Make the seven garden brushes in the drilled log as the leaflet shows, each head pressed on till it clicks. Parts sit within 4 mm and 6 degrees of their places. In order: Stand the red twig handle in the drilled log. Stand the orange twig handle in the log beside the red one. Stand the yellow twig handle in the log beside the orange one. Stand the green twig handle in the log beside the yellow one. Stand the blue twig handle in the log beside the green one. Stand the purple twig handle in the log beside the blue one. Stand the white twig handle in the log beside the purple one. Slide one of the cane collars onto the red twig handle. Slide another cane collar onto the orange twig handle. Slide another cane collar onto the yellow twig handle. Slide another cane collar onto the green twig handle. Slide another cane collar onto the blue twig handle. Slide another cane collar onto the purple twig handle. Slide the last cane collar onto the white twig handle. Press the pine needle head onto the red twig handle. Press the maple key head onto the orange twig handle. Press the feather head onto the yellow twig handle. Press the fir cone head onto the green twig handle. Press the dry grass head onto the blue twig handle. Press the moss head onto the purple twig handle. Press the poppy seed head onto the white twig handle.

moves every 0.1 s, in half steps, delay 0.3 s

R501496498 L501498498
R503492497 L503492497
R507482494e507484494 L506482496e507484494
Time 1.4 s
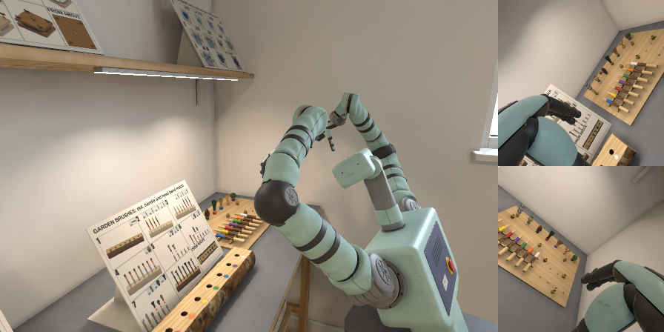C514 R575556555500600500421500561081t513490603i518589604m503590605e643563562 L525563473500600500579500439081t513510603i518411604m503410605e517554399

R507470492502500501500e515468489 L507472494502500501500e513468488
R507460492e518456488 L507460492e515456484
R507454494501500503500e515450489 L507454494501500503500e515450489
R503448497e512446487 L503448497e516446492
R501446498e508444486 L501446498e516448493
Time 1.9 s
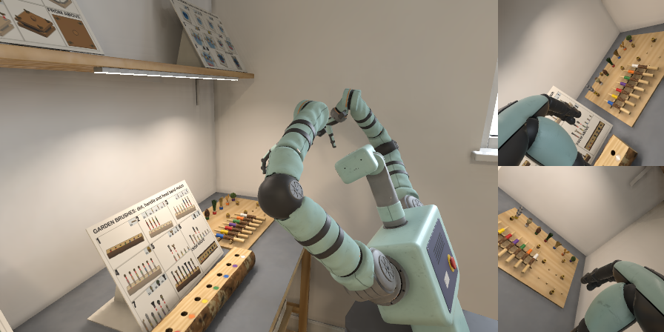C514 R576550554500600501421500561081t513490603i518589604m503590605e647556560 L526557473500600500579501439081t513510603i518411604m503410605e520547396

R501452498e507448488 L500452500e514450493
R501458498e508454490 L501458498e511454494
R501462498e507456492 L501462498e507458492
R503460499e507454492 L501462498e509456493
R503456499e506452490 L501458498e511454494
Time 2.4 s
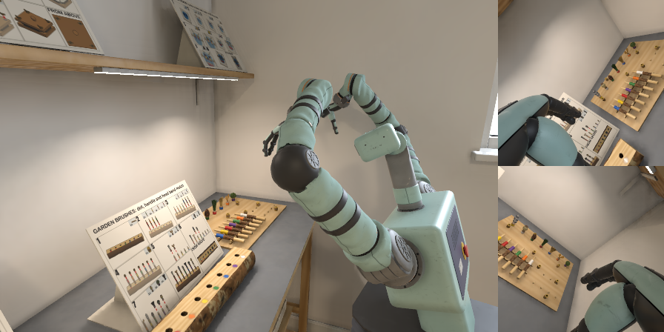C514 R577537553499600501421499561081t513490603i518589604m503590605e650541556 L526544472499600500579501439081t513510603i518411604m503410605e525532393

R501458498e506456491 L502458496e509456495
R501458498e504456491 L501458498e508456497
R501460498e506456491 L500460500e508456497
R501460498e504456491 L500460500e508456497
R500458500e502454490 L501456498e510456497
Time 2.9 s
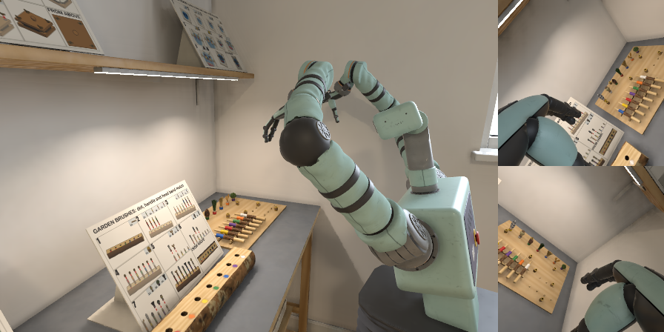C514 R577526554499600501421499561081t513490603i518589604m503590605e653527553 L526533472499600500579501439081t513510603i518411604m503410605e529519391

R500460500e501456492 L501460498e508458497
R501458498e501456492 L501458498e509458499
R499458497e499456491 L500458500e509458499
R500462500e501458492 L500462500e507460499
R500462500500500500500e501458492 L500462500e506460500
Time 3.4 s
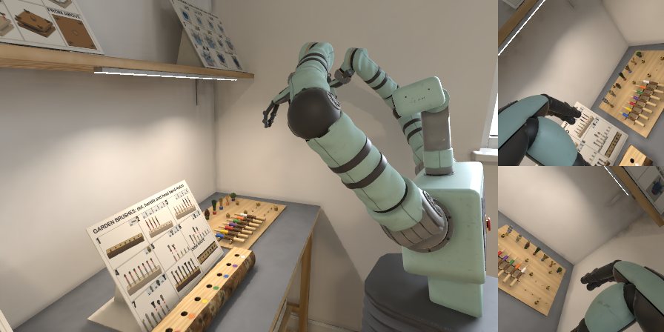C514 R577515554499600501421499561081t513490603i518589604m503590605e655515550 L526522472499600500579501439081t513510603i518411604m503410605e532507390

R500460500e499458493 L500458500e508460501
R500460500500500500500e499460493 L498460499e506460500
R498462499e499460493 L499464497500500500500e506462500
R499466497e500464496 L501468498e504464500
R500476500e501470498 L498476499501500498500e502468501
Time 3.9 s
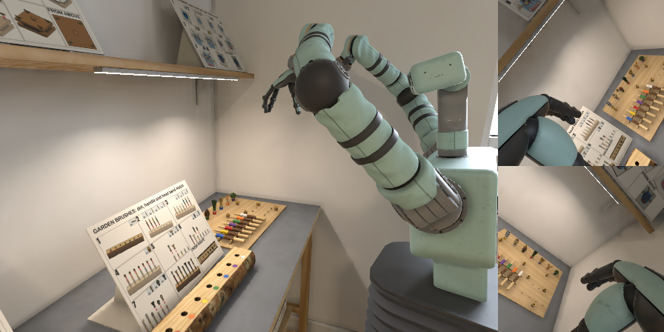C514 R576505554500600500421500561081t513490603i518589604m503590605e656503548 L526511473499600500579501439081t513510603i518411604m503410605e534495389

R500486500500500500500e500480500 L498486499e499480502
R500494500 L500494500
L500496500500500500500
R501496498
R502494496500500500500
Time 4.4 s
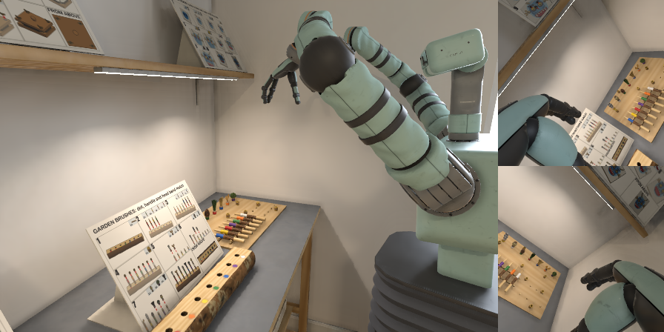C514 R576500555500600500421500561081t513490603i518589604m503590605e656496547 L525507473500600500579500439081t513510603i518411604m503410605e535488389

hold
B500500501
B501502507
B503504518
B505506529
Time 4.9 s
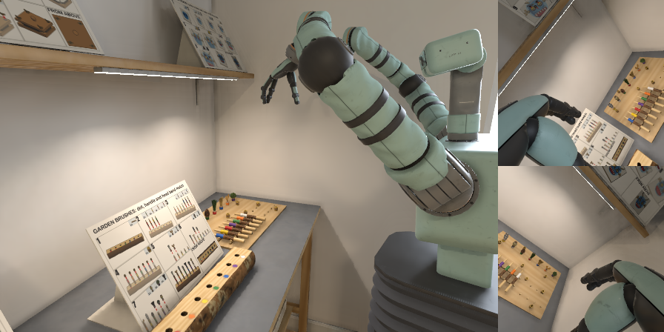C514 R575500555500600500421500561081t513490603i518589604m503590605e656496547 L525507473500600500579500439081t513510603i518411604m503410605e535488389

B507509539
B509511548
L499498493 B510513557
B511514564
B512516570
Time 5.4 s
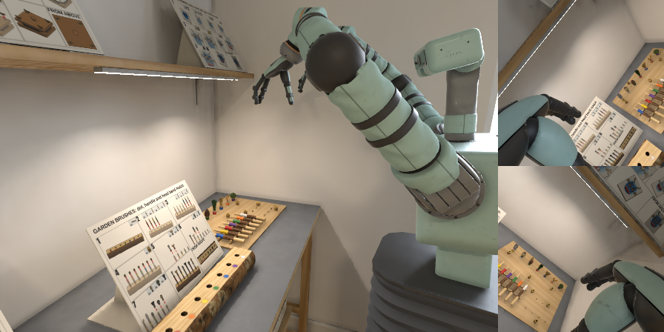C514 R556500545500600500414500551081t513490603i518589604m503590605e636496547 L516507458500600500586500449081t513510603i518411604m503410605e536488375

B513517574
B513517576
B513518577
R503496497 B513518576
B513517574
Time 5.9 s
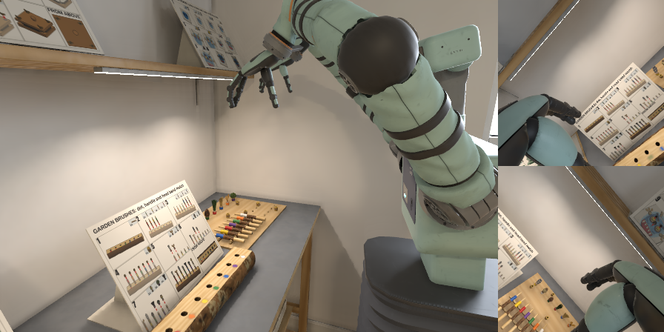C514 R518500516500600500403500526081t513490603i518589604m503590605e595496539 L502507421500600500597500474081t513510603i518411604m503410605e544488347

B512516570
B511515565
B510513557
B509511549
B507509540
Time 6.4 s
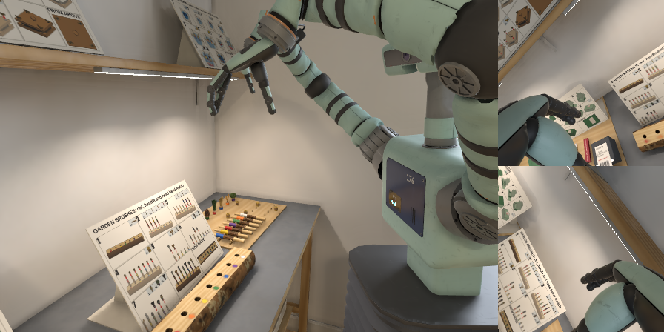C514 R488500475500600500400500499081t513490603i518589604m503590605e557496520 L499507380500600500600500502081t513510603i518411604m503410605e560488321

B505507530
B503504520
hold
hold
hold
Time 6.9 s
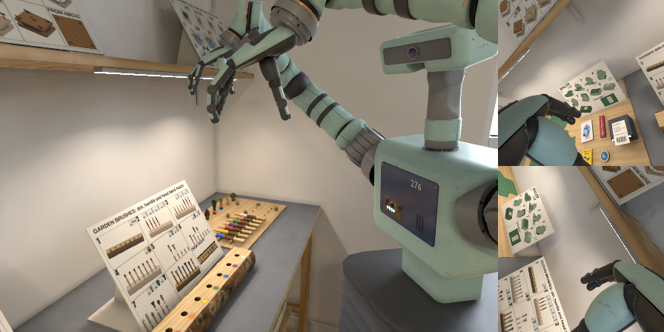C514 R478500452500600500401500485081t513490603i518589604m503590605e539496506 L502507360500600500599500516081t513510603i518411604m503410605e571488310

hold
hold
hold
hold
hold
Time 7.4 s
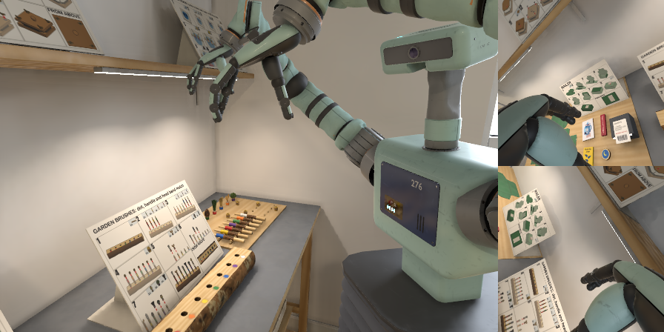C514 R478500453500600500401500485081t513490603i518589604m503590605e539496506 L503507361500600500599500516081t513510603i518411604m503410605e571488310

hold
hold
hold
hold
Ri501500500
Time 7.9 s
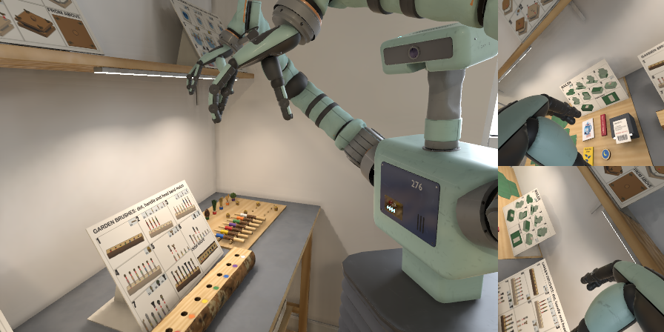C514 R478500453500600500401500485081t513490603i518589604m503590605e539496506 L503507361500600500599500516081t513510603i518411604m503410605e571488310

Ri502500500m501500500
Rm502500500
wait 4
R504508506500496500500t500502501i500495501m500498500
R505520515499490502500t500507501i500490501m500492500
R508534529499482502500t500512501i500486501m500488500
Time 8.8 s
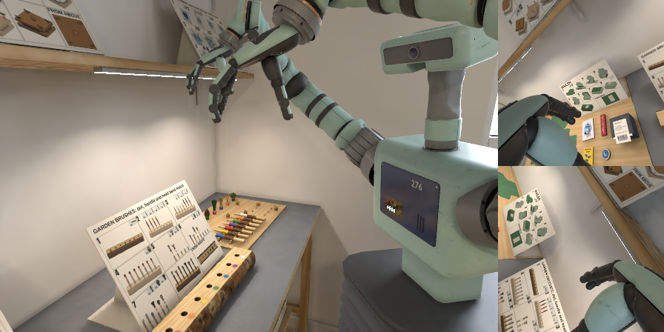C514 R478500453500600500401500485081t513490603i520589604m505590605e539496506 L503507361500600500599500516081t513510603i518411604m503410605e571488310

R509550542497474501500t500512501i500488500m500488500
R508566555497470503500i500489500m500488500
R509576562497466503500t500506499i500489500m500488500
R509580564497466501500t500503498i500489500m500488500
R509580564497468501500t500507499i500488500m500488500
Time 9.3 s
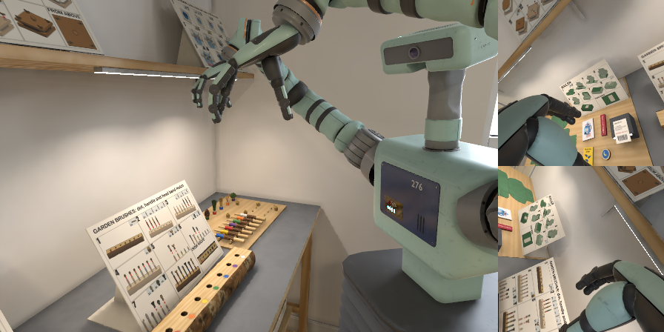C514 R479512462498600498406498466058t513503606i520572605m505576605e544507519 L503507360500600500599500516081t513510603i518411604m503410605e571488310

R509580562499468502500t500510500i500494500m500489500
R509580562499470502500t500511500i500495500m500495500
R509580562497470503500t500511500m500496500
R509582562497470503500t500503499i500496499m500497499
R509582564499470502500t501515497i499490498m500490497
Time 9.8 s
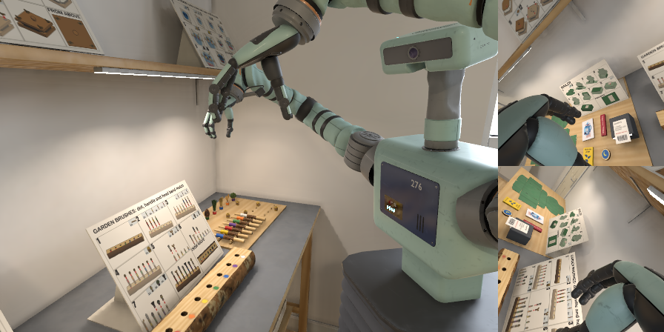C514 R481536480497600496421495439033t513513605i520559606m505559605e558518534 L503507361500600500599500516081t513510603i518411604m503410605e571488310

R509582564499470502500t500503500i501500500m500499500
R509582562499470502500t500508499i500498500m500497500
R509578558499472502500t499497501i501505501m500504501
R508552540501480503500m500503501
R505528519501490503500
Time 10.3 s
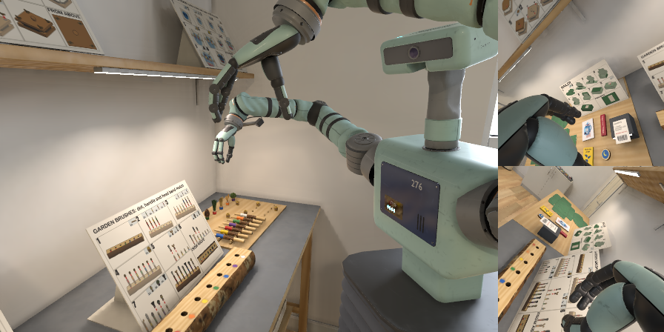C514 R483560498496600492441491420017t513524604i520554605m505554605e567521538 L503507361500600500599500516081t513510603i518411604m503410605e571488310

R504516510500494500500
R505514509500494500500
R504514510502494501500
R502514512502494501500e492518503
R504516512500494500500e493530506
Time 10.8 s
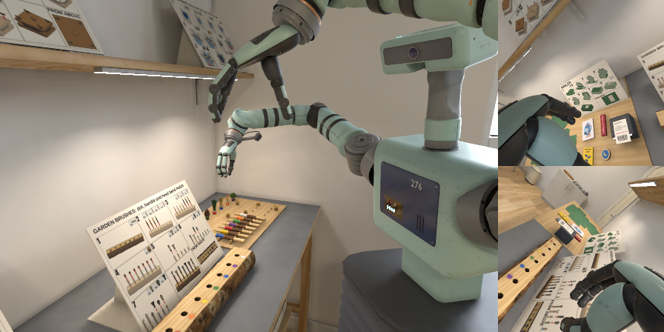C514 R484570505496599491451490413022t512522604i520556605m505557605e567523538 L503507361500600500599500516081t513510603i518411604m503410605e571488310

R505518513500494500500e495532507
R505518513499496502500e500528506
R508538529499496502500e497534507
R508566549500494500500e497544507
R509580558e499556508
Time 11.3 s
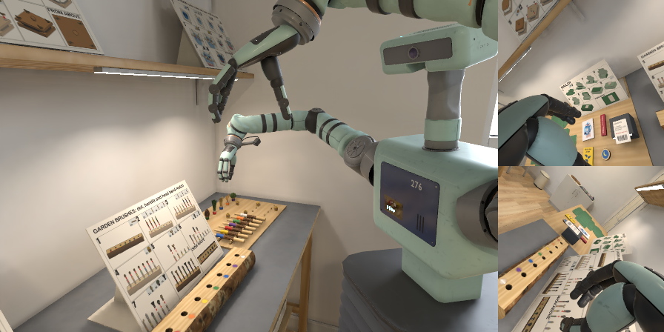C514 R484575509496599491456490411022t512522604i520557605m505557605e566529540 L503507361500600500599500516081t513510603i518411604m503410605e571488310

R509584558e499570508
R509586558e496584505
R509586558e496594498
R509586553e493596491
R508588551e489596480
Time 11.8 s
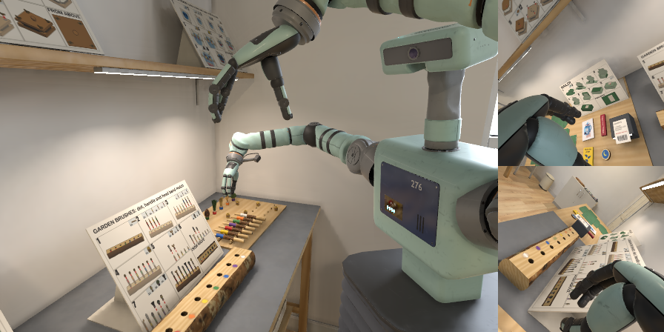C514 R486597524496599489459489410022t512522604i520557605m505557605e566546542 L503507361500600500599500516081t513510603i518411604m503410605e571488310

R506582543e482582475
R505574535
R502556520
R501534509
R502514501
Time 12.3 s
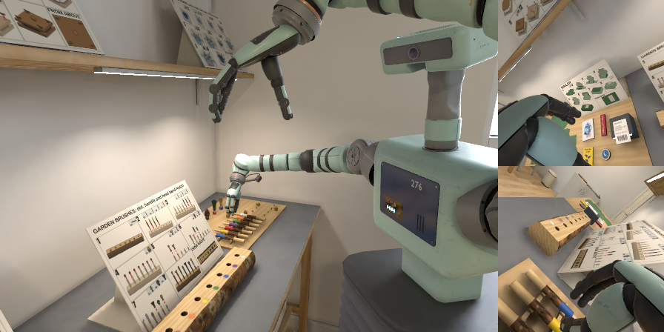C514 R488621538496599489458488410022t512522604i520557605m505557605e562568537 L503507361500600500599500516081t513510603i518411604m503410605e571488310

hold
hold
R501496498
hold
hold
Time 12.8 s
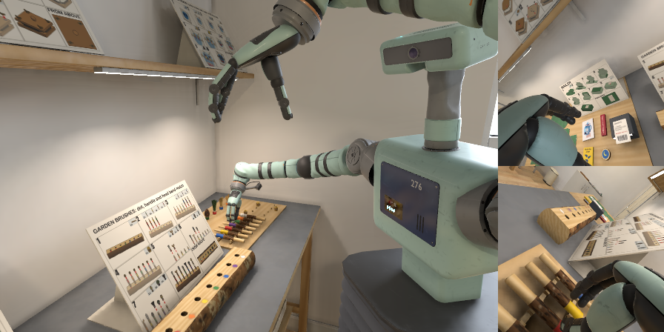C514 R488627539496599490458489410022t512522604i520557605m505557605e561571535 L503507361500600500599500516081t513510603i518411604m503410605e571488310

R501506498
R501518498
R501526498
R503532499
R503528499
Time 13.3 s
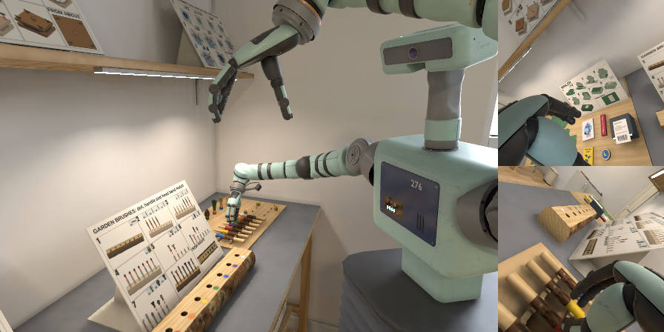C514 R487629539496599490459489410022t512522604i520557605m505557605e559572534 L503507361500600500599500516081t513510603i518411604m503410605e571488310

R501518498t500502500i500498500m500498500
R501510498t500505500i500495500m500494500
R503506499i500494500
Rt500504500i500494500m500494500
Rt500504500i500494500
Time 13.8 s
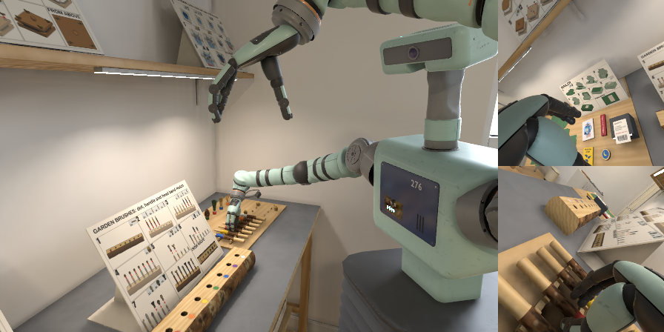C514 R487636539496599490459489410019t513523604i520555606m505555606e556576531 L503507361500600500599500516081t513510603i518411604m503410605e571488310

Rt500499500i499498499m500499499
Rt501504499i499497499m500497498
R503494499t501508498i499496498m500495498
R503492499t501511497i499494498m500494498
R503488499
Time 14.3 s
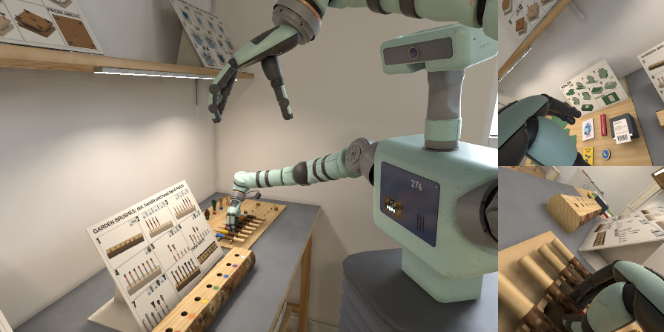C514 R487637539496599490459490410013t513526604i520551606m505551605e556576531 L503507361500600500599500516081t513510603i518411604m503410605e571488310

R503484499t501511497i499494498m499494498
R503486497
hold
Rm500495498
hold
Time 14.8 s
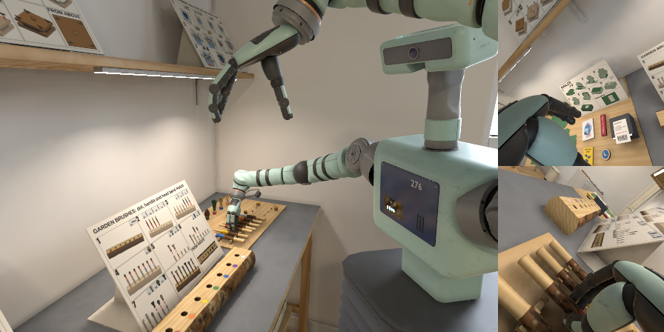C514 R487635539496599490458490410011t513527604i520550605m505550605e557575532 L503507361500600500599500516081t513510603i518411604m503410605e571488310

hold
hold
R503494499
R505492498
hold
R503494497
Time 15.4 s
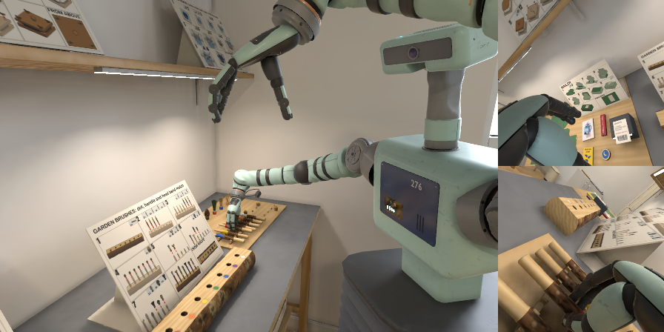C514 R487635539496599490458490410011t513527604i520550605m506550605e557575532 L503507361500600500599500516081t513510603i518411604m503410605e571488310

hold
hold
R503482497
R502464494
R502440490
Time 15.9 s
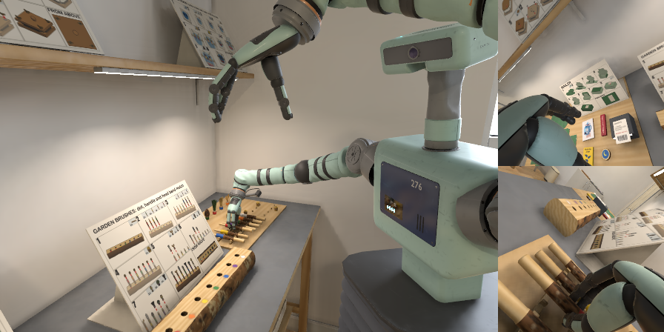C514 R487634539496599490458490410011t513527604i520550605m506550605e558575533 L503507361500600500599500516081t513510603i518411604m503410605e571488310

R499422480
R496412462
R490412444
R486418428e505458513
R486428417e501462509
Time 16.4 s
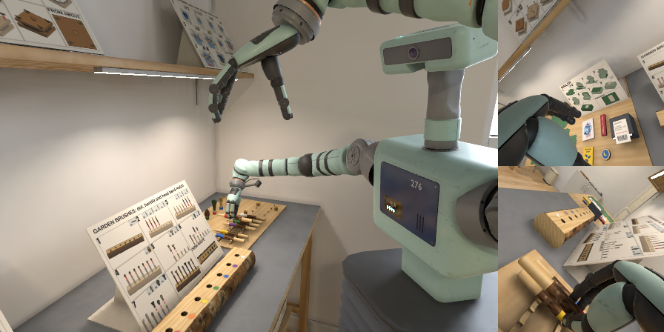C514 R487618535496600491458490410011t513527604i520550605m506550605e564567538 L503507361500600500599500516081t513510603i518411604m503410605e571488310

R485438410
R483446404
R482454402498500504500
R483458398501500509500
R483464398505498519500
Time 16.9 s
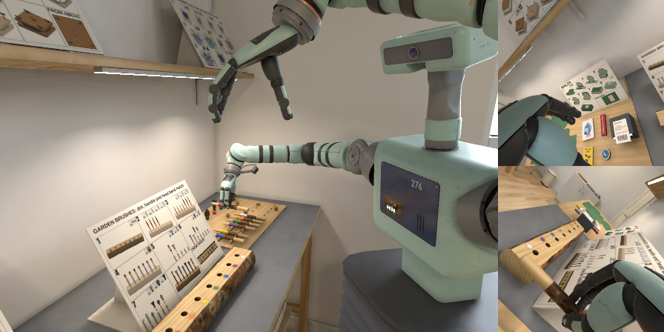C514 R482600512496600491458491410011t513527604i520550605m506550605e563558540 L503507361500600500599500516081t513510603i518411604m503410605e571488310

R485470399509498530500
R487474400510498534500
R488478402509496536500
R485480403511496537500
R486484402511496537500
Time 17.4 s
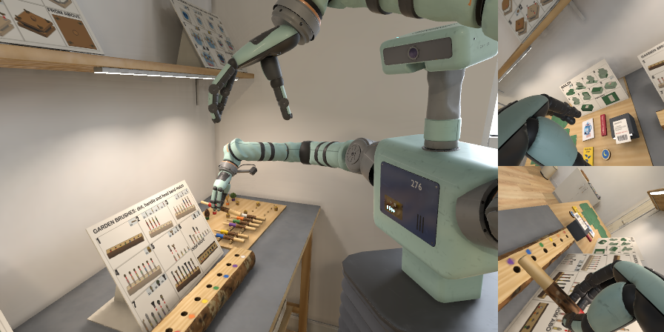C514 R476592485477597498461489408011t513527604i520550605m506550605e559558538 L503507361500600500599500516081t513510603i518411604m503410605e571488310

R486486402511496537500
R486490402513496538500
R486492402513496538500
R486494402511496537500t500512496i499495499
R486496402511496537500e455574425
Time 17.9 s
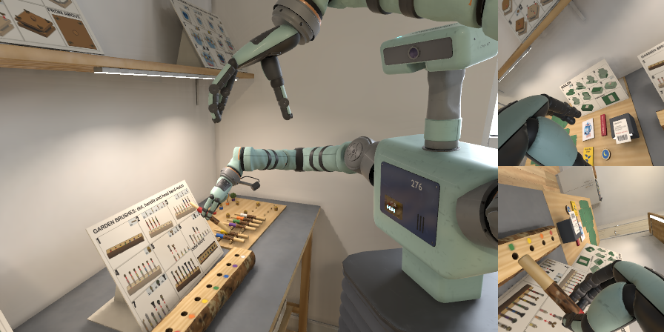C514 R471589459446584508469489406011t513527604i520550605m506550605e549566531 L503507361500600500599500516081t513510603i518411604m503410605e571488310

R485500403513498538500
R486504406513498538500
R488506407513496538500
R488510409513496538500
R488514413513498538500
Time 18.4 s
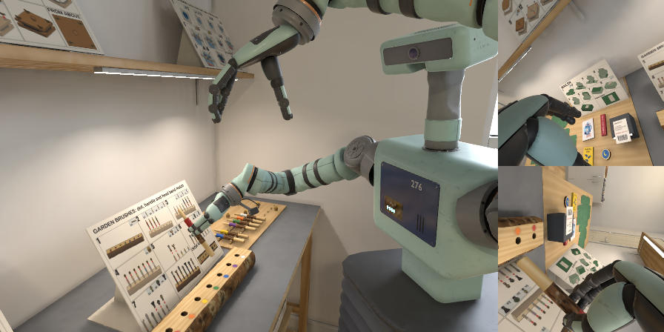C514 R466589434421560514475490404010t512527604i520550606m506550606e538584512 L503507361500600500599500516081t513510603i518411604m503410605e571488310

R488518417513498538500
R489522422513496538500
R488528428514496536500
R490534433514496536500
R493542443512496533500
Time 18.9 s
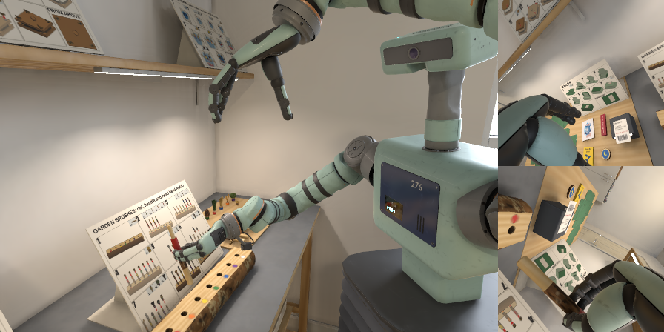C514 R461593411406528517480494402010t512527604i520550606m506550606e535596491 L503507360500600500599500516081t513510603i518411604m503410605e571488310

R497548455510496528500
R501544472508498518500
R501532487505498509500
R502516496
hold
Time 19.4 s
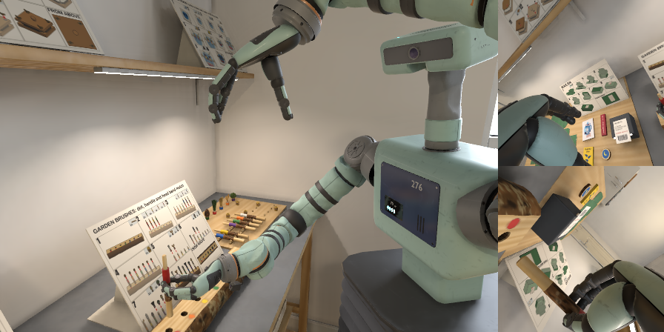C514 R458603397401501516483499401010t512527604i520550606m506550606e539604478 L503507360500600500599500516081t513510603i518411604m503410605e571488310

R502498501
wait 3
R501498503
hold
hold
R501496503
hold
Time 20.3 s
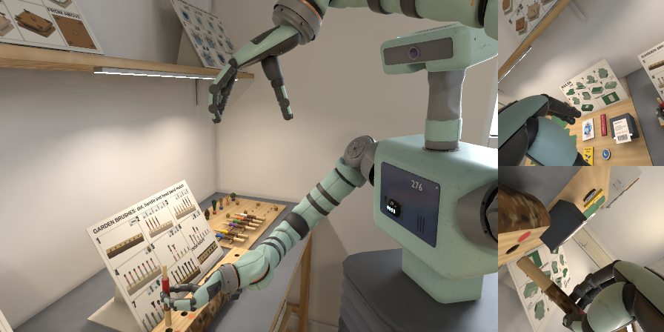C514 R458606397401500516484500401010t512527604i520550606m506550606e540604477 L503507360500600500599500516081t513510603i518411604m503410605e571488310

R502496501499500502500
R502500501497500501500
R502508501496500498500
R503514499497500497500t502511497
R503518499e502500496
R502514501
hold
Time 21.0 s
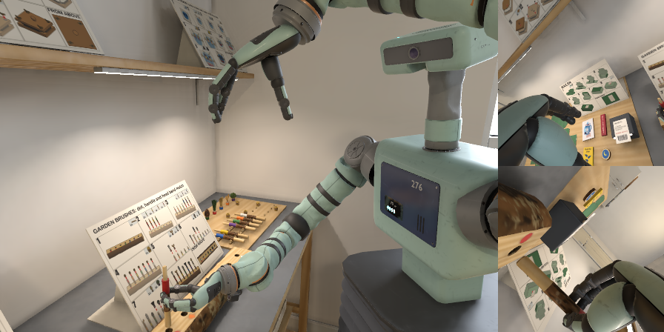C514 R458608397401501516484499401010t512527604i520550606m506550606e541605477 L503507360500600500599500516081t513510603i518411604m503410605e571488310

hold
hold
R504508502
R503520503
R502526501
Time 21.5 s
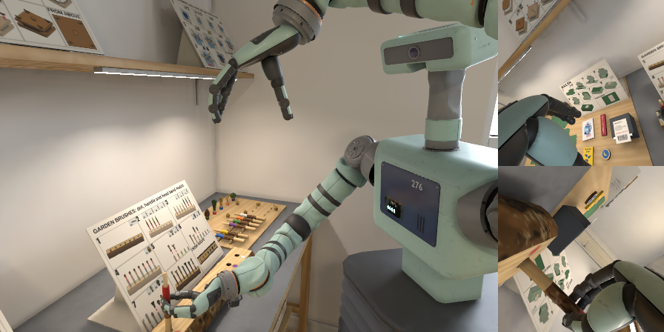C514 R458610397401502516484498401010t513527604i520550606m506550606e541605476 L503507360500600500599500516081t513510603i518411604m503410605e571488310

R502528501t501509497i499496498m499496498
R502522501t500503499i500499499m500499499
R502516501t500499500i500501500m500501500
Rt500499500i500501500m500501500
R502500501t500498500i500502500m500502500
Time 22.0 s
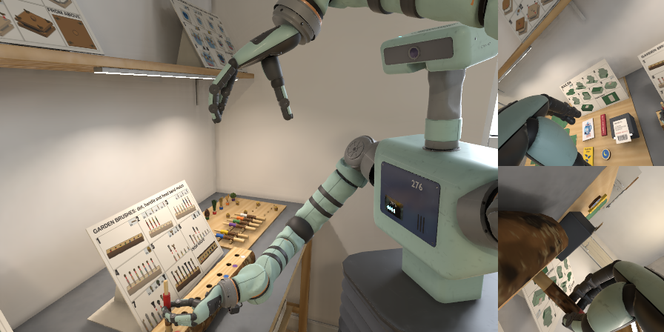C514 R458617397401501516484498401011t513527604i520550606m505550606e544607475 L503507360500600500599500516081t513510603i518411604m503410605e571488310

Rt500498500i500503500m500503500
Rt500495500i500506500m500506500
Rt500497500m500504500
Rt500499500i500503500
R504496502
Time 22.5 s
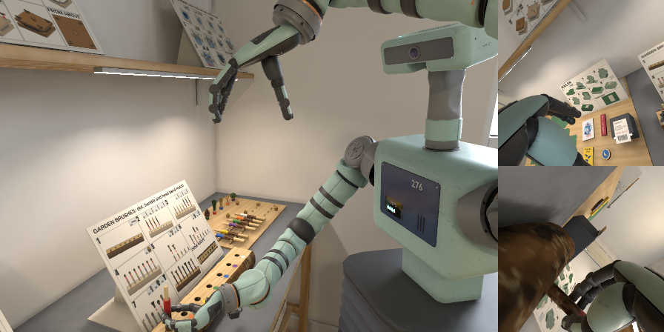C514 R458619397401501516484498401017t512524604i520553606m505553606e544607474 L503507360500600500599500516081t513510603i518411604m503410605e571488310

hold
R509494499
R520490498
R529486497499500497500
R534480496497500490500
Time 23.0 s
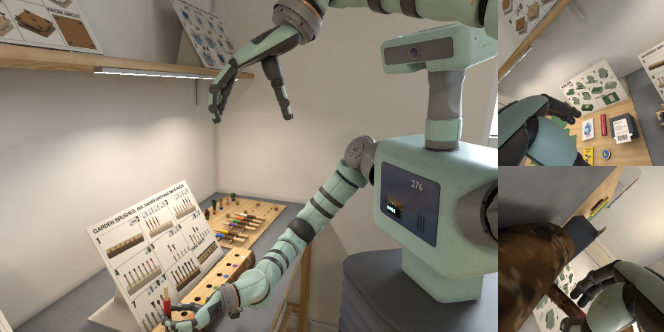C514 R459619396401502516484498401022t512522605i520557606m505557606e544608474 L503507360500600500599500516081t513510603i518411604m503410605e571488310

R529476499496500483500
R515476500495500474500
R506474500496500468500
R502472501495500465500
R500472500495500465500
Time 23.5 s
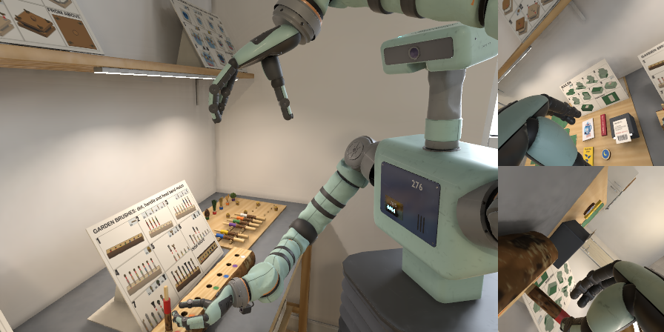C514 R466615396402512516484498401022t512522605i520557606m505557606e545608477 L503507360500600500599500516081t513510603i518411604m503410605e571488310

R500470500495500465500
R500470500493500465500
R500470500494500463500
R499468502495500464500
R497468503495500465500
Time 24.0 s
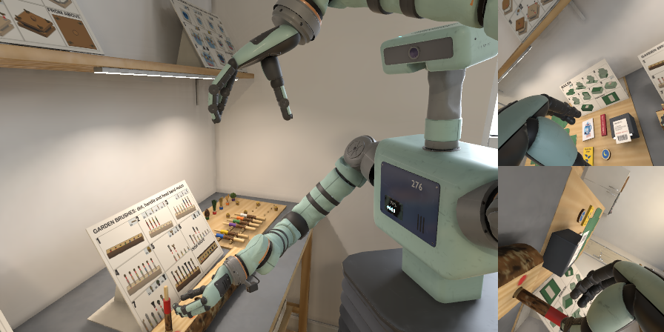C514 R466609396411543514483498401022t512522605i520557606m505557606e537602477 L503507360500600500599500516081t513510603i518411604m503410605e571488310

R495470502493500465500
R495470502494500463500
R497470501495500464500
R497470501495500465500
R495470502495500465500
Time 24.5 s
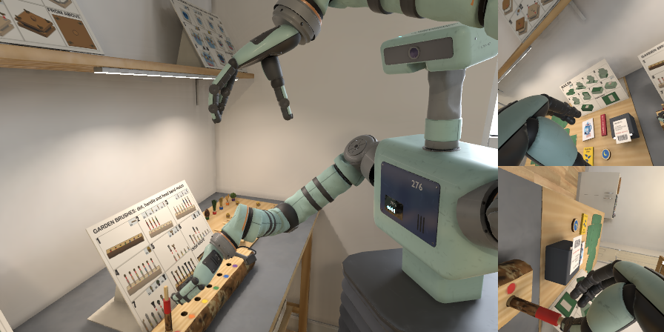C514 R465603396431571511483498401022t512522605i520557606m505557606e529593474 L503507360500600500599500516081t513510603i518411604m503410605e571488310

R495470502495500465500
R495472502493502465500
R495474502493502465500
R495474502495500465500
R495474502495500465500
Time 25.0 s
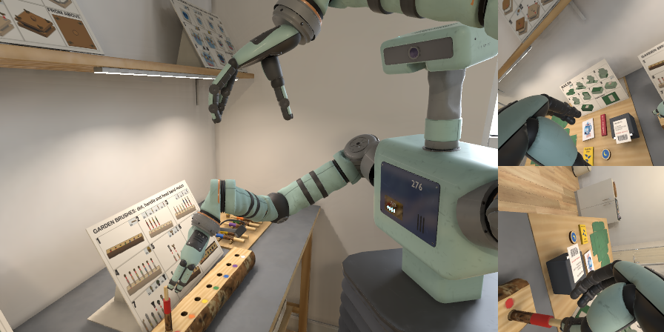C514 R465596396458591507483499402022t512522605i520557606m505557606e522583470 L503507360500600500599500516081t513510603i518411604m503410605e571488310

R497474503494500467500
R497476503495500470500
R499480502496500477500
R499482502497500486500
R501486503499500493500
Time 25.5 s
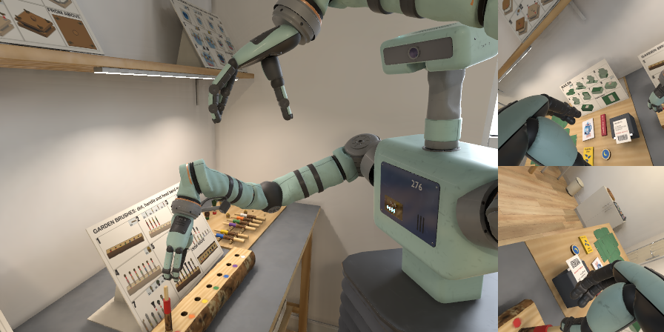C514 R464590396490599501482500402022t512522605i520557606m505557606e517573466 L503507360500600500599500516081t513510603i518411604m503410605e571488310

R502492501
hold
R504496502500500500500
hold
R502498501
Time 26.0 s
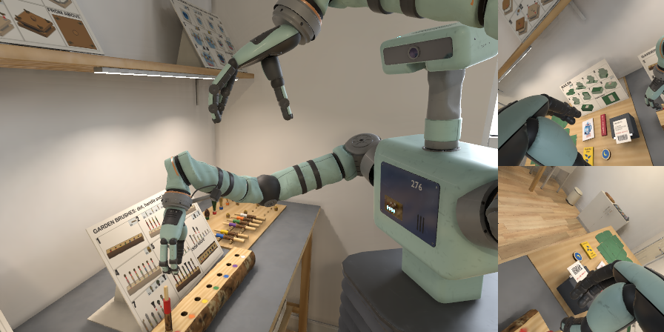C514 R464587396500600500482500402022t512522605i520557606m505557606e516570464 L503507360500600500599500516081t513510603i518411604m503410605e571488310

hold
hold
B499497502
B495488508
B490476517
B486465525
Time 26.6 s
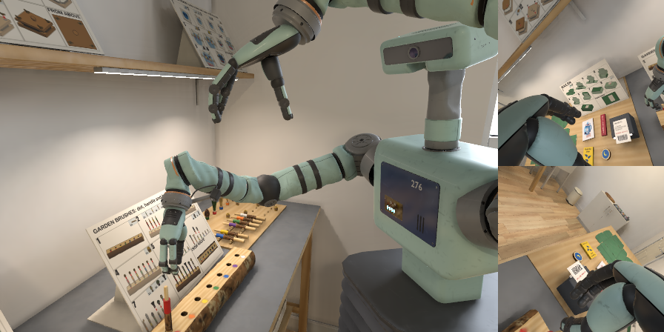C514 R463587395500600500483500402022t512522605i520557606m505557606e516570465 L503507360500600500599500516081t513510603i518411604m503410605e571488310

B482456531
B479448536
B478444539
B479444539
B479447537
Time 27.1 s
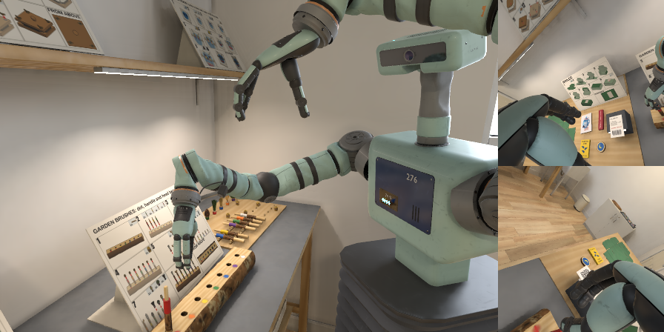C514 R471587403500600500493500400022t512522605i520557606m505557606e515570477 L514507372500600500597500526081t513510603i518411604m503410605e586488329

B481453534
B485461528
B489472520
B493484511
hold
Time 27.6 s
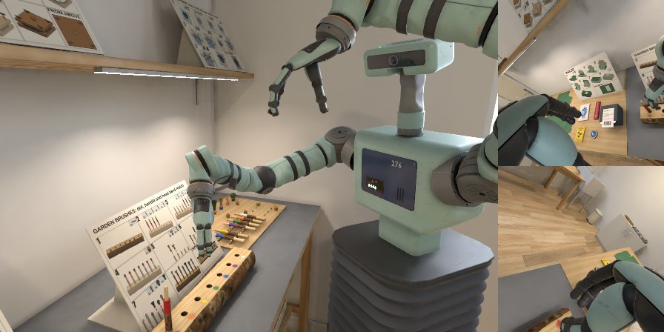C514 R479587415500600500507500400022t512522605i520557606m505557606e513570492 L525506390500600500592500539081t513510603i518411604m503410605e603488354

hold
hold
R503496503
hold
hold
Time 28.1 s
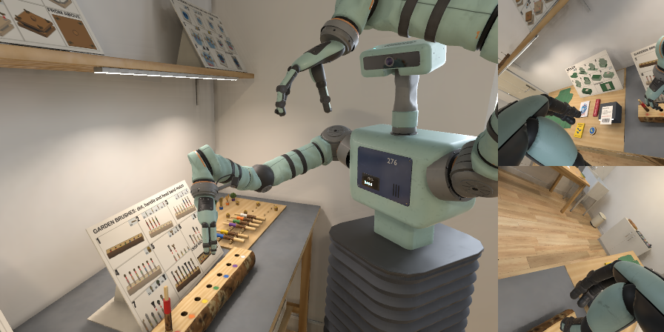C514 R479588414500600500508500400022t512522605i520557606m505557606e513570494 L526507389500600500592500540081t513510603i518411604m503410605e605488359

hold
hold
hold
R503500514
R506502533
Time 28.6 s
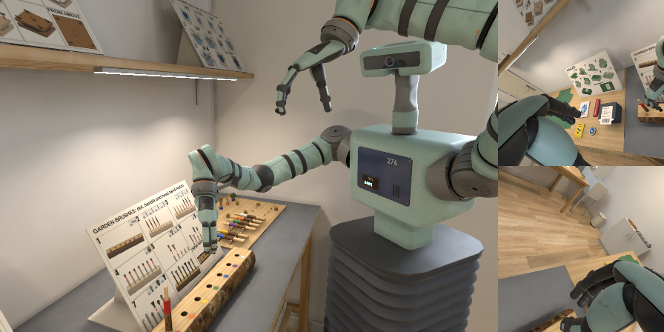C514 R479587415500600500508500400022t512522605i520557606m505557606e513570494 L526507391500600500592500540081t513510603i518411604m503410605e605488359

R509506558
R511510578
R514512594
R514516603
R515518607
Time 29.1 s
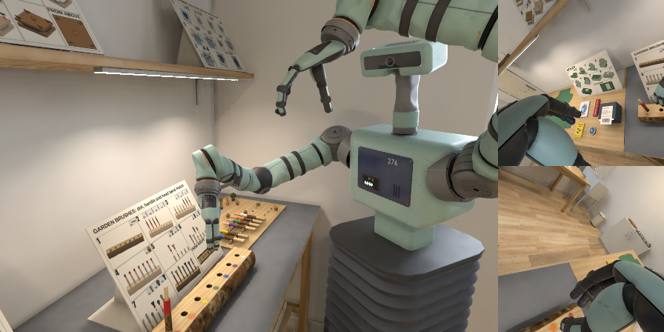C514 R481589426499600500508500400022t512522605i520557606m505557606e512575505 L526507390500600500592500540081t513510603i518411604m503410605e605488359

R515518607e520526590
R515516607501500498500e527524587
R515516607501502498500e531518588
R513518607500506496500e537516589
R513520607498510495500e544514587
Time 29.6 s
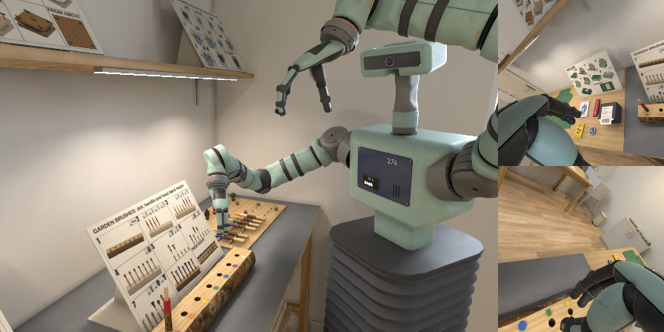C514 R485594455499600499507499400022t512522605i520557606m505557606e517584531 L526507391500600500592500540081t513510603i518411604m503410605e605488359

R515518607496512494500e552512584
R515518606496512494500e558510580
R515520606496512494500e561508572
R515520607497512492500e565506568
R513520607497514492500e567504559
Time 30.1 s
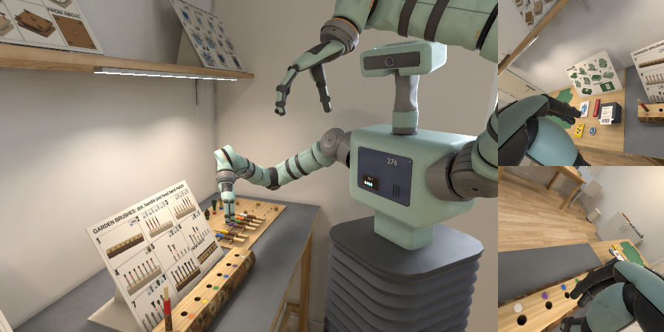C514 R488600484502600495498495400022t512522605i520557606m505557606e531588556 L526507391500600500592500540081t513510603i518411604m503410605e605488359

R514520605496514494500e567502553
R514522605496514494500e565502546
R515524606496514494500e564500539
R515524606496514494500e560500533
R514524605496514494500e554498526
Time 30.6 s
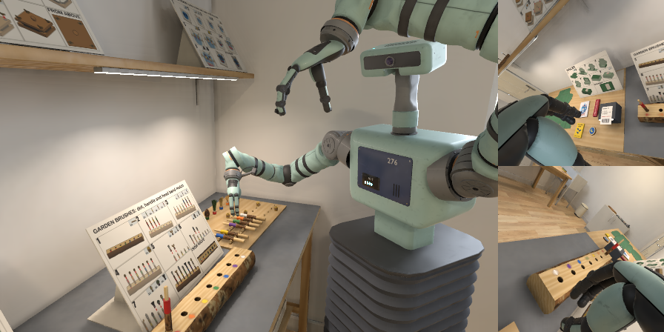C514 R492606513507599490485491402022t512522605i520557606m505557606e550589572 L526507391500600500592500540081t513510603i518411604m503410605e605488359

R514526605496514494500e547498521
R514528605496514494500e543498517
R516532604496514494500e536500512
R515534601496516494500
R513538590496516494500
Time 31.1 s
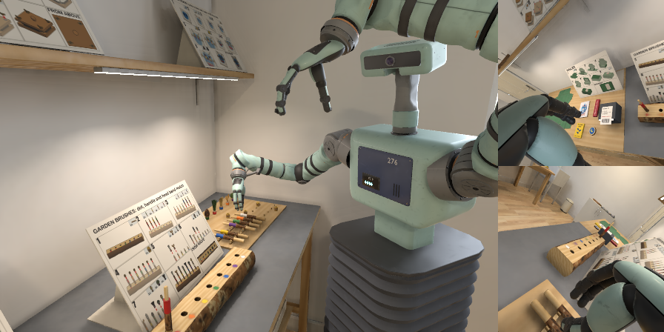C514 R495614542510598483471486405022t512522605i520557606m505557606e565589579 L526507391500600500592500540081t513510603i518411604m503410605e605488359

R511540574498514495500
R507536546499510497500
R504528523
R503514508
R504502502
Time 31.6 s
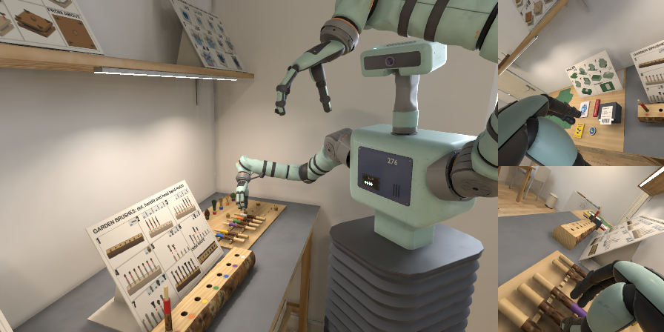C514 R498624563512597477459484410022t512522605i520557606m505557606e570590580 L526507391500600500592500540081t513510603i518411604m503410605e605488359

hold
hold
hold
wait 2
R503496497
hold
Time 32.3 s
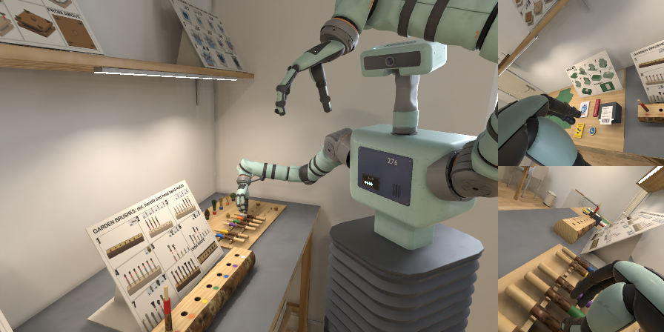C514 R498627564512597478459484410022t512522605i520557606m505557606e570591579 L526507391500600500592500540081t513510603i518411604m503410605e605488359

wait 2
R501510498
R500524500
R502530501
R502530501
R503526499500500500500
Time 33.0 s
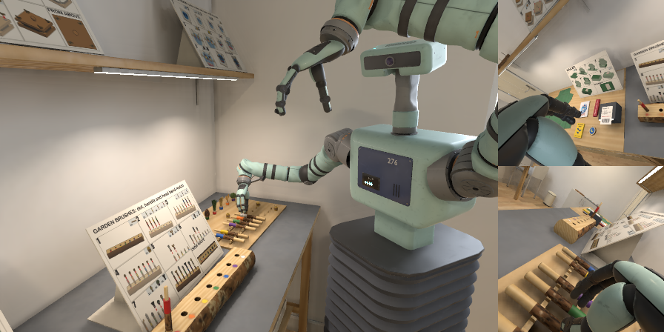C514 R498629564512597477459484410022t512522605i520557606m505557606e570592578 L526507391500600500592500540081t513510603i518411604m503410605e605488359

R503520499t500504500i500496500m500497500
R503510499t500506500i500494500m500494500
R503504499i500494500
Rt500505500i500494500m500494500
Rt501500500
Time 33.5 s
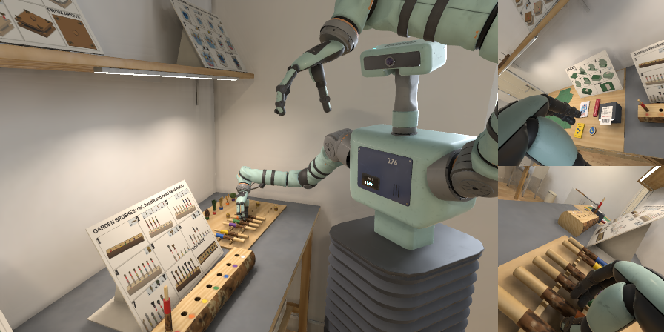C514 R498636564513597477459484410019t512524605i520555606m505555606e569595576 L526507391500600500592500540081t513510603i518411604m503410605e605488359

Rt501504499i499497499m500498499
Rt501509497i499496498m500497498
R502494501t501513496i498495498m499496497
R502490501t501512496i499495498
R503486499i499494498m499494498
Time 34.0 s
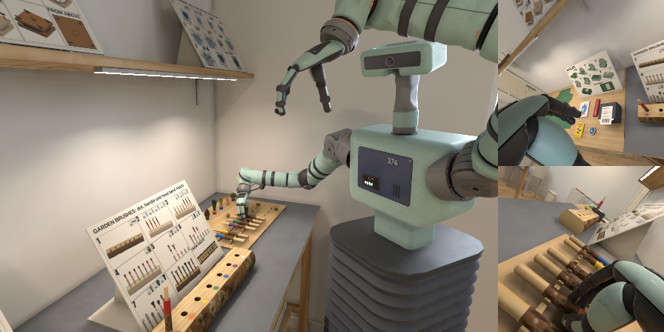C514 R498637564513597477459484410012t513526605i520551606m506551606e569595576 L526507391500600500592500540081t513510603i518411604m503410605e605488359

R503486499m500494498
R503490499
hold
hold
R503482499
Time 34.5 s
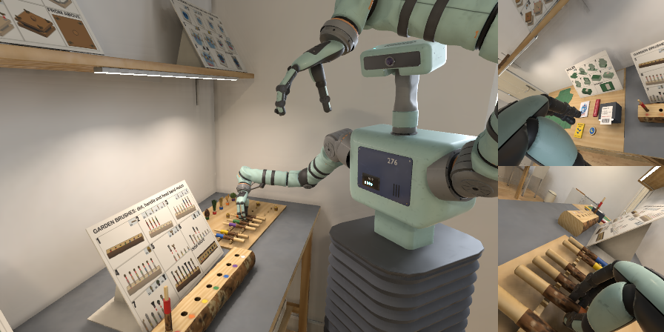C514 R498635564513597477459484410010t512528604i520551605m505550605e569594577 L526507391500600500592500540081t513510603i518411604m503410605e605488359

R502468496
R499452482e501490507
R495440465e499490508
R489438442e493490506
R484442422e487494501
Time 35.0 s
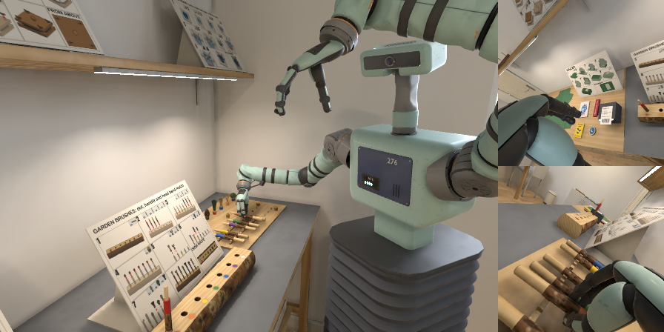C514 R498631563513597477459484410010t512528604i520551605m505550605e570592578 L526507391500600500592500540081t513510603i518411604m503410605e605488359

R482448411e479500494
R481456404
R480462401
R481466399
R481470399496498505500
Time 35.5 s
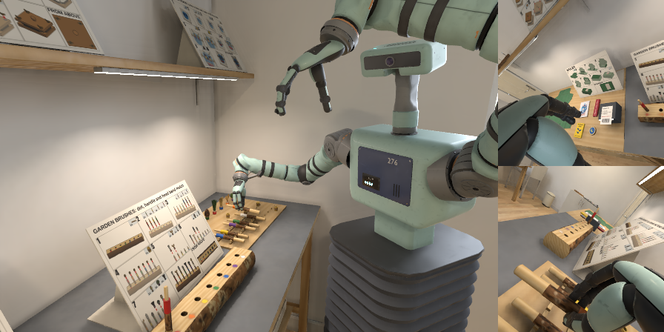C514 R494616544513597478459485410010t512528604i520551605m505550605e565591578 L526507391500600500592500540081t513510603i518411604m503410605e605488359

R481472399495494511500e458522461
R483476404494490519500e461530454
R485478410494484526500e468532450
R487480415494482530500
R487482419494482532500
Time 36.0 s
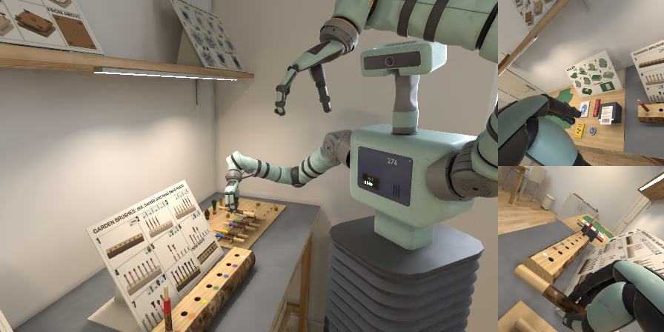C514 R488608517508597477463482409010t512528604i520551605m505550605e554594570 L526507391500600500592500540081t513510603i518411604m503410605e605488359

R489484422494482532500
R487484421494482532500
R487486421494480532500e479530435
R489488422494480532500e480528432
R489488422494482532500e483522435
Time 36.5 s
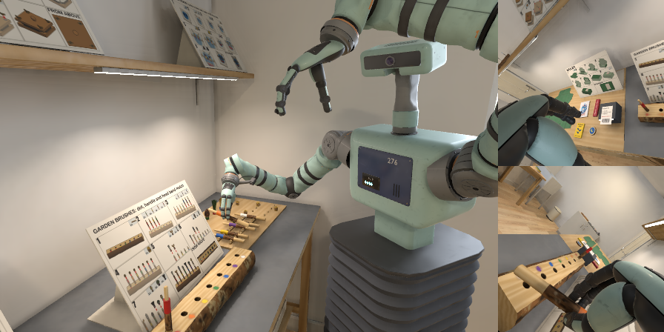C514 R482604494485595471486469406010t512528604i520551605m505550605e547602556 L526507391500600500592500540081t513510603i518411604m503410605e605488359

R488488424495482533500e483518435
R488488424495482533500
R488490424494482532500
R488492424494482530500
R488492424494482530500
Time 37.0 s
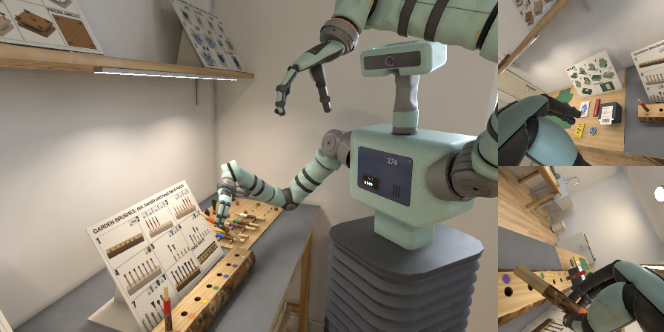C514 R478601472464585462514465407010t512528604i520551605m505550605e542608538 L526507391500600500592500540081t513510603i518411604m503410605e605488359

R487494426494482532500e490502435
R486494428494482532500e492500434
R487494430494482532500e490496440
R487498430495482533500e490492444
R487498432494482530500e489490448
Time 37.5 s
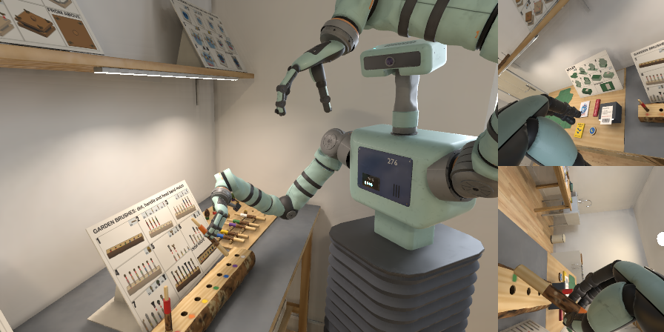C514 R473600450449570450540467414010t512528604i520551605m505550605e539609521 L526507391500600500592500540081t513510603i518411604m503410605e605488359

R488500435494482530500e484484461
R489502437494482532500e479480472
R488504439494482532500e475476477
R488506445494482530500e475476477
R488508450494482530500e476474475
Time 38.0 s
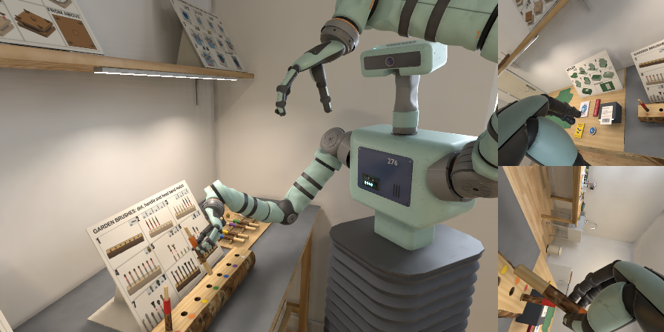C514 R468599430442550436563479425010t512528604i520551605m505550605e535605509 L526507390500600500592500540081t513510603i518411604m503410605e605488359

R488512454495484528500e477472476
R492516462497486524500e479474478
R495520474498492516500e484480487
R497520486499496508500
R500512496
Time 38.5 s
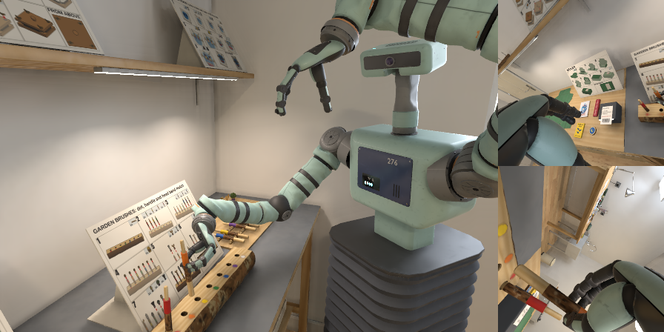C514 R465602414442530424579495438010t512528604i520551605m505550605e529598502 L526507390500600500592500540081t513510603i518411604m503410605e605488359

hold
hold
hold
hold
R500496504t500510497
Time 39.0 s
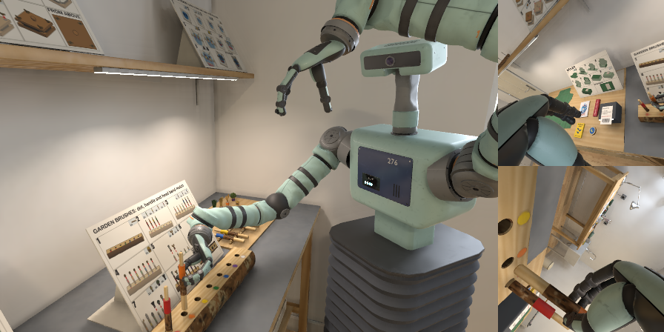C514 R464606411443526422581499441010t512528604i520551605m505550605e528597501 L526507390500600500592500540081t513510603i518411604m503410605e605488359

hold
R502496505
R503496503
hold
hold
R502502501
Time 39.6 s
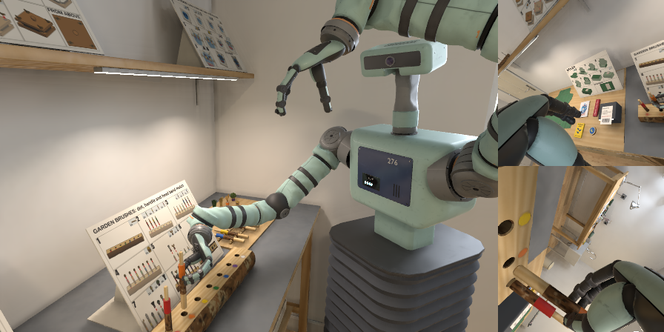C514 R464606412443526422581499441010t512528604i520551605m505550605e528597501 L526507390500600500592500540081t513510603i518411604m503410605e605488359

R502506501498500499500
R502506501496500498500
R502508501
R503512499
R502514501
R504508502
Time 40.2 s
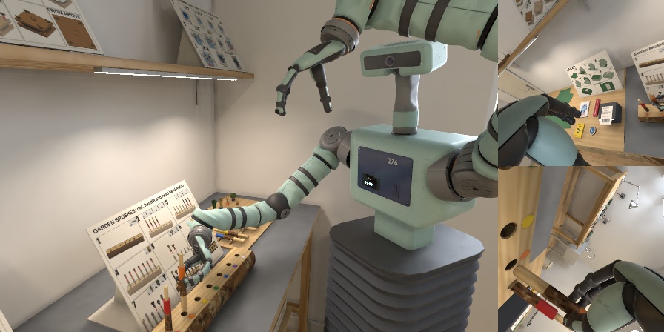C514 R464608411443525422581498441010t512528604i520551605m505550605e528597500 L526507390500600500592500540081t513510603i518411604m503410605e605488359

R504500502
hold
hold
R502508501
R502522501498500499500
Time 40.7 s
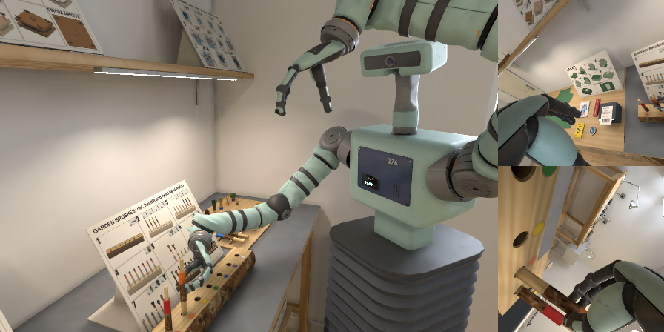C514 R464610411443525422581498441010t512528604i520551605m505550605e529597500 L526507390500600500592500540081t513510603i518411604m503410605e605488359

R501526503
R501526503t501508498i499495499m500496498
R504522502t500503499i500498499m500498499
R504516502t500499500i500501500m500501500
Rt500499500i500502500m500501500
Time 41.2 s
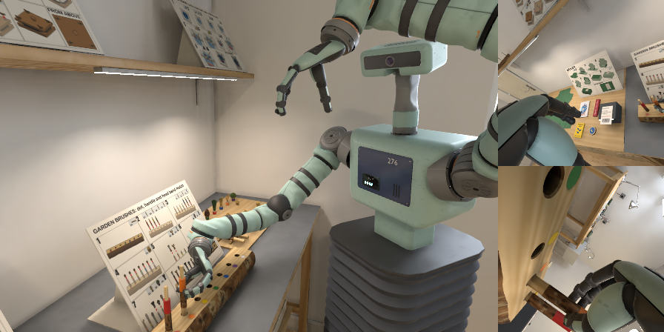C514 R464617411443525421581497441010t512528604i520551605m505550605e529597498 L526507390500600500592500540081t513510603i518411604m503410605e605488359

Rt500499500i500502500m500502500
Rt500498500i500503500m500503500
Rt500496500i500504500m500504500
Ri500504500m500504500
Rt501498500
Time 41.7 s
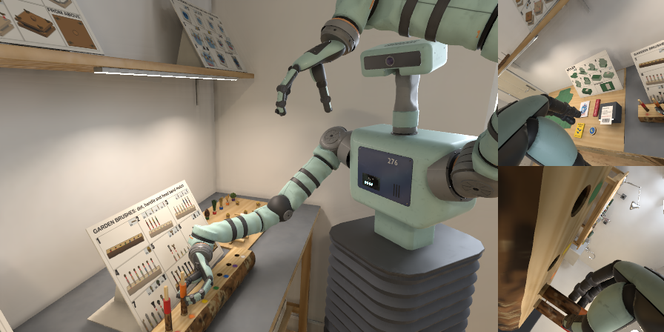C514 R464619411443525421581497441015t512525604i520553605m506553606e530598498 L526507390500600500592500540081t513510603i518411604m503410605e605488359

hold
hold
R506496507
R513492516
R521486532
R529478551499502497500
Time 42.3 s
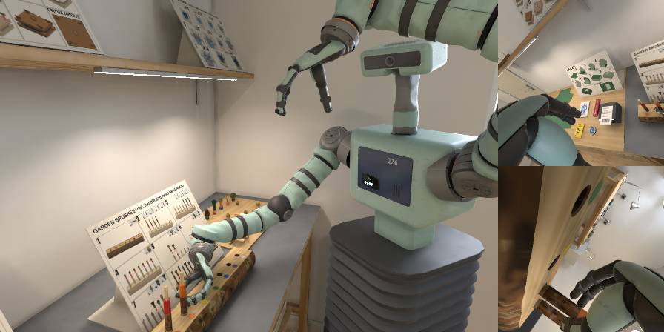C514 R464619411443525421581497441022t512522604i520557605m506557606e530598498 L526507390500600500592500540081t513510603i518411604m503410605e605488359

R533474567501504492500
R527472582503510482500
R516474588502514473500
R505476584502516468500
R497478581504518469500
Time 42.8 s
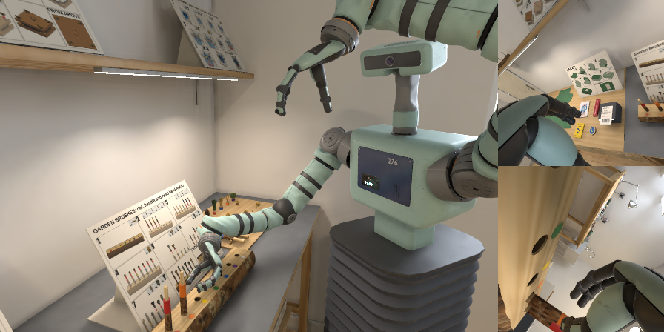C514 R470615424442529424578494438022t512522604i520557605m506557606e537607514 L526507390500600500592500540081t513510603i518411604m503410605e605488359

R495480582504518469500
R492482583505516467500
R490482584504516469500
R491484585504518469500
R491488585505518467500
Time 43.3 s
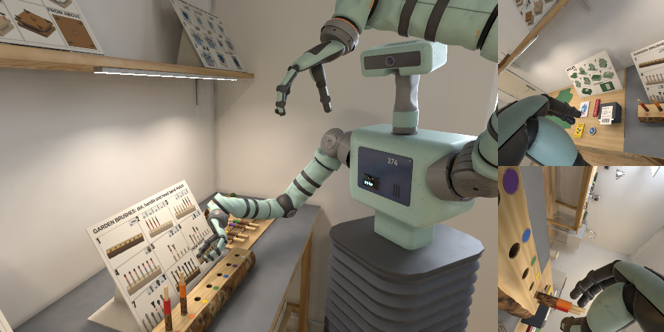C514 R470610448441549435562476425022t512522604i520557605m506557606e539606534 L526507390500600500592500540081t513510603i518411604m503410605e605488359

R491488585505518467500
R494490584506518470500
R497492583506518470500
R498494584504518469500
R503496583504518469500
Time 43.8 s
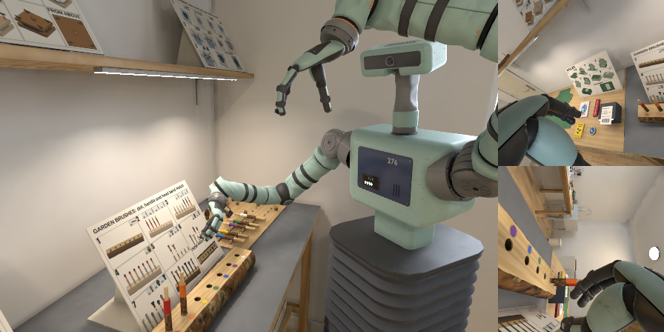C514 R468608474451571449536463414022t512522604i520557605m506557606e540600551 L526507391500600500592500540081t513510603i518411604m503410605e605488359

R505500582506516468500
R508500581506516468500
R511502578504518469500
R516506573504518469500
R520510573506518468500
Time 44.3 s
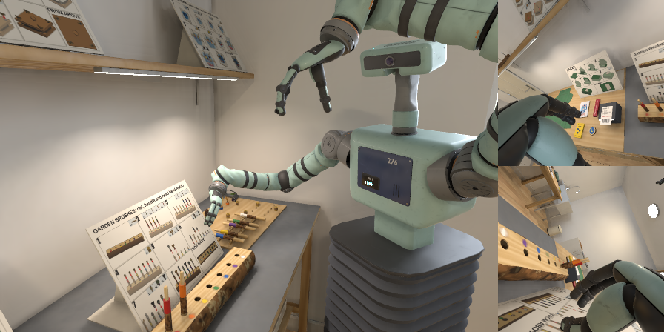C514 R468608496465584459512461409022t512522604i520557605m506557606e544590566 L526507391500600500592500540081t513510603i518411604m503410605e605488359

R523512570506518468500
R526516564506518468500
R528520559506518468500
R530526553506518468500
R531532547506516470500
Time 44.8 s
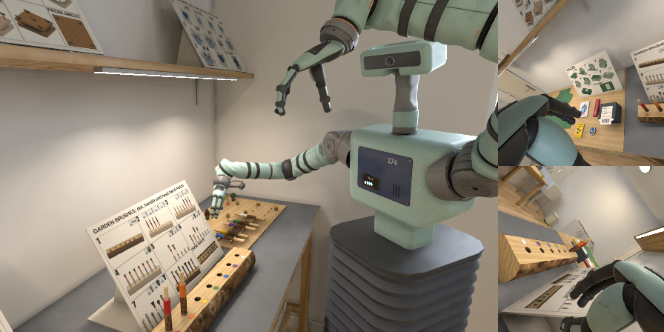C514 R474612517486593467484465408022t512522604i520557605m506557606e550582577 L526507391500600500592500540081t513510603i518411604m503410605e605488359

R529538540504514474500
R525542529504512480500
R516536515503506488500
R509524506502502496500
R504510502
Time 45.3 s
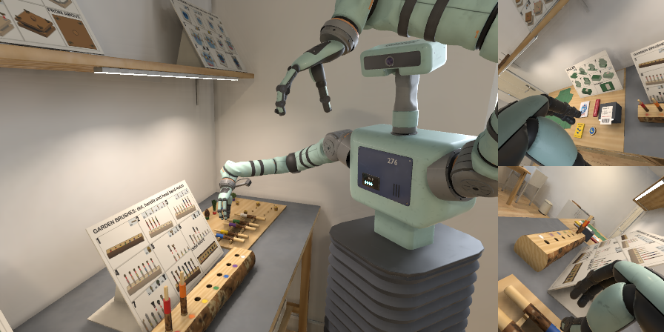C514 R482621530508596472462477411022t512522604i520557605m506557606e556578582 L526507391500600500592500540081t513510603i518411604m503410605e605488359

R503500499
hold
hold
hold
hold
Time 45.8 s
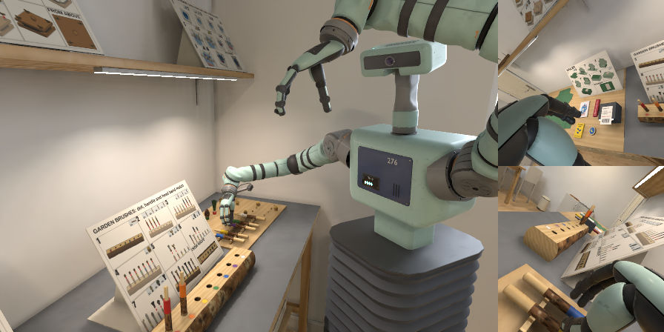C514 R483626532510596473459479411022t512522604i520557605m506557606e556580581 L526507391500600500592500540081t513510603i518411604m503410605e605488359

R503496497
hold
R503496497
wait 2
R503508499
R503522499
R501530498
R500532500
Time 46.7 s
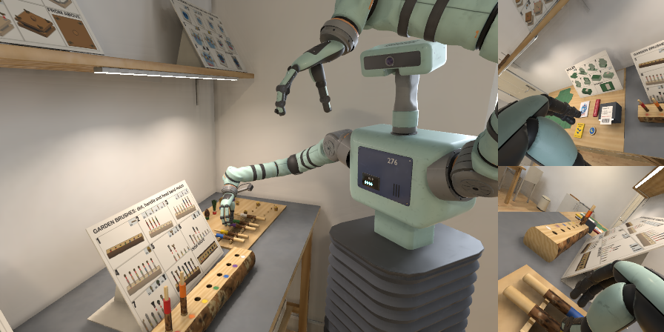C514 R483627531510596473459479411022t512522604i520557605m506557606e556581581 L526507391500600500592500540081t513510603i518411604m503410605e605488359

R502526501
R504518500t500503500i499497500m500497500
R503510499t500506500i499495500m500494500
R503504499i500495500
R503500499t500505500i500494500m500494500
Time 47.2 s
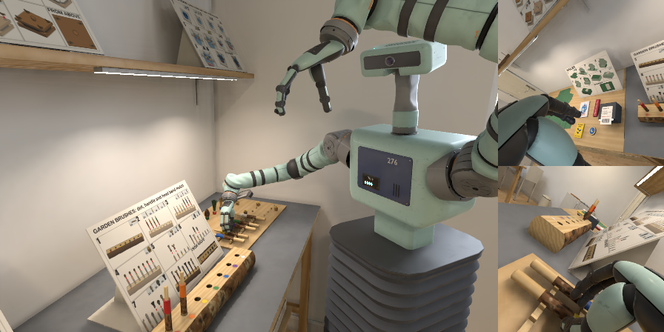C514 R483635531510596473459479411022t512522604i520557605m506557606e556585578 L526507391500600500592500540081t513510603i518411604m503410605e605488359

Rt500501500i500494500m500499500
Rt500503499i500498499m500498499
Rt501507498i499498499m499496498
R503494499t501512496i499496498m499494497
R503490499
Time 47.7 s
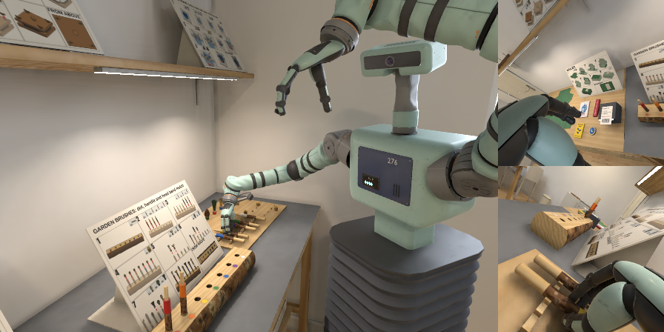C514 R483637531510596473459479411012t512526605i520551606m506552606e556586578 L526507391500600500592500540081t513510603i518411604m503410605e605488359

R502486501i499494498
R503486499m500494498
R503490499
hold
hold
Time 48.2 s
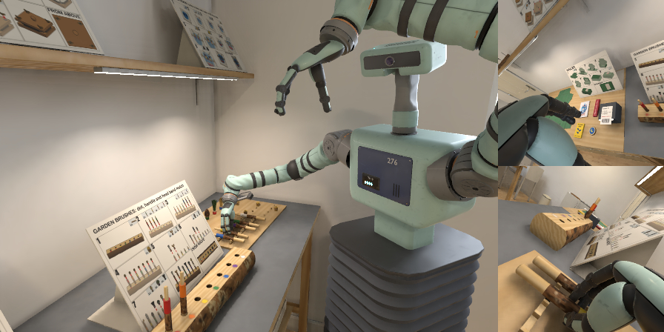C514 R483635531510596473459479411010t513528604i520551605m505551605e556585578 L526507391500600500592500540081t513510603i518411604m503410605e605488359

R503482499
R505466493499500502500
R512452477499494508500
R517444459497488518500
R519448447496486526500
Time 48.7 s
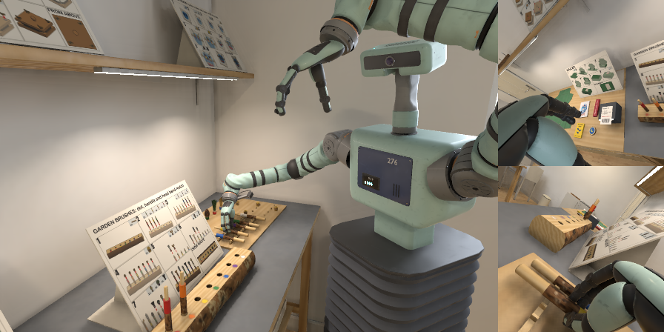C514 R483632531510596473459479411010t513528604i520551605m505551606e556583580 L526507391500600500592500540081t513510603i518411604m503410605e605488359

R520458441494482530500
R518466434494480530500
R518468430495482533500
R516470424495482533500
R514472424494480532500
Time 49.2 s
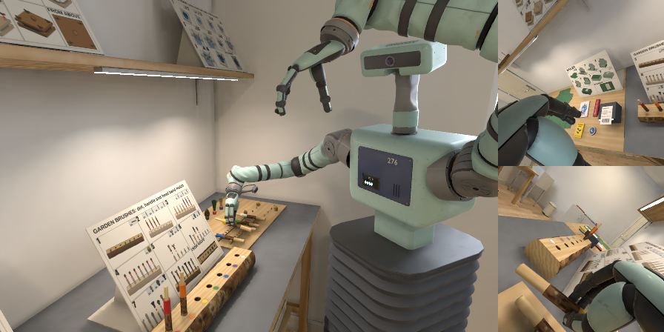C514 R487620518493595470476470408010t513528604i520551605m505551606e560584580 L526507391500600500592500540081t513510603i518411604m503410605e605488359

R511472420494480532500
R508474417494480532500
R505476418495480533500
R503476417495482533500
R500478416494482532500
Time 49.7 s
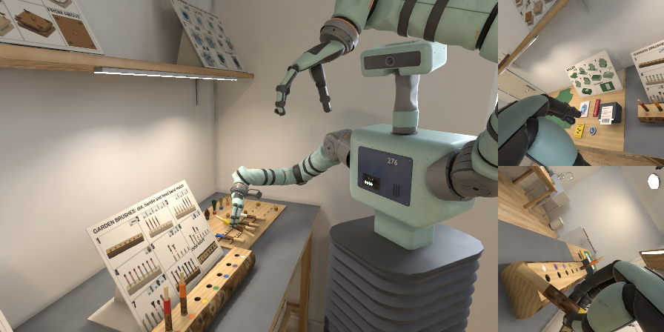C514 R489613497470588463504462407010t513528604i520551605m505551606e558593573 L526507391500600500592500540081t513510603i518411604m503410605e605488359

R497480417494480532500
R494480420495480533500e469532438
R489482420495482533500
R487484419495482533500
R485484420495482533500
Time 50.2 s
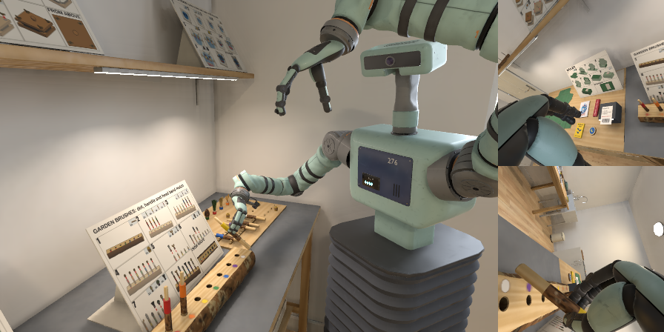C514 R488608473453574452533464413010t513528604i520551605m505551606e550601559 L526507391500600500592500540081t513510603i518411604m503410605e605488359

R482486422495480533500
R479488424495480533500
R477490428494482532500
R474492431494482532500
R472496437495482533500
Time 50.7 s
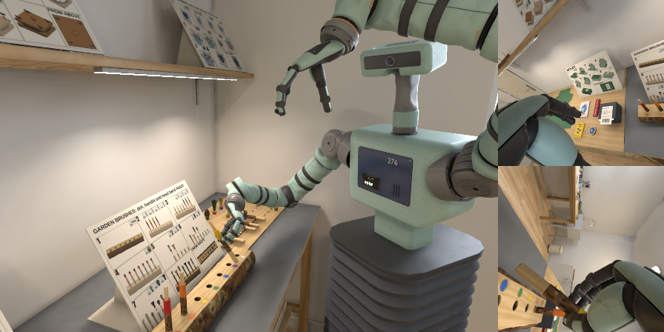C514 R483604450443555439558475423010t513528604i520551605m505551606e540605541 L526507391500600500592500540081t513510603i518411604m503410605e605488359

R470498440495482533500
R471504445496484531500
R471508454497486524500
R479512468498492516500
R486516481498496510500
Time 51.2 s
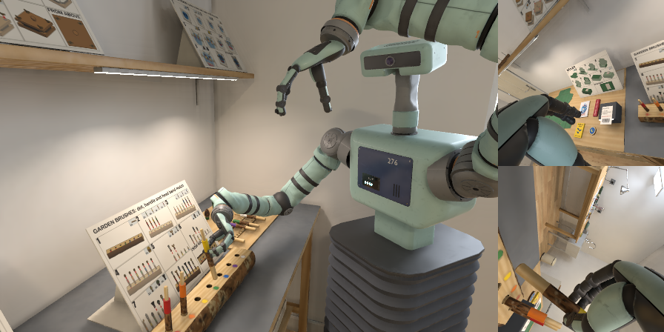C514 R474602431442533426576492436010t513528604i520551605m505551606e533604522 L526507390500600500592500540081t513510603i518411604m503410605e605488359

R494510493
hold
hold
R501498503
hold
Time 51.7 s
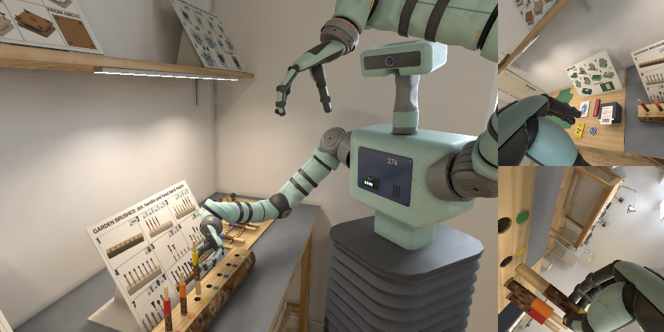C514 R470606424443525422581500441010t513528604i520551605m505551606e531603516 L526507390500600500592500540081t513510603i518411604m503410605e605488359

R502502501499500502500
R502506501498500504500
R503508503498500506500
R503508503
R502512501499500502500
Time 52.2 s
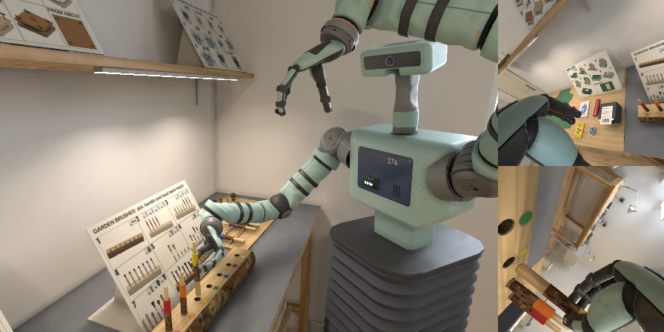C514 R470607424443524422581500441010t513528604i520551605m505551606e532603515 L526507390500600500592500540081t513510603i518411604m503410605e605488359

R502516501
hold
R502500501
hold
hold
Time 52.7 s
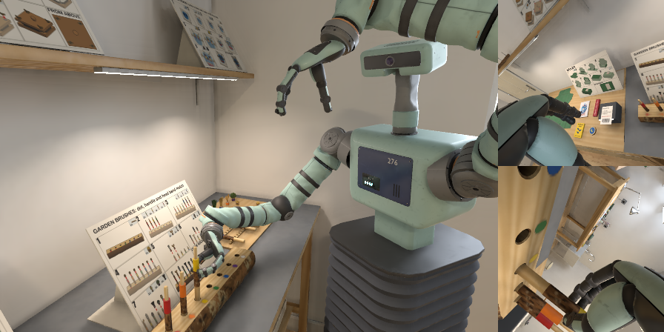C514 R470610425442523421581501441010t513528604i520551605m505551606e534605515 L526507390500600500592500540081t513510603i518411604m503410605e605488359

hold
Rt500510497
hold
R501498503
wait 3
R504508502499500502500
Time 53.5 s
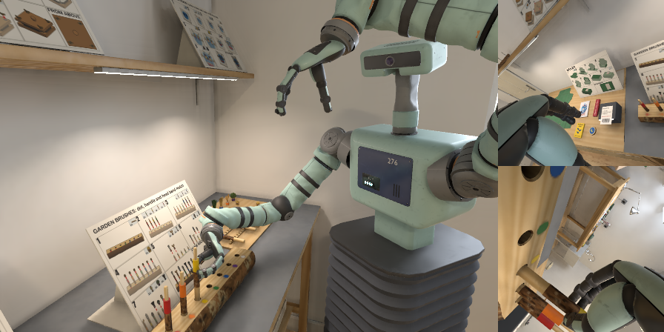C514 R470611425442523421581501441010t512528604i520551605m505551606e534604515 L526507390500600500592500540081t513510603i518411604m503410605e605488359

R504520502
R502526501
R501528503t500508498i499496499m500496498
R502522501t500503499i500499499m500499499
R502514501t500499500i500501500m500501500
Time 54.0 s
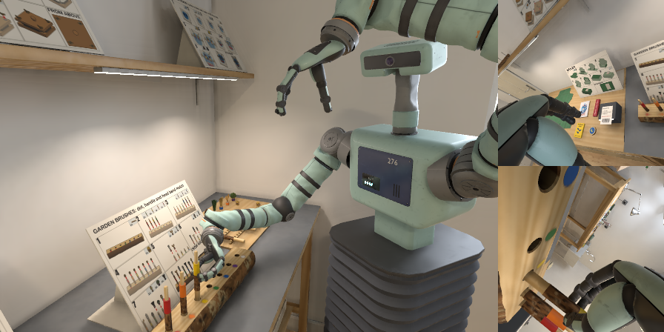C514 R470615425442522421581502441010t512528604i520551605m505551606e535605514 L526507390500600500592500540081t513510603i518411604m503410605e605488359

R502506501t500499500i500501500m500501500
Rt500498500i500502500m500502500
Rt500498500i500503500m500503500
Rt500496500i500504500m500504500
Rt500497500m500504500
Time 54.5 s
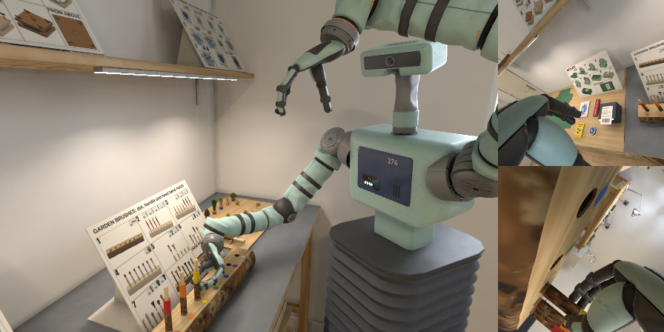C514 R470619425442522421581502441014t512526604i520553605m506552606e536606513 L526507390500600500592500540081t513510603i518411604m503410605e605488359

Rt501498500
Rm500501500
R503496503
R507494509
R514492519
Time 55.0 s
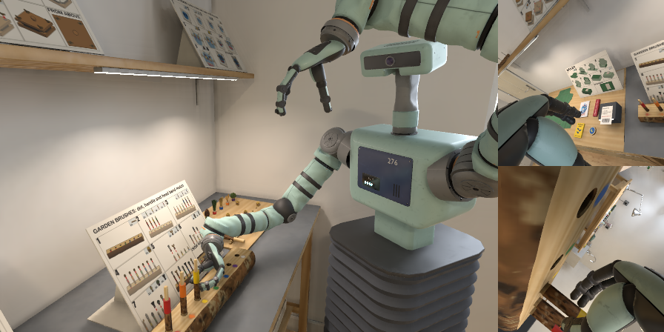C514 R470619425442522421581502441022t512522604i520556605m506557606e536606513 L526507390500600500592500540081t513510603i518411604m503410605e605488359

R520486536501502498500
R526482558500504496500
R524480574500508489500
R510482586502514479500
R499486592503518471500
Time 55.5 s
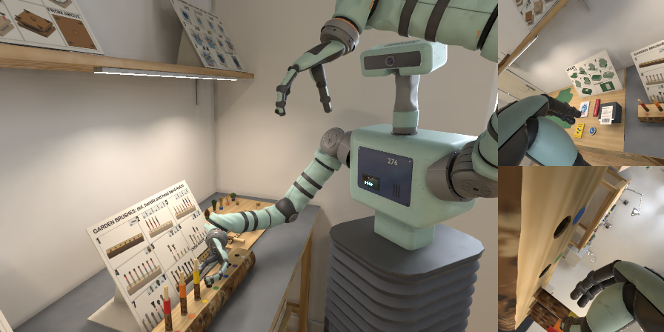C514 R474617433441523423580501440022t513522604i520556605m506557606e540609521 L526507390500600500592500540081t513510603i518411604m503410605e605488359

R493490592502520468500
R493492592502522468500
R493492592503522471500
R494492595503520471500
R495494597503520471500
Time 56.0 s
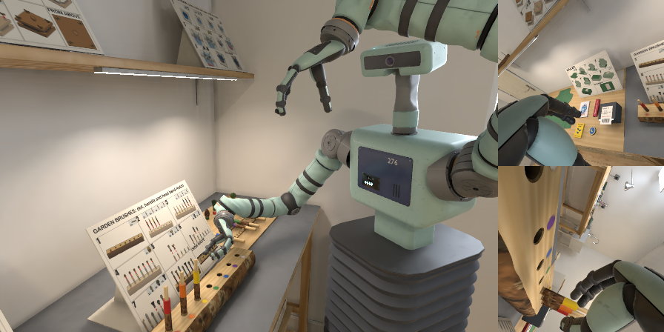C514 R474614458437541435566484426022t513522604i520556605m506557606e545608542 L526507391500600500592500540081t513510603i518411604m503410605e605488359

R497496598504522469500
R499496597504522469500
R502496596503522471500
R504498597503522471500
R508498596504520469500
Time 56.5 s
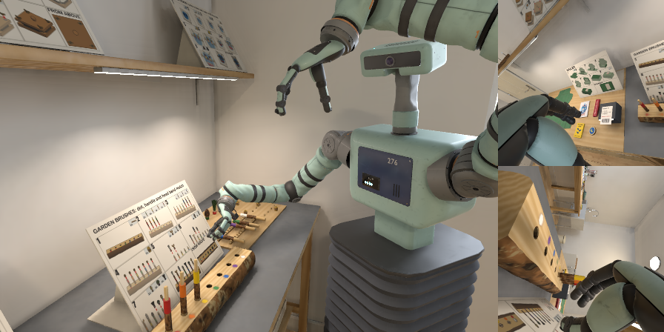C514 R472614485440562449542471414022t513522604i520556605m506557606e551601560 L526507391500600500592500540081t513510603i518411604m503410605e605488359

R513500596504520469500
R517502596504522469500
R521502593503522471500
R523502591503522471500
R527504589504522469500
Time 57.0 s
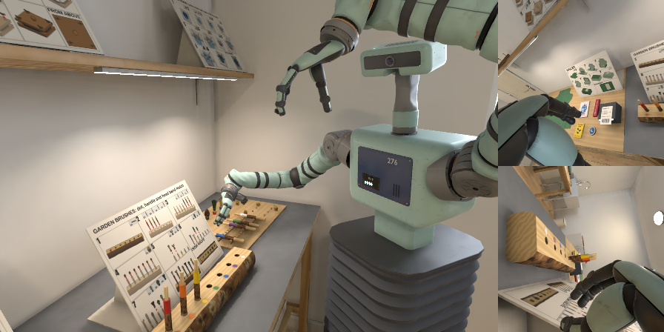C514 R475615513451579463514465407022t513522604i520556605m506557606e559591576 L526507391500600500592500540081t513510603i518411604m503410605e605488359

R531506584506522470500
R532506580506522470500
R536508575504520469500
R539512570504520469500
R539516563503520471500
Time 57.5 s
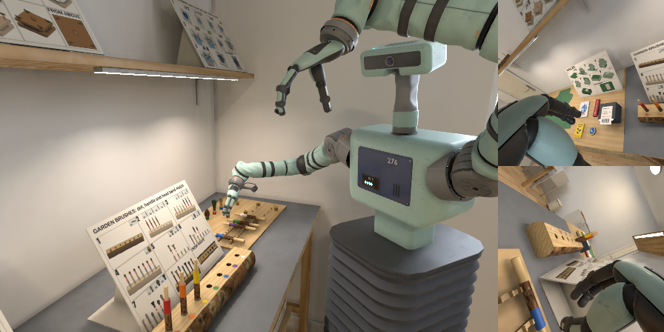C514 R483618538470592475484469406022t513522604i520556605m506557606e568579586 L526507391500600500592500540081t513510603i518411604m503410605e605488359

R538520556504518474500
R532522543504514480500
R522524526502508490500
R513518512502504496500
hold
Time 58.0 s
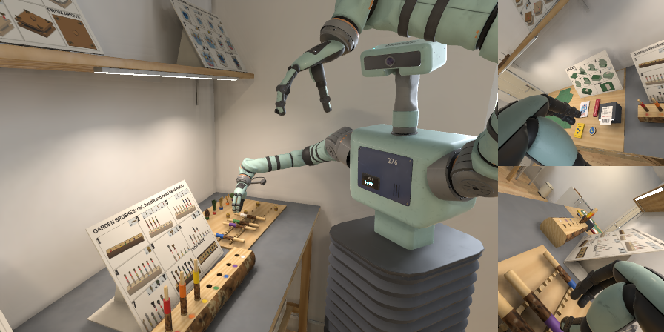C514 R493624555490598481461478411022t513522604i520556605m506557606e575572590 L526507391500600500592500540081t513510603i518411604m503410605e605488359

hold
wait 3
R503496497
hold
hold
R503510499
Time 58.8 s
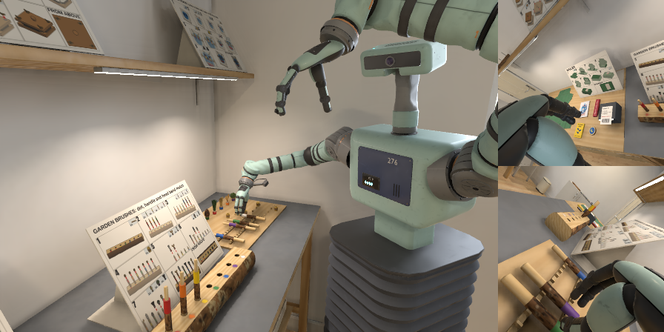C514 R495626556491598481459479411022t513522604i520556605m506557606e576572590 L526507391500600500592500540081t513510603i518411604m503410605e605488359

R503524499
R501530498
R501530498
R503526499500500500500
R503518499t500503500i500497500m500497500
R503510499t500505500i500495500m500494500
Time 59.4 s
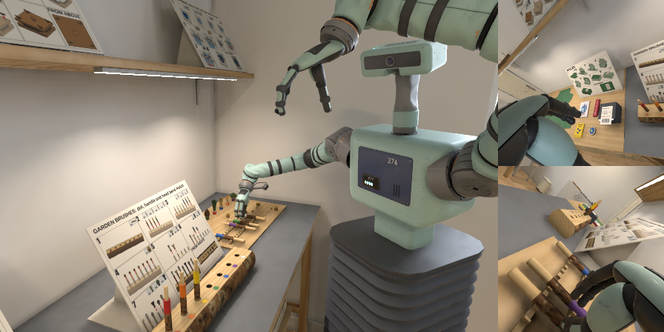C514 R495632556491598481459479411022t513522604i520556605m506557606e576577588 L526507391500600500592500540081t513510603i518411604m503410605e605488359

R503504499i500495500
R503500499t500504500i500495500m500494500
Ri500494500
Rt500503499i500498499m500498499
Rt500507498i499497499m499497498
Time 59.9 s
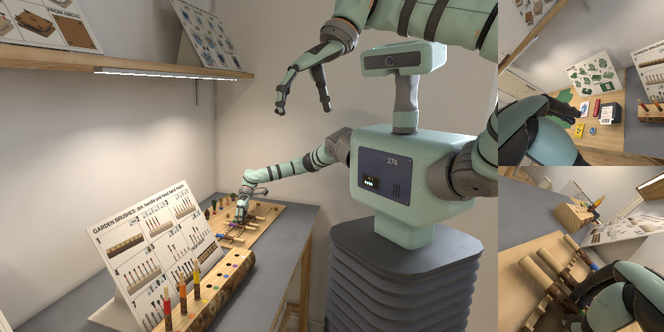C514 R495637556492598481459479411013t513526604i520552606m506552606e575579587 L526507391500600500592500540081t513510603i518411604m503410605e605488359

R502496501t501511496i499496498m499495497
R502492501
R503486499t501511497i499494498m500494498
R503484499t501510497
R503488499
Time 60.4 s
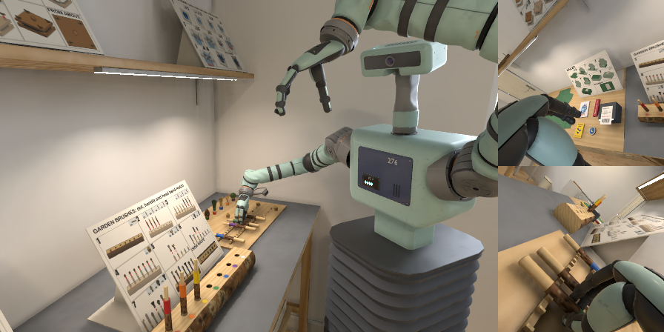C514 R495637556492598481459479411011t513528604i520551606m505551605e575579587 L526507391500600500592500540081t513510603i518411604m503410605e605488359

hold
hold
hold
R503484499
R502468494
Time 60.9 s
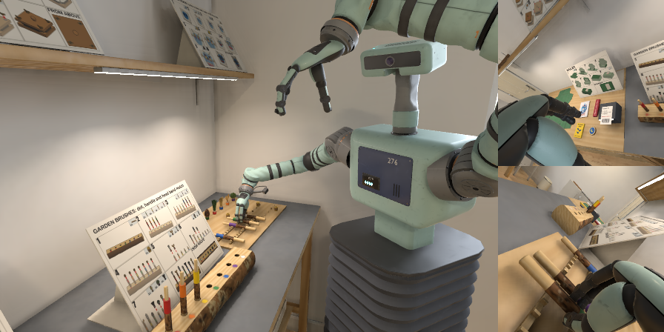C514 R495635556491598481459479411010t513528604i520551605m505551606e575578588 L526507391500600500592500540081t513510603i518411604m503410605e605488359

R500452478503498508500
R498442462507498516500
R497444445510500523500
R496450429512500529500
R495458418513498531500
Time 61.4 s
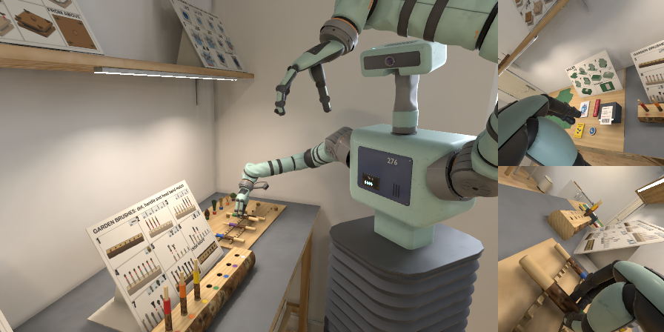C514 R494626552486598484461480410010t513528604i520551605m505551606e577573590 L526507391500600500592500540081t513510603i518411604m503410605e605488359

R493464411512498533500
R491466406512498533500
R492468402512498533500
R493472400514498536500e470562468
R490472397514498536500e469596449
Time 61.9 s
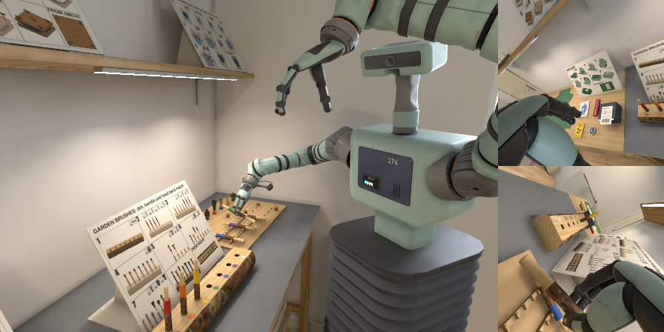C514 R491615530458591496467481407010t513528604i520551605m505551606e576571591 L526507391500600500592500540081t513510603i518411604m503410605e605488359

R488474396512498533500e462602433
R490476397512498533500e458596423
R490480397514500534500e460590412
R488482396514500534500e462582402
R488482396512498533500e465570400
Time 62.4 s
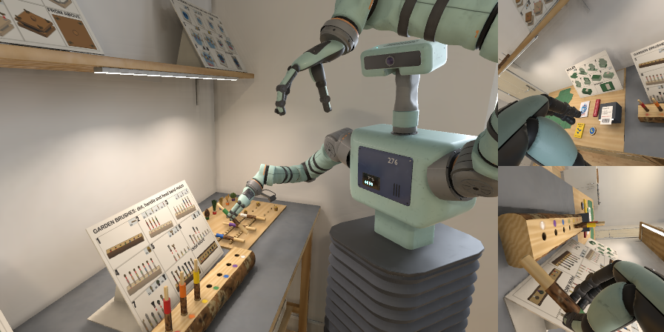C514 R487608502432573506475484405010t513528604i520551605m505551606e567594576 L526507391500600500592500540081t513510603i518411604m503410605e605488359

R489484399512498533500e470558399
R489488399514498534500e475546401
R489490399514498534500
R489492400514498534500
R489496405515498532500
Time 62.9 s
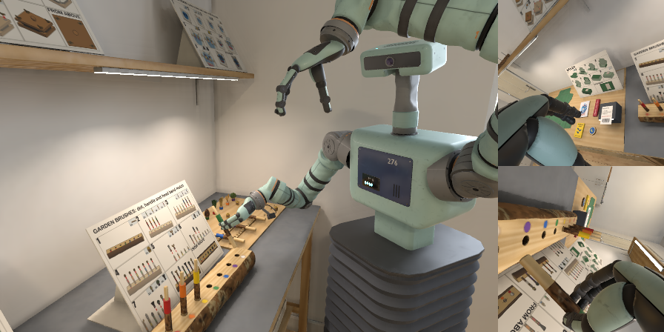C514 R482603474412546513479489403010t513528604i520551605m505551606e558612549 L526507391500600500592500540081t513510603i518411604m503410605e605488359

R490502407517498533500
R490506414514498534500
R490510425511498531500
R491516436512498524500
R494522457509498515500
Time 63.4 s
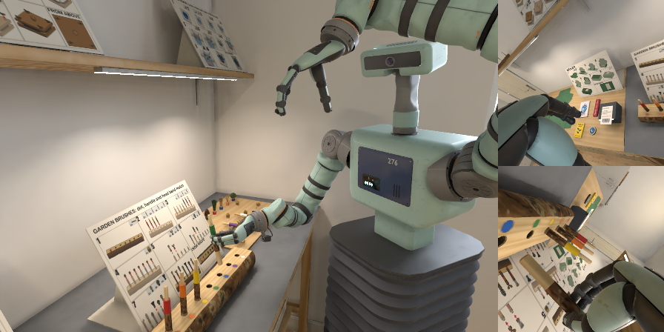C514 R478601447403514517482496402010t513528604i520551605m505551606e553616526 L526507390500600500592500540081t513510603i518411604m503410605e605488359

R496524477506498507500
R499516493
R500506500500498500500
hold
hold
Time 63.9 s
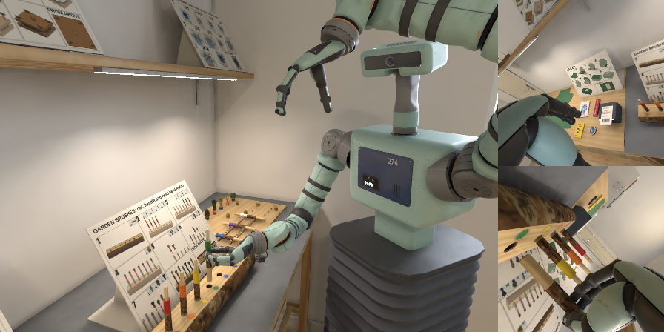C514 R476606436401500517483500401010t513528604i520551605m505551606e552616518 L526507390500600500592500540081t513510603i518411604m503410605e605488359

R501498503
hold
R500498504
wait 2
R501498503
hold
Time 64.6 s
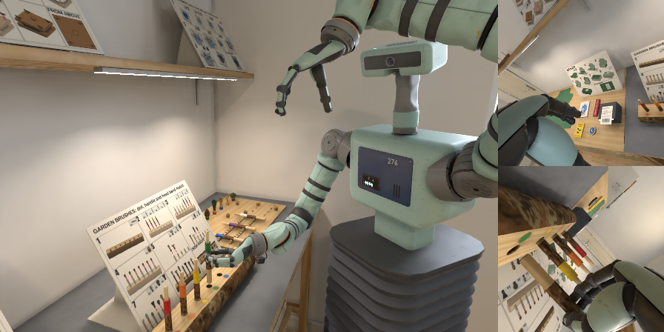C514 R476606437401500516484500401010t513528604i520551605m505551606e552616519 L526507390500600500592500540081t513510603i518411604m503410605e605488359

hold
R502504501502500501500
R502514501504500502500
R502518501
R502516501
R502508501
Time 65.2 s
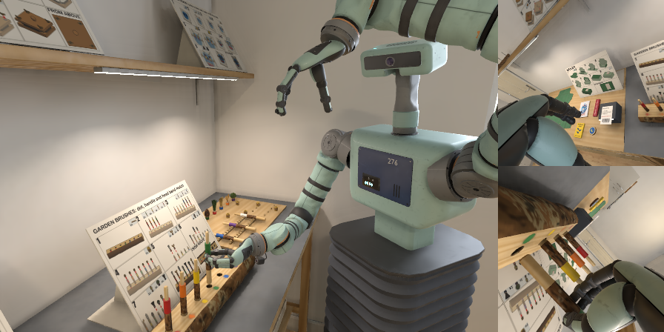C514 R476608437401500516484502401010t513528604i520551605m505551606e552616519 L526507390500600500592500540081t513510603i518411604m503410605e605488359

hold
hold
R501510503
R501522503
R502526501e499500502
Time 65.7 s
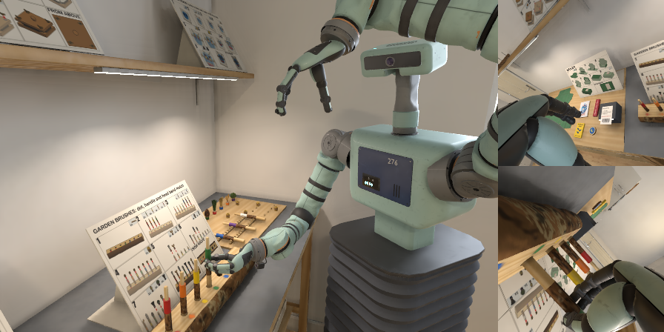C514 R476611437401500516484502401010t513528604i520551605m505551606e553616519 L526507390500600500592500540081t513510603i518411604m503410605e605488359

R502526501t500507498i499495499m500495498
R502522501t500502499i500498499m500498499
R502516501t500499500i500501500m500501500
R501508503t500499500i500502500m500502500
Rt500499500i500503500m500503500
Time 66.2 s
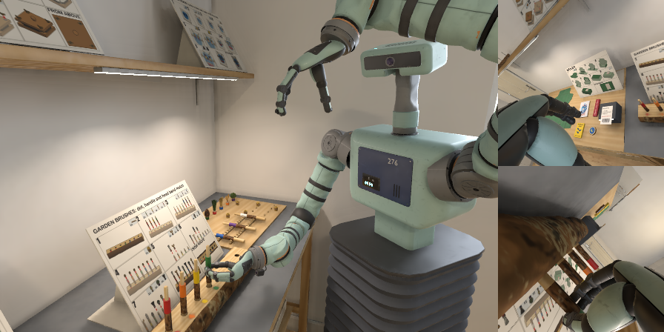C514 R476618437401500516484502401011t513527604i520551606m506551606e554617519 L526507390500600500592500540081t513510603i518411604m503410605e605488359

Rt500498500i500503500m500503500
Rt500497500i500504500m500504500
Rm500504500
Rm500502500
Rt500499500
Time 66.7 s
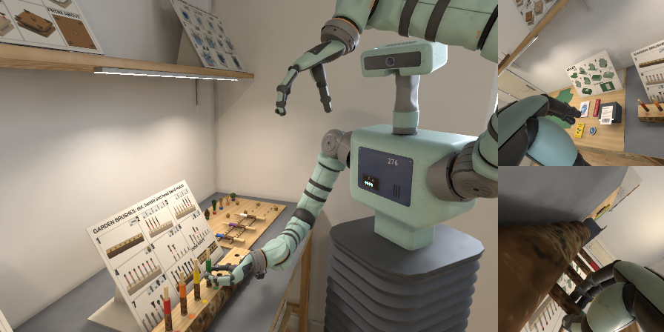C514 R476619437401500516484502401018t513524604i520555605m506555606e554617519 L526507390500600500592500540081t513510603i518411604m503410605e605488359

R506496500
R515494500
R526490500
R540484503500500496500
R549482511497502490500
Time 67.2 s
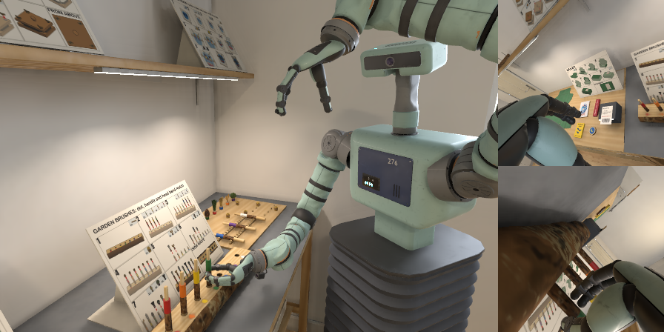C514 R477619436401500516484502401021t512523604i520557606m506557606e555617519 L526507390500600500592500540081t513510603i518411604m503410605e605488359

R539484527494502483500
R521486539491502475500
R511490548489504469500
R507492552489504469500
R501492556489504468500
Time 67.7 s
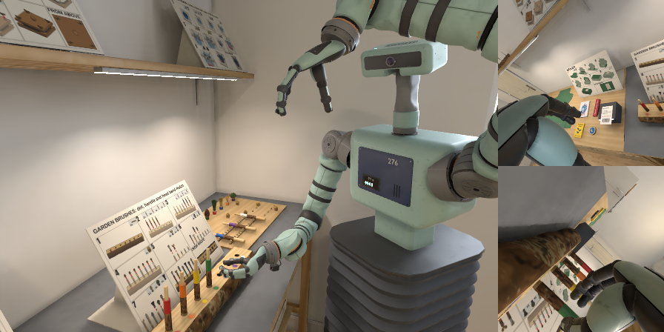C514 R487616441402514517483500401021t512523604i520557606m506557606e562620523 L527507390500600500592500540081t513510603i518411604m503410605e605488359

R499494560488504467500
R499494562488504467500
R498494564489504468500
R495496565490504466500
R493498564488504465500e485484542
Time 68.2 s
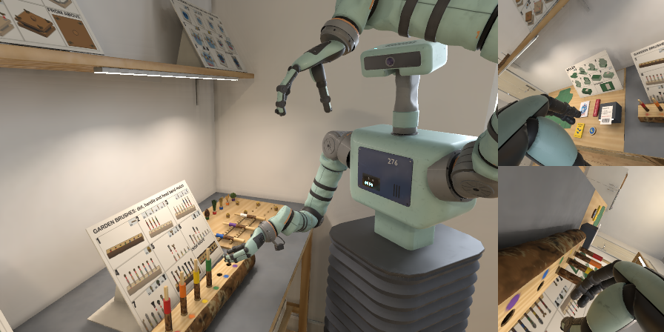C514 R488616457412545516479495402021t512523604i520557606m506557606e564619532 L526507390500600500592500540081t513510603i518411604m503410605e605488359

R493498566488504467500
R493498566489504468500
R491498565490504466500
R490498567488504465500
R490500567488504465500
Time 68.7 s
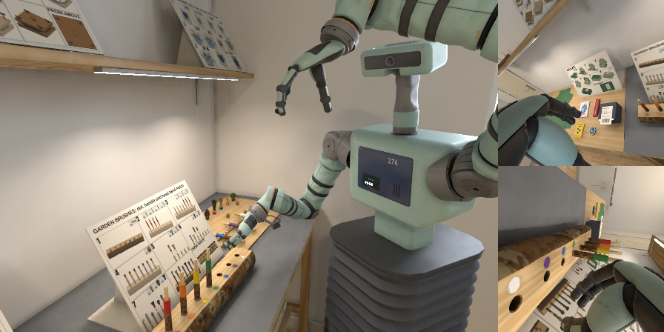C514 R486617475432572513474492404021t513523604i520557606m506557606e562615545 L526507391500600500592500540081t513510603i518411604m503410605e605488359

R491502565490504466500
R489502565489504468500
R489502565488504467500e488466540
R489502565488502465500e488468536
R490504563490502466500
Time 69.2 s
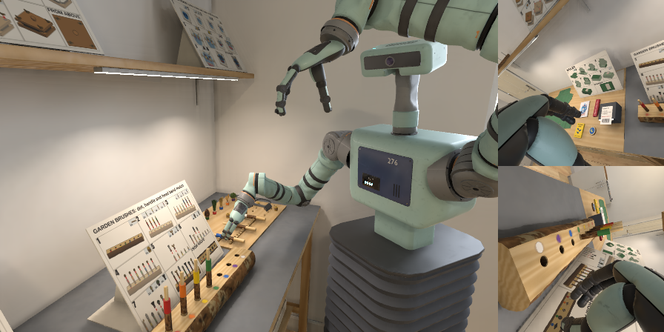C514 R484618493458591506468491406021t512523604i520557606m506557606e557606559 L526507391500600500592500540081t513510603i518411604m503410605e605488359

R490506561489504468500
R489506558489504468500
R490506556490504466500
R489508554489504468500
R491512548491502470500
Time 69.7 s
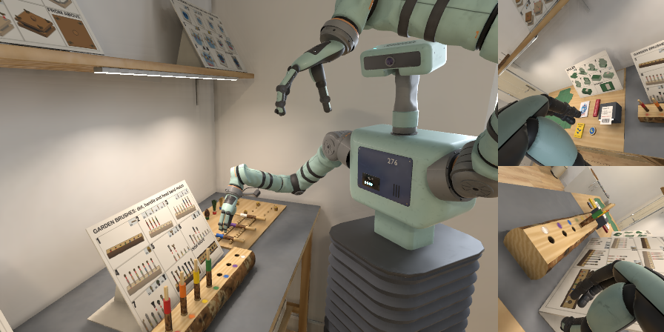C514 R481621510490599496463492408021t512523604i520557606m506557606e554596568 L526507391500600500592500540081t513510603i518411604m503410605e605488359

R493512543491502475500
R496514531494502483500
R500516517497502490500
R501508507
R502500501
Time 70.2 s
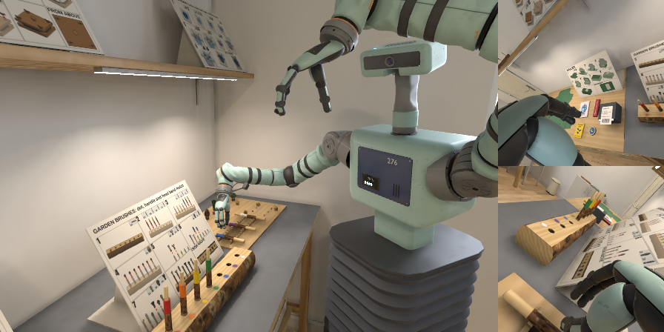C514 R480625523515598487459494409021t512523604i520557606m506557606e549590571 L526507391500600500592500540081t513510603i518411604m503410605e605488359

hold
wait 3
R503496497
hold
R503496497
hold
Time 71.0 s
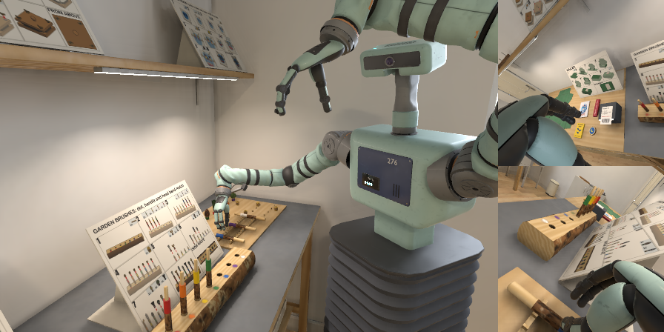C514 R479626523517598487458495409021t512523604i520557606m506557606e549591570 L526507391500600500592500540081t513510603i518411604m503410605e605488359

hold
R503508499
R503522499e502518486
R503530499
R503532499
R502526501
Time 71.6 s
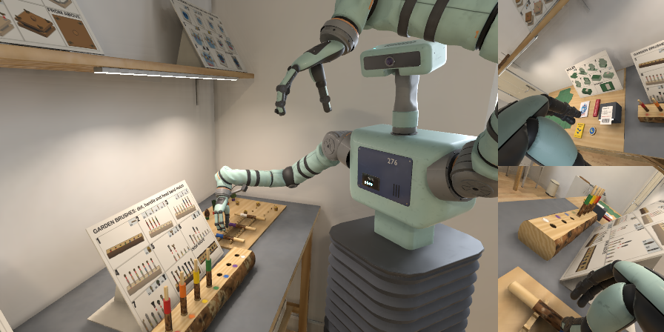C514 R480629523517598486458495409021t512523604i520557606m506557606e550592569 L526507391500600500592500540081t513510603i518411604m503410605e605488359

R503520499t500502501i500496500m500496500
R503510499t500504501i500494500m500494500
R503504499t500505500i500494500m500494500
Rt500507500i500494500m500494500
R502498501t500507499i500497499m500499499
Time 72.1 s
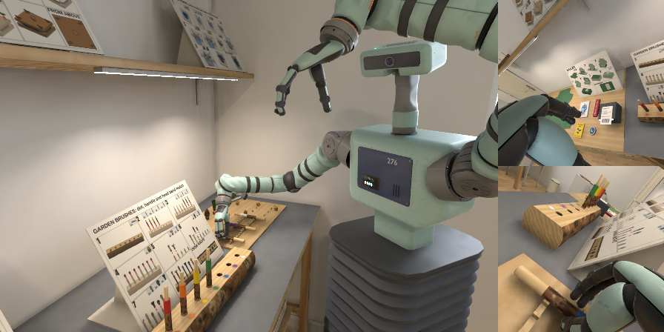C514 R480636523517598486458494409017t513524605i520554606m506554606e550596567 L526507391500600500592500540081t513510603i518411604m503410605e605488359

R502498501t500504499m500497499
Rt501507497i499496498m499495497
R503494499t501511496i499493498m499493497
R503490499
R502486501
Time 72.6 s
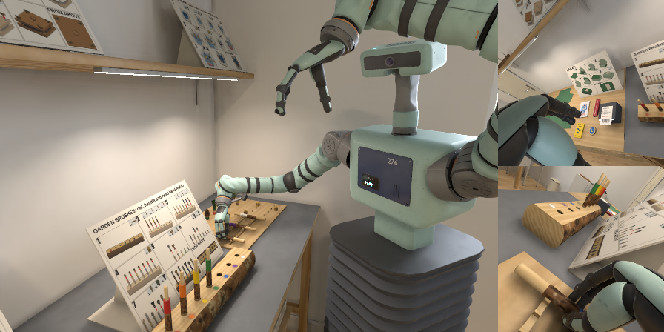C514 R480637523517598486458495409011t513527605i520551605m506551606e550596566 L526507391500600500592500540081t513510603i518411604m503410605e605488359

R502486501
R503490499
hold
hold
R503482499
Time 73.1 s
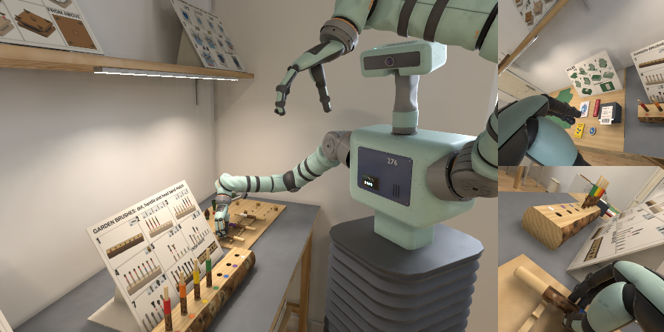C514 R480635523517598487458495409010t513527605i520550605m505550605e550595567 L526507391500600500592500540081t513510603i518411604m503410605e605488359

R503466497499498502500
R508452490497494507500
R516442483496488516500
R520444478494484521500
R522454472490480524500e518514499
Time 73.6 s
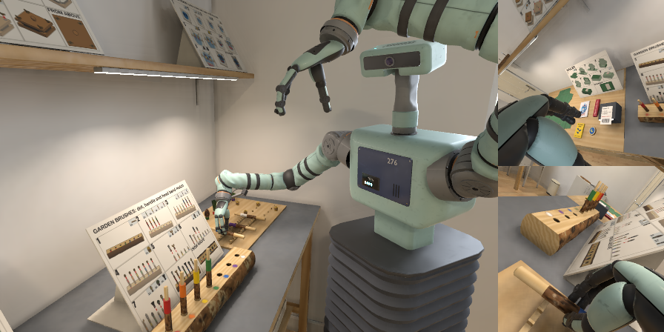C514 R480629522514598486460493408010t513527605i520550605m505550605e550593569 L526507391500600500592500540081t513510603i518411604m503410605e605488359

R524460469489478526500
R522462466489478528500
R524464462489478528500
R523468460491480527500
R522470457491480527500
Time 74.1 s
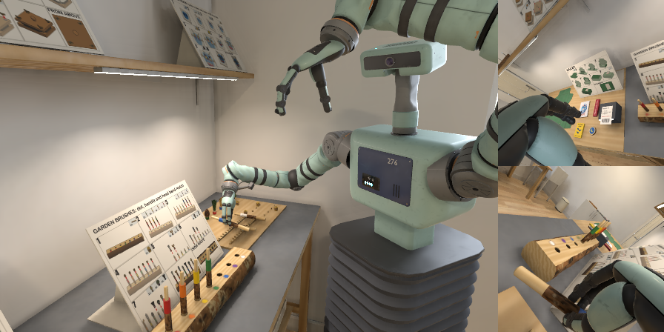C514 R485617514494598479481478404010t513527605i520550605m505550605e555596570 L526507391500600500592500540081t513510603i518411604m503410605e605488359

R521470454489478528500
R519472454489478528500
R517474453489478526500e499526470
R515476452491478527500e496526466
R513478451491478527500e496522466
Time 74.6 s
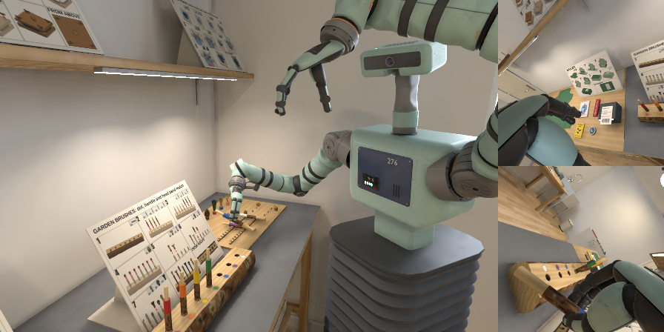C514 R489609502474591467508468406010t513527605i520550605m505550605e558601565 L526507391500600500592500540081t513510603i518411604m503410605e605488359

R512478449489478528500
R510480450489478528500
R507482451491478529500
R503484450491480529500
R501486449489480526500
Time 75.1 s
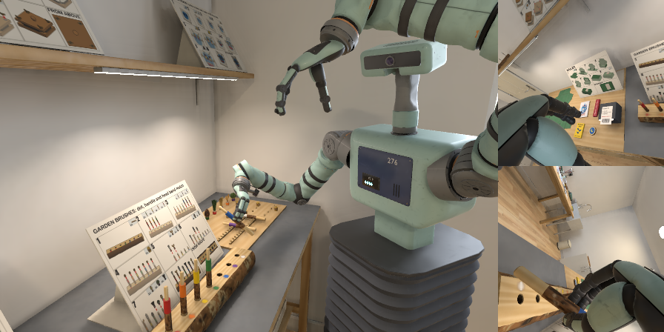C514 R492603488460578452536465413010t513527605i520550605m505550605e557607556 L526507391500600500592500540081t513510603i518411604m503410605e605488359

R499488450489478526500
R496490451491478529500
R494492452491480529500e482512449
R491494453491480529500e480510449
R489496452491480529500e478504452
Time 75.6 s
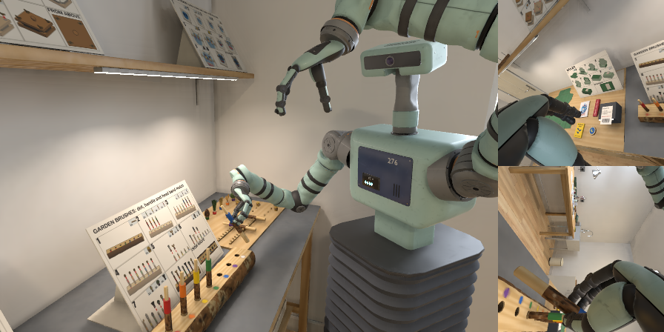C514 R491600473453561436561471427010t513527605i520550605m505550605e553611545 L526507391500600500592500540081t513510603i518411604m503410605e605488359

R486498455491480527500e478500454
R484502459491478527500
R484506461491478529500
R482508465491480529500
R482512469492482525500m500495498
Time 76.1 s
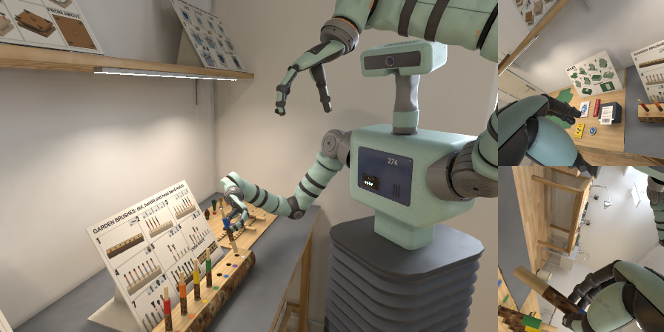C514 R487599460454542422581484444010t513527605i520550605m505550605e547612532 L526507391500600500592500540081t513510603i518411604m503410605e605488359

R485518474494486521500
R488522482497492514500
R493520491497496507500
R499512497498498504500
hold
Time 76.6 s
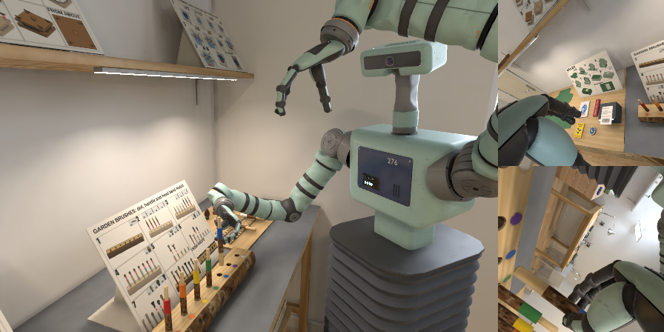C514 R482604452460527413591499458010t513527605i520550605m506550605e542610523 L526507390500600500592500540081t513510603i518411604m503410605e605488359

hold
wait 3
R501496503
hold
hold
hold
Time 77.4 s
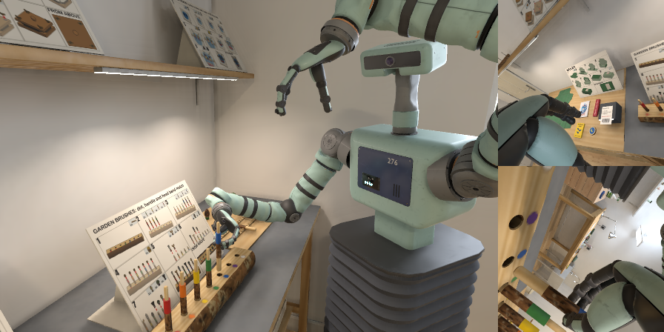C514 R481606451460526412591500459010t513527605i520550605m506550605e542611523 L526507390500600500592500540081t513510603i518411604m503410605e605488359

R504506502
R504516500
R504520500
R502518501
R502508501
hold
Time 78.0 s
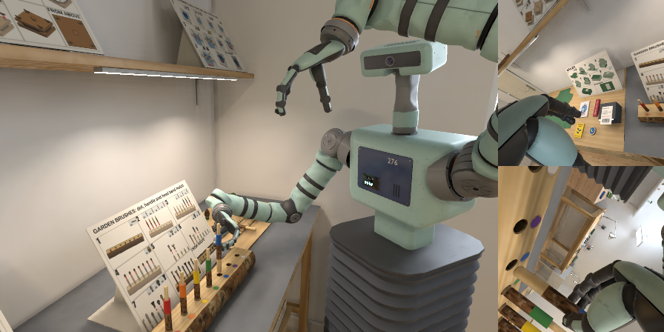C514 R482608451460525412591500459010t513527605i520550605m506550605e543611522 L526507391500600500592500540081t513510603i518411604m503410605e605488359

Rt501512496i498493497m500496498
hold
R502500501
R502510501
R502520501501500498500
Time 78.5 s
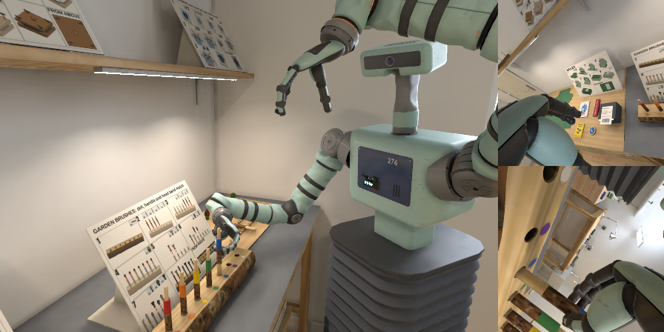C514 R482610451460526412591500459010t512527604i520550605m506551605e544612522 L526507391500600500592500540081t513510603i518411604m503410605e605488359

R502524501
R502526501t501509498i500495499m500497499
R502522501t500503500i500498500m500499500
R502516501t500499500i500501500m500501500
R502508501t500499500m500501500
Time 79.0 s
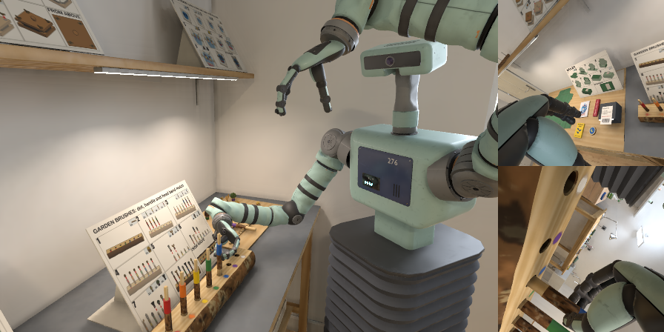C514 R482616451460526412591499459010t512527604i520550605m506551605e545612521 L526507391500600500592500540081t513510603i518411604m503410605e605488359

Rt500498499i499502499m500502499
Rt500498500i500503500m500503500
Rt500496500i500504500m500504500
Rm500504500
Rt501498500i500502500
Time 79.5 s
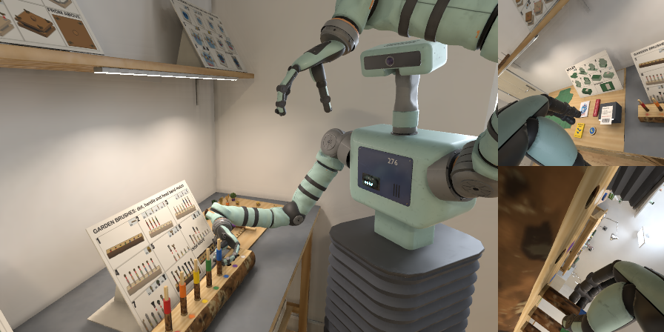C514 R482619451460526412591499459015t512525604i519552605m506553605e545612521 L526507391500600500592500540081t513510603i518411604m503410605e605488359

Rm499501500
Ri500501500
R502496505
R509492515
R515488528
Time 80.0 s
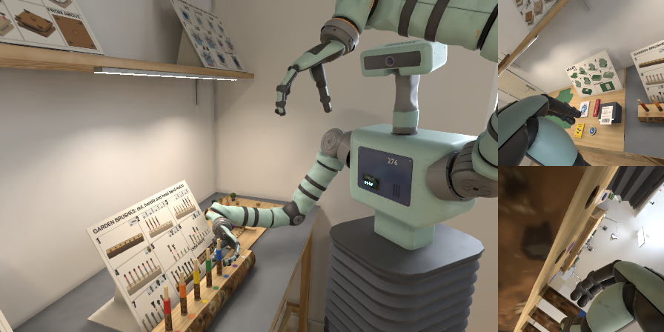C514 R482619451460526412591499459022t513522605i519556605m505557605e545612521 L526507391500600500592500540081t513510603i518411604m503410605e605488359

R517482548502502496500e518508531
R519476566501506492500
R510476571505512483500
R501478567508518475500
R494482562509522473500
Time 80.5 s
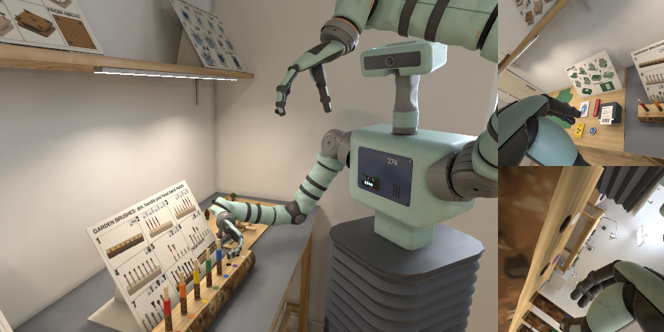C514 R485616462459528413590497456022t513522605i519556605m505557605e549614529 L526507390500600500592500540081t513510603i518411604m503410605e605488359

R489484558509522471500
R487484557509520471500
R487484557509520473500
R487486557509522473500
R487488559509522471500
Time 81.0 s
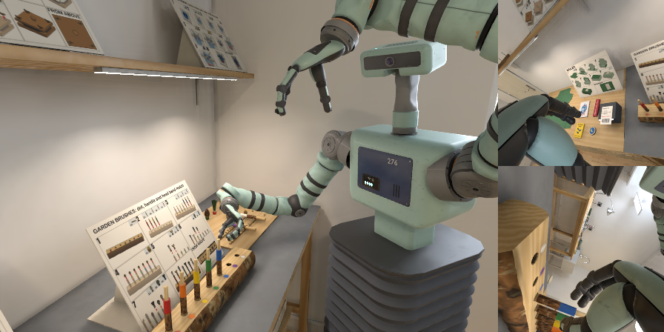C514 R483612480453547426576480439022t513522605i519556605m505557605e551611543 L526507391500600500592500540081t513510603i518411604m503410605e605488359

R487490559509522471500e498480536
R487490557509522471500e499480534
R489490558509522473500e498476536
R491492559509522473500
R493494560509522471500
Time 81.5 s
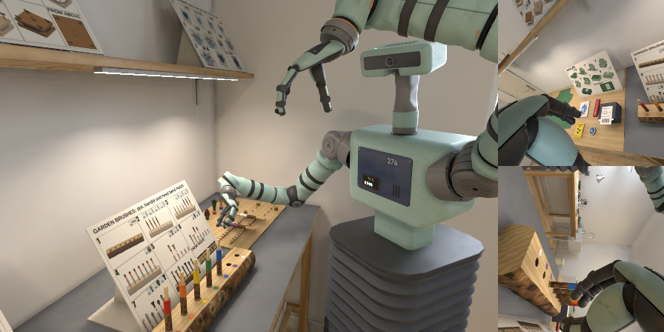C514 R479610497454566441554468422022t513522605i519556605m505557605e552606555 L526507391500600500592500540081t513510603i518411604m503410605e605488359

R496494559511520472500
R498496558511520472500
R501498556509522471500
R505500556509522471500
R508502555511522474500
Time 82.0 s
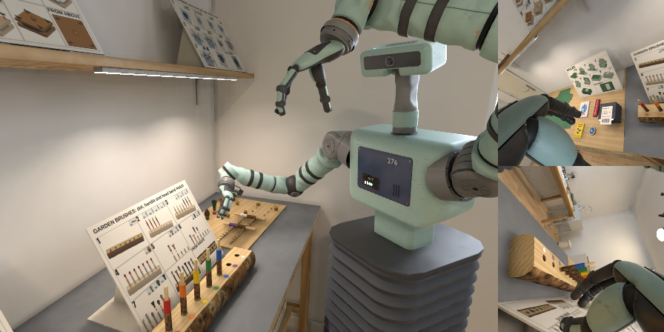C514 R477610515465584458525465410022t513522605i519556605m505557605e552597566 L526507391500600500592500540081t513510603i518411604m503410605e605488359

R510504554511522474500
R513504553509522471500
R517506548509522471500
R521510545511522472500
R523514544511520472500
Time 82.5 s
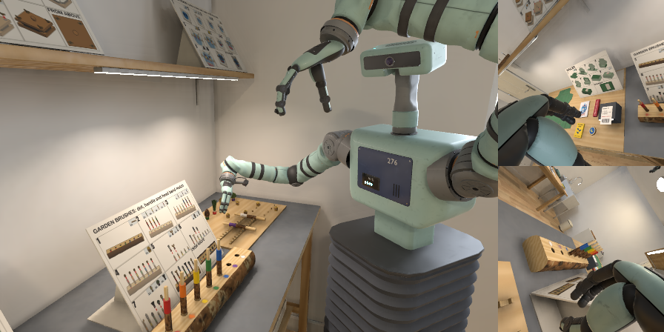C514 R479612530480594471499470405022t513522605i519556605m505557605e555589575 L526507391500600500592500540081t513510603i518411604m503410605e605488359

R525516540511520472500
R524518536511522472500
R526520532509522471500
R525526528508520475500e511492509
R524530525508516480500e511500505
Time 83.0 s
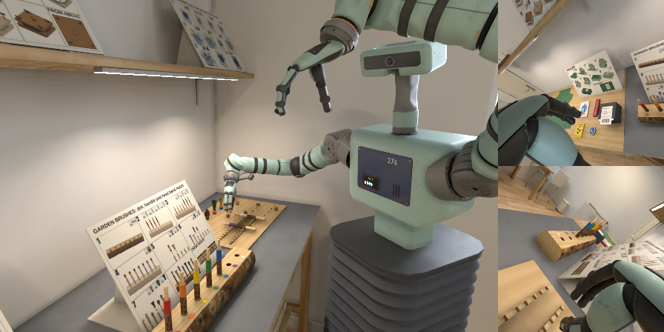C514 R485617542502598482472483405022t513522605i519556605m505557605e560582582 L526507391500600500592500540081t513510603i518411604m503410605e605488359

R517530516506510485500
R510526506503504493500
R506514500501502498500
hold
hold
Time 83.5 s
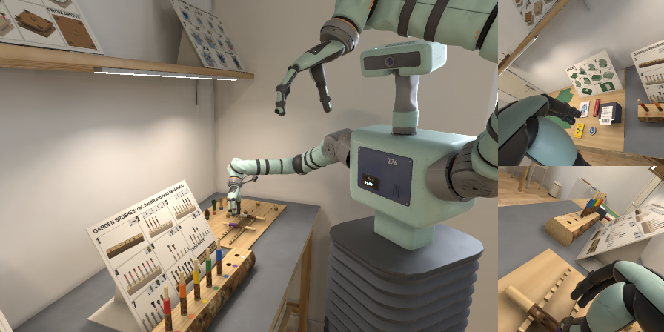C514 R491626548517598487459495409022t513522605i519556605m505557605e562581583 L526507391500600500592500540081t513510603i518411604m503410605e605488359

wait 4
R503494497
hold
R503496499
hold
R503500499
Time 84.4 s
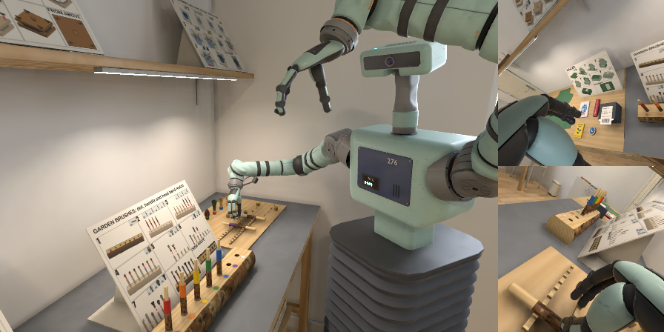C514 R491626547517598487458495409022t513522605i519556605m505557605e563581583 L526507391500600500592500540081t513510603i518411604m503410605e605488359

R503510499
R503520499
R502528501
R502532501
R503528499
R503518499t500503500i501498500m500497500
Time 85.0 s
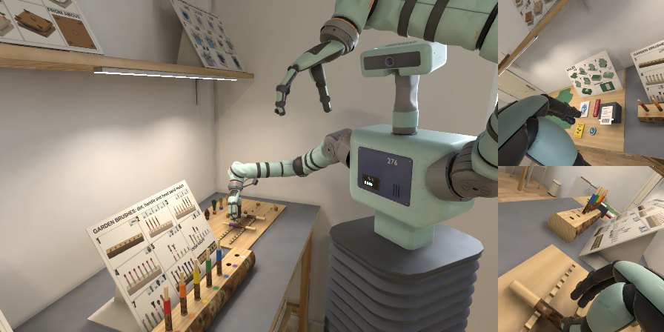C514 R491630548517598486458495409022t513522605i519556605m505557605e563584582 L526507391500600500592500540081t513510603i518411604m503410605e605488359

R503510499t500506500i501496500m500495500
R503504499i500496500
R503500499t500505500i500496500m500495500
Rt500505500i500495500m500495500
Rt500501500i500499500m500499500
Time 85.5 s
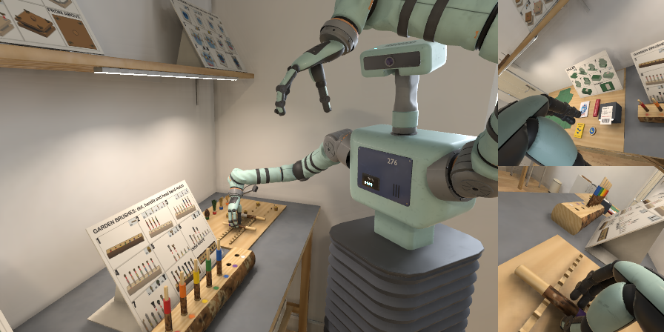C514 R491637548517598486458494409016t513525605i520554605m505553605e563587580 L526507391500600500592500540081t513510603i518411604m503410605e605488359

Rt500505498i499499499m500498498
R502496501t501510497i499497499m500496498
R502492501t501512496i499496499m500495498
R503486499i499495499m500495498
R503484499i499494498m500494497
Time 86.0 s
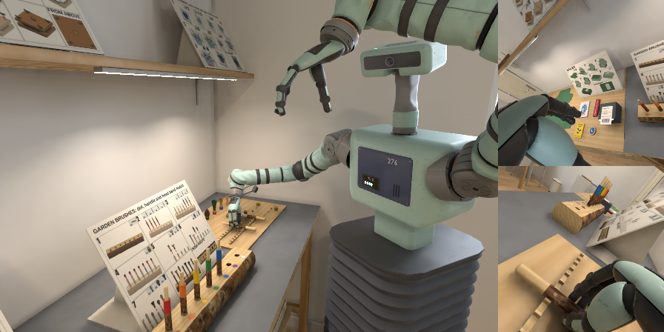C514 R491637548517598487458495409011t513528605i520552605m505552605e563587580 L526507391500600500592500540081t513510603i518411604m503410605e605488359

R503488499
hold
hold
R501484498
R502468494499498502500
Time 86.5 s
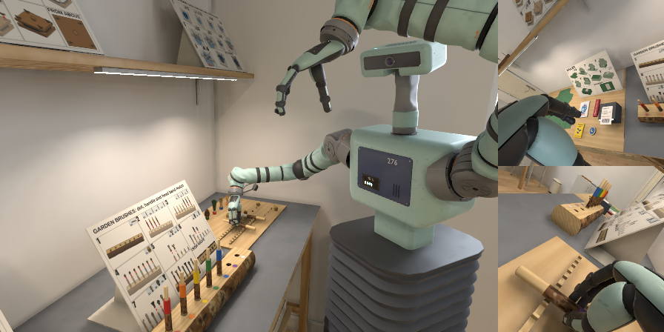C514 R491635548516598487458495409010t513528604i520551605m506551605e563586581 L526507391500600500592500540081t513510603i518411604m503410605e605488359

R504458484499494508500
R505454472497488518500
R504456465495484524500
R504464458493482527500
R504470454492480529500
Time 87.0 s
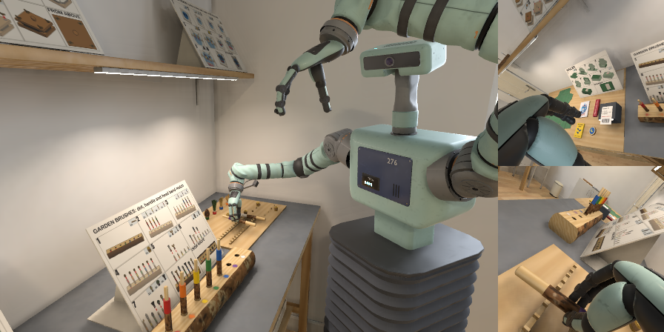C514 R491627544510599486463491407010t513528604i520551605m506551605e564584582 L526507391500600500592500540081t513510603i518411604m503410605e605488359

R504472452492480529500
R503472450492480529500
R501474449492480529500
R503476445492480529500
R504476443492480531500e501538470
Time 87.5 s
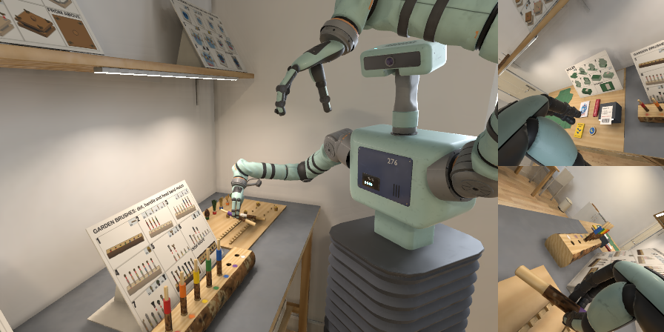C514 R490619532486597480485478404010t513528604i520551605m506551605e567589580 L526507391500600500592500540081t513510603i518411604m503410605e605488359

R504478443492480529500e498538467
R504478443492480529500
R502480442492480529500
R502480442492480529500
R502480442492480529500
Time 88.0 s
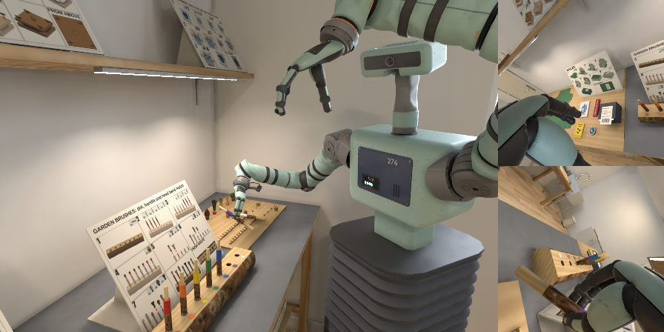C514 R490613516464588469511471405010t513528604i520551605m506551605e567598572 L526507391500600500592500540081t513510603i518411604m503410605e605488359

R503482441492482529500
R503484441492480531500
R502484442492480529500
R502484442492480529500
R502486442492480529500e487526452
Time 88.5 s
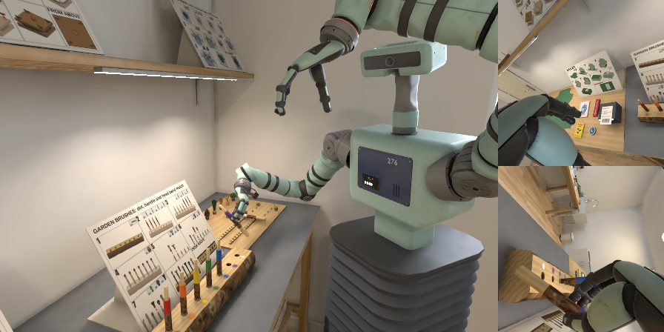C514 R489608499448573455537471412010t513528604i520551605m506551605e564606563 L526507391500600500592500540081t513510603i518411604m503410605e605488359

R501488444494480530500
R501488444494482530500
R500488446492482529500
R500490448492480529500
R501494451492480529500
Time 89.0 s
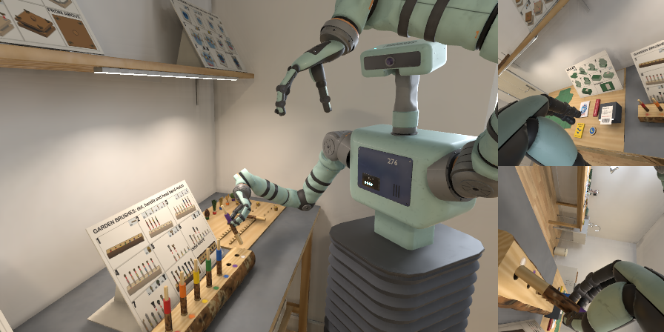C514 R488605483440553440560480422010t513528604i520551605m506551605e561612551 L526507391500600500592500540081t513510603i518411604m503410605e605488359

R500496452492482529500
R500498457493484527500
R501502461495484524500
R501508470498490516500
R503512482499494508500
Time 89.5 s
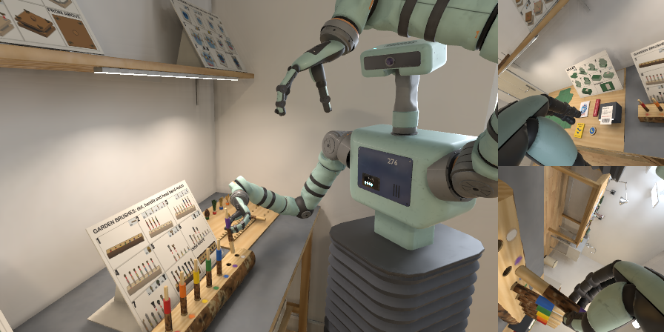C514 R488603469441532426577494436010t513528604i520551605m506551605e557615540 L526507391500600500592500540081t513510603i518411604m503410605e605488359

R503506493
R503500499499500502500
R502498501
hold
hold
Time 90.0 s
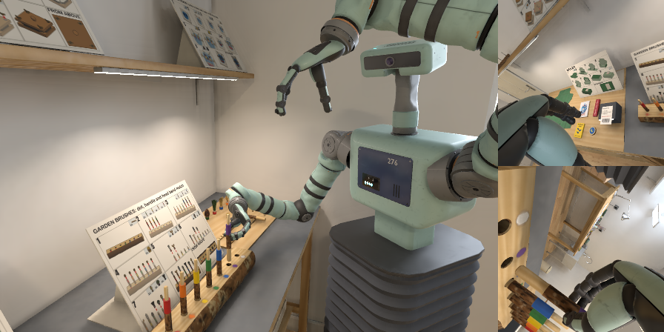C514 R488606464443526422580500441010t513528604i520551605m506551605e557616536 L526507391500600500592500540081t513510603i518411604m503410605e605488359

hold
hold
R501498503
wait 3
R502506501504500502500e501502492
R502514501
R502516501502500501500
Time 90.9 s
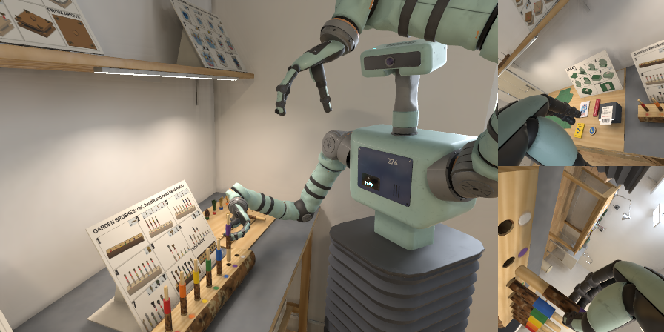C514 R488606464442526422580500440010t513528604i520551605m506551605e557616536 L526507391500600500592500540081t513510603i518411604m503410605e605488359

R502516501
R502510501
Rt501511497m499495499
hold
hold
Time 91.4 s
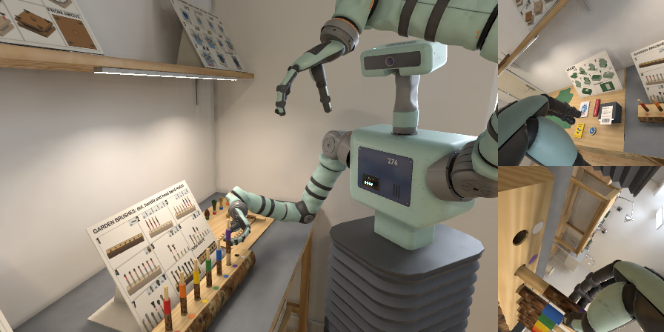C514 R488610464442527423580501441010t513528604i520551605m506551605e558617534 L526507391500600500592500540081t513510603i518411604m503410605e605488359

R503508499
R503520499503500499500
R502526501
R502528501500500500500t501509497i500496499m500496498
R502522501t500503499i500499499m500499499
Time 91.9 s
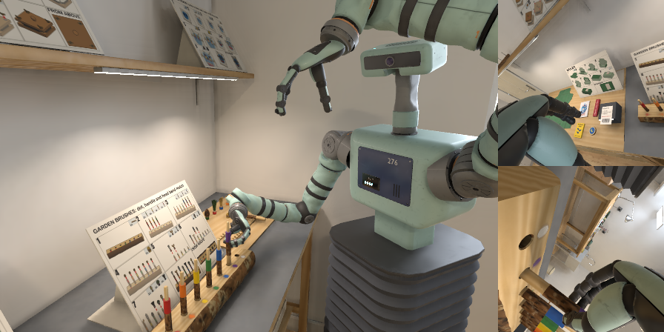C514 R488613464442527423580502440010t513528605i520551605m505551606e559617534 L526507391500600500592500540081t513510603i518411604m503410605e605488359

R502514501t500499500i500501500m500501500
R504508502t500499500i500501500m500501500
Rt500498500i500502500m500502500
Rt500498500i500503500m500503500
Rt500495500i500505500m500505500
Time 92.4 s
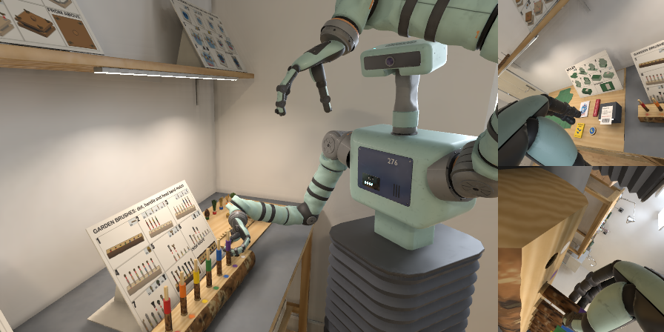C514 R488619464442527423580501441013t513527605i520552605m505552606e561618533 L526507391500600500592500540081t513510603i518411604m503410605e605488359

Ri500503500m500503500
Rt500497500
hold
hold
hold
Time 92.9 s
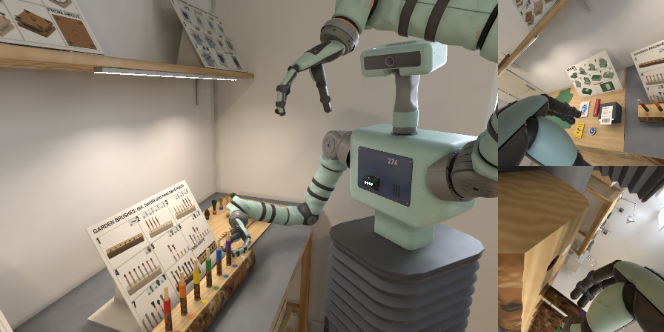C514 R488619464442528423580502440022t513522605i520557605m505557606e561618533 L526507391500600500592500540081t513510603i518411604m503410605e605488359

R507494509
R516490519
R522486537501502498500
R522482557501506492500
R514482566502510484500e519492544
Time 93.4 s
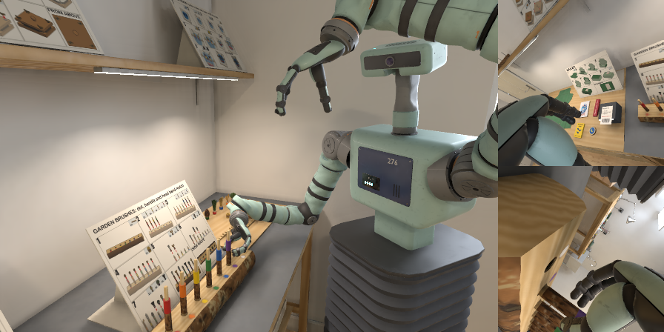C514 R489618466442528423580502440022t513522605i520557605m505557606e562618535 L526507390500600500592500540081t513510603i518411604m503410605e605488359

R501486567505514476500
R490490567507518473500
R486490566506520470500
R486492566506520470500
R486494568506522470500
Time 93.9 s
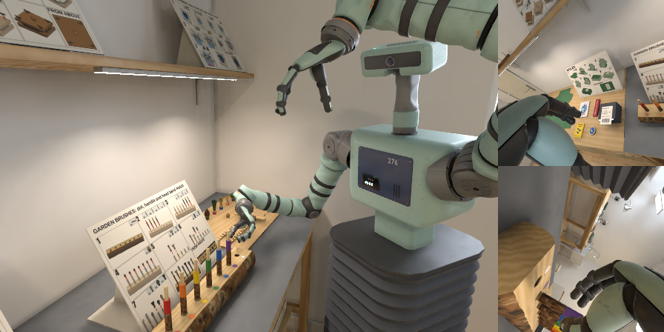C514 R491615484440541431572491431022t513522605i520557605m505557606e566615548 L526507391500600500592500540081t513510603i518411604m503410605e605488359

R487494568506522470500
R489494569508520471500
R490496572508520471500e497472540
R490496572506520470500
R493496571506520470500
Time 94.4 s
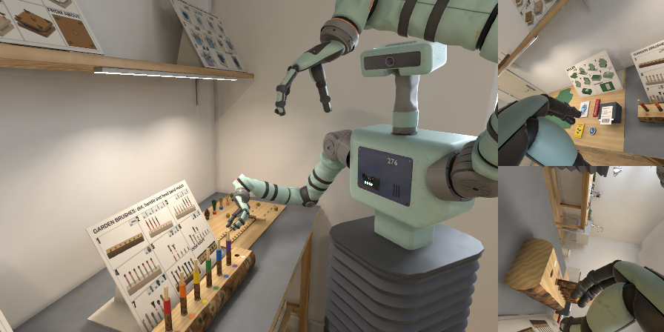C514 R487615504443562446552477418022t513522605i520557605m505557606e566607561 L526507391500600500592500540081t513510603i518411604m503410605e605488359

R495498571508520471500
R498498573508520471500
R501498572508522471500
R506500571508522471500
R508500570508520469500
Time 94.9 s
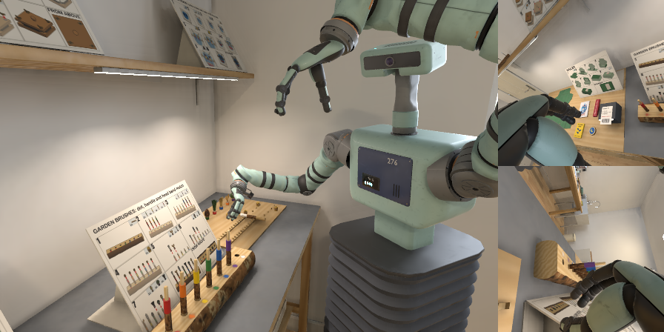C514 R485616527456582462525471408022t513522605i520557605m505557606e566598573 L526507391500600500592500540081t513510603i518411604m503410605e605488359

R511500569508520469500
R513502568508520471500
R517504565508520471500
R520504562508520471500
R523504559506520470500
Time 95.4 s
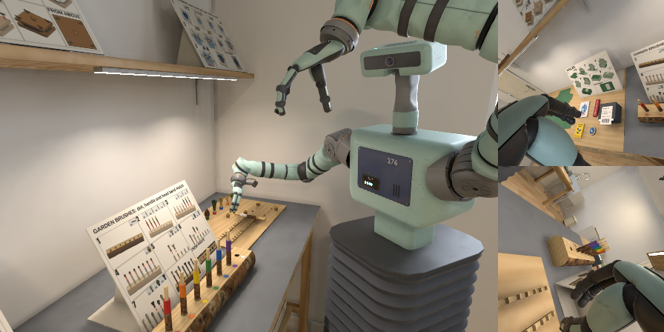C514 R488617545474593474500473404022t513522605i520557605m505557606e568586582 L526507391500600500592500540081t513510603i518411604m503410605e605488359

R526506558508522469500
R528508554508520469500
R529510551508520471500
R529512546507520473500
R529514540506518474500
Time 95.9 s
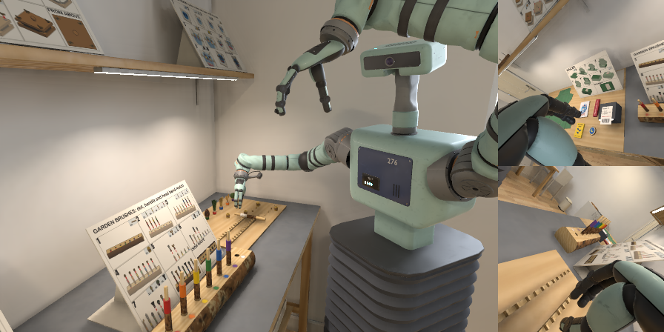C514 R494620562498599483474483405022t513522605i520557605m505557606e570576588 L526507391500600500592500540081t513510603i518411604m503410605e605488359

R527516530506512481500
R518518518505506489500
R511514509502504494500
R506504502
R504498500500500500500
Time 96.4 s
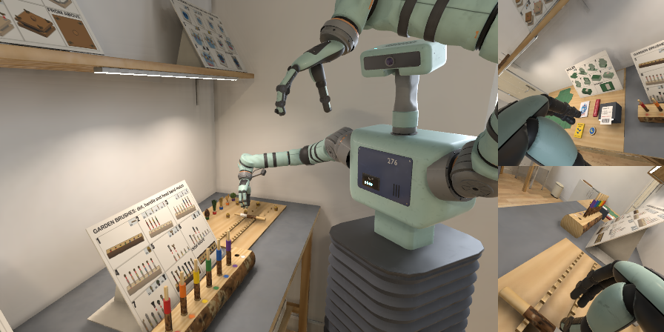C514 R501625572516598487459494409022t513522605i520557605m505557606e572572590 L526507391500600500592500540081t513510603i518411604m503410605e605488359

hold
hold
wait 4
R503508497
R503522497
R503530499
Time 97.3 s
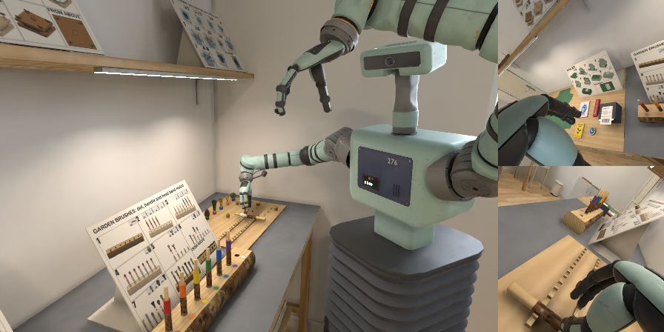C514 R502626572517598487458495409022t513522605i520557605m505557606e572572590 L526507391500600500592500540081t513510603i518411604m503410605e605488359

R503532499
R503526499
R501518498t500504500i500498501m500496500
R503512499t500506500i500496501m500494500
R503504499t500506500i500495500
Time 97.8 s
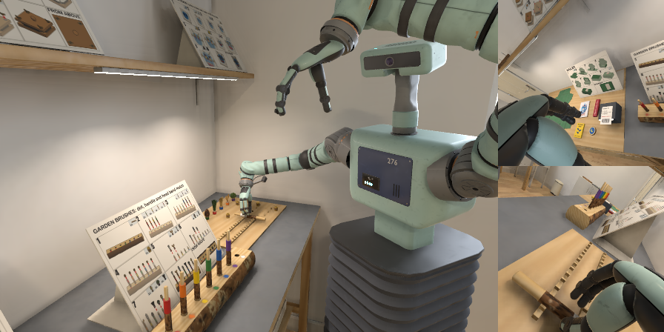C514 R502634572517598486458495409022t513522605i520557605m505557606e571577588 L526507391500600500592500540081t513510603i518411604m503410605e605488359

Rt500506500i500493500m500494500
Rt500501499i500493499m500498499
Rt500502499i500498499m500498499
Rt500507498i499498499m500497498
R502494501t501512497i499496498m500495498
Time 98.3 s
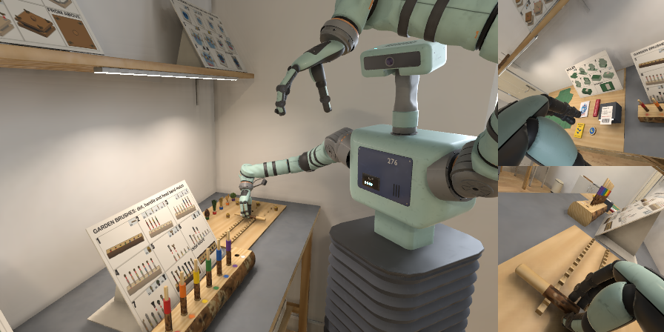C514 R502637572517598487458495409012t513526605i521551606m506551606e571578587 L526507391500600500592500540081t513510603i518411604m503410605e605488359

R502490501t501514496i499495498m499494498
R503486499i499494498
R503486499t501512496
R503490499
R503494499m500494497
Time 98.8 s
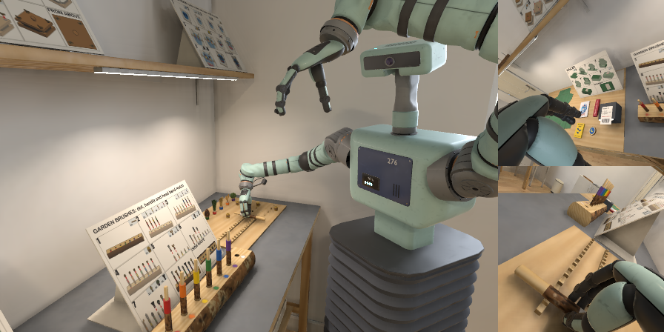C514 R502635572517598487458495409010t513528605i520551605m505551606e571578587 L526507391500600500592500540081t513510603i518411604m503410605e605488359

hold
hold
R501482498
R498468495
R482458486501498507500
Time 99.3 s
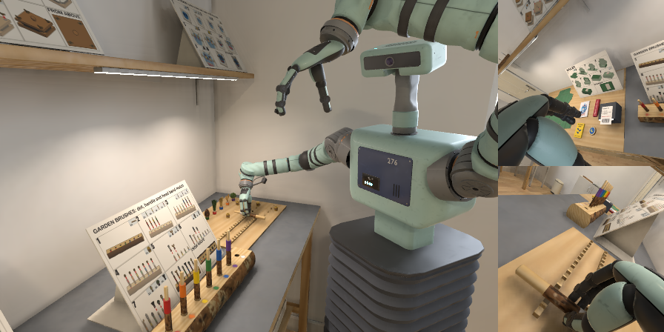C514 R502635572517598487458495409010t513528604i520551605m505551605e571577588 L526507391500600500592500540081t513510603i518411604m503410605e605488359

R462450476502496516500
R449452466505494526500
R444458458507492531500
R440462450506492533500
R441466444505492535500
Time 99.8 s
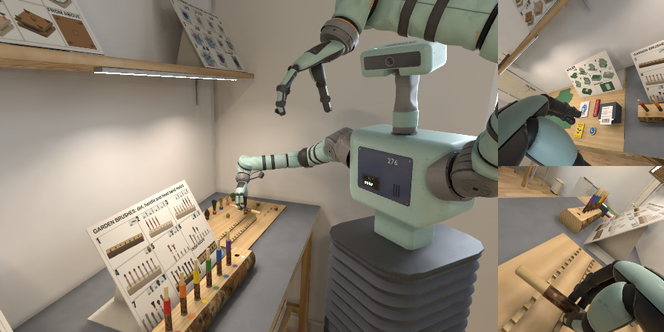C514 R494624567506599489462493408010t513528604i520551605m505551605e569574588 L526507391500600500592500540081t513510603i518411604m503410605e605488359

R446468437506490537500
R451468430506490537500
R457468424505492535500
R463470420507492535500
R472474415506492537500e486542471
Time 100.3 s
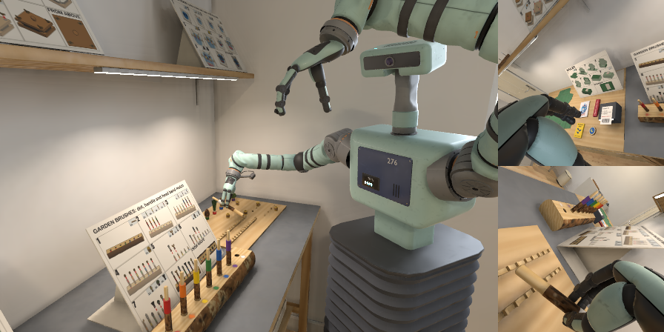C514 R476616551475597495473488404010t513528604i520551605m505551605e563580584 L526507391500600500592500540081t513510603i518411604m503410605e605488359

R482474411505492536500e489544468
R495476407505490535500e496542468
R503478406507490535500e498542467
R514480406507492535500e506546464
R524482408505490535500e512550460
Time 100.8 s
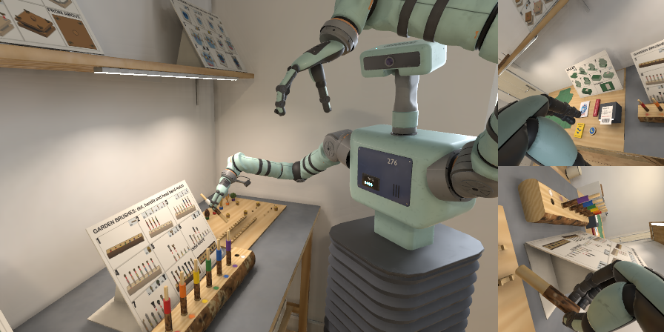C514 R468609528445583498485487402010t513528604i520551605m505551605e560590577 L526507391500600500592500540081t513510603i518411604m503410605e605488359

R535484408505490535500e518552456
R541488411505490535500e524554451
R547490416505490535500e532554448
R553492418507490535500
R558496422507492535500
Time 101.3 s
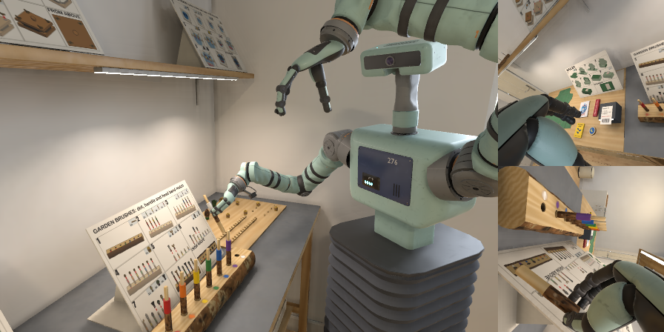C514 R474604503421561496497491400010t513528604i520551605m505551605e563603565 L526507391500600500592500540081t513510603i518411604m503410605e605488359

R561500430505492535500
R560504438505490530500e561532456
R553506448503492525500
R538512466502496516500
R524512479501498507500
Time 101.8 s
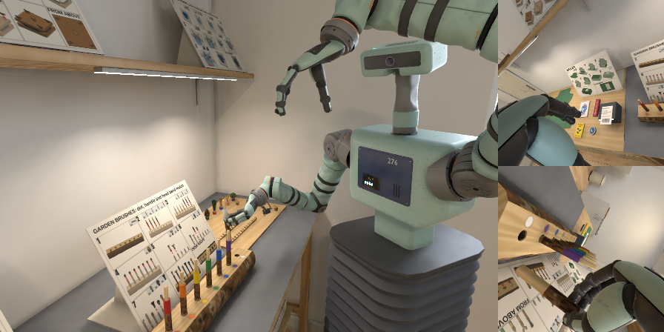C514 R489603482406533492508498400010t513528604i520551605m505551605e578615551 L526507391500600500592500540081t513510603i518411604m503410605e605488359

R512508492
hold
hold
hold
hold
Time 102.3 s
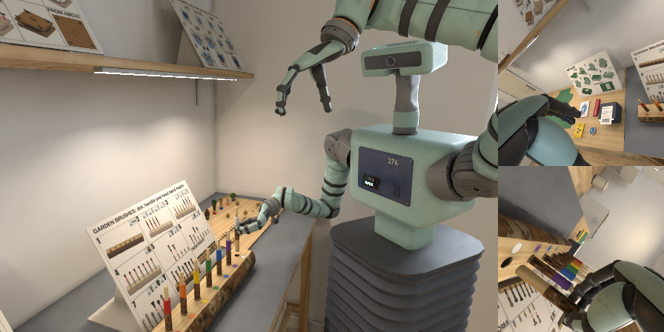C514 R494606476404526491510500400010t513528604i520551605m505551605e585617547 L526507390500600500592500540081t513510603i518411604m503410605e605488359

hold
hold
R501498503
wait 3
R503506499504500502500
R503516499
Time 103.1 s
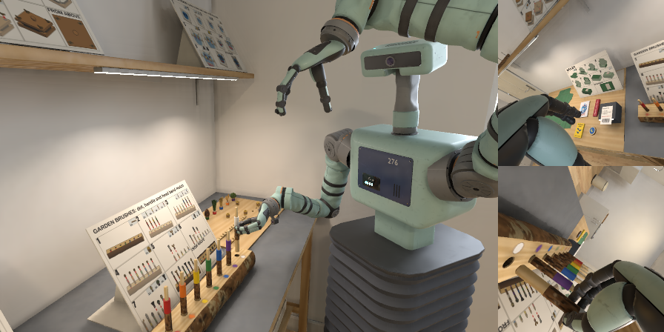C514 R494606477404526491510500400010t513528604i520551605m505551605e585617548 L526507391500600500592500540081t513510603i518411604m503410605e605488359

R503520499501500503500
R502518501
R504508502
hold
R502498501
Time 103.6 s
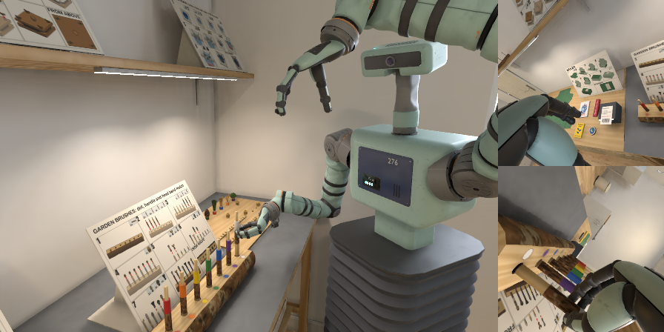C514 R494610476404525491510502400010t513528604i520551605m505551605e587617548 L526507390500600500592500540081t513510603i518411604m503410605e605488359

hold
R502498501
R502508501
R500520500
R500526500
R502528501t500508498i499495499m500496499
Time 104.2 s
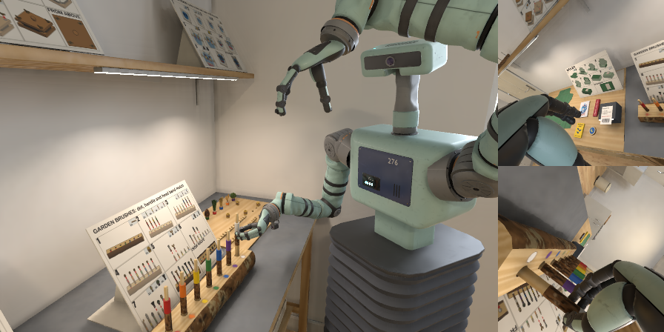C514 R494612477404525491510502400010t513528604i520551605m505551605e587617549 L526507390500600500592500540081t513510603i518411604m503410605e605488359

R504524502t500503499i500498499m500499499
R502516501t500499500i500501500m500501500
R502506501t500499500i500502500m500501500
Rt500499500i500502500m500502500
R502498501501500498500t500498500i500503500m500503500
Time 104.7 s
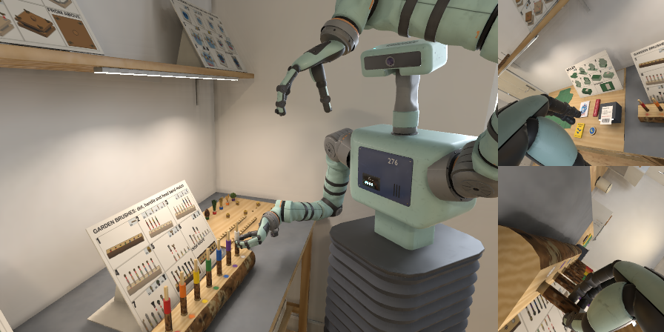C514 R494619477404525491510502400012t513527605i520551605m505551605e588616550 L526507391500600500592500540081t513510603i518411604m503410605e605488359

Rt500496500i500504500m500505500
Rm500504500
Rm500502500
hold
hold
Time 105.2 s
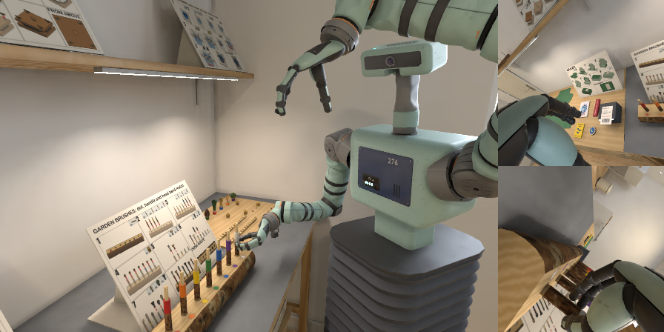C514 R494619477404526491510502400020t512523605i520556606m505556606e588616550 L526507391500600500592500540081t513510603i518411604m503410605e605488359

R506496500
R516492502
R526490504
R540486514499502497500e541496499
R544482524499506493500e551492501
R528486537495510485500e537492504
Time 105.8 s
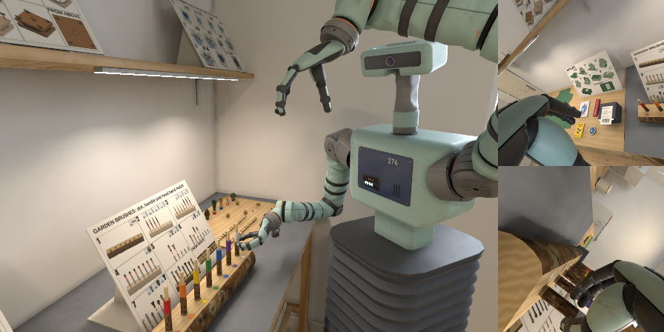C514 R496618477404526491510502400022t512522605i520557606m505557606e591616550 L526507391500600500592500540081t513510603i518411604m503410605e605488359

R505490547494512478500e517494505
R486494557493516474500e497496507
R472498564492518471500e481496514
R461498568491520470500
R457498569492520471500
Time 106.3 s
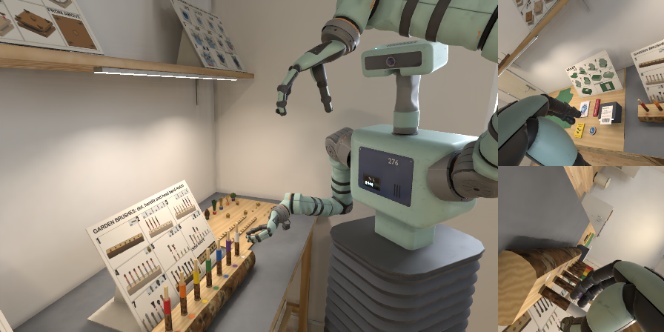C514 R503616486408539498502497400022t512522605i520557606m505557606e599614552 L527507390500600500592500540081t513510603i518411604m503410605e605488359

R451500568492520471500
R444500568491520470500
R441502567493518469500e431484526
R437502565493518469500e428482523
R431504563492520471500
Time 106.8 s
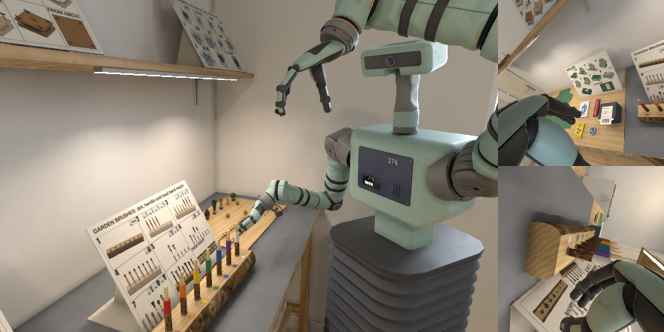C514 R491618506423563509482491402022t512522605i520557606m505557606e585611560 L526507391500600500592500540081t513510603i518411604m503410605e605488359

R430504560492520471500
R431504558492520471500
R430506556492518471500
R430508551492518471500e422468496
R434510546492518471500e423470488
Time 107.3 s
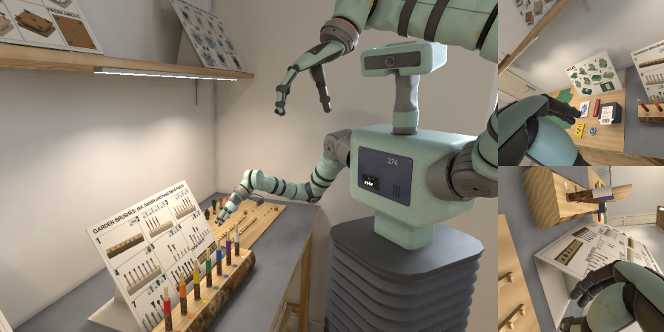C514 R472620523447584514462492408022t512522605i520557606m505557606e565604566 L526507391500600500592500540081t513510603i518411604m503410605e605488359

R440510541493518474500e429470484
R448512533496516479500
R463514522497510486500
R480516511500504494500
R492508503
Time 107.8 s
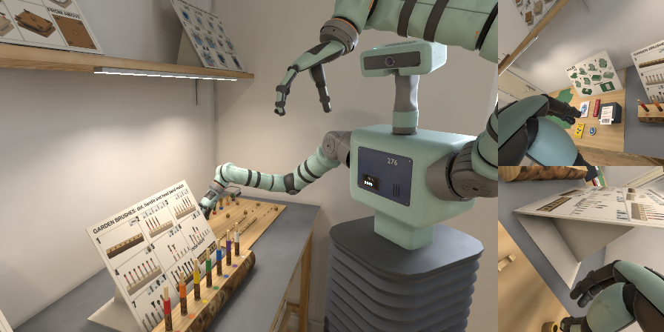C514 R454624537475596514446498416022t512522605i520557606m505557606e545595563 L526507391500600500592500540081t513510603i518411604m503410605e605488359

hold
R503496499500500500500
hold
hold
hold
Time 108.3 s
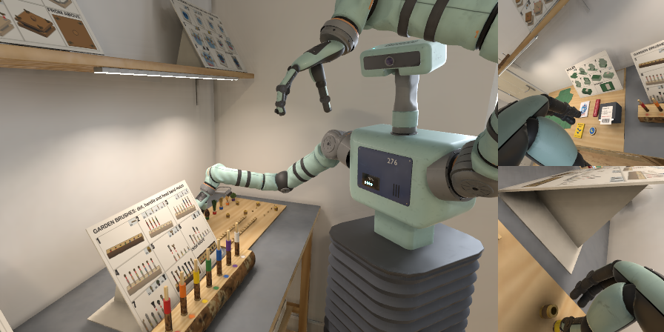C514 R450627539480597514443500418022t512522605i520557606m505557606e541594561 L526507391500600500592500540081t513510603i518411604m503410605e605488359

hold
R503496497
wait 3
R503508499
R503522499
R503530499
R503532499
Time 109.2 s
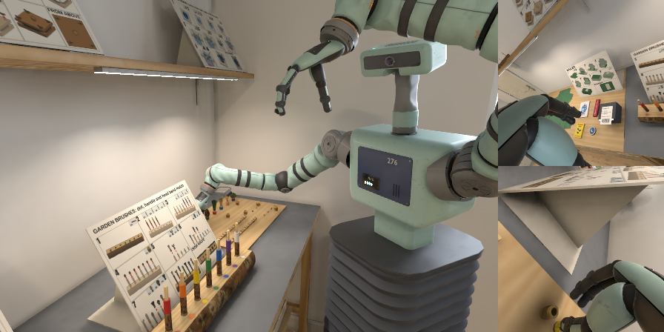C514 R450628539480597514443500418022t512522605i520557606m505557606e542594561 L526507391500600500592500540081t513510603i518411604m503410605e605488359

R504526500
R503518499t500504500i500496500m500497500
R503510499t500506500i500494500m500494500
R503504499t500506500i500494500
Rt500506500i500494500m500494500
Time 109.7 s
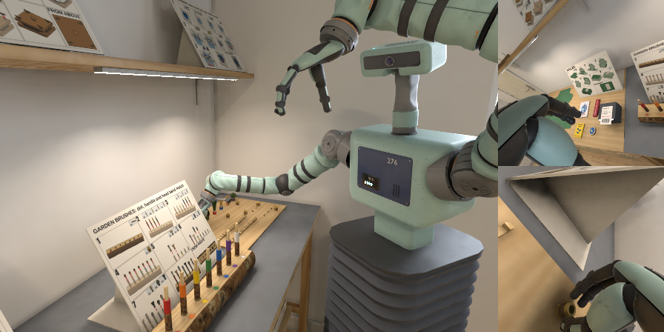C514 R450636539480597514443500418022t512522605i520556606m505557606e542597558 L526507391500600500592500540081t513510603i518411604m503410605e605488359

Rt500505500i500494500m500494500
Rt500503499i499498499m500498499
Rt501507497i499497498m500497498
Rt501512496i498496498m500496497
Rt501512496i499495498
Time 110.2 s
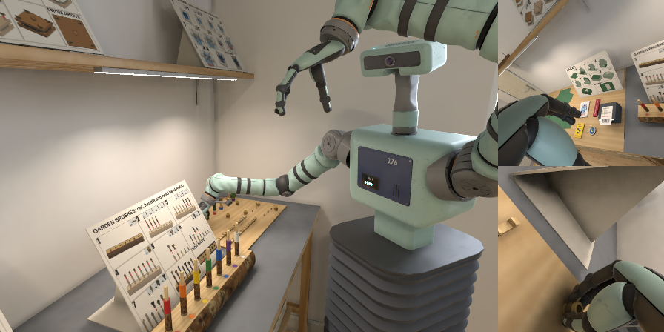C514 R450638539480597514443500418010t512527605i521549606m505550607e542597558 L526507391500600500592500540081t513510603i518411604m503410605e605488359

R503494499
R503484499m499495498
R503470499
R505450498t501510497
R508430497
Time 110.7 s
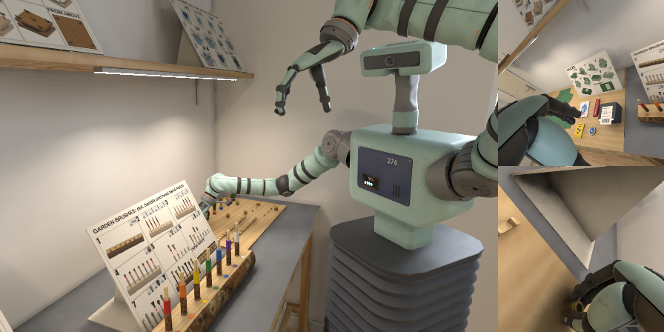C514 R450637539480597514443500418009t513529604i521550605m506551605e542597559 L526507391500600500592500540081t513510603i518411604m503410605e605488359

R510414496
R513404495e491470522
R515398495e489466521
R515398495
R516398493
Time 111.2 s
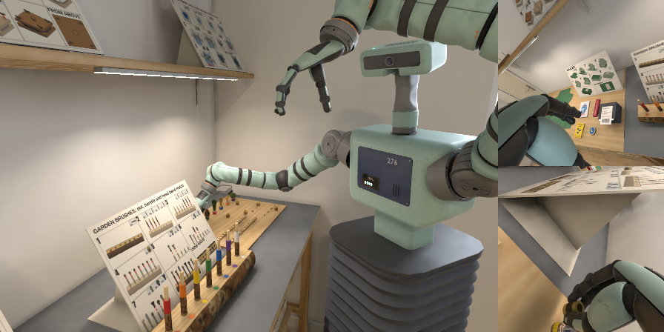C514 R452620538480597514443500418008t512529604i521550605m505550605e542590565 L526507391500600500592500540081t513510603i518411604m503410605e605488359

R516398493
R517398494
R517398494e482444517
R516398493e481442514
R516400493e484438513
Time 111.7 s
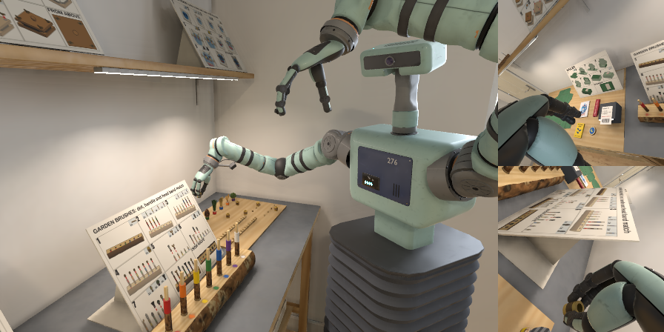C514 R455593537480597514443500418008t512529604i521550605m505550605e539577572 L526507391500600500592500540081t513510603i518411604m503410605e605488359

R515410495e485442509
R512422496
R508444497
R505462498
R504482500
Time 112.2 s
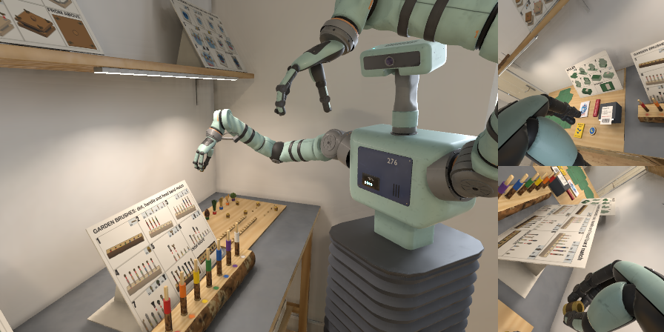C514 R459568536480597514443500418008t512529604i521550605m505550605e535561575 L526507391500600500592500540081t513510603i518411604m503410605e605488359

hold
R503496499
hold
B501501500
B506507500
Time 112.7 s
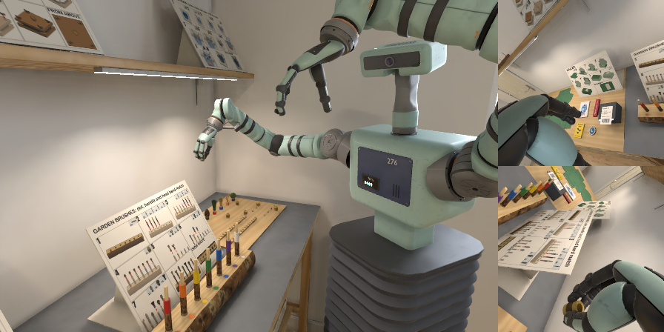C514 R459561535480597514443500418008t512529604i521550605m505550605e534557576 L526507391500600500592500540081t513510603i518411604m503410605e605488359

B516518499
B524528499
B526531499
B523526500
B514515500
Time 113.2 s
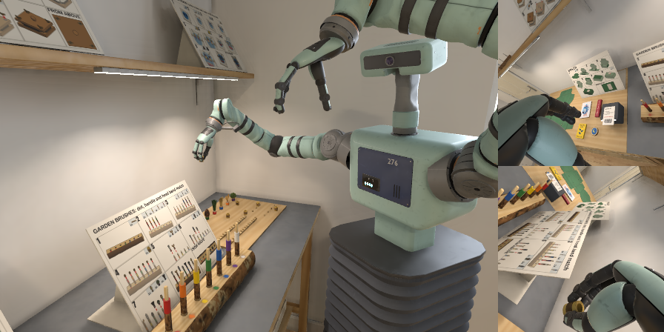C514 R457562528480597513443499418008t512529604i521550605m505550605e531557567 L524506384500600499592501540081t513510603i518411604m503410605e602489349

hold
hold
hold
hold
hold
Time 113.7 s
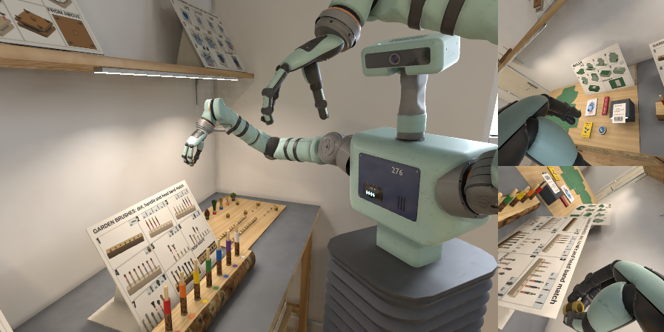C514 R454561517480597514443500418008t512529604i521550605m505550605e529557558 L520506373500600500592500540081t513510603i518411604m503410605e599488341

hold
hold
hold
hold
R506498502
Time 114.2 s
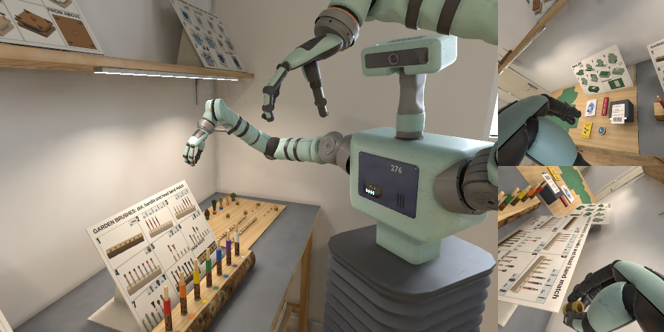C514 R453561516481597514443501418008t512529604i521550605m505550605e529557558 L520507371500600500592500540081t513510603i518411604m503410605e599488340

R508500486
R512500470
R520504450
R528508431
R531510418e484508485
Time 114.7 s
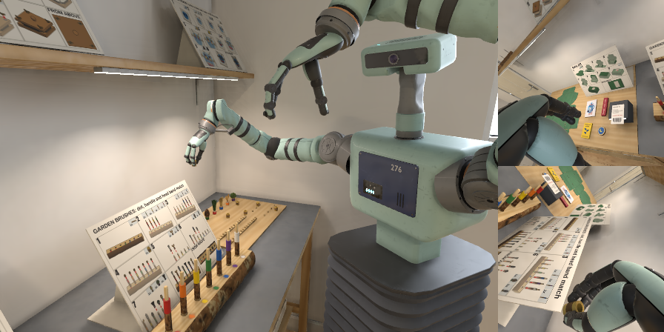C514 R455562515480597514443500418008t512529604i521550605m505550605e529557558 L520507373500600500592500540081t513510603i518411604m503410605e599488340

R533512408e475508477
R530514400e469506470
R524516398e462508461
R522516397e459512453
R521516396e455516445
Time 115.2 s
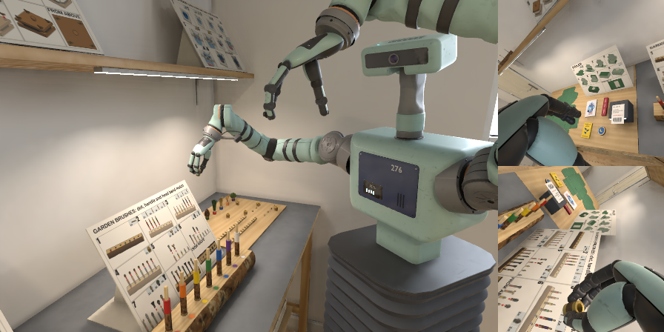C514 R462566492480597514443501418008t512529604i521550605m505550605e524558554 L520507373500600500592500540081t513510603i518411604m503410605e599488341

R516514396e455516436
R514516398e456518428
R512518397e458518423
R507518397e461522415
R503518398t500509497i498494498m501495497
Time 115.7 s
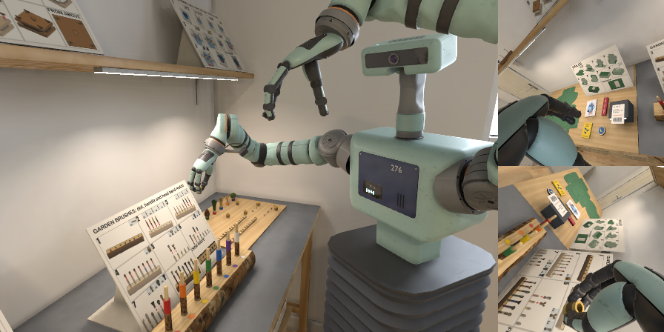C514 R466571464480597514443501418008t512529604i521550605m505550605e512561538 L520507373500600500592500540081t513510603i518411604m503410605e599488341

R498520398
R496520397
R494522398
R489524399
R486526402
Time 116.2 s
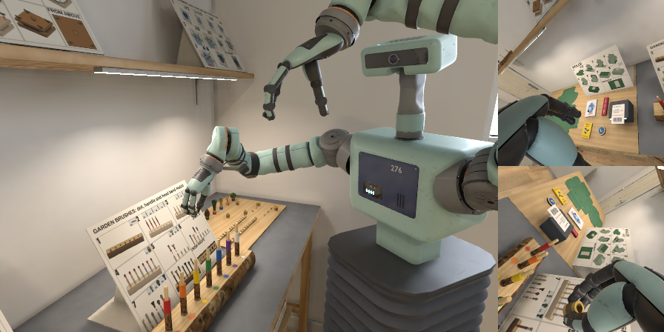C514 R466578436481597514443501418009t512529604i520549605m506550605e503565514 L520507373500600500592500540081t513510603i518411604m503410605e599488341

R483528404
R479530407
R479534418498498504500
R480534433
R486530460
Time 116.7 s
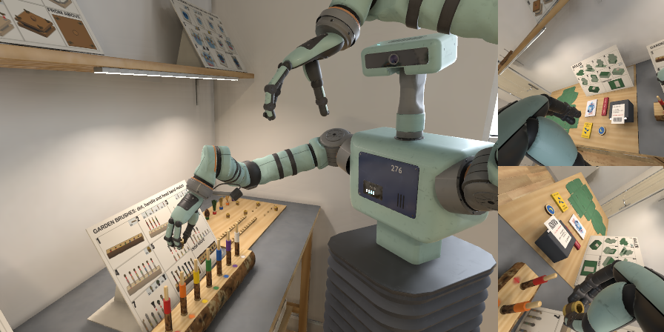C514 R461586408481597514443501418009t512528604i520549605m506550605e503566488 L520507373500600500592500540081t513510603i518411604m503410605e599488341

R492524482
R498514495
hold
hold
Rt502511497m499496499
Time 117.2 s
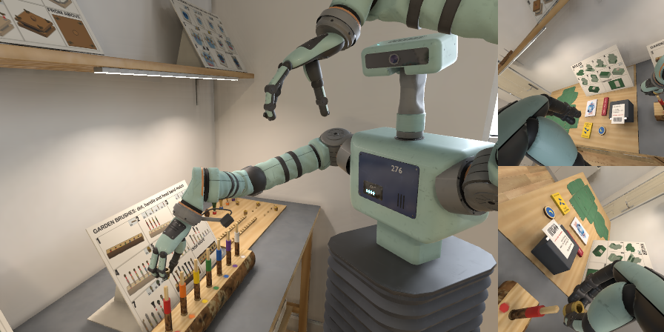C514 R458594398480597514444500417009t512528604i520549605m506550605e505567478 L520507372500600500592500540081t513510603i518411604m503410605e599488341

hold
hold
hold
hold
hold
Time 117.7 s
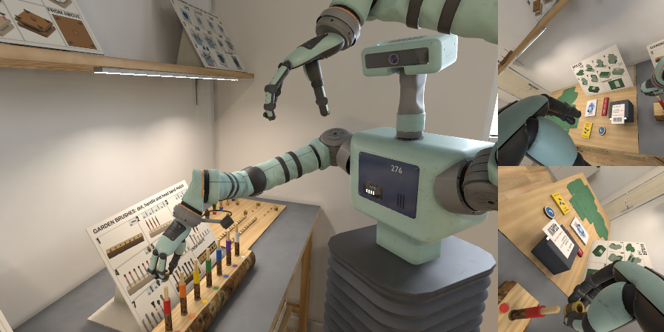C514 R458594398480597514444500417008t512529604i520549605m505551605e505567478 L520507372500600500592500540081t513510603i518411604m503410605e599488341

R501502503497500497500
R501508503494500493500
R502508501492500493500
R501508498492500493500
R500514500
R501516503
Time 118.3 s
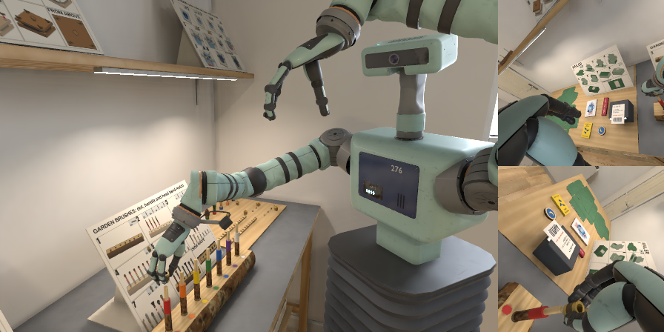C514 R458596398483598510444499417008t512529604i520549605m505551605e505569479 L520507372500600500592500540081t513510603i518411604m503410605e599488341

R504510502
hold
hold
hold
R501506503
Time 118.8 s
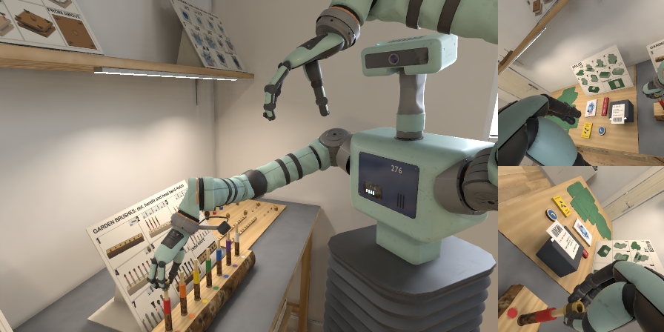C514 R458599397485599509444499417008t512529604i520549605m505551605e506570479 L520507372500600500592500540081t513510603i518411604m503410605e599488341

R501516503
R502520501
R502520501t501507498i499496499
R503518503t500503499i500499499m500499499
R503512503t500499500i500501500m500501500
R501504503t500499500i500501500m500502500
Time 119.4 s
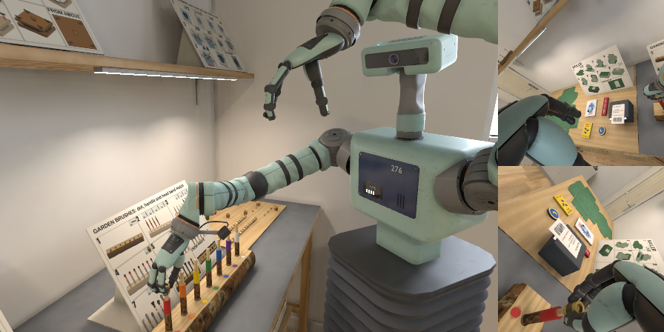C514 R458603397485599509444499417008t512529604i520549605m505551605e507572479 L520507372500600500592500540081t513510603i518411604m503410605e599488341

Rt500498500i500502500m500502500
Rt500498500i500502500m500502500
Rt500494500i500506500m500505500
Rt501495500i500505500
Rt501497500m500502500
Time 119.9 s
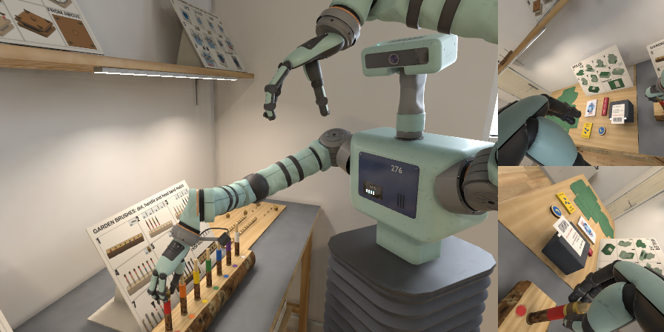C514 R458606397485599509444499417014t512526604i520552605m505553605e507573479 L520507372500600500592500540081t513510603i518411604m503410605e599488341

Ri500501500
hold
R501494503
hold
R503494503
R503484503
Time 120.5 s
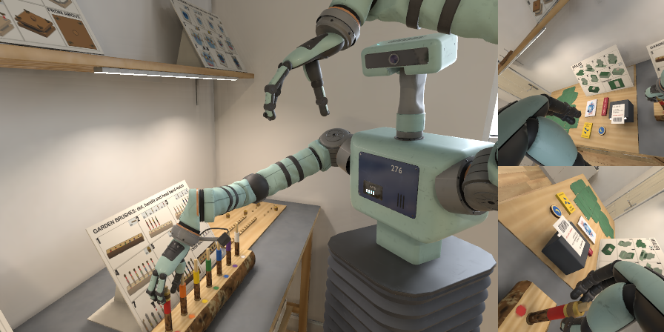C514 R458606397485599509444499417022t512522604i520557605m505556605e507573479 L520507372500600500592500540081t513510603i518411604m503410605e599488341

R502472501
R502450501
R503426503t500499500i500501500m500501500
R503408510498506499500t500498500m500502500
R501398518498510499500
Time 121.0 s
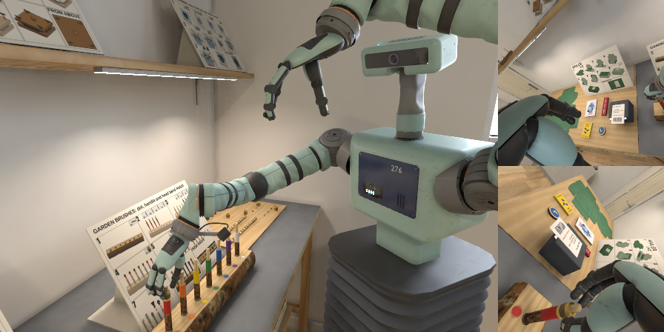C514 R457600397485599509444499417022t512522604i520557605m505556605e506571479 L520507372500600500592500540081t513510603i518411604m503410605e599488341

R499394530500516500500i500501500
R498398542498522499500
R498406558497528501500
R497416570498534499500
R497428583496536498500
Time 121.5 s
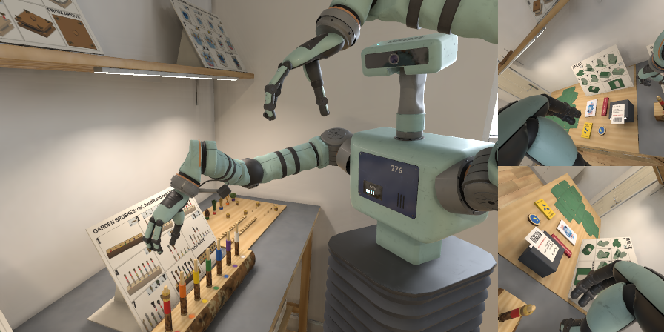C514 R457573404486599508434497425025t512520604i520558605m505558605e502559481 L520507372500600500592500540081t513510603i518411604m503410605e599488341

R495440593498534499500
R493454601498534499500
R494464605498534499500
R495474608498534499500
R494484610498532499500
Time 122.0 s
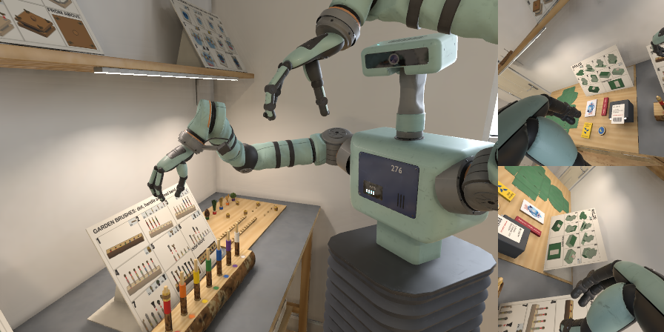C514 R456556426489599509414495450025t512520604i520558605m505558605e499551496 L520507372500600500592500540081t513510603i518411604m503410605e599488341

R494492610498532499500
R494500610499532497500e517498576
R494506610499532497500e521500576
R494510610498532499500e526500575
R495516608498530499500e530502575
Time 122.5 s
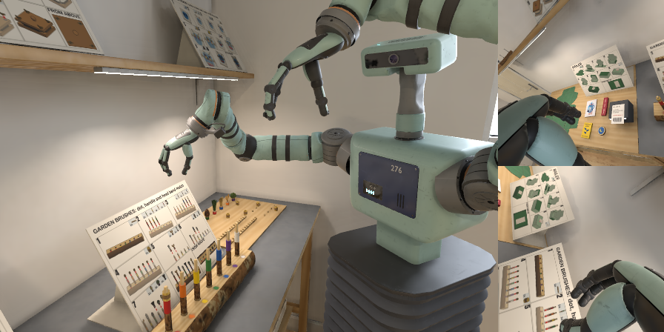C514 R454552456492599509403494478025t512520604i520558605m505558605e501548518 L520507373500600500592500540081t513510603i518411604m503410605e599488340

R493518607498530499500e534502570
R495522608498530499500e536504564
R496526606498530499500
R495530604498530499500
R496532600498530499500
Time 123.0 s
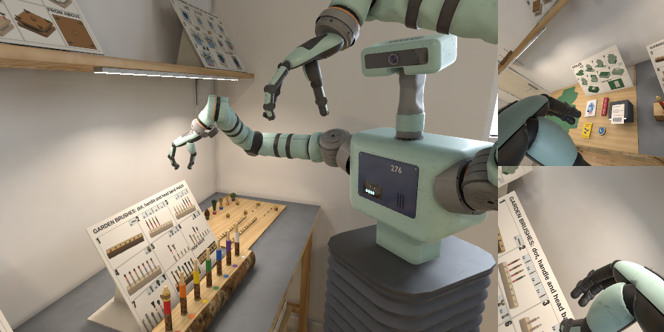C514 R452557486494600508400494507025t512520604i520558605m505558605e511548539 L520507373500600500592500540081t513510603i518411604m503410605e599488341

R496536600498530499500
R496538600498530499500e543504543
R497540598500530500500e538504535
R496544595500530500500e534504529
R497548594497530501500e533506526
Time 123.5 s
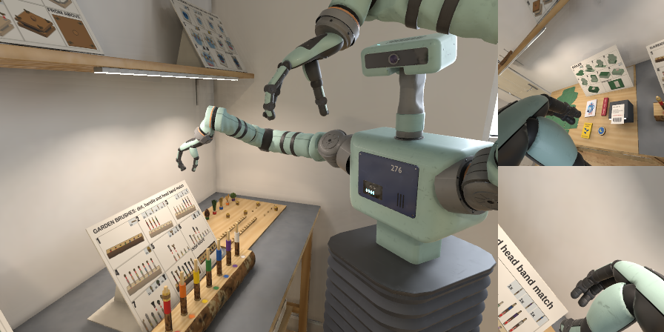C514 R450568515497600506406495535025t512520604i520558605m505558605e524548554 L520507373500600500592500540081t513510603i518411604m503410605e599488340

R497550594497530501500
R498554590497530501500
R497558587498530499500
R498560585500530500500
R497566581499530502500
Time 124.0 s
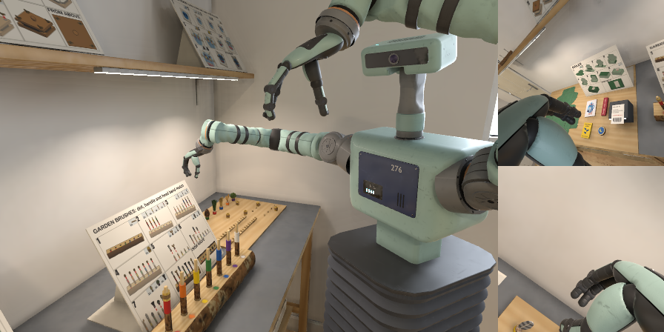C514 R448582541499600504420497560025t512520604i520558605m505558605e533549562 L520507373500600500592500540081t513510603i518411604m503410605e599488340

R497570576497532501500
R498574573497534501500
R500582565498532499500
R498588558500528500500
R498586542499522502500
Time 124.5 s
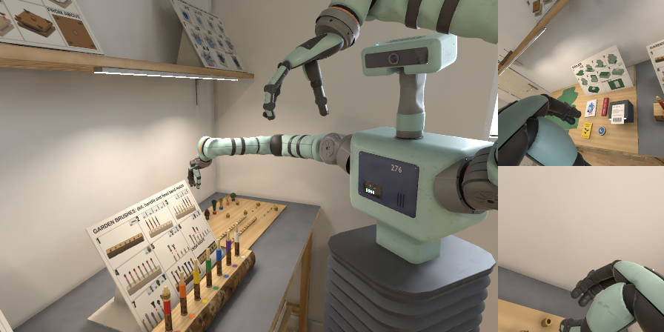C514 R447604566500600501444499583025t512520604i520558605m505558605e534557562 L520507373500600500592500540081t513510603i518411604m503410605e599488340

R499580528499514502500
R501562513502508501500
R503542503
R501522498
hold
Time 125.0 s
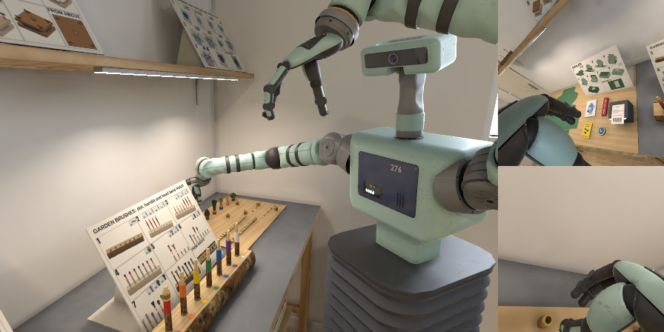C514 R446624575500600500457500591025t512520604i520558605m505558605e531569556 L520507373500600500592500540081t513510603i518411604m503410605e599488340

hold
R503496497
hold
R503500499
R503510499
R503522497
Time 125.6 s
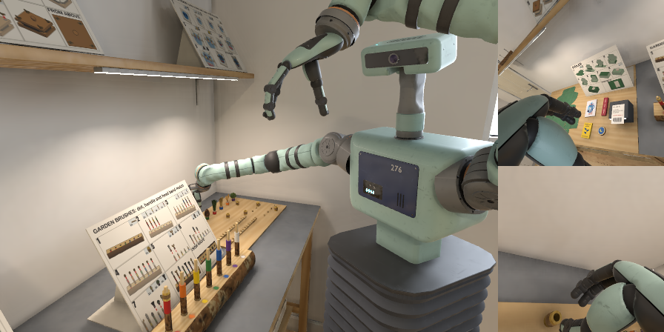C514 R446628575500600500458500591025t512520604i520558605m505558605e530571555 L520507373500600500592500540081t513510603i518411604m503410605e599488340

R502528496
R503530499499500502500
R503524497
R503516499t501504500i500496500m500496500
R503508499t501505500i500495500m500495500
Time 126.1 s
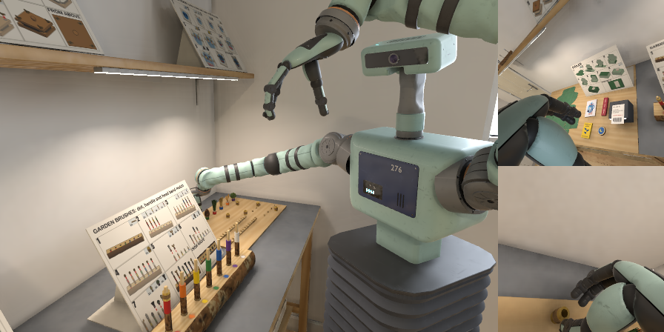C514 R446634575500600500457500591025t512520604i520558605m505558605e530574553 L520507373500600500592500540081t513510603i518411604m503410605e599488340

R503504499t500505500i500495500
Rt500504500i500495500m500495500
Rt500504500i500495500m500495500
Rt500504500i500495500m500495500
Ri500494500m500495500
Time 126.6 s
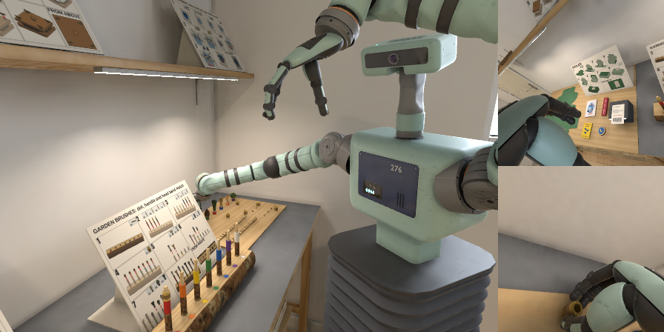C514 R446638575500600500458500591016t513525604i520553605m505554605e529576552 L520507373500600500592500540081t513510603i518411604m503410605e599488340

Ri499498499m500499499
Rt501507497i499497498m500498498
Rt501512496i499496498m500497498
Rm500496498
Ri499494498
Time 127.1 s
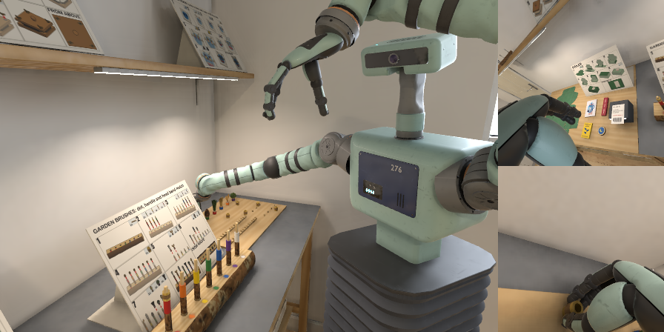C514 R446638575499600500457500591010t512526605i520549606m505549605e529576552 L520507373500600500592500540081t513510603i518411604m503410605e599488340

Rm500495498
R503494497
R504494495
hold
hold
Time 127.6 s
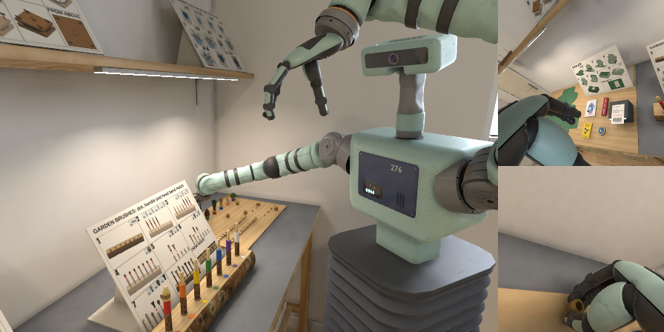C514 R446638575499600500457500591008t513529604i521550605m505549605e529576552 L520507373500600500592500540081t513510603i518411604m503410605e599488340

R503482499
R503466497
R506444491500498500500
R509426484500494500500
R515414469500488500500
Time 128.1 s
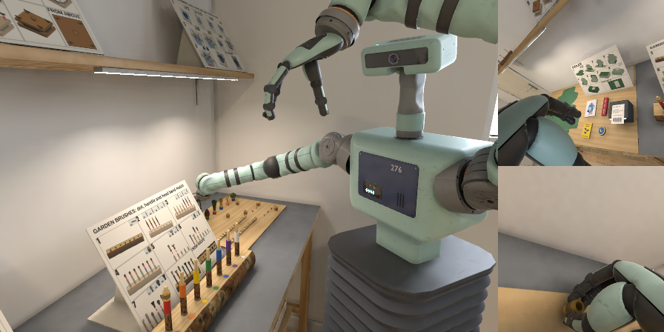C514 R446635574499600500458500591008t513529604i521549605m505549605e530574553 L520507373500600500592500540081t513510603i518411604m503410605e599488340

R521408454500484500500
R525412439498480499500
R527420429498476499500
R527428423499474497500e512450518
R528436416499476497500
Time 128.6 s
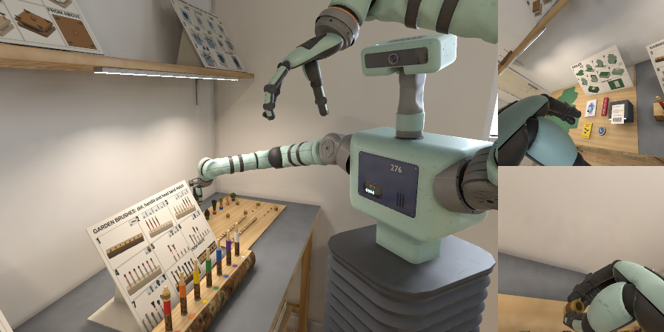C514 R449615566498600500449499586008t513529604i521549605m505549605e536563562 L520507373500600500592500540081t513510603i518411604m503410605e599488340

R527442412498476499500
R528446410498476499500
R527452407499478497500
R526456405499478497500
R523458401498478499500
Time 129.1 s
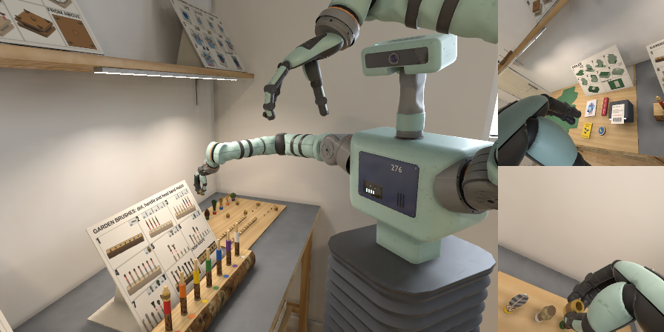C514 R456598544499600500430499572008t513529604i521549605m505549605e538552565 L520507373500600500592500540081t513510603i518411604m503410605e599488340

R521460401498478499500
R522464399498476499500
R520468398498476499500e456518465
R518470397498478499500t502509497e448524453
R517472395500478500500e446520448
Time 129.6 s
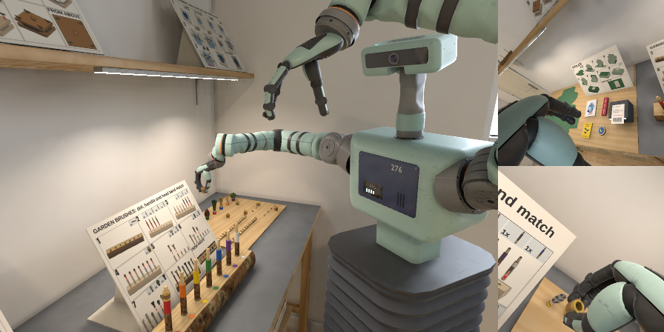C514 R462587515499600500416499553008t513529604i521549605m505549605e530550560 L520507373500600500592500540081t513510603i518411604m503410605e599488341

R514476396500478500500e446518441
R514478396498478499500
R512480395498476499500
R510482396500476500500
R510484396500478500500e454514421
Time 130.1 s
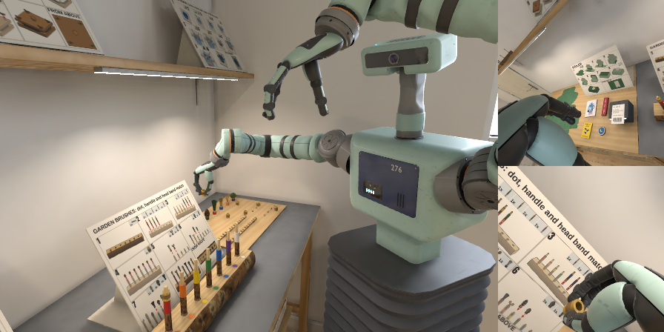C514 R466581489500600500407499537008t513528604i521549605m505549605e516554545 L520507373500600500592500540081t513510603i518411604m503410605e599488341

R508486395498478499500e460520417
R504490394498476499500e467520416
R504494396497476501500e474520414
R503498398497476501500e480526410
R499502396497476501500e488530409
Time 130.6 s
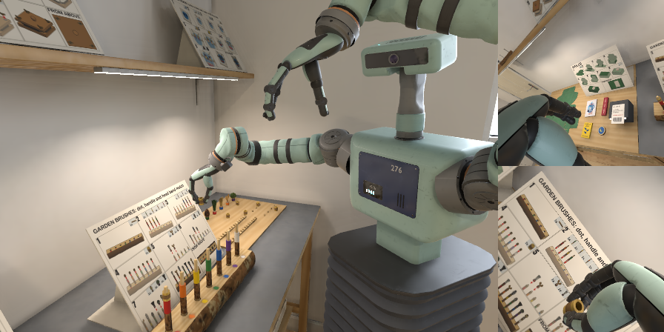C514 R467577457500600501401500513008t513528604i521549605m505549605e504557523 L520507373500600500592500540081t513510603i518411604m503410605e599488341

R496506397497476501500e496530410
R493514400499474502500
R492524404499474502500
R491534410497474501500
R490544429497478501500
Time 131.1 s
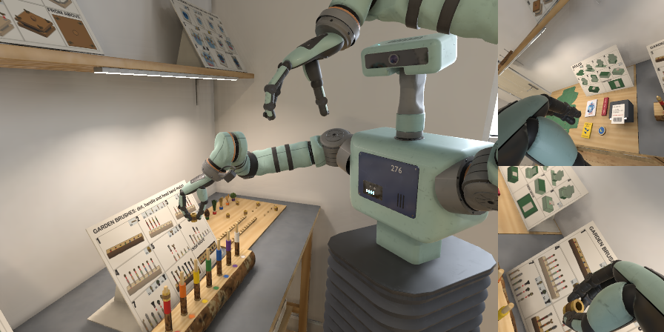C514 R466579431501600500400501492008t513528604i521549605m505549605e501563499 L520507373500600500592500540081t513510603i518411604m503410605e599488341

R491550453497486501500
R495544476497492503500
R499532493
R499516502
hold
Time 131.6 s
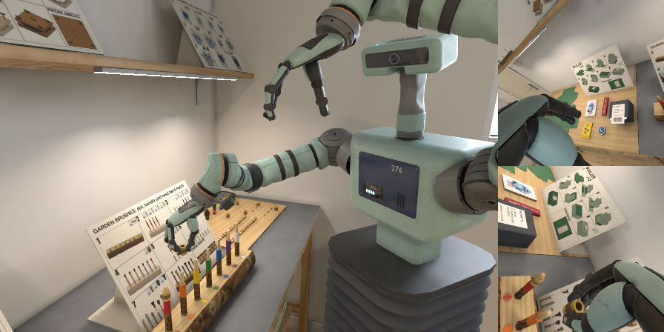C514 R464590411501600501404501474008t513528604i521549605m505549605e504569486 L520507372500600500592500540081t513510603i518411604m503410605e599488341

R501498503
hold
hold
hold
R500498504
hold
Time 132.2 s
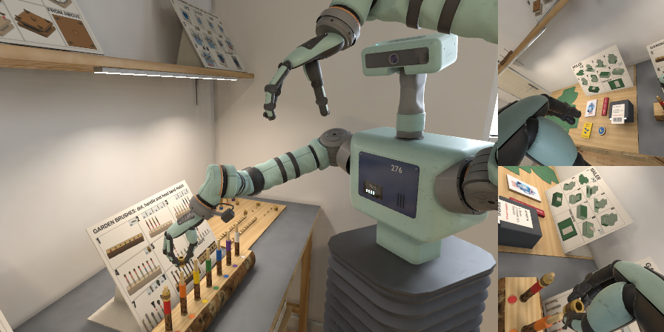C514 R463594410500600500404500473008t513528604i521549605m505549605e504570487 L520507372500600500592500540081t513510603i518411604m503410605e599488340

hold
hold
R503508503499500502500
R503520503i498493498m500497499
R503522503499500502500
R501520503
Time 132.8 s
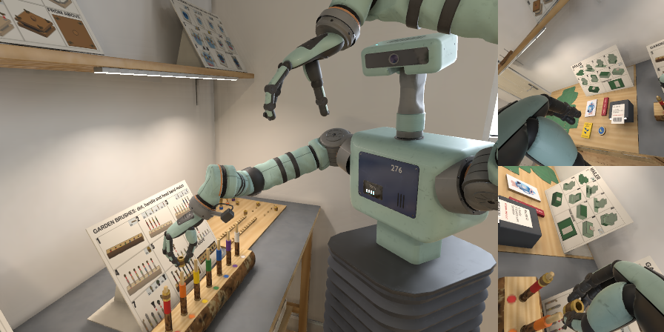C514 R463594410499600500404499473008t513528604i521549605m505549605e505571487 L520507373500600500592500540081t513510603i518411604m503410605e599488341

R501510503
hold
R504498502
hold
hold
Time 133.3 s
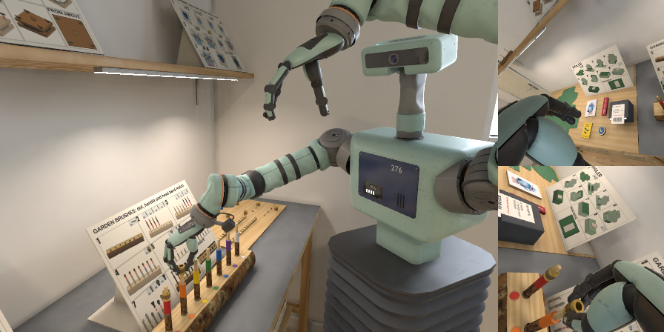C514 R463599411498600499404498473008t513528604i520550606m505549605e505573488 L520507373500600500592500540081t513510603i518411604m503410605e599488341

hold
R502506501
R502516501
R501522503
R501522503t500507498i499495498m500497499
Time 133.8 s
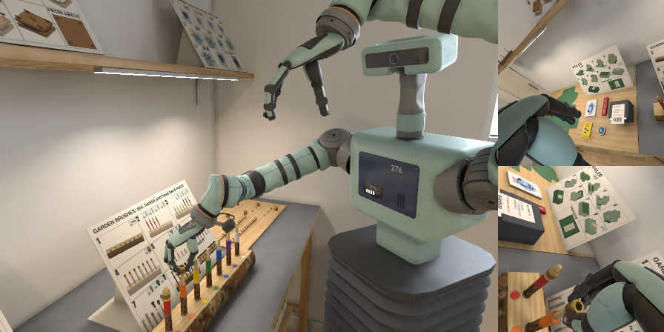C514 R463600411498600499404498473008t513528604i520550606m505549605e506574488 L520507373500600500592500540081t513510603i518411604m503410605e599488341

R502516501t500502499i500498499m500499499
R502510501t500499500i500501500m500501500
R502504501t500499500m500502500
Rt500499500i500502500m500502500
Rt500498500i500503500m500503500
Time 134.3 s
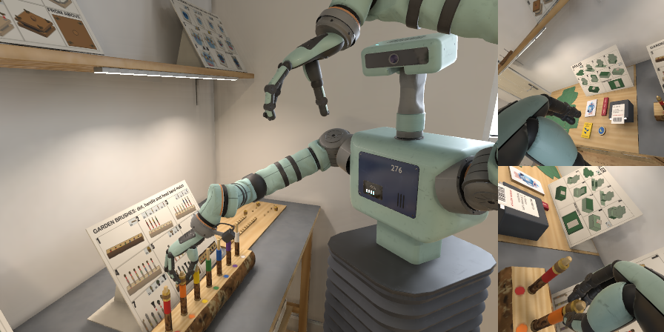C514 R463606411498600499404498473010t513527604i521550605m505550605e507576489 L520507373500600500592500540081t513510603i518411604m503410605e599488341

Rt500494500i500508500m500507500
Rt500494500
Rt500496500i500505500
Ri500501500
hold
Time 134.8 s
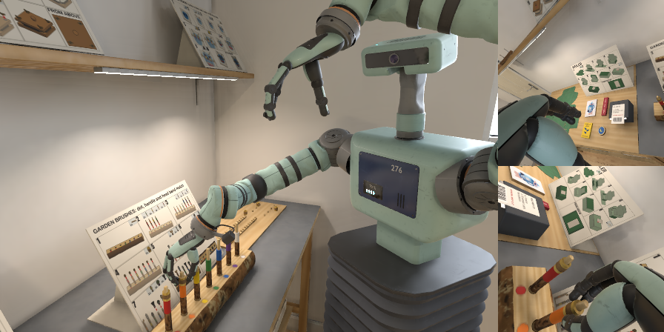C514 R463606411498600499404498473022t513522604i520557606m505556605e507576489 L520507373500600500592500540081t513510603i518411604m503410605e599488341

R501494503
R501484503
R502472501
R503454503
R503436508
R505434526
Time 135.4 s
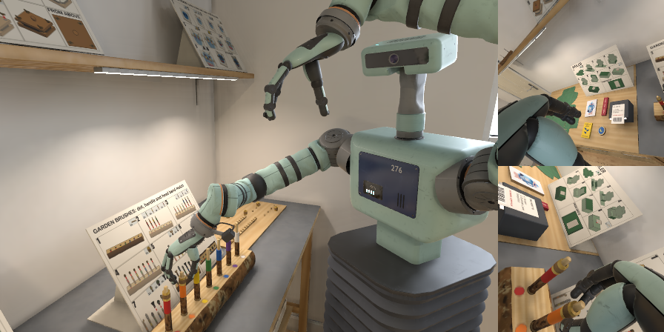C514 R463603411498600499404498473025t513521604i520558606m505558605e506575488 L520507373500600500592500540081t513510603i518411604m503410605e599488341

R506444550
R508462575
R511476595
R511486606
R511494610
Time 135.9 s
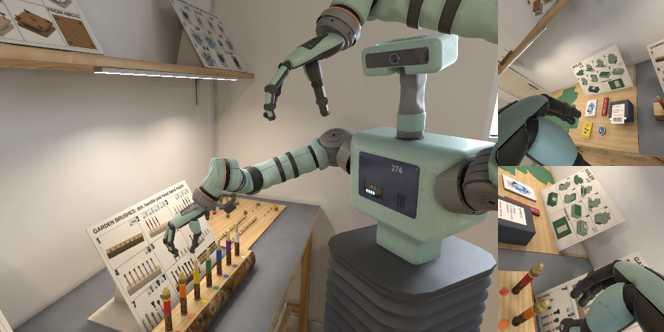C514 R464589421498600499404498473025t513521604i520558606m505558605e504571497 L520507372500600500592500540081t513510603i518411604m503410605e599488340

R512502609
R512508609
R512510609501504498500
R513512607501508498500
R513514607501514498500
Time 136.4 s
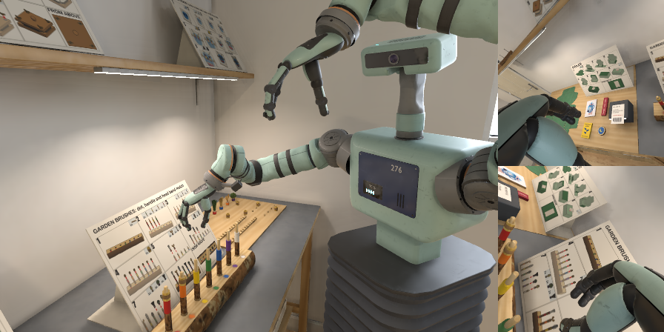C514 R467589450498600499404497473025t513521604i520558606m505558605e509572525 L520507373500600500592500540081t513510603i518411604m503410605e599488340

R513514607501520498500
R513516607503524499500
R513518607503526499500 L503498499
R513520607501526498500e564476567
R513520607501526498500e567478559
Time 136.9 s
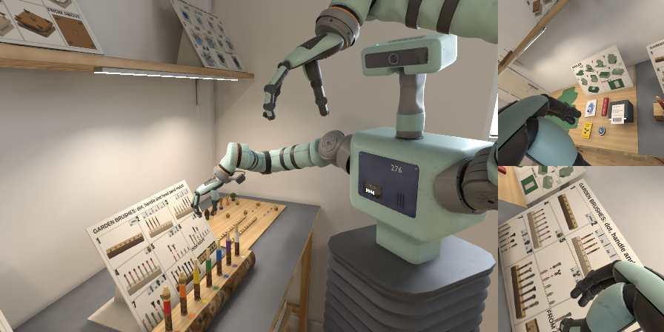C514 R470593479498600499401498487025t513521604i520558606m505558605e523568550 L520507373500600500592500540081t513510603i518411604m503410605e599488340

R511522606503526499500e565476552
R511522606502526501500e567480547
R514524605502526501500e567492538
R514524605503526499500e563502530
R512526604501526498500
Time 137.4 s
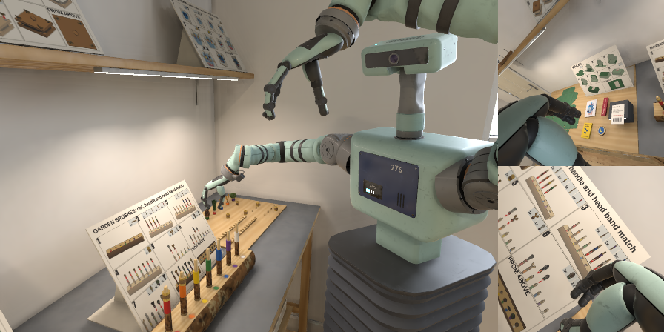C514 R473599509498600499401499511025t513521604i520558606m505558605e542561566 L520507373500600500592500540081t513510603i518411604m503410605e599488340

R512528604501526498500
R514528605503528499500
R514530603502528501500
R512532602502528501500
R512534602503528499500
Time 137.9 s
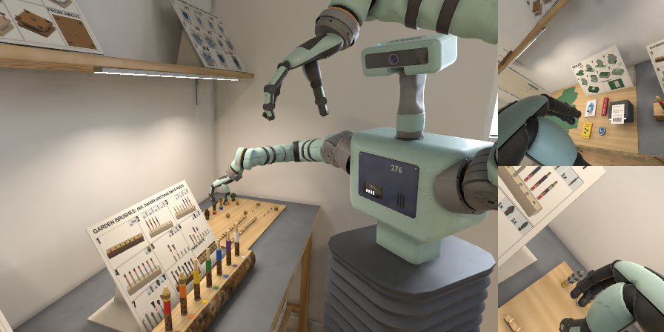C514 R475607537500600499406500535025t513521604i520558606m505558605e559564572 L520507373500600500592500540081t513510603i518411604m503410605e599488341

R513536600503530499500
R513540600502532501500
R511544589502530501500
R510546575503528499500
R509540553503520499500
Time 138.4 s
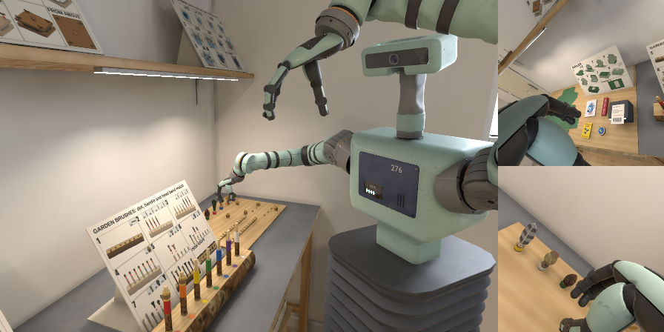C514 R478617565500600499419500559025t513521604i520558606m505558605e569570573 L520507373500600500592500540081t513510603i518411604m503410605e599489340

R506532528502510501500
R504520510
hold
hold
hold
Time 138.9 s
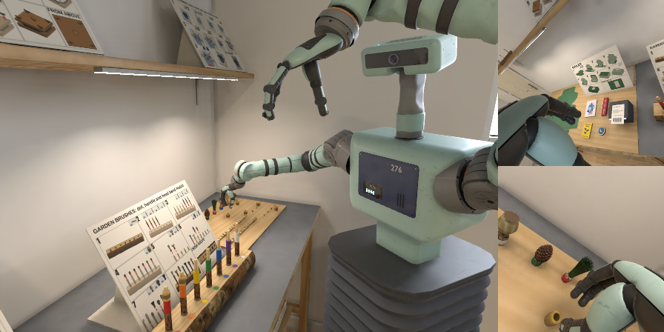C514 R479627577500600500429500570025t513521604i520558606m505558605e570574572 L520507373500600500592500540081t513510603i518411604m503410605e599489340

hold
hold
R503496497
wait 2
R503510499
R501524498
R501530498
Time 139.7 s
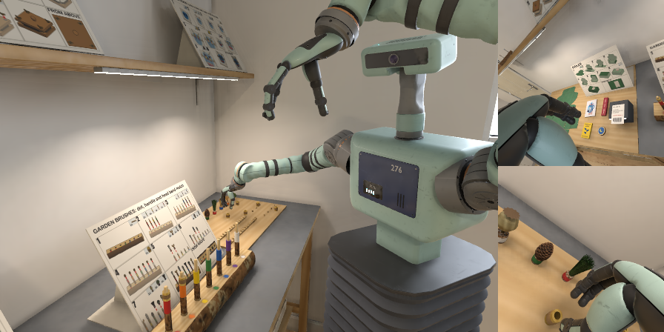C514 R480628577500600500429500570025t513521604i520558606m505558605e570575572 L520507373500600500592500540081t513510603i518411604m503410605e599489340

R503530499
R503526497
R503518499t500502500i500496500m500497500
R503510499t500504500i500494500m500495500
R503504499t500504500i500494499
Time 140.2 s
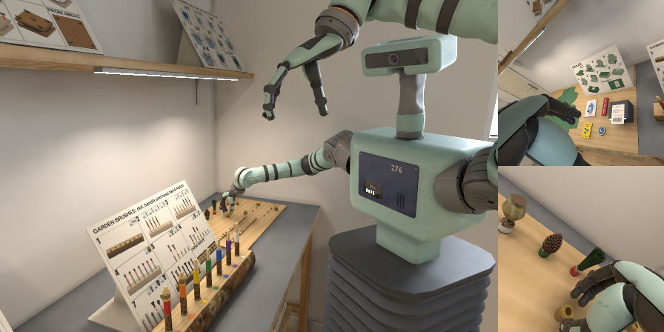C514 R480635577500600500429500570025t513521604i520558606m505558605e570579569 L520507373500600500592500540081t513510603i518411604m503410605e599489340

Rt500504500i500493499m500495500
Rt500503500i500494500m500495500
Rt500503500m500495500
Rt500503500i499495500m500495500
Rt500499500m500499500
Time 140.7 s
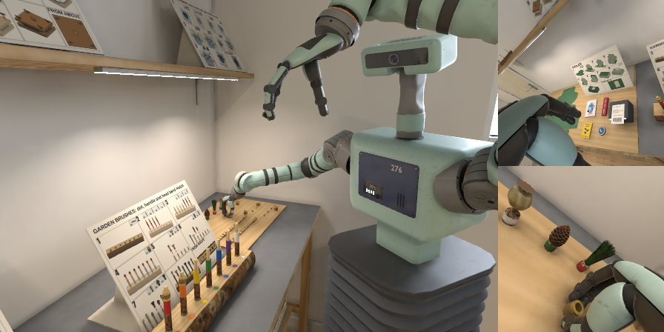C514 R480638577500600500429500570014t513525604i521550605m505552605e570580569 L520507373500600500592500540081t513510603i518411604m503410605e599489340

Rt500504499i499498499m500498499
Rt501509497i499497498m500497497
Ri499498499m500497499
R503494499i499496499m500497499
R503482499
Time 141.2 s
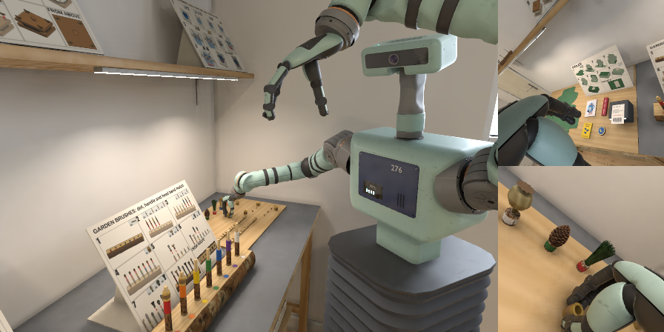C514 R480638577500600500429500570010t513525604i520547605m505549605e570580569 L520507373500600500592500540081t513510603i518411604m503410605e599489340

R502466494t500506499m500496498
R500448478500494500500
R499434459500484500500
R498432436500474500500t500508498
R496436420500468500500t501509497m500496498
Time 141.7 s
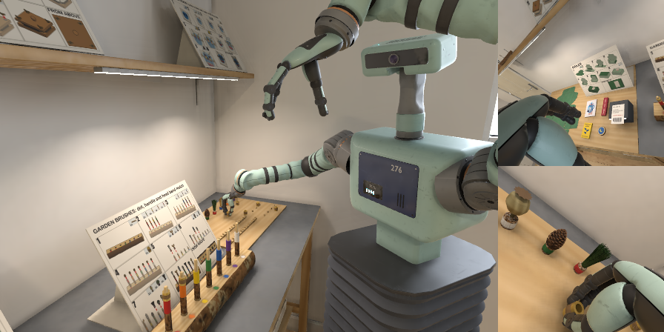C514 R480633576500600500428500570009t513527604i520547606m505549605e570577570 L520507373500600500592500540081t513510603i518411604m503410605e599489340

R496442408500464500500t501510497i499495498m500495498
R495448401498464499500t501511497
R494452398498464499500t501510497
R495456396498464499500
R496460397498466499500
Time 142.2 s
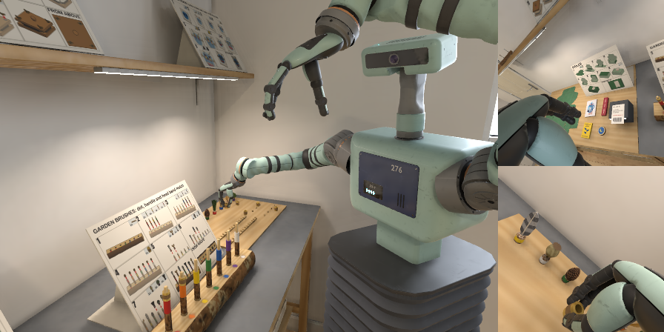C514 R478617556500600501412499548009t513527604i520547606m505549605e568570573 L520507373500600500592500540081t513510603i518411604m503410605e599488341

R495462394498466499500
R495464394498466499500
R495464394498466499500
R494466392497466501500
R494468392497468501500
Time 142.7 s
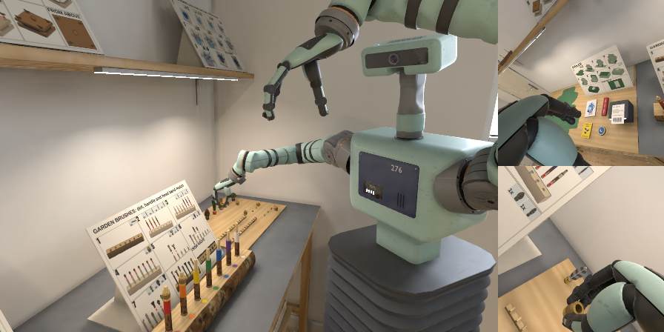C514 R476607527500600501401500517009t513527604i520547605m506549605e555563571 L520507373500600500592500540081t513510603i518411604m503410605e599488341

R494468392498468499500
R494470392498466499500e430516454
R494472392497466501500e431530446
R494472392497468501500e432532440
R495474390498466499500e432534429
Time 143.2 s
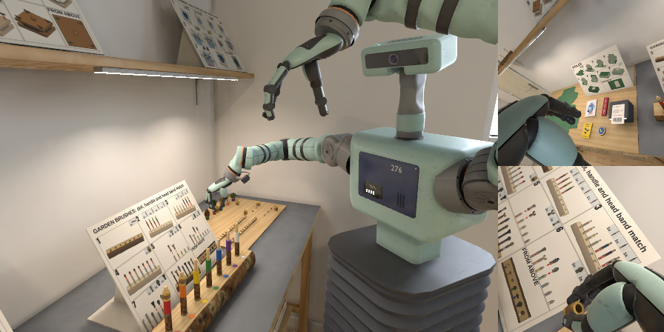C514 R474599498500600501401500486009t513527604i520547605m506549605e536561563 L520507373500600500592500540081t513510603i518411604m503410605e599488341

R496474388498466499500
R495476390497466501500
R495478390499466502500
R496482388499464502500
R495484390497464501500
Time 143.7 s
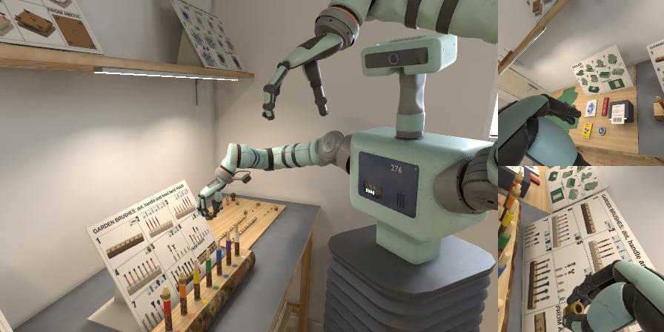C514 R472593469501600500410501457009t513527604i520547605m506549605e518569544 L520507373500600500592500540081t513510603i518411604m503410605e599488341

R494486392497462501500
R495492396497462501500e473516407
R497500406497468501500e482518413
R500508420499474502500
R500516446499482502500
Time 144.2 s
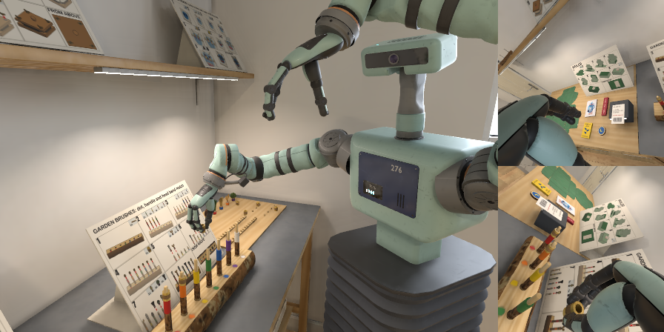C514 R470590439500600500430501429009t513527604i520547605m506549605e507572519 L520507373500600500592500540081t513510603i518411604m503410605e599488341

R501518472
R500512489499496502500
hold
hold
hold
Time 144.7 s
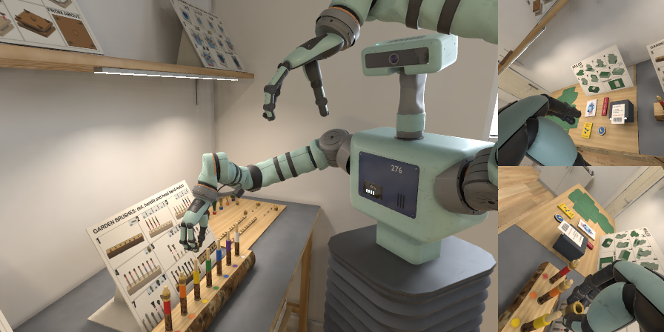C514 R469594424500600500443501418009t513527604i520547605m506549605e506575508 L520507372500600500592500540081t513510603i518411604m503410605e599488340

R503508499496500498500
R503518499
R502520501498500499500
R504518502
R504510502
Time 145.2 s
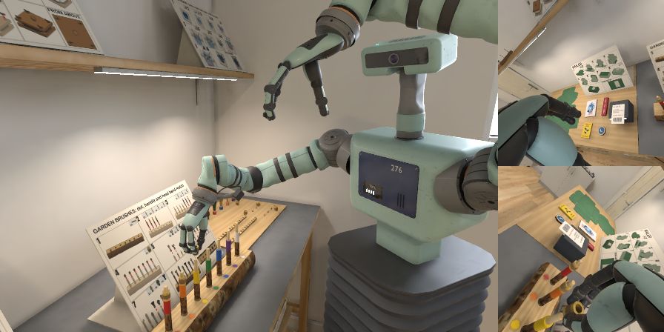C514 R469595423501600499444499417009t513527604i520547605m506549605e507576508 L520507373500600500592500540081t513510603i518411604m503410605e599488340

R502502501
hold
hold
R502506501
R502516501
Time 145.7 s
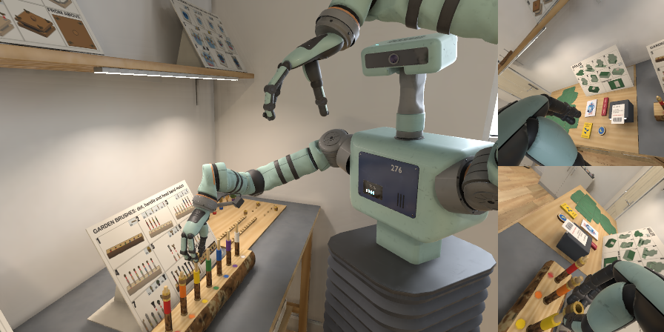C514 R469599423501600498444499417009t513527604i520547605m506549605e508578509 L520507373500600500592500540081t513510603i518411604m503410605e599488341

R502522501
R502520501t501508498i499496499m499496498
R502516501t500503500i500499500m500499500
R504512502t500499500i500501500m500501500
Rt500499500i500501500
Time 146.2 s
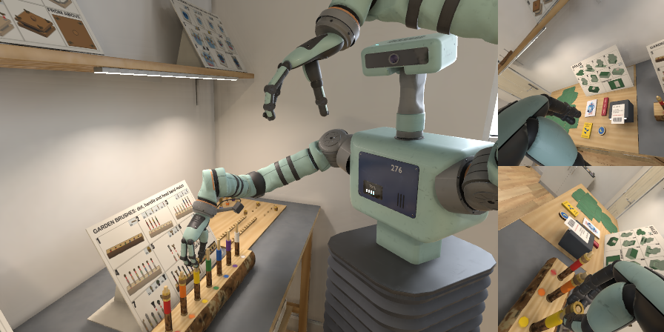C514 R469604423501600498444499417009t513527604i520547606m505549605e509581509 L520507373500600500592500540081t513510603i518411604m503410605e599488340

R502498501t500498500i500502500m500502500
Rt500498500i500503500m500503500
Rt500494500i500508500m500507500
Ri500509500m500507500
Rt500497500m500505500
hold
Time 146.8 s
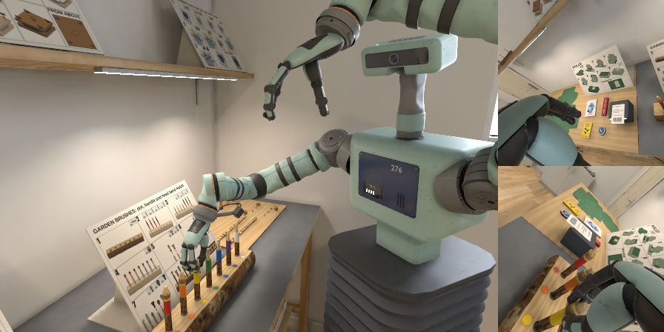C514 R469606424501600498444499417015t512524604i520550606m505552605e509582509 L520507373500600500592500540081t513510603i518411604m503410605e599488340

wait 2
R502496501
R502494501
hold
R502486501
R502474501
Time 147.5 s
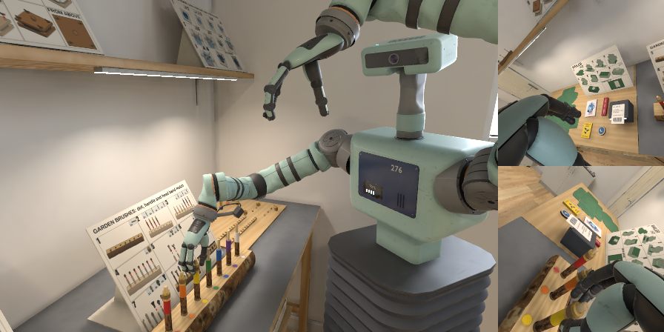C514 R469606424501600498444499417026t512520604i520559606m505558605e509581509 L520507373500600500592500540081t513510603i518411604m503410605e599488341

R503456503500502500500
R501438507
R497434524500506500500
R494446547500514500500
R490462573500522500500e503482551
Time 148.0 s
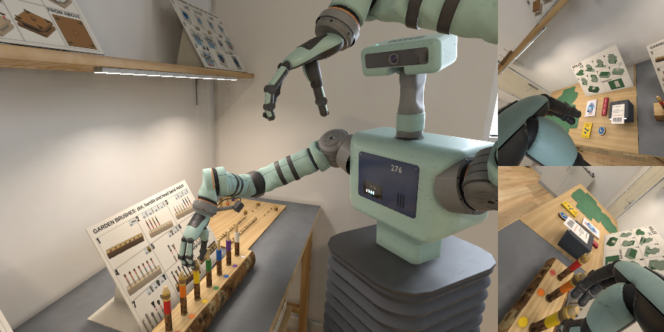C514 R469599424501600498443499418026t512520605i520559606m505558605e507577509 L520507373500600500592500540081t513510603i518411604m503410605e599488341

R488474594501530498500e513488568
R489486606501534498500
R492494609500536500500
R497500609500534500500
R499506608503532499500
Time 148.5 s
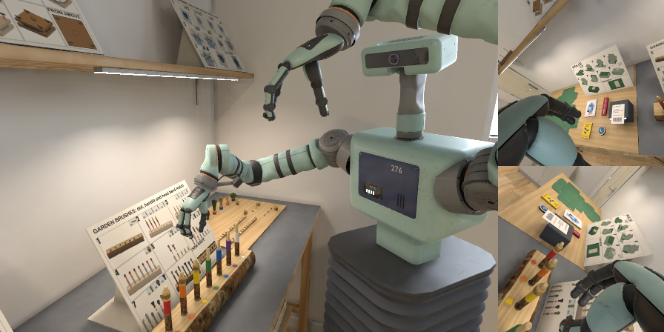C514 R466588442501600498428499430026t512520605i520559606m505558605e509571526 L520507373500600500592500540081t513510603i518411604m503410605e599488341

R501510608503532499500e545486575
R504512607503532499500e551486570
R506514608501530498500e558480571
R510514608501530498500e561474568
R513516607503530499500e563472562
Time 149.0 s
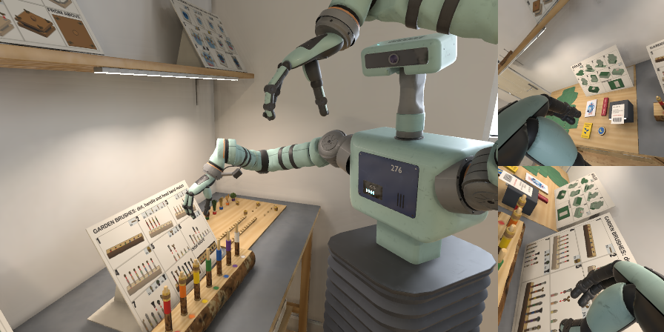C514 R465590472500600498410499456026t512520605i520559606m505558605e521566548 L520507373500600500592500540081t513510603i518411604m503410605e599488340

R515518606502530501500e564472554
R517520606502530501500e568478549
R520520605503530499500e566490540
R522520604503530499500
R525524603503530499500
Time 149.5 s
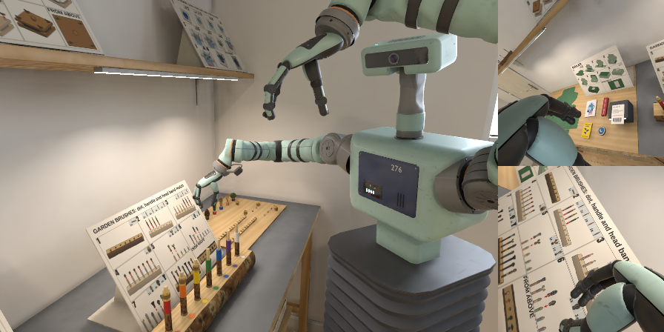C514 R468595501500600498401499483026t512520605i520559606m505558605e540559565 L520507373500600500592500540081t513510603i518411604m503410605e599488340

R529526605503532499500
R531526603502532501500
R532526602502532501500
R535528600503532499500
R538528598503530499500
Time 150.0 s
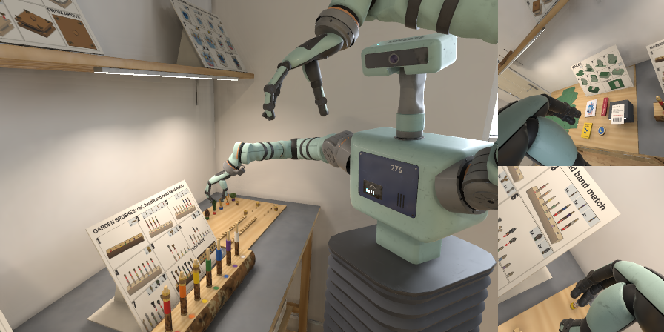C514 R474601530500600498401500512026t512520605i520559606m505558605e560563573 L520507373500600500592500540081t513510603i518411604m503410605e599488340

R540530598503532499500
R543532597503534499500
R548536595503534499500
R549538591503534499500
R549540591502536501500
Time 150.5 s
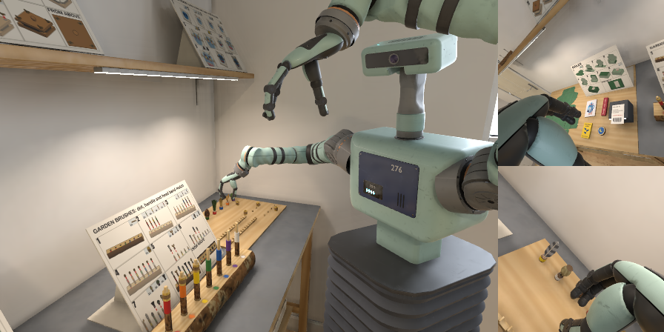C514 R484610557500600498408500540026t512520605i520559606m505558605e577569574 L520507373500600500592500540081t513510603i518411604m503410605e599488340

R549544582502532501500
R546546568503526499500
R535540547503518499500
R522532526500510500500
R511520511500504500500
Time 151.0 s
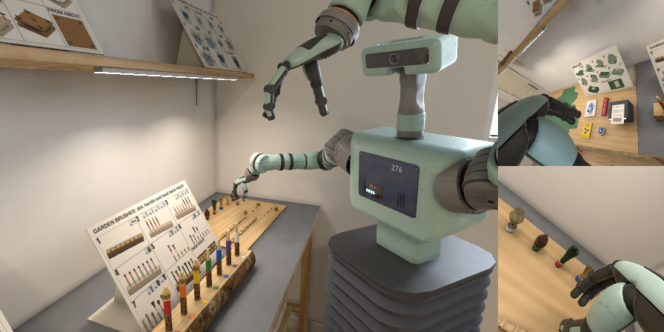C514 R496621581499600499425500566026t512520605i520559606m505558605e589574572 L520507373500600500592500540081t513510603i518411604m503410605e599488341

hold
R503498499
hold
hold
R501504498
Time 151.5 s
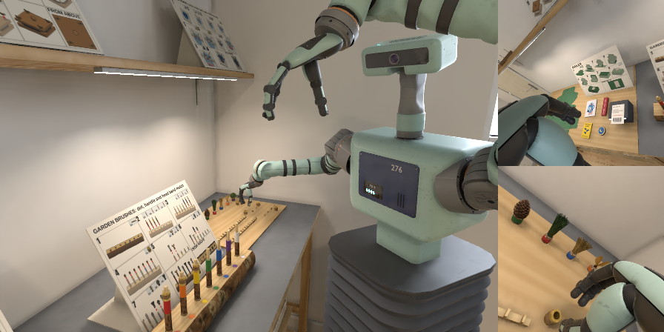C514 R500628586500600500429500570026t512520605i520559606m505558605e591577570 L520507373500600500592500540081t513510603i518411604m503410605e599488340

R502516496
R502526496
R503530497
R503528497
R503522497t500502500i500497500m500499500
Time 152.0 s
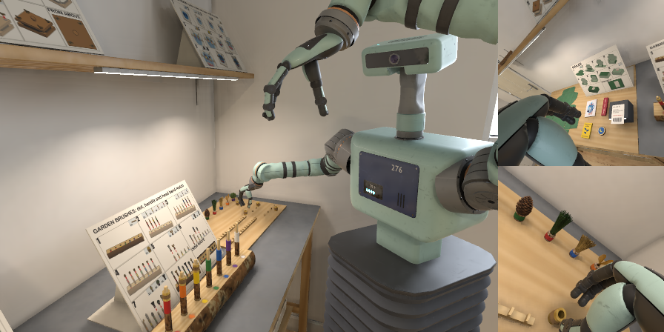C514 R499632586500600500429500570026t512520605i520559606m505558605e590579569 L520507373500600500592500540081t513510603i518411604m503410605e599488341

R503512499t500506500i500493500m500495500
R503506499
Rt500505500i500492499m500494500
R503498499t500505500i500493499m500494500
Rt500504500i500493500m500494500
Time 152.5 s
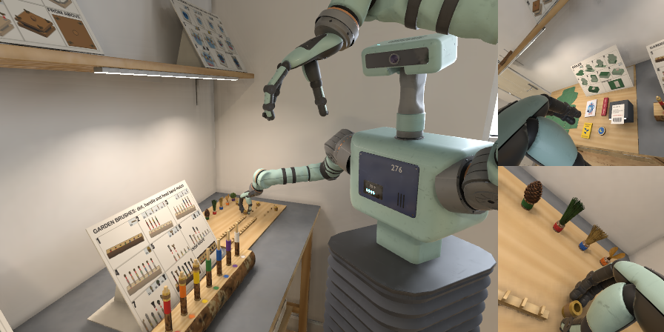C514 R499638586500600500429500570017t512524605i520553606m505555606e590583568 L520507373500600500592500540081t513510603i518411604m503410605e599488341

Rt500501500i499498500m500499500
Rt501505498i499499499m500498498
Rt501509497i499498498m500497498
Rt501512496i499496498m500495497
Rt501510497i499495498
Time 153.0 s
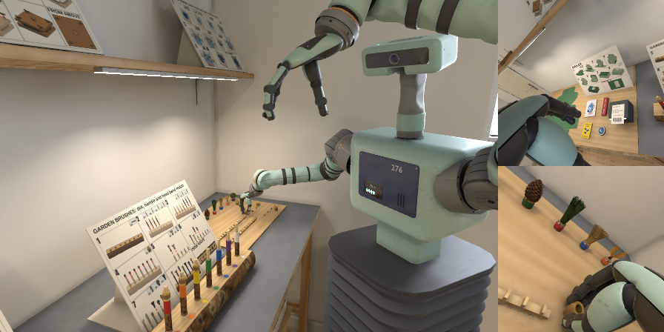C514 R499638586500600500429500570010t513527605i520548606m505551605e590583568 L520507373500600500592500540081t513510603i518411604m503410605e599488341

Rt501510497i499494498m500494498
R503486499
R501474498
R495456487500498500500
R483440472500494500500
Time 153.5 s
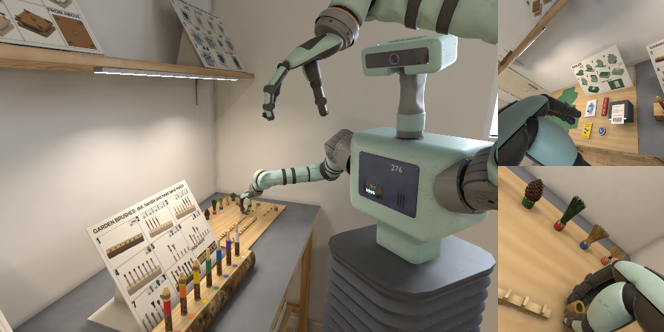C514 R499637586500600500429500570008t513528604i521548605m506550605e590582568 L520507373500600500592500540081t513510603i518411604m503410605e599488341

R471432454500488500500
R462434435500482500500
R459440421500478500500
R457446414500478500500
R459450410500478500500
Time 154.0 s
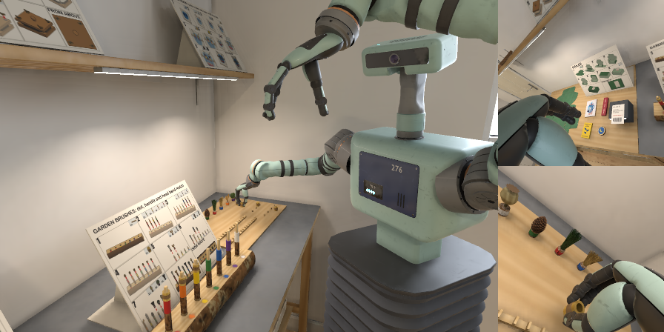C514 R493623576500600500423500564008t513528604i521548605m506550605e585577571 L520507373500600500592500540081t513510603i518411604m503410605e599488341

R462454407498478499500
R466458404497478501500
R468460403499480502500
R472462400500480500500
R474464399498480499500
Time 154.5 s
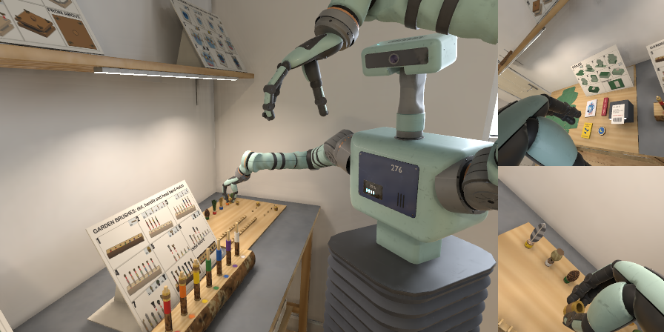C514 R481611551500600500411500547008t513528604i521548605m506550605e570571573 L520507373500600500592500540081t513510603i518411604m503410605e599488341

R476466400498480499500
R478466396497480501500
R480468395497480501500e424486469
R485470394498480499500e424498463
R489470394498480499500e426506455
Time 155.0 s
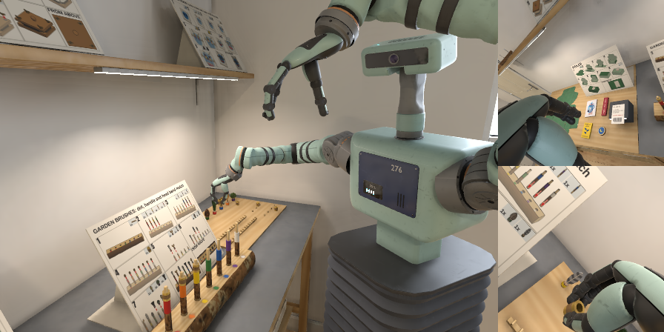C514 R474602523500600501404500529008t513528604i521548605m506550605e549564569 L520507373500600500592500540081t513510603i518411604m503410605e599488341

R491472390497480501500e427516446
R493474389497480501500e428520438
R497476391498480499500e430524433
R500476390498480499500e435524426
R502478389497478501500
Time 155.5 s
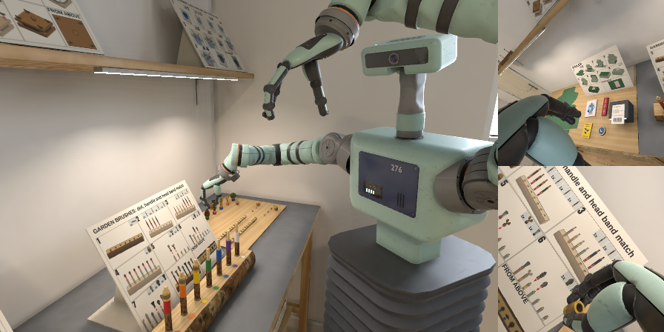C514 R470595494500600501401500511008t513528604i521548605m506550605e529565556 L520507373500600500592500540081t513510603i518411604m503410605e599488341

R508480391497478501500
R512484391497478501500
R514486391499478502500
R518490393500478500500e465518410
R519498400498478499500
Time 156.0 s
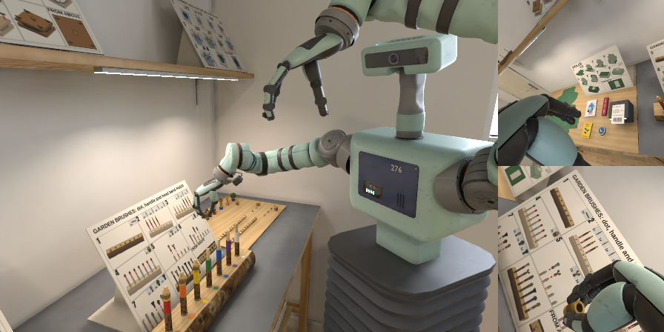C514 R470590464500600500400500491008t513528604i521548605m506550605e513569535 L520507373500600500592500540081t513510603i518411604m503410605e599488341

R520506413497482501500
R519512438497488501500
R512518466
R508514486498496499500
hold
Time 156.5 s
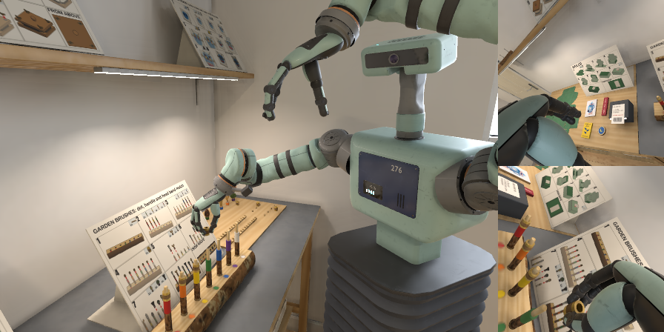C514 R475591439500600500403500474008t513528604i521548605m506550605e506573515 L520507372500600500592500540081t513510603i518411604m503410605e599488341

R502498501
hold
R502498501
R503506499501500503500
R503516499
R503520499501500503500
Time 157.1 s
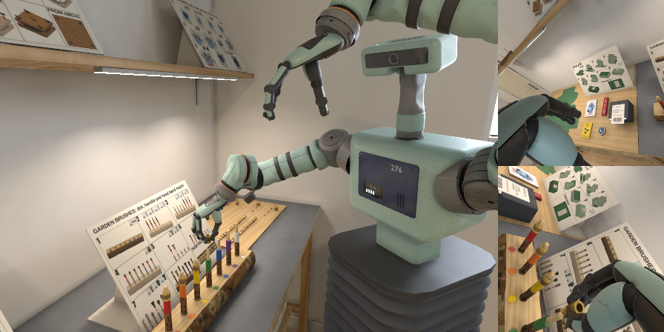C514 R475594437500600500404500473008t513528604i521548605m506550605e507575513 L520507373500600500592500540081t513510603i518411604m503410605e599488340

R502522501
R502516501
hold
hold
R502498501
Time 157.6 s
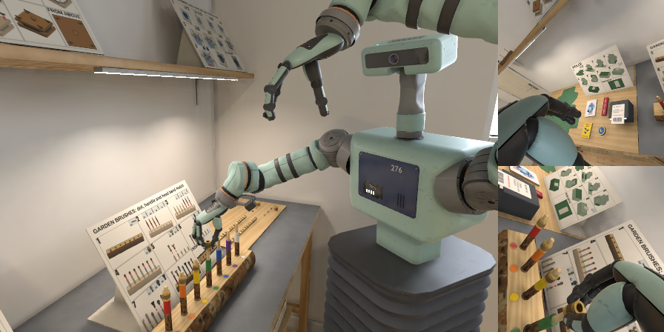C514 R475599437498600501404499473008t513528604i521548605m506550605e508578513 L520507373500600500592500540081t513510603i518411604m503410605e599488340

R501506503
R501516503
R502520501
R502520501t502507498i499496499m499496498
R504518502t501503499i500499499m500498499
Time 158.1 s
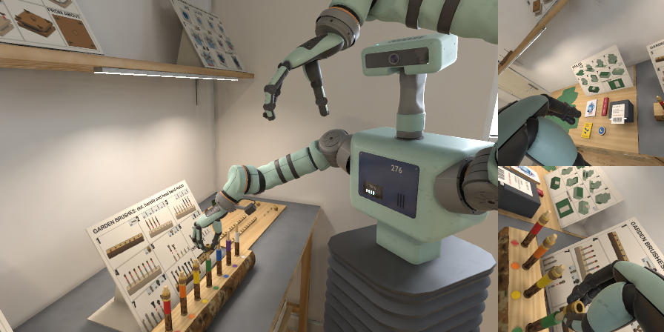C514 R475602437498600501404499473008t513528604i521548605m506550605e509579514 L520507373500600500592500540081t513510603i518411604m503410605e599488340

R504512500t500499500i500501500m500501500
Rt499499500i500501500
R502498501t500498500i500502500m500502500
Rt500498500i500503500m500503500
Rt500494500i500508500m500507500
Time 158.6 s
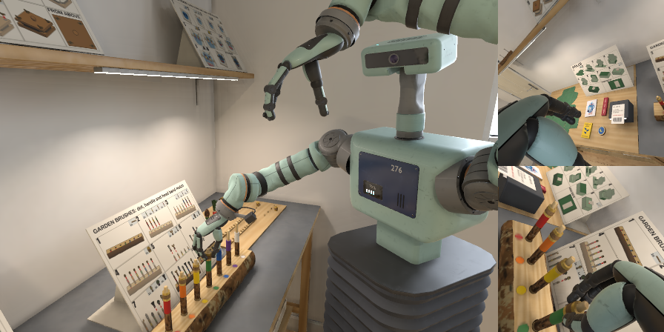C514 R475606437498600501404499473011t513526604i521549605m506551606e510582514 L520507373500600500592500540081t513510603i518411604m503410605e599488340

hold
Rt500497500i499506500m500504500
Rt500499500
hold
R502496501
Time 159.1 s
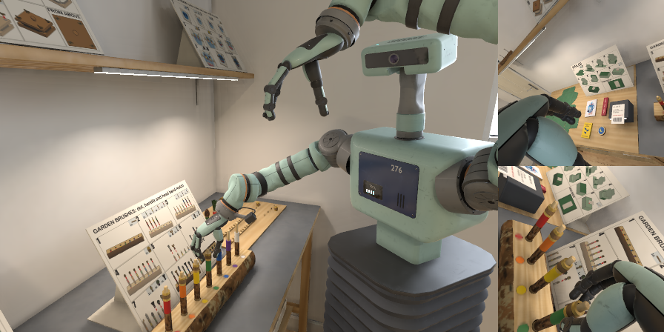C514 R475606437498600501404499473024t513521604i521557605m506558605e510582514 L520507373500600500592500540081t513510603i518411604m503410605e599488340

R502494501
hold
R502486501
R502474501
R503458503
R502438505
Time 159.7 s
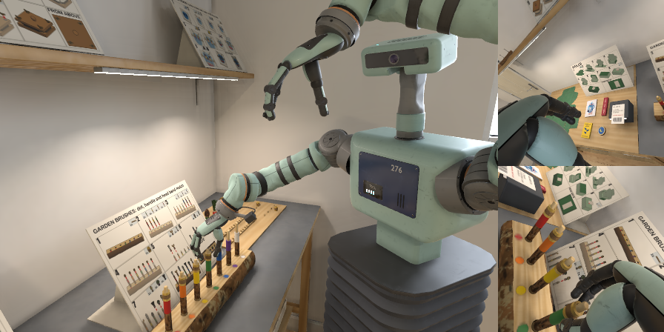C514 R475605437498600501404499473025t513521604i520558605m506558605e510581514 L520507373500600500592500540081t513510603i518411604m503410605e599488340

R502432520
R505442545
R507456572
R509470594e523484583
R511482606e538488593
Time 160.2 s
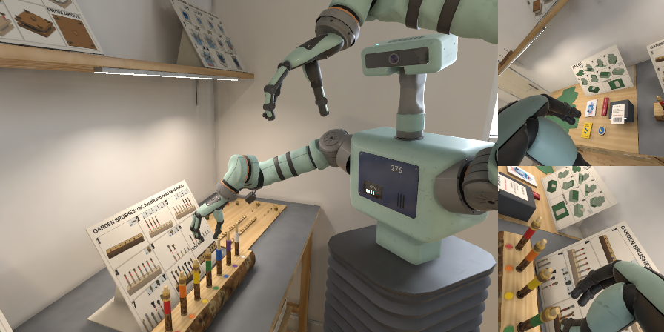C514 R475591442498600500404498473025t513521604i520558605m506558605e507573518 L520507372500600500592500540081t513510603i518411604m503410605e599488340

R511492610e550488600
R509498610e561488598
R509504610e571488596
R511506610503504499500e579488588
R511510610503508499500e583492577
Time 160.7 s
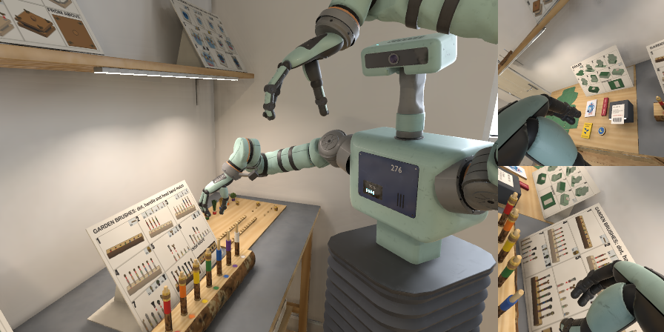C514 R478587470498600500404498473025t513521604i520558605m506558605e519569544 L520507373500600500592500540081t513510603i518411604m503410605e599488340

R510512608500514500500e584496564
R510514608500524500500e580500552
R510516608503534499500e574506541
R510516603503538499500e568510530
R511516601502538501500e565514522
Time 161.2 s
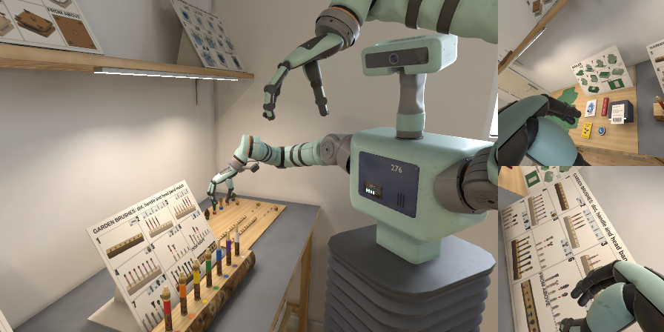C514 R480590500498600499401498483025t513521604i520558605m506558605e542568564 L520507373500600500592500540081t513510603i518411604m503410605e599488340

R510518603502540501500e562518517
R509520605503540499500e557518513
R510520603503538499500e553518508
R512520604503540499500e548518504
R512522602503540499500
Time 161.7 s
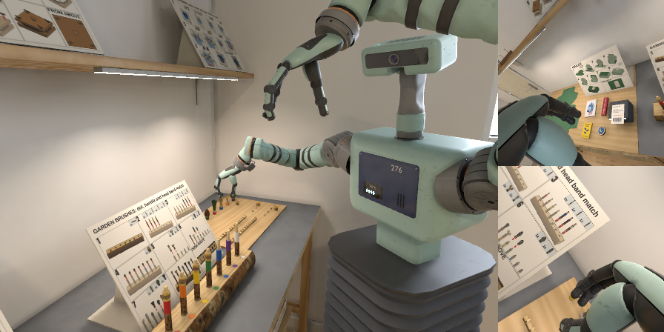C514 R482595528499600500402499519025t513521604i520558605m506558605e560573570 L520507373500600500592500540081t513510603i518411604m503410605e599488340

R511522601502540501500
R511524601502540501500
R511524601503538499500
R511524600503538499500
R512526598502540501500
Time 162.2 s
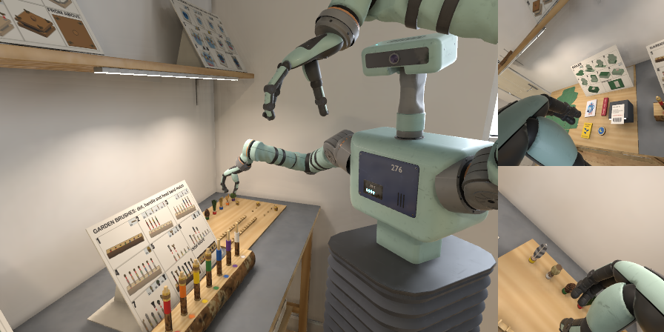C514 R485602558499600500417500556025t513521604i520558605m506558605e572577571 L520507373500600500592500540081t513510603i518411604m503410605e599488340

R510526597502540501500
R511528595502540501500
R512528593503538499500
R511528589503538499500
R511528584502540501500
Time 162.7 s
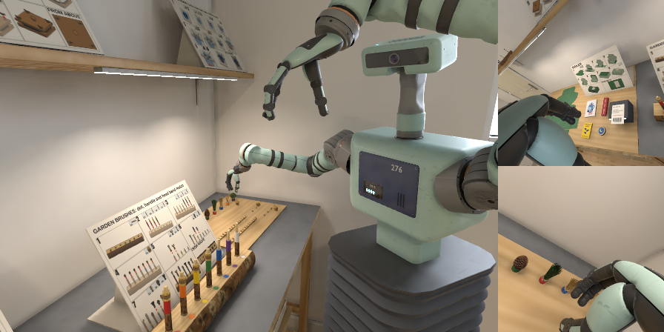C514 R486609582500600500439500579025t513521604i520558605m506558605e574580570 L520507373500600500592500540081t513510603i518411604m503410605e599488340

R511530580502540501500
R508532575502538501500
R509534568503536499500
R510538560503534499500
R509536547502526501500
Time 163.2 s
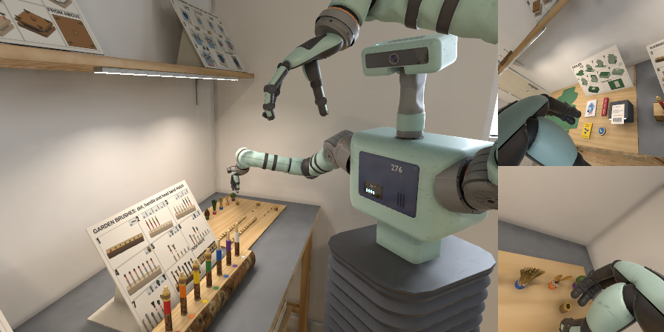C514 R488618605500600499471501596025t513521604i520558605m506558605e568581568 L520507373500600500592500540081t513510603i518411604m503410605e599488340

R506530528502514501500
R505522513503506499500
hold
R504500500502502501500
hold
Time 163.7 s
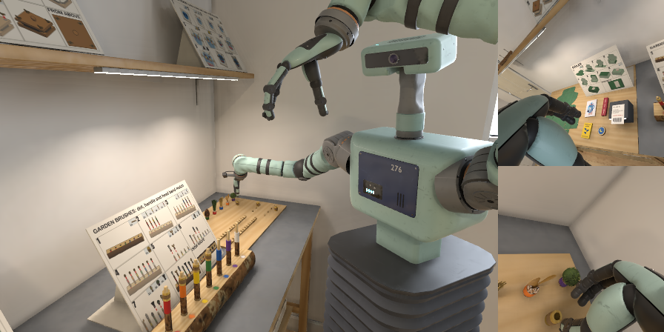C514 R489627615501600499490501600025t513521604i520558605m506558605e562582566 L520507373500600500592500540081t513510603i518411604m503410605e599488340

hold
R503508499
R503522499
R503530499
R503530499
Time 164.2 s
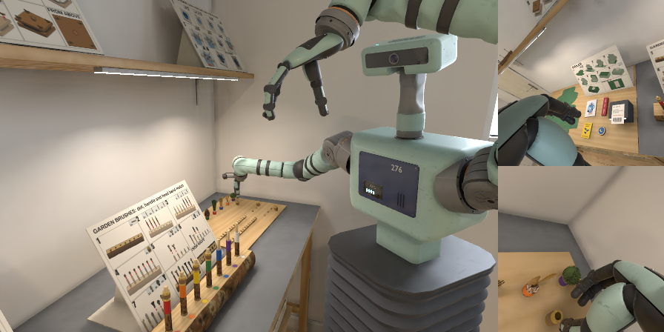C514 R489629615500600500491500600025t513521604i520558605m506558605e562583566 L520507373500600500592500540081t513510603i518411604m503410605e599488340

R503526499
R503518499t500503500i500498500m500497500
R503510499t500505500i500496500m500494500
R503504499t500505500i500496500
Rt500504500i500495500m500494500
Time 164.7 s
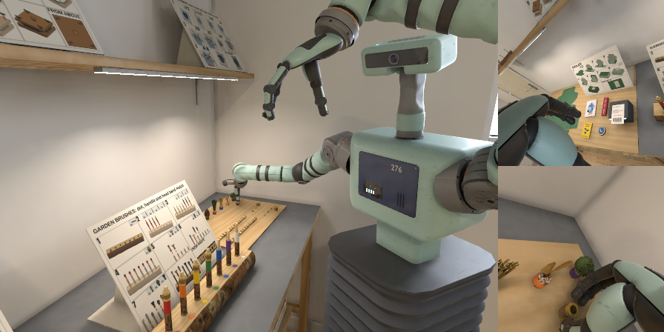C514 R489637615501600500491500600024t513521604i520558605m506558605e561585564 L520507373500600500592500540081t513510603i518411604m503410605e599488340

Rt500504500i500495500m500494500
Rt500504500i500495500m500494500
Rt500502500i500495500m500494499
Rt500503499i499499500m499498499
Rt501507498i499498499m499498498
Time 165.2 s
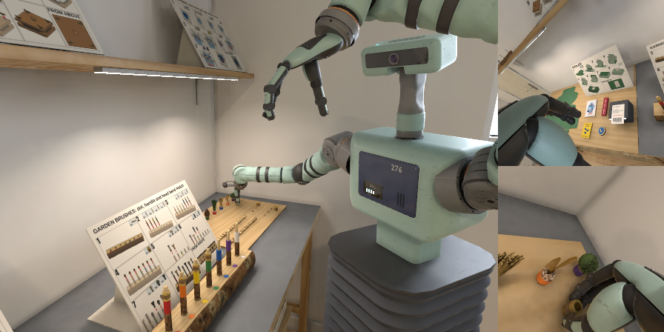C514 R489638615500600500491500600011t513527605i520552605m506549606e561586564 L520507373500600500592500540081t513510603i518411604m503410605e599488340

Rt501512496i499497498m499496497
Ri499495498
R503494499t501511497i499494498m500495498
R503482499
R502466496500498500500t500510497
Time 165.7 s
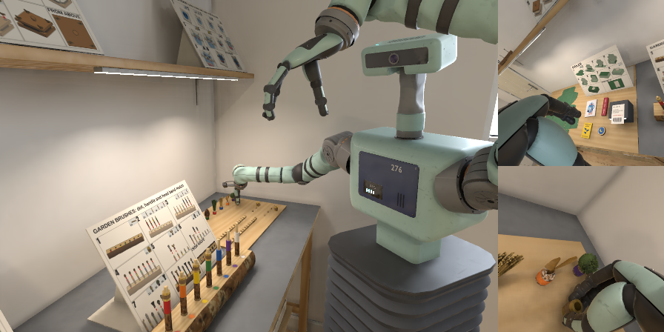C514 R489638615500600500491500600009t513528604i520551605m505548605e561586564 L520507373500600500592500540081t513510603i518411604m503410605e599488340

R502448479500494500500
R501434461500488500500
R500432437500478500500e533490514
R499434418500468500500
R497440406498464499500
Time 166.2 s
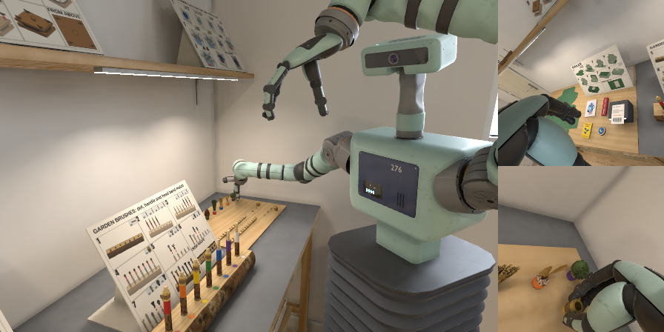C514 R489628611500600500486500599008t513528604i520551605m505548605e564584566 L520507373500600500592500540081t513510603i518411604m503410605e599488340

R497448402498466499500
R496454399498466499500
R496458397498468499500
R497462395498468499500
R498464393498468499500
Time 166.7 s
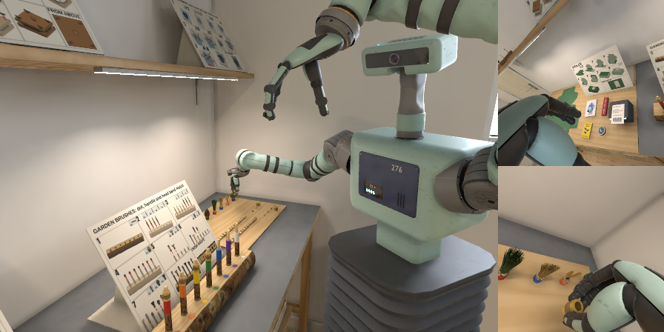C514 R488613586500600501456499590008t513528604i520551605m505548605e572583568 L520507373500600500592500540081t513510603i518411604m503410605e599488340

R498464393498468499500
R496466393498468499500
R496468393496470498500
R496470393496470498500
R496470393498470499500
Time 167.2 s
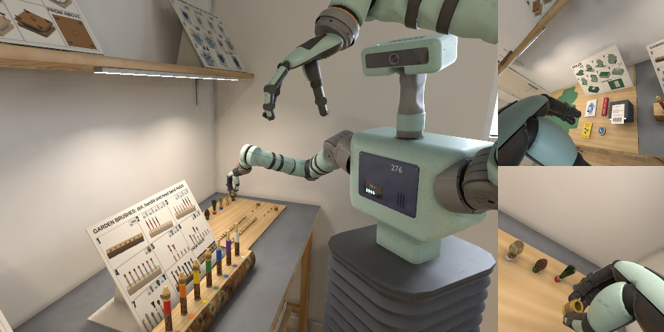C514 R486604558500600501432499573008t513528604i520551605m505548605e569582568 L520507373500600500592500540081t513510603i518411604m503410605e599488341

R497470391498470499500
R497472391498468499500
R499474392498468499500
R499476392498470499500e428474480
R497476391497470501500e426482470
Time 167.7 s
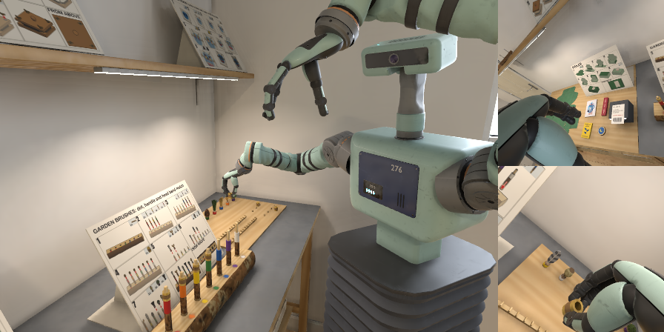C514 R485597528500600501414499551008t513528604i520551605m505548605e555574568 L520507373500600500592500540081t513510603i518411604m503410605e599488341

R498476389497468501500e424486463
R498478389496468498500e423494451
R498480389496468498500e425506441
R498480389497468501500e428516432
R498484389497466501500e433522425
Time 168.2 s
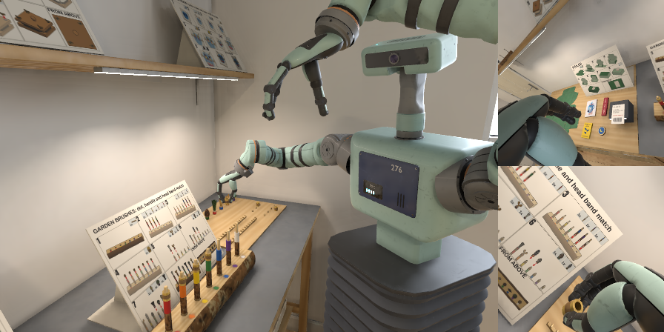C514 R483592499500600501403500524008t513528604i520551605m505548605e534568559 L520507373500600500592500540081t513510603i518411604m503410605e599488341

R498486389498464499500e441528418
R498490389498464499500e449534412
R496494393497464501500e460536412
R498504404497468501500e474538420
R500512420498474499500e487536432
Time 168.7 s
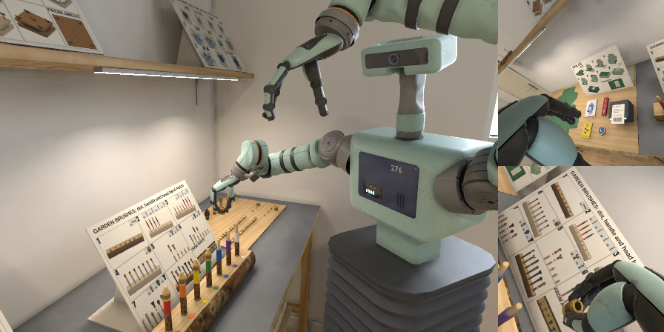C514 R482589469500600501400500493008t513528604i520551605m505548605e517574538 L520507373500600500592500540081t513510603i518411604m503410605e599488341

R502518447498484499500
R503520471497492501500
R503512488
hold
hold
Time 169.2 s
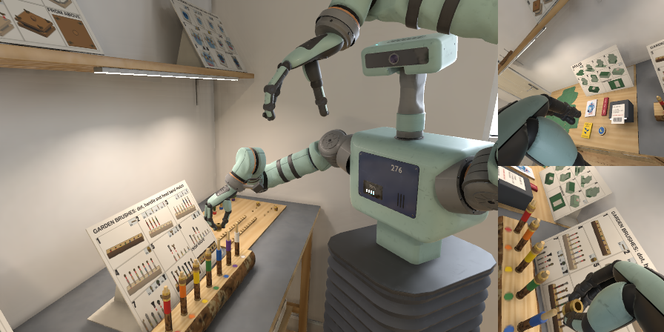C514 R481593450500600500404501473008t513528604i520551605m505548605e513582523 L520507372500600500592500540081t513510603i518411604m503410605e599488340

hold
R502508501501500503500
R502518501500500504500
R504522502
R504520502
R502510501
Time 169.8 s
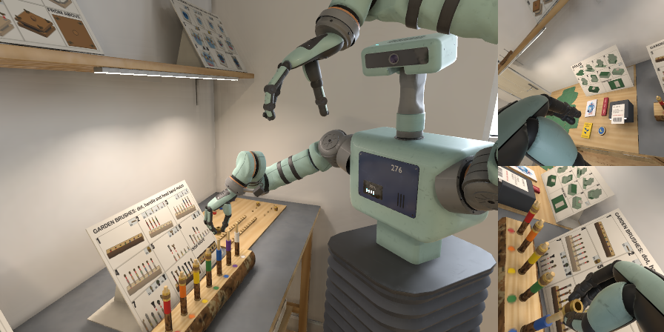C514 R481595450499600500404499473008t513528604i520551605m505548605e515584523 L520507373500600500592500540081t513510603i518411604m503410605e599488340

hold
R502498501502500501500
hold
hold
R502506501
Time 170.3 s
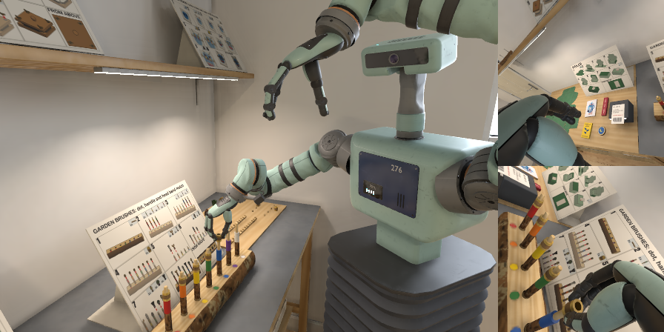C514 R481599450498600500404498473008t513528604i520551605m505548605e516586524 L520507373500600500592500540081t513510603i518411604m503410605e599488341

R502516501
R502520501
R502520501t499507498i499495499m500497499
R502518501t500502500i500498500m500499500
R502512501t500499500i500501500m500501500
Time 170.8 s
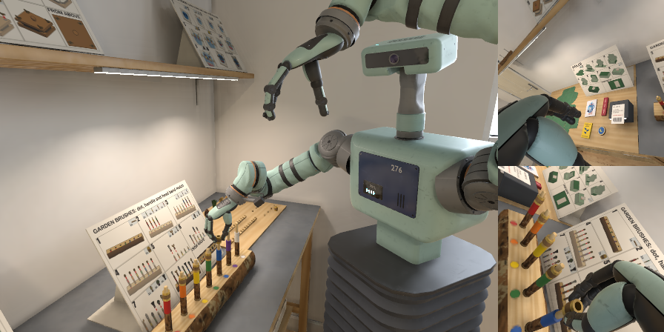C514 R481602450498600501404498473008t513528604i520551605m505548605e518588524 L520507373500600500592500540081t513510603i518411604m503410605e599488341

R503504499t501499500i500502500
Rt500499500i500502500m500502500
Rt500498500i500503500m500503500
Rt500494500i500505500m500508500
Ri500505500m500508500
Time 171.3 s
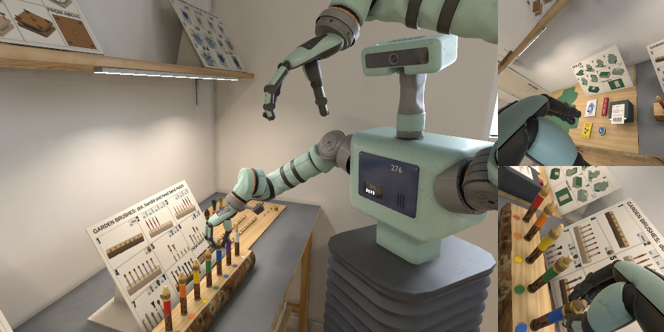C514 R481606450498600501404498473012t513526605i520553606m505549605e519589525 L520507373500600500592500540081t513510603i518411604m503410605e599488341

hold
Rm500502500
hold
hold
R502496501
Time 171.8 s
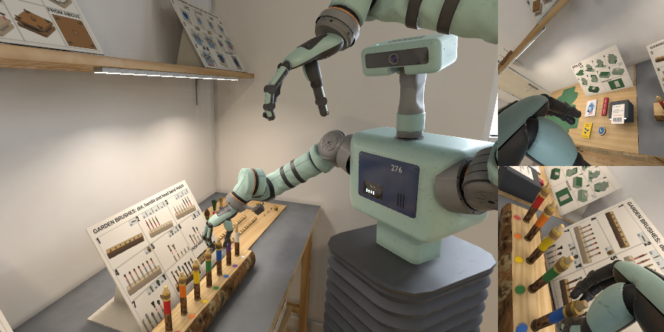C514 R481606450498600501404498473025t512521605i520558606m505558606e519589525 L520507373500600500592500540081t513510603i518411604m503410605e599488341

R502494501
hold
R503486499
R503474499
R501458503
R501440507e481476494
R502438522
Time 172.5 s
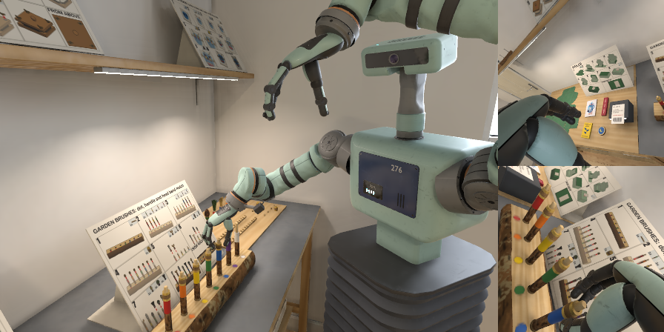C514 R481604450498600501404498473025t512521605i520558606m505558606e518588524 L520507373500600500592500540081t513510603i518411604m503410605e599488341

R500448543500498500500
R500462569500496500500
R502474590500494500500e536488577
R505486599501492498500e553498582
R507496604501492498500e565504580
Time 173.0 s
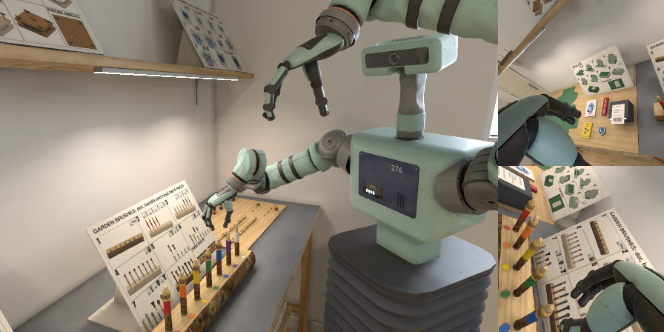C514 R481591457498600500404498472025t512521605i520558606m505558606e516580532 L520507372500600500592500540081t513510603i518411604m503410605e599488340

R511502606500494500500e576512572
R516506604502494501500e583518562
R519510603503496499500e587522551
R521514602503496499500e587528540
R524514600503494499500e587532529
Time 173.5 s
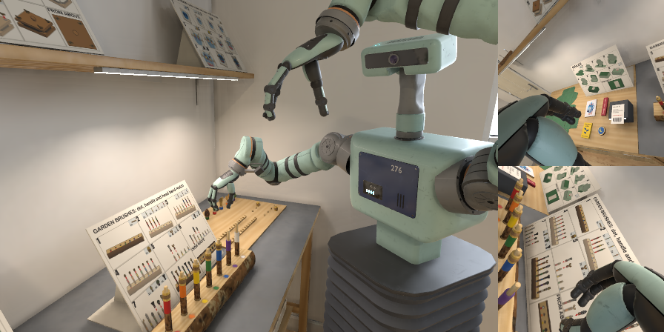C514 R482589485498600499406498465025t512521605i520558606m505558606e536583553 L520507373500600500592500540081t513510603i518411604m503410605e599488341

R526516601503494499500e587532520
R528518600501496498500e585528513
R532520602501496498500e582526505
R535522599503494499500e575524500
R536522597503496499500e570520498
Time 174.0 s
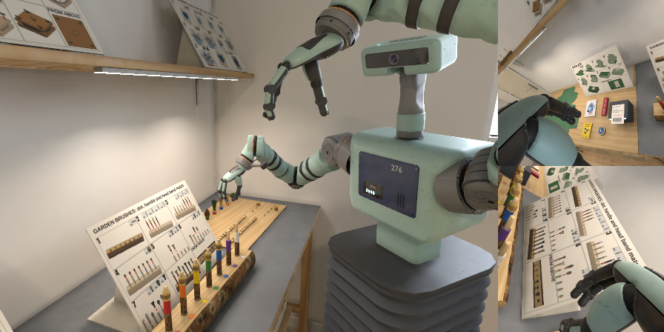C514 R488593513499600499408498460025t512521605i520558606m505558606e560591560 L520507373500600500592500540081t513510603i518411604m503410605e599488340

R539524596503496499500e564516496
R541524595503494499500e559512494
R544526593501494498500e553510491
R549526593501496498500e549506492
R550528589503496499500e543504494
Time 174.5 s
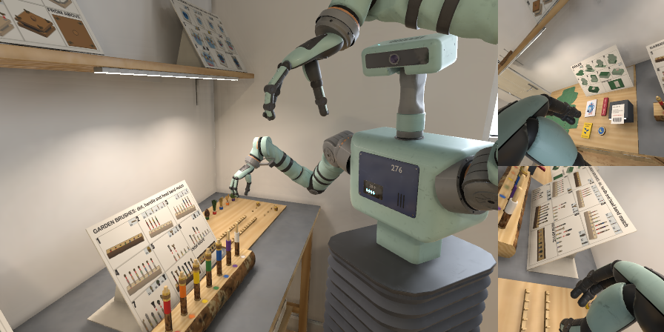C514 R498599540499600500411499455025t512521605i520558606m505558606e579596559 L520507373500600500592500540081t513510603i518411604m503410605e599488341

R553530588503494499500e538502496
R553530586501494498500e534500496
R556530585501496498500e529496497
R559532584501496498500e525496497
R562534581501494498500e520496499
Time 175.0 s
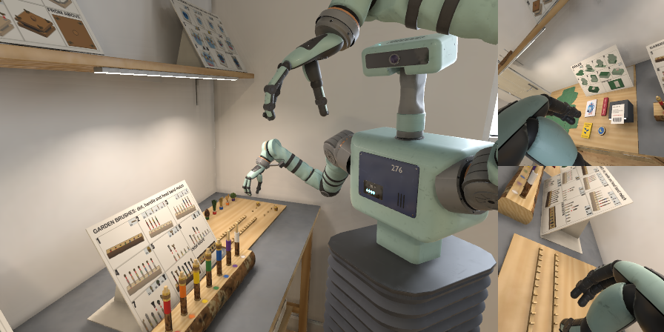C514 R510607565499600499414499450025t512521605i520558606m505558606e590597557 L520507373500600500592500540081t513510603i518411604m503410605e599489341

R563538578501494498500e517496500
R564540576503494499500e513494501
R562542566503494499500e508496501
R554544554502496496500e503500499
R541540536502498496500
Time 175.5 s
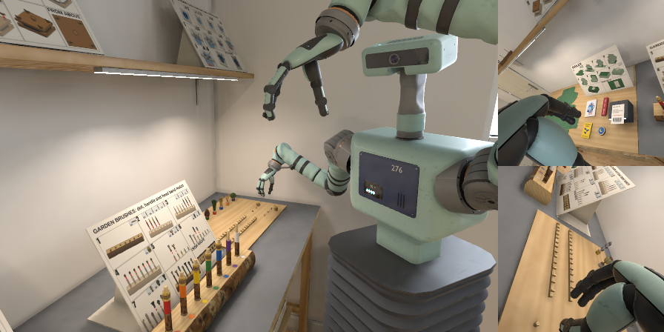C514 R526616587499600499417499445025t512521605i520558606m505558606e595596557 L520507373500600500592500540081t513510603i518411604m503410605e599488341

R525532519
R512520507
hold
R503500499
hold
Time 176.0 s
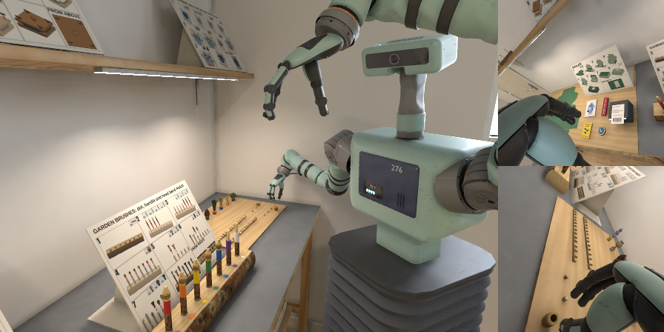C514 R536627598500600499418500442025t512521605i520558606m505558606e595596557 L520507373500600500592500540081t513510603i518411604m503410605e599489341

hold
R503504499
R502516496
R500526496
R500532496
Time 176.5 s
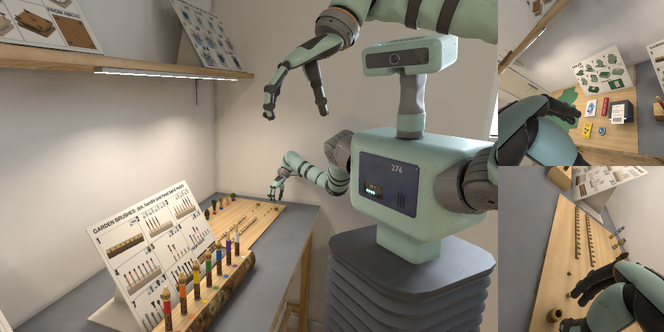C514 R537628598500600500418500443025t512521605i520558606m505558606e595597557 L520507373500600500592500540081t513510603i518411604m503410605e599489341

R501530498
R503522499t500501500i500498500m500499500
R503512499t500506500i500494500m500494500
R503506499i500494500e492508493
R503502499t500505500i500493500m500494500
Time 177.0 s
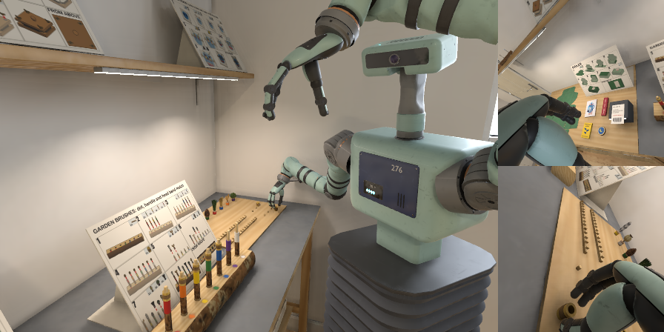C514 R536636598500600500418500443025t512521605i520558606m505558606e592600554 L520507373500600500592500540081t513510603i518411604m503410605e599489341

Rt500505500i500493500m500494500
Rt500505500i500493500m500494500
Rt500500499i499498500m500494500
Rt501505498i499497498m500498498
Rt501510497i498495498m500498498
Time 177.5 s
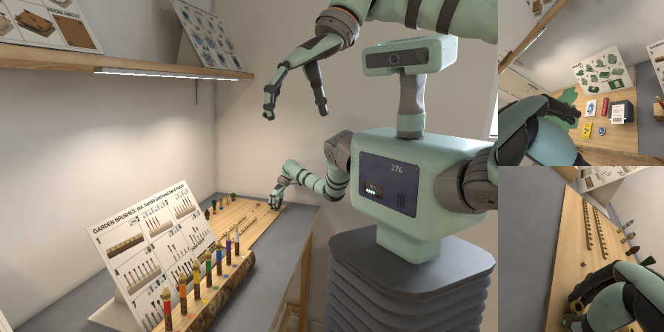C514 R536638598500600500418500443011t512526605i521550606m505550606e591601553 L520507373500600500592500540081t513510603i518411604m503410605e599489341

Rt501512497i499495498m500498498
Rt501509498m500498499
hold
R501488498m500497498
R501476498
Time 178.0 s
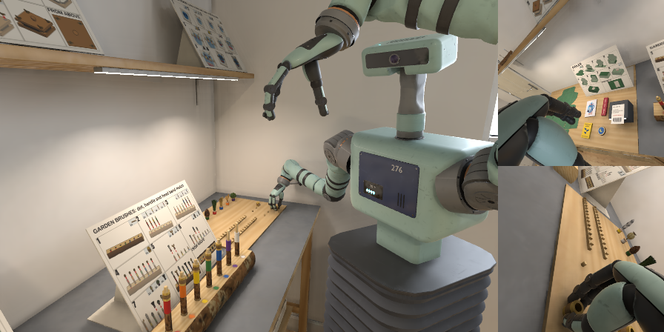C514 R536638598501600500418500443009t513527604i520550606m506549605e591601553 L520507373500600500592500540081t513510603i518411604m503410605e599489341

R493460491t501509497
R480444479500498500500
R468436463499494502500t501510497i499494498
R453436446499492502500t501510497i499493498m499496499e496490509
R445440434498494499500t501511497e488494508
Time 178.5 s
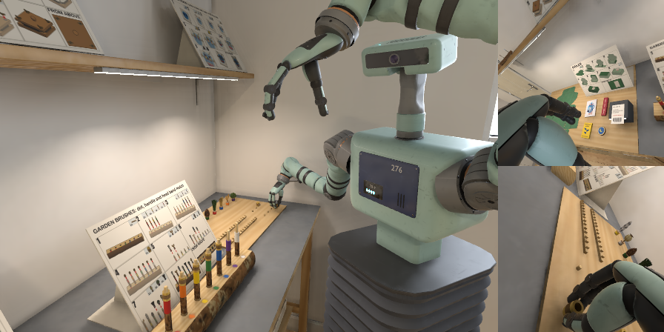C514 R535632597501600500418501442009t513527604i520549606m506549605e594599555 L520507373500600500592500540081t513510603i518411604m503410605e599489341

R441446428497494501500
R443452423499492502500m500495498
R446456420499492502500
R447458418497492501500e472498506
R448460414497492501500e465500505
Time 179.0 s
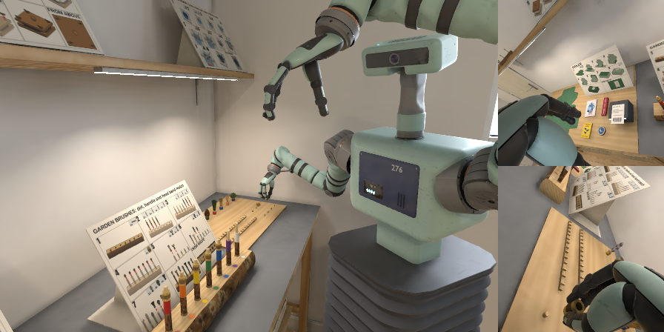C514 R520617580501600500422501437008t513529604i521548606m505549606e591596558 L520507373500600500592500540081t513510603i518411604m503410605e599488341

R452462411497494501500e464498505
R454464410497494501500e461496506
R457464409499492502500e457494506
R460466406499492502500e453494505
R463466405497494501500e449494503
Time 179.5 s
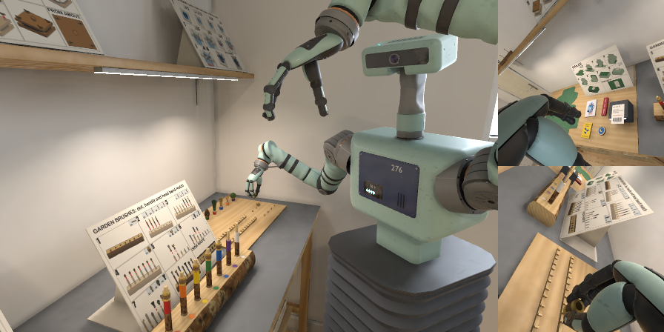C514 R506607557501600500426501432008t513529604i521548606m505549605e582595560 L520507373500600500592500540081t513510603i518411604m503410605e599488341

R466468404497494501500e444494501
R467470400499492502500e441492497
R470470399499492502500e438490494
R473472401497494501500
R478474400497494501500
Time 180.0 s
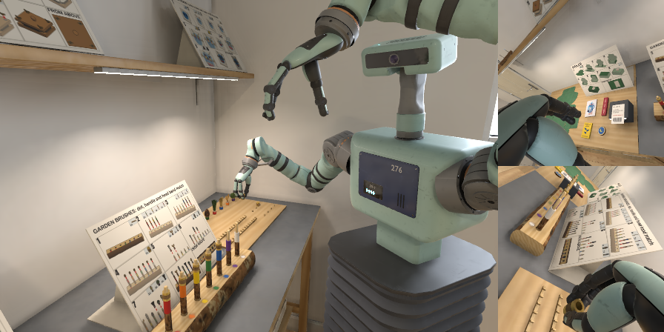C514 R495599531501600501431501427007t513529604i521548606m505549605e568593561 L520507373500600500592500540081t513510603i518411604m503410605e599488341

R481474397498494504500e430488482
R484476396497494503500e427492472
R486478395497492501500e426488470
R491480395499492502500e424486463
R495484394497492501500t500509497i498495498e427492455
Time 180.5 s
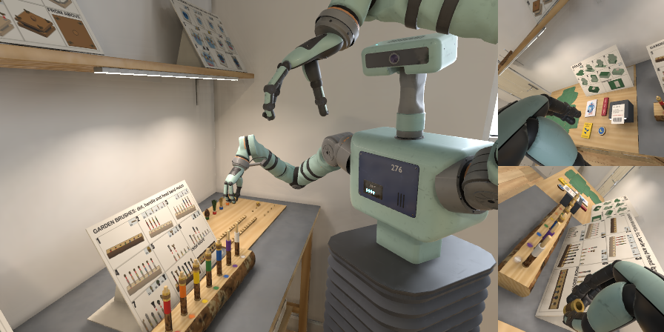C514 R488593504500600501436501423007t513529604i521548606m505549605e549588557 L520507373500600500592500540081t513510603i518411604m503410605e599488341

R500488394497492501500e431496446
R503494402497492501500e441502444
R504502415497494501500e457510446
R506510438497496501500e475516455
R506514464
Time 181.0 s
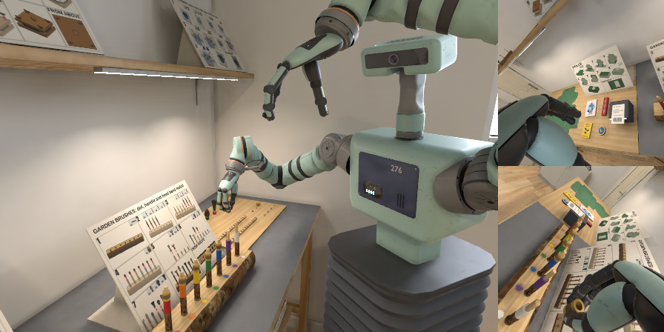C514 R486590475501600501442501419007t513529604i520547605m505549605e530585545 L520507373500600500592500540081t513510603i518411604m503410605e599488341

R504512484
hold
hold
Rt499509497m500494497
hold
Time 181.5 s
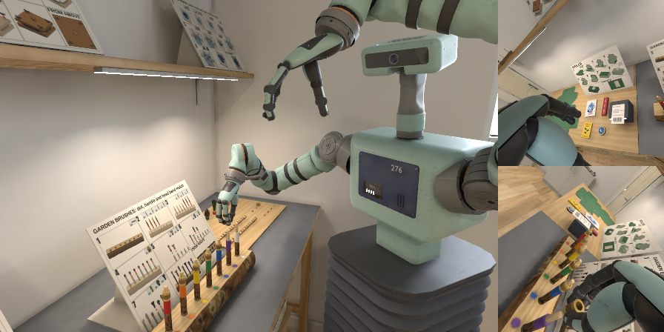C514 R487594464500600500444500417007t513529604i520547605m505549605e527588539 L520507373500600500592500540081t513510603i518411604m503410605e599488341

R503504499497500501500
R503516499492500503500
R504522502
R504522502
R502514501
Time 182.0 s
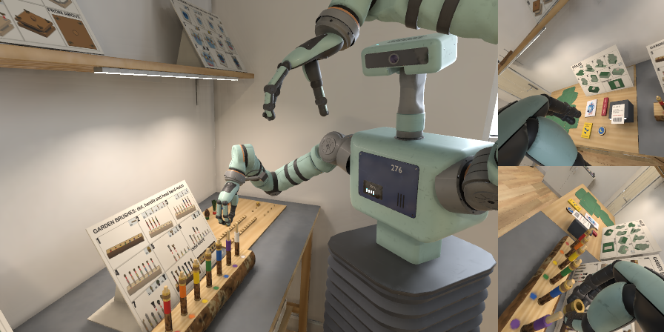C514 R487595463500600498444498417007t513529604i520547605m505549605e529591539 L520507373500600500592500540081t513510603i518411604m503410605e599488341

hold
hold
R503500499
R503508499
R504516502e515520491
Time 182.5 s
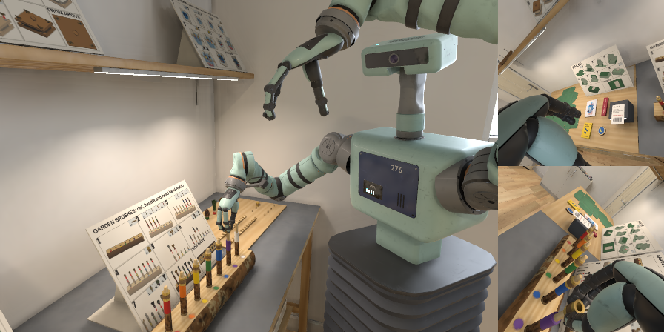C514 R487599464499600496444496417008t512528604i520548605m505549605e532594538 L520507373500600500592500540081t513510603i518411604m503410605e599488341

R504520502
R502520501t500507498i499496499m500496498
R503516499t500502499i500499499m500499499
R503512499t500499500i500501500m500501500
Rt500499500i500501500m500501500
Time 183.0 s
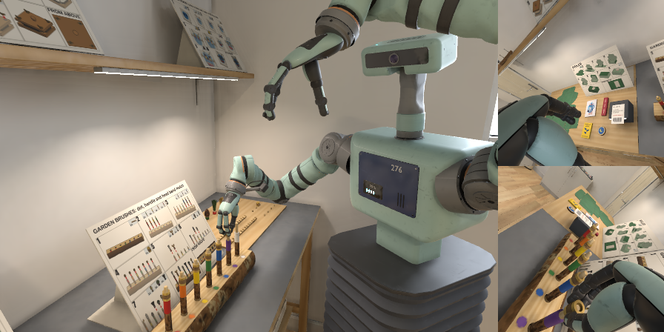C514 R487604464499600496444496417008t512528604i520548605m505549605e535598537 L520507373500600500592500540081t513510603i518411604m503410605e599488341

Rt500499500i500502500m500502500
R502498501t500498500i500503500m500502500
Rt500494500i500508500m500506500
Rt501493500i499509500m500507500
Rt501496500i499506500m500505500
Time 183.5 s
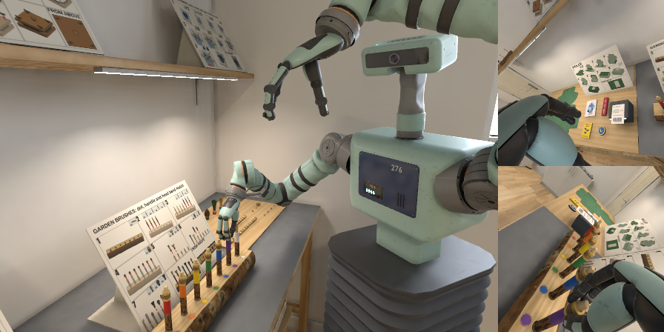C514 R487606464499600496444496417013t512526604i521550605m505552605e536599537 L520507373500600500592500540081t513510603i518411604m503410605e599488340

hold
hold
hold
R502488501
R502474501
R502458501
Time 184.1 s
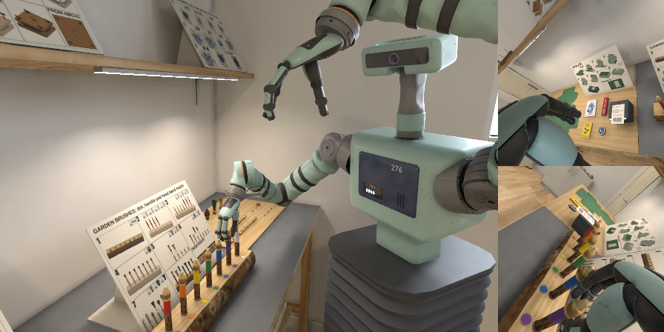C514 R487606464499600496444496417025t512520604i520558606m505558605e536599537 L520507373500600500592500540081t513510603i518411604m503410605e599488341

R500440504
R496438520500506500500e474462517
R491448544500516500500e492468529
R489462569500524500500e514472545
R488476588500530500500e533478552
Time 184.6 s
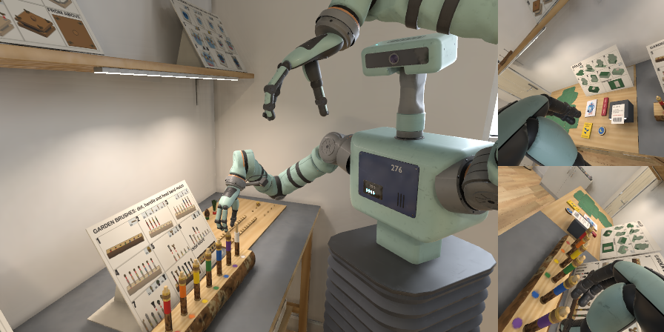C514 R486595466499600496442496419025t512520604i520558606m505558605e530591540 L520507373500600500592500540081t513510603i518411604m503410605e599488341

R488488599500534500500e546486551
R492496605501536498500e556494549
R496502606501536498500e561500542
R498508607503536499500e562504534
R500512606503534499500e563510526
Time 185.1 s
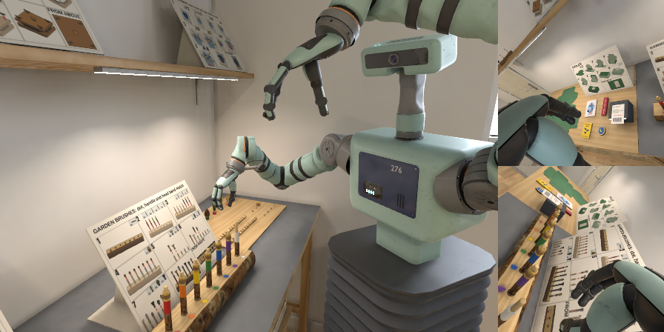C514 R483589490498600496421496438025t512520604i520558606m505558605e540586554 L520507373500600500592500540081t513510603i518411604m503410605e599488341

R505514606503534499500e563512519
R508516607503534499500e561514514
R510518608503534499500e559516509
R514520605503532499500e556516506
R516522604504532500500e553516502
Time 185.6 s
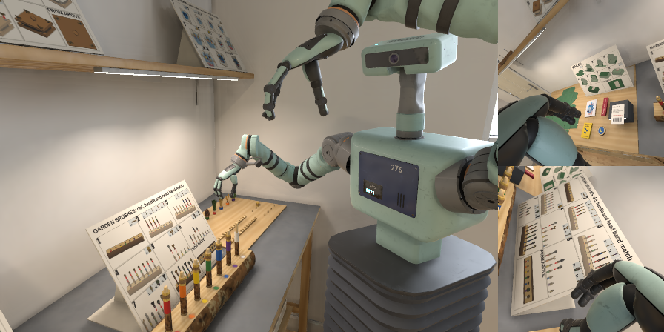C514 R483593519498600497406497467025t512520604i520558606m505558605e558589560 L520507373500600500592500540081t513510603i518411604m503410605e599488340

R521522603503534499500e548518498
R523524602503534499500e545518495
R525524603503532499500e542516491
R530526603503532499500e539514490
R533528600503534499500e537514489
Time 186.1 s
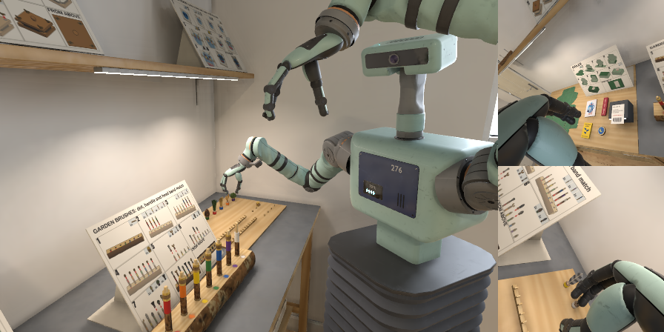C514 R487599548498600498400498497025t512520604i520558606m505558605e572594561 L520507373500600500592500540081t513510603i518411604m503410605e599489341

R535528599503534499500e532514489
R538530598503534499500e529514488
R541532596503534499500e524514488
R543534595503534499500e522512489
R547536592503536499500e520510489
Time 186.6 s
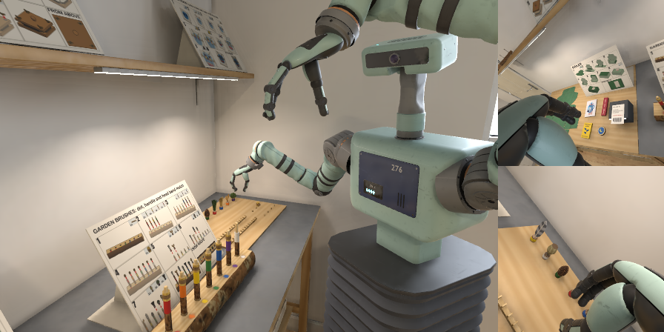C514 R495607576498600498404499527025t512520604i520558606m505558605e582597558 L520507373500600500592500540081t513510603i518411604m503410605e599488340

R550536589503538499500e518508488
R552540586503538497500e513510488
R551542577503534497500e511510489
R545544564503528499500
R537542547503520499500
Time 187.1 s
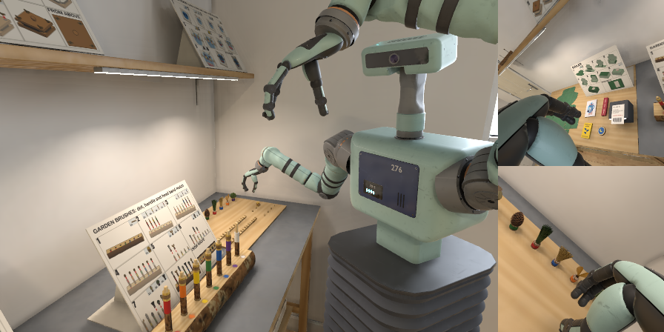C514 R507617601499600499418500558025t512520604i520558606m505558605e587600555 L520507373500600500592500540081t513510603i518411604m503410605e599488340

R524534527503512499500
R513522510
R506508502
R504500500
hold
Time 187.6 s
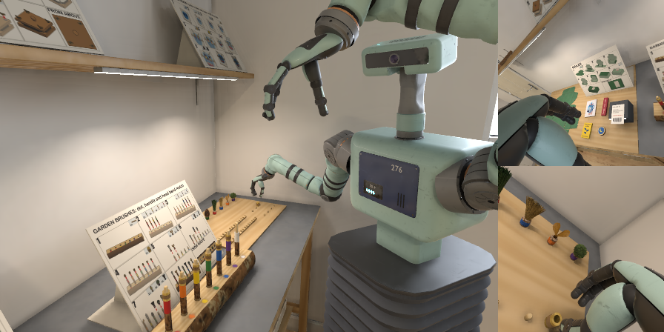C514 R515627612500600500429500570025t512520604i520558606m505558605e588602553 L520507373500600500592500540081t513510603i518411604m503410605e599488341

hold
R503510499
R503522499
R503528499
R503530499
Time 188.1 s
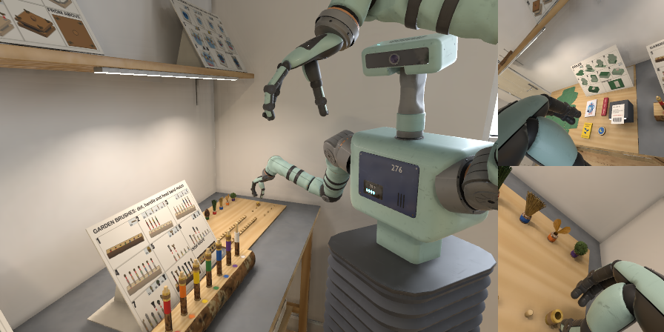C514 R515629612500600501429500570025t512520604i520558606m505558605e589602553 L520507373500600500592500540081t513510603i518411604m503410605e599488341

R503526499
R501518498t500503500i500497500m500497500
R503510499t500505500i500494500m500495500
R503504499m500495500
R503500499t500504500i500494500m500495500
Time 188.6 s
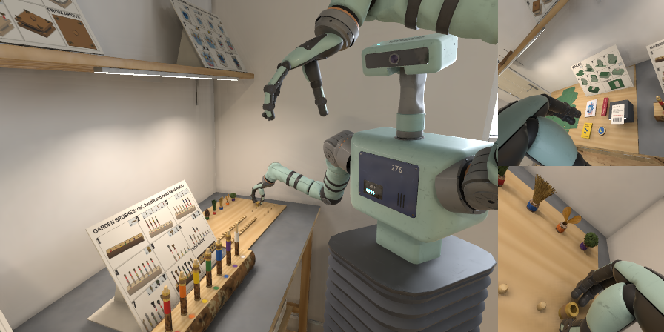C514 R515637612500600501429500570024t512521604i520558606m505558605e588604551 L520507373500600500592500540081t513510603i518411604m503410605e599488341

Rt500503500i500494500m500495500
Rt500503500i500494500m500495500
Ri500494500m500494500
Rt500501500i500498499m500499499
Rt501506498i499497498m500498498
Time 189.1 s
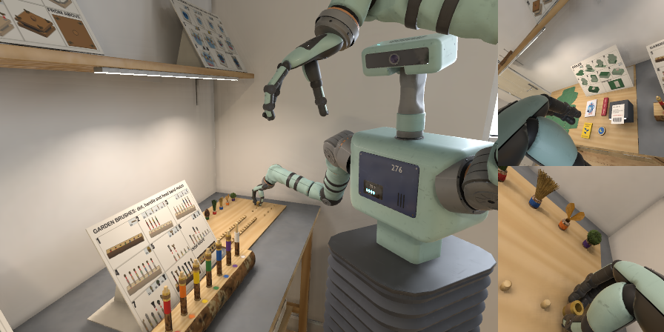C514 R515638612500600501429500570011t513526605i520549606m505550606e588604550 L520507373500600500592500540081t513510603i518411604m503410605e599488341

Rt501511497i499496498m500497498
Rt501512496i499495498m500496498
R503494499t501511497i499494498
R503482499i499493498m500495498
R501468498
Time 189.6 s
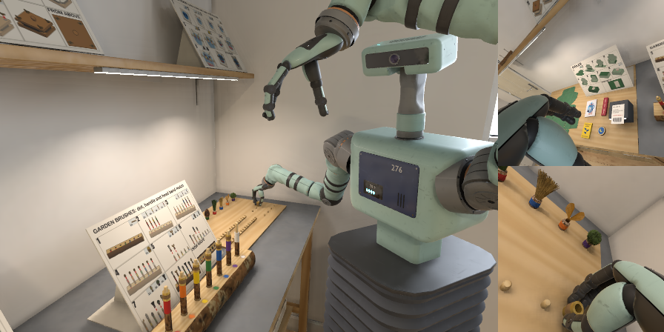C514 R515638612500600501429500570009t512527604i520549606m505549605e588604550 L520507373500600500592500540081t513510603i518411604m503410605e599488341

R498448495500498500500
R493432486500494500500
R479430466500484500500t502508498i498495498m499496499e494488515
R467434448500474500500t502510497i498494498m499496498e488488513
R460442434500468500500e488486514
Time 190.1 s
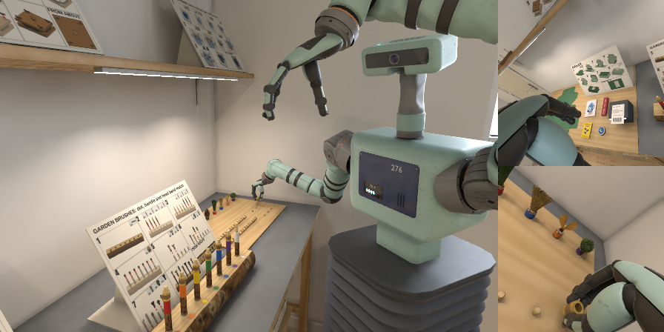C514 R514628611500600501427499569008t512527604i521548606m506549605e589602553 L520507373500600500592500540081t513510603i518411604m503410605e599488341

R458448427498464499500m500496498e488486514
R460452419498462499500
R460456412497462501500
R462458409497462501500
R465462406498464499500
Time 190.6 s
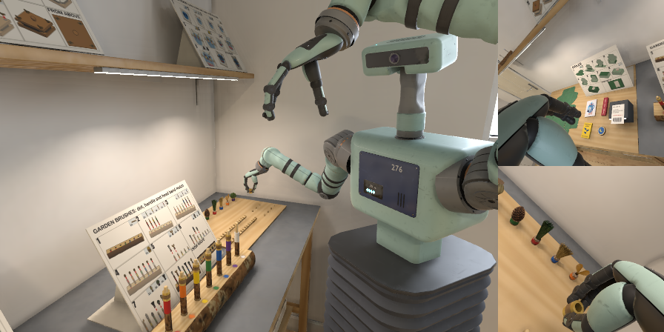C514 R503613593500600501410500544008t512527604i520548606m505548605e586599557 L520507373500600500592500540081t513510603i518411604m503410605e599488340

R468464403498464499500e476490512
R471464402497464501500e472492510
R473466401497464501500e472488510
R479468398497466501500e468484511
R481470397497466501500e466484510
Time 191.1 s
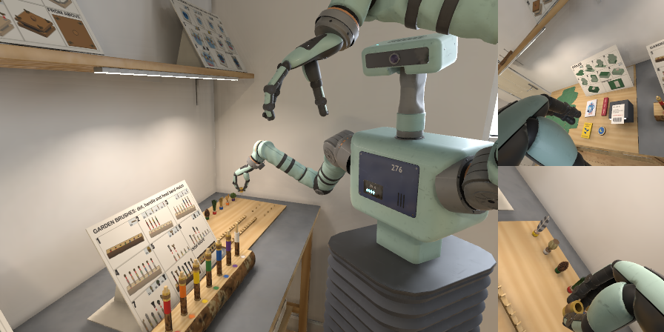C514 R493604567500600501401500511008t513527604i520548606m505548605e580595560 L520507373500600500592500540081t513510603i518411604m503410605e599489341

R486472397498464499500e460484508
R488472396498464499500e457482506
R491474395497466501500e453482505
R495476394497466501500e450484501
R498476393498464499500e448484500
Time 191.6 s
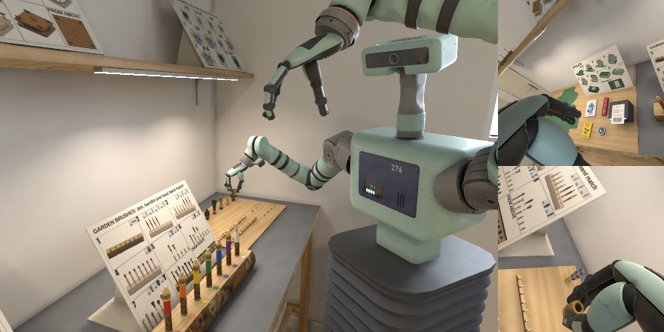C514 R487596536500600501403500476008t513527604i520548606m505548605e570590563 L520507373500600500592500540081t513510603i518411604m503410605e599488341

R502478393498464499500e442482494
R504480394497464501500e442484489
R508482395497462501500e440486484
R514484398498462499500e437490479
R517488399498462499500e440494473
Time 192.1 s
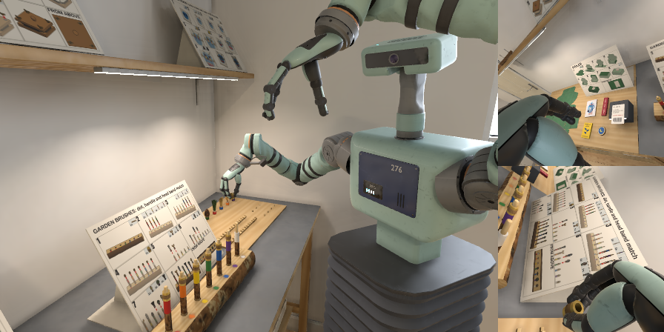C514 R487591508500600501416500445008t513527604i520548606m505548605e555585562 L520507373500600500592500540081t513510603i518411604m503410605e599488341

R518494404496464500500e444498468
R520500413496468500500e453506466
R521506427498472499500e462514465
R517512448498482499500
R511516472497492501500
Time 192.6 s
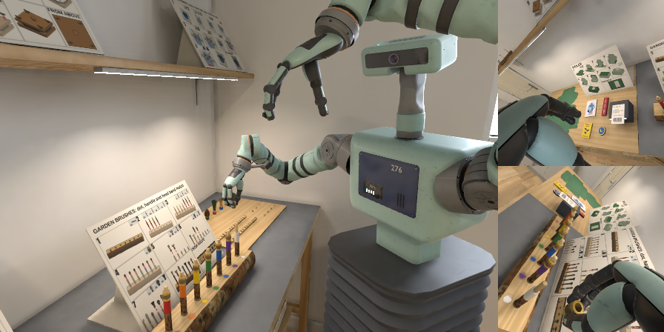C514 R491590484500600501436501423008t513527604i520548606m505548605e539583555 L520507373500600500592500540081t513510603i518411604m503410605e599489341

R507510488
Rt502510497i498493497m500497499
hold
hold
R500508500498500499500
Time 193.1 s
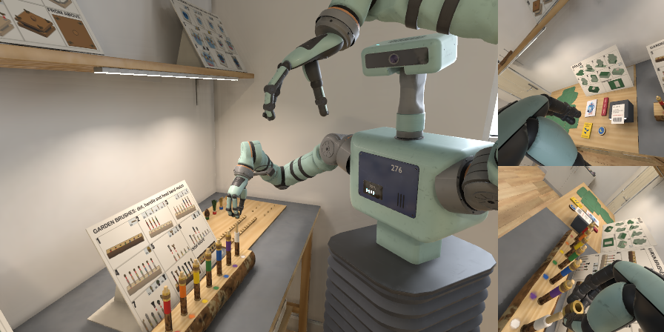C514 R493594477500600500443500418008t513527604i520548606m505548605e537587551 L520507373500600500592500540081t513510603i518411604m503410605e599488341

R500518500496500498500
R503520499
R503518499
R503510499499500502500
hold
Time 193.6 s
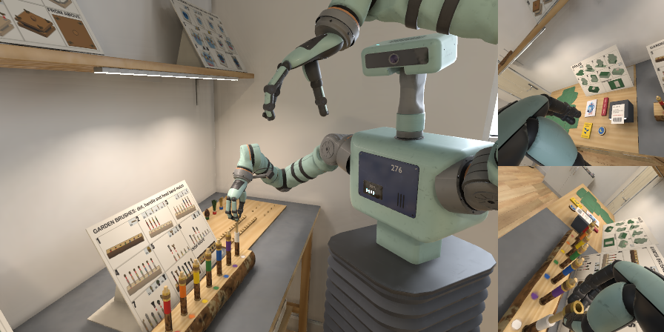C514 R493597477501600498443499418008t513527604i520548605m505549605e539590550 L520507373500600500592500540081t513510603i518411604m503410605e599488341

hold
R503508499
R502518501e511520489
R502522501e513522488
R503520499t502508498i499495498m500498499e513518490
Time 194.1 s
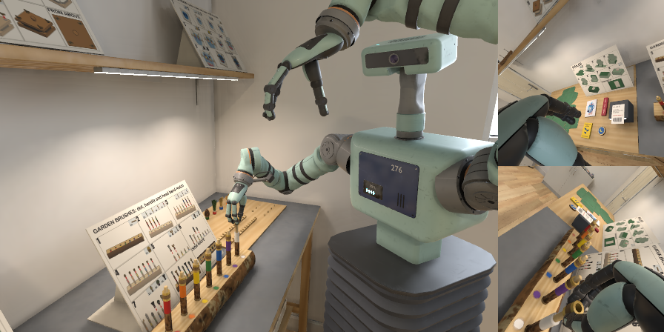C514 R493600477500600498443498418009t513527604i520548605m505549605e541592550 L520507373500600500592500540081t513510603i518411604m503410605e599488341

R503516499t501503500i500498500m500499500
R502512501t500499500i500501500m500501500
Rt500499500i500501500
R503498499t500498500i499502500m500502500
Rt500498500i500502500m500503500
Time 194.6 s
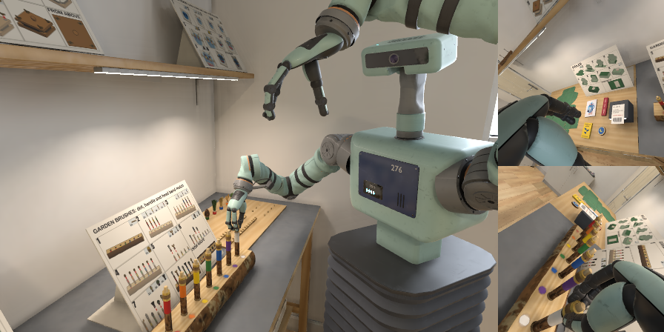C514 R493606477500600498443498418010t513526605i520549606m505549605e545597548 L520507373500600500592500540081t513510603i518411604m503410605e599488341

Rt500494500i500507500m500508500
Ri500508500
Rt500497500i500506500
hold
hold
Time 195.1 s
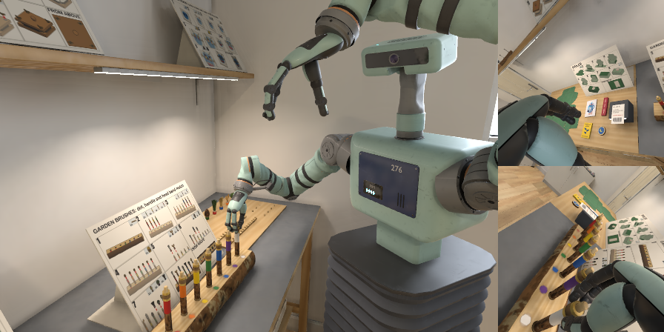C514 R493606477500600498443498418024t512520605i520557606m505557605e545597547 L520507373500600500592500540081t513510603i518411604m503410605e599488341

hold
R503494499
hold
R502488501
R502476501
R502462501
R498446504e468464511
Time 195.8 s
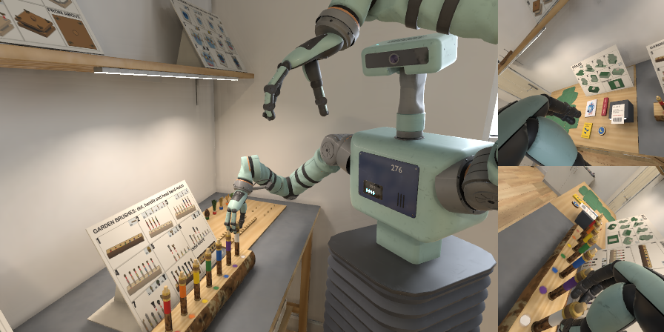C514 R493605476500600498443498418025t512520604i520558606m505558605e544596548 L520507373500600500592500540081t513510603i518411604m503410605e599488341

R490442515500504500500t500496500i500504500m500505500e471462512
R475454535500512500500e487466516
R460472555500518500500m500504500e502476520
R454484572500524500500e512486518
R449494583500526500500e517494516
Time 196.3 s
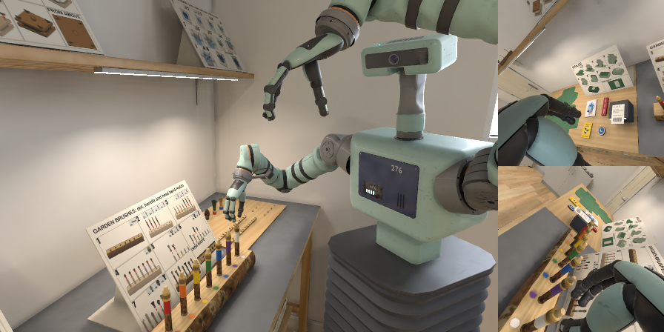C514 R491594479500600498441498419028t512519604i520560606m505560605e538587552 L520507373500600500592500540081t513510603i518411604m503410605e599488341

R449502589502526501500e521500513
R454506591502526501500e520504510
R458510593502526501500e519506508
R460514594503526499500e516508504
R463516595502526501500e514508502
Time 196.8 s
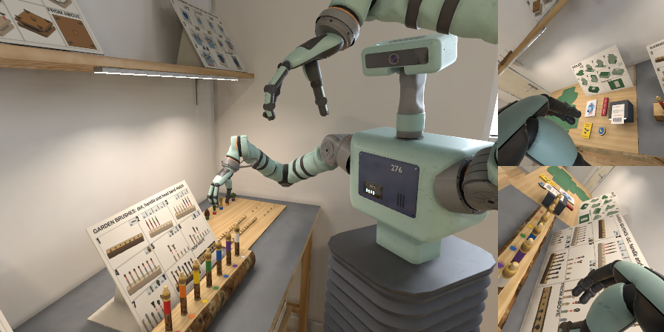C514 R477592501500600498424498434033t512517604i520562606m505563605e544585556 L520507373500600500592500540081t513510603i518411604m503410605e599488340

R467518597504526502500e514510502
R471520598504526502500e511508500
R475522598502526501500e509508499
R482524598502524501500e509508499
R486526598504524500500e507506499
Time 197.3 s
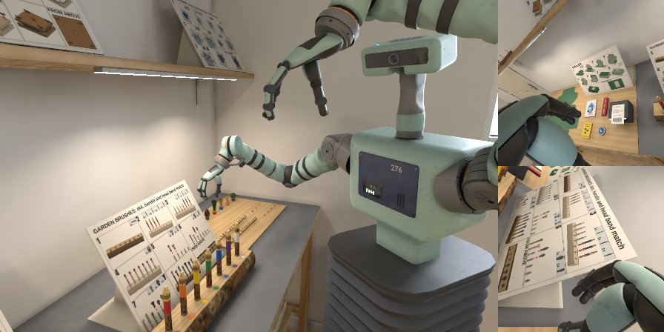C514 R466597527500600498411499454033t512517604i520562606m505563605e548587557 L520507373500600500592500540081t513510603i518411604m503410605e599488341

R488526599504526500500e504504500
R492528598504528502500e504504500
R497530598504526502500e504504500
R502532596502526501500e504502500
R507536595503528499500e504502500
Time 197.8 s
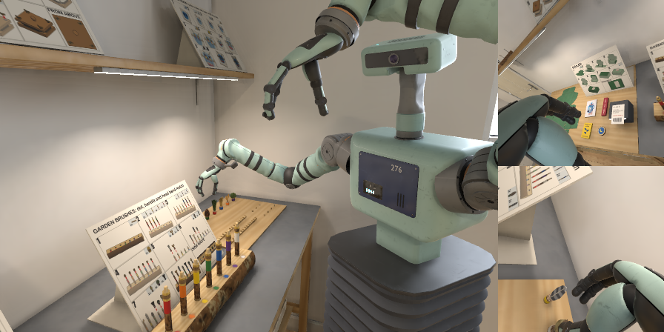C514 R461604555500600498403500477033t512517604i520562606m505563605e550589558 L520507373500600500592500540081t513510603i518411604m503410605e599489340

R511538589504528500500
R514538577504524502500
R514536555504518502500
R511530531503510499500
R507520514503504499500
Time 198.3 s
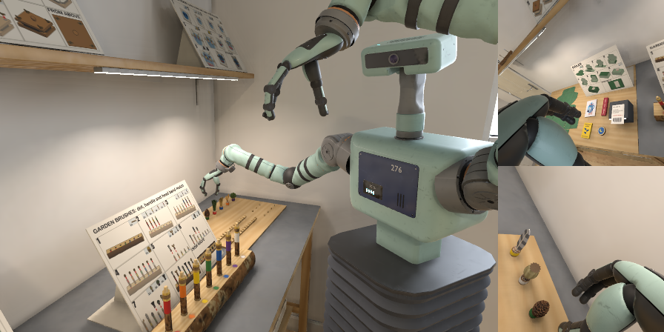C514 R461614581500600499400500502033t512517604i520562606m505563605e551589558 L520507373500600500592500540081t513510603i518411604m503410605e599488340

hold
hold
hold
R503516499
R503536499t500504500i500495500m500497500
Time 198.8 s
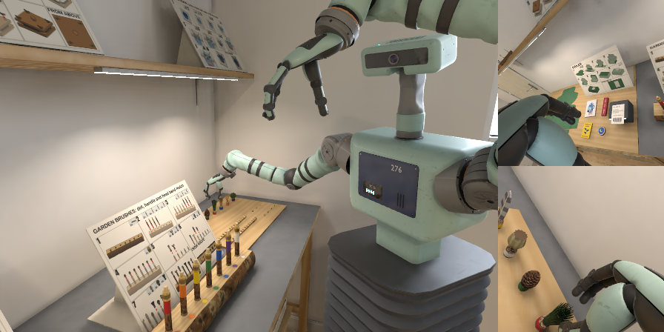C514 R463620587500600500400500508033t512517604i520562606m505563605e551590558 L520507373500600500592500540081t513510603i518411604m503410605e599488340

R503546499t500506500i500493500m500495500
R503548499i500493500m500495500
R503536499t500505500i500493499m500495500
R503520499t500504500i500493499m500495500
R503510499t500504500i500494500m500495500
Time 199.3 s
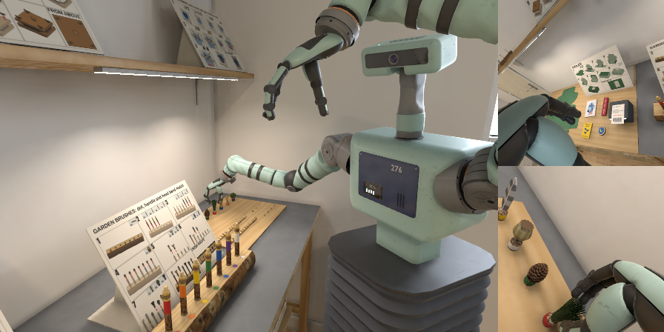C514 R463629587500600500400500508025t512520605i520557606m505559605e551593555 L520507373500600500592500540081t513510603i518411604m503410605e599488340

R503504499t500504500i500495500m500495500
R503500499t500504500i500495500m500495500
Rt500505500i500494500m500495500
Rt500505500i500497500m500495500
Rt500500499i500500499m500495500
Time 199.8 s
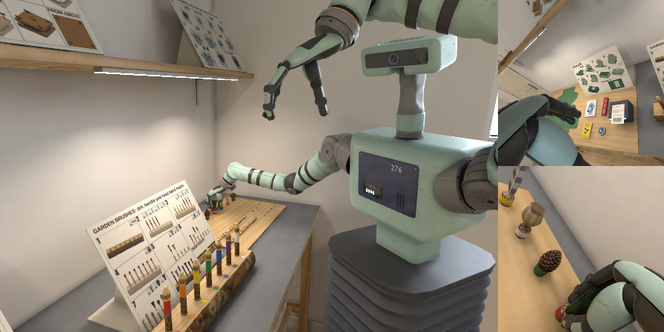C514 R463635587500600500400500508012t513526605i520549606m505552605e551594554 L520507373500600500592500540081t513510603i518411604m503410605e599488340

Rt500503499i499498499m500499499
Rt501508498i499494498m500497498
Rt501513496i498492498m500496497
Rt501512497
Rm500494497
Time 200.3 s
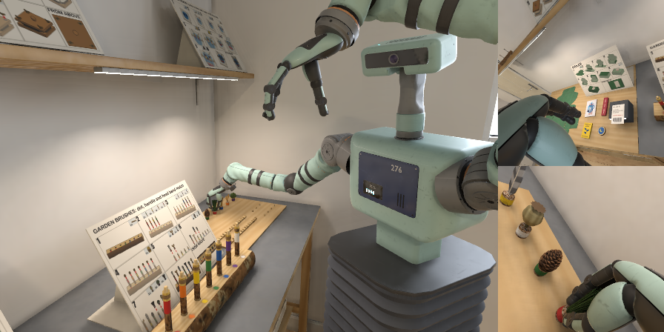C514 R463635587500600500400500508007t512528605i520546606m505548606e551594554 L520507373500600500592500540081t513510603i518411604m503410605e599488340

Rt502510497
R503494499t502511497
R503482499
R503466499
R502444494t503512496i499493497m499493496
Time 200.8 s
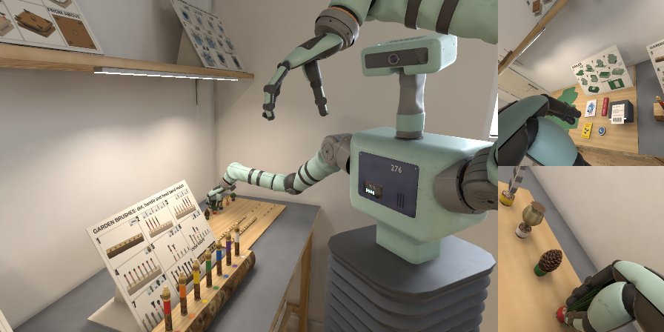C514 R463635587500600500400500508005t512529605i520545606m505549606e551594554 L520507373500600500592500540081t513510603i518411604m503410605e599488340

R503422488
R502408475i498493497m499492496e499482513
R501402460t502513495i498493498e495482511
R501406444
R500414431i498492497
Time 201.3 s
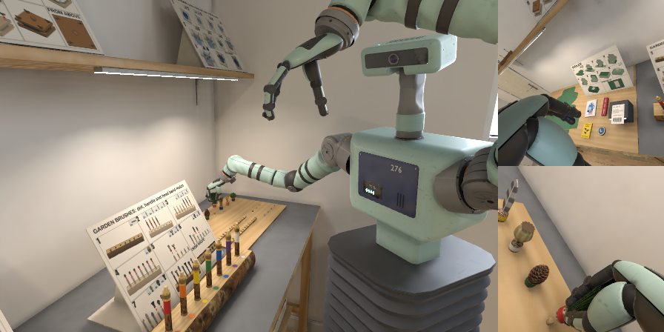C514 R463621585500600500400500508004t512530604i521544605m505549605e552590558 L520507373500600500592500540081t513510603i518411604m503410605e599488340

R499422422
R500430416
R499436411
R500444405
R499450400e470478499
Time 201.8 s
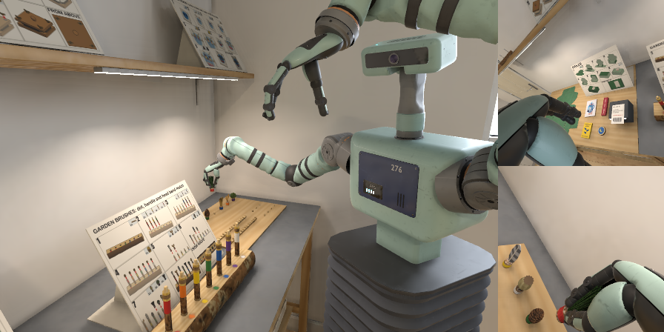C514 R462598568500600501400500508003t512530604i521544605m504548605e551585561 L520507373500600500592500540081t513510603i518411604m503410605e599488340

R499452400e465476496
R498456398e463468496
R499460396e459464494
R499464396e454460490
R499468396e450460484
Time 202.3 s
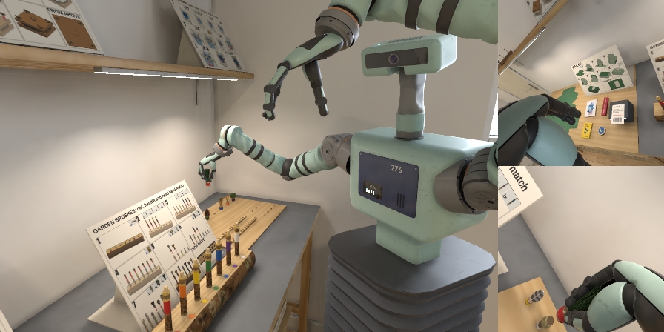C514 R462585541500600501400500508003t512530604i521544605m504548605e543577561 L520507373500600500592500540081t513510603i518411604m503410605e599488341

R500468394497498501500e448458479
R501472392e445462471
R499474392e437468457
R499476392e437476448
R499478392e436480439
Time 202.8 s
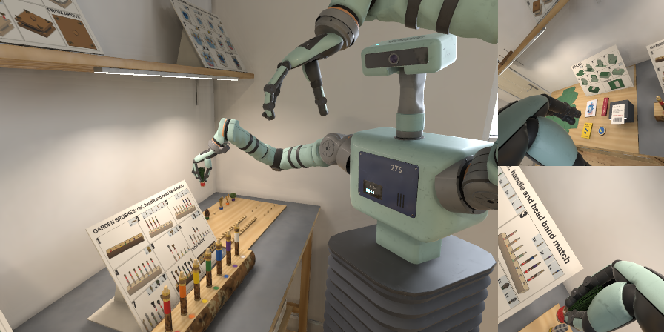C514 R461577513500600501400500508003t512530604i521544605m504548605e529566556 L520507373500600500592500540081t513510603i518411604m503410605e599488341

R500480390e438484429
R500482390e441488422
R501484390e446492415
R501488390
R500490390
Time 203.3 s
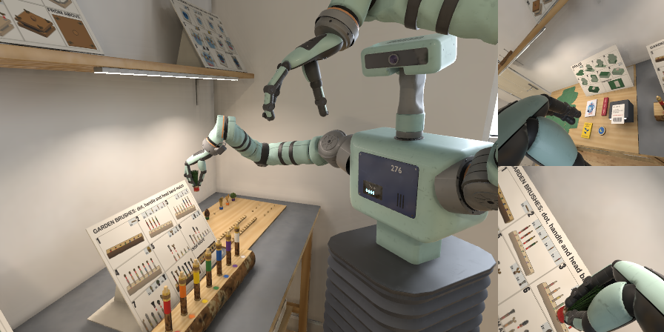C514 R459571481500600501400500508003t512530604i521544605m504548605e512560539 L520507373500600500592500540081t513510603i518411604m503410605e599488341

R501492392
R501494392e473498403
R501498392e479504397
R501502392e488504398
R501506392
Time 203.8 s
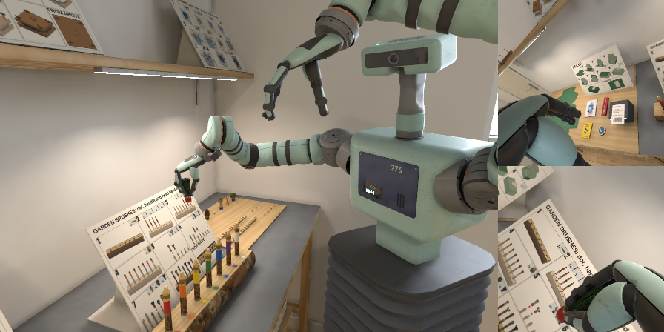C514 R459570454500600501400500508003t512530604i521544605m504548605e502557514 L520507373500600500592500540081t513510603i518411604m503410605e599488341

R500510394
R499516396
R501522397
R501532401
R500542409
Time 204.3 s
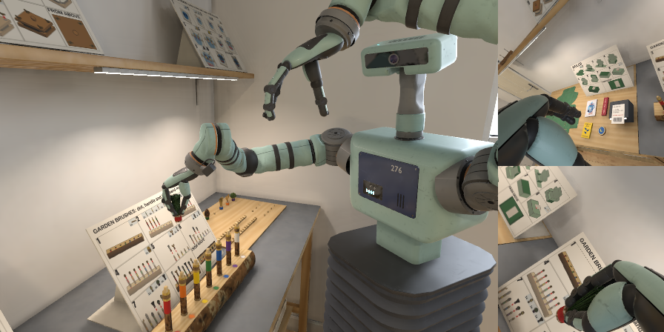C514 R458572424501600501400500508003t512530604i521544605m504548605e501556486 L520507372500600500592500540081t513510603i518411604m503410605e599488341

R499550428
R501556451
R502548475
R501534492
R500518500
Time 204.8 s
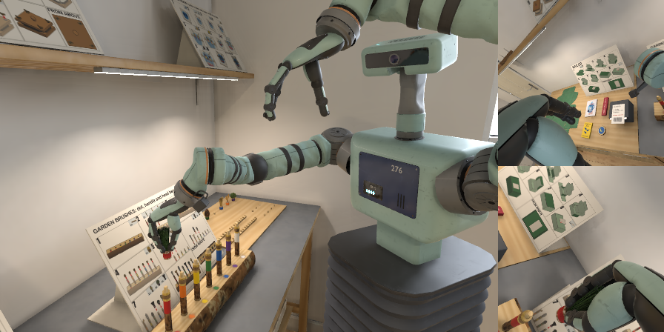C514 R457584399500600501400500508003t512530604i521544605m504548605e507556466 L520507372500600500592500540081t513510603i518411604m503410605e599488341

hold
hold
hold
hold
R502496505
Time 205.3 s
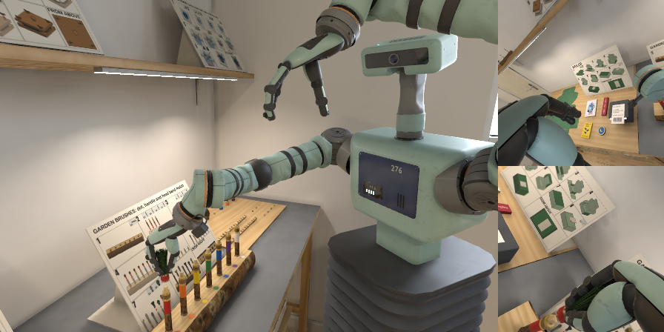C514 R457591397500600500400500508003t512530604i521544605m504548605e508558464 L520507372500600500592500540081t513510603i518411604m503410605e599488341

R501496507
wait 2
R503498503
Ri497492497
R503498503
R502508501506500502500
R503518499510500506500
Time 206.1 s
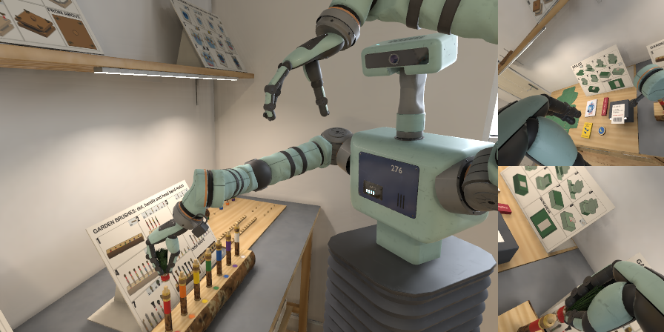C514 R457591397500600500400500507003t512530604i521544605m504548605e508558465 L520507372500600500592500540081t513510603i518411604m503410605e599488341

R504520500
R504516502
R503508503
R503502503
hold
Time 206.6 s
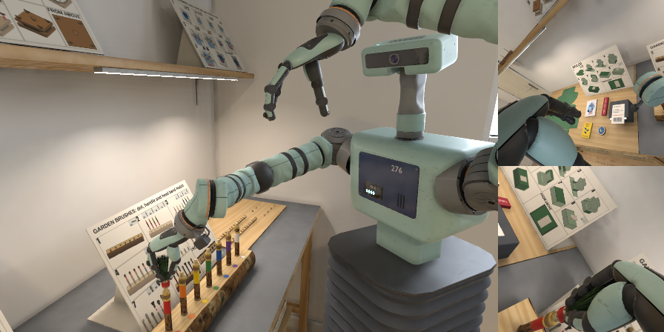C514 R457595397497600505400497507003t512530604i521544606m504547605e509560463 L520507372500600500592500540081t513510603i518411604m503410605e599488341

hold
R501506503
R501512503
R501514503
R501516503
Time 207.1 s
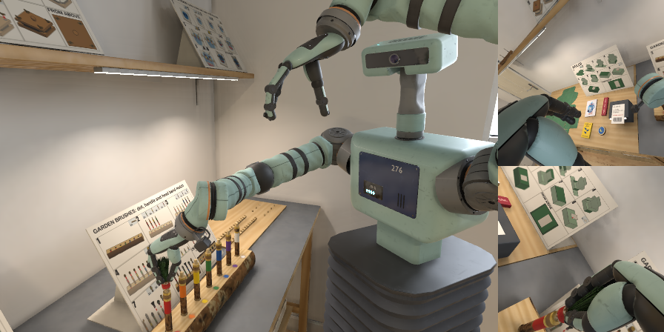C514 R457596397497600505400496507003t512530604i521544606m504547605e509560463 L520507372500600500592500540081t513510603i518411604m503410605e599488341

R501518503m501495498
R501514503t502510497i498494498m500496499
R501504503t501504499i499498499m500499500
R501498503t500499500i500501500m499501500
R501496503t500499500i500502500m500502500
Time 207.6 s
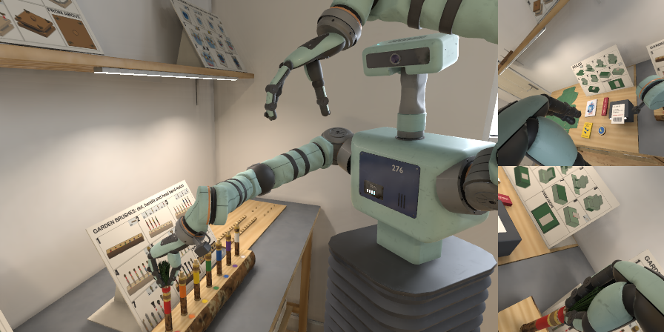C514 R457598397496600505400496507003t512529604i520543605m505547604e510561463 L521507373500600500592500540081t513510603i518411604m503410605e599488341

Rt500498500i500502500m500502500
Rt500498500i500503500m500503500
Rt500494500i500508500m500506501
Rt501489500i499516500m500514501
Ri500516500m501512501
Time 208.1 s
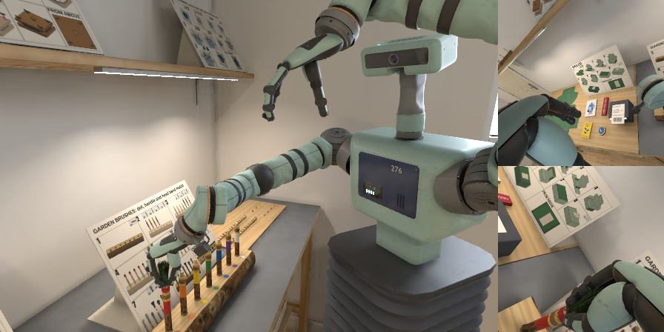C514 R457598397497600505400497507009t512527604i521546605m504550604e509561463 L520507372500600500592500540081t513510603i518411604m503410605e599488341

Ri500511500m501507500
Ri500504500m501502500
hold
hold
hold
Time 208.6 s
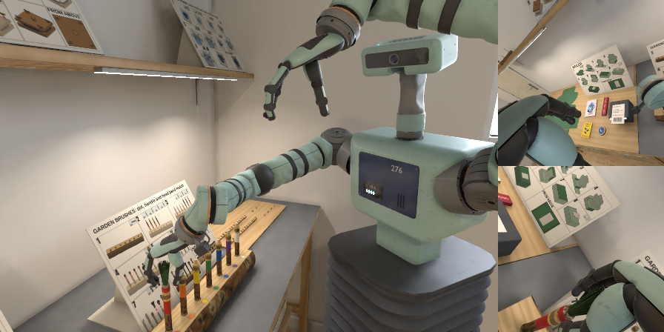C514 R457598397497600505400497507033t513516604i520562605m505562605e510561463 L520507372500600500592500540081t513510603i518411604m503410605e599488341

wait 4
R503494503
hold
R501494503
R501492503
R503480503
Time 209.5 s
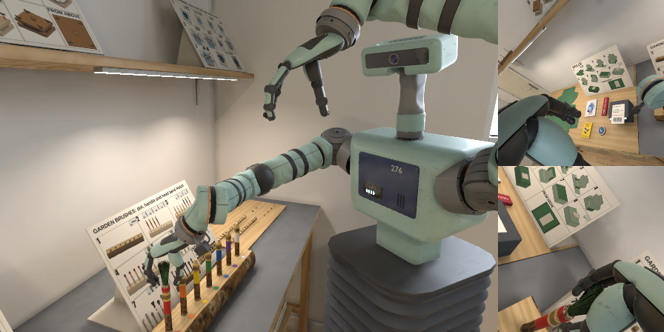C514 R457597397497600505400497507033t513516604i520562606m505562605e509561463 L520507372500600500592500540081t513510603i518411604m503410605e599488341

R503466503
R503442503
R503420510
R505416526e485464516
R507426546t500504500i500497500m500498500
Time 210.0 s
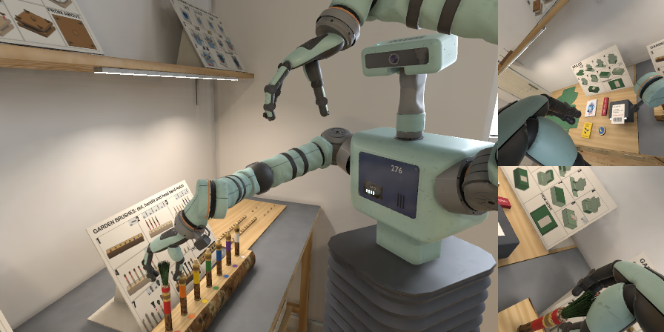C514 R457592397497600505400497507033t513516604i520562606m505562605e509558463 L520507372500600500592500540081t513510603i518411604m503410605e599488341

R508442575t500505500i500495500m500495500
R509460601t500503500i500498500m500498500
R510476614t500505499i500497499m500498499
R511486621t500501500i500498500m500498500
R510494623t500503500i500497500m500498500e486496620
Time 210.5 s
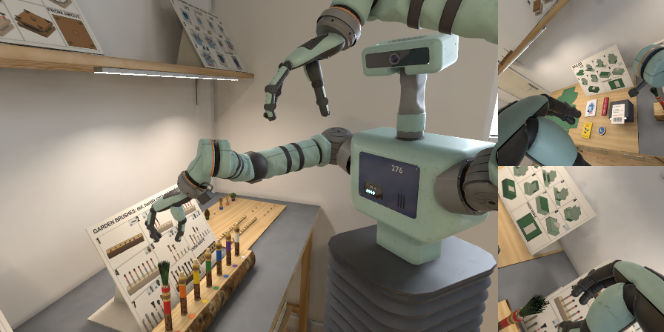C514 R458573409496600504400496507027t513519604i520559606m505559605e503556477 L520507372500600500592500540081t513510603i518411604m503410605e599488340

R511502621t501507499i499496500m500497500e494484625
R513508622t500500501i499500500m500500501e508496620
R513510622t500498500i500501500e521508614
R513512622502502496500m500501500e531512610
R512514619501504498500e540512605
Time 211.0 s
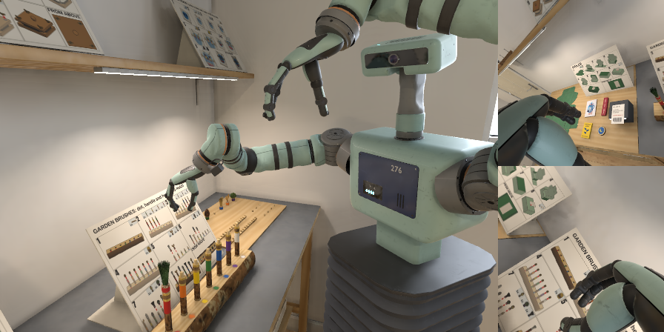C514 R461572442496600504400495507018t513525604i520555605m505556605e501557510 L520507373500600500592500540081t513510603i518411604m503410605e599488340

R512516619501506498500e547510601
R511518621501506498500e557508599
R514520620501506498500e565504595
R514520620501508498500e572498590
R512522619501508498500e577498581
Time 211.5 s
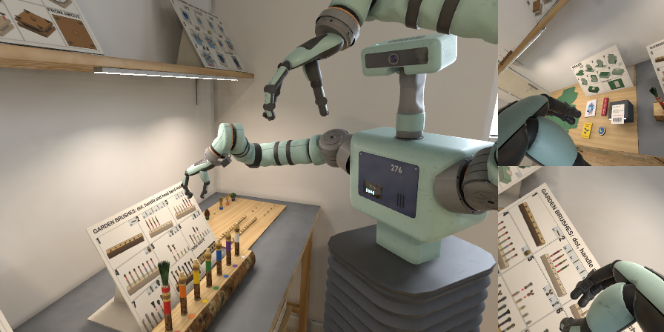C514 R464576475496600503401496510023t513521604i520557605m505557605e513560540 L520507373500600500592500540081t513510603i518411604m503410605e599488340

R513522617501508498500e581500572
R513522617501508498500e583510562
R513524617501508498500e580526548
R513526617503508499500e576540535
R513528617502508501500e573548523
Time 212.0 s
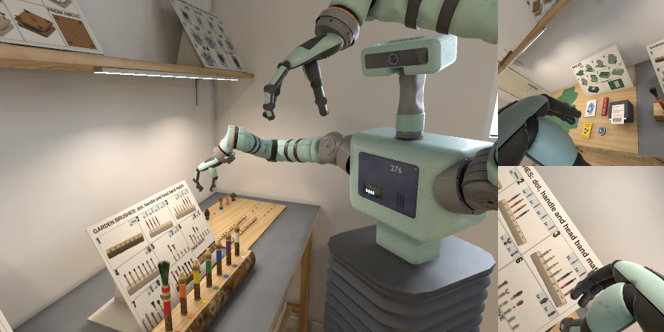C514 R467582507498600503401497516023t513521604i520557605m505557605e535561562 L520507373500600500592500540081t513510603i518411604m503410605e599488341

R513528617500508500500e568548514
R513528617501510498500e559542509
R513530617503510499500e552540504
R513532617502508501500
R513532616500508500500
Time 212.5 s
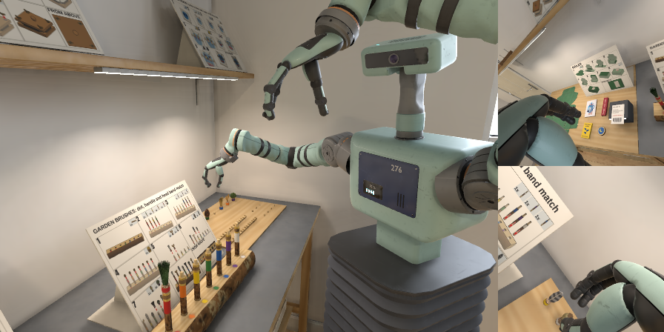C514 R469590539499600502403498523023t513521604i520557605m505557605e555573568 L520507373500600500592500540081t513510603i518411604m503410605e599488340

R513534616501510498500
R513536616502510501500
R514536614502508501500
R514540614501508498500
R512542613500510500500
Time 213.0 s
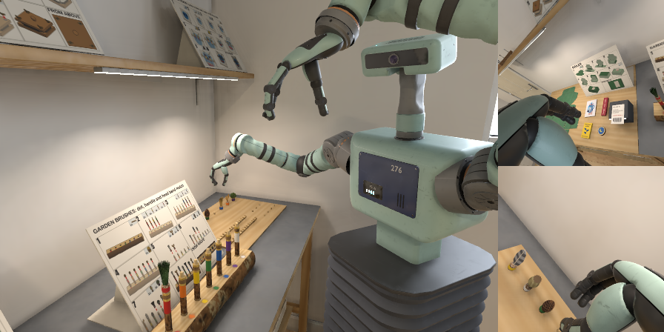C514 R472599571499600501405499530023t513521604i520557605m505557605e565580568 L520507373500600500592500540081t513510603i518411604m503410605e599489341

R511546610502510501500
R513550607502510501500
R512554593502510501500
R510554575502508501500
R509546547
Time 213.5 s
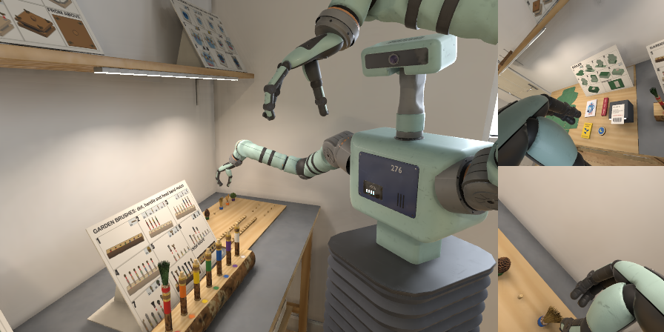C514 R475611602500600500407500537023t513521604i520557605m505557605e563581567 L520507373500600500592500540081t513510603i518411604m503410605e599489340

R506532522503504499500
R504516506
hold
R503498499
hold
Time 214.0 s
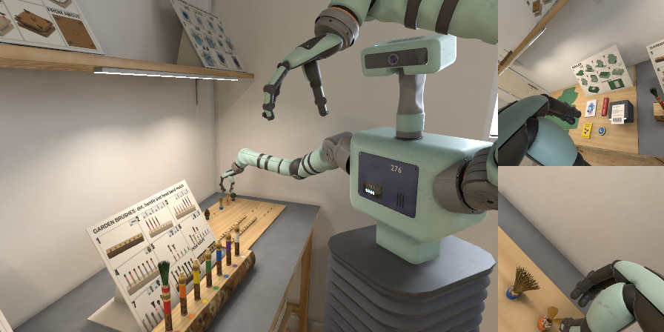C514 R476623616500600500409500542023t513521604i520557605m505557605e557581566 L520507373500600500592500540081t513510603i518411604m503410605e599489340

R503498499
R503508499
R503522499
R503528499
R504530500t500502500i500497500m500498500
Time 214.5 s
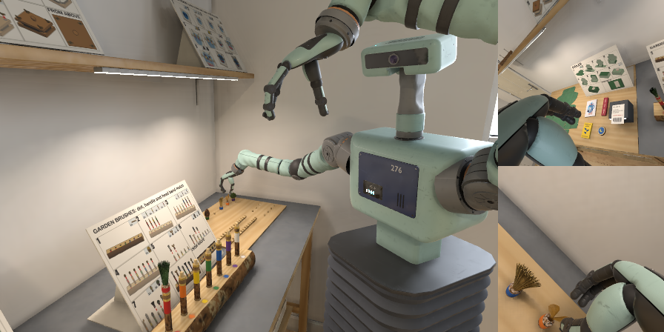C514 R476625616500600500409500542023t513521604i520557605m505557605e557581565 L520507373500600500592500540081t513510603i518411604m503410605e599489340

R503526499t500504500i500495500m500496500
R503520499t500504500i500495500m500496500
R503510499t500504500i500495500m500496500
R503504499t500503500i500495500m500496500
Rt500503500i500495500m500496500
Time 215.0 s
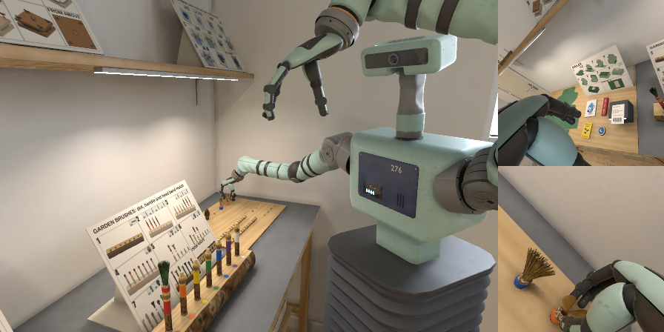C514 R476633616500600500409500542017t513524604i520553605m505554605e556584563 L520507373500600500592500540081t513510603i518411604m503410605e599489340

Rt500503500i500494500m500496500
Rt500503500i500494500m500495500
Rt500504500i500494499m500495500
Ri500496499m500495500
Rt500504500m500495500
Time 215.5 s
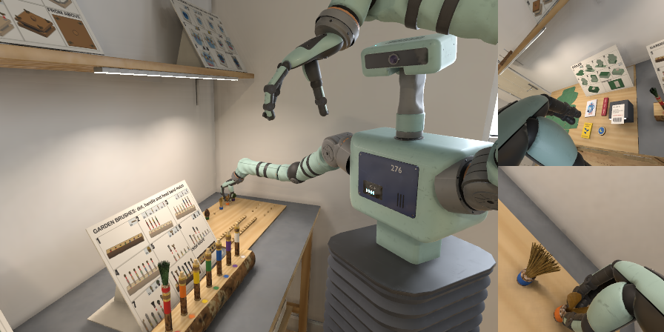C514 R476634616500600500409500542006t513528604i520545606m505548605e555584563 L520507373500600500592500540081t513510603i518411604m503410605e599489340

Rt500502500m500500499
Rt500507498i499497499m500498498
Rt501512495i498494498m500496497
Rt501513495
Ri498493497m499494497
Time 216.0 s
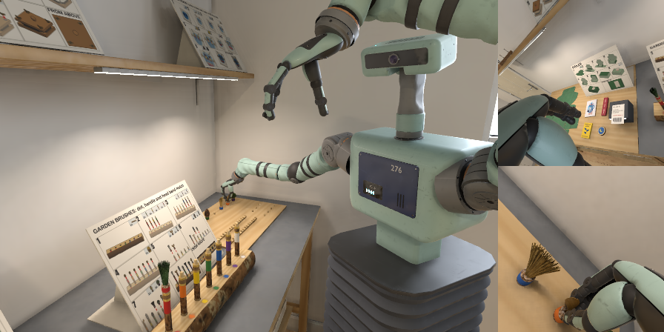C514 R476634616500600500409500542000t513531605i520542605m505545605e555584563 L520507373500600500592500540081t513510603i518411604m503410605e599489340

hold
hold
hold
R503496497
R502494494
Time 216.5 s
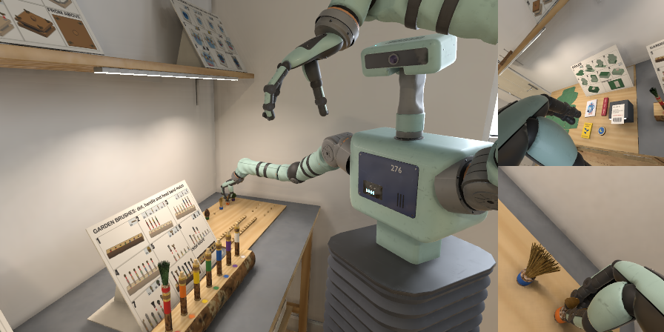C514 R476634616500600500409500542000t513532604i521541605m505544605e555584563 L520507373500600500592500540081t513510603i518411604m503410605e599489340

hold
hold
hold
R503482499
R503466497
R503446488
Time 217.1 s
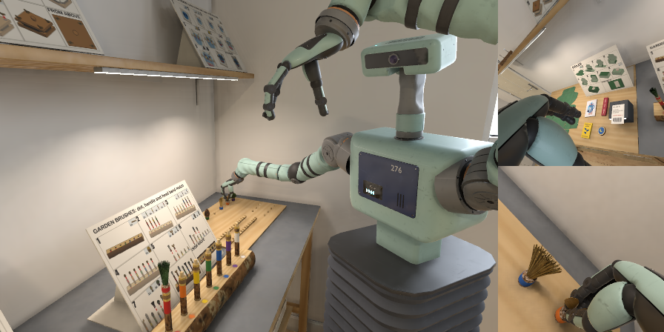C514 R476634616500600500409500542000t513532604i521541605m505544605e556584563 L520507373500600500592500540081t513510603i518411604m503410605e599489340

R501430477500498500500
R499426454e523498507
R498430430500498500500
R498438415498496499500
R495444405
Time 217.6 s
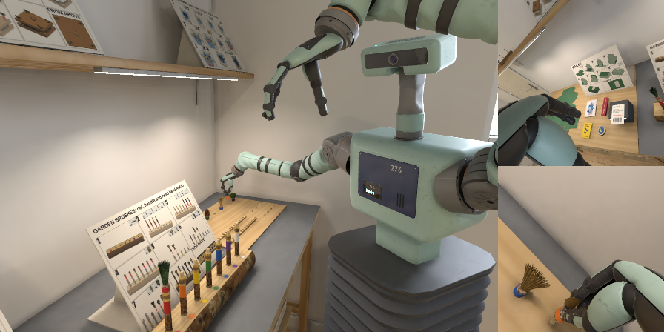C514 R476621612500600501409500542000t513532604i521541605m505544605e561583566 L520507373500600500592500540081t513510603i518411604m503410605e599489340

R495450401497496501500
R495456401
R496462399498498499500
R496464397498496499500
R495466394
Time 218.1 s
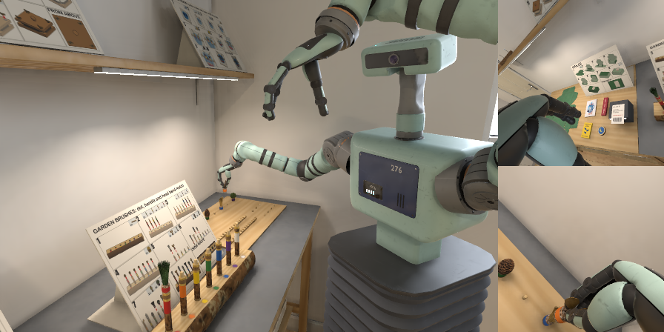C514 R474605585499600501408499539000t513532604i521541605m505544605e566583567 L520507373500600500592500540081t513510603i518411604m503410605e599489340

R495470394498496499500e475490498
R495470394e467488497
R495470394
R494472392498496499500t502512496i497493497m500494498
R494474392
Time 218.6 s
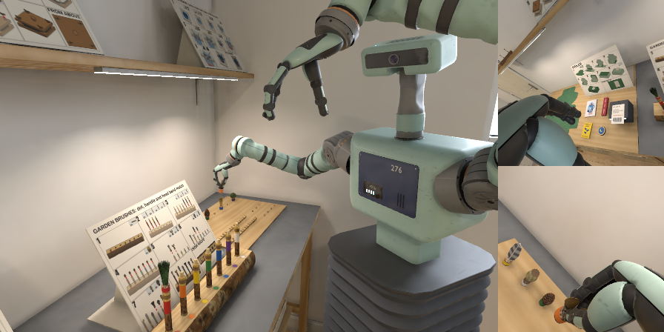C514 R473598560500600501407499537000t513532604i521541605m505544605e561580567 L520507373500600500592500540081t513510603i518411604m503410605e599488341

R496476393
R496476393496496500500e439466486
R494476392e432468477
R494478392e426466470
R496478393498498499500e423470460
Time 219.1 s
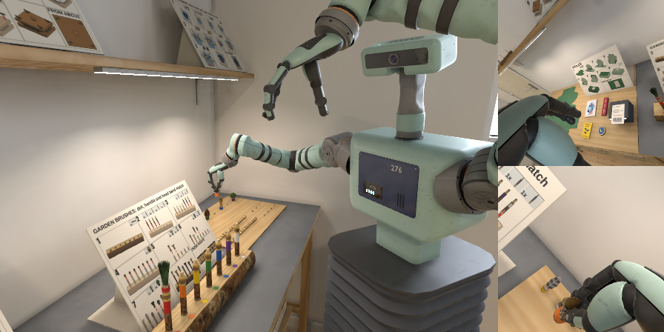C514 R471591528500600501406500535000t513532604i520541605m505544605e547570566 L520507373500600500592500540081t513510603i518411604m503410605e599488341

R496478393498496499500e422480449
R494480392e422490438
R496482393e425498430
R496480393497498501500e428498421
R495482390e433494416
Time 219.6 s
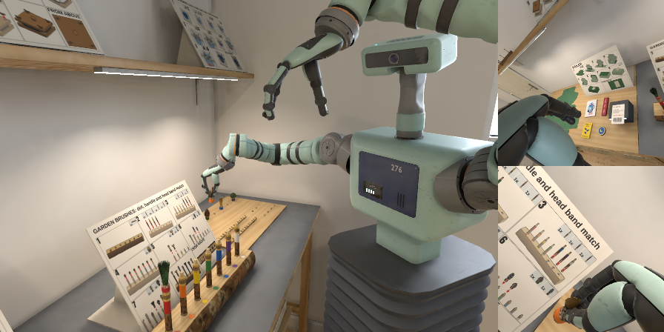C514 R469587501500600501406500533000t513532604i520541605m505544605e526563554 L520507373500600500592500540081t513510603i518411604m503410605e599488341

R497484391e437490410
R497486391500498500500e444472415
R496486393e451456413
R496486393e459464410
R498488393e467470407
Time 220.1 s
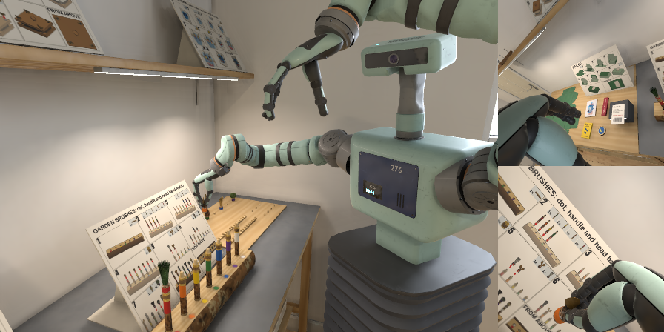C514 R467584472500600500405500532000t513532604i520541605m505544605e508559531 L520507373500600500592500540081t513510603i518411604m503410605e599488341

R498492393e475480401
R495494394e485496399
R495498394e493506396
R496502393e502512393
R496508397
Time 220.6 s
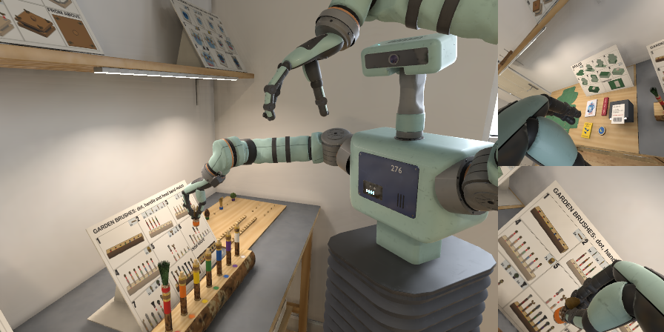C514 R465582442500600501405500532000t513532604i520541605m505544605e499551504 L520507373500600500592500540081t513510603i518411604m503410605e599488341

R498516410
R499524428
R501526455
R501526481
R502516496
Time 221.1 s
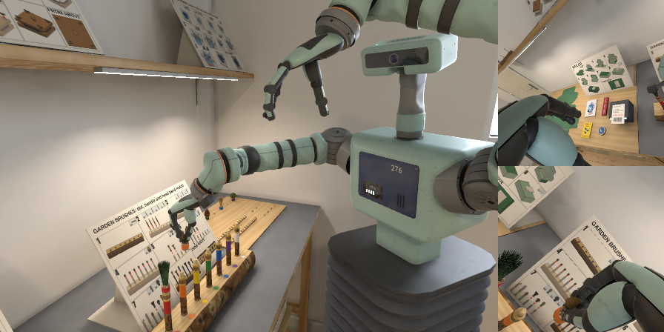C514 R463585415501600501405500532000t513532604i520541605m505544605e502553478 L520507372500600500592500540081t513510603i518411604m503410605e599488341

hold
hold
hold
hold
hold
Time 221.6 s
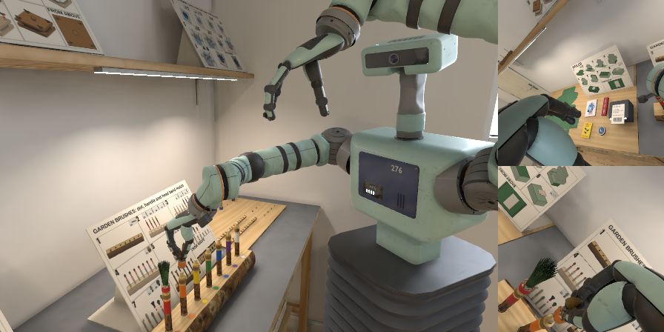C514 R463590410500600500405500532000t513532604i520541605m505544605e503555475 L520507372500600500592500540081t513510603i518411604m503410605e599488341

R500498504
hold
hold
R503496503
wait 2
R501502503502514501500
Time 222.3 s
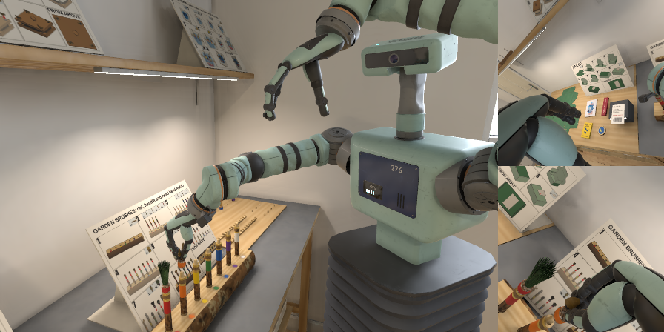C514 R463590411500600500405500532000t513532604i520541605m505544605e503555476 L520507372500600500592500540081t513510603i518411604m503410605e599488340

R501506503502530501500
R502508501502534501500t503513495i498494498
R501510503502532501500
R503512503502520501500
R503514503
R503510503
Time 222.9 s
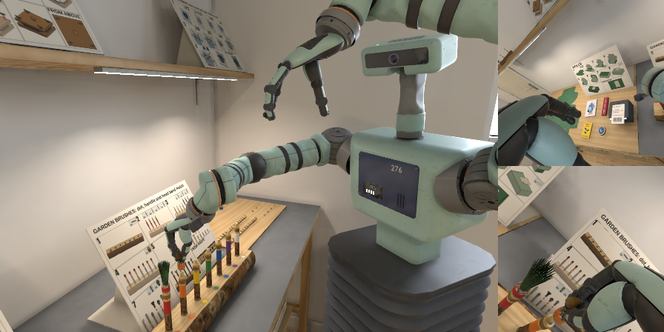C514 R463592411500600502414499551000t513532604i520542605m505544605e505554469 L520507372500600500592500540081t513510603i518411604m503410605e599488341

hold
hold
hold
R501504503
R501510503
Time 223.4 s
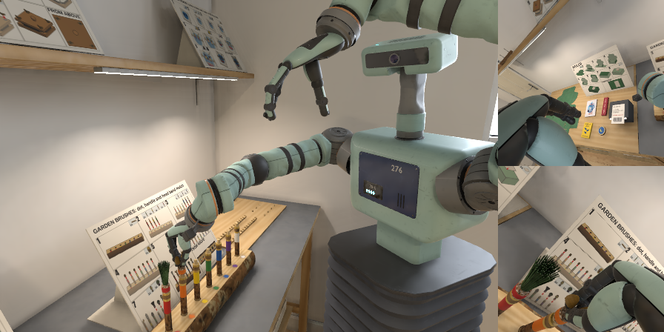C514 R463595411500600502417499556000t514532604i520542606m505544605e506555468 L520507372500600500592500540081t513510603i518411604m503410605e599488340

R503518503
R503522503
R503522503t501511496i498492497
R501516503t501509497i498494498m500496498
R501508503t500503499i499498499m500499499
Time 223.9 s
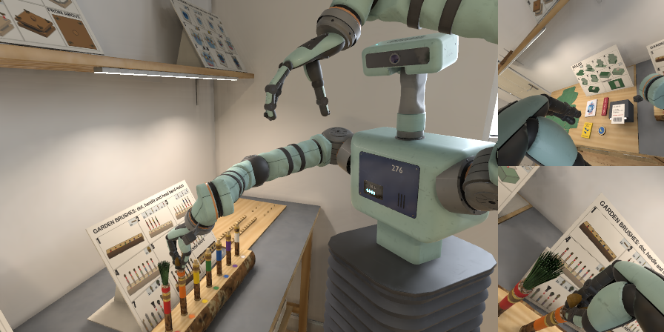C514 R463597411500600502417498556000t514533604i520542606m505544605e506557468 L521507372500600500592500540081t513510603i518411604m503410605e599488340

R501502503t500499500i500501500m500501500
R501500503t500498500i500501500m500501500
Rt500498500i500503500m500502500
Rt500498500i501506501m500503500
Rt500494500i501510501m500507500
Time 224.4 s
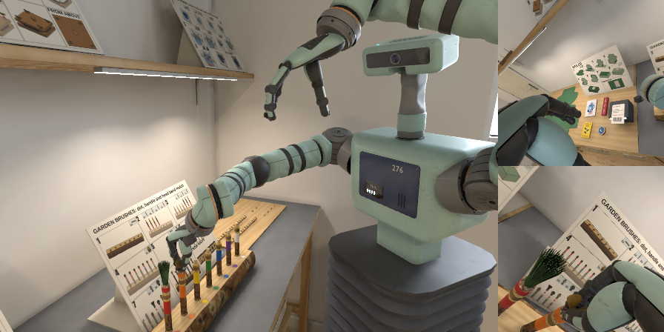C514 R462597411500600502417499556000t514531604i520542606m506545605e506557468 L520507372500600500592500540081t513510603i518411604m503410605e599488341

Rt500488500i501518499m500511500
Ri501519497
Rt499495501i500518496
Rt499500500i500509498
Ri500499501
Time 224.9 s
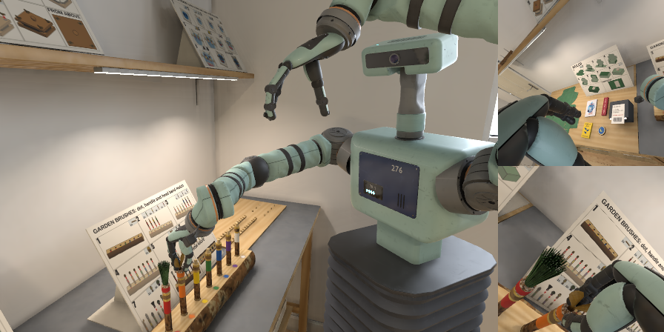C514 R463598411500600502417499556021t513521604i520555606m506555605e506557468 L520507372500600500592500540081t513510603i518411604m503410605e599488341

Rt500502500i500494502
hold
hold
R501494503i500498500
hold
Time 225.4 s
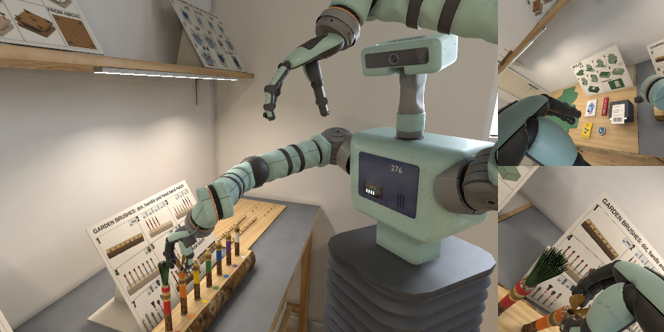C514 R463598411500600502417499555024t513521604i520559605m506557605e506557468 L520507372500600500592500540081t513510603i518411604m503410605e599488341

hold
R504492502
R504484502
R503474503
R503460503
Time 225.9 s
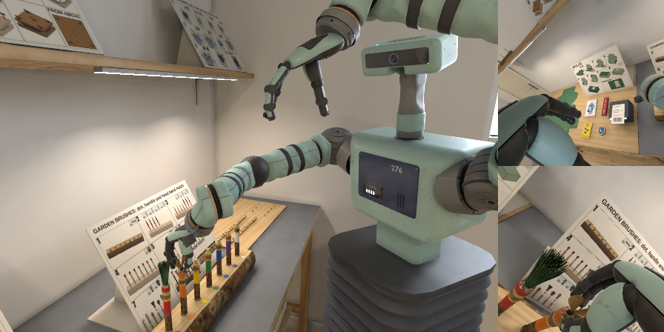C514 R462597411500600502417499555023t513522604i520557605m506557605e506556468 L520507372500600500592500540081t513510603i518411604m503410605e599488340

R501446503
R503440503e495456496
R504440502e496444498
R503452503e498452499
R503468503e501470498
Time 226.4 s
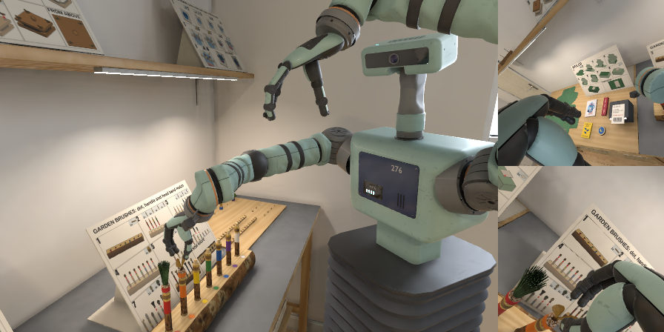C514 R462586411500600502417499555023t513522604i520557605m506557605e505549468 L520507372500600500592500540081t513510603i518411604m503410605e599488341

R503482503
hold
hold
R501496503 L503496503
R503486503e503480497 L505486504e499492502
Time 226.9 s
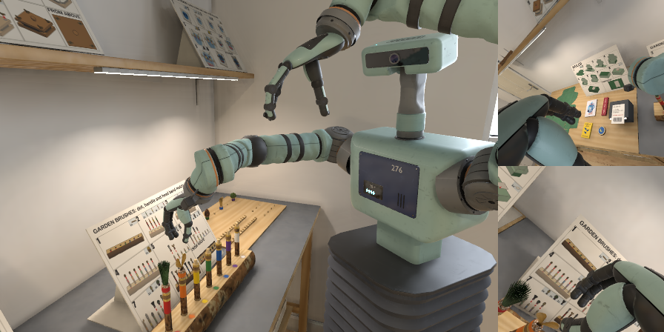C514 R463579411500600502417499555023t513522604i520557605m506557605e505541468 L520507372500600500592500540081t513510603i518411604m503410605e599488340

R505468504e510452497 L505470504e500476504
R505452504e515436495 L507454505e502462505
R505444504e517434494 L507446505499500502500e501456507
R506446502e516442492 L503448503e499458508
R502454501e514454493 L499454502e497460507
R499462502e514462493 L497462501e498464504
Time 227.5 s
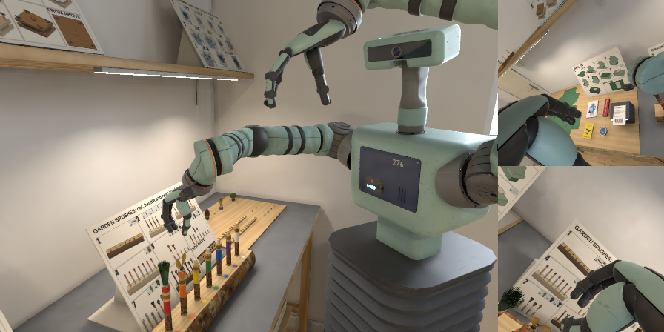C514 R463571411500600502417499555023t513522604i520557605m506557605e507528468 L521499373500600500592500540081t513510603i518411604m503410605e600480342

R499464502e511464494 L497464501e498464504
R501466503e511468494 L499464502e498464504
R503468503e511470494 L502466501500500500500e497466501
R503478503e509478493 L502478501e497472497
hold
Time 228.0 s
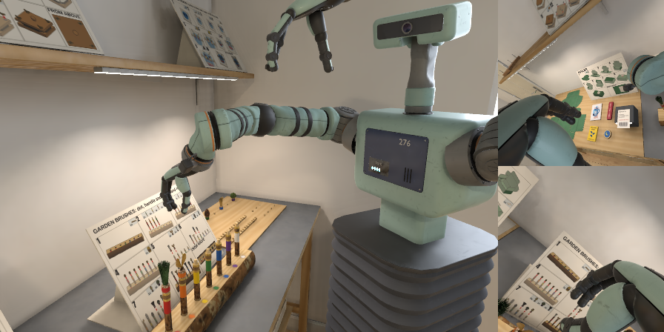C514 R463560411500600502417499555023t513522604i520557605m506557605e511516467 L521488373499600500592501540081t513510603i518411604m503410605e601470344

R501500503 L499498502
hold
hold
hold
L505496504500500500500 B498499503
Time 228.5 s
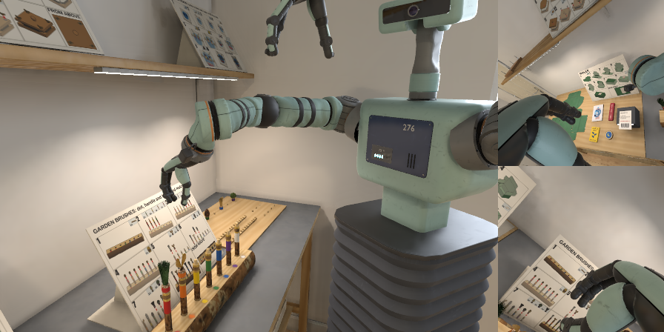C514 R463557411500600502417499555023t513522604i520557605m506557605e512513466 L520485372500600500592500540081t513510603i518411604m503410605e601466343

B491492514
B480481529
B470472544
R511488522 B464466553
B462463556
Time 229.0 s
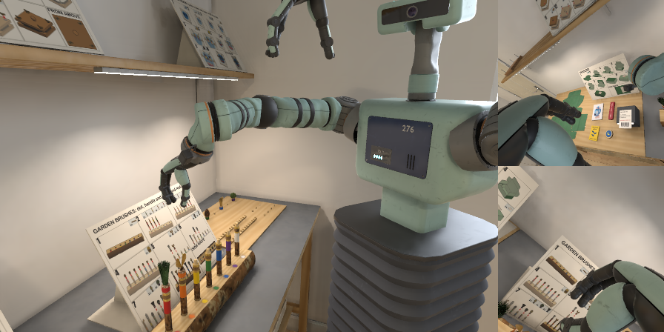C514 R464558408500600503415499553023t513522604i520557605m506557605e513513468 L523486371500600501590500543081t513510603i518411604m503410605e608466348

B464465553
B470472544
B480482530
B491492513
hold
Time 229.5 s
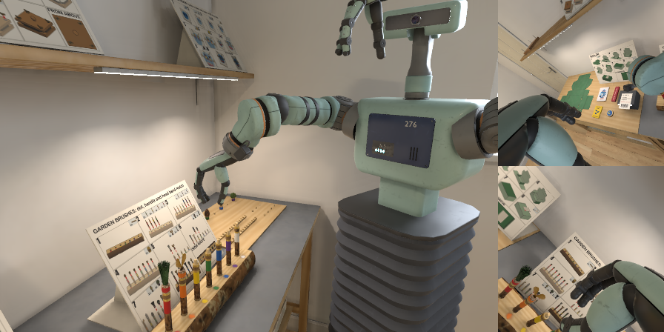C514 R486556409499600502406499535023t513522604i520557605m506557605e521513472 L551484385499600499580501559081t513510603i518411604m503410605e637466374

hold
hold
hold
hold
hold
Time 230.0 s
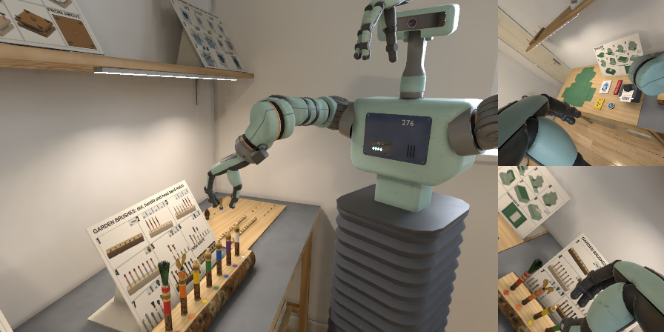C514 R488558405500600503405499532023t513522604i520557605m506557605e522513473 L554486383500600501578500562081t513510603i518411604m503410605e640466377

hold
hold
hold
R497492512t500501500i500499500m500499500
R494484532t500504500i500498500
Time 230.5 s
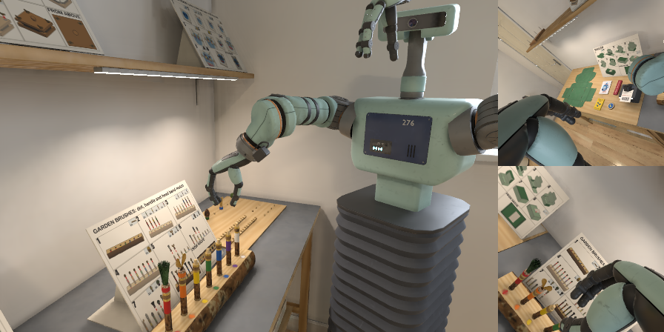C514 R489557407499600502405499532023t513522604i520557605m506557605e522513473 L555484385500600500578500562081t513510603i518411604m503410605e640466377

R486476555t500501500i500499500
R479472573t500504499i500498499m500498499
R473472588t500499500i500499500m500499500
R469474598i500501500
R467478601i500501501
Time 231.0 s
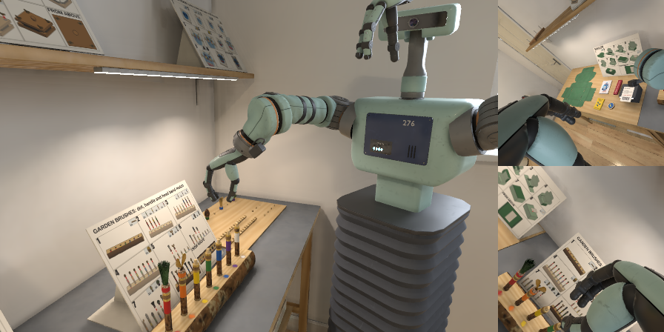C514 R486554414499600502405498532020t513524604i520556605m506556605e514510484 L555485385500600500578500562081t513510603i518411604m503410605e640466377

R467482603
R467486603
R467490603e483508595
R467496603
R467502603501502498500
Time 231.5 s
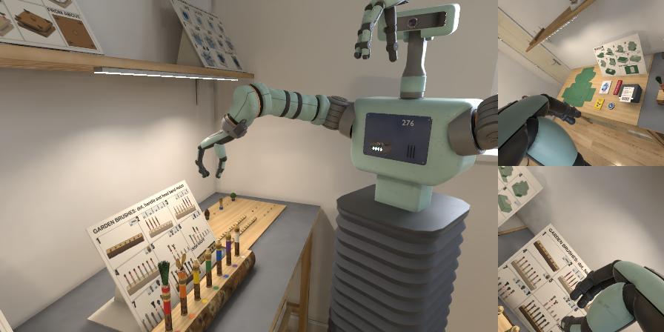C514 R477549441499600502405498532020t513523604i520556606m506555605e505505511 L554485385500600500578500562081t513510603i518411604m503410605e640466377

R467506601501504498500
R467510601
R468516599500504500500
R471520598
R471526598
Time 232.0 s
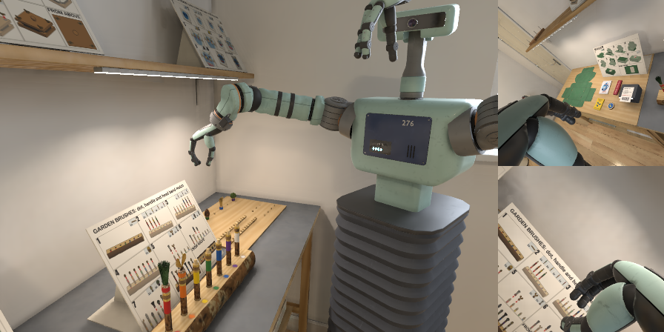C514 R468550469500600501406499533020t513523604i520556606m506555605e505508537 L554485385500600500578500562081t513510603i518411604m503410605e640466377

R470530596500504500500
R471534592
R472540590500502500500
R473546588500502500500
R474550586500504500500
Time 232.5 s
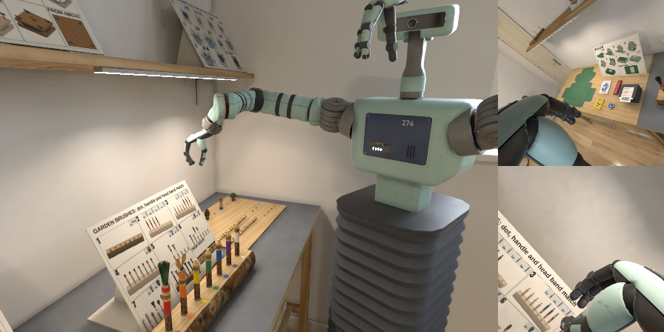C514 R458559498500600501407499536020t513523604i520556606m506555605e512509558 L554485385500600500578500562081t513510603i518411604m503410605e640466377

R475556583
R477560577499502502500
R479566573499504502500
R481572568
R483578564500502500500
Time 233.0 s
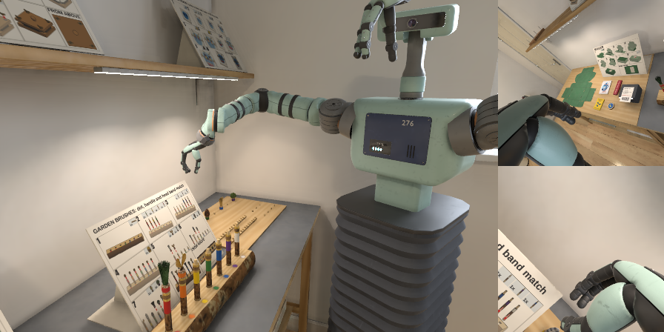C514 R450573520500600501407500538020t513523604i520556606m506555605e518511569 L554485385500600500578500562081t513510603i518411604m503410605e640466377

R484582556500504500500
R487588547499504502500
R490592539
R494586526499502502500
R497576514
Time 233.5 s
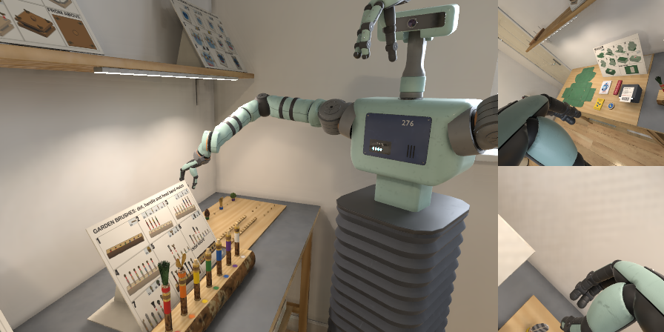C514 R445595538501600501409501541020t513523604i520556606m506555605e518518570 L554485385500600500578500562081t513510603i518411604m503410605e640466377

R500556506
R504534502
R503514499
hold
hold
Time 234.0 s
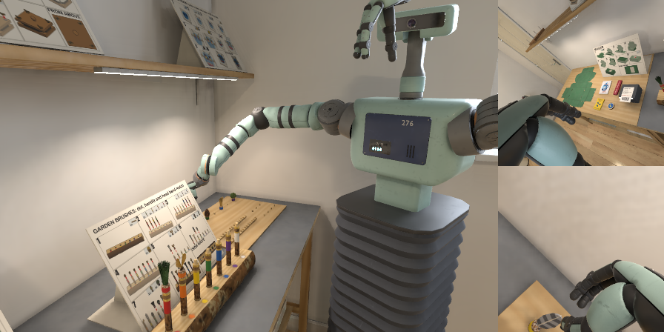C514 R443616543500600500409500541020t513523604i520556606m506555605e516530567 L554485385500600500578500562081t513510603i518411604m503410605e640466377

hold
hold
hold
R505496498
hold
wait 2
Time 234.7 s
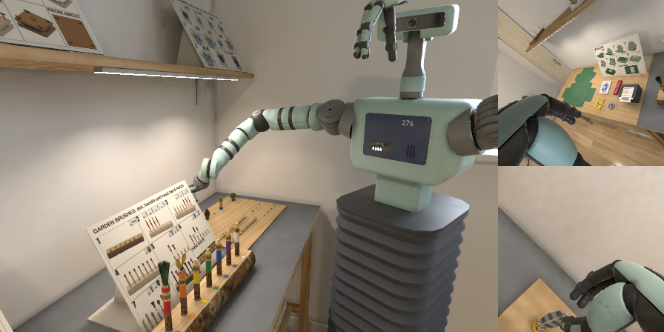C514 R443617543500600500409500542020t513523604i520556606m506555605e516530566 L554485385500600500578500562081t513510603i518411604m503410605e640466377

R502516501
R502536501500502500500
R502548501e492534477
R502550501t500503500i500496499m500498500
R503538499t500505500i500493499m500496500
R504524500i500494500m500496500
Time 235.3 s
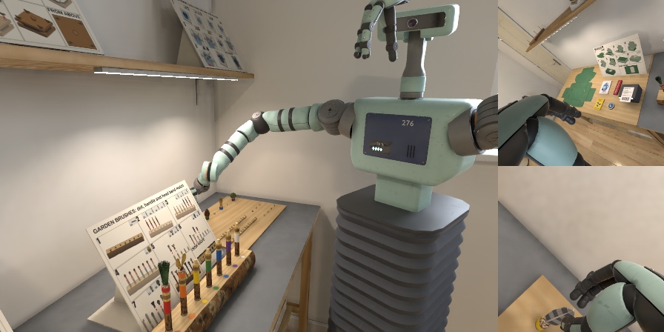C514 R443623543500600500409500542020t513523604i520556606m506555605e515535564 L554485385500600500578500562081t513510603i518411604m503410605e640466377

R504510500t500504500i500496500m500495500
R504504500t500504500i500496500m500495500
Rt500504500i500495500m500495500
Rt500504500i500495500m500495500
Rt500504500i500495500m500495500
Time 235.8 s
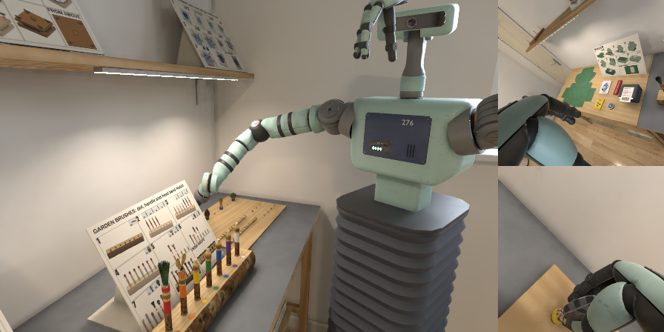C514 R443632543500600500409500542009t513528604i520549605m506550605e515540561 L554485385500600500578500562081t513510603i518411604m503410605e640466377

Rt500504500i500496500m500495500
Rt500502500i500498500m500498500
Rt500505498i499497499m499498499
Rt501510496i498495497m499497497
Rt501514494i498494497m499495496
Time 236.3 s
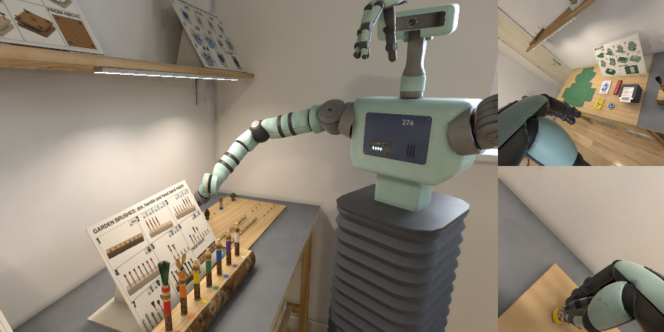C514 R443632543500600500409500542000t513532605i521544606m506544606e515540561 L554485385500600500578500562081t513510603i518411604m503410605e640466377

Ri499496498
Rt502515494i499496498m500493497
R503494499t503515495
R502486501
R504476500
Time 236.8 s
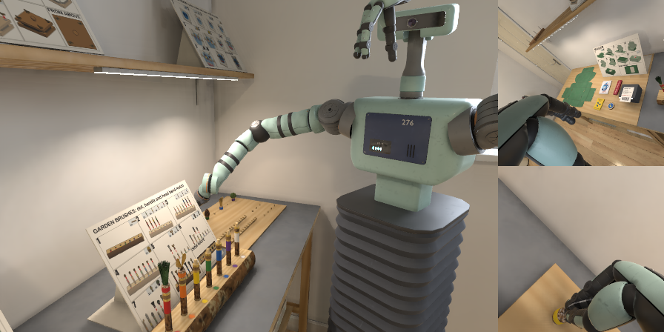C514 R443632543500600500409500542000t512533604i520541605m505544604e515540561 L554485385500600500578500562081t513510603i518411604m503410605e640466377

R513466495
R525460491
R543464485
R556472480
R559480477
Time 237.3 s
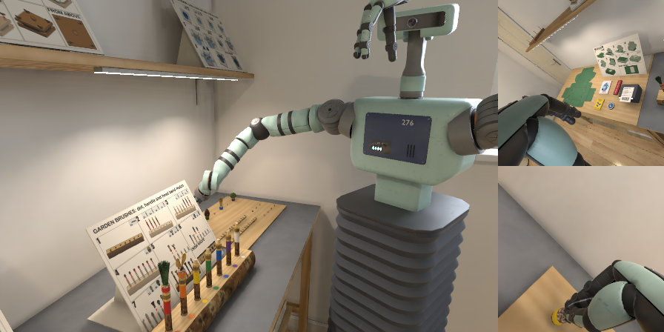C514 R444627543500600500409500542000t512532605i520540605m507543605e516535565 L554485385500600500578500562081t513510603i518411604m503410605e640466377

R554486479
R541490484
R528492490
R516494493
hold
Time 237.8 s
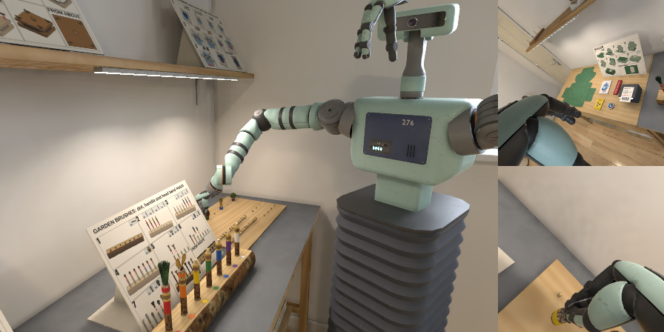C514 R458622537500600500409499542000t512533605i520540605m507543605e518529570 L554485385500600500578500562081t513510603i518411604m503410605e640466377

R503498499
hold
hold
hold
B501501495
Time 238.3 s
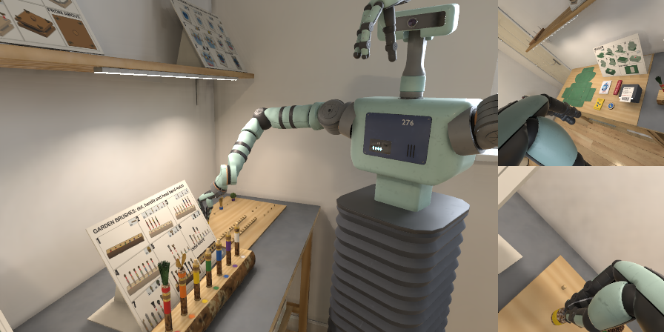C514 R460621536500600500409500542000t512533605i520540605m507543605e518529570 L554485385500600500578500562081t513510603i518411604m503410605e640466377

B506506482
B512512465
B516517451
B519519443
Rt504515494i499497499m498493497 B519520442
B517518449
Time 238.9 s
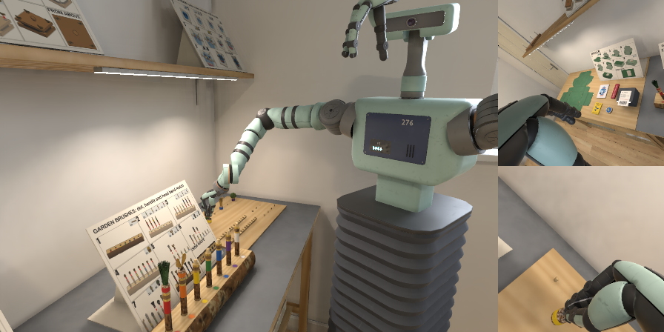C514 R464621544500600500413500549000t512533605i520540605m507543605e526529573 L547484387500600500583501556081t513510603i518411604m503410605e629466369

B513513462
B507507479
hold
hold
hold
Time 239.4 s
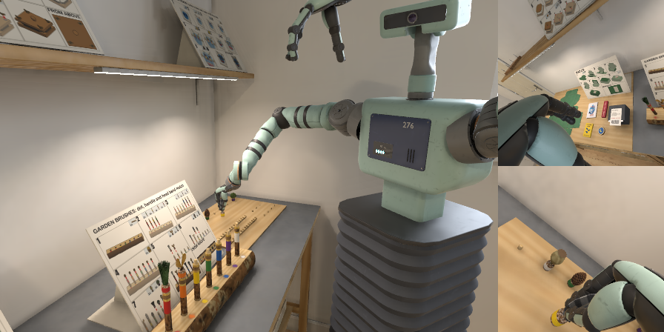C514 R476621558500600501423500564000t513533604i520542606m505543605e541529577 L528485387500600501591500540081t513510603i518411604m503410605e609466359

hold
hold
hold
hold
R504496502
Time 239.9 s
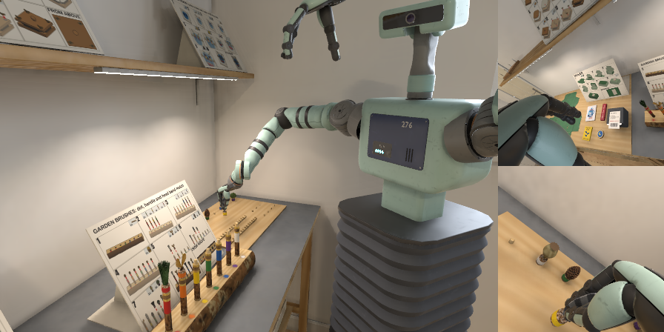C514 R476621559500600500423500564000t513533604i520542606m505543605e541529577 L528484389500600500592500540081t513510603i518411604m503410605e608466359

hold
Rt502514495i499494498
R502494490
R501490477500498500500
R500482457500496500500
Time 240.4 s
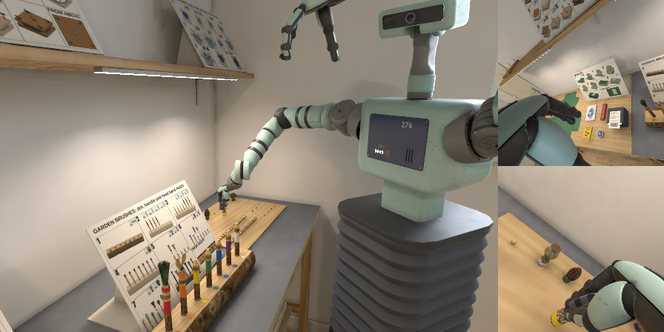C514 R476621559500600500423500564000t513533604i520542606m505543605e541529577 L528485389500600500592500540081t513510603i518411604m503410605e608466359

R498474436500492500500
R498470419500490500500
R497466406500490500500
R498464400500490500500
R498464398500490500500
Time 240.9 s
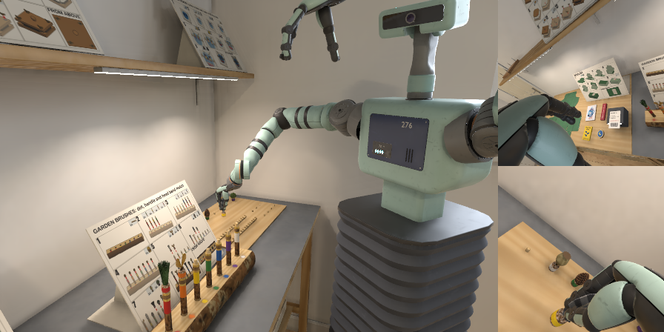C514 R475617548500600500421500561000t513533604i521542606m505543605e538530574 L528485389500600500592500540081t513510603i518411604m503410605e608466359

R496464399500492500500
R496464399500492500500e461512452
R498464398500490500500
R498464398500490500500
R498466398500492500500
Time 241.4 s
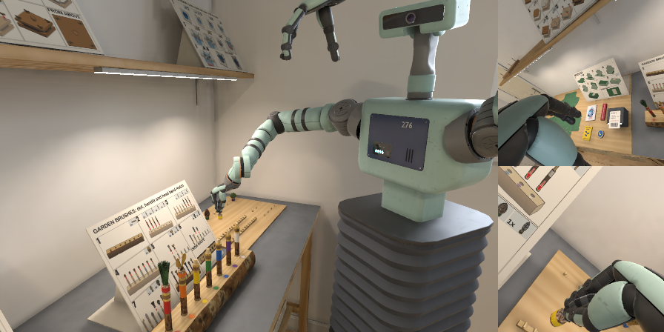C514 R474609520500600500416500554000t513533604i521542606m505543605e529533564 L528485389500600500592500540081t513510603i518411604m503410605e608466359

R498466400499492502500
R498466400499490502500
R498468400500492500500
R498468398500492500500
R498466398
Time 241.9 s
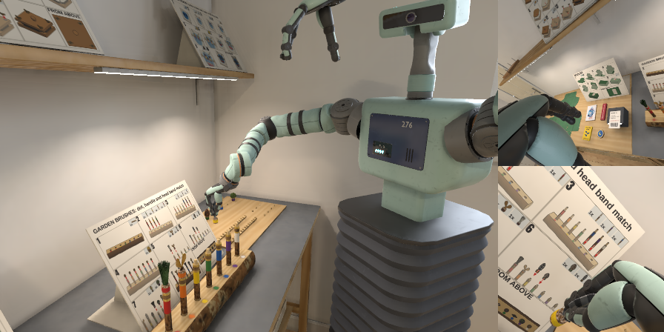C514 R473600492500600500411500546000t513533604i521542606m505543605e520537547 L528485389500600500592500540081t513510603i518411604m503410605e608466359

R498468398497496501500e478494411
R498470398
R498470398
R496470399
R496474399t501515495m499494497
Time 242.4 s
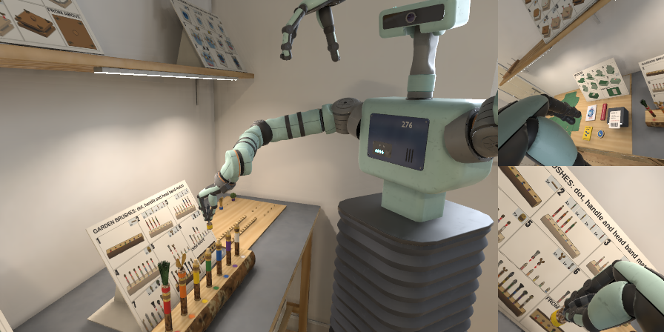C514 R471592464500600500409500541000t513533604i521542606m505543605e513537523 L528485388500600500592500540081t513510603i518411604m503410605e609466359

R498478400
R499484407
R499492418
R498504441
R500514468
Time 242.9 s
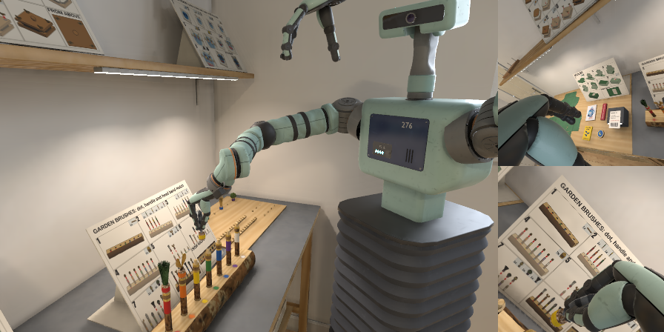C514 R470586435500600500409500541000t513533605i521542606m505543605e516535494 L528485388500600500592500540081t513510603i518411604m503410605e609466359

R500512489
R500504500
hold
hold
hold
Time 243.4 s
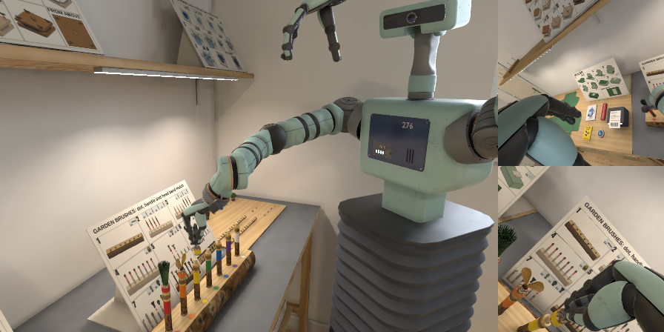C514 R469588423500600500409500541000t513533605i521542606m504543606e520535483 L528485388500600500592500540081t513510603i518411604m503410605e609466359

hold
hold
R502498505
R501498507t502515494i497494497
hold
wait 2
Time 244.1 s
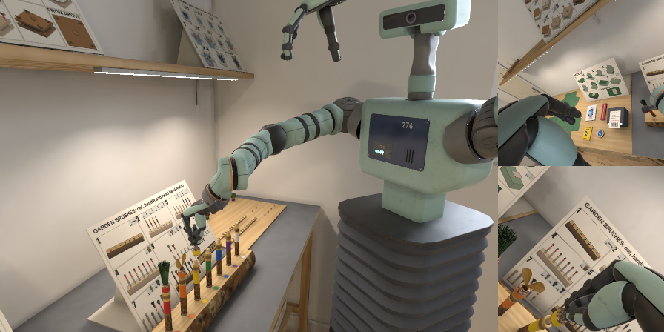C514 R469588424500600499409500541000t513533605i521542606m504543606e520536484 L528485388500600500592500540081t513510603i518411604m503410605e609466359

R501502503503500503500
R501506503506502507500
R502508501506502507500
R502508501506502507500
R501512503
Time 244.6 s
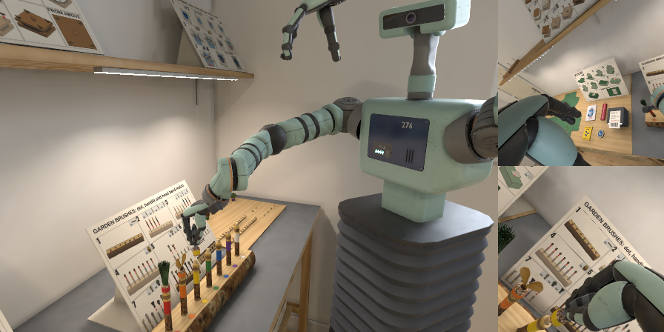C514 R469589424498600501409498541000t513534604i520543606m504543606e521536482 L528485388500600500592500540081t513510603i518411604m503410605e609466359

R501514503
R503510503t501513494i498492497m500493496
hold
hold
hold
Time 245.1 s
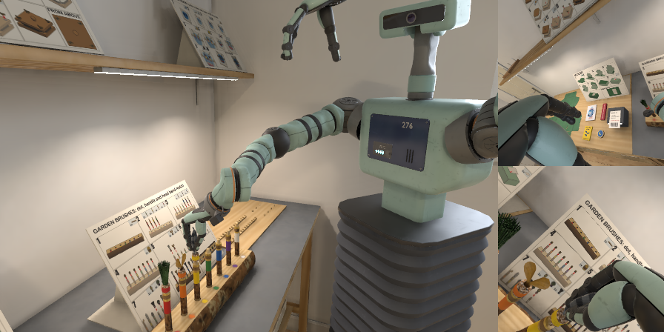C514 R469593424494600505410493542000t513534604i520543606m504543606e523538480 L528485388500600500592500540081t513510603i518411604m503410605e609466359

R501504503
R501510503
R500516504499500502500
R500518504
R503522503
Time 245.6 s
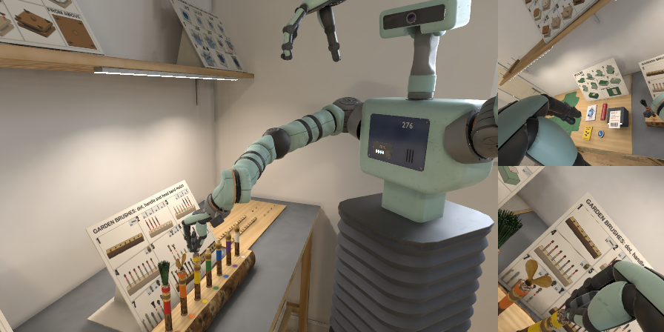C514 R469594424494600504410493542000t513534604i520543606m505543605e523539480 L528485388500600500592500540081t513510603i518411604m503410605e609466359

R504520502
R503520503
R500516504t501509497i498494498m500495498
R500508504t500503499i499498499m500498499
R500500504t500499500i500500499m500500499
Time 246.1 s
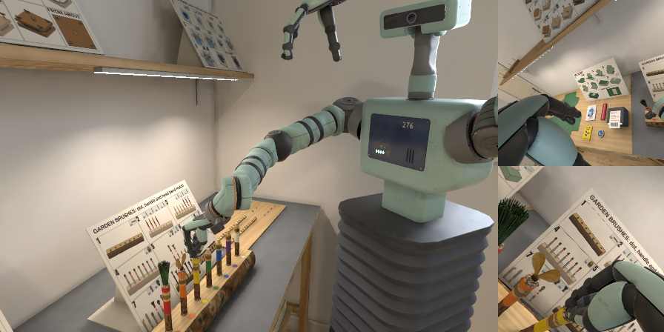C514 R469597424493600504410492542000t512535603i520543606m505543605e524540479 L528485388500600500592500540081t513510603i518411604m503410605e608466359

R498500504t500498500i500501500m500501500
Rt500498500i500502500m500501500
Rt500497500i500502500m500502500
Rt500492501i500507500m500507500
Rt501486502i500511500m500512500
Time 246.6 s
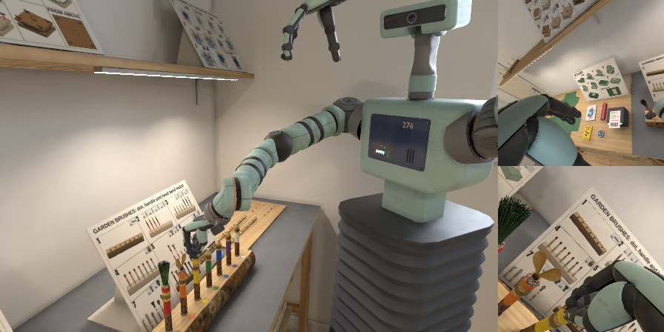C514 R468597424494600504410493542000t512534603i520545606m505545605e524540479 L528485388500600500592500540081t513510603i518411604m503410605e608466359

Rt501484502i500509500
Rt501485501m500505500
Rt500495500
Rt500503500
Rt500506500
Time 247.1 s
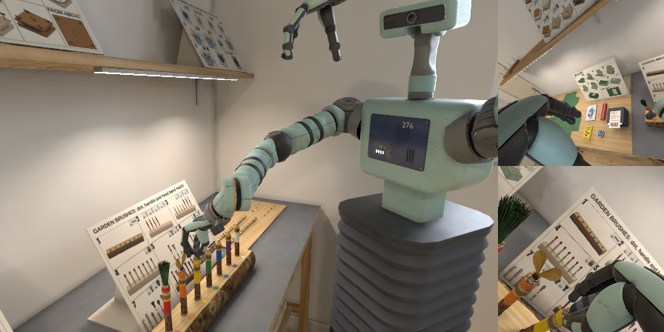C514 R469598424494600504410492542022t513521605i520555606m505556605e524541479 L528485388500600500592500540081t513510603i518411604m503410605e609466359

hold
hold
R503488503497510497500
R503476503492524488500i500498500
R503476503492522488500t500504500i500494500m500495500
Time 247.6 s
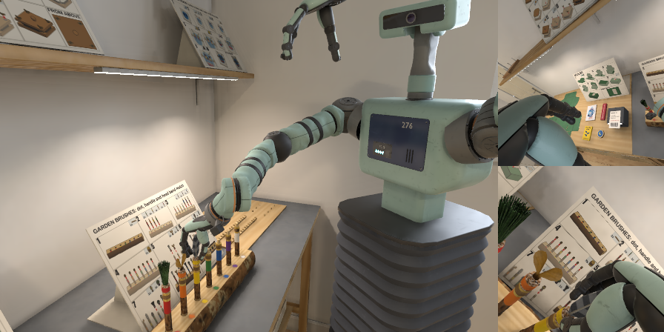C514 R469598424494600504410492542021t513522604i520556606m505556605e524541479 L528485388500600500592500540081t513510603i518411604m503410605e609466359

hold
R503494503500504500500t500505500i500494500
Rt499504500i500494500m500495500
R503496503t499504500i500494500m500495500
Rt500504500i500493499m500495500
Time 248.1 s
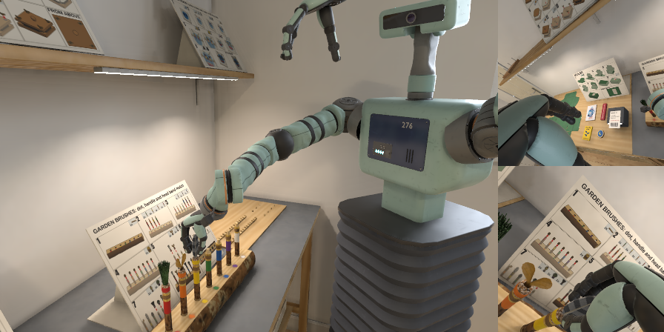C514 R469595424500600500416500554013t513526604i520551606m505552605e525538476 L528485388500600500592500540081t513510603i518411604m503410605e609466359

Rt500505500m500495500
Rt500505500m500495500
hold
Rt501505498i499498499m500499498
Rt501510496i498495498m500497497
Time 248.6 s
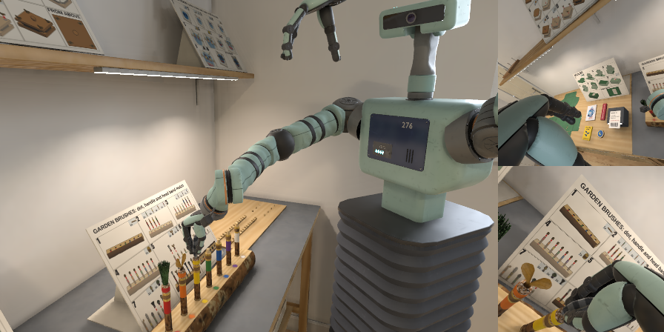C514 R469594424500600500416500555000t513531605i521542605m505545605e525538476 L528485388500600500592500540081t513510603i518411604m503410605e609466359

Rt502513494i497493497m500495496
Rt501512495
Rm499495498
Rt501505498i499497499m499498499
Rt501500500i501500500m500501500
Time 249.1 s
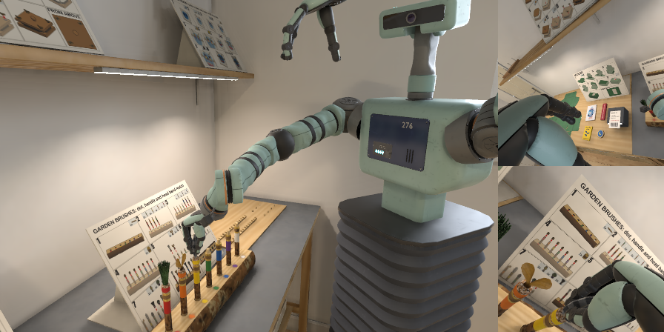C514 R469594424500600500416500555000t513533604i520542605m506544604e525538476 L528485388500600500592500540081t513510603i518411604m503410605e609466359

R503494503t500499500i501501500
Rt500499500i501502500m500502500
R501494503t500498500i500503500m500502500
R501494503t500497500i500504500m500504500
R503486503t500492500i500511500m500509500
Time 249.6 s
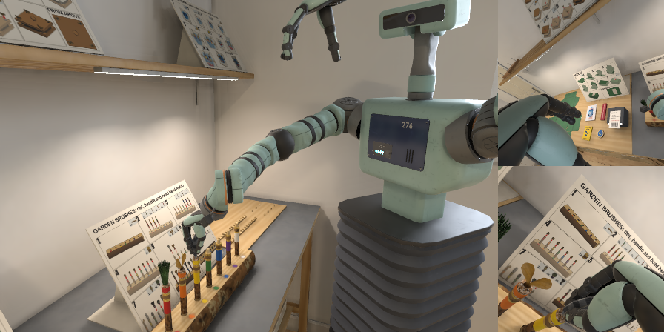C514 R469594424500600500416500555000t513532604i520543605m505546605e525538476 L528485388500600500592500540081t513510603i518411604m503410605e609466359

R503474503
R502456505
R502434505e485466509
R505426509
R508428516i499501500
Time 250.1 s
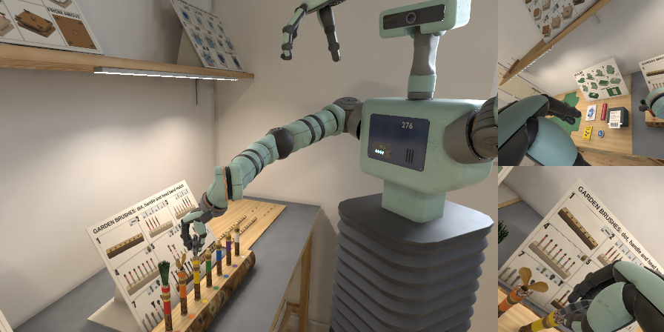C514 R469590424500600501416500555017t512525604i521553605m505554605e524536477 L528485388500600500592500540081t513510603i518411604m503410605e609466359

R509440536t500494500i499506500m500506500
R515462560501498498500
R518480583
R516494599500498500500
R515504607501498498500
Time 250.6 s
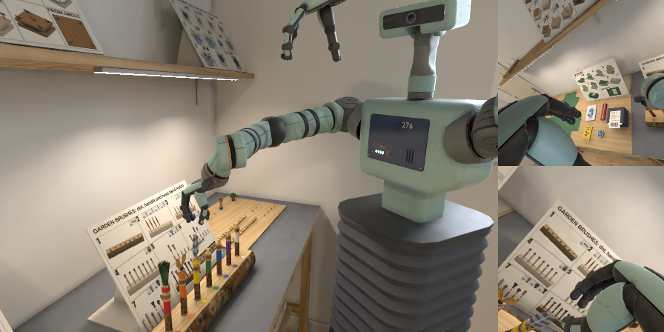C514 R470573429500600500416500554024t512521604i520558605m505558605e517529489 L528485388500600500592500540081t513510603i518411604m503410605e609466359

R513512607502498496500
R511518606501498498500
R509520605501498498500
R505522604501498498500
R504524603501498498500
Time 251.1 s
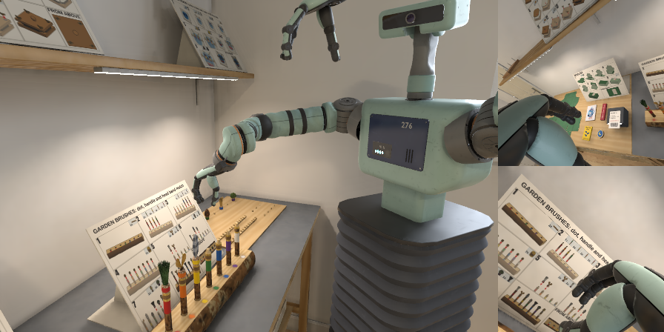C514 R474574456499600500414500552031t512518604i520561605m505561605e512530520 L528485388500600500592500540081t513510603i518411604m503410605e609466359

R501526604503498499500
R499528603503498499500
R497528602500498500500
R496528600500498500500
R494528599501498498500
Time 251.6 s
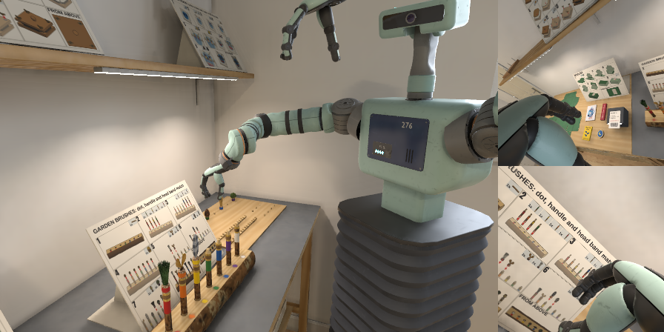C514 R474581484500600500413500550031t512518604i520561605m505561605e518533547 L528485388500600500592500540081t513510603i518411604m503410605e609466359

R491530598500498500500
R489530597500498500500
R489530597500498500500
R487532596500498500500
R485532595502498501500
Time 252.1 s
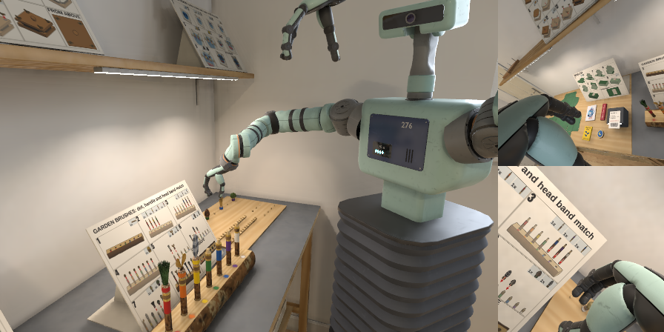C514 R472590512500600500412500548031t512518604i520561605m505561605e531530566 L528485389500600500592500540081t513510603i518411604m503410605e608466359

R482532596501496503500
R481534594
R479536593500498500500
R478538592500498500500
R476540590499498502500
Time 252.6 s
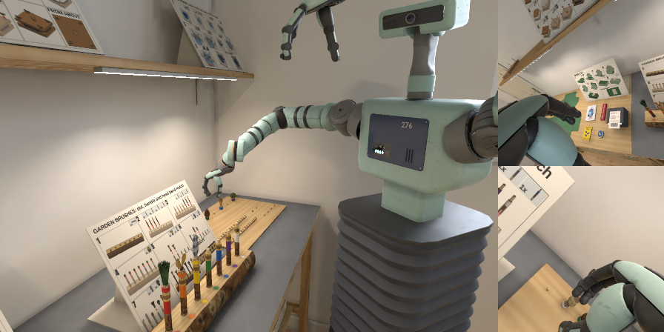C514 R467600539500600500411500545031t512518604i520561605m505561605e540527576 L528485389500600500592500540081t513510603i518411604m503410605e608466359

R475542587499498502500
R475544576
R478544565502498501500
R484540545
R491530522
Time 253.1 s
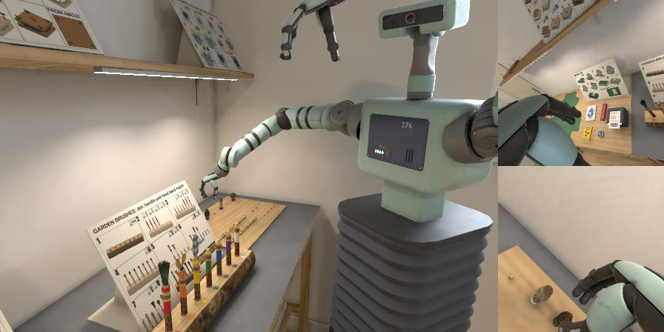C514 R460612564501600500410501543031t512518604i520561605m505561605e542532577 L528485389500600500592500540081t513510603i518411604m503410605e608466359

R498518506499500502500
hold
R503498499
hold
hold
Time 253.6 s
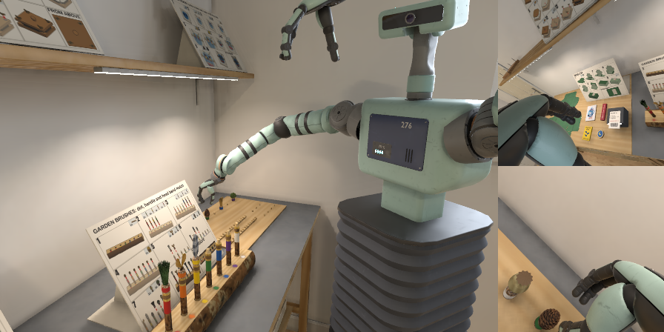C514 R456621573500600500409501542031t512518604i520561605m505561605e540538574 L528485389500600500592500540081t513510603i518411604m503410605e608466359

hold
hold
R502494494
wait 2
R503498499
R503510499
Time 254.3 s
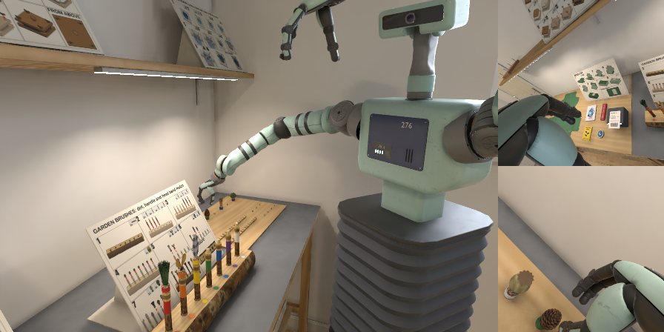C514 R456621572500600500409500542031t512518604i520561605m505561605e540538574 L528485389500600500592500540081t513510603i518411604m503410605e608466359

R503522499
R503528499
R503530499
R504526500
R505518498t500502500i500498500m500498500
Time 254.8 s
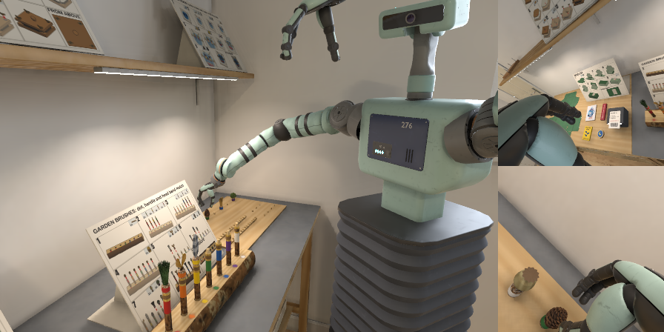C514 R456626572500600500409500542031t512518604i520561605m505561605e540542572 L528485389500600500592500540081t513510603i518411604m503410605e608466359

R503510497t500504500i500496500m500496500
R503504499t500504500i500496500
Rt500504500i500496500m500496500
Rt500503500i500496500m500496500
Rt500503500i500496500
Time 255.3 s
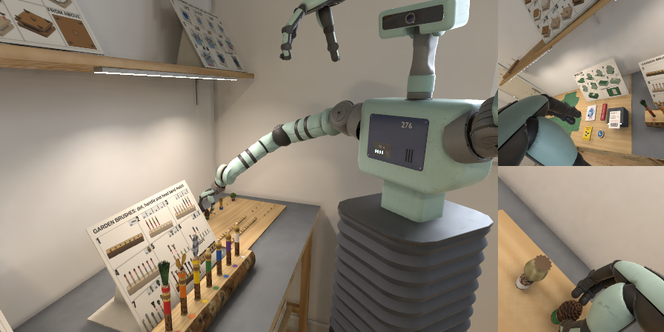C514 R456632572500600500409500542025t513521604i520558605m505558605e539546570 L528485389500600500592500540081t513510603i518411604m503410605e608466359

Rt500503500i500495500m500496500
Rt500499500i501500500m500496500
Rt500502500i500499500m501500500
Rt501508498i499496499m500498499
Rt501513497i499494498m500497498
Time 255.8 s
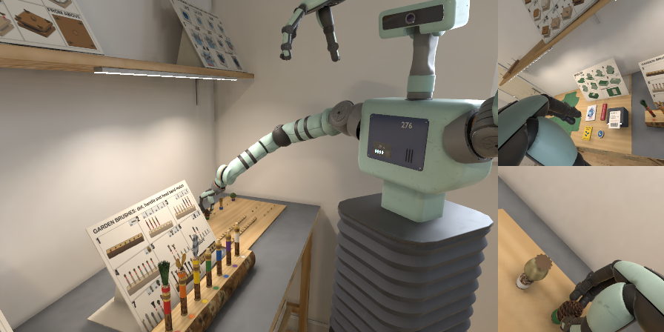C514 R456632572500600500409500542019t513522604i520554606m505554605e539546570 L528485389500600500592500540081t513510603i518411604m503410605e608466359

Rt501510497i499495498
Rt501510497
Rm500496498
hold
Ri499494498m499495498
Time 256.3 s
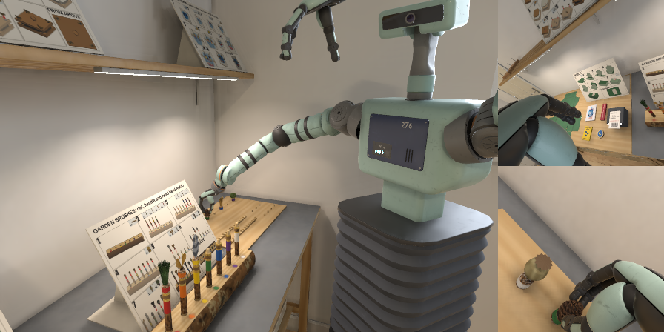C514 R456632572500600500409500542017t513525604i520554605m506554605e539546570 L528485389500600500592500540081t513510603i518411604m503410605e608466359

R503494499t501510497
R503484499t501511497m500494498
R503470497m500494498
R508450490i499494499
R514434476t501512497e506448522
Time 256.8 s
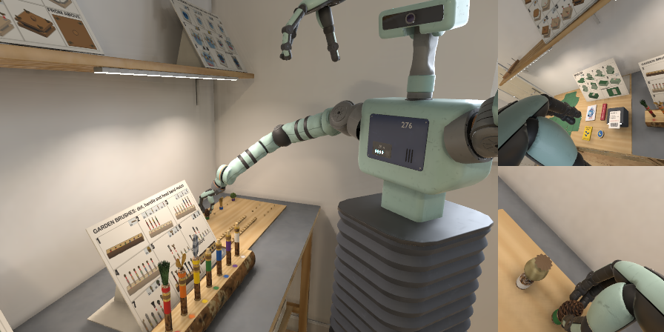C514 R456631572500600500409500542016t513525604i520553605m505554605e539545571 L528485389500600500592500540081t513510603i518411604m503410605e608466359

R524430451t501513496i499493498m500493497
R532432431t501514496i499492498
R538440418
R537448409
R535454404
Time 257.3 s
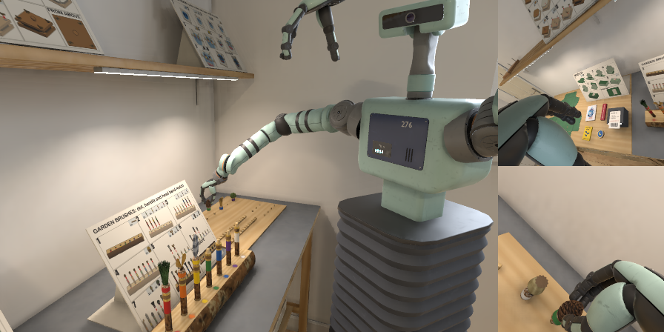C514 R461615563499600500409499542016t513525604i520553605m505554605e542533577 L528485389500600500592500540081t513510603i518411604m503410605e608466359

R534456401
R532458401
R530462400
R527464397
R525464396e463518463
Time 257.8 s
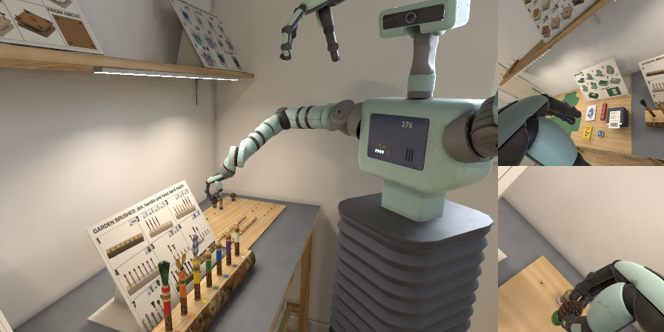C514 R470603537499600500409500542016t512525604i520553605m505554605e540529576 L528485389500600500592500540081t513510603i518411604m503410605e608466359

R523466395e457520452
R521468396e455524445
R519470395
R517472395500498500500
R512472395
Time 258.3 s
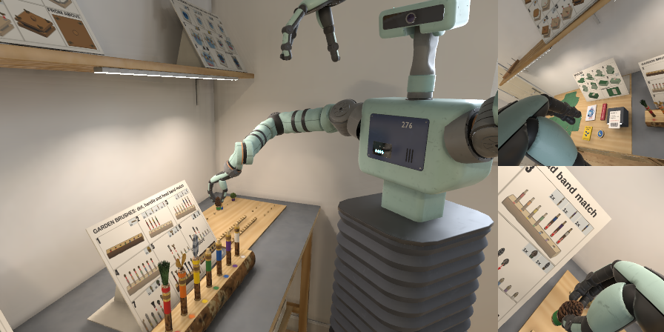C514 R476594509500600500409500542016t512525604i520553605m505554605e530535565 L528485389500600500592500540081t513510603i518411604m503410605e608466359

R511474394
R509476393
R506476395
R504478394
R500480394
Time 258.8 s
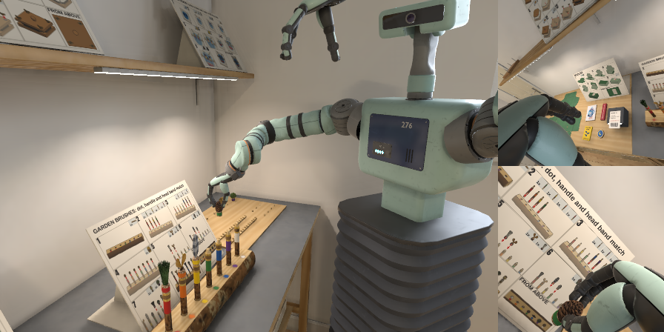C514 R478588479500600500409500541016t512525604i520553605m505554605e518540542 L528485389500600500592500540081t513510603i518411604m503410605e608466359

R495484394
R493488396
R493496406
R490504423
R492512449
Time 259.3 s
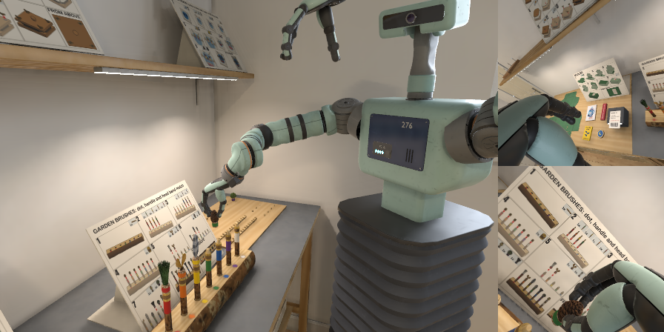C514 R477584450500600501409500542016t512525604i520553605m505554605e514539513 L528485388500600500592500540081t513510603i518411604m503410605e609466359

R495518474
R499512493
R499502502
hold
hold
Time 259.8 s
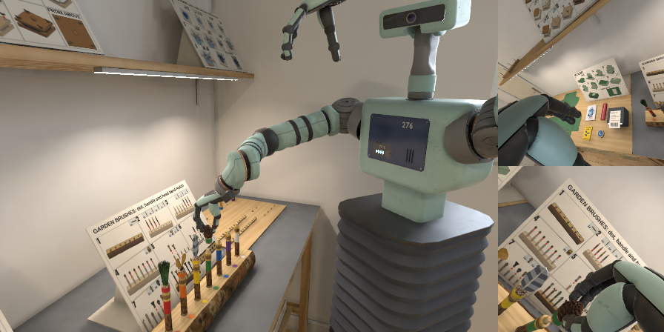C514 R475587436500600500409500541016t512525604i520553605m505554605e516541500 L528485388500600500592500540081t513510603i518411604m503410605e609466359

hold
hold
R503498503
R502498505
hold
hold
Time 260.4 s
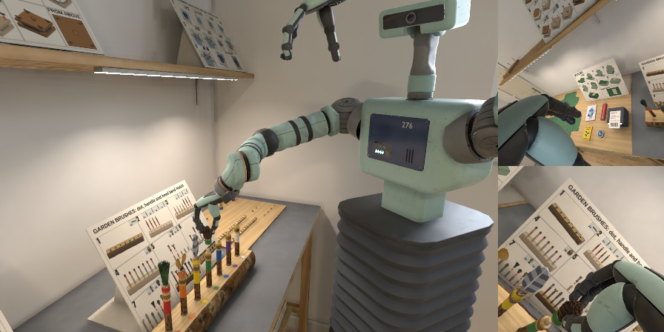C514 R475588437500600500409500541016t512525604i520553605m505554605e516541500 L528485388500600500592500540081t513510603i518411604m503410605e609466359

hold
R502506501498500504500
R502516501498500506500
R504520502498500504500
R503518503
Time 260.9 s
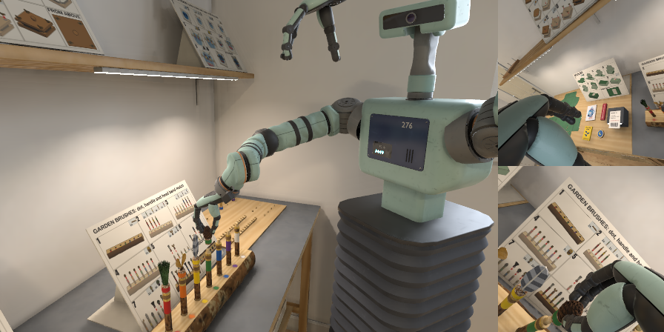C514 R475588437499600499409499541016t512525604i520553605m505554605e516542500 L528485388500600500592500540081t513510603i518411604m503410605e609466359

R501510503
hold
hold
R502506501
R502512501
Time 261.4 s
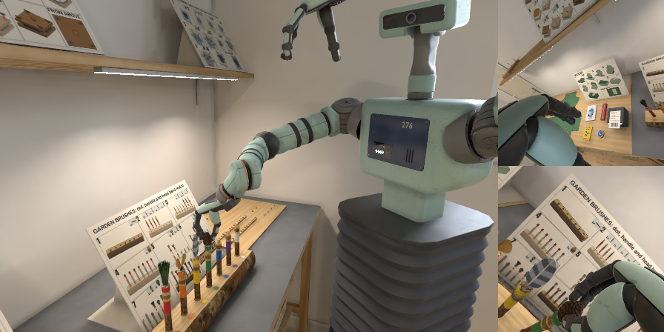C514 R475592437497600499409498541016t512525604i520553605m505554605e517544500 L528485388500600500592500540081t513510603i518411604m503410605e609466359

R503516503
R503518503
R501518503
R501514503t502510497i499494498m500494498
R501506503t501503499i500498499m500498499
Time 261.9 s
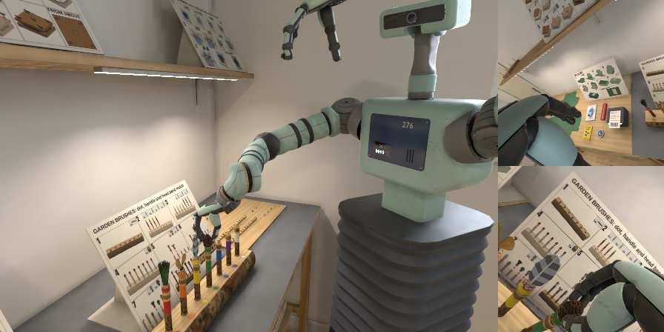C514 R475595437497600499409498541016t512525604i520553605m505554604e517545500 L528485388500600500592500540081t513510603i518411604m503410605e608466359

R501498503t500499500i500501500m500501500
Ri500502500m500502500
Rt500499500i500502500m500502500
Rt500498500i500502500m500503500
R506494502t500495500i499506500m500505500
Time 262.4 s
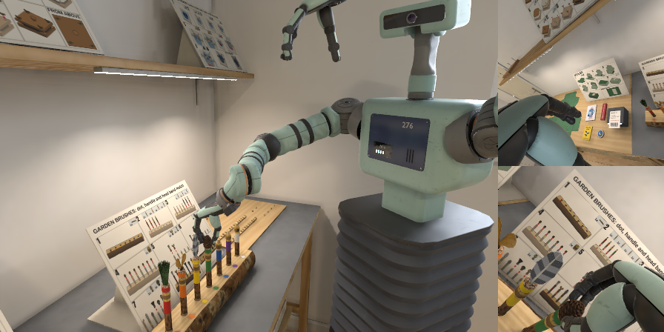C514 R475595437497600499409498541019t513523604i520554605m505556604e517545500 L528485388500600500592500540081t513510603i518411604m503410605e608466359

Rt500495500i499506500m500505501
Rm500503501
hold
hold
hold
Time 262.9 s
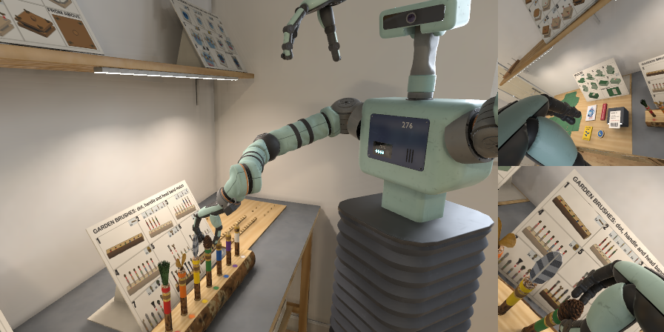C514 R475595437497600499409498541030t512518604i520561605m505561605e517545500 L528485388500600500592500540081t513510603i518411604m503410605e609466359

hold
R503484503
R503466503
R500442504
R497424512t500502501i501497500m500497500
R491416529t500502500i500499500m500499500
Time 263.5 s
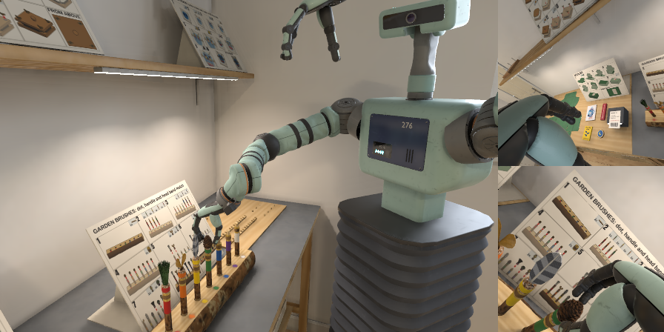C514 R475593437497600499409498541031t512518604i519562605m505561605e516544501 L528485388500600500592500540081t513510603i518411604m503410605e609466359

R483418547t501507499i500496499m500496499
R477430568t500501500i500499500m500499500
R474446586t500505499i500497499m500497499
R471462598t500499501i500499501m500499501
R471474603t500502500i500499500m500499500
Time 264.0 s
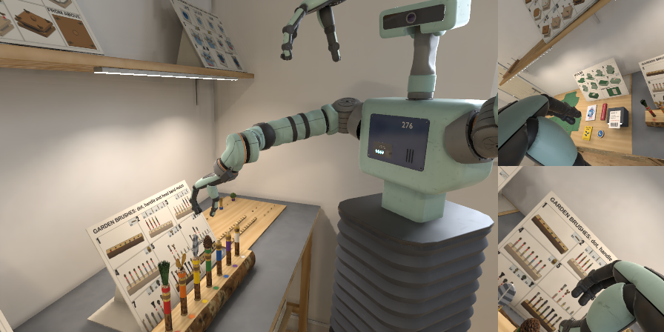C514 R472573445497600499409498541025t513521604i520559605m505559605e513534511 L528485388500600500592500540081t513510603i518411604m503410605e609466359

R475484604t501508498i500496499m500496499
R477492605t500499500i500499500m500499500
R480498606501500498500m500501500
R483504605t499495501i500502501m500502501
R485508606
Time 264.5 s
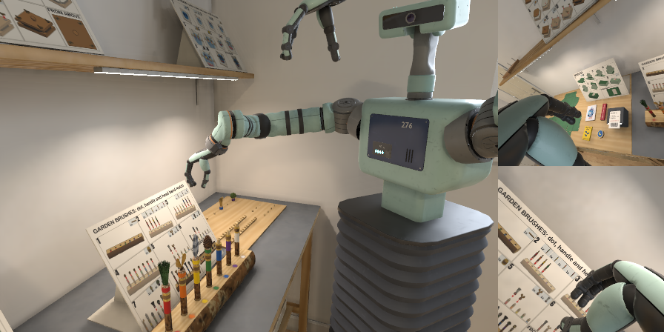C514 R464565472497600498409498541017t513526603i520556605m505556605e514531535 L528485388500600500592500540081t513510603i518411604m503410605e609466359

R488512605503502499500
R489516606
R492518605
R496520604500500500500
R499524603
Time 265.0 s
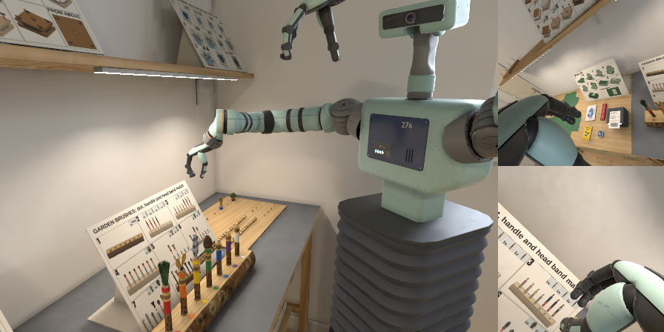C514 R459568501498600499409499542023t513521604i520557605m505557605e524530557 L528485389500600500592500540081t513510603i518411604m503410605e609466359

R500526601
R502528602
R504530601
R507530600
R509534599
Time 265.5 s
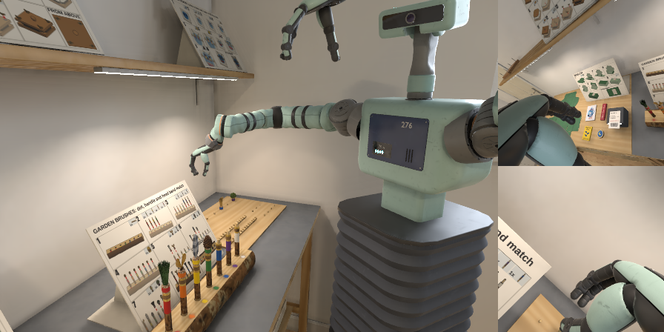C514 R458576531498600499409499542023t513521604i520557605m505557605e537525573 L528485389500600500592500540081t513510603i518411604m503410605e608466359

R512536598501500498500
R515538597
R515542595
R518544594
R521546593
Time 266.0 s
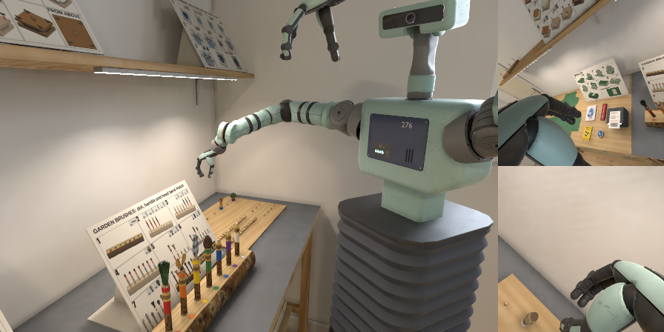C514 R459586558499600499409500541023t513521604i520557605m505557605e547520581 L528485389500600500592500540081t513510603i518411604m503410605e608466359

R521550591
R524554585
R525562581
R526566575502502501500
R523568559
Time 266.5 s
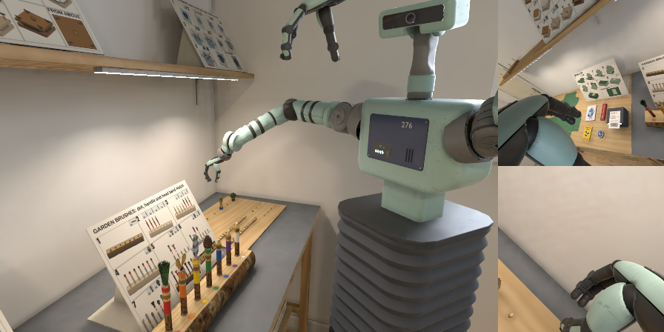C514 R464601584500600499409500541023t513521604i520557606m505557605e551522584 L528485389500600500592500540081t513510603i518411604m503410605e608466359

R519566542
R511550522
R506532507
R504514502
R503502499
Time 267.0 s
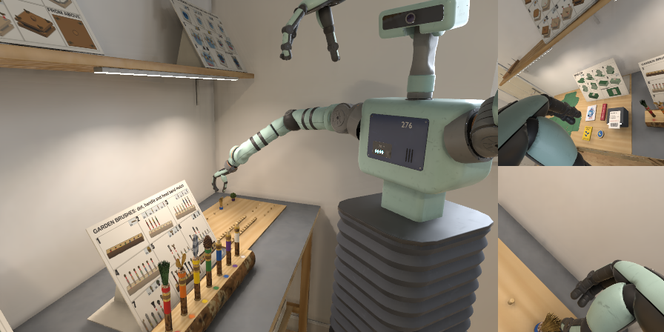C514 R469619601500600500409500542023t513521604i520557606m505557605e552535583 L528485389500600500592500540081t513510603i518411604m503410605e608466359

hold
hold
hold
hold
hold
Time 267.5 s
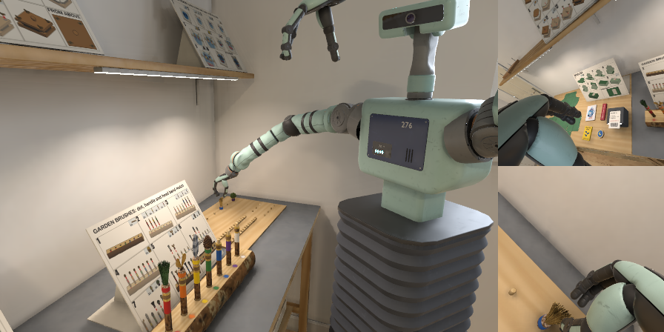C514 R470623602499600500409500542023t513521604i520557606m505557605e551537582 L528485389500600500592500540081t513510603i518411604m503410605e608466359

R502494494
hold
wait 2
R503510499
R503526499
R503534499
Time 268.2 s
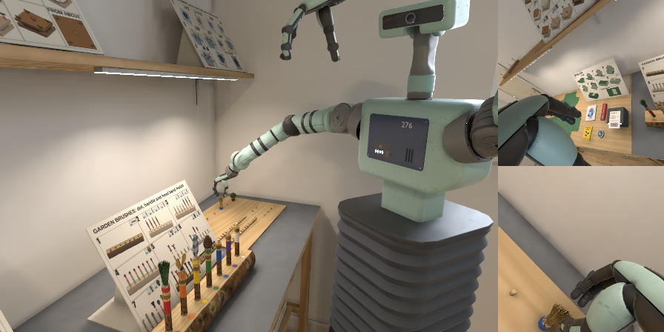C514 R470623601499600500409500542023t513521604i520557606m505557605e551537583 L528485389500600500592500540081t513510603i518411604m503410605e608466359

R504536500
R503528499500500500500
R502518501t500503500i500497500m500497500
R502510501t500505500i500494500m500495500
R503504499m500494500
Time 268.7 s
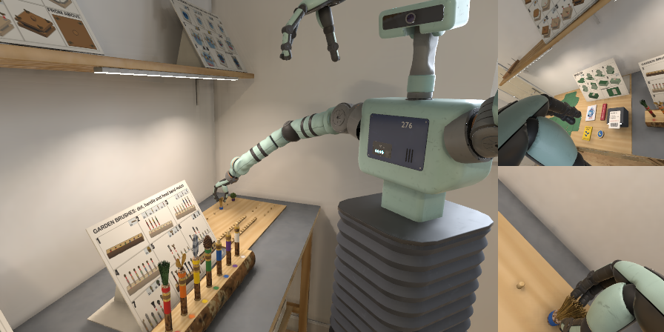C514 R470631601500600500409500542023t513521604i520557606m505557605e550545579 L528485389500600500592500540081t513510603i518411604m503410605e608466359

Rt500504501i500494500m500494500
Rt500503501i500494500m500494500
Rt500504500i500494500m500494500
Rt500506500i500494500m500494500
Rt500502499i500495499m500494499
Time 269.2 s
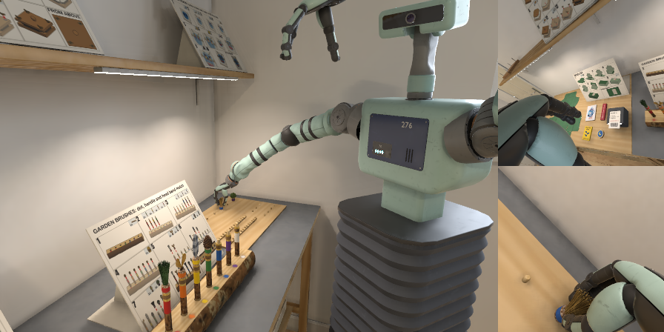C514 R470634602500600500409500542012t513526605i520550606m505550606e549547578 L528485389500600500592500540081t513510603i518411604m503410605e608466359

Rt500507498i499497498m500498498
Rt501512496i499495498m499496497
Rt502518494i498494497m499495496
Rt502516495
Ri498492497m500493497
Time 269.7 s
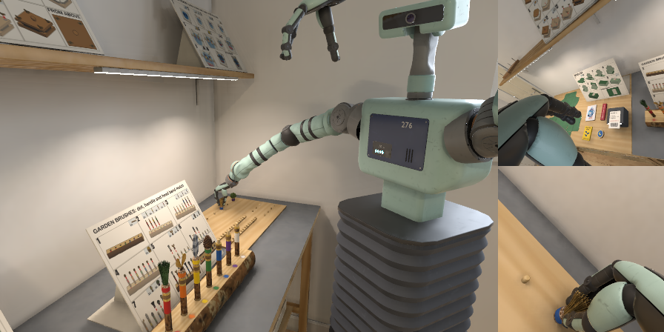C514 R470634602500600500409500542006t512527605i520546605m506546606e549547578 L528485389500600500592500540081t513510603i518411604m503410605e608466359

R503494499
R503482499
R503466497
R503448486
R505432472
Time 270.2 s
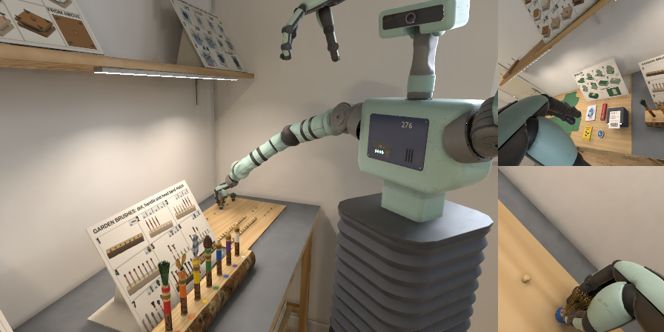C514 R470634602500600500409500542004t513530605i520546606m506546605e550546579 L528485389500600500592500540081t513510603i518411604m503410605e608466359

R508426447
R510430422
R512440408
R509446402
R509452398
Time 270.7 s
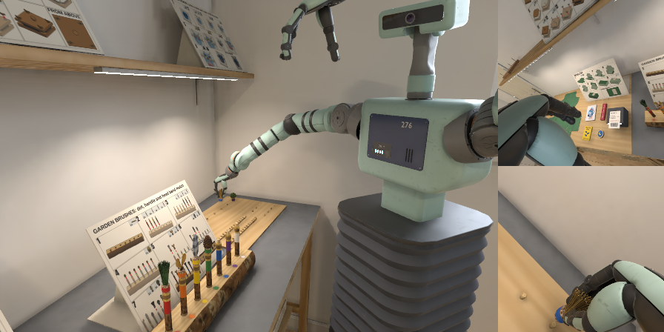C514 R470618593499600500409499542004t513530605i520546606m506546605e553531584 L528485389500600500592500540081t513510603i518411604m503410605e608466359

R510456396499498497500
R512460397e484490491
R511462394
R510464392
R511466394
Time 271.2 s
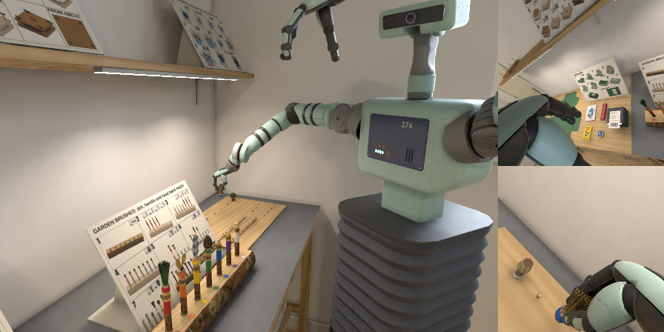C514 R472605566500600500409500542004t513530605i520546606m506546605e552524584 L528485389500600500592500540081t513510603i518411604m503410605e608466359

R511468394
R511470392
R511472392500498500500
R509474393
R510476392
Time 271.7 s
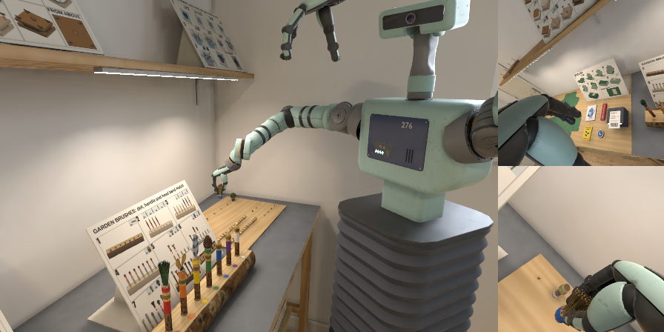C514 R474597537500600500409500542004t513530605i520546606m506546605e544531579 L528485389500600500592500540081t513510603i518411604m503410605e608466359

R511476392
R511476392
R511476392
R511478392
R511482394
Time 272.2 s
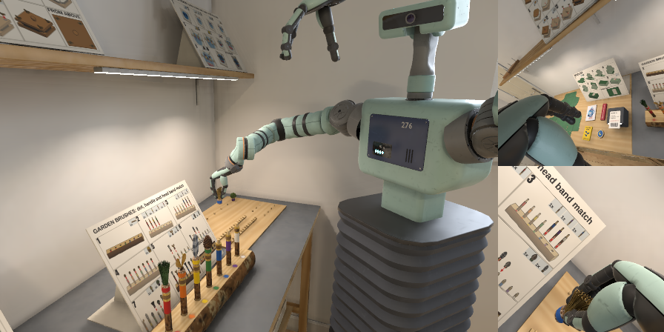C514 R477591507500600500409500541004t513530605i520546606m506546605e530543563 L528485389500600500592500540081t513510603i518411604m503410605e608466359

R511484392
R511484392
R511488392
R511494394
R510502407
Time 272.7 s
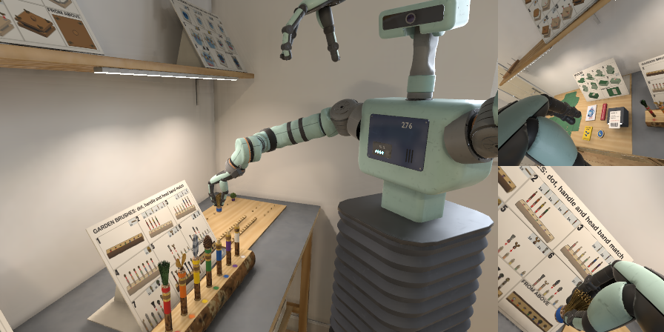C514 R479586477500600500409500541004t513530605i520546606m506546605e519547537 L528485388500600500592500540081t513510603i518411604m503410605e608466359

R509510424
R507516451t503515495
R505518476
R503512493
hold
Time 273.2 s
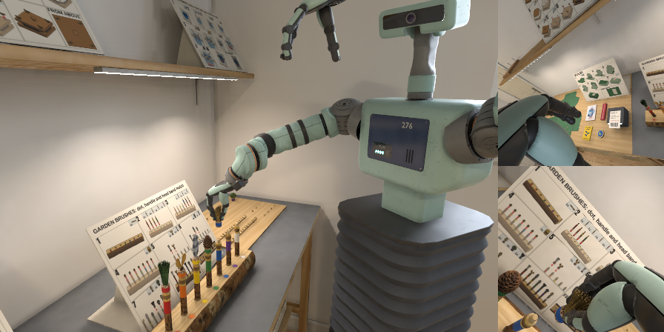C514 R481587452500600501409500541004t513530605i520546606m506546605e516548515 L528485388500600500592500540081t513510603i518411604m503410605e609466359

hold
hold
hold
hold
R503498503
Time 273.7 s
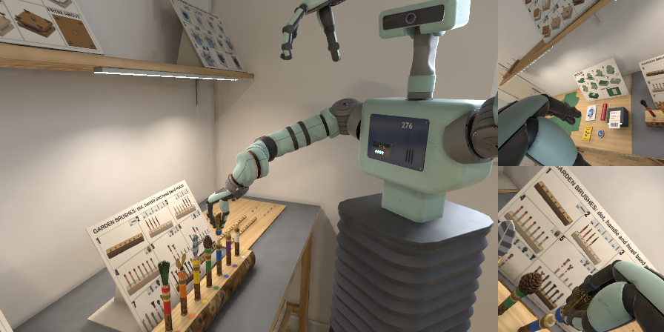C514 R481590450500600500409500541004t513530605i520546606m506546605e517549514 L528485388500600500592500540081t513510603i518411604m503410605e609466359

hold
hold
R501496503
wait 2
R502506501498504499500
R501516503498508499500
R501520503
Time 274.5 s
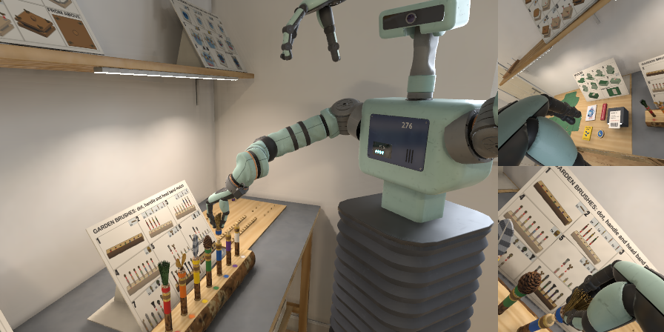C514 R481590450500600500409500541004t513530605i520546606m506546605e517550514 L528485388500600500592500540081t513510603i518411604m503410605e609466359

R502518501
R504510502
hold
hold
R502498501498500499500
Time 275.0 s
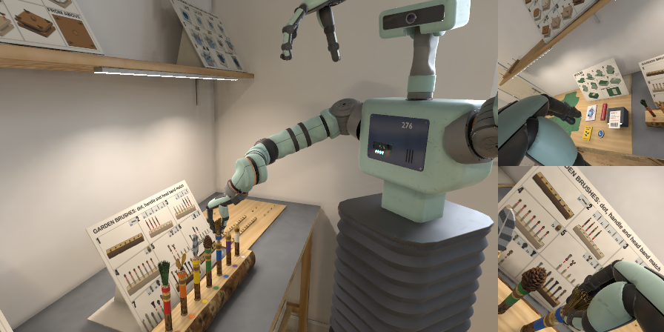C514 R481595450501600499410501544004t513530605i520546606m506546605e518552514 L528485388500600500592500540081t513510603i518411604m503410605e609466359

hold
hold
R501504503
R501510503
R502518501
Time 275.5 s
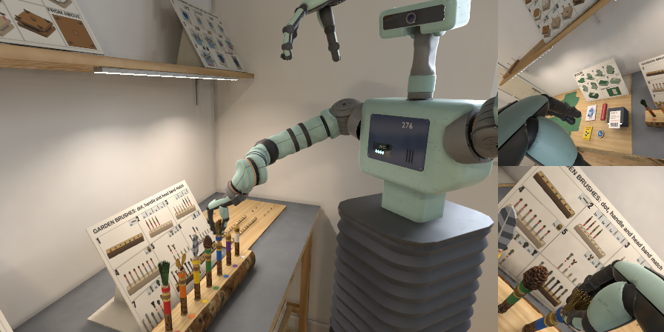C514 R481595450501600499410501544004t513530605i520546606m506546605e518552514 L528485388500600500592500540081t513510603i518411604m503410605e608466359

R502522501
R504520502i498491497m499496499
R502516501t501511496i498493497m499497499
R501506503t500504499i499498499m500499500
R501498503t501500500i500501500m501501501
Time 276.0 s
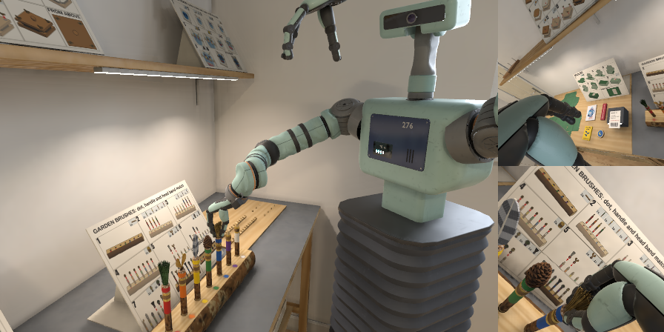C514 R481598450501600498410501544003t514529605i520546606m506544604e518553514 L528485388500600500592500540081t513510603i518411604m503410605e608466359

Rt500499500i500502500m501502500
R502498501t500499500i500502500m500503500
Rt500498500i500503500m500504501
Rt500495500i500507500m500508501
Rt500492499i500511499m500513501
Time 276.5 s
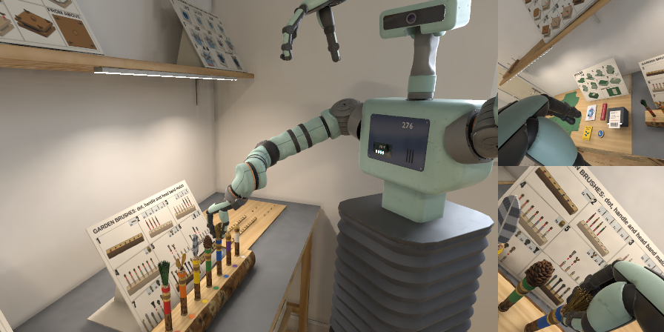C514 R480598450501600499410502544007t514527605i520548606m506545604e518553514 L528485388500600500592500540081t513510603i518411604m503410605e608466359

Rt499496499i500508499m500514501
Ri500504500m499512501
Rm500502501
Ri500499500m500497500
Ri500499500
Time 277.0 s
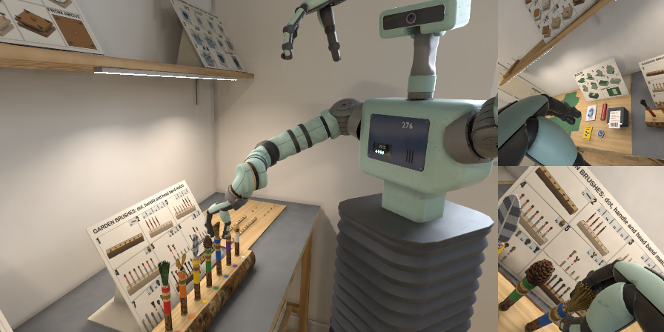C514 R481598450501600499410501544025t513521604i520558605m506559605e518553514 L528485388500600500592500540081t513510603i518411604m503410605e608466359

hold
hold
R502496501
R502494501
hold
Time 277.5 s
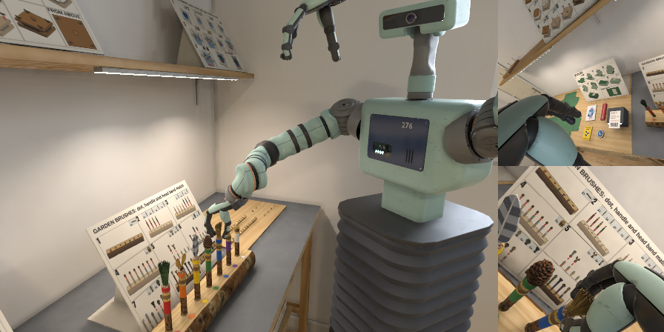C514 R481598450501600499410501544023t513521604i520557605m505557605e518553514 L528485388500600500592500540081t513510603i518411604m503410605e609466359

R501488503
R501478503
R502464501
R502450501
R504438502
R504434502
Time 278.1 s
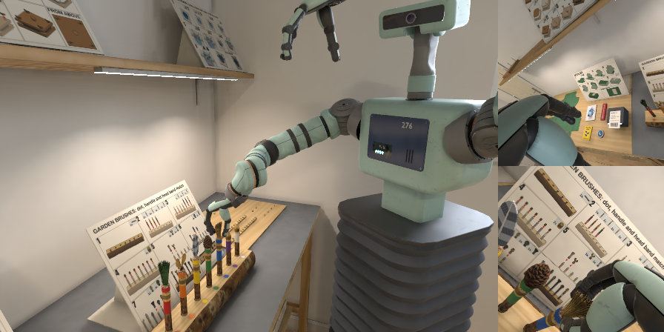C514 R481595450501600498410501544023t513521604i520557605m505557605e518551514 L528485388500600500592500540081t513510603i518411604m503410605e609466359

R502442501
R502458501
R502474501e493474497
hold
hold
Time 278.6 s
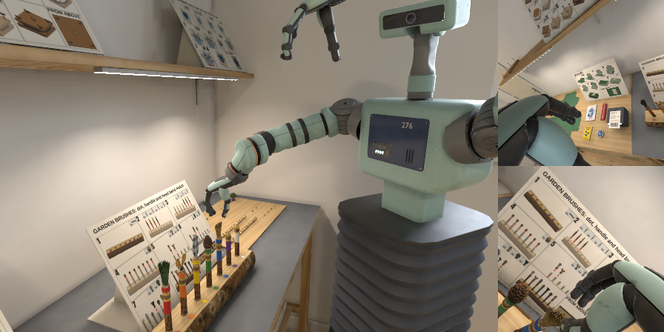C514 R481580450501600498410501544023t513521604i520557605m505557605e514543514 L528485388500600500592500540081t513510603i518411604m503410605e609466359

hold
B497497500
B489488501
B480477501
B474471501
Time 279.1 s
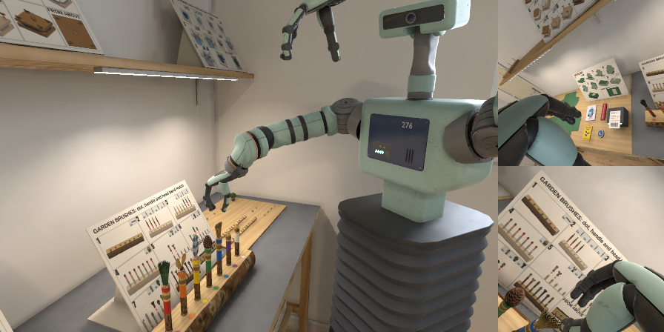C514 R481578450501600499410501544023t513521604i520557605m505557605e514541515 L528485388500600500592500540081t513510603i518411604m503410605e609466360

B475472501
B482480501
hold
hold
hold
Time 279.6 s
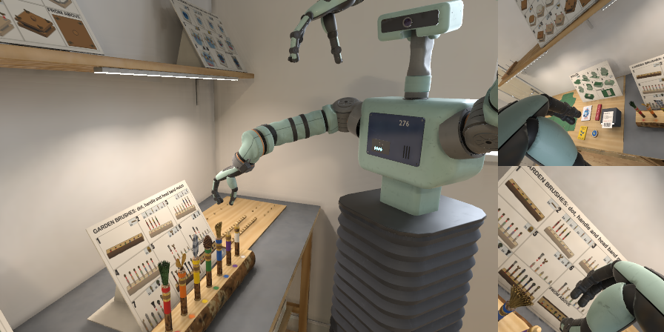C514 R487577468501600498410501544023t513521604i520557605m505557605e519541531 L535484407499600499592501540081t513510603i518411604m503410605e615466376

hold
hold
hold
hold
hold
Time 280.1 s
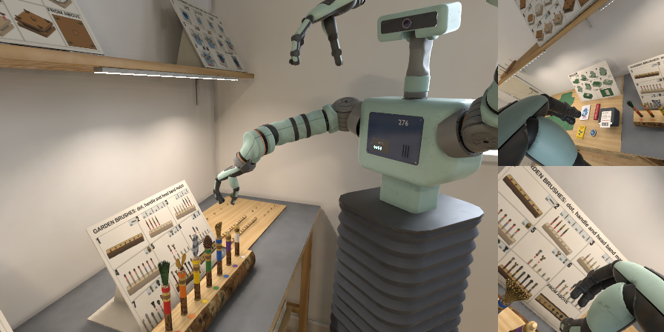C514 R486578464501600499410501544023t513521604i520557605m505557605e519541531 L533486402500600501591499541081t513510603i518411604m503410605e615466376

hold
hold
R491500505t500495500i500505500m500505500
R482500527t500494500i500506500m500506500 L506496502
R473502551
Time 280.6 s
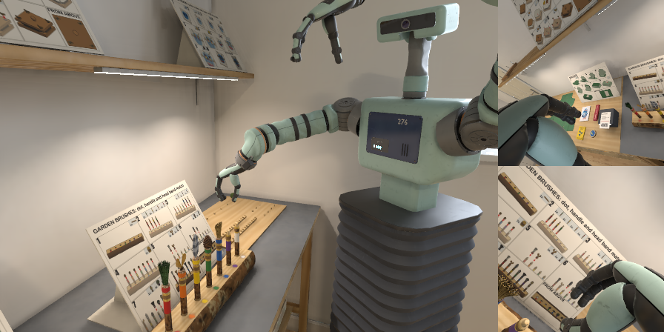C514 R487578467501600498410502544023t513521604i520557605m505557605e520541531 L534485406500600500591500540081t513510603i518411604m503410605e615466376

R461506570
R452510582
R449514589
R449516594
R453516595
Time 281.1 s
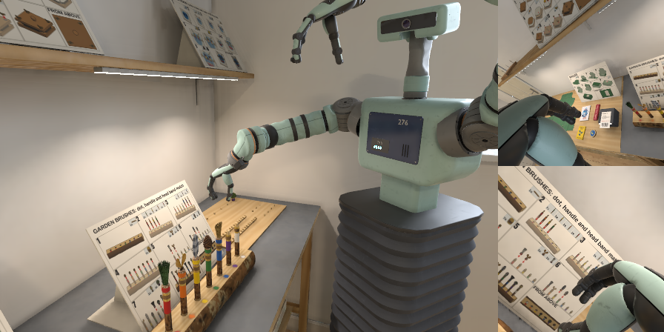C514 R478580479501600498410502544035t512516604i520563605m505563605e521543543 L534484405500600500591500540081t513510603i518411604m503410605e615466376

R458514597
R463514602501500503500
R467516603
R471516603
R476518602
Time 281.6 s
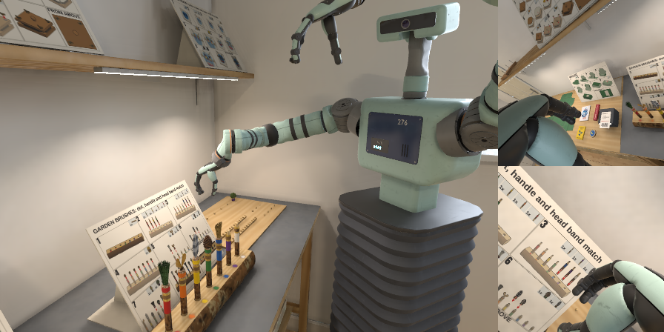C514 R465585505501600499410502543035t512516604i520563605m505563605e526543562 L534485405500600500591500540081t513510603i518411604m503410605e615466376

R478518603
R484518604
R489516606502498501500
R496518606
R498518605
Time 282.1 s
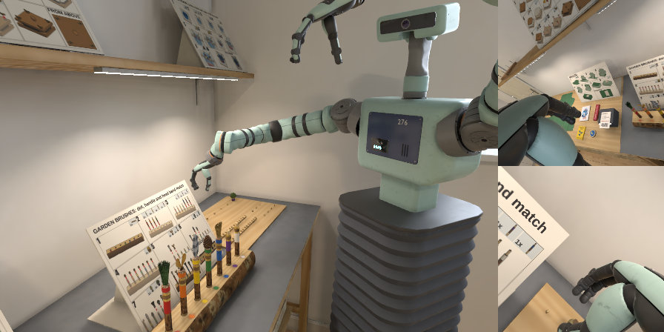C514 R457590534501600499410501543035t512516604i520563605m505563605e534541577 L534485406500600500591500540081t513510603i518411604m503410605e615466376

R505520606
R509520605
R514520603
R519520603
R523522602
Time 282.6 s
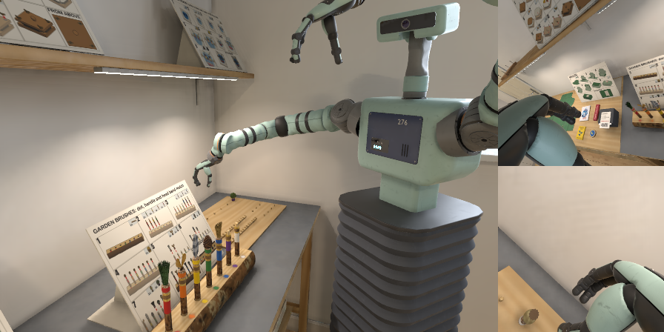C514 R456597564501600500409501542035t512516604i520563605m505563605e543537589 L534485406500600500591500540081t513510603i518411604m503410605e615466376

R528524600
R535524599
R540524598502500501500
R544526593
R547528591
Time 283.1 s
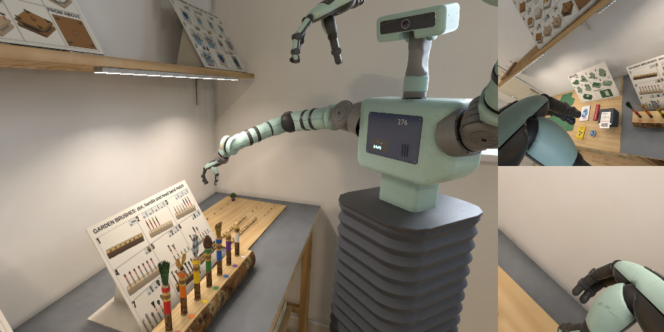C514 R462605595501600500409501542035t512516604i520563605m505563605e552533597 L534485406500600500591500540081t513510603i518411604m503410605e615466376

R553530588
R557534584
R555536572e518508509
R548538556
R533532535502500501500
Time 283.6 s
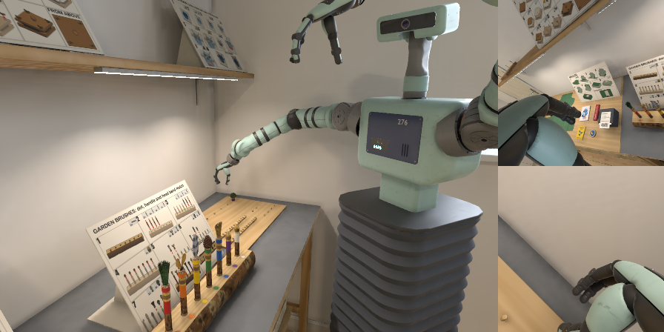C514 R474613618500600500409500542035t512516604i520563605m505563605e560533602 L534485406500600500591500540081t513510603i518411604m503410605e615466376

R519524516
R509512506
hold
hold
R503496499
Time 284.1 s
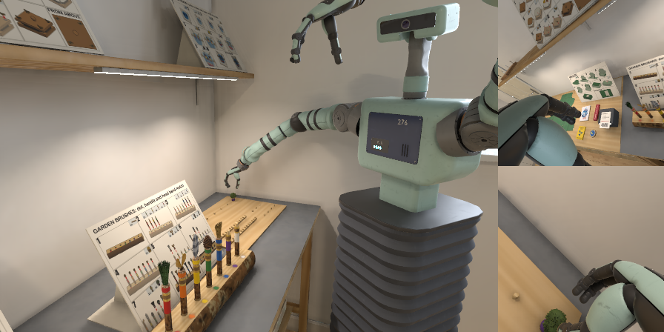C514 R483623629500600500409500542035t512516604i520563605m505563605e562537603 L534485406500600500591500540081t513510603i518411604m503410605e615466376

hold
R503498499
R502508501
R503520503
R503528503
R504530502
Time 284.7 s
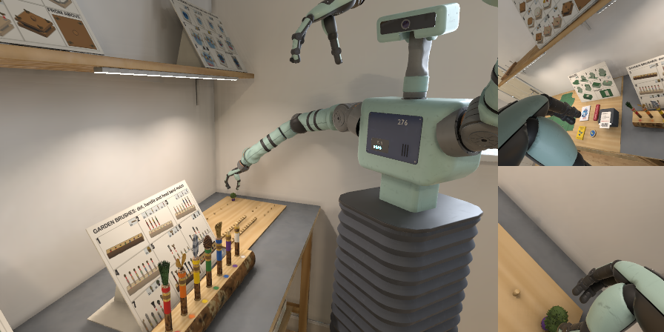C514 R483625630500600500409500542035t512516604i520563605m505563605e562538602 L534485406500600500591500540081t513510603i518411604m503410605e615466376

R504524502
R503518499499500502500t500503500i500497500m500497500
R503512497t500505500i500495500m500495500
R503504499500500500500
Rt500504500i500495500m500495500
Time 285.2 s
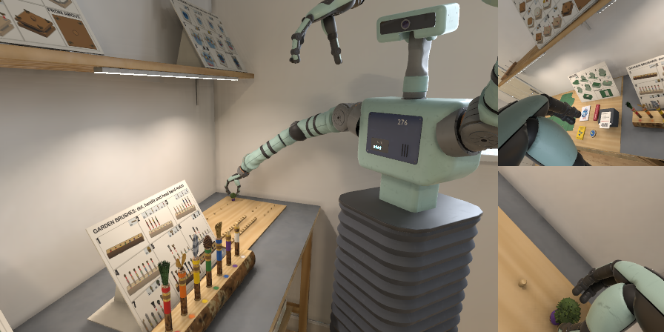C514 R483632630500600500409500542034t512516604i520563605m505563605e561547599 L534485406500600500591500540081t513510603i518411604m503410605e615466376

Rt500503500i500495500m500495500
Rt500503500i500495500m500495500
Rt500501500i499499500m500499500
R503496499t501508498i499497499m500498499
Rt501515496i499495498m500495497
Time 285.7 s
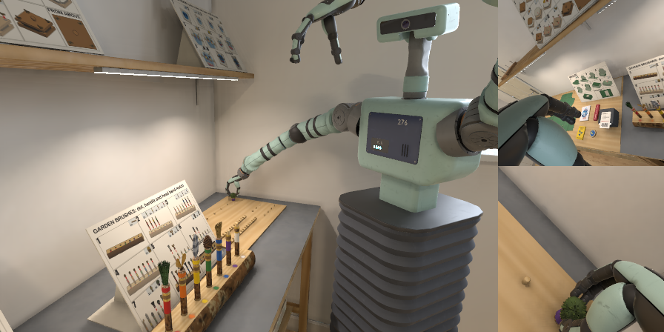C514 R483633630500600500409500542024t513520604i521556606m505556605e561548599 L534485406500600500591500540081t513510603i518411604m503410605e615466376

Rt502516496i499493498m500493497
Rt501516496i499492498m499492497
hold
hold
Ri499492498
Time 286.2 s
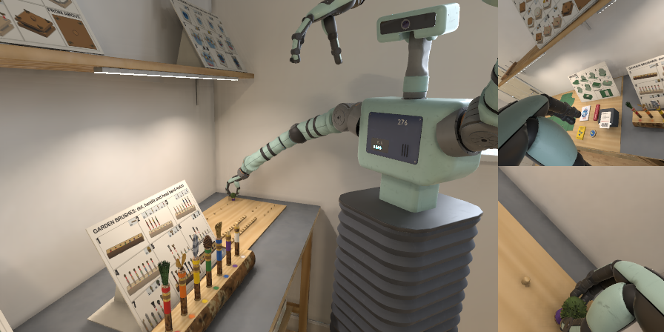C514 R483633630500600500409500542021t513522604i520556605m505556605e561548599 L534485406500600500591500540081t513510603i518411604m503410605e615466376

hold
hold
hold
R503494497
hold
hold
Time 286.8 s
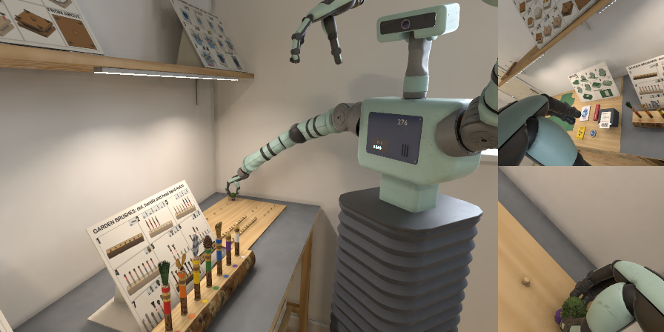C514 R483633630500600500409500542021t513522604i520556605m505556605e561548599 L534485406500600500591500540081t513510603i518411604m503410605e615466376

hold
R503484499
R502468496
R496448488
R487434479
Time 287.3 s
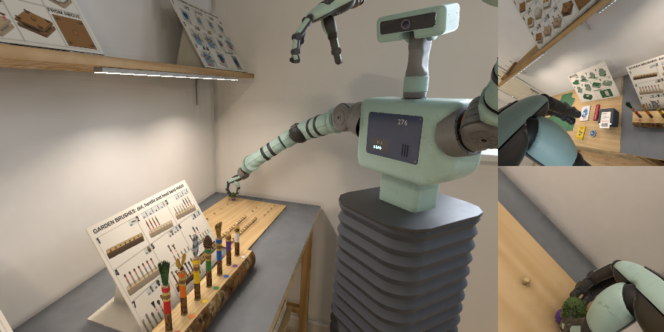C514 R483632630500600500409500542021t512522604i520556605m505556605e561546599 L534485406500600500591500540081t513510603i518411604m503410605e615466376

R473432459
R461434441
R454440427
R453448420
R457454415
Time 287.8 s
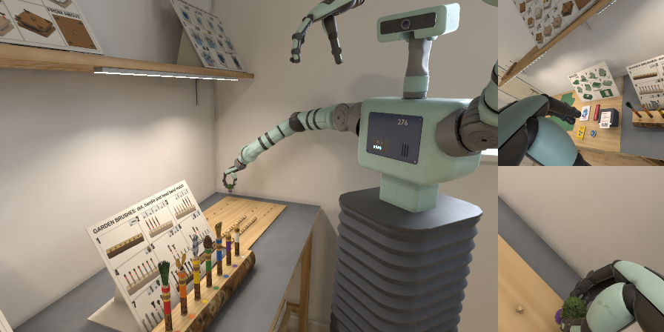C514 R477616622500600500409500542021t512522604i520556605m505556605e560533602 L534485406500600500591500540081t513510603i518411604m503410605e615466376

R460458412
R464460408
R469462405498498499500
R472466404
R475468401
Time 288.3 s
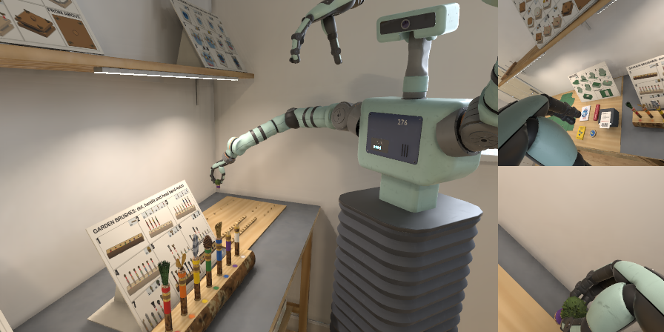C514 R464605599500600500409500542021t512522604i520556605m505556605e553531598 L534485406500600500591500540081t513510603i518411604m503410605e615466376

R480468401
R484470401
R489472399
R493472396
R498474398
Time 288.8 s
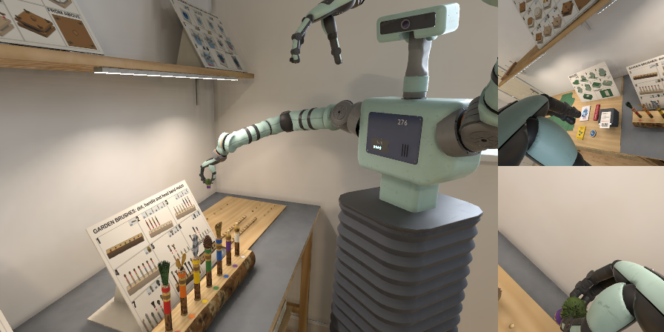C514 R457597572500600500409500542021t512522604i520556605m505556605e545535592 L534485406500600500591500540081t513510603i518411604m503410605e615466376

R503476398e463512457
R506476395e464510455
R510476396
R515478398
R520480398
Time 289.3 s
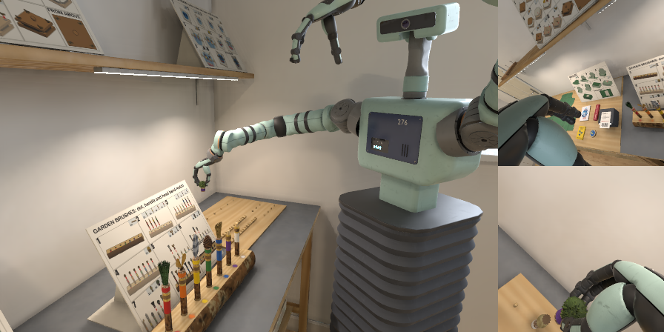C514 R456591543500600500409500542021t512522604i520556605m505556605e536539581 L534485406500600500591500540081t513510603i518411604m503410605e615466376

R524482398
R528482399
R532484401
R534486400
R538488401
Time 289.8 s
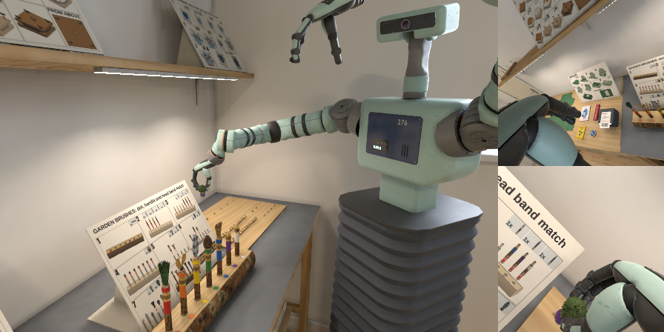C514 R461586515500600500409500542021t512522604i520556605m505556605e527543566 L534485405500600500591500540081t513510603i518411604m503410605e615466376

R544488403500498500500
R547490407
R550494408
R554498410
R555502412
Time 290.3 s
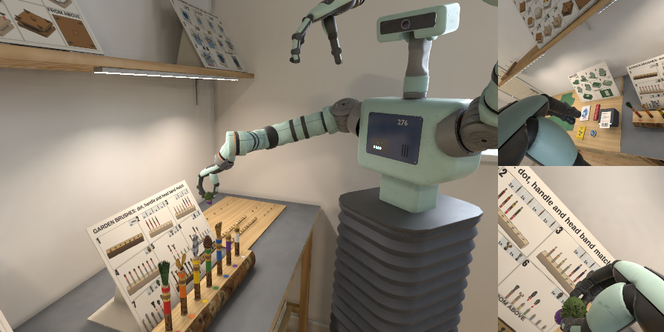C514 R472584488500600500409500541021t512522604i520556605m505556605e522546548 L534485405500600500591500540081t513510603i518411604m503410605e615466376

R552508424
R546514439
R530518463
R518518482
R509510495
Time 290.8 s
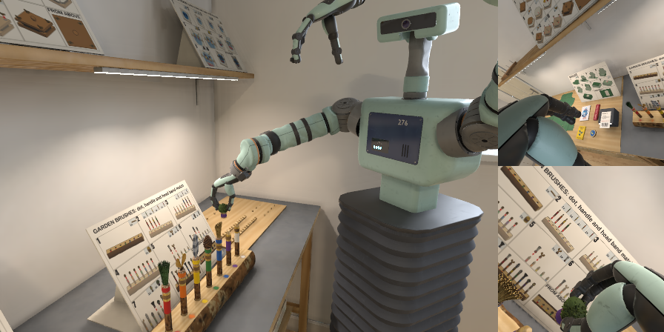C514 R485586466500600500409500541021t512522604i520556605m505556605e522548529 L534485405500600500591500540081t513510603i518411604m503410605e615466376

R504502502t500515496i498491498m501493498
hold
hold
hold
hold
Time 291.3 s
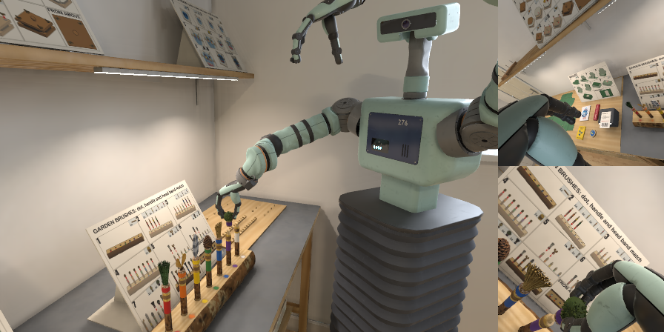C514 R487589463500600500409500541021t511522604i520555606m506556605e523550527 L534485405500600500591500540081t513510603i518411604m503410605e615466376

R501498503t503515496
hold
hold
hold
R501500503499500502500
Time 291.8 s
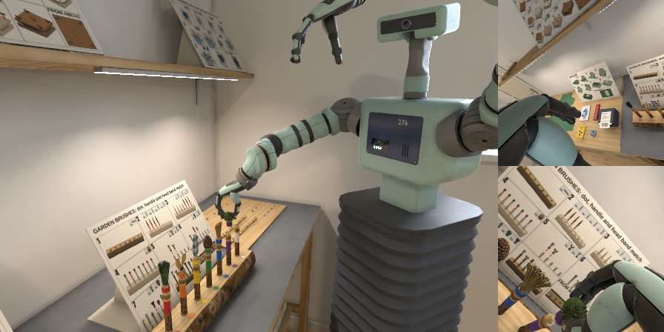C514 R487589463500600500409500541021t511522604i520555606m506556605e523550527 L534485405500600500591500540081t513510603i518411604m503410605e615466376

R501504503497500503500
R501506503494500504500
R501506503493500506500
R501508503495500507500
R503508503t504516495
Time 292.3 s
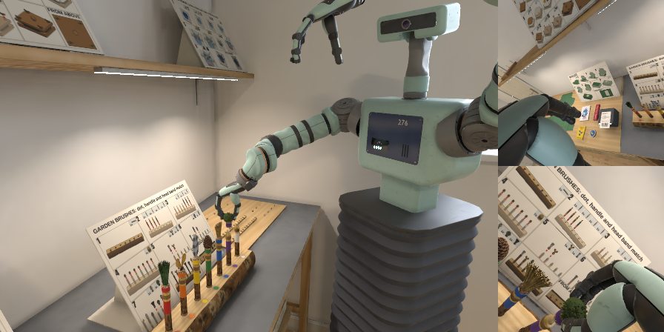C514 R487590463498600497409500541021t511522604i520555606m506556605e523551529 L534485405500600500591500540081t513510603i518411604m503410605e615466376

R504508502
R502508501
R502506501
R502506501
R502506501
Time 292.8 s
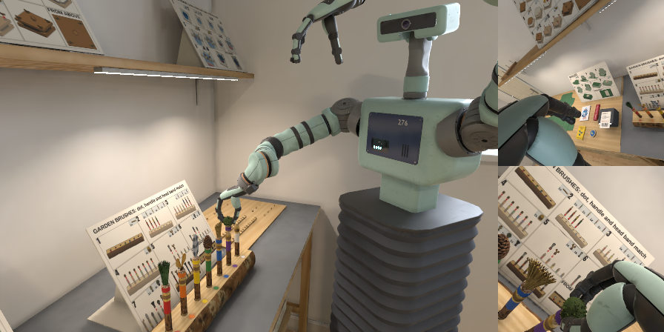C514 R487593463495600495409498541021t513522604i520556606m506556605e524553530 L534485405500600500591500540081t513510603i518411604m503410605e615466376

R502506501t501515496
hold
hold
R504504502t502519494i498490496m499492497
R504506502t503528489i498485494m499487495
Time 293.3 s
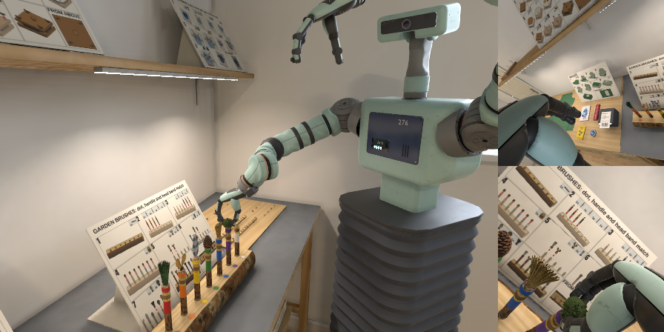C514 R487595463495600495409498541021t513522604i520556606m506556605e524553529 L534485405500600500591500540081t513510603i518411604m503410605e615466376

R502510501t504530488i498484494m499486494
R502516501t504531487i498483494m499485494
R504518502
R501516503t503523492i498488496m500489496
R501504503t501508498i499496499m501496499
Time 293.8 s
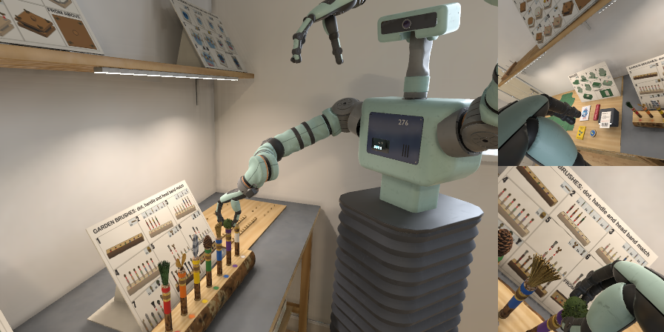C514 R487596463495600495409497541020t512523604i521555605m505555605e524554529 L534485405500600500591500540081t513510603i518411604m503410605e615466376

R501496503t500499500i500501500m501500500
R501496503t500499500i500502500m500501500
Rt500499500i500502500m500502500 L501496503
Rt500499500i500502500m500503500
Rt500495500i500506500m500506500
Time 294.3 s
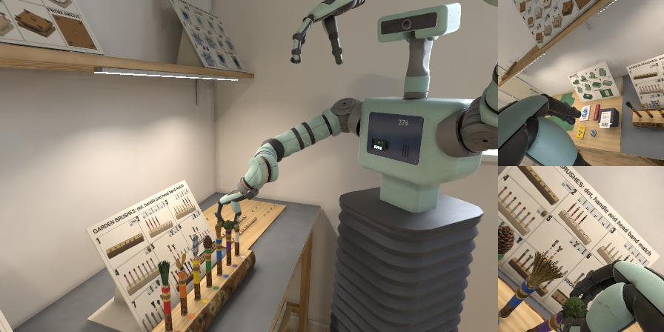C514 R487596463495600495409498541024t513520604i521556605m505556605e524554529 L534485405500600500591500540081t513510603i518411604m503410605e615466376

Rt500494500i499506500m500506500
Rt500496500
hold
hold
hold
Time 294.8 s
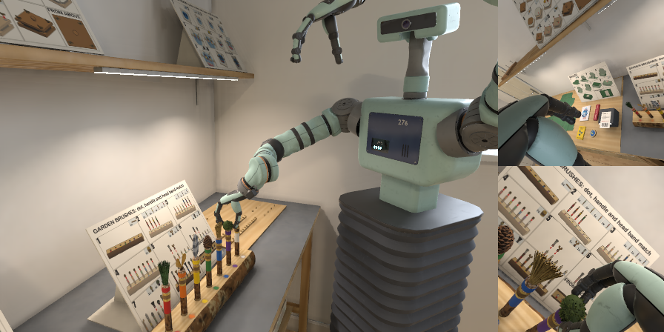C514 R487596463495600495409498541035t513515604i520563605m505563605e524554530 L534484405500600500591500540081t513510603i518411604m503410605e615466376

hold
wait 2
R502482501
R503466503
R501446507500498500500
R497432514500496500500t500502500i500498500m500498500
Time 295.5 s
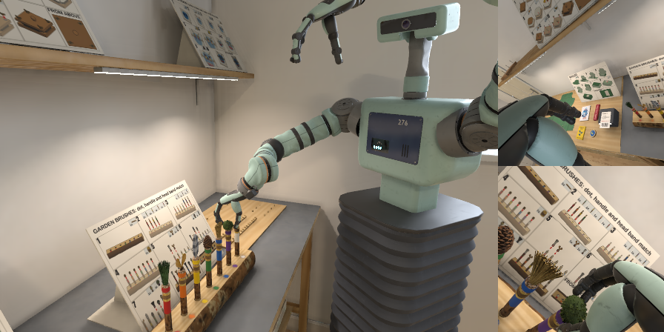C514 R487596463496600495409498541036t512515604i520563605m505564605e524554530 L534485405500600500591500540081t513510603i518411604m503410605e615466376

R488434534503492499500t501506500
R481444553503488499500t500502500
R472460573503486499500t500506500i500497500m500497500
R468476590503486499500t500499500i500500501m500500501
R464492600503486499500t500498500i500501500
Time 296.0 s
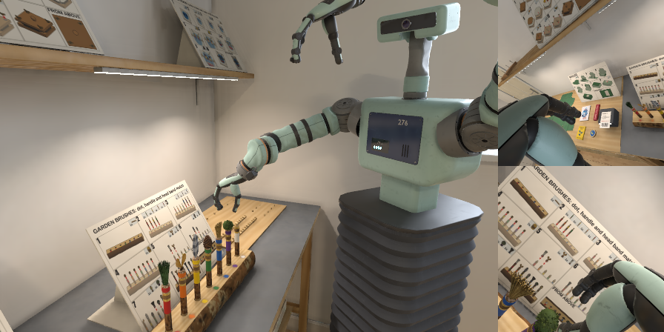C514 R485581468496600496407498536032t513518604i520562605m505562605e521547537 L534485405500600500591500540081t513510603i518411604m503410605e615466376

R462506599503486497500i500501500m500501500
R462514599503486497500
R465520598503488499500
R465524596503488499500
R464528593503488499500
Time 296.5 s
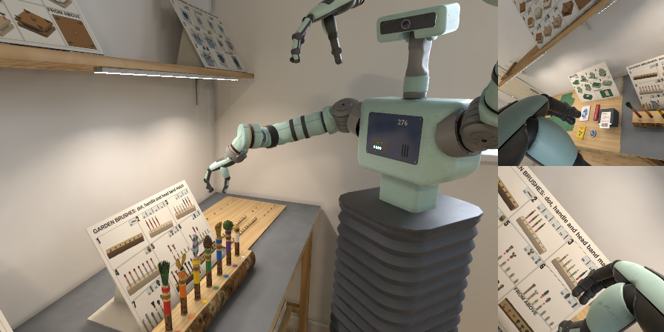C514 R475579494498600498403499523032t513517604i520562605m505562605e526544561 L534485406500600500591500540081t513510603i518411604m503410605e615466376

R464532593502488501500
R467538592502488501500
R468540590500492500500e527492539
R468542589500496500500
R469546587
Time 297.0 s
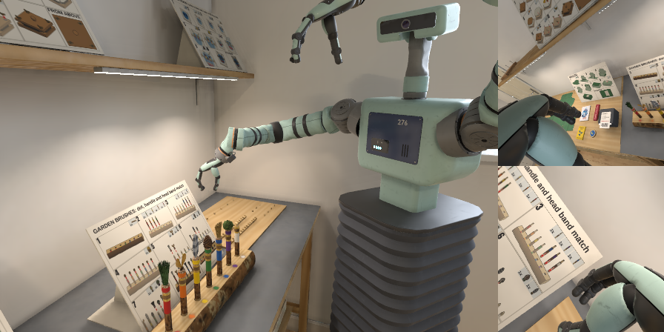C514 R464587520500600500401500511032t513517604i520562605m505562605e535543578 L534485405500600500591500540081t513510603i518411604m503410605e615466376

R468552584
R469556580
R474562576
R480562561
R486560546
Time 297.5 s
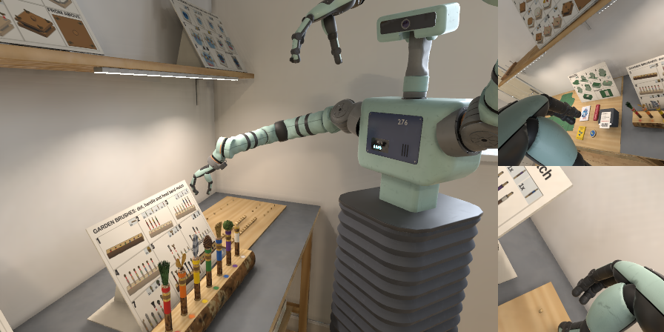C514 R455601545500600500400500508032t513517604i520562605m505562605e540545583 L534485406500600500591500540081t513510603i518411604m503410605e615466376

R492548525
R499532508
R503514499
R503502497
hold
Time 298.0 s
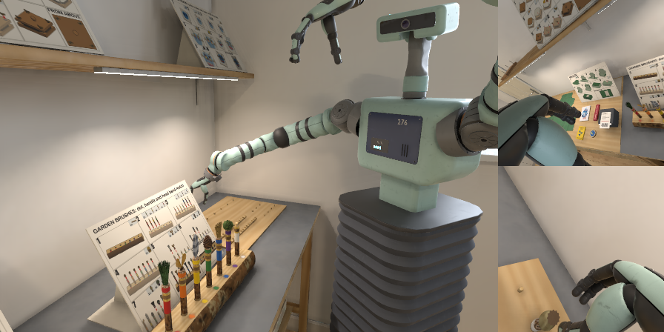C514 R450617558500600500400500508032t513517604i520562605m505562605e540551580 L534485406500600500591500540081t513510603i518411604m503410605e615466376

hold
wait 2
R502496496
hold
R503494497
hold
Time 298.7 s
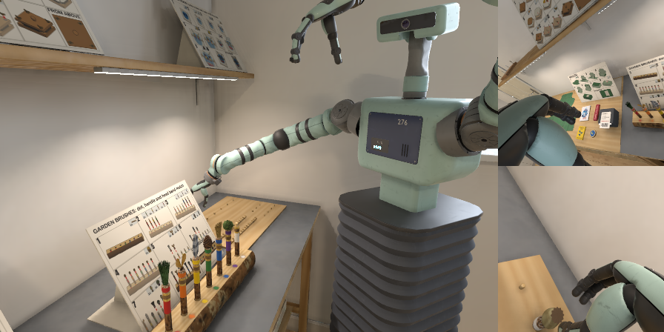C514 R450619558500600500400500508032t513517604i520562605m505562605e540552579 L534485406500600500591500540081t513510603i518411604m503410605e615466376

R503496499
hold
R503502499
R503514499
R503526499
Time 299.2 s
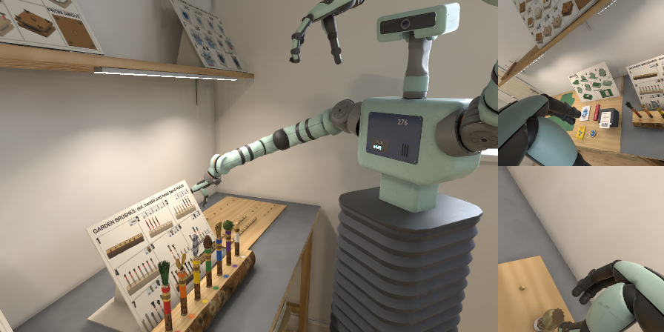C514 R450619558500600500400500508032t513517604i520562605m505562605e540552579 L534485406500600500591500540081t513510603i518411604m503410605e615466376

R503532499
R503528499
R503522499
R503514499t500505500i500495500m500495500
R504508500
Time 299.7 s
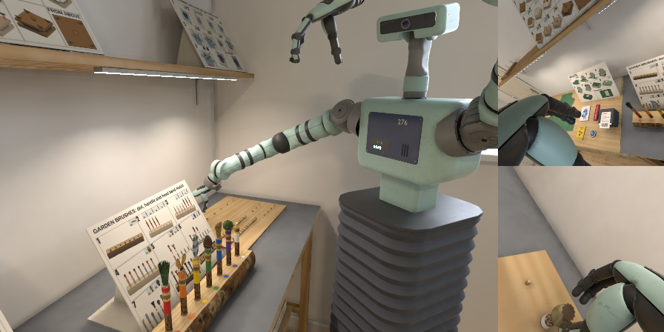C514 R450626558500600500400500508032t513517604i520562605m505562605e539556576 L534485406500600500591500540081t513510603i518411604m503410605e615466376

R504502500i500495500
Rt500504500i500495500m500495500
Ri500495500m500495500
Rt500503500i500495500m500495500
Rt500499500i500499500m500495500
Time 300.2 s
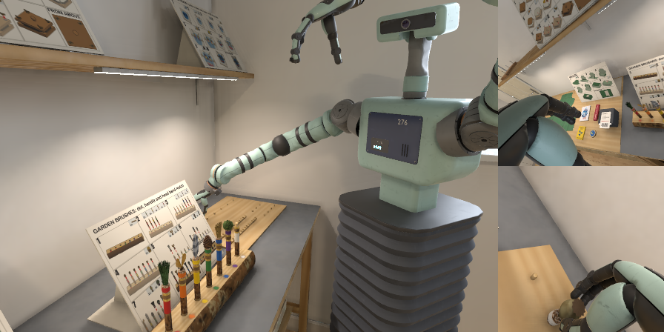C514 R450629558500600500400500508022t513522604i520556605m505556605e539557575 L534484406500600500591500540081t513510603i518411604m503410605e615466376

Rt500505499i500497499m500498499
Rt501512497i499495498m500497498
Rt501515496i499494498m500496498
Rt501511497i499496498m500496498
Rt501511497i499494498m500494498
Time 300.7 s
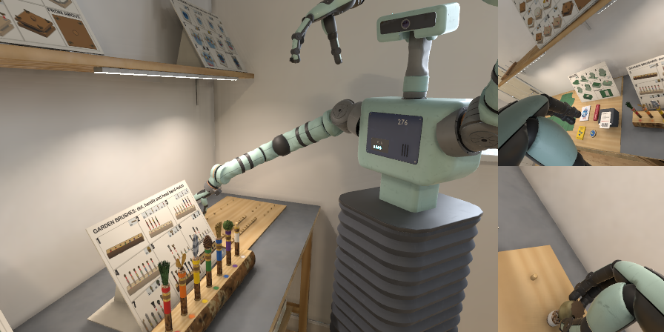C514 R450629558500600500400500508018t513522604i520553605m505553605e539557575 L534485406500600500591500540081t513510603i518411604m503410605e615466376

Rt501511497
R503488499
R503474499t501512497i499493498
R506456491m500493497
R513440479
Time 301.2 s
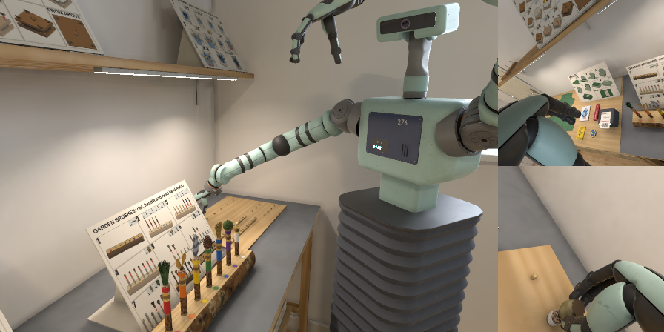C514 R450629558500600500400500508017t513524604i520553605m505553605e539557575 L534485406500600500591500540081t513510603i518411604m503410605e615466376

R524430462t501514496i499493498
R535428441t502516495i499492498m499492496
R541434426e500472515
R545440417
R549444412m500493497
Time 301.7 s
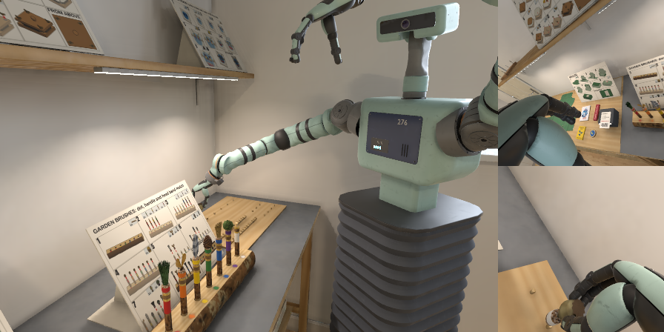C514 R454613550499600500400499508016t513524604i520552605m505553605e541550582 L534484406500600500591500540081t513510603i518411604m503410605e615466376

R549448412
R550452410
R550454408
R550454408
R550456408
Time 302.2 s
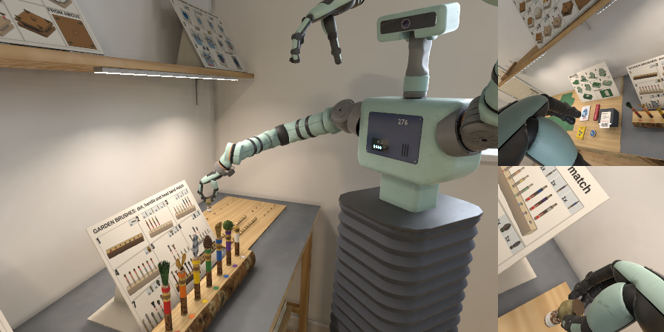C514 R466599526499600500400499509015t513525604i521553605m505552605e539547581 L534485405500600500591500540081t513510603i518411604m503410605e615466376

R551460406
R551462406501498498500i498491497
R551466406
R553468407
R551472413
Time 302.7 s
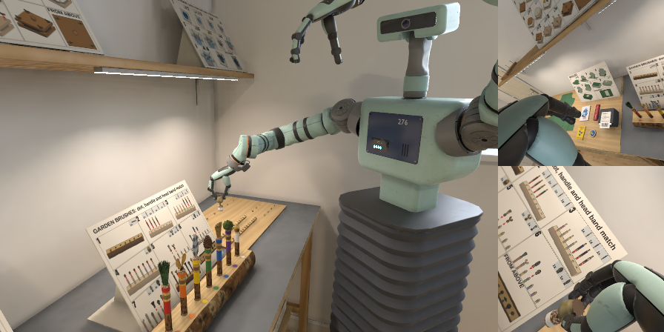C514 R480588501499600500400499508015t513525604i521553605m505552605e532550569 L534485405500600500591500540081t513510603i518411604m503410605e615466376

R542482422
R533494440
R524506462
R514510482
hold
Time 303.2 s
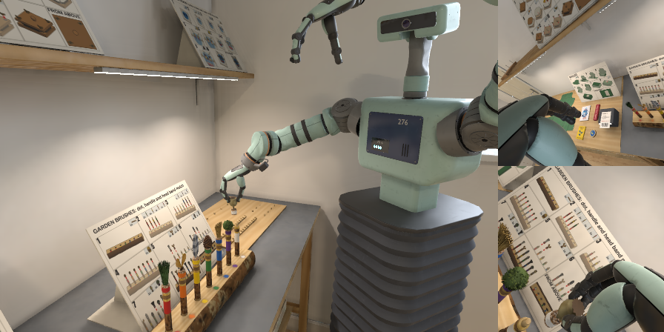C514 R491583479500600500400500508015t513525604i521553605m505552605e526552550 L534485405500600500591500540081t513510603i518411604m503410605e615466376

hold
hold
hold
hold
hold
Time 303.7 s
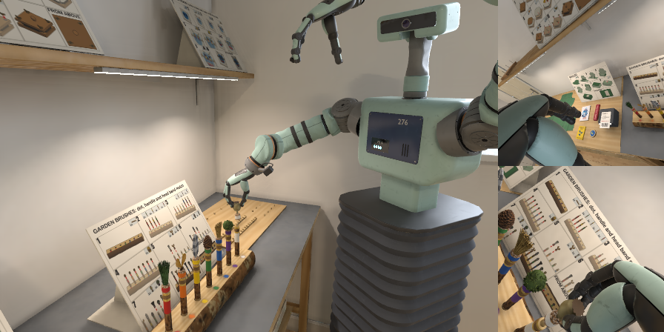C514 R493585477500600500400500508015t513525604i521552605m505552605e526554548 L534485405500600500591500540081t513510603i518411604m503410605e615466376

R501498503
hold
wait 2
R502502501503500503500
R502506501504500506500
R504508502506500507500
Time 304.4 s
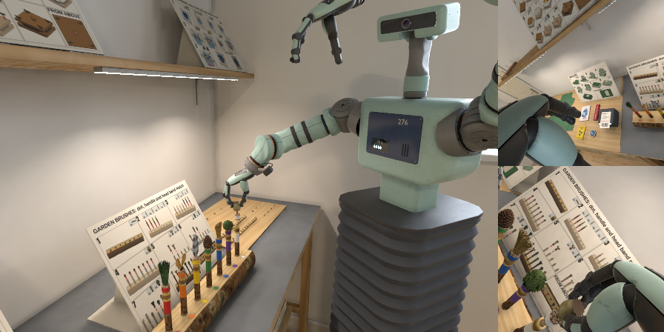C514 R493585477500600500400500508015t513525604i521552605m505552605e526554548 L534485405500600500591500540081t513510603i518411604m503410605e615466376

R504510502506500507500
R502512501
R503516499
hold
R502502501
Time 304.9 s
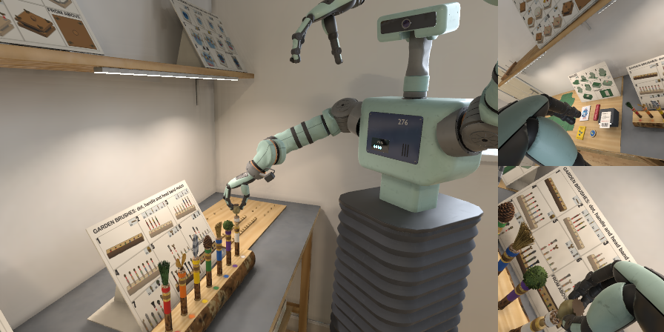C514 R493589477495600505400495508015t513525604i521552605m505552605e526555547 L534485405500600500591500540081t513510603i518411604m503410605e615466376

hold
hold
hold
R501506503
R503510503
R504514502
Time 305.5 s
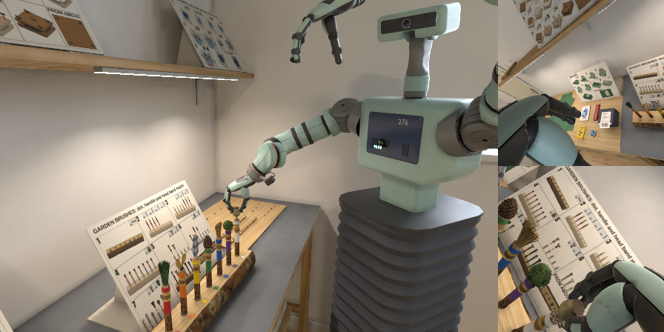C514 R493590477495600505400495508015t513525604i521552605m505552605e527556547 L534485405500600500591500540081t513510603i518411604m503410605e615466376

R502518501
R501520503
R501516503t502512497i498493498m500495499
R501508503t501504499i499498499m500498499
R501500503t500499500i500501500m500501500e496494500
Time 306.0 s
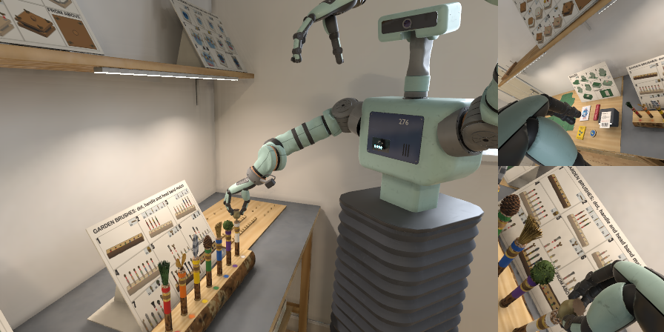C514 R493592477494600504400494508016t513524604i521552605m505553604e527557547 L535484405500600500591500540081t513510603i518411604m503410605e615466376

R501496503i500501500
R501496503t500499500i500501500m500502500
Rt500498500i500502500m500502500
Rt500494500i500507500m500506500
Rt500493500i500507500m500506500
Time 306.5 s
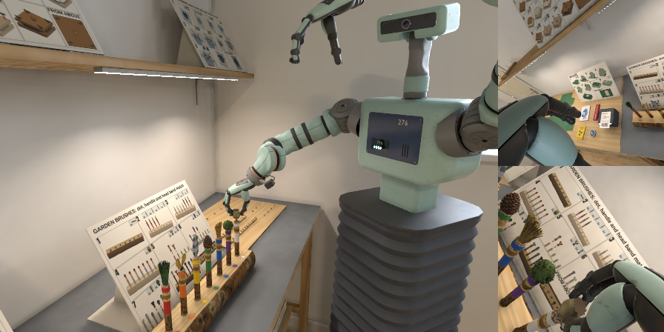C514 R492592477495600505400495508020t513522604i521555606m505554605e527556548 L534485405500600500591500540081t513510603i518411604m503410605e615466376

Rt500496500
Ri499502500
hold
hold
hold
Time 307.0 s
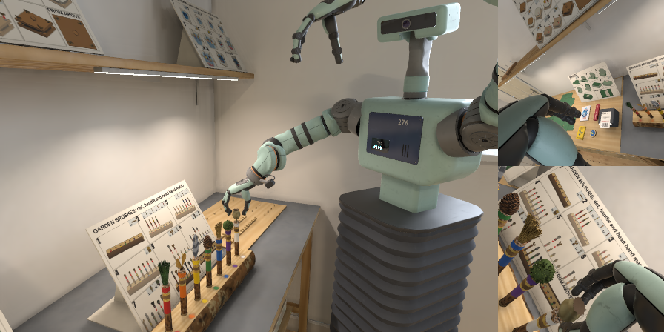C514 R493592477495600505400495508032t512516604i521562606m505561605e527556548 L534484405500600500591500540081t513510603i518411604m503410605e615466376

hold
hold
hold
hold
R502488501
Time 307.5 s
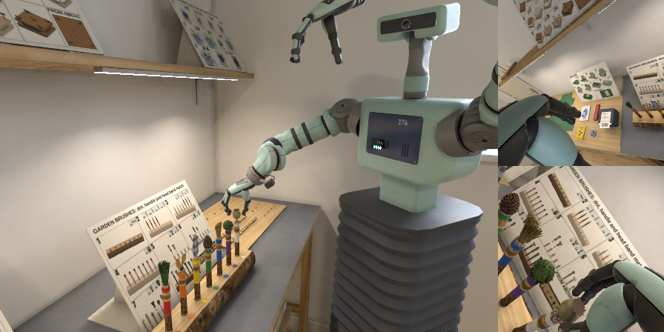C514 R493592477495600505400495508032t512516604i520562605m505561605e527556548 L534485405500600500591500540081t513510603i518411604m503410605e615466376

R504474500
R512460498
R519450495
R538448487
R554452479
R557460478e476448473
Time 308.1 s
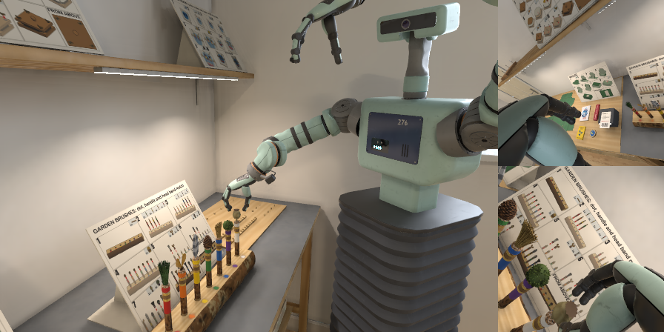C514 R494586477495600504400495508032t512517604i520562605m505561605e525554547 L534485405500600500591500540081t513510603i518411604m503410605e615466376

R551466480e470424477
R538476485e478434480
R527486492e487458484
R514490497
hold
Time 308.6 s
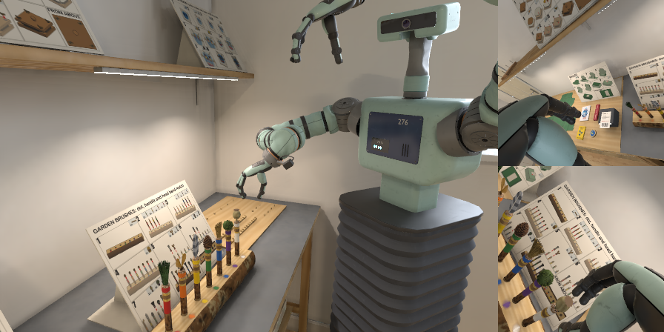C514 R507576471494600504400494507032t512517604i520562605m505561605e520540541 L534485405500600500591500540081t513510603i518411604m503410605e615466376

hold
hold
R504498502
hold
hold
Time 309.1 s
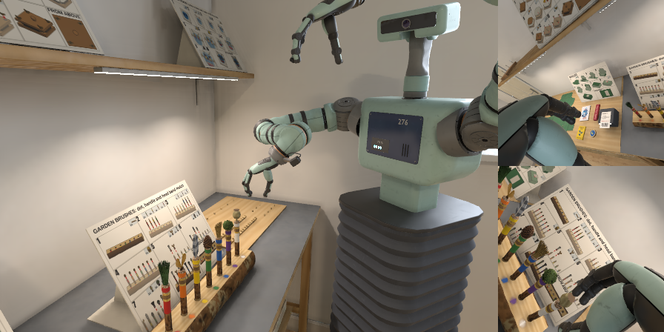C514 R509574471495600504400495508032t512517604i520562605m505561605e519537540 L534485405500600500591500540081t513510603i518411604m503410605e615466376

hold
hold
hold
hold
hold
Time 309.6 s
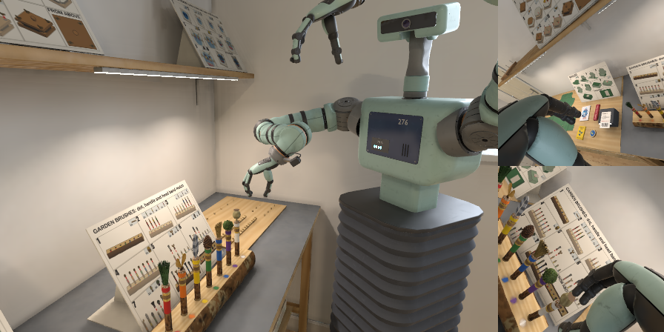C514 R509575471495600505400495508032t512517604i520562605m505561605e519537540 L534485405500600500591500540081t513510603i518411604m503410605e615466376

hold
hold
hold
hold
hold
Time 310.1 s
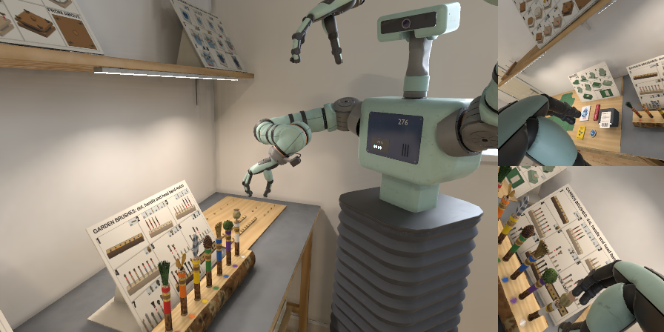C514 R509575471495600505400495508032t512517604i520562605m505561605e519537540 L534485405500600500591500540081t513510603i518411604m503410605e615466376

done
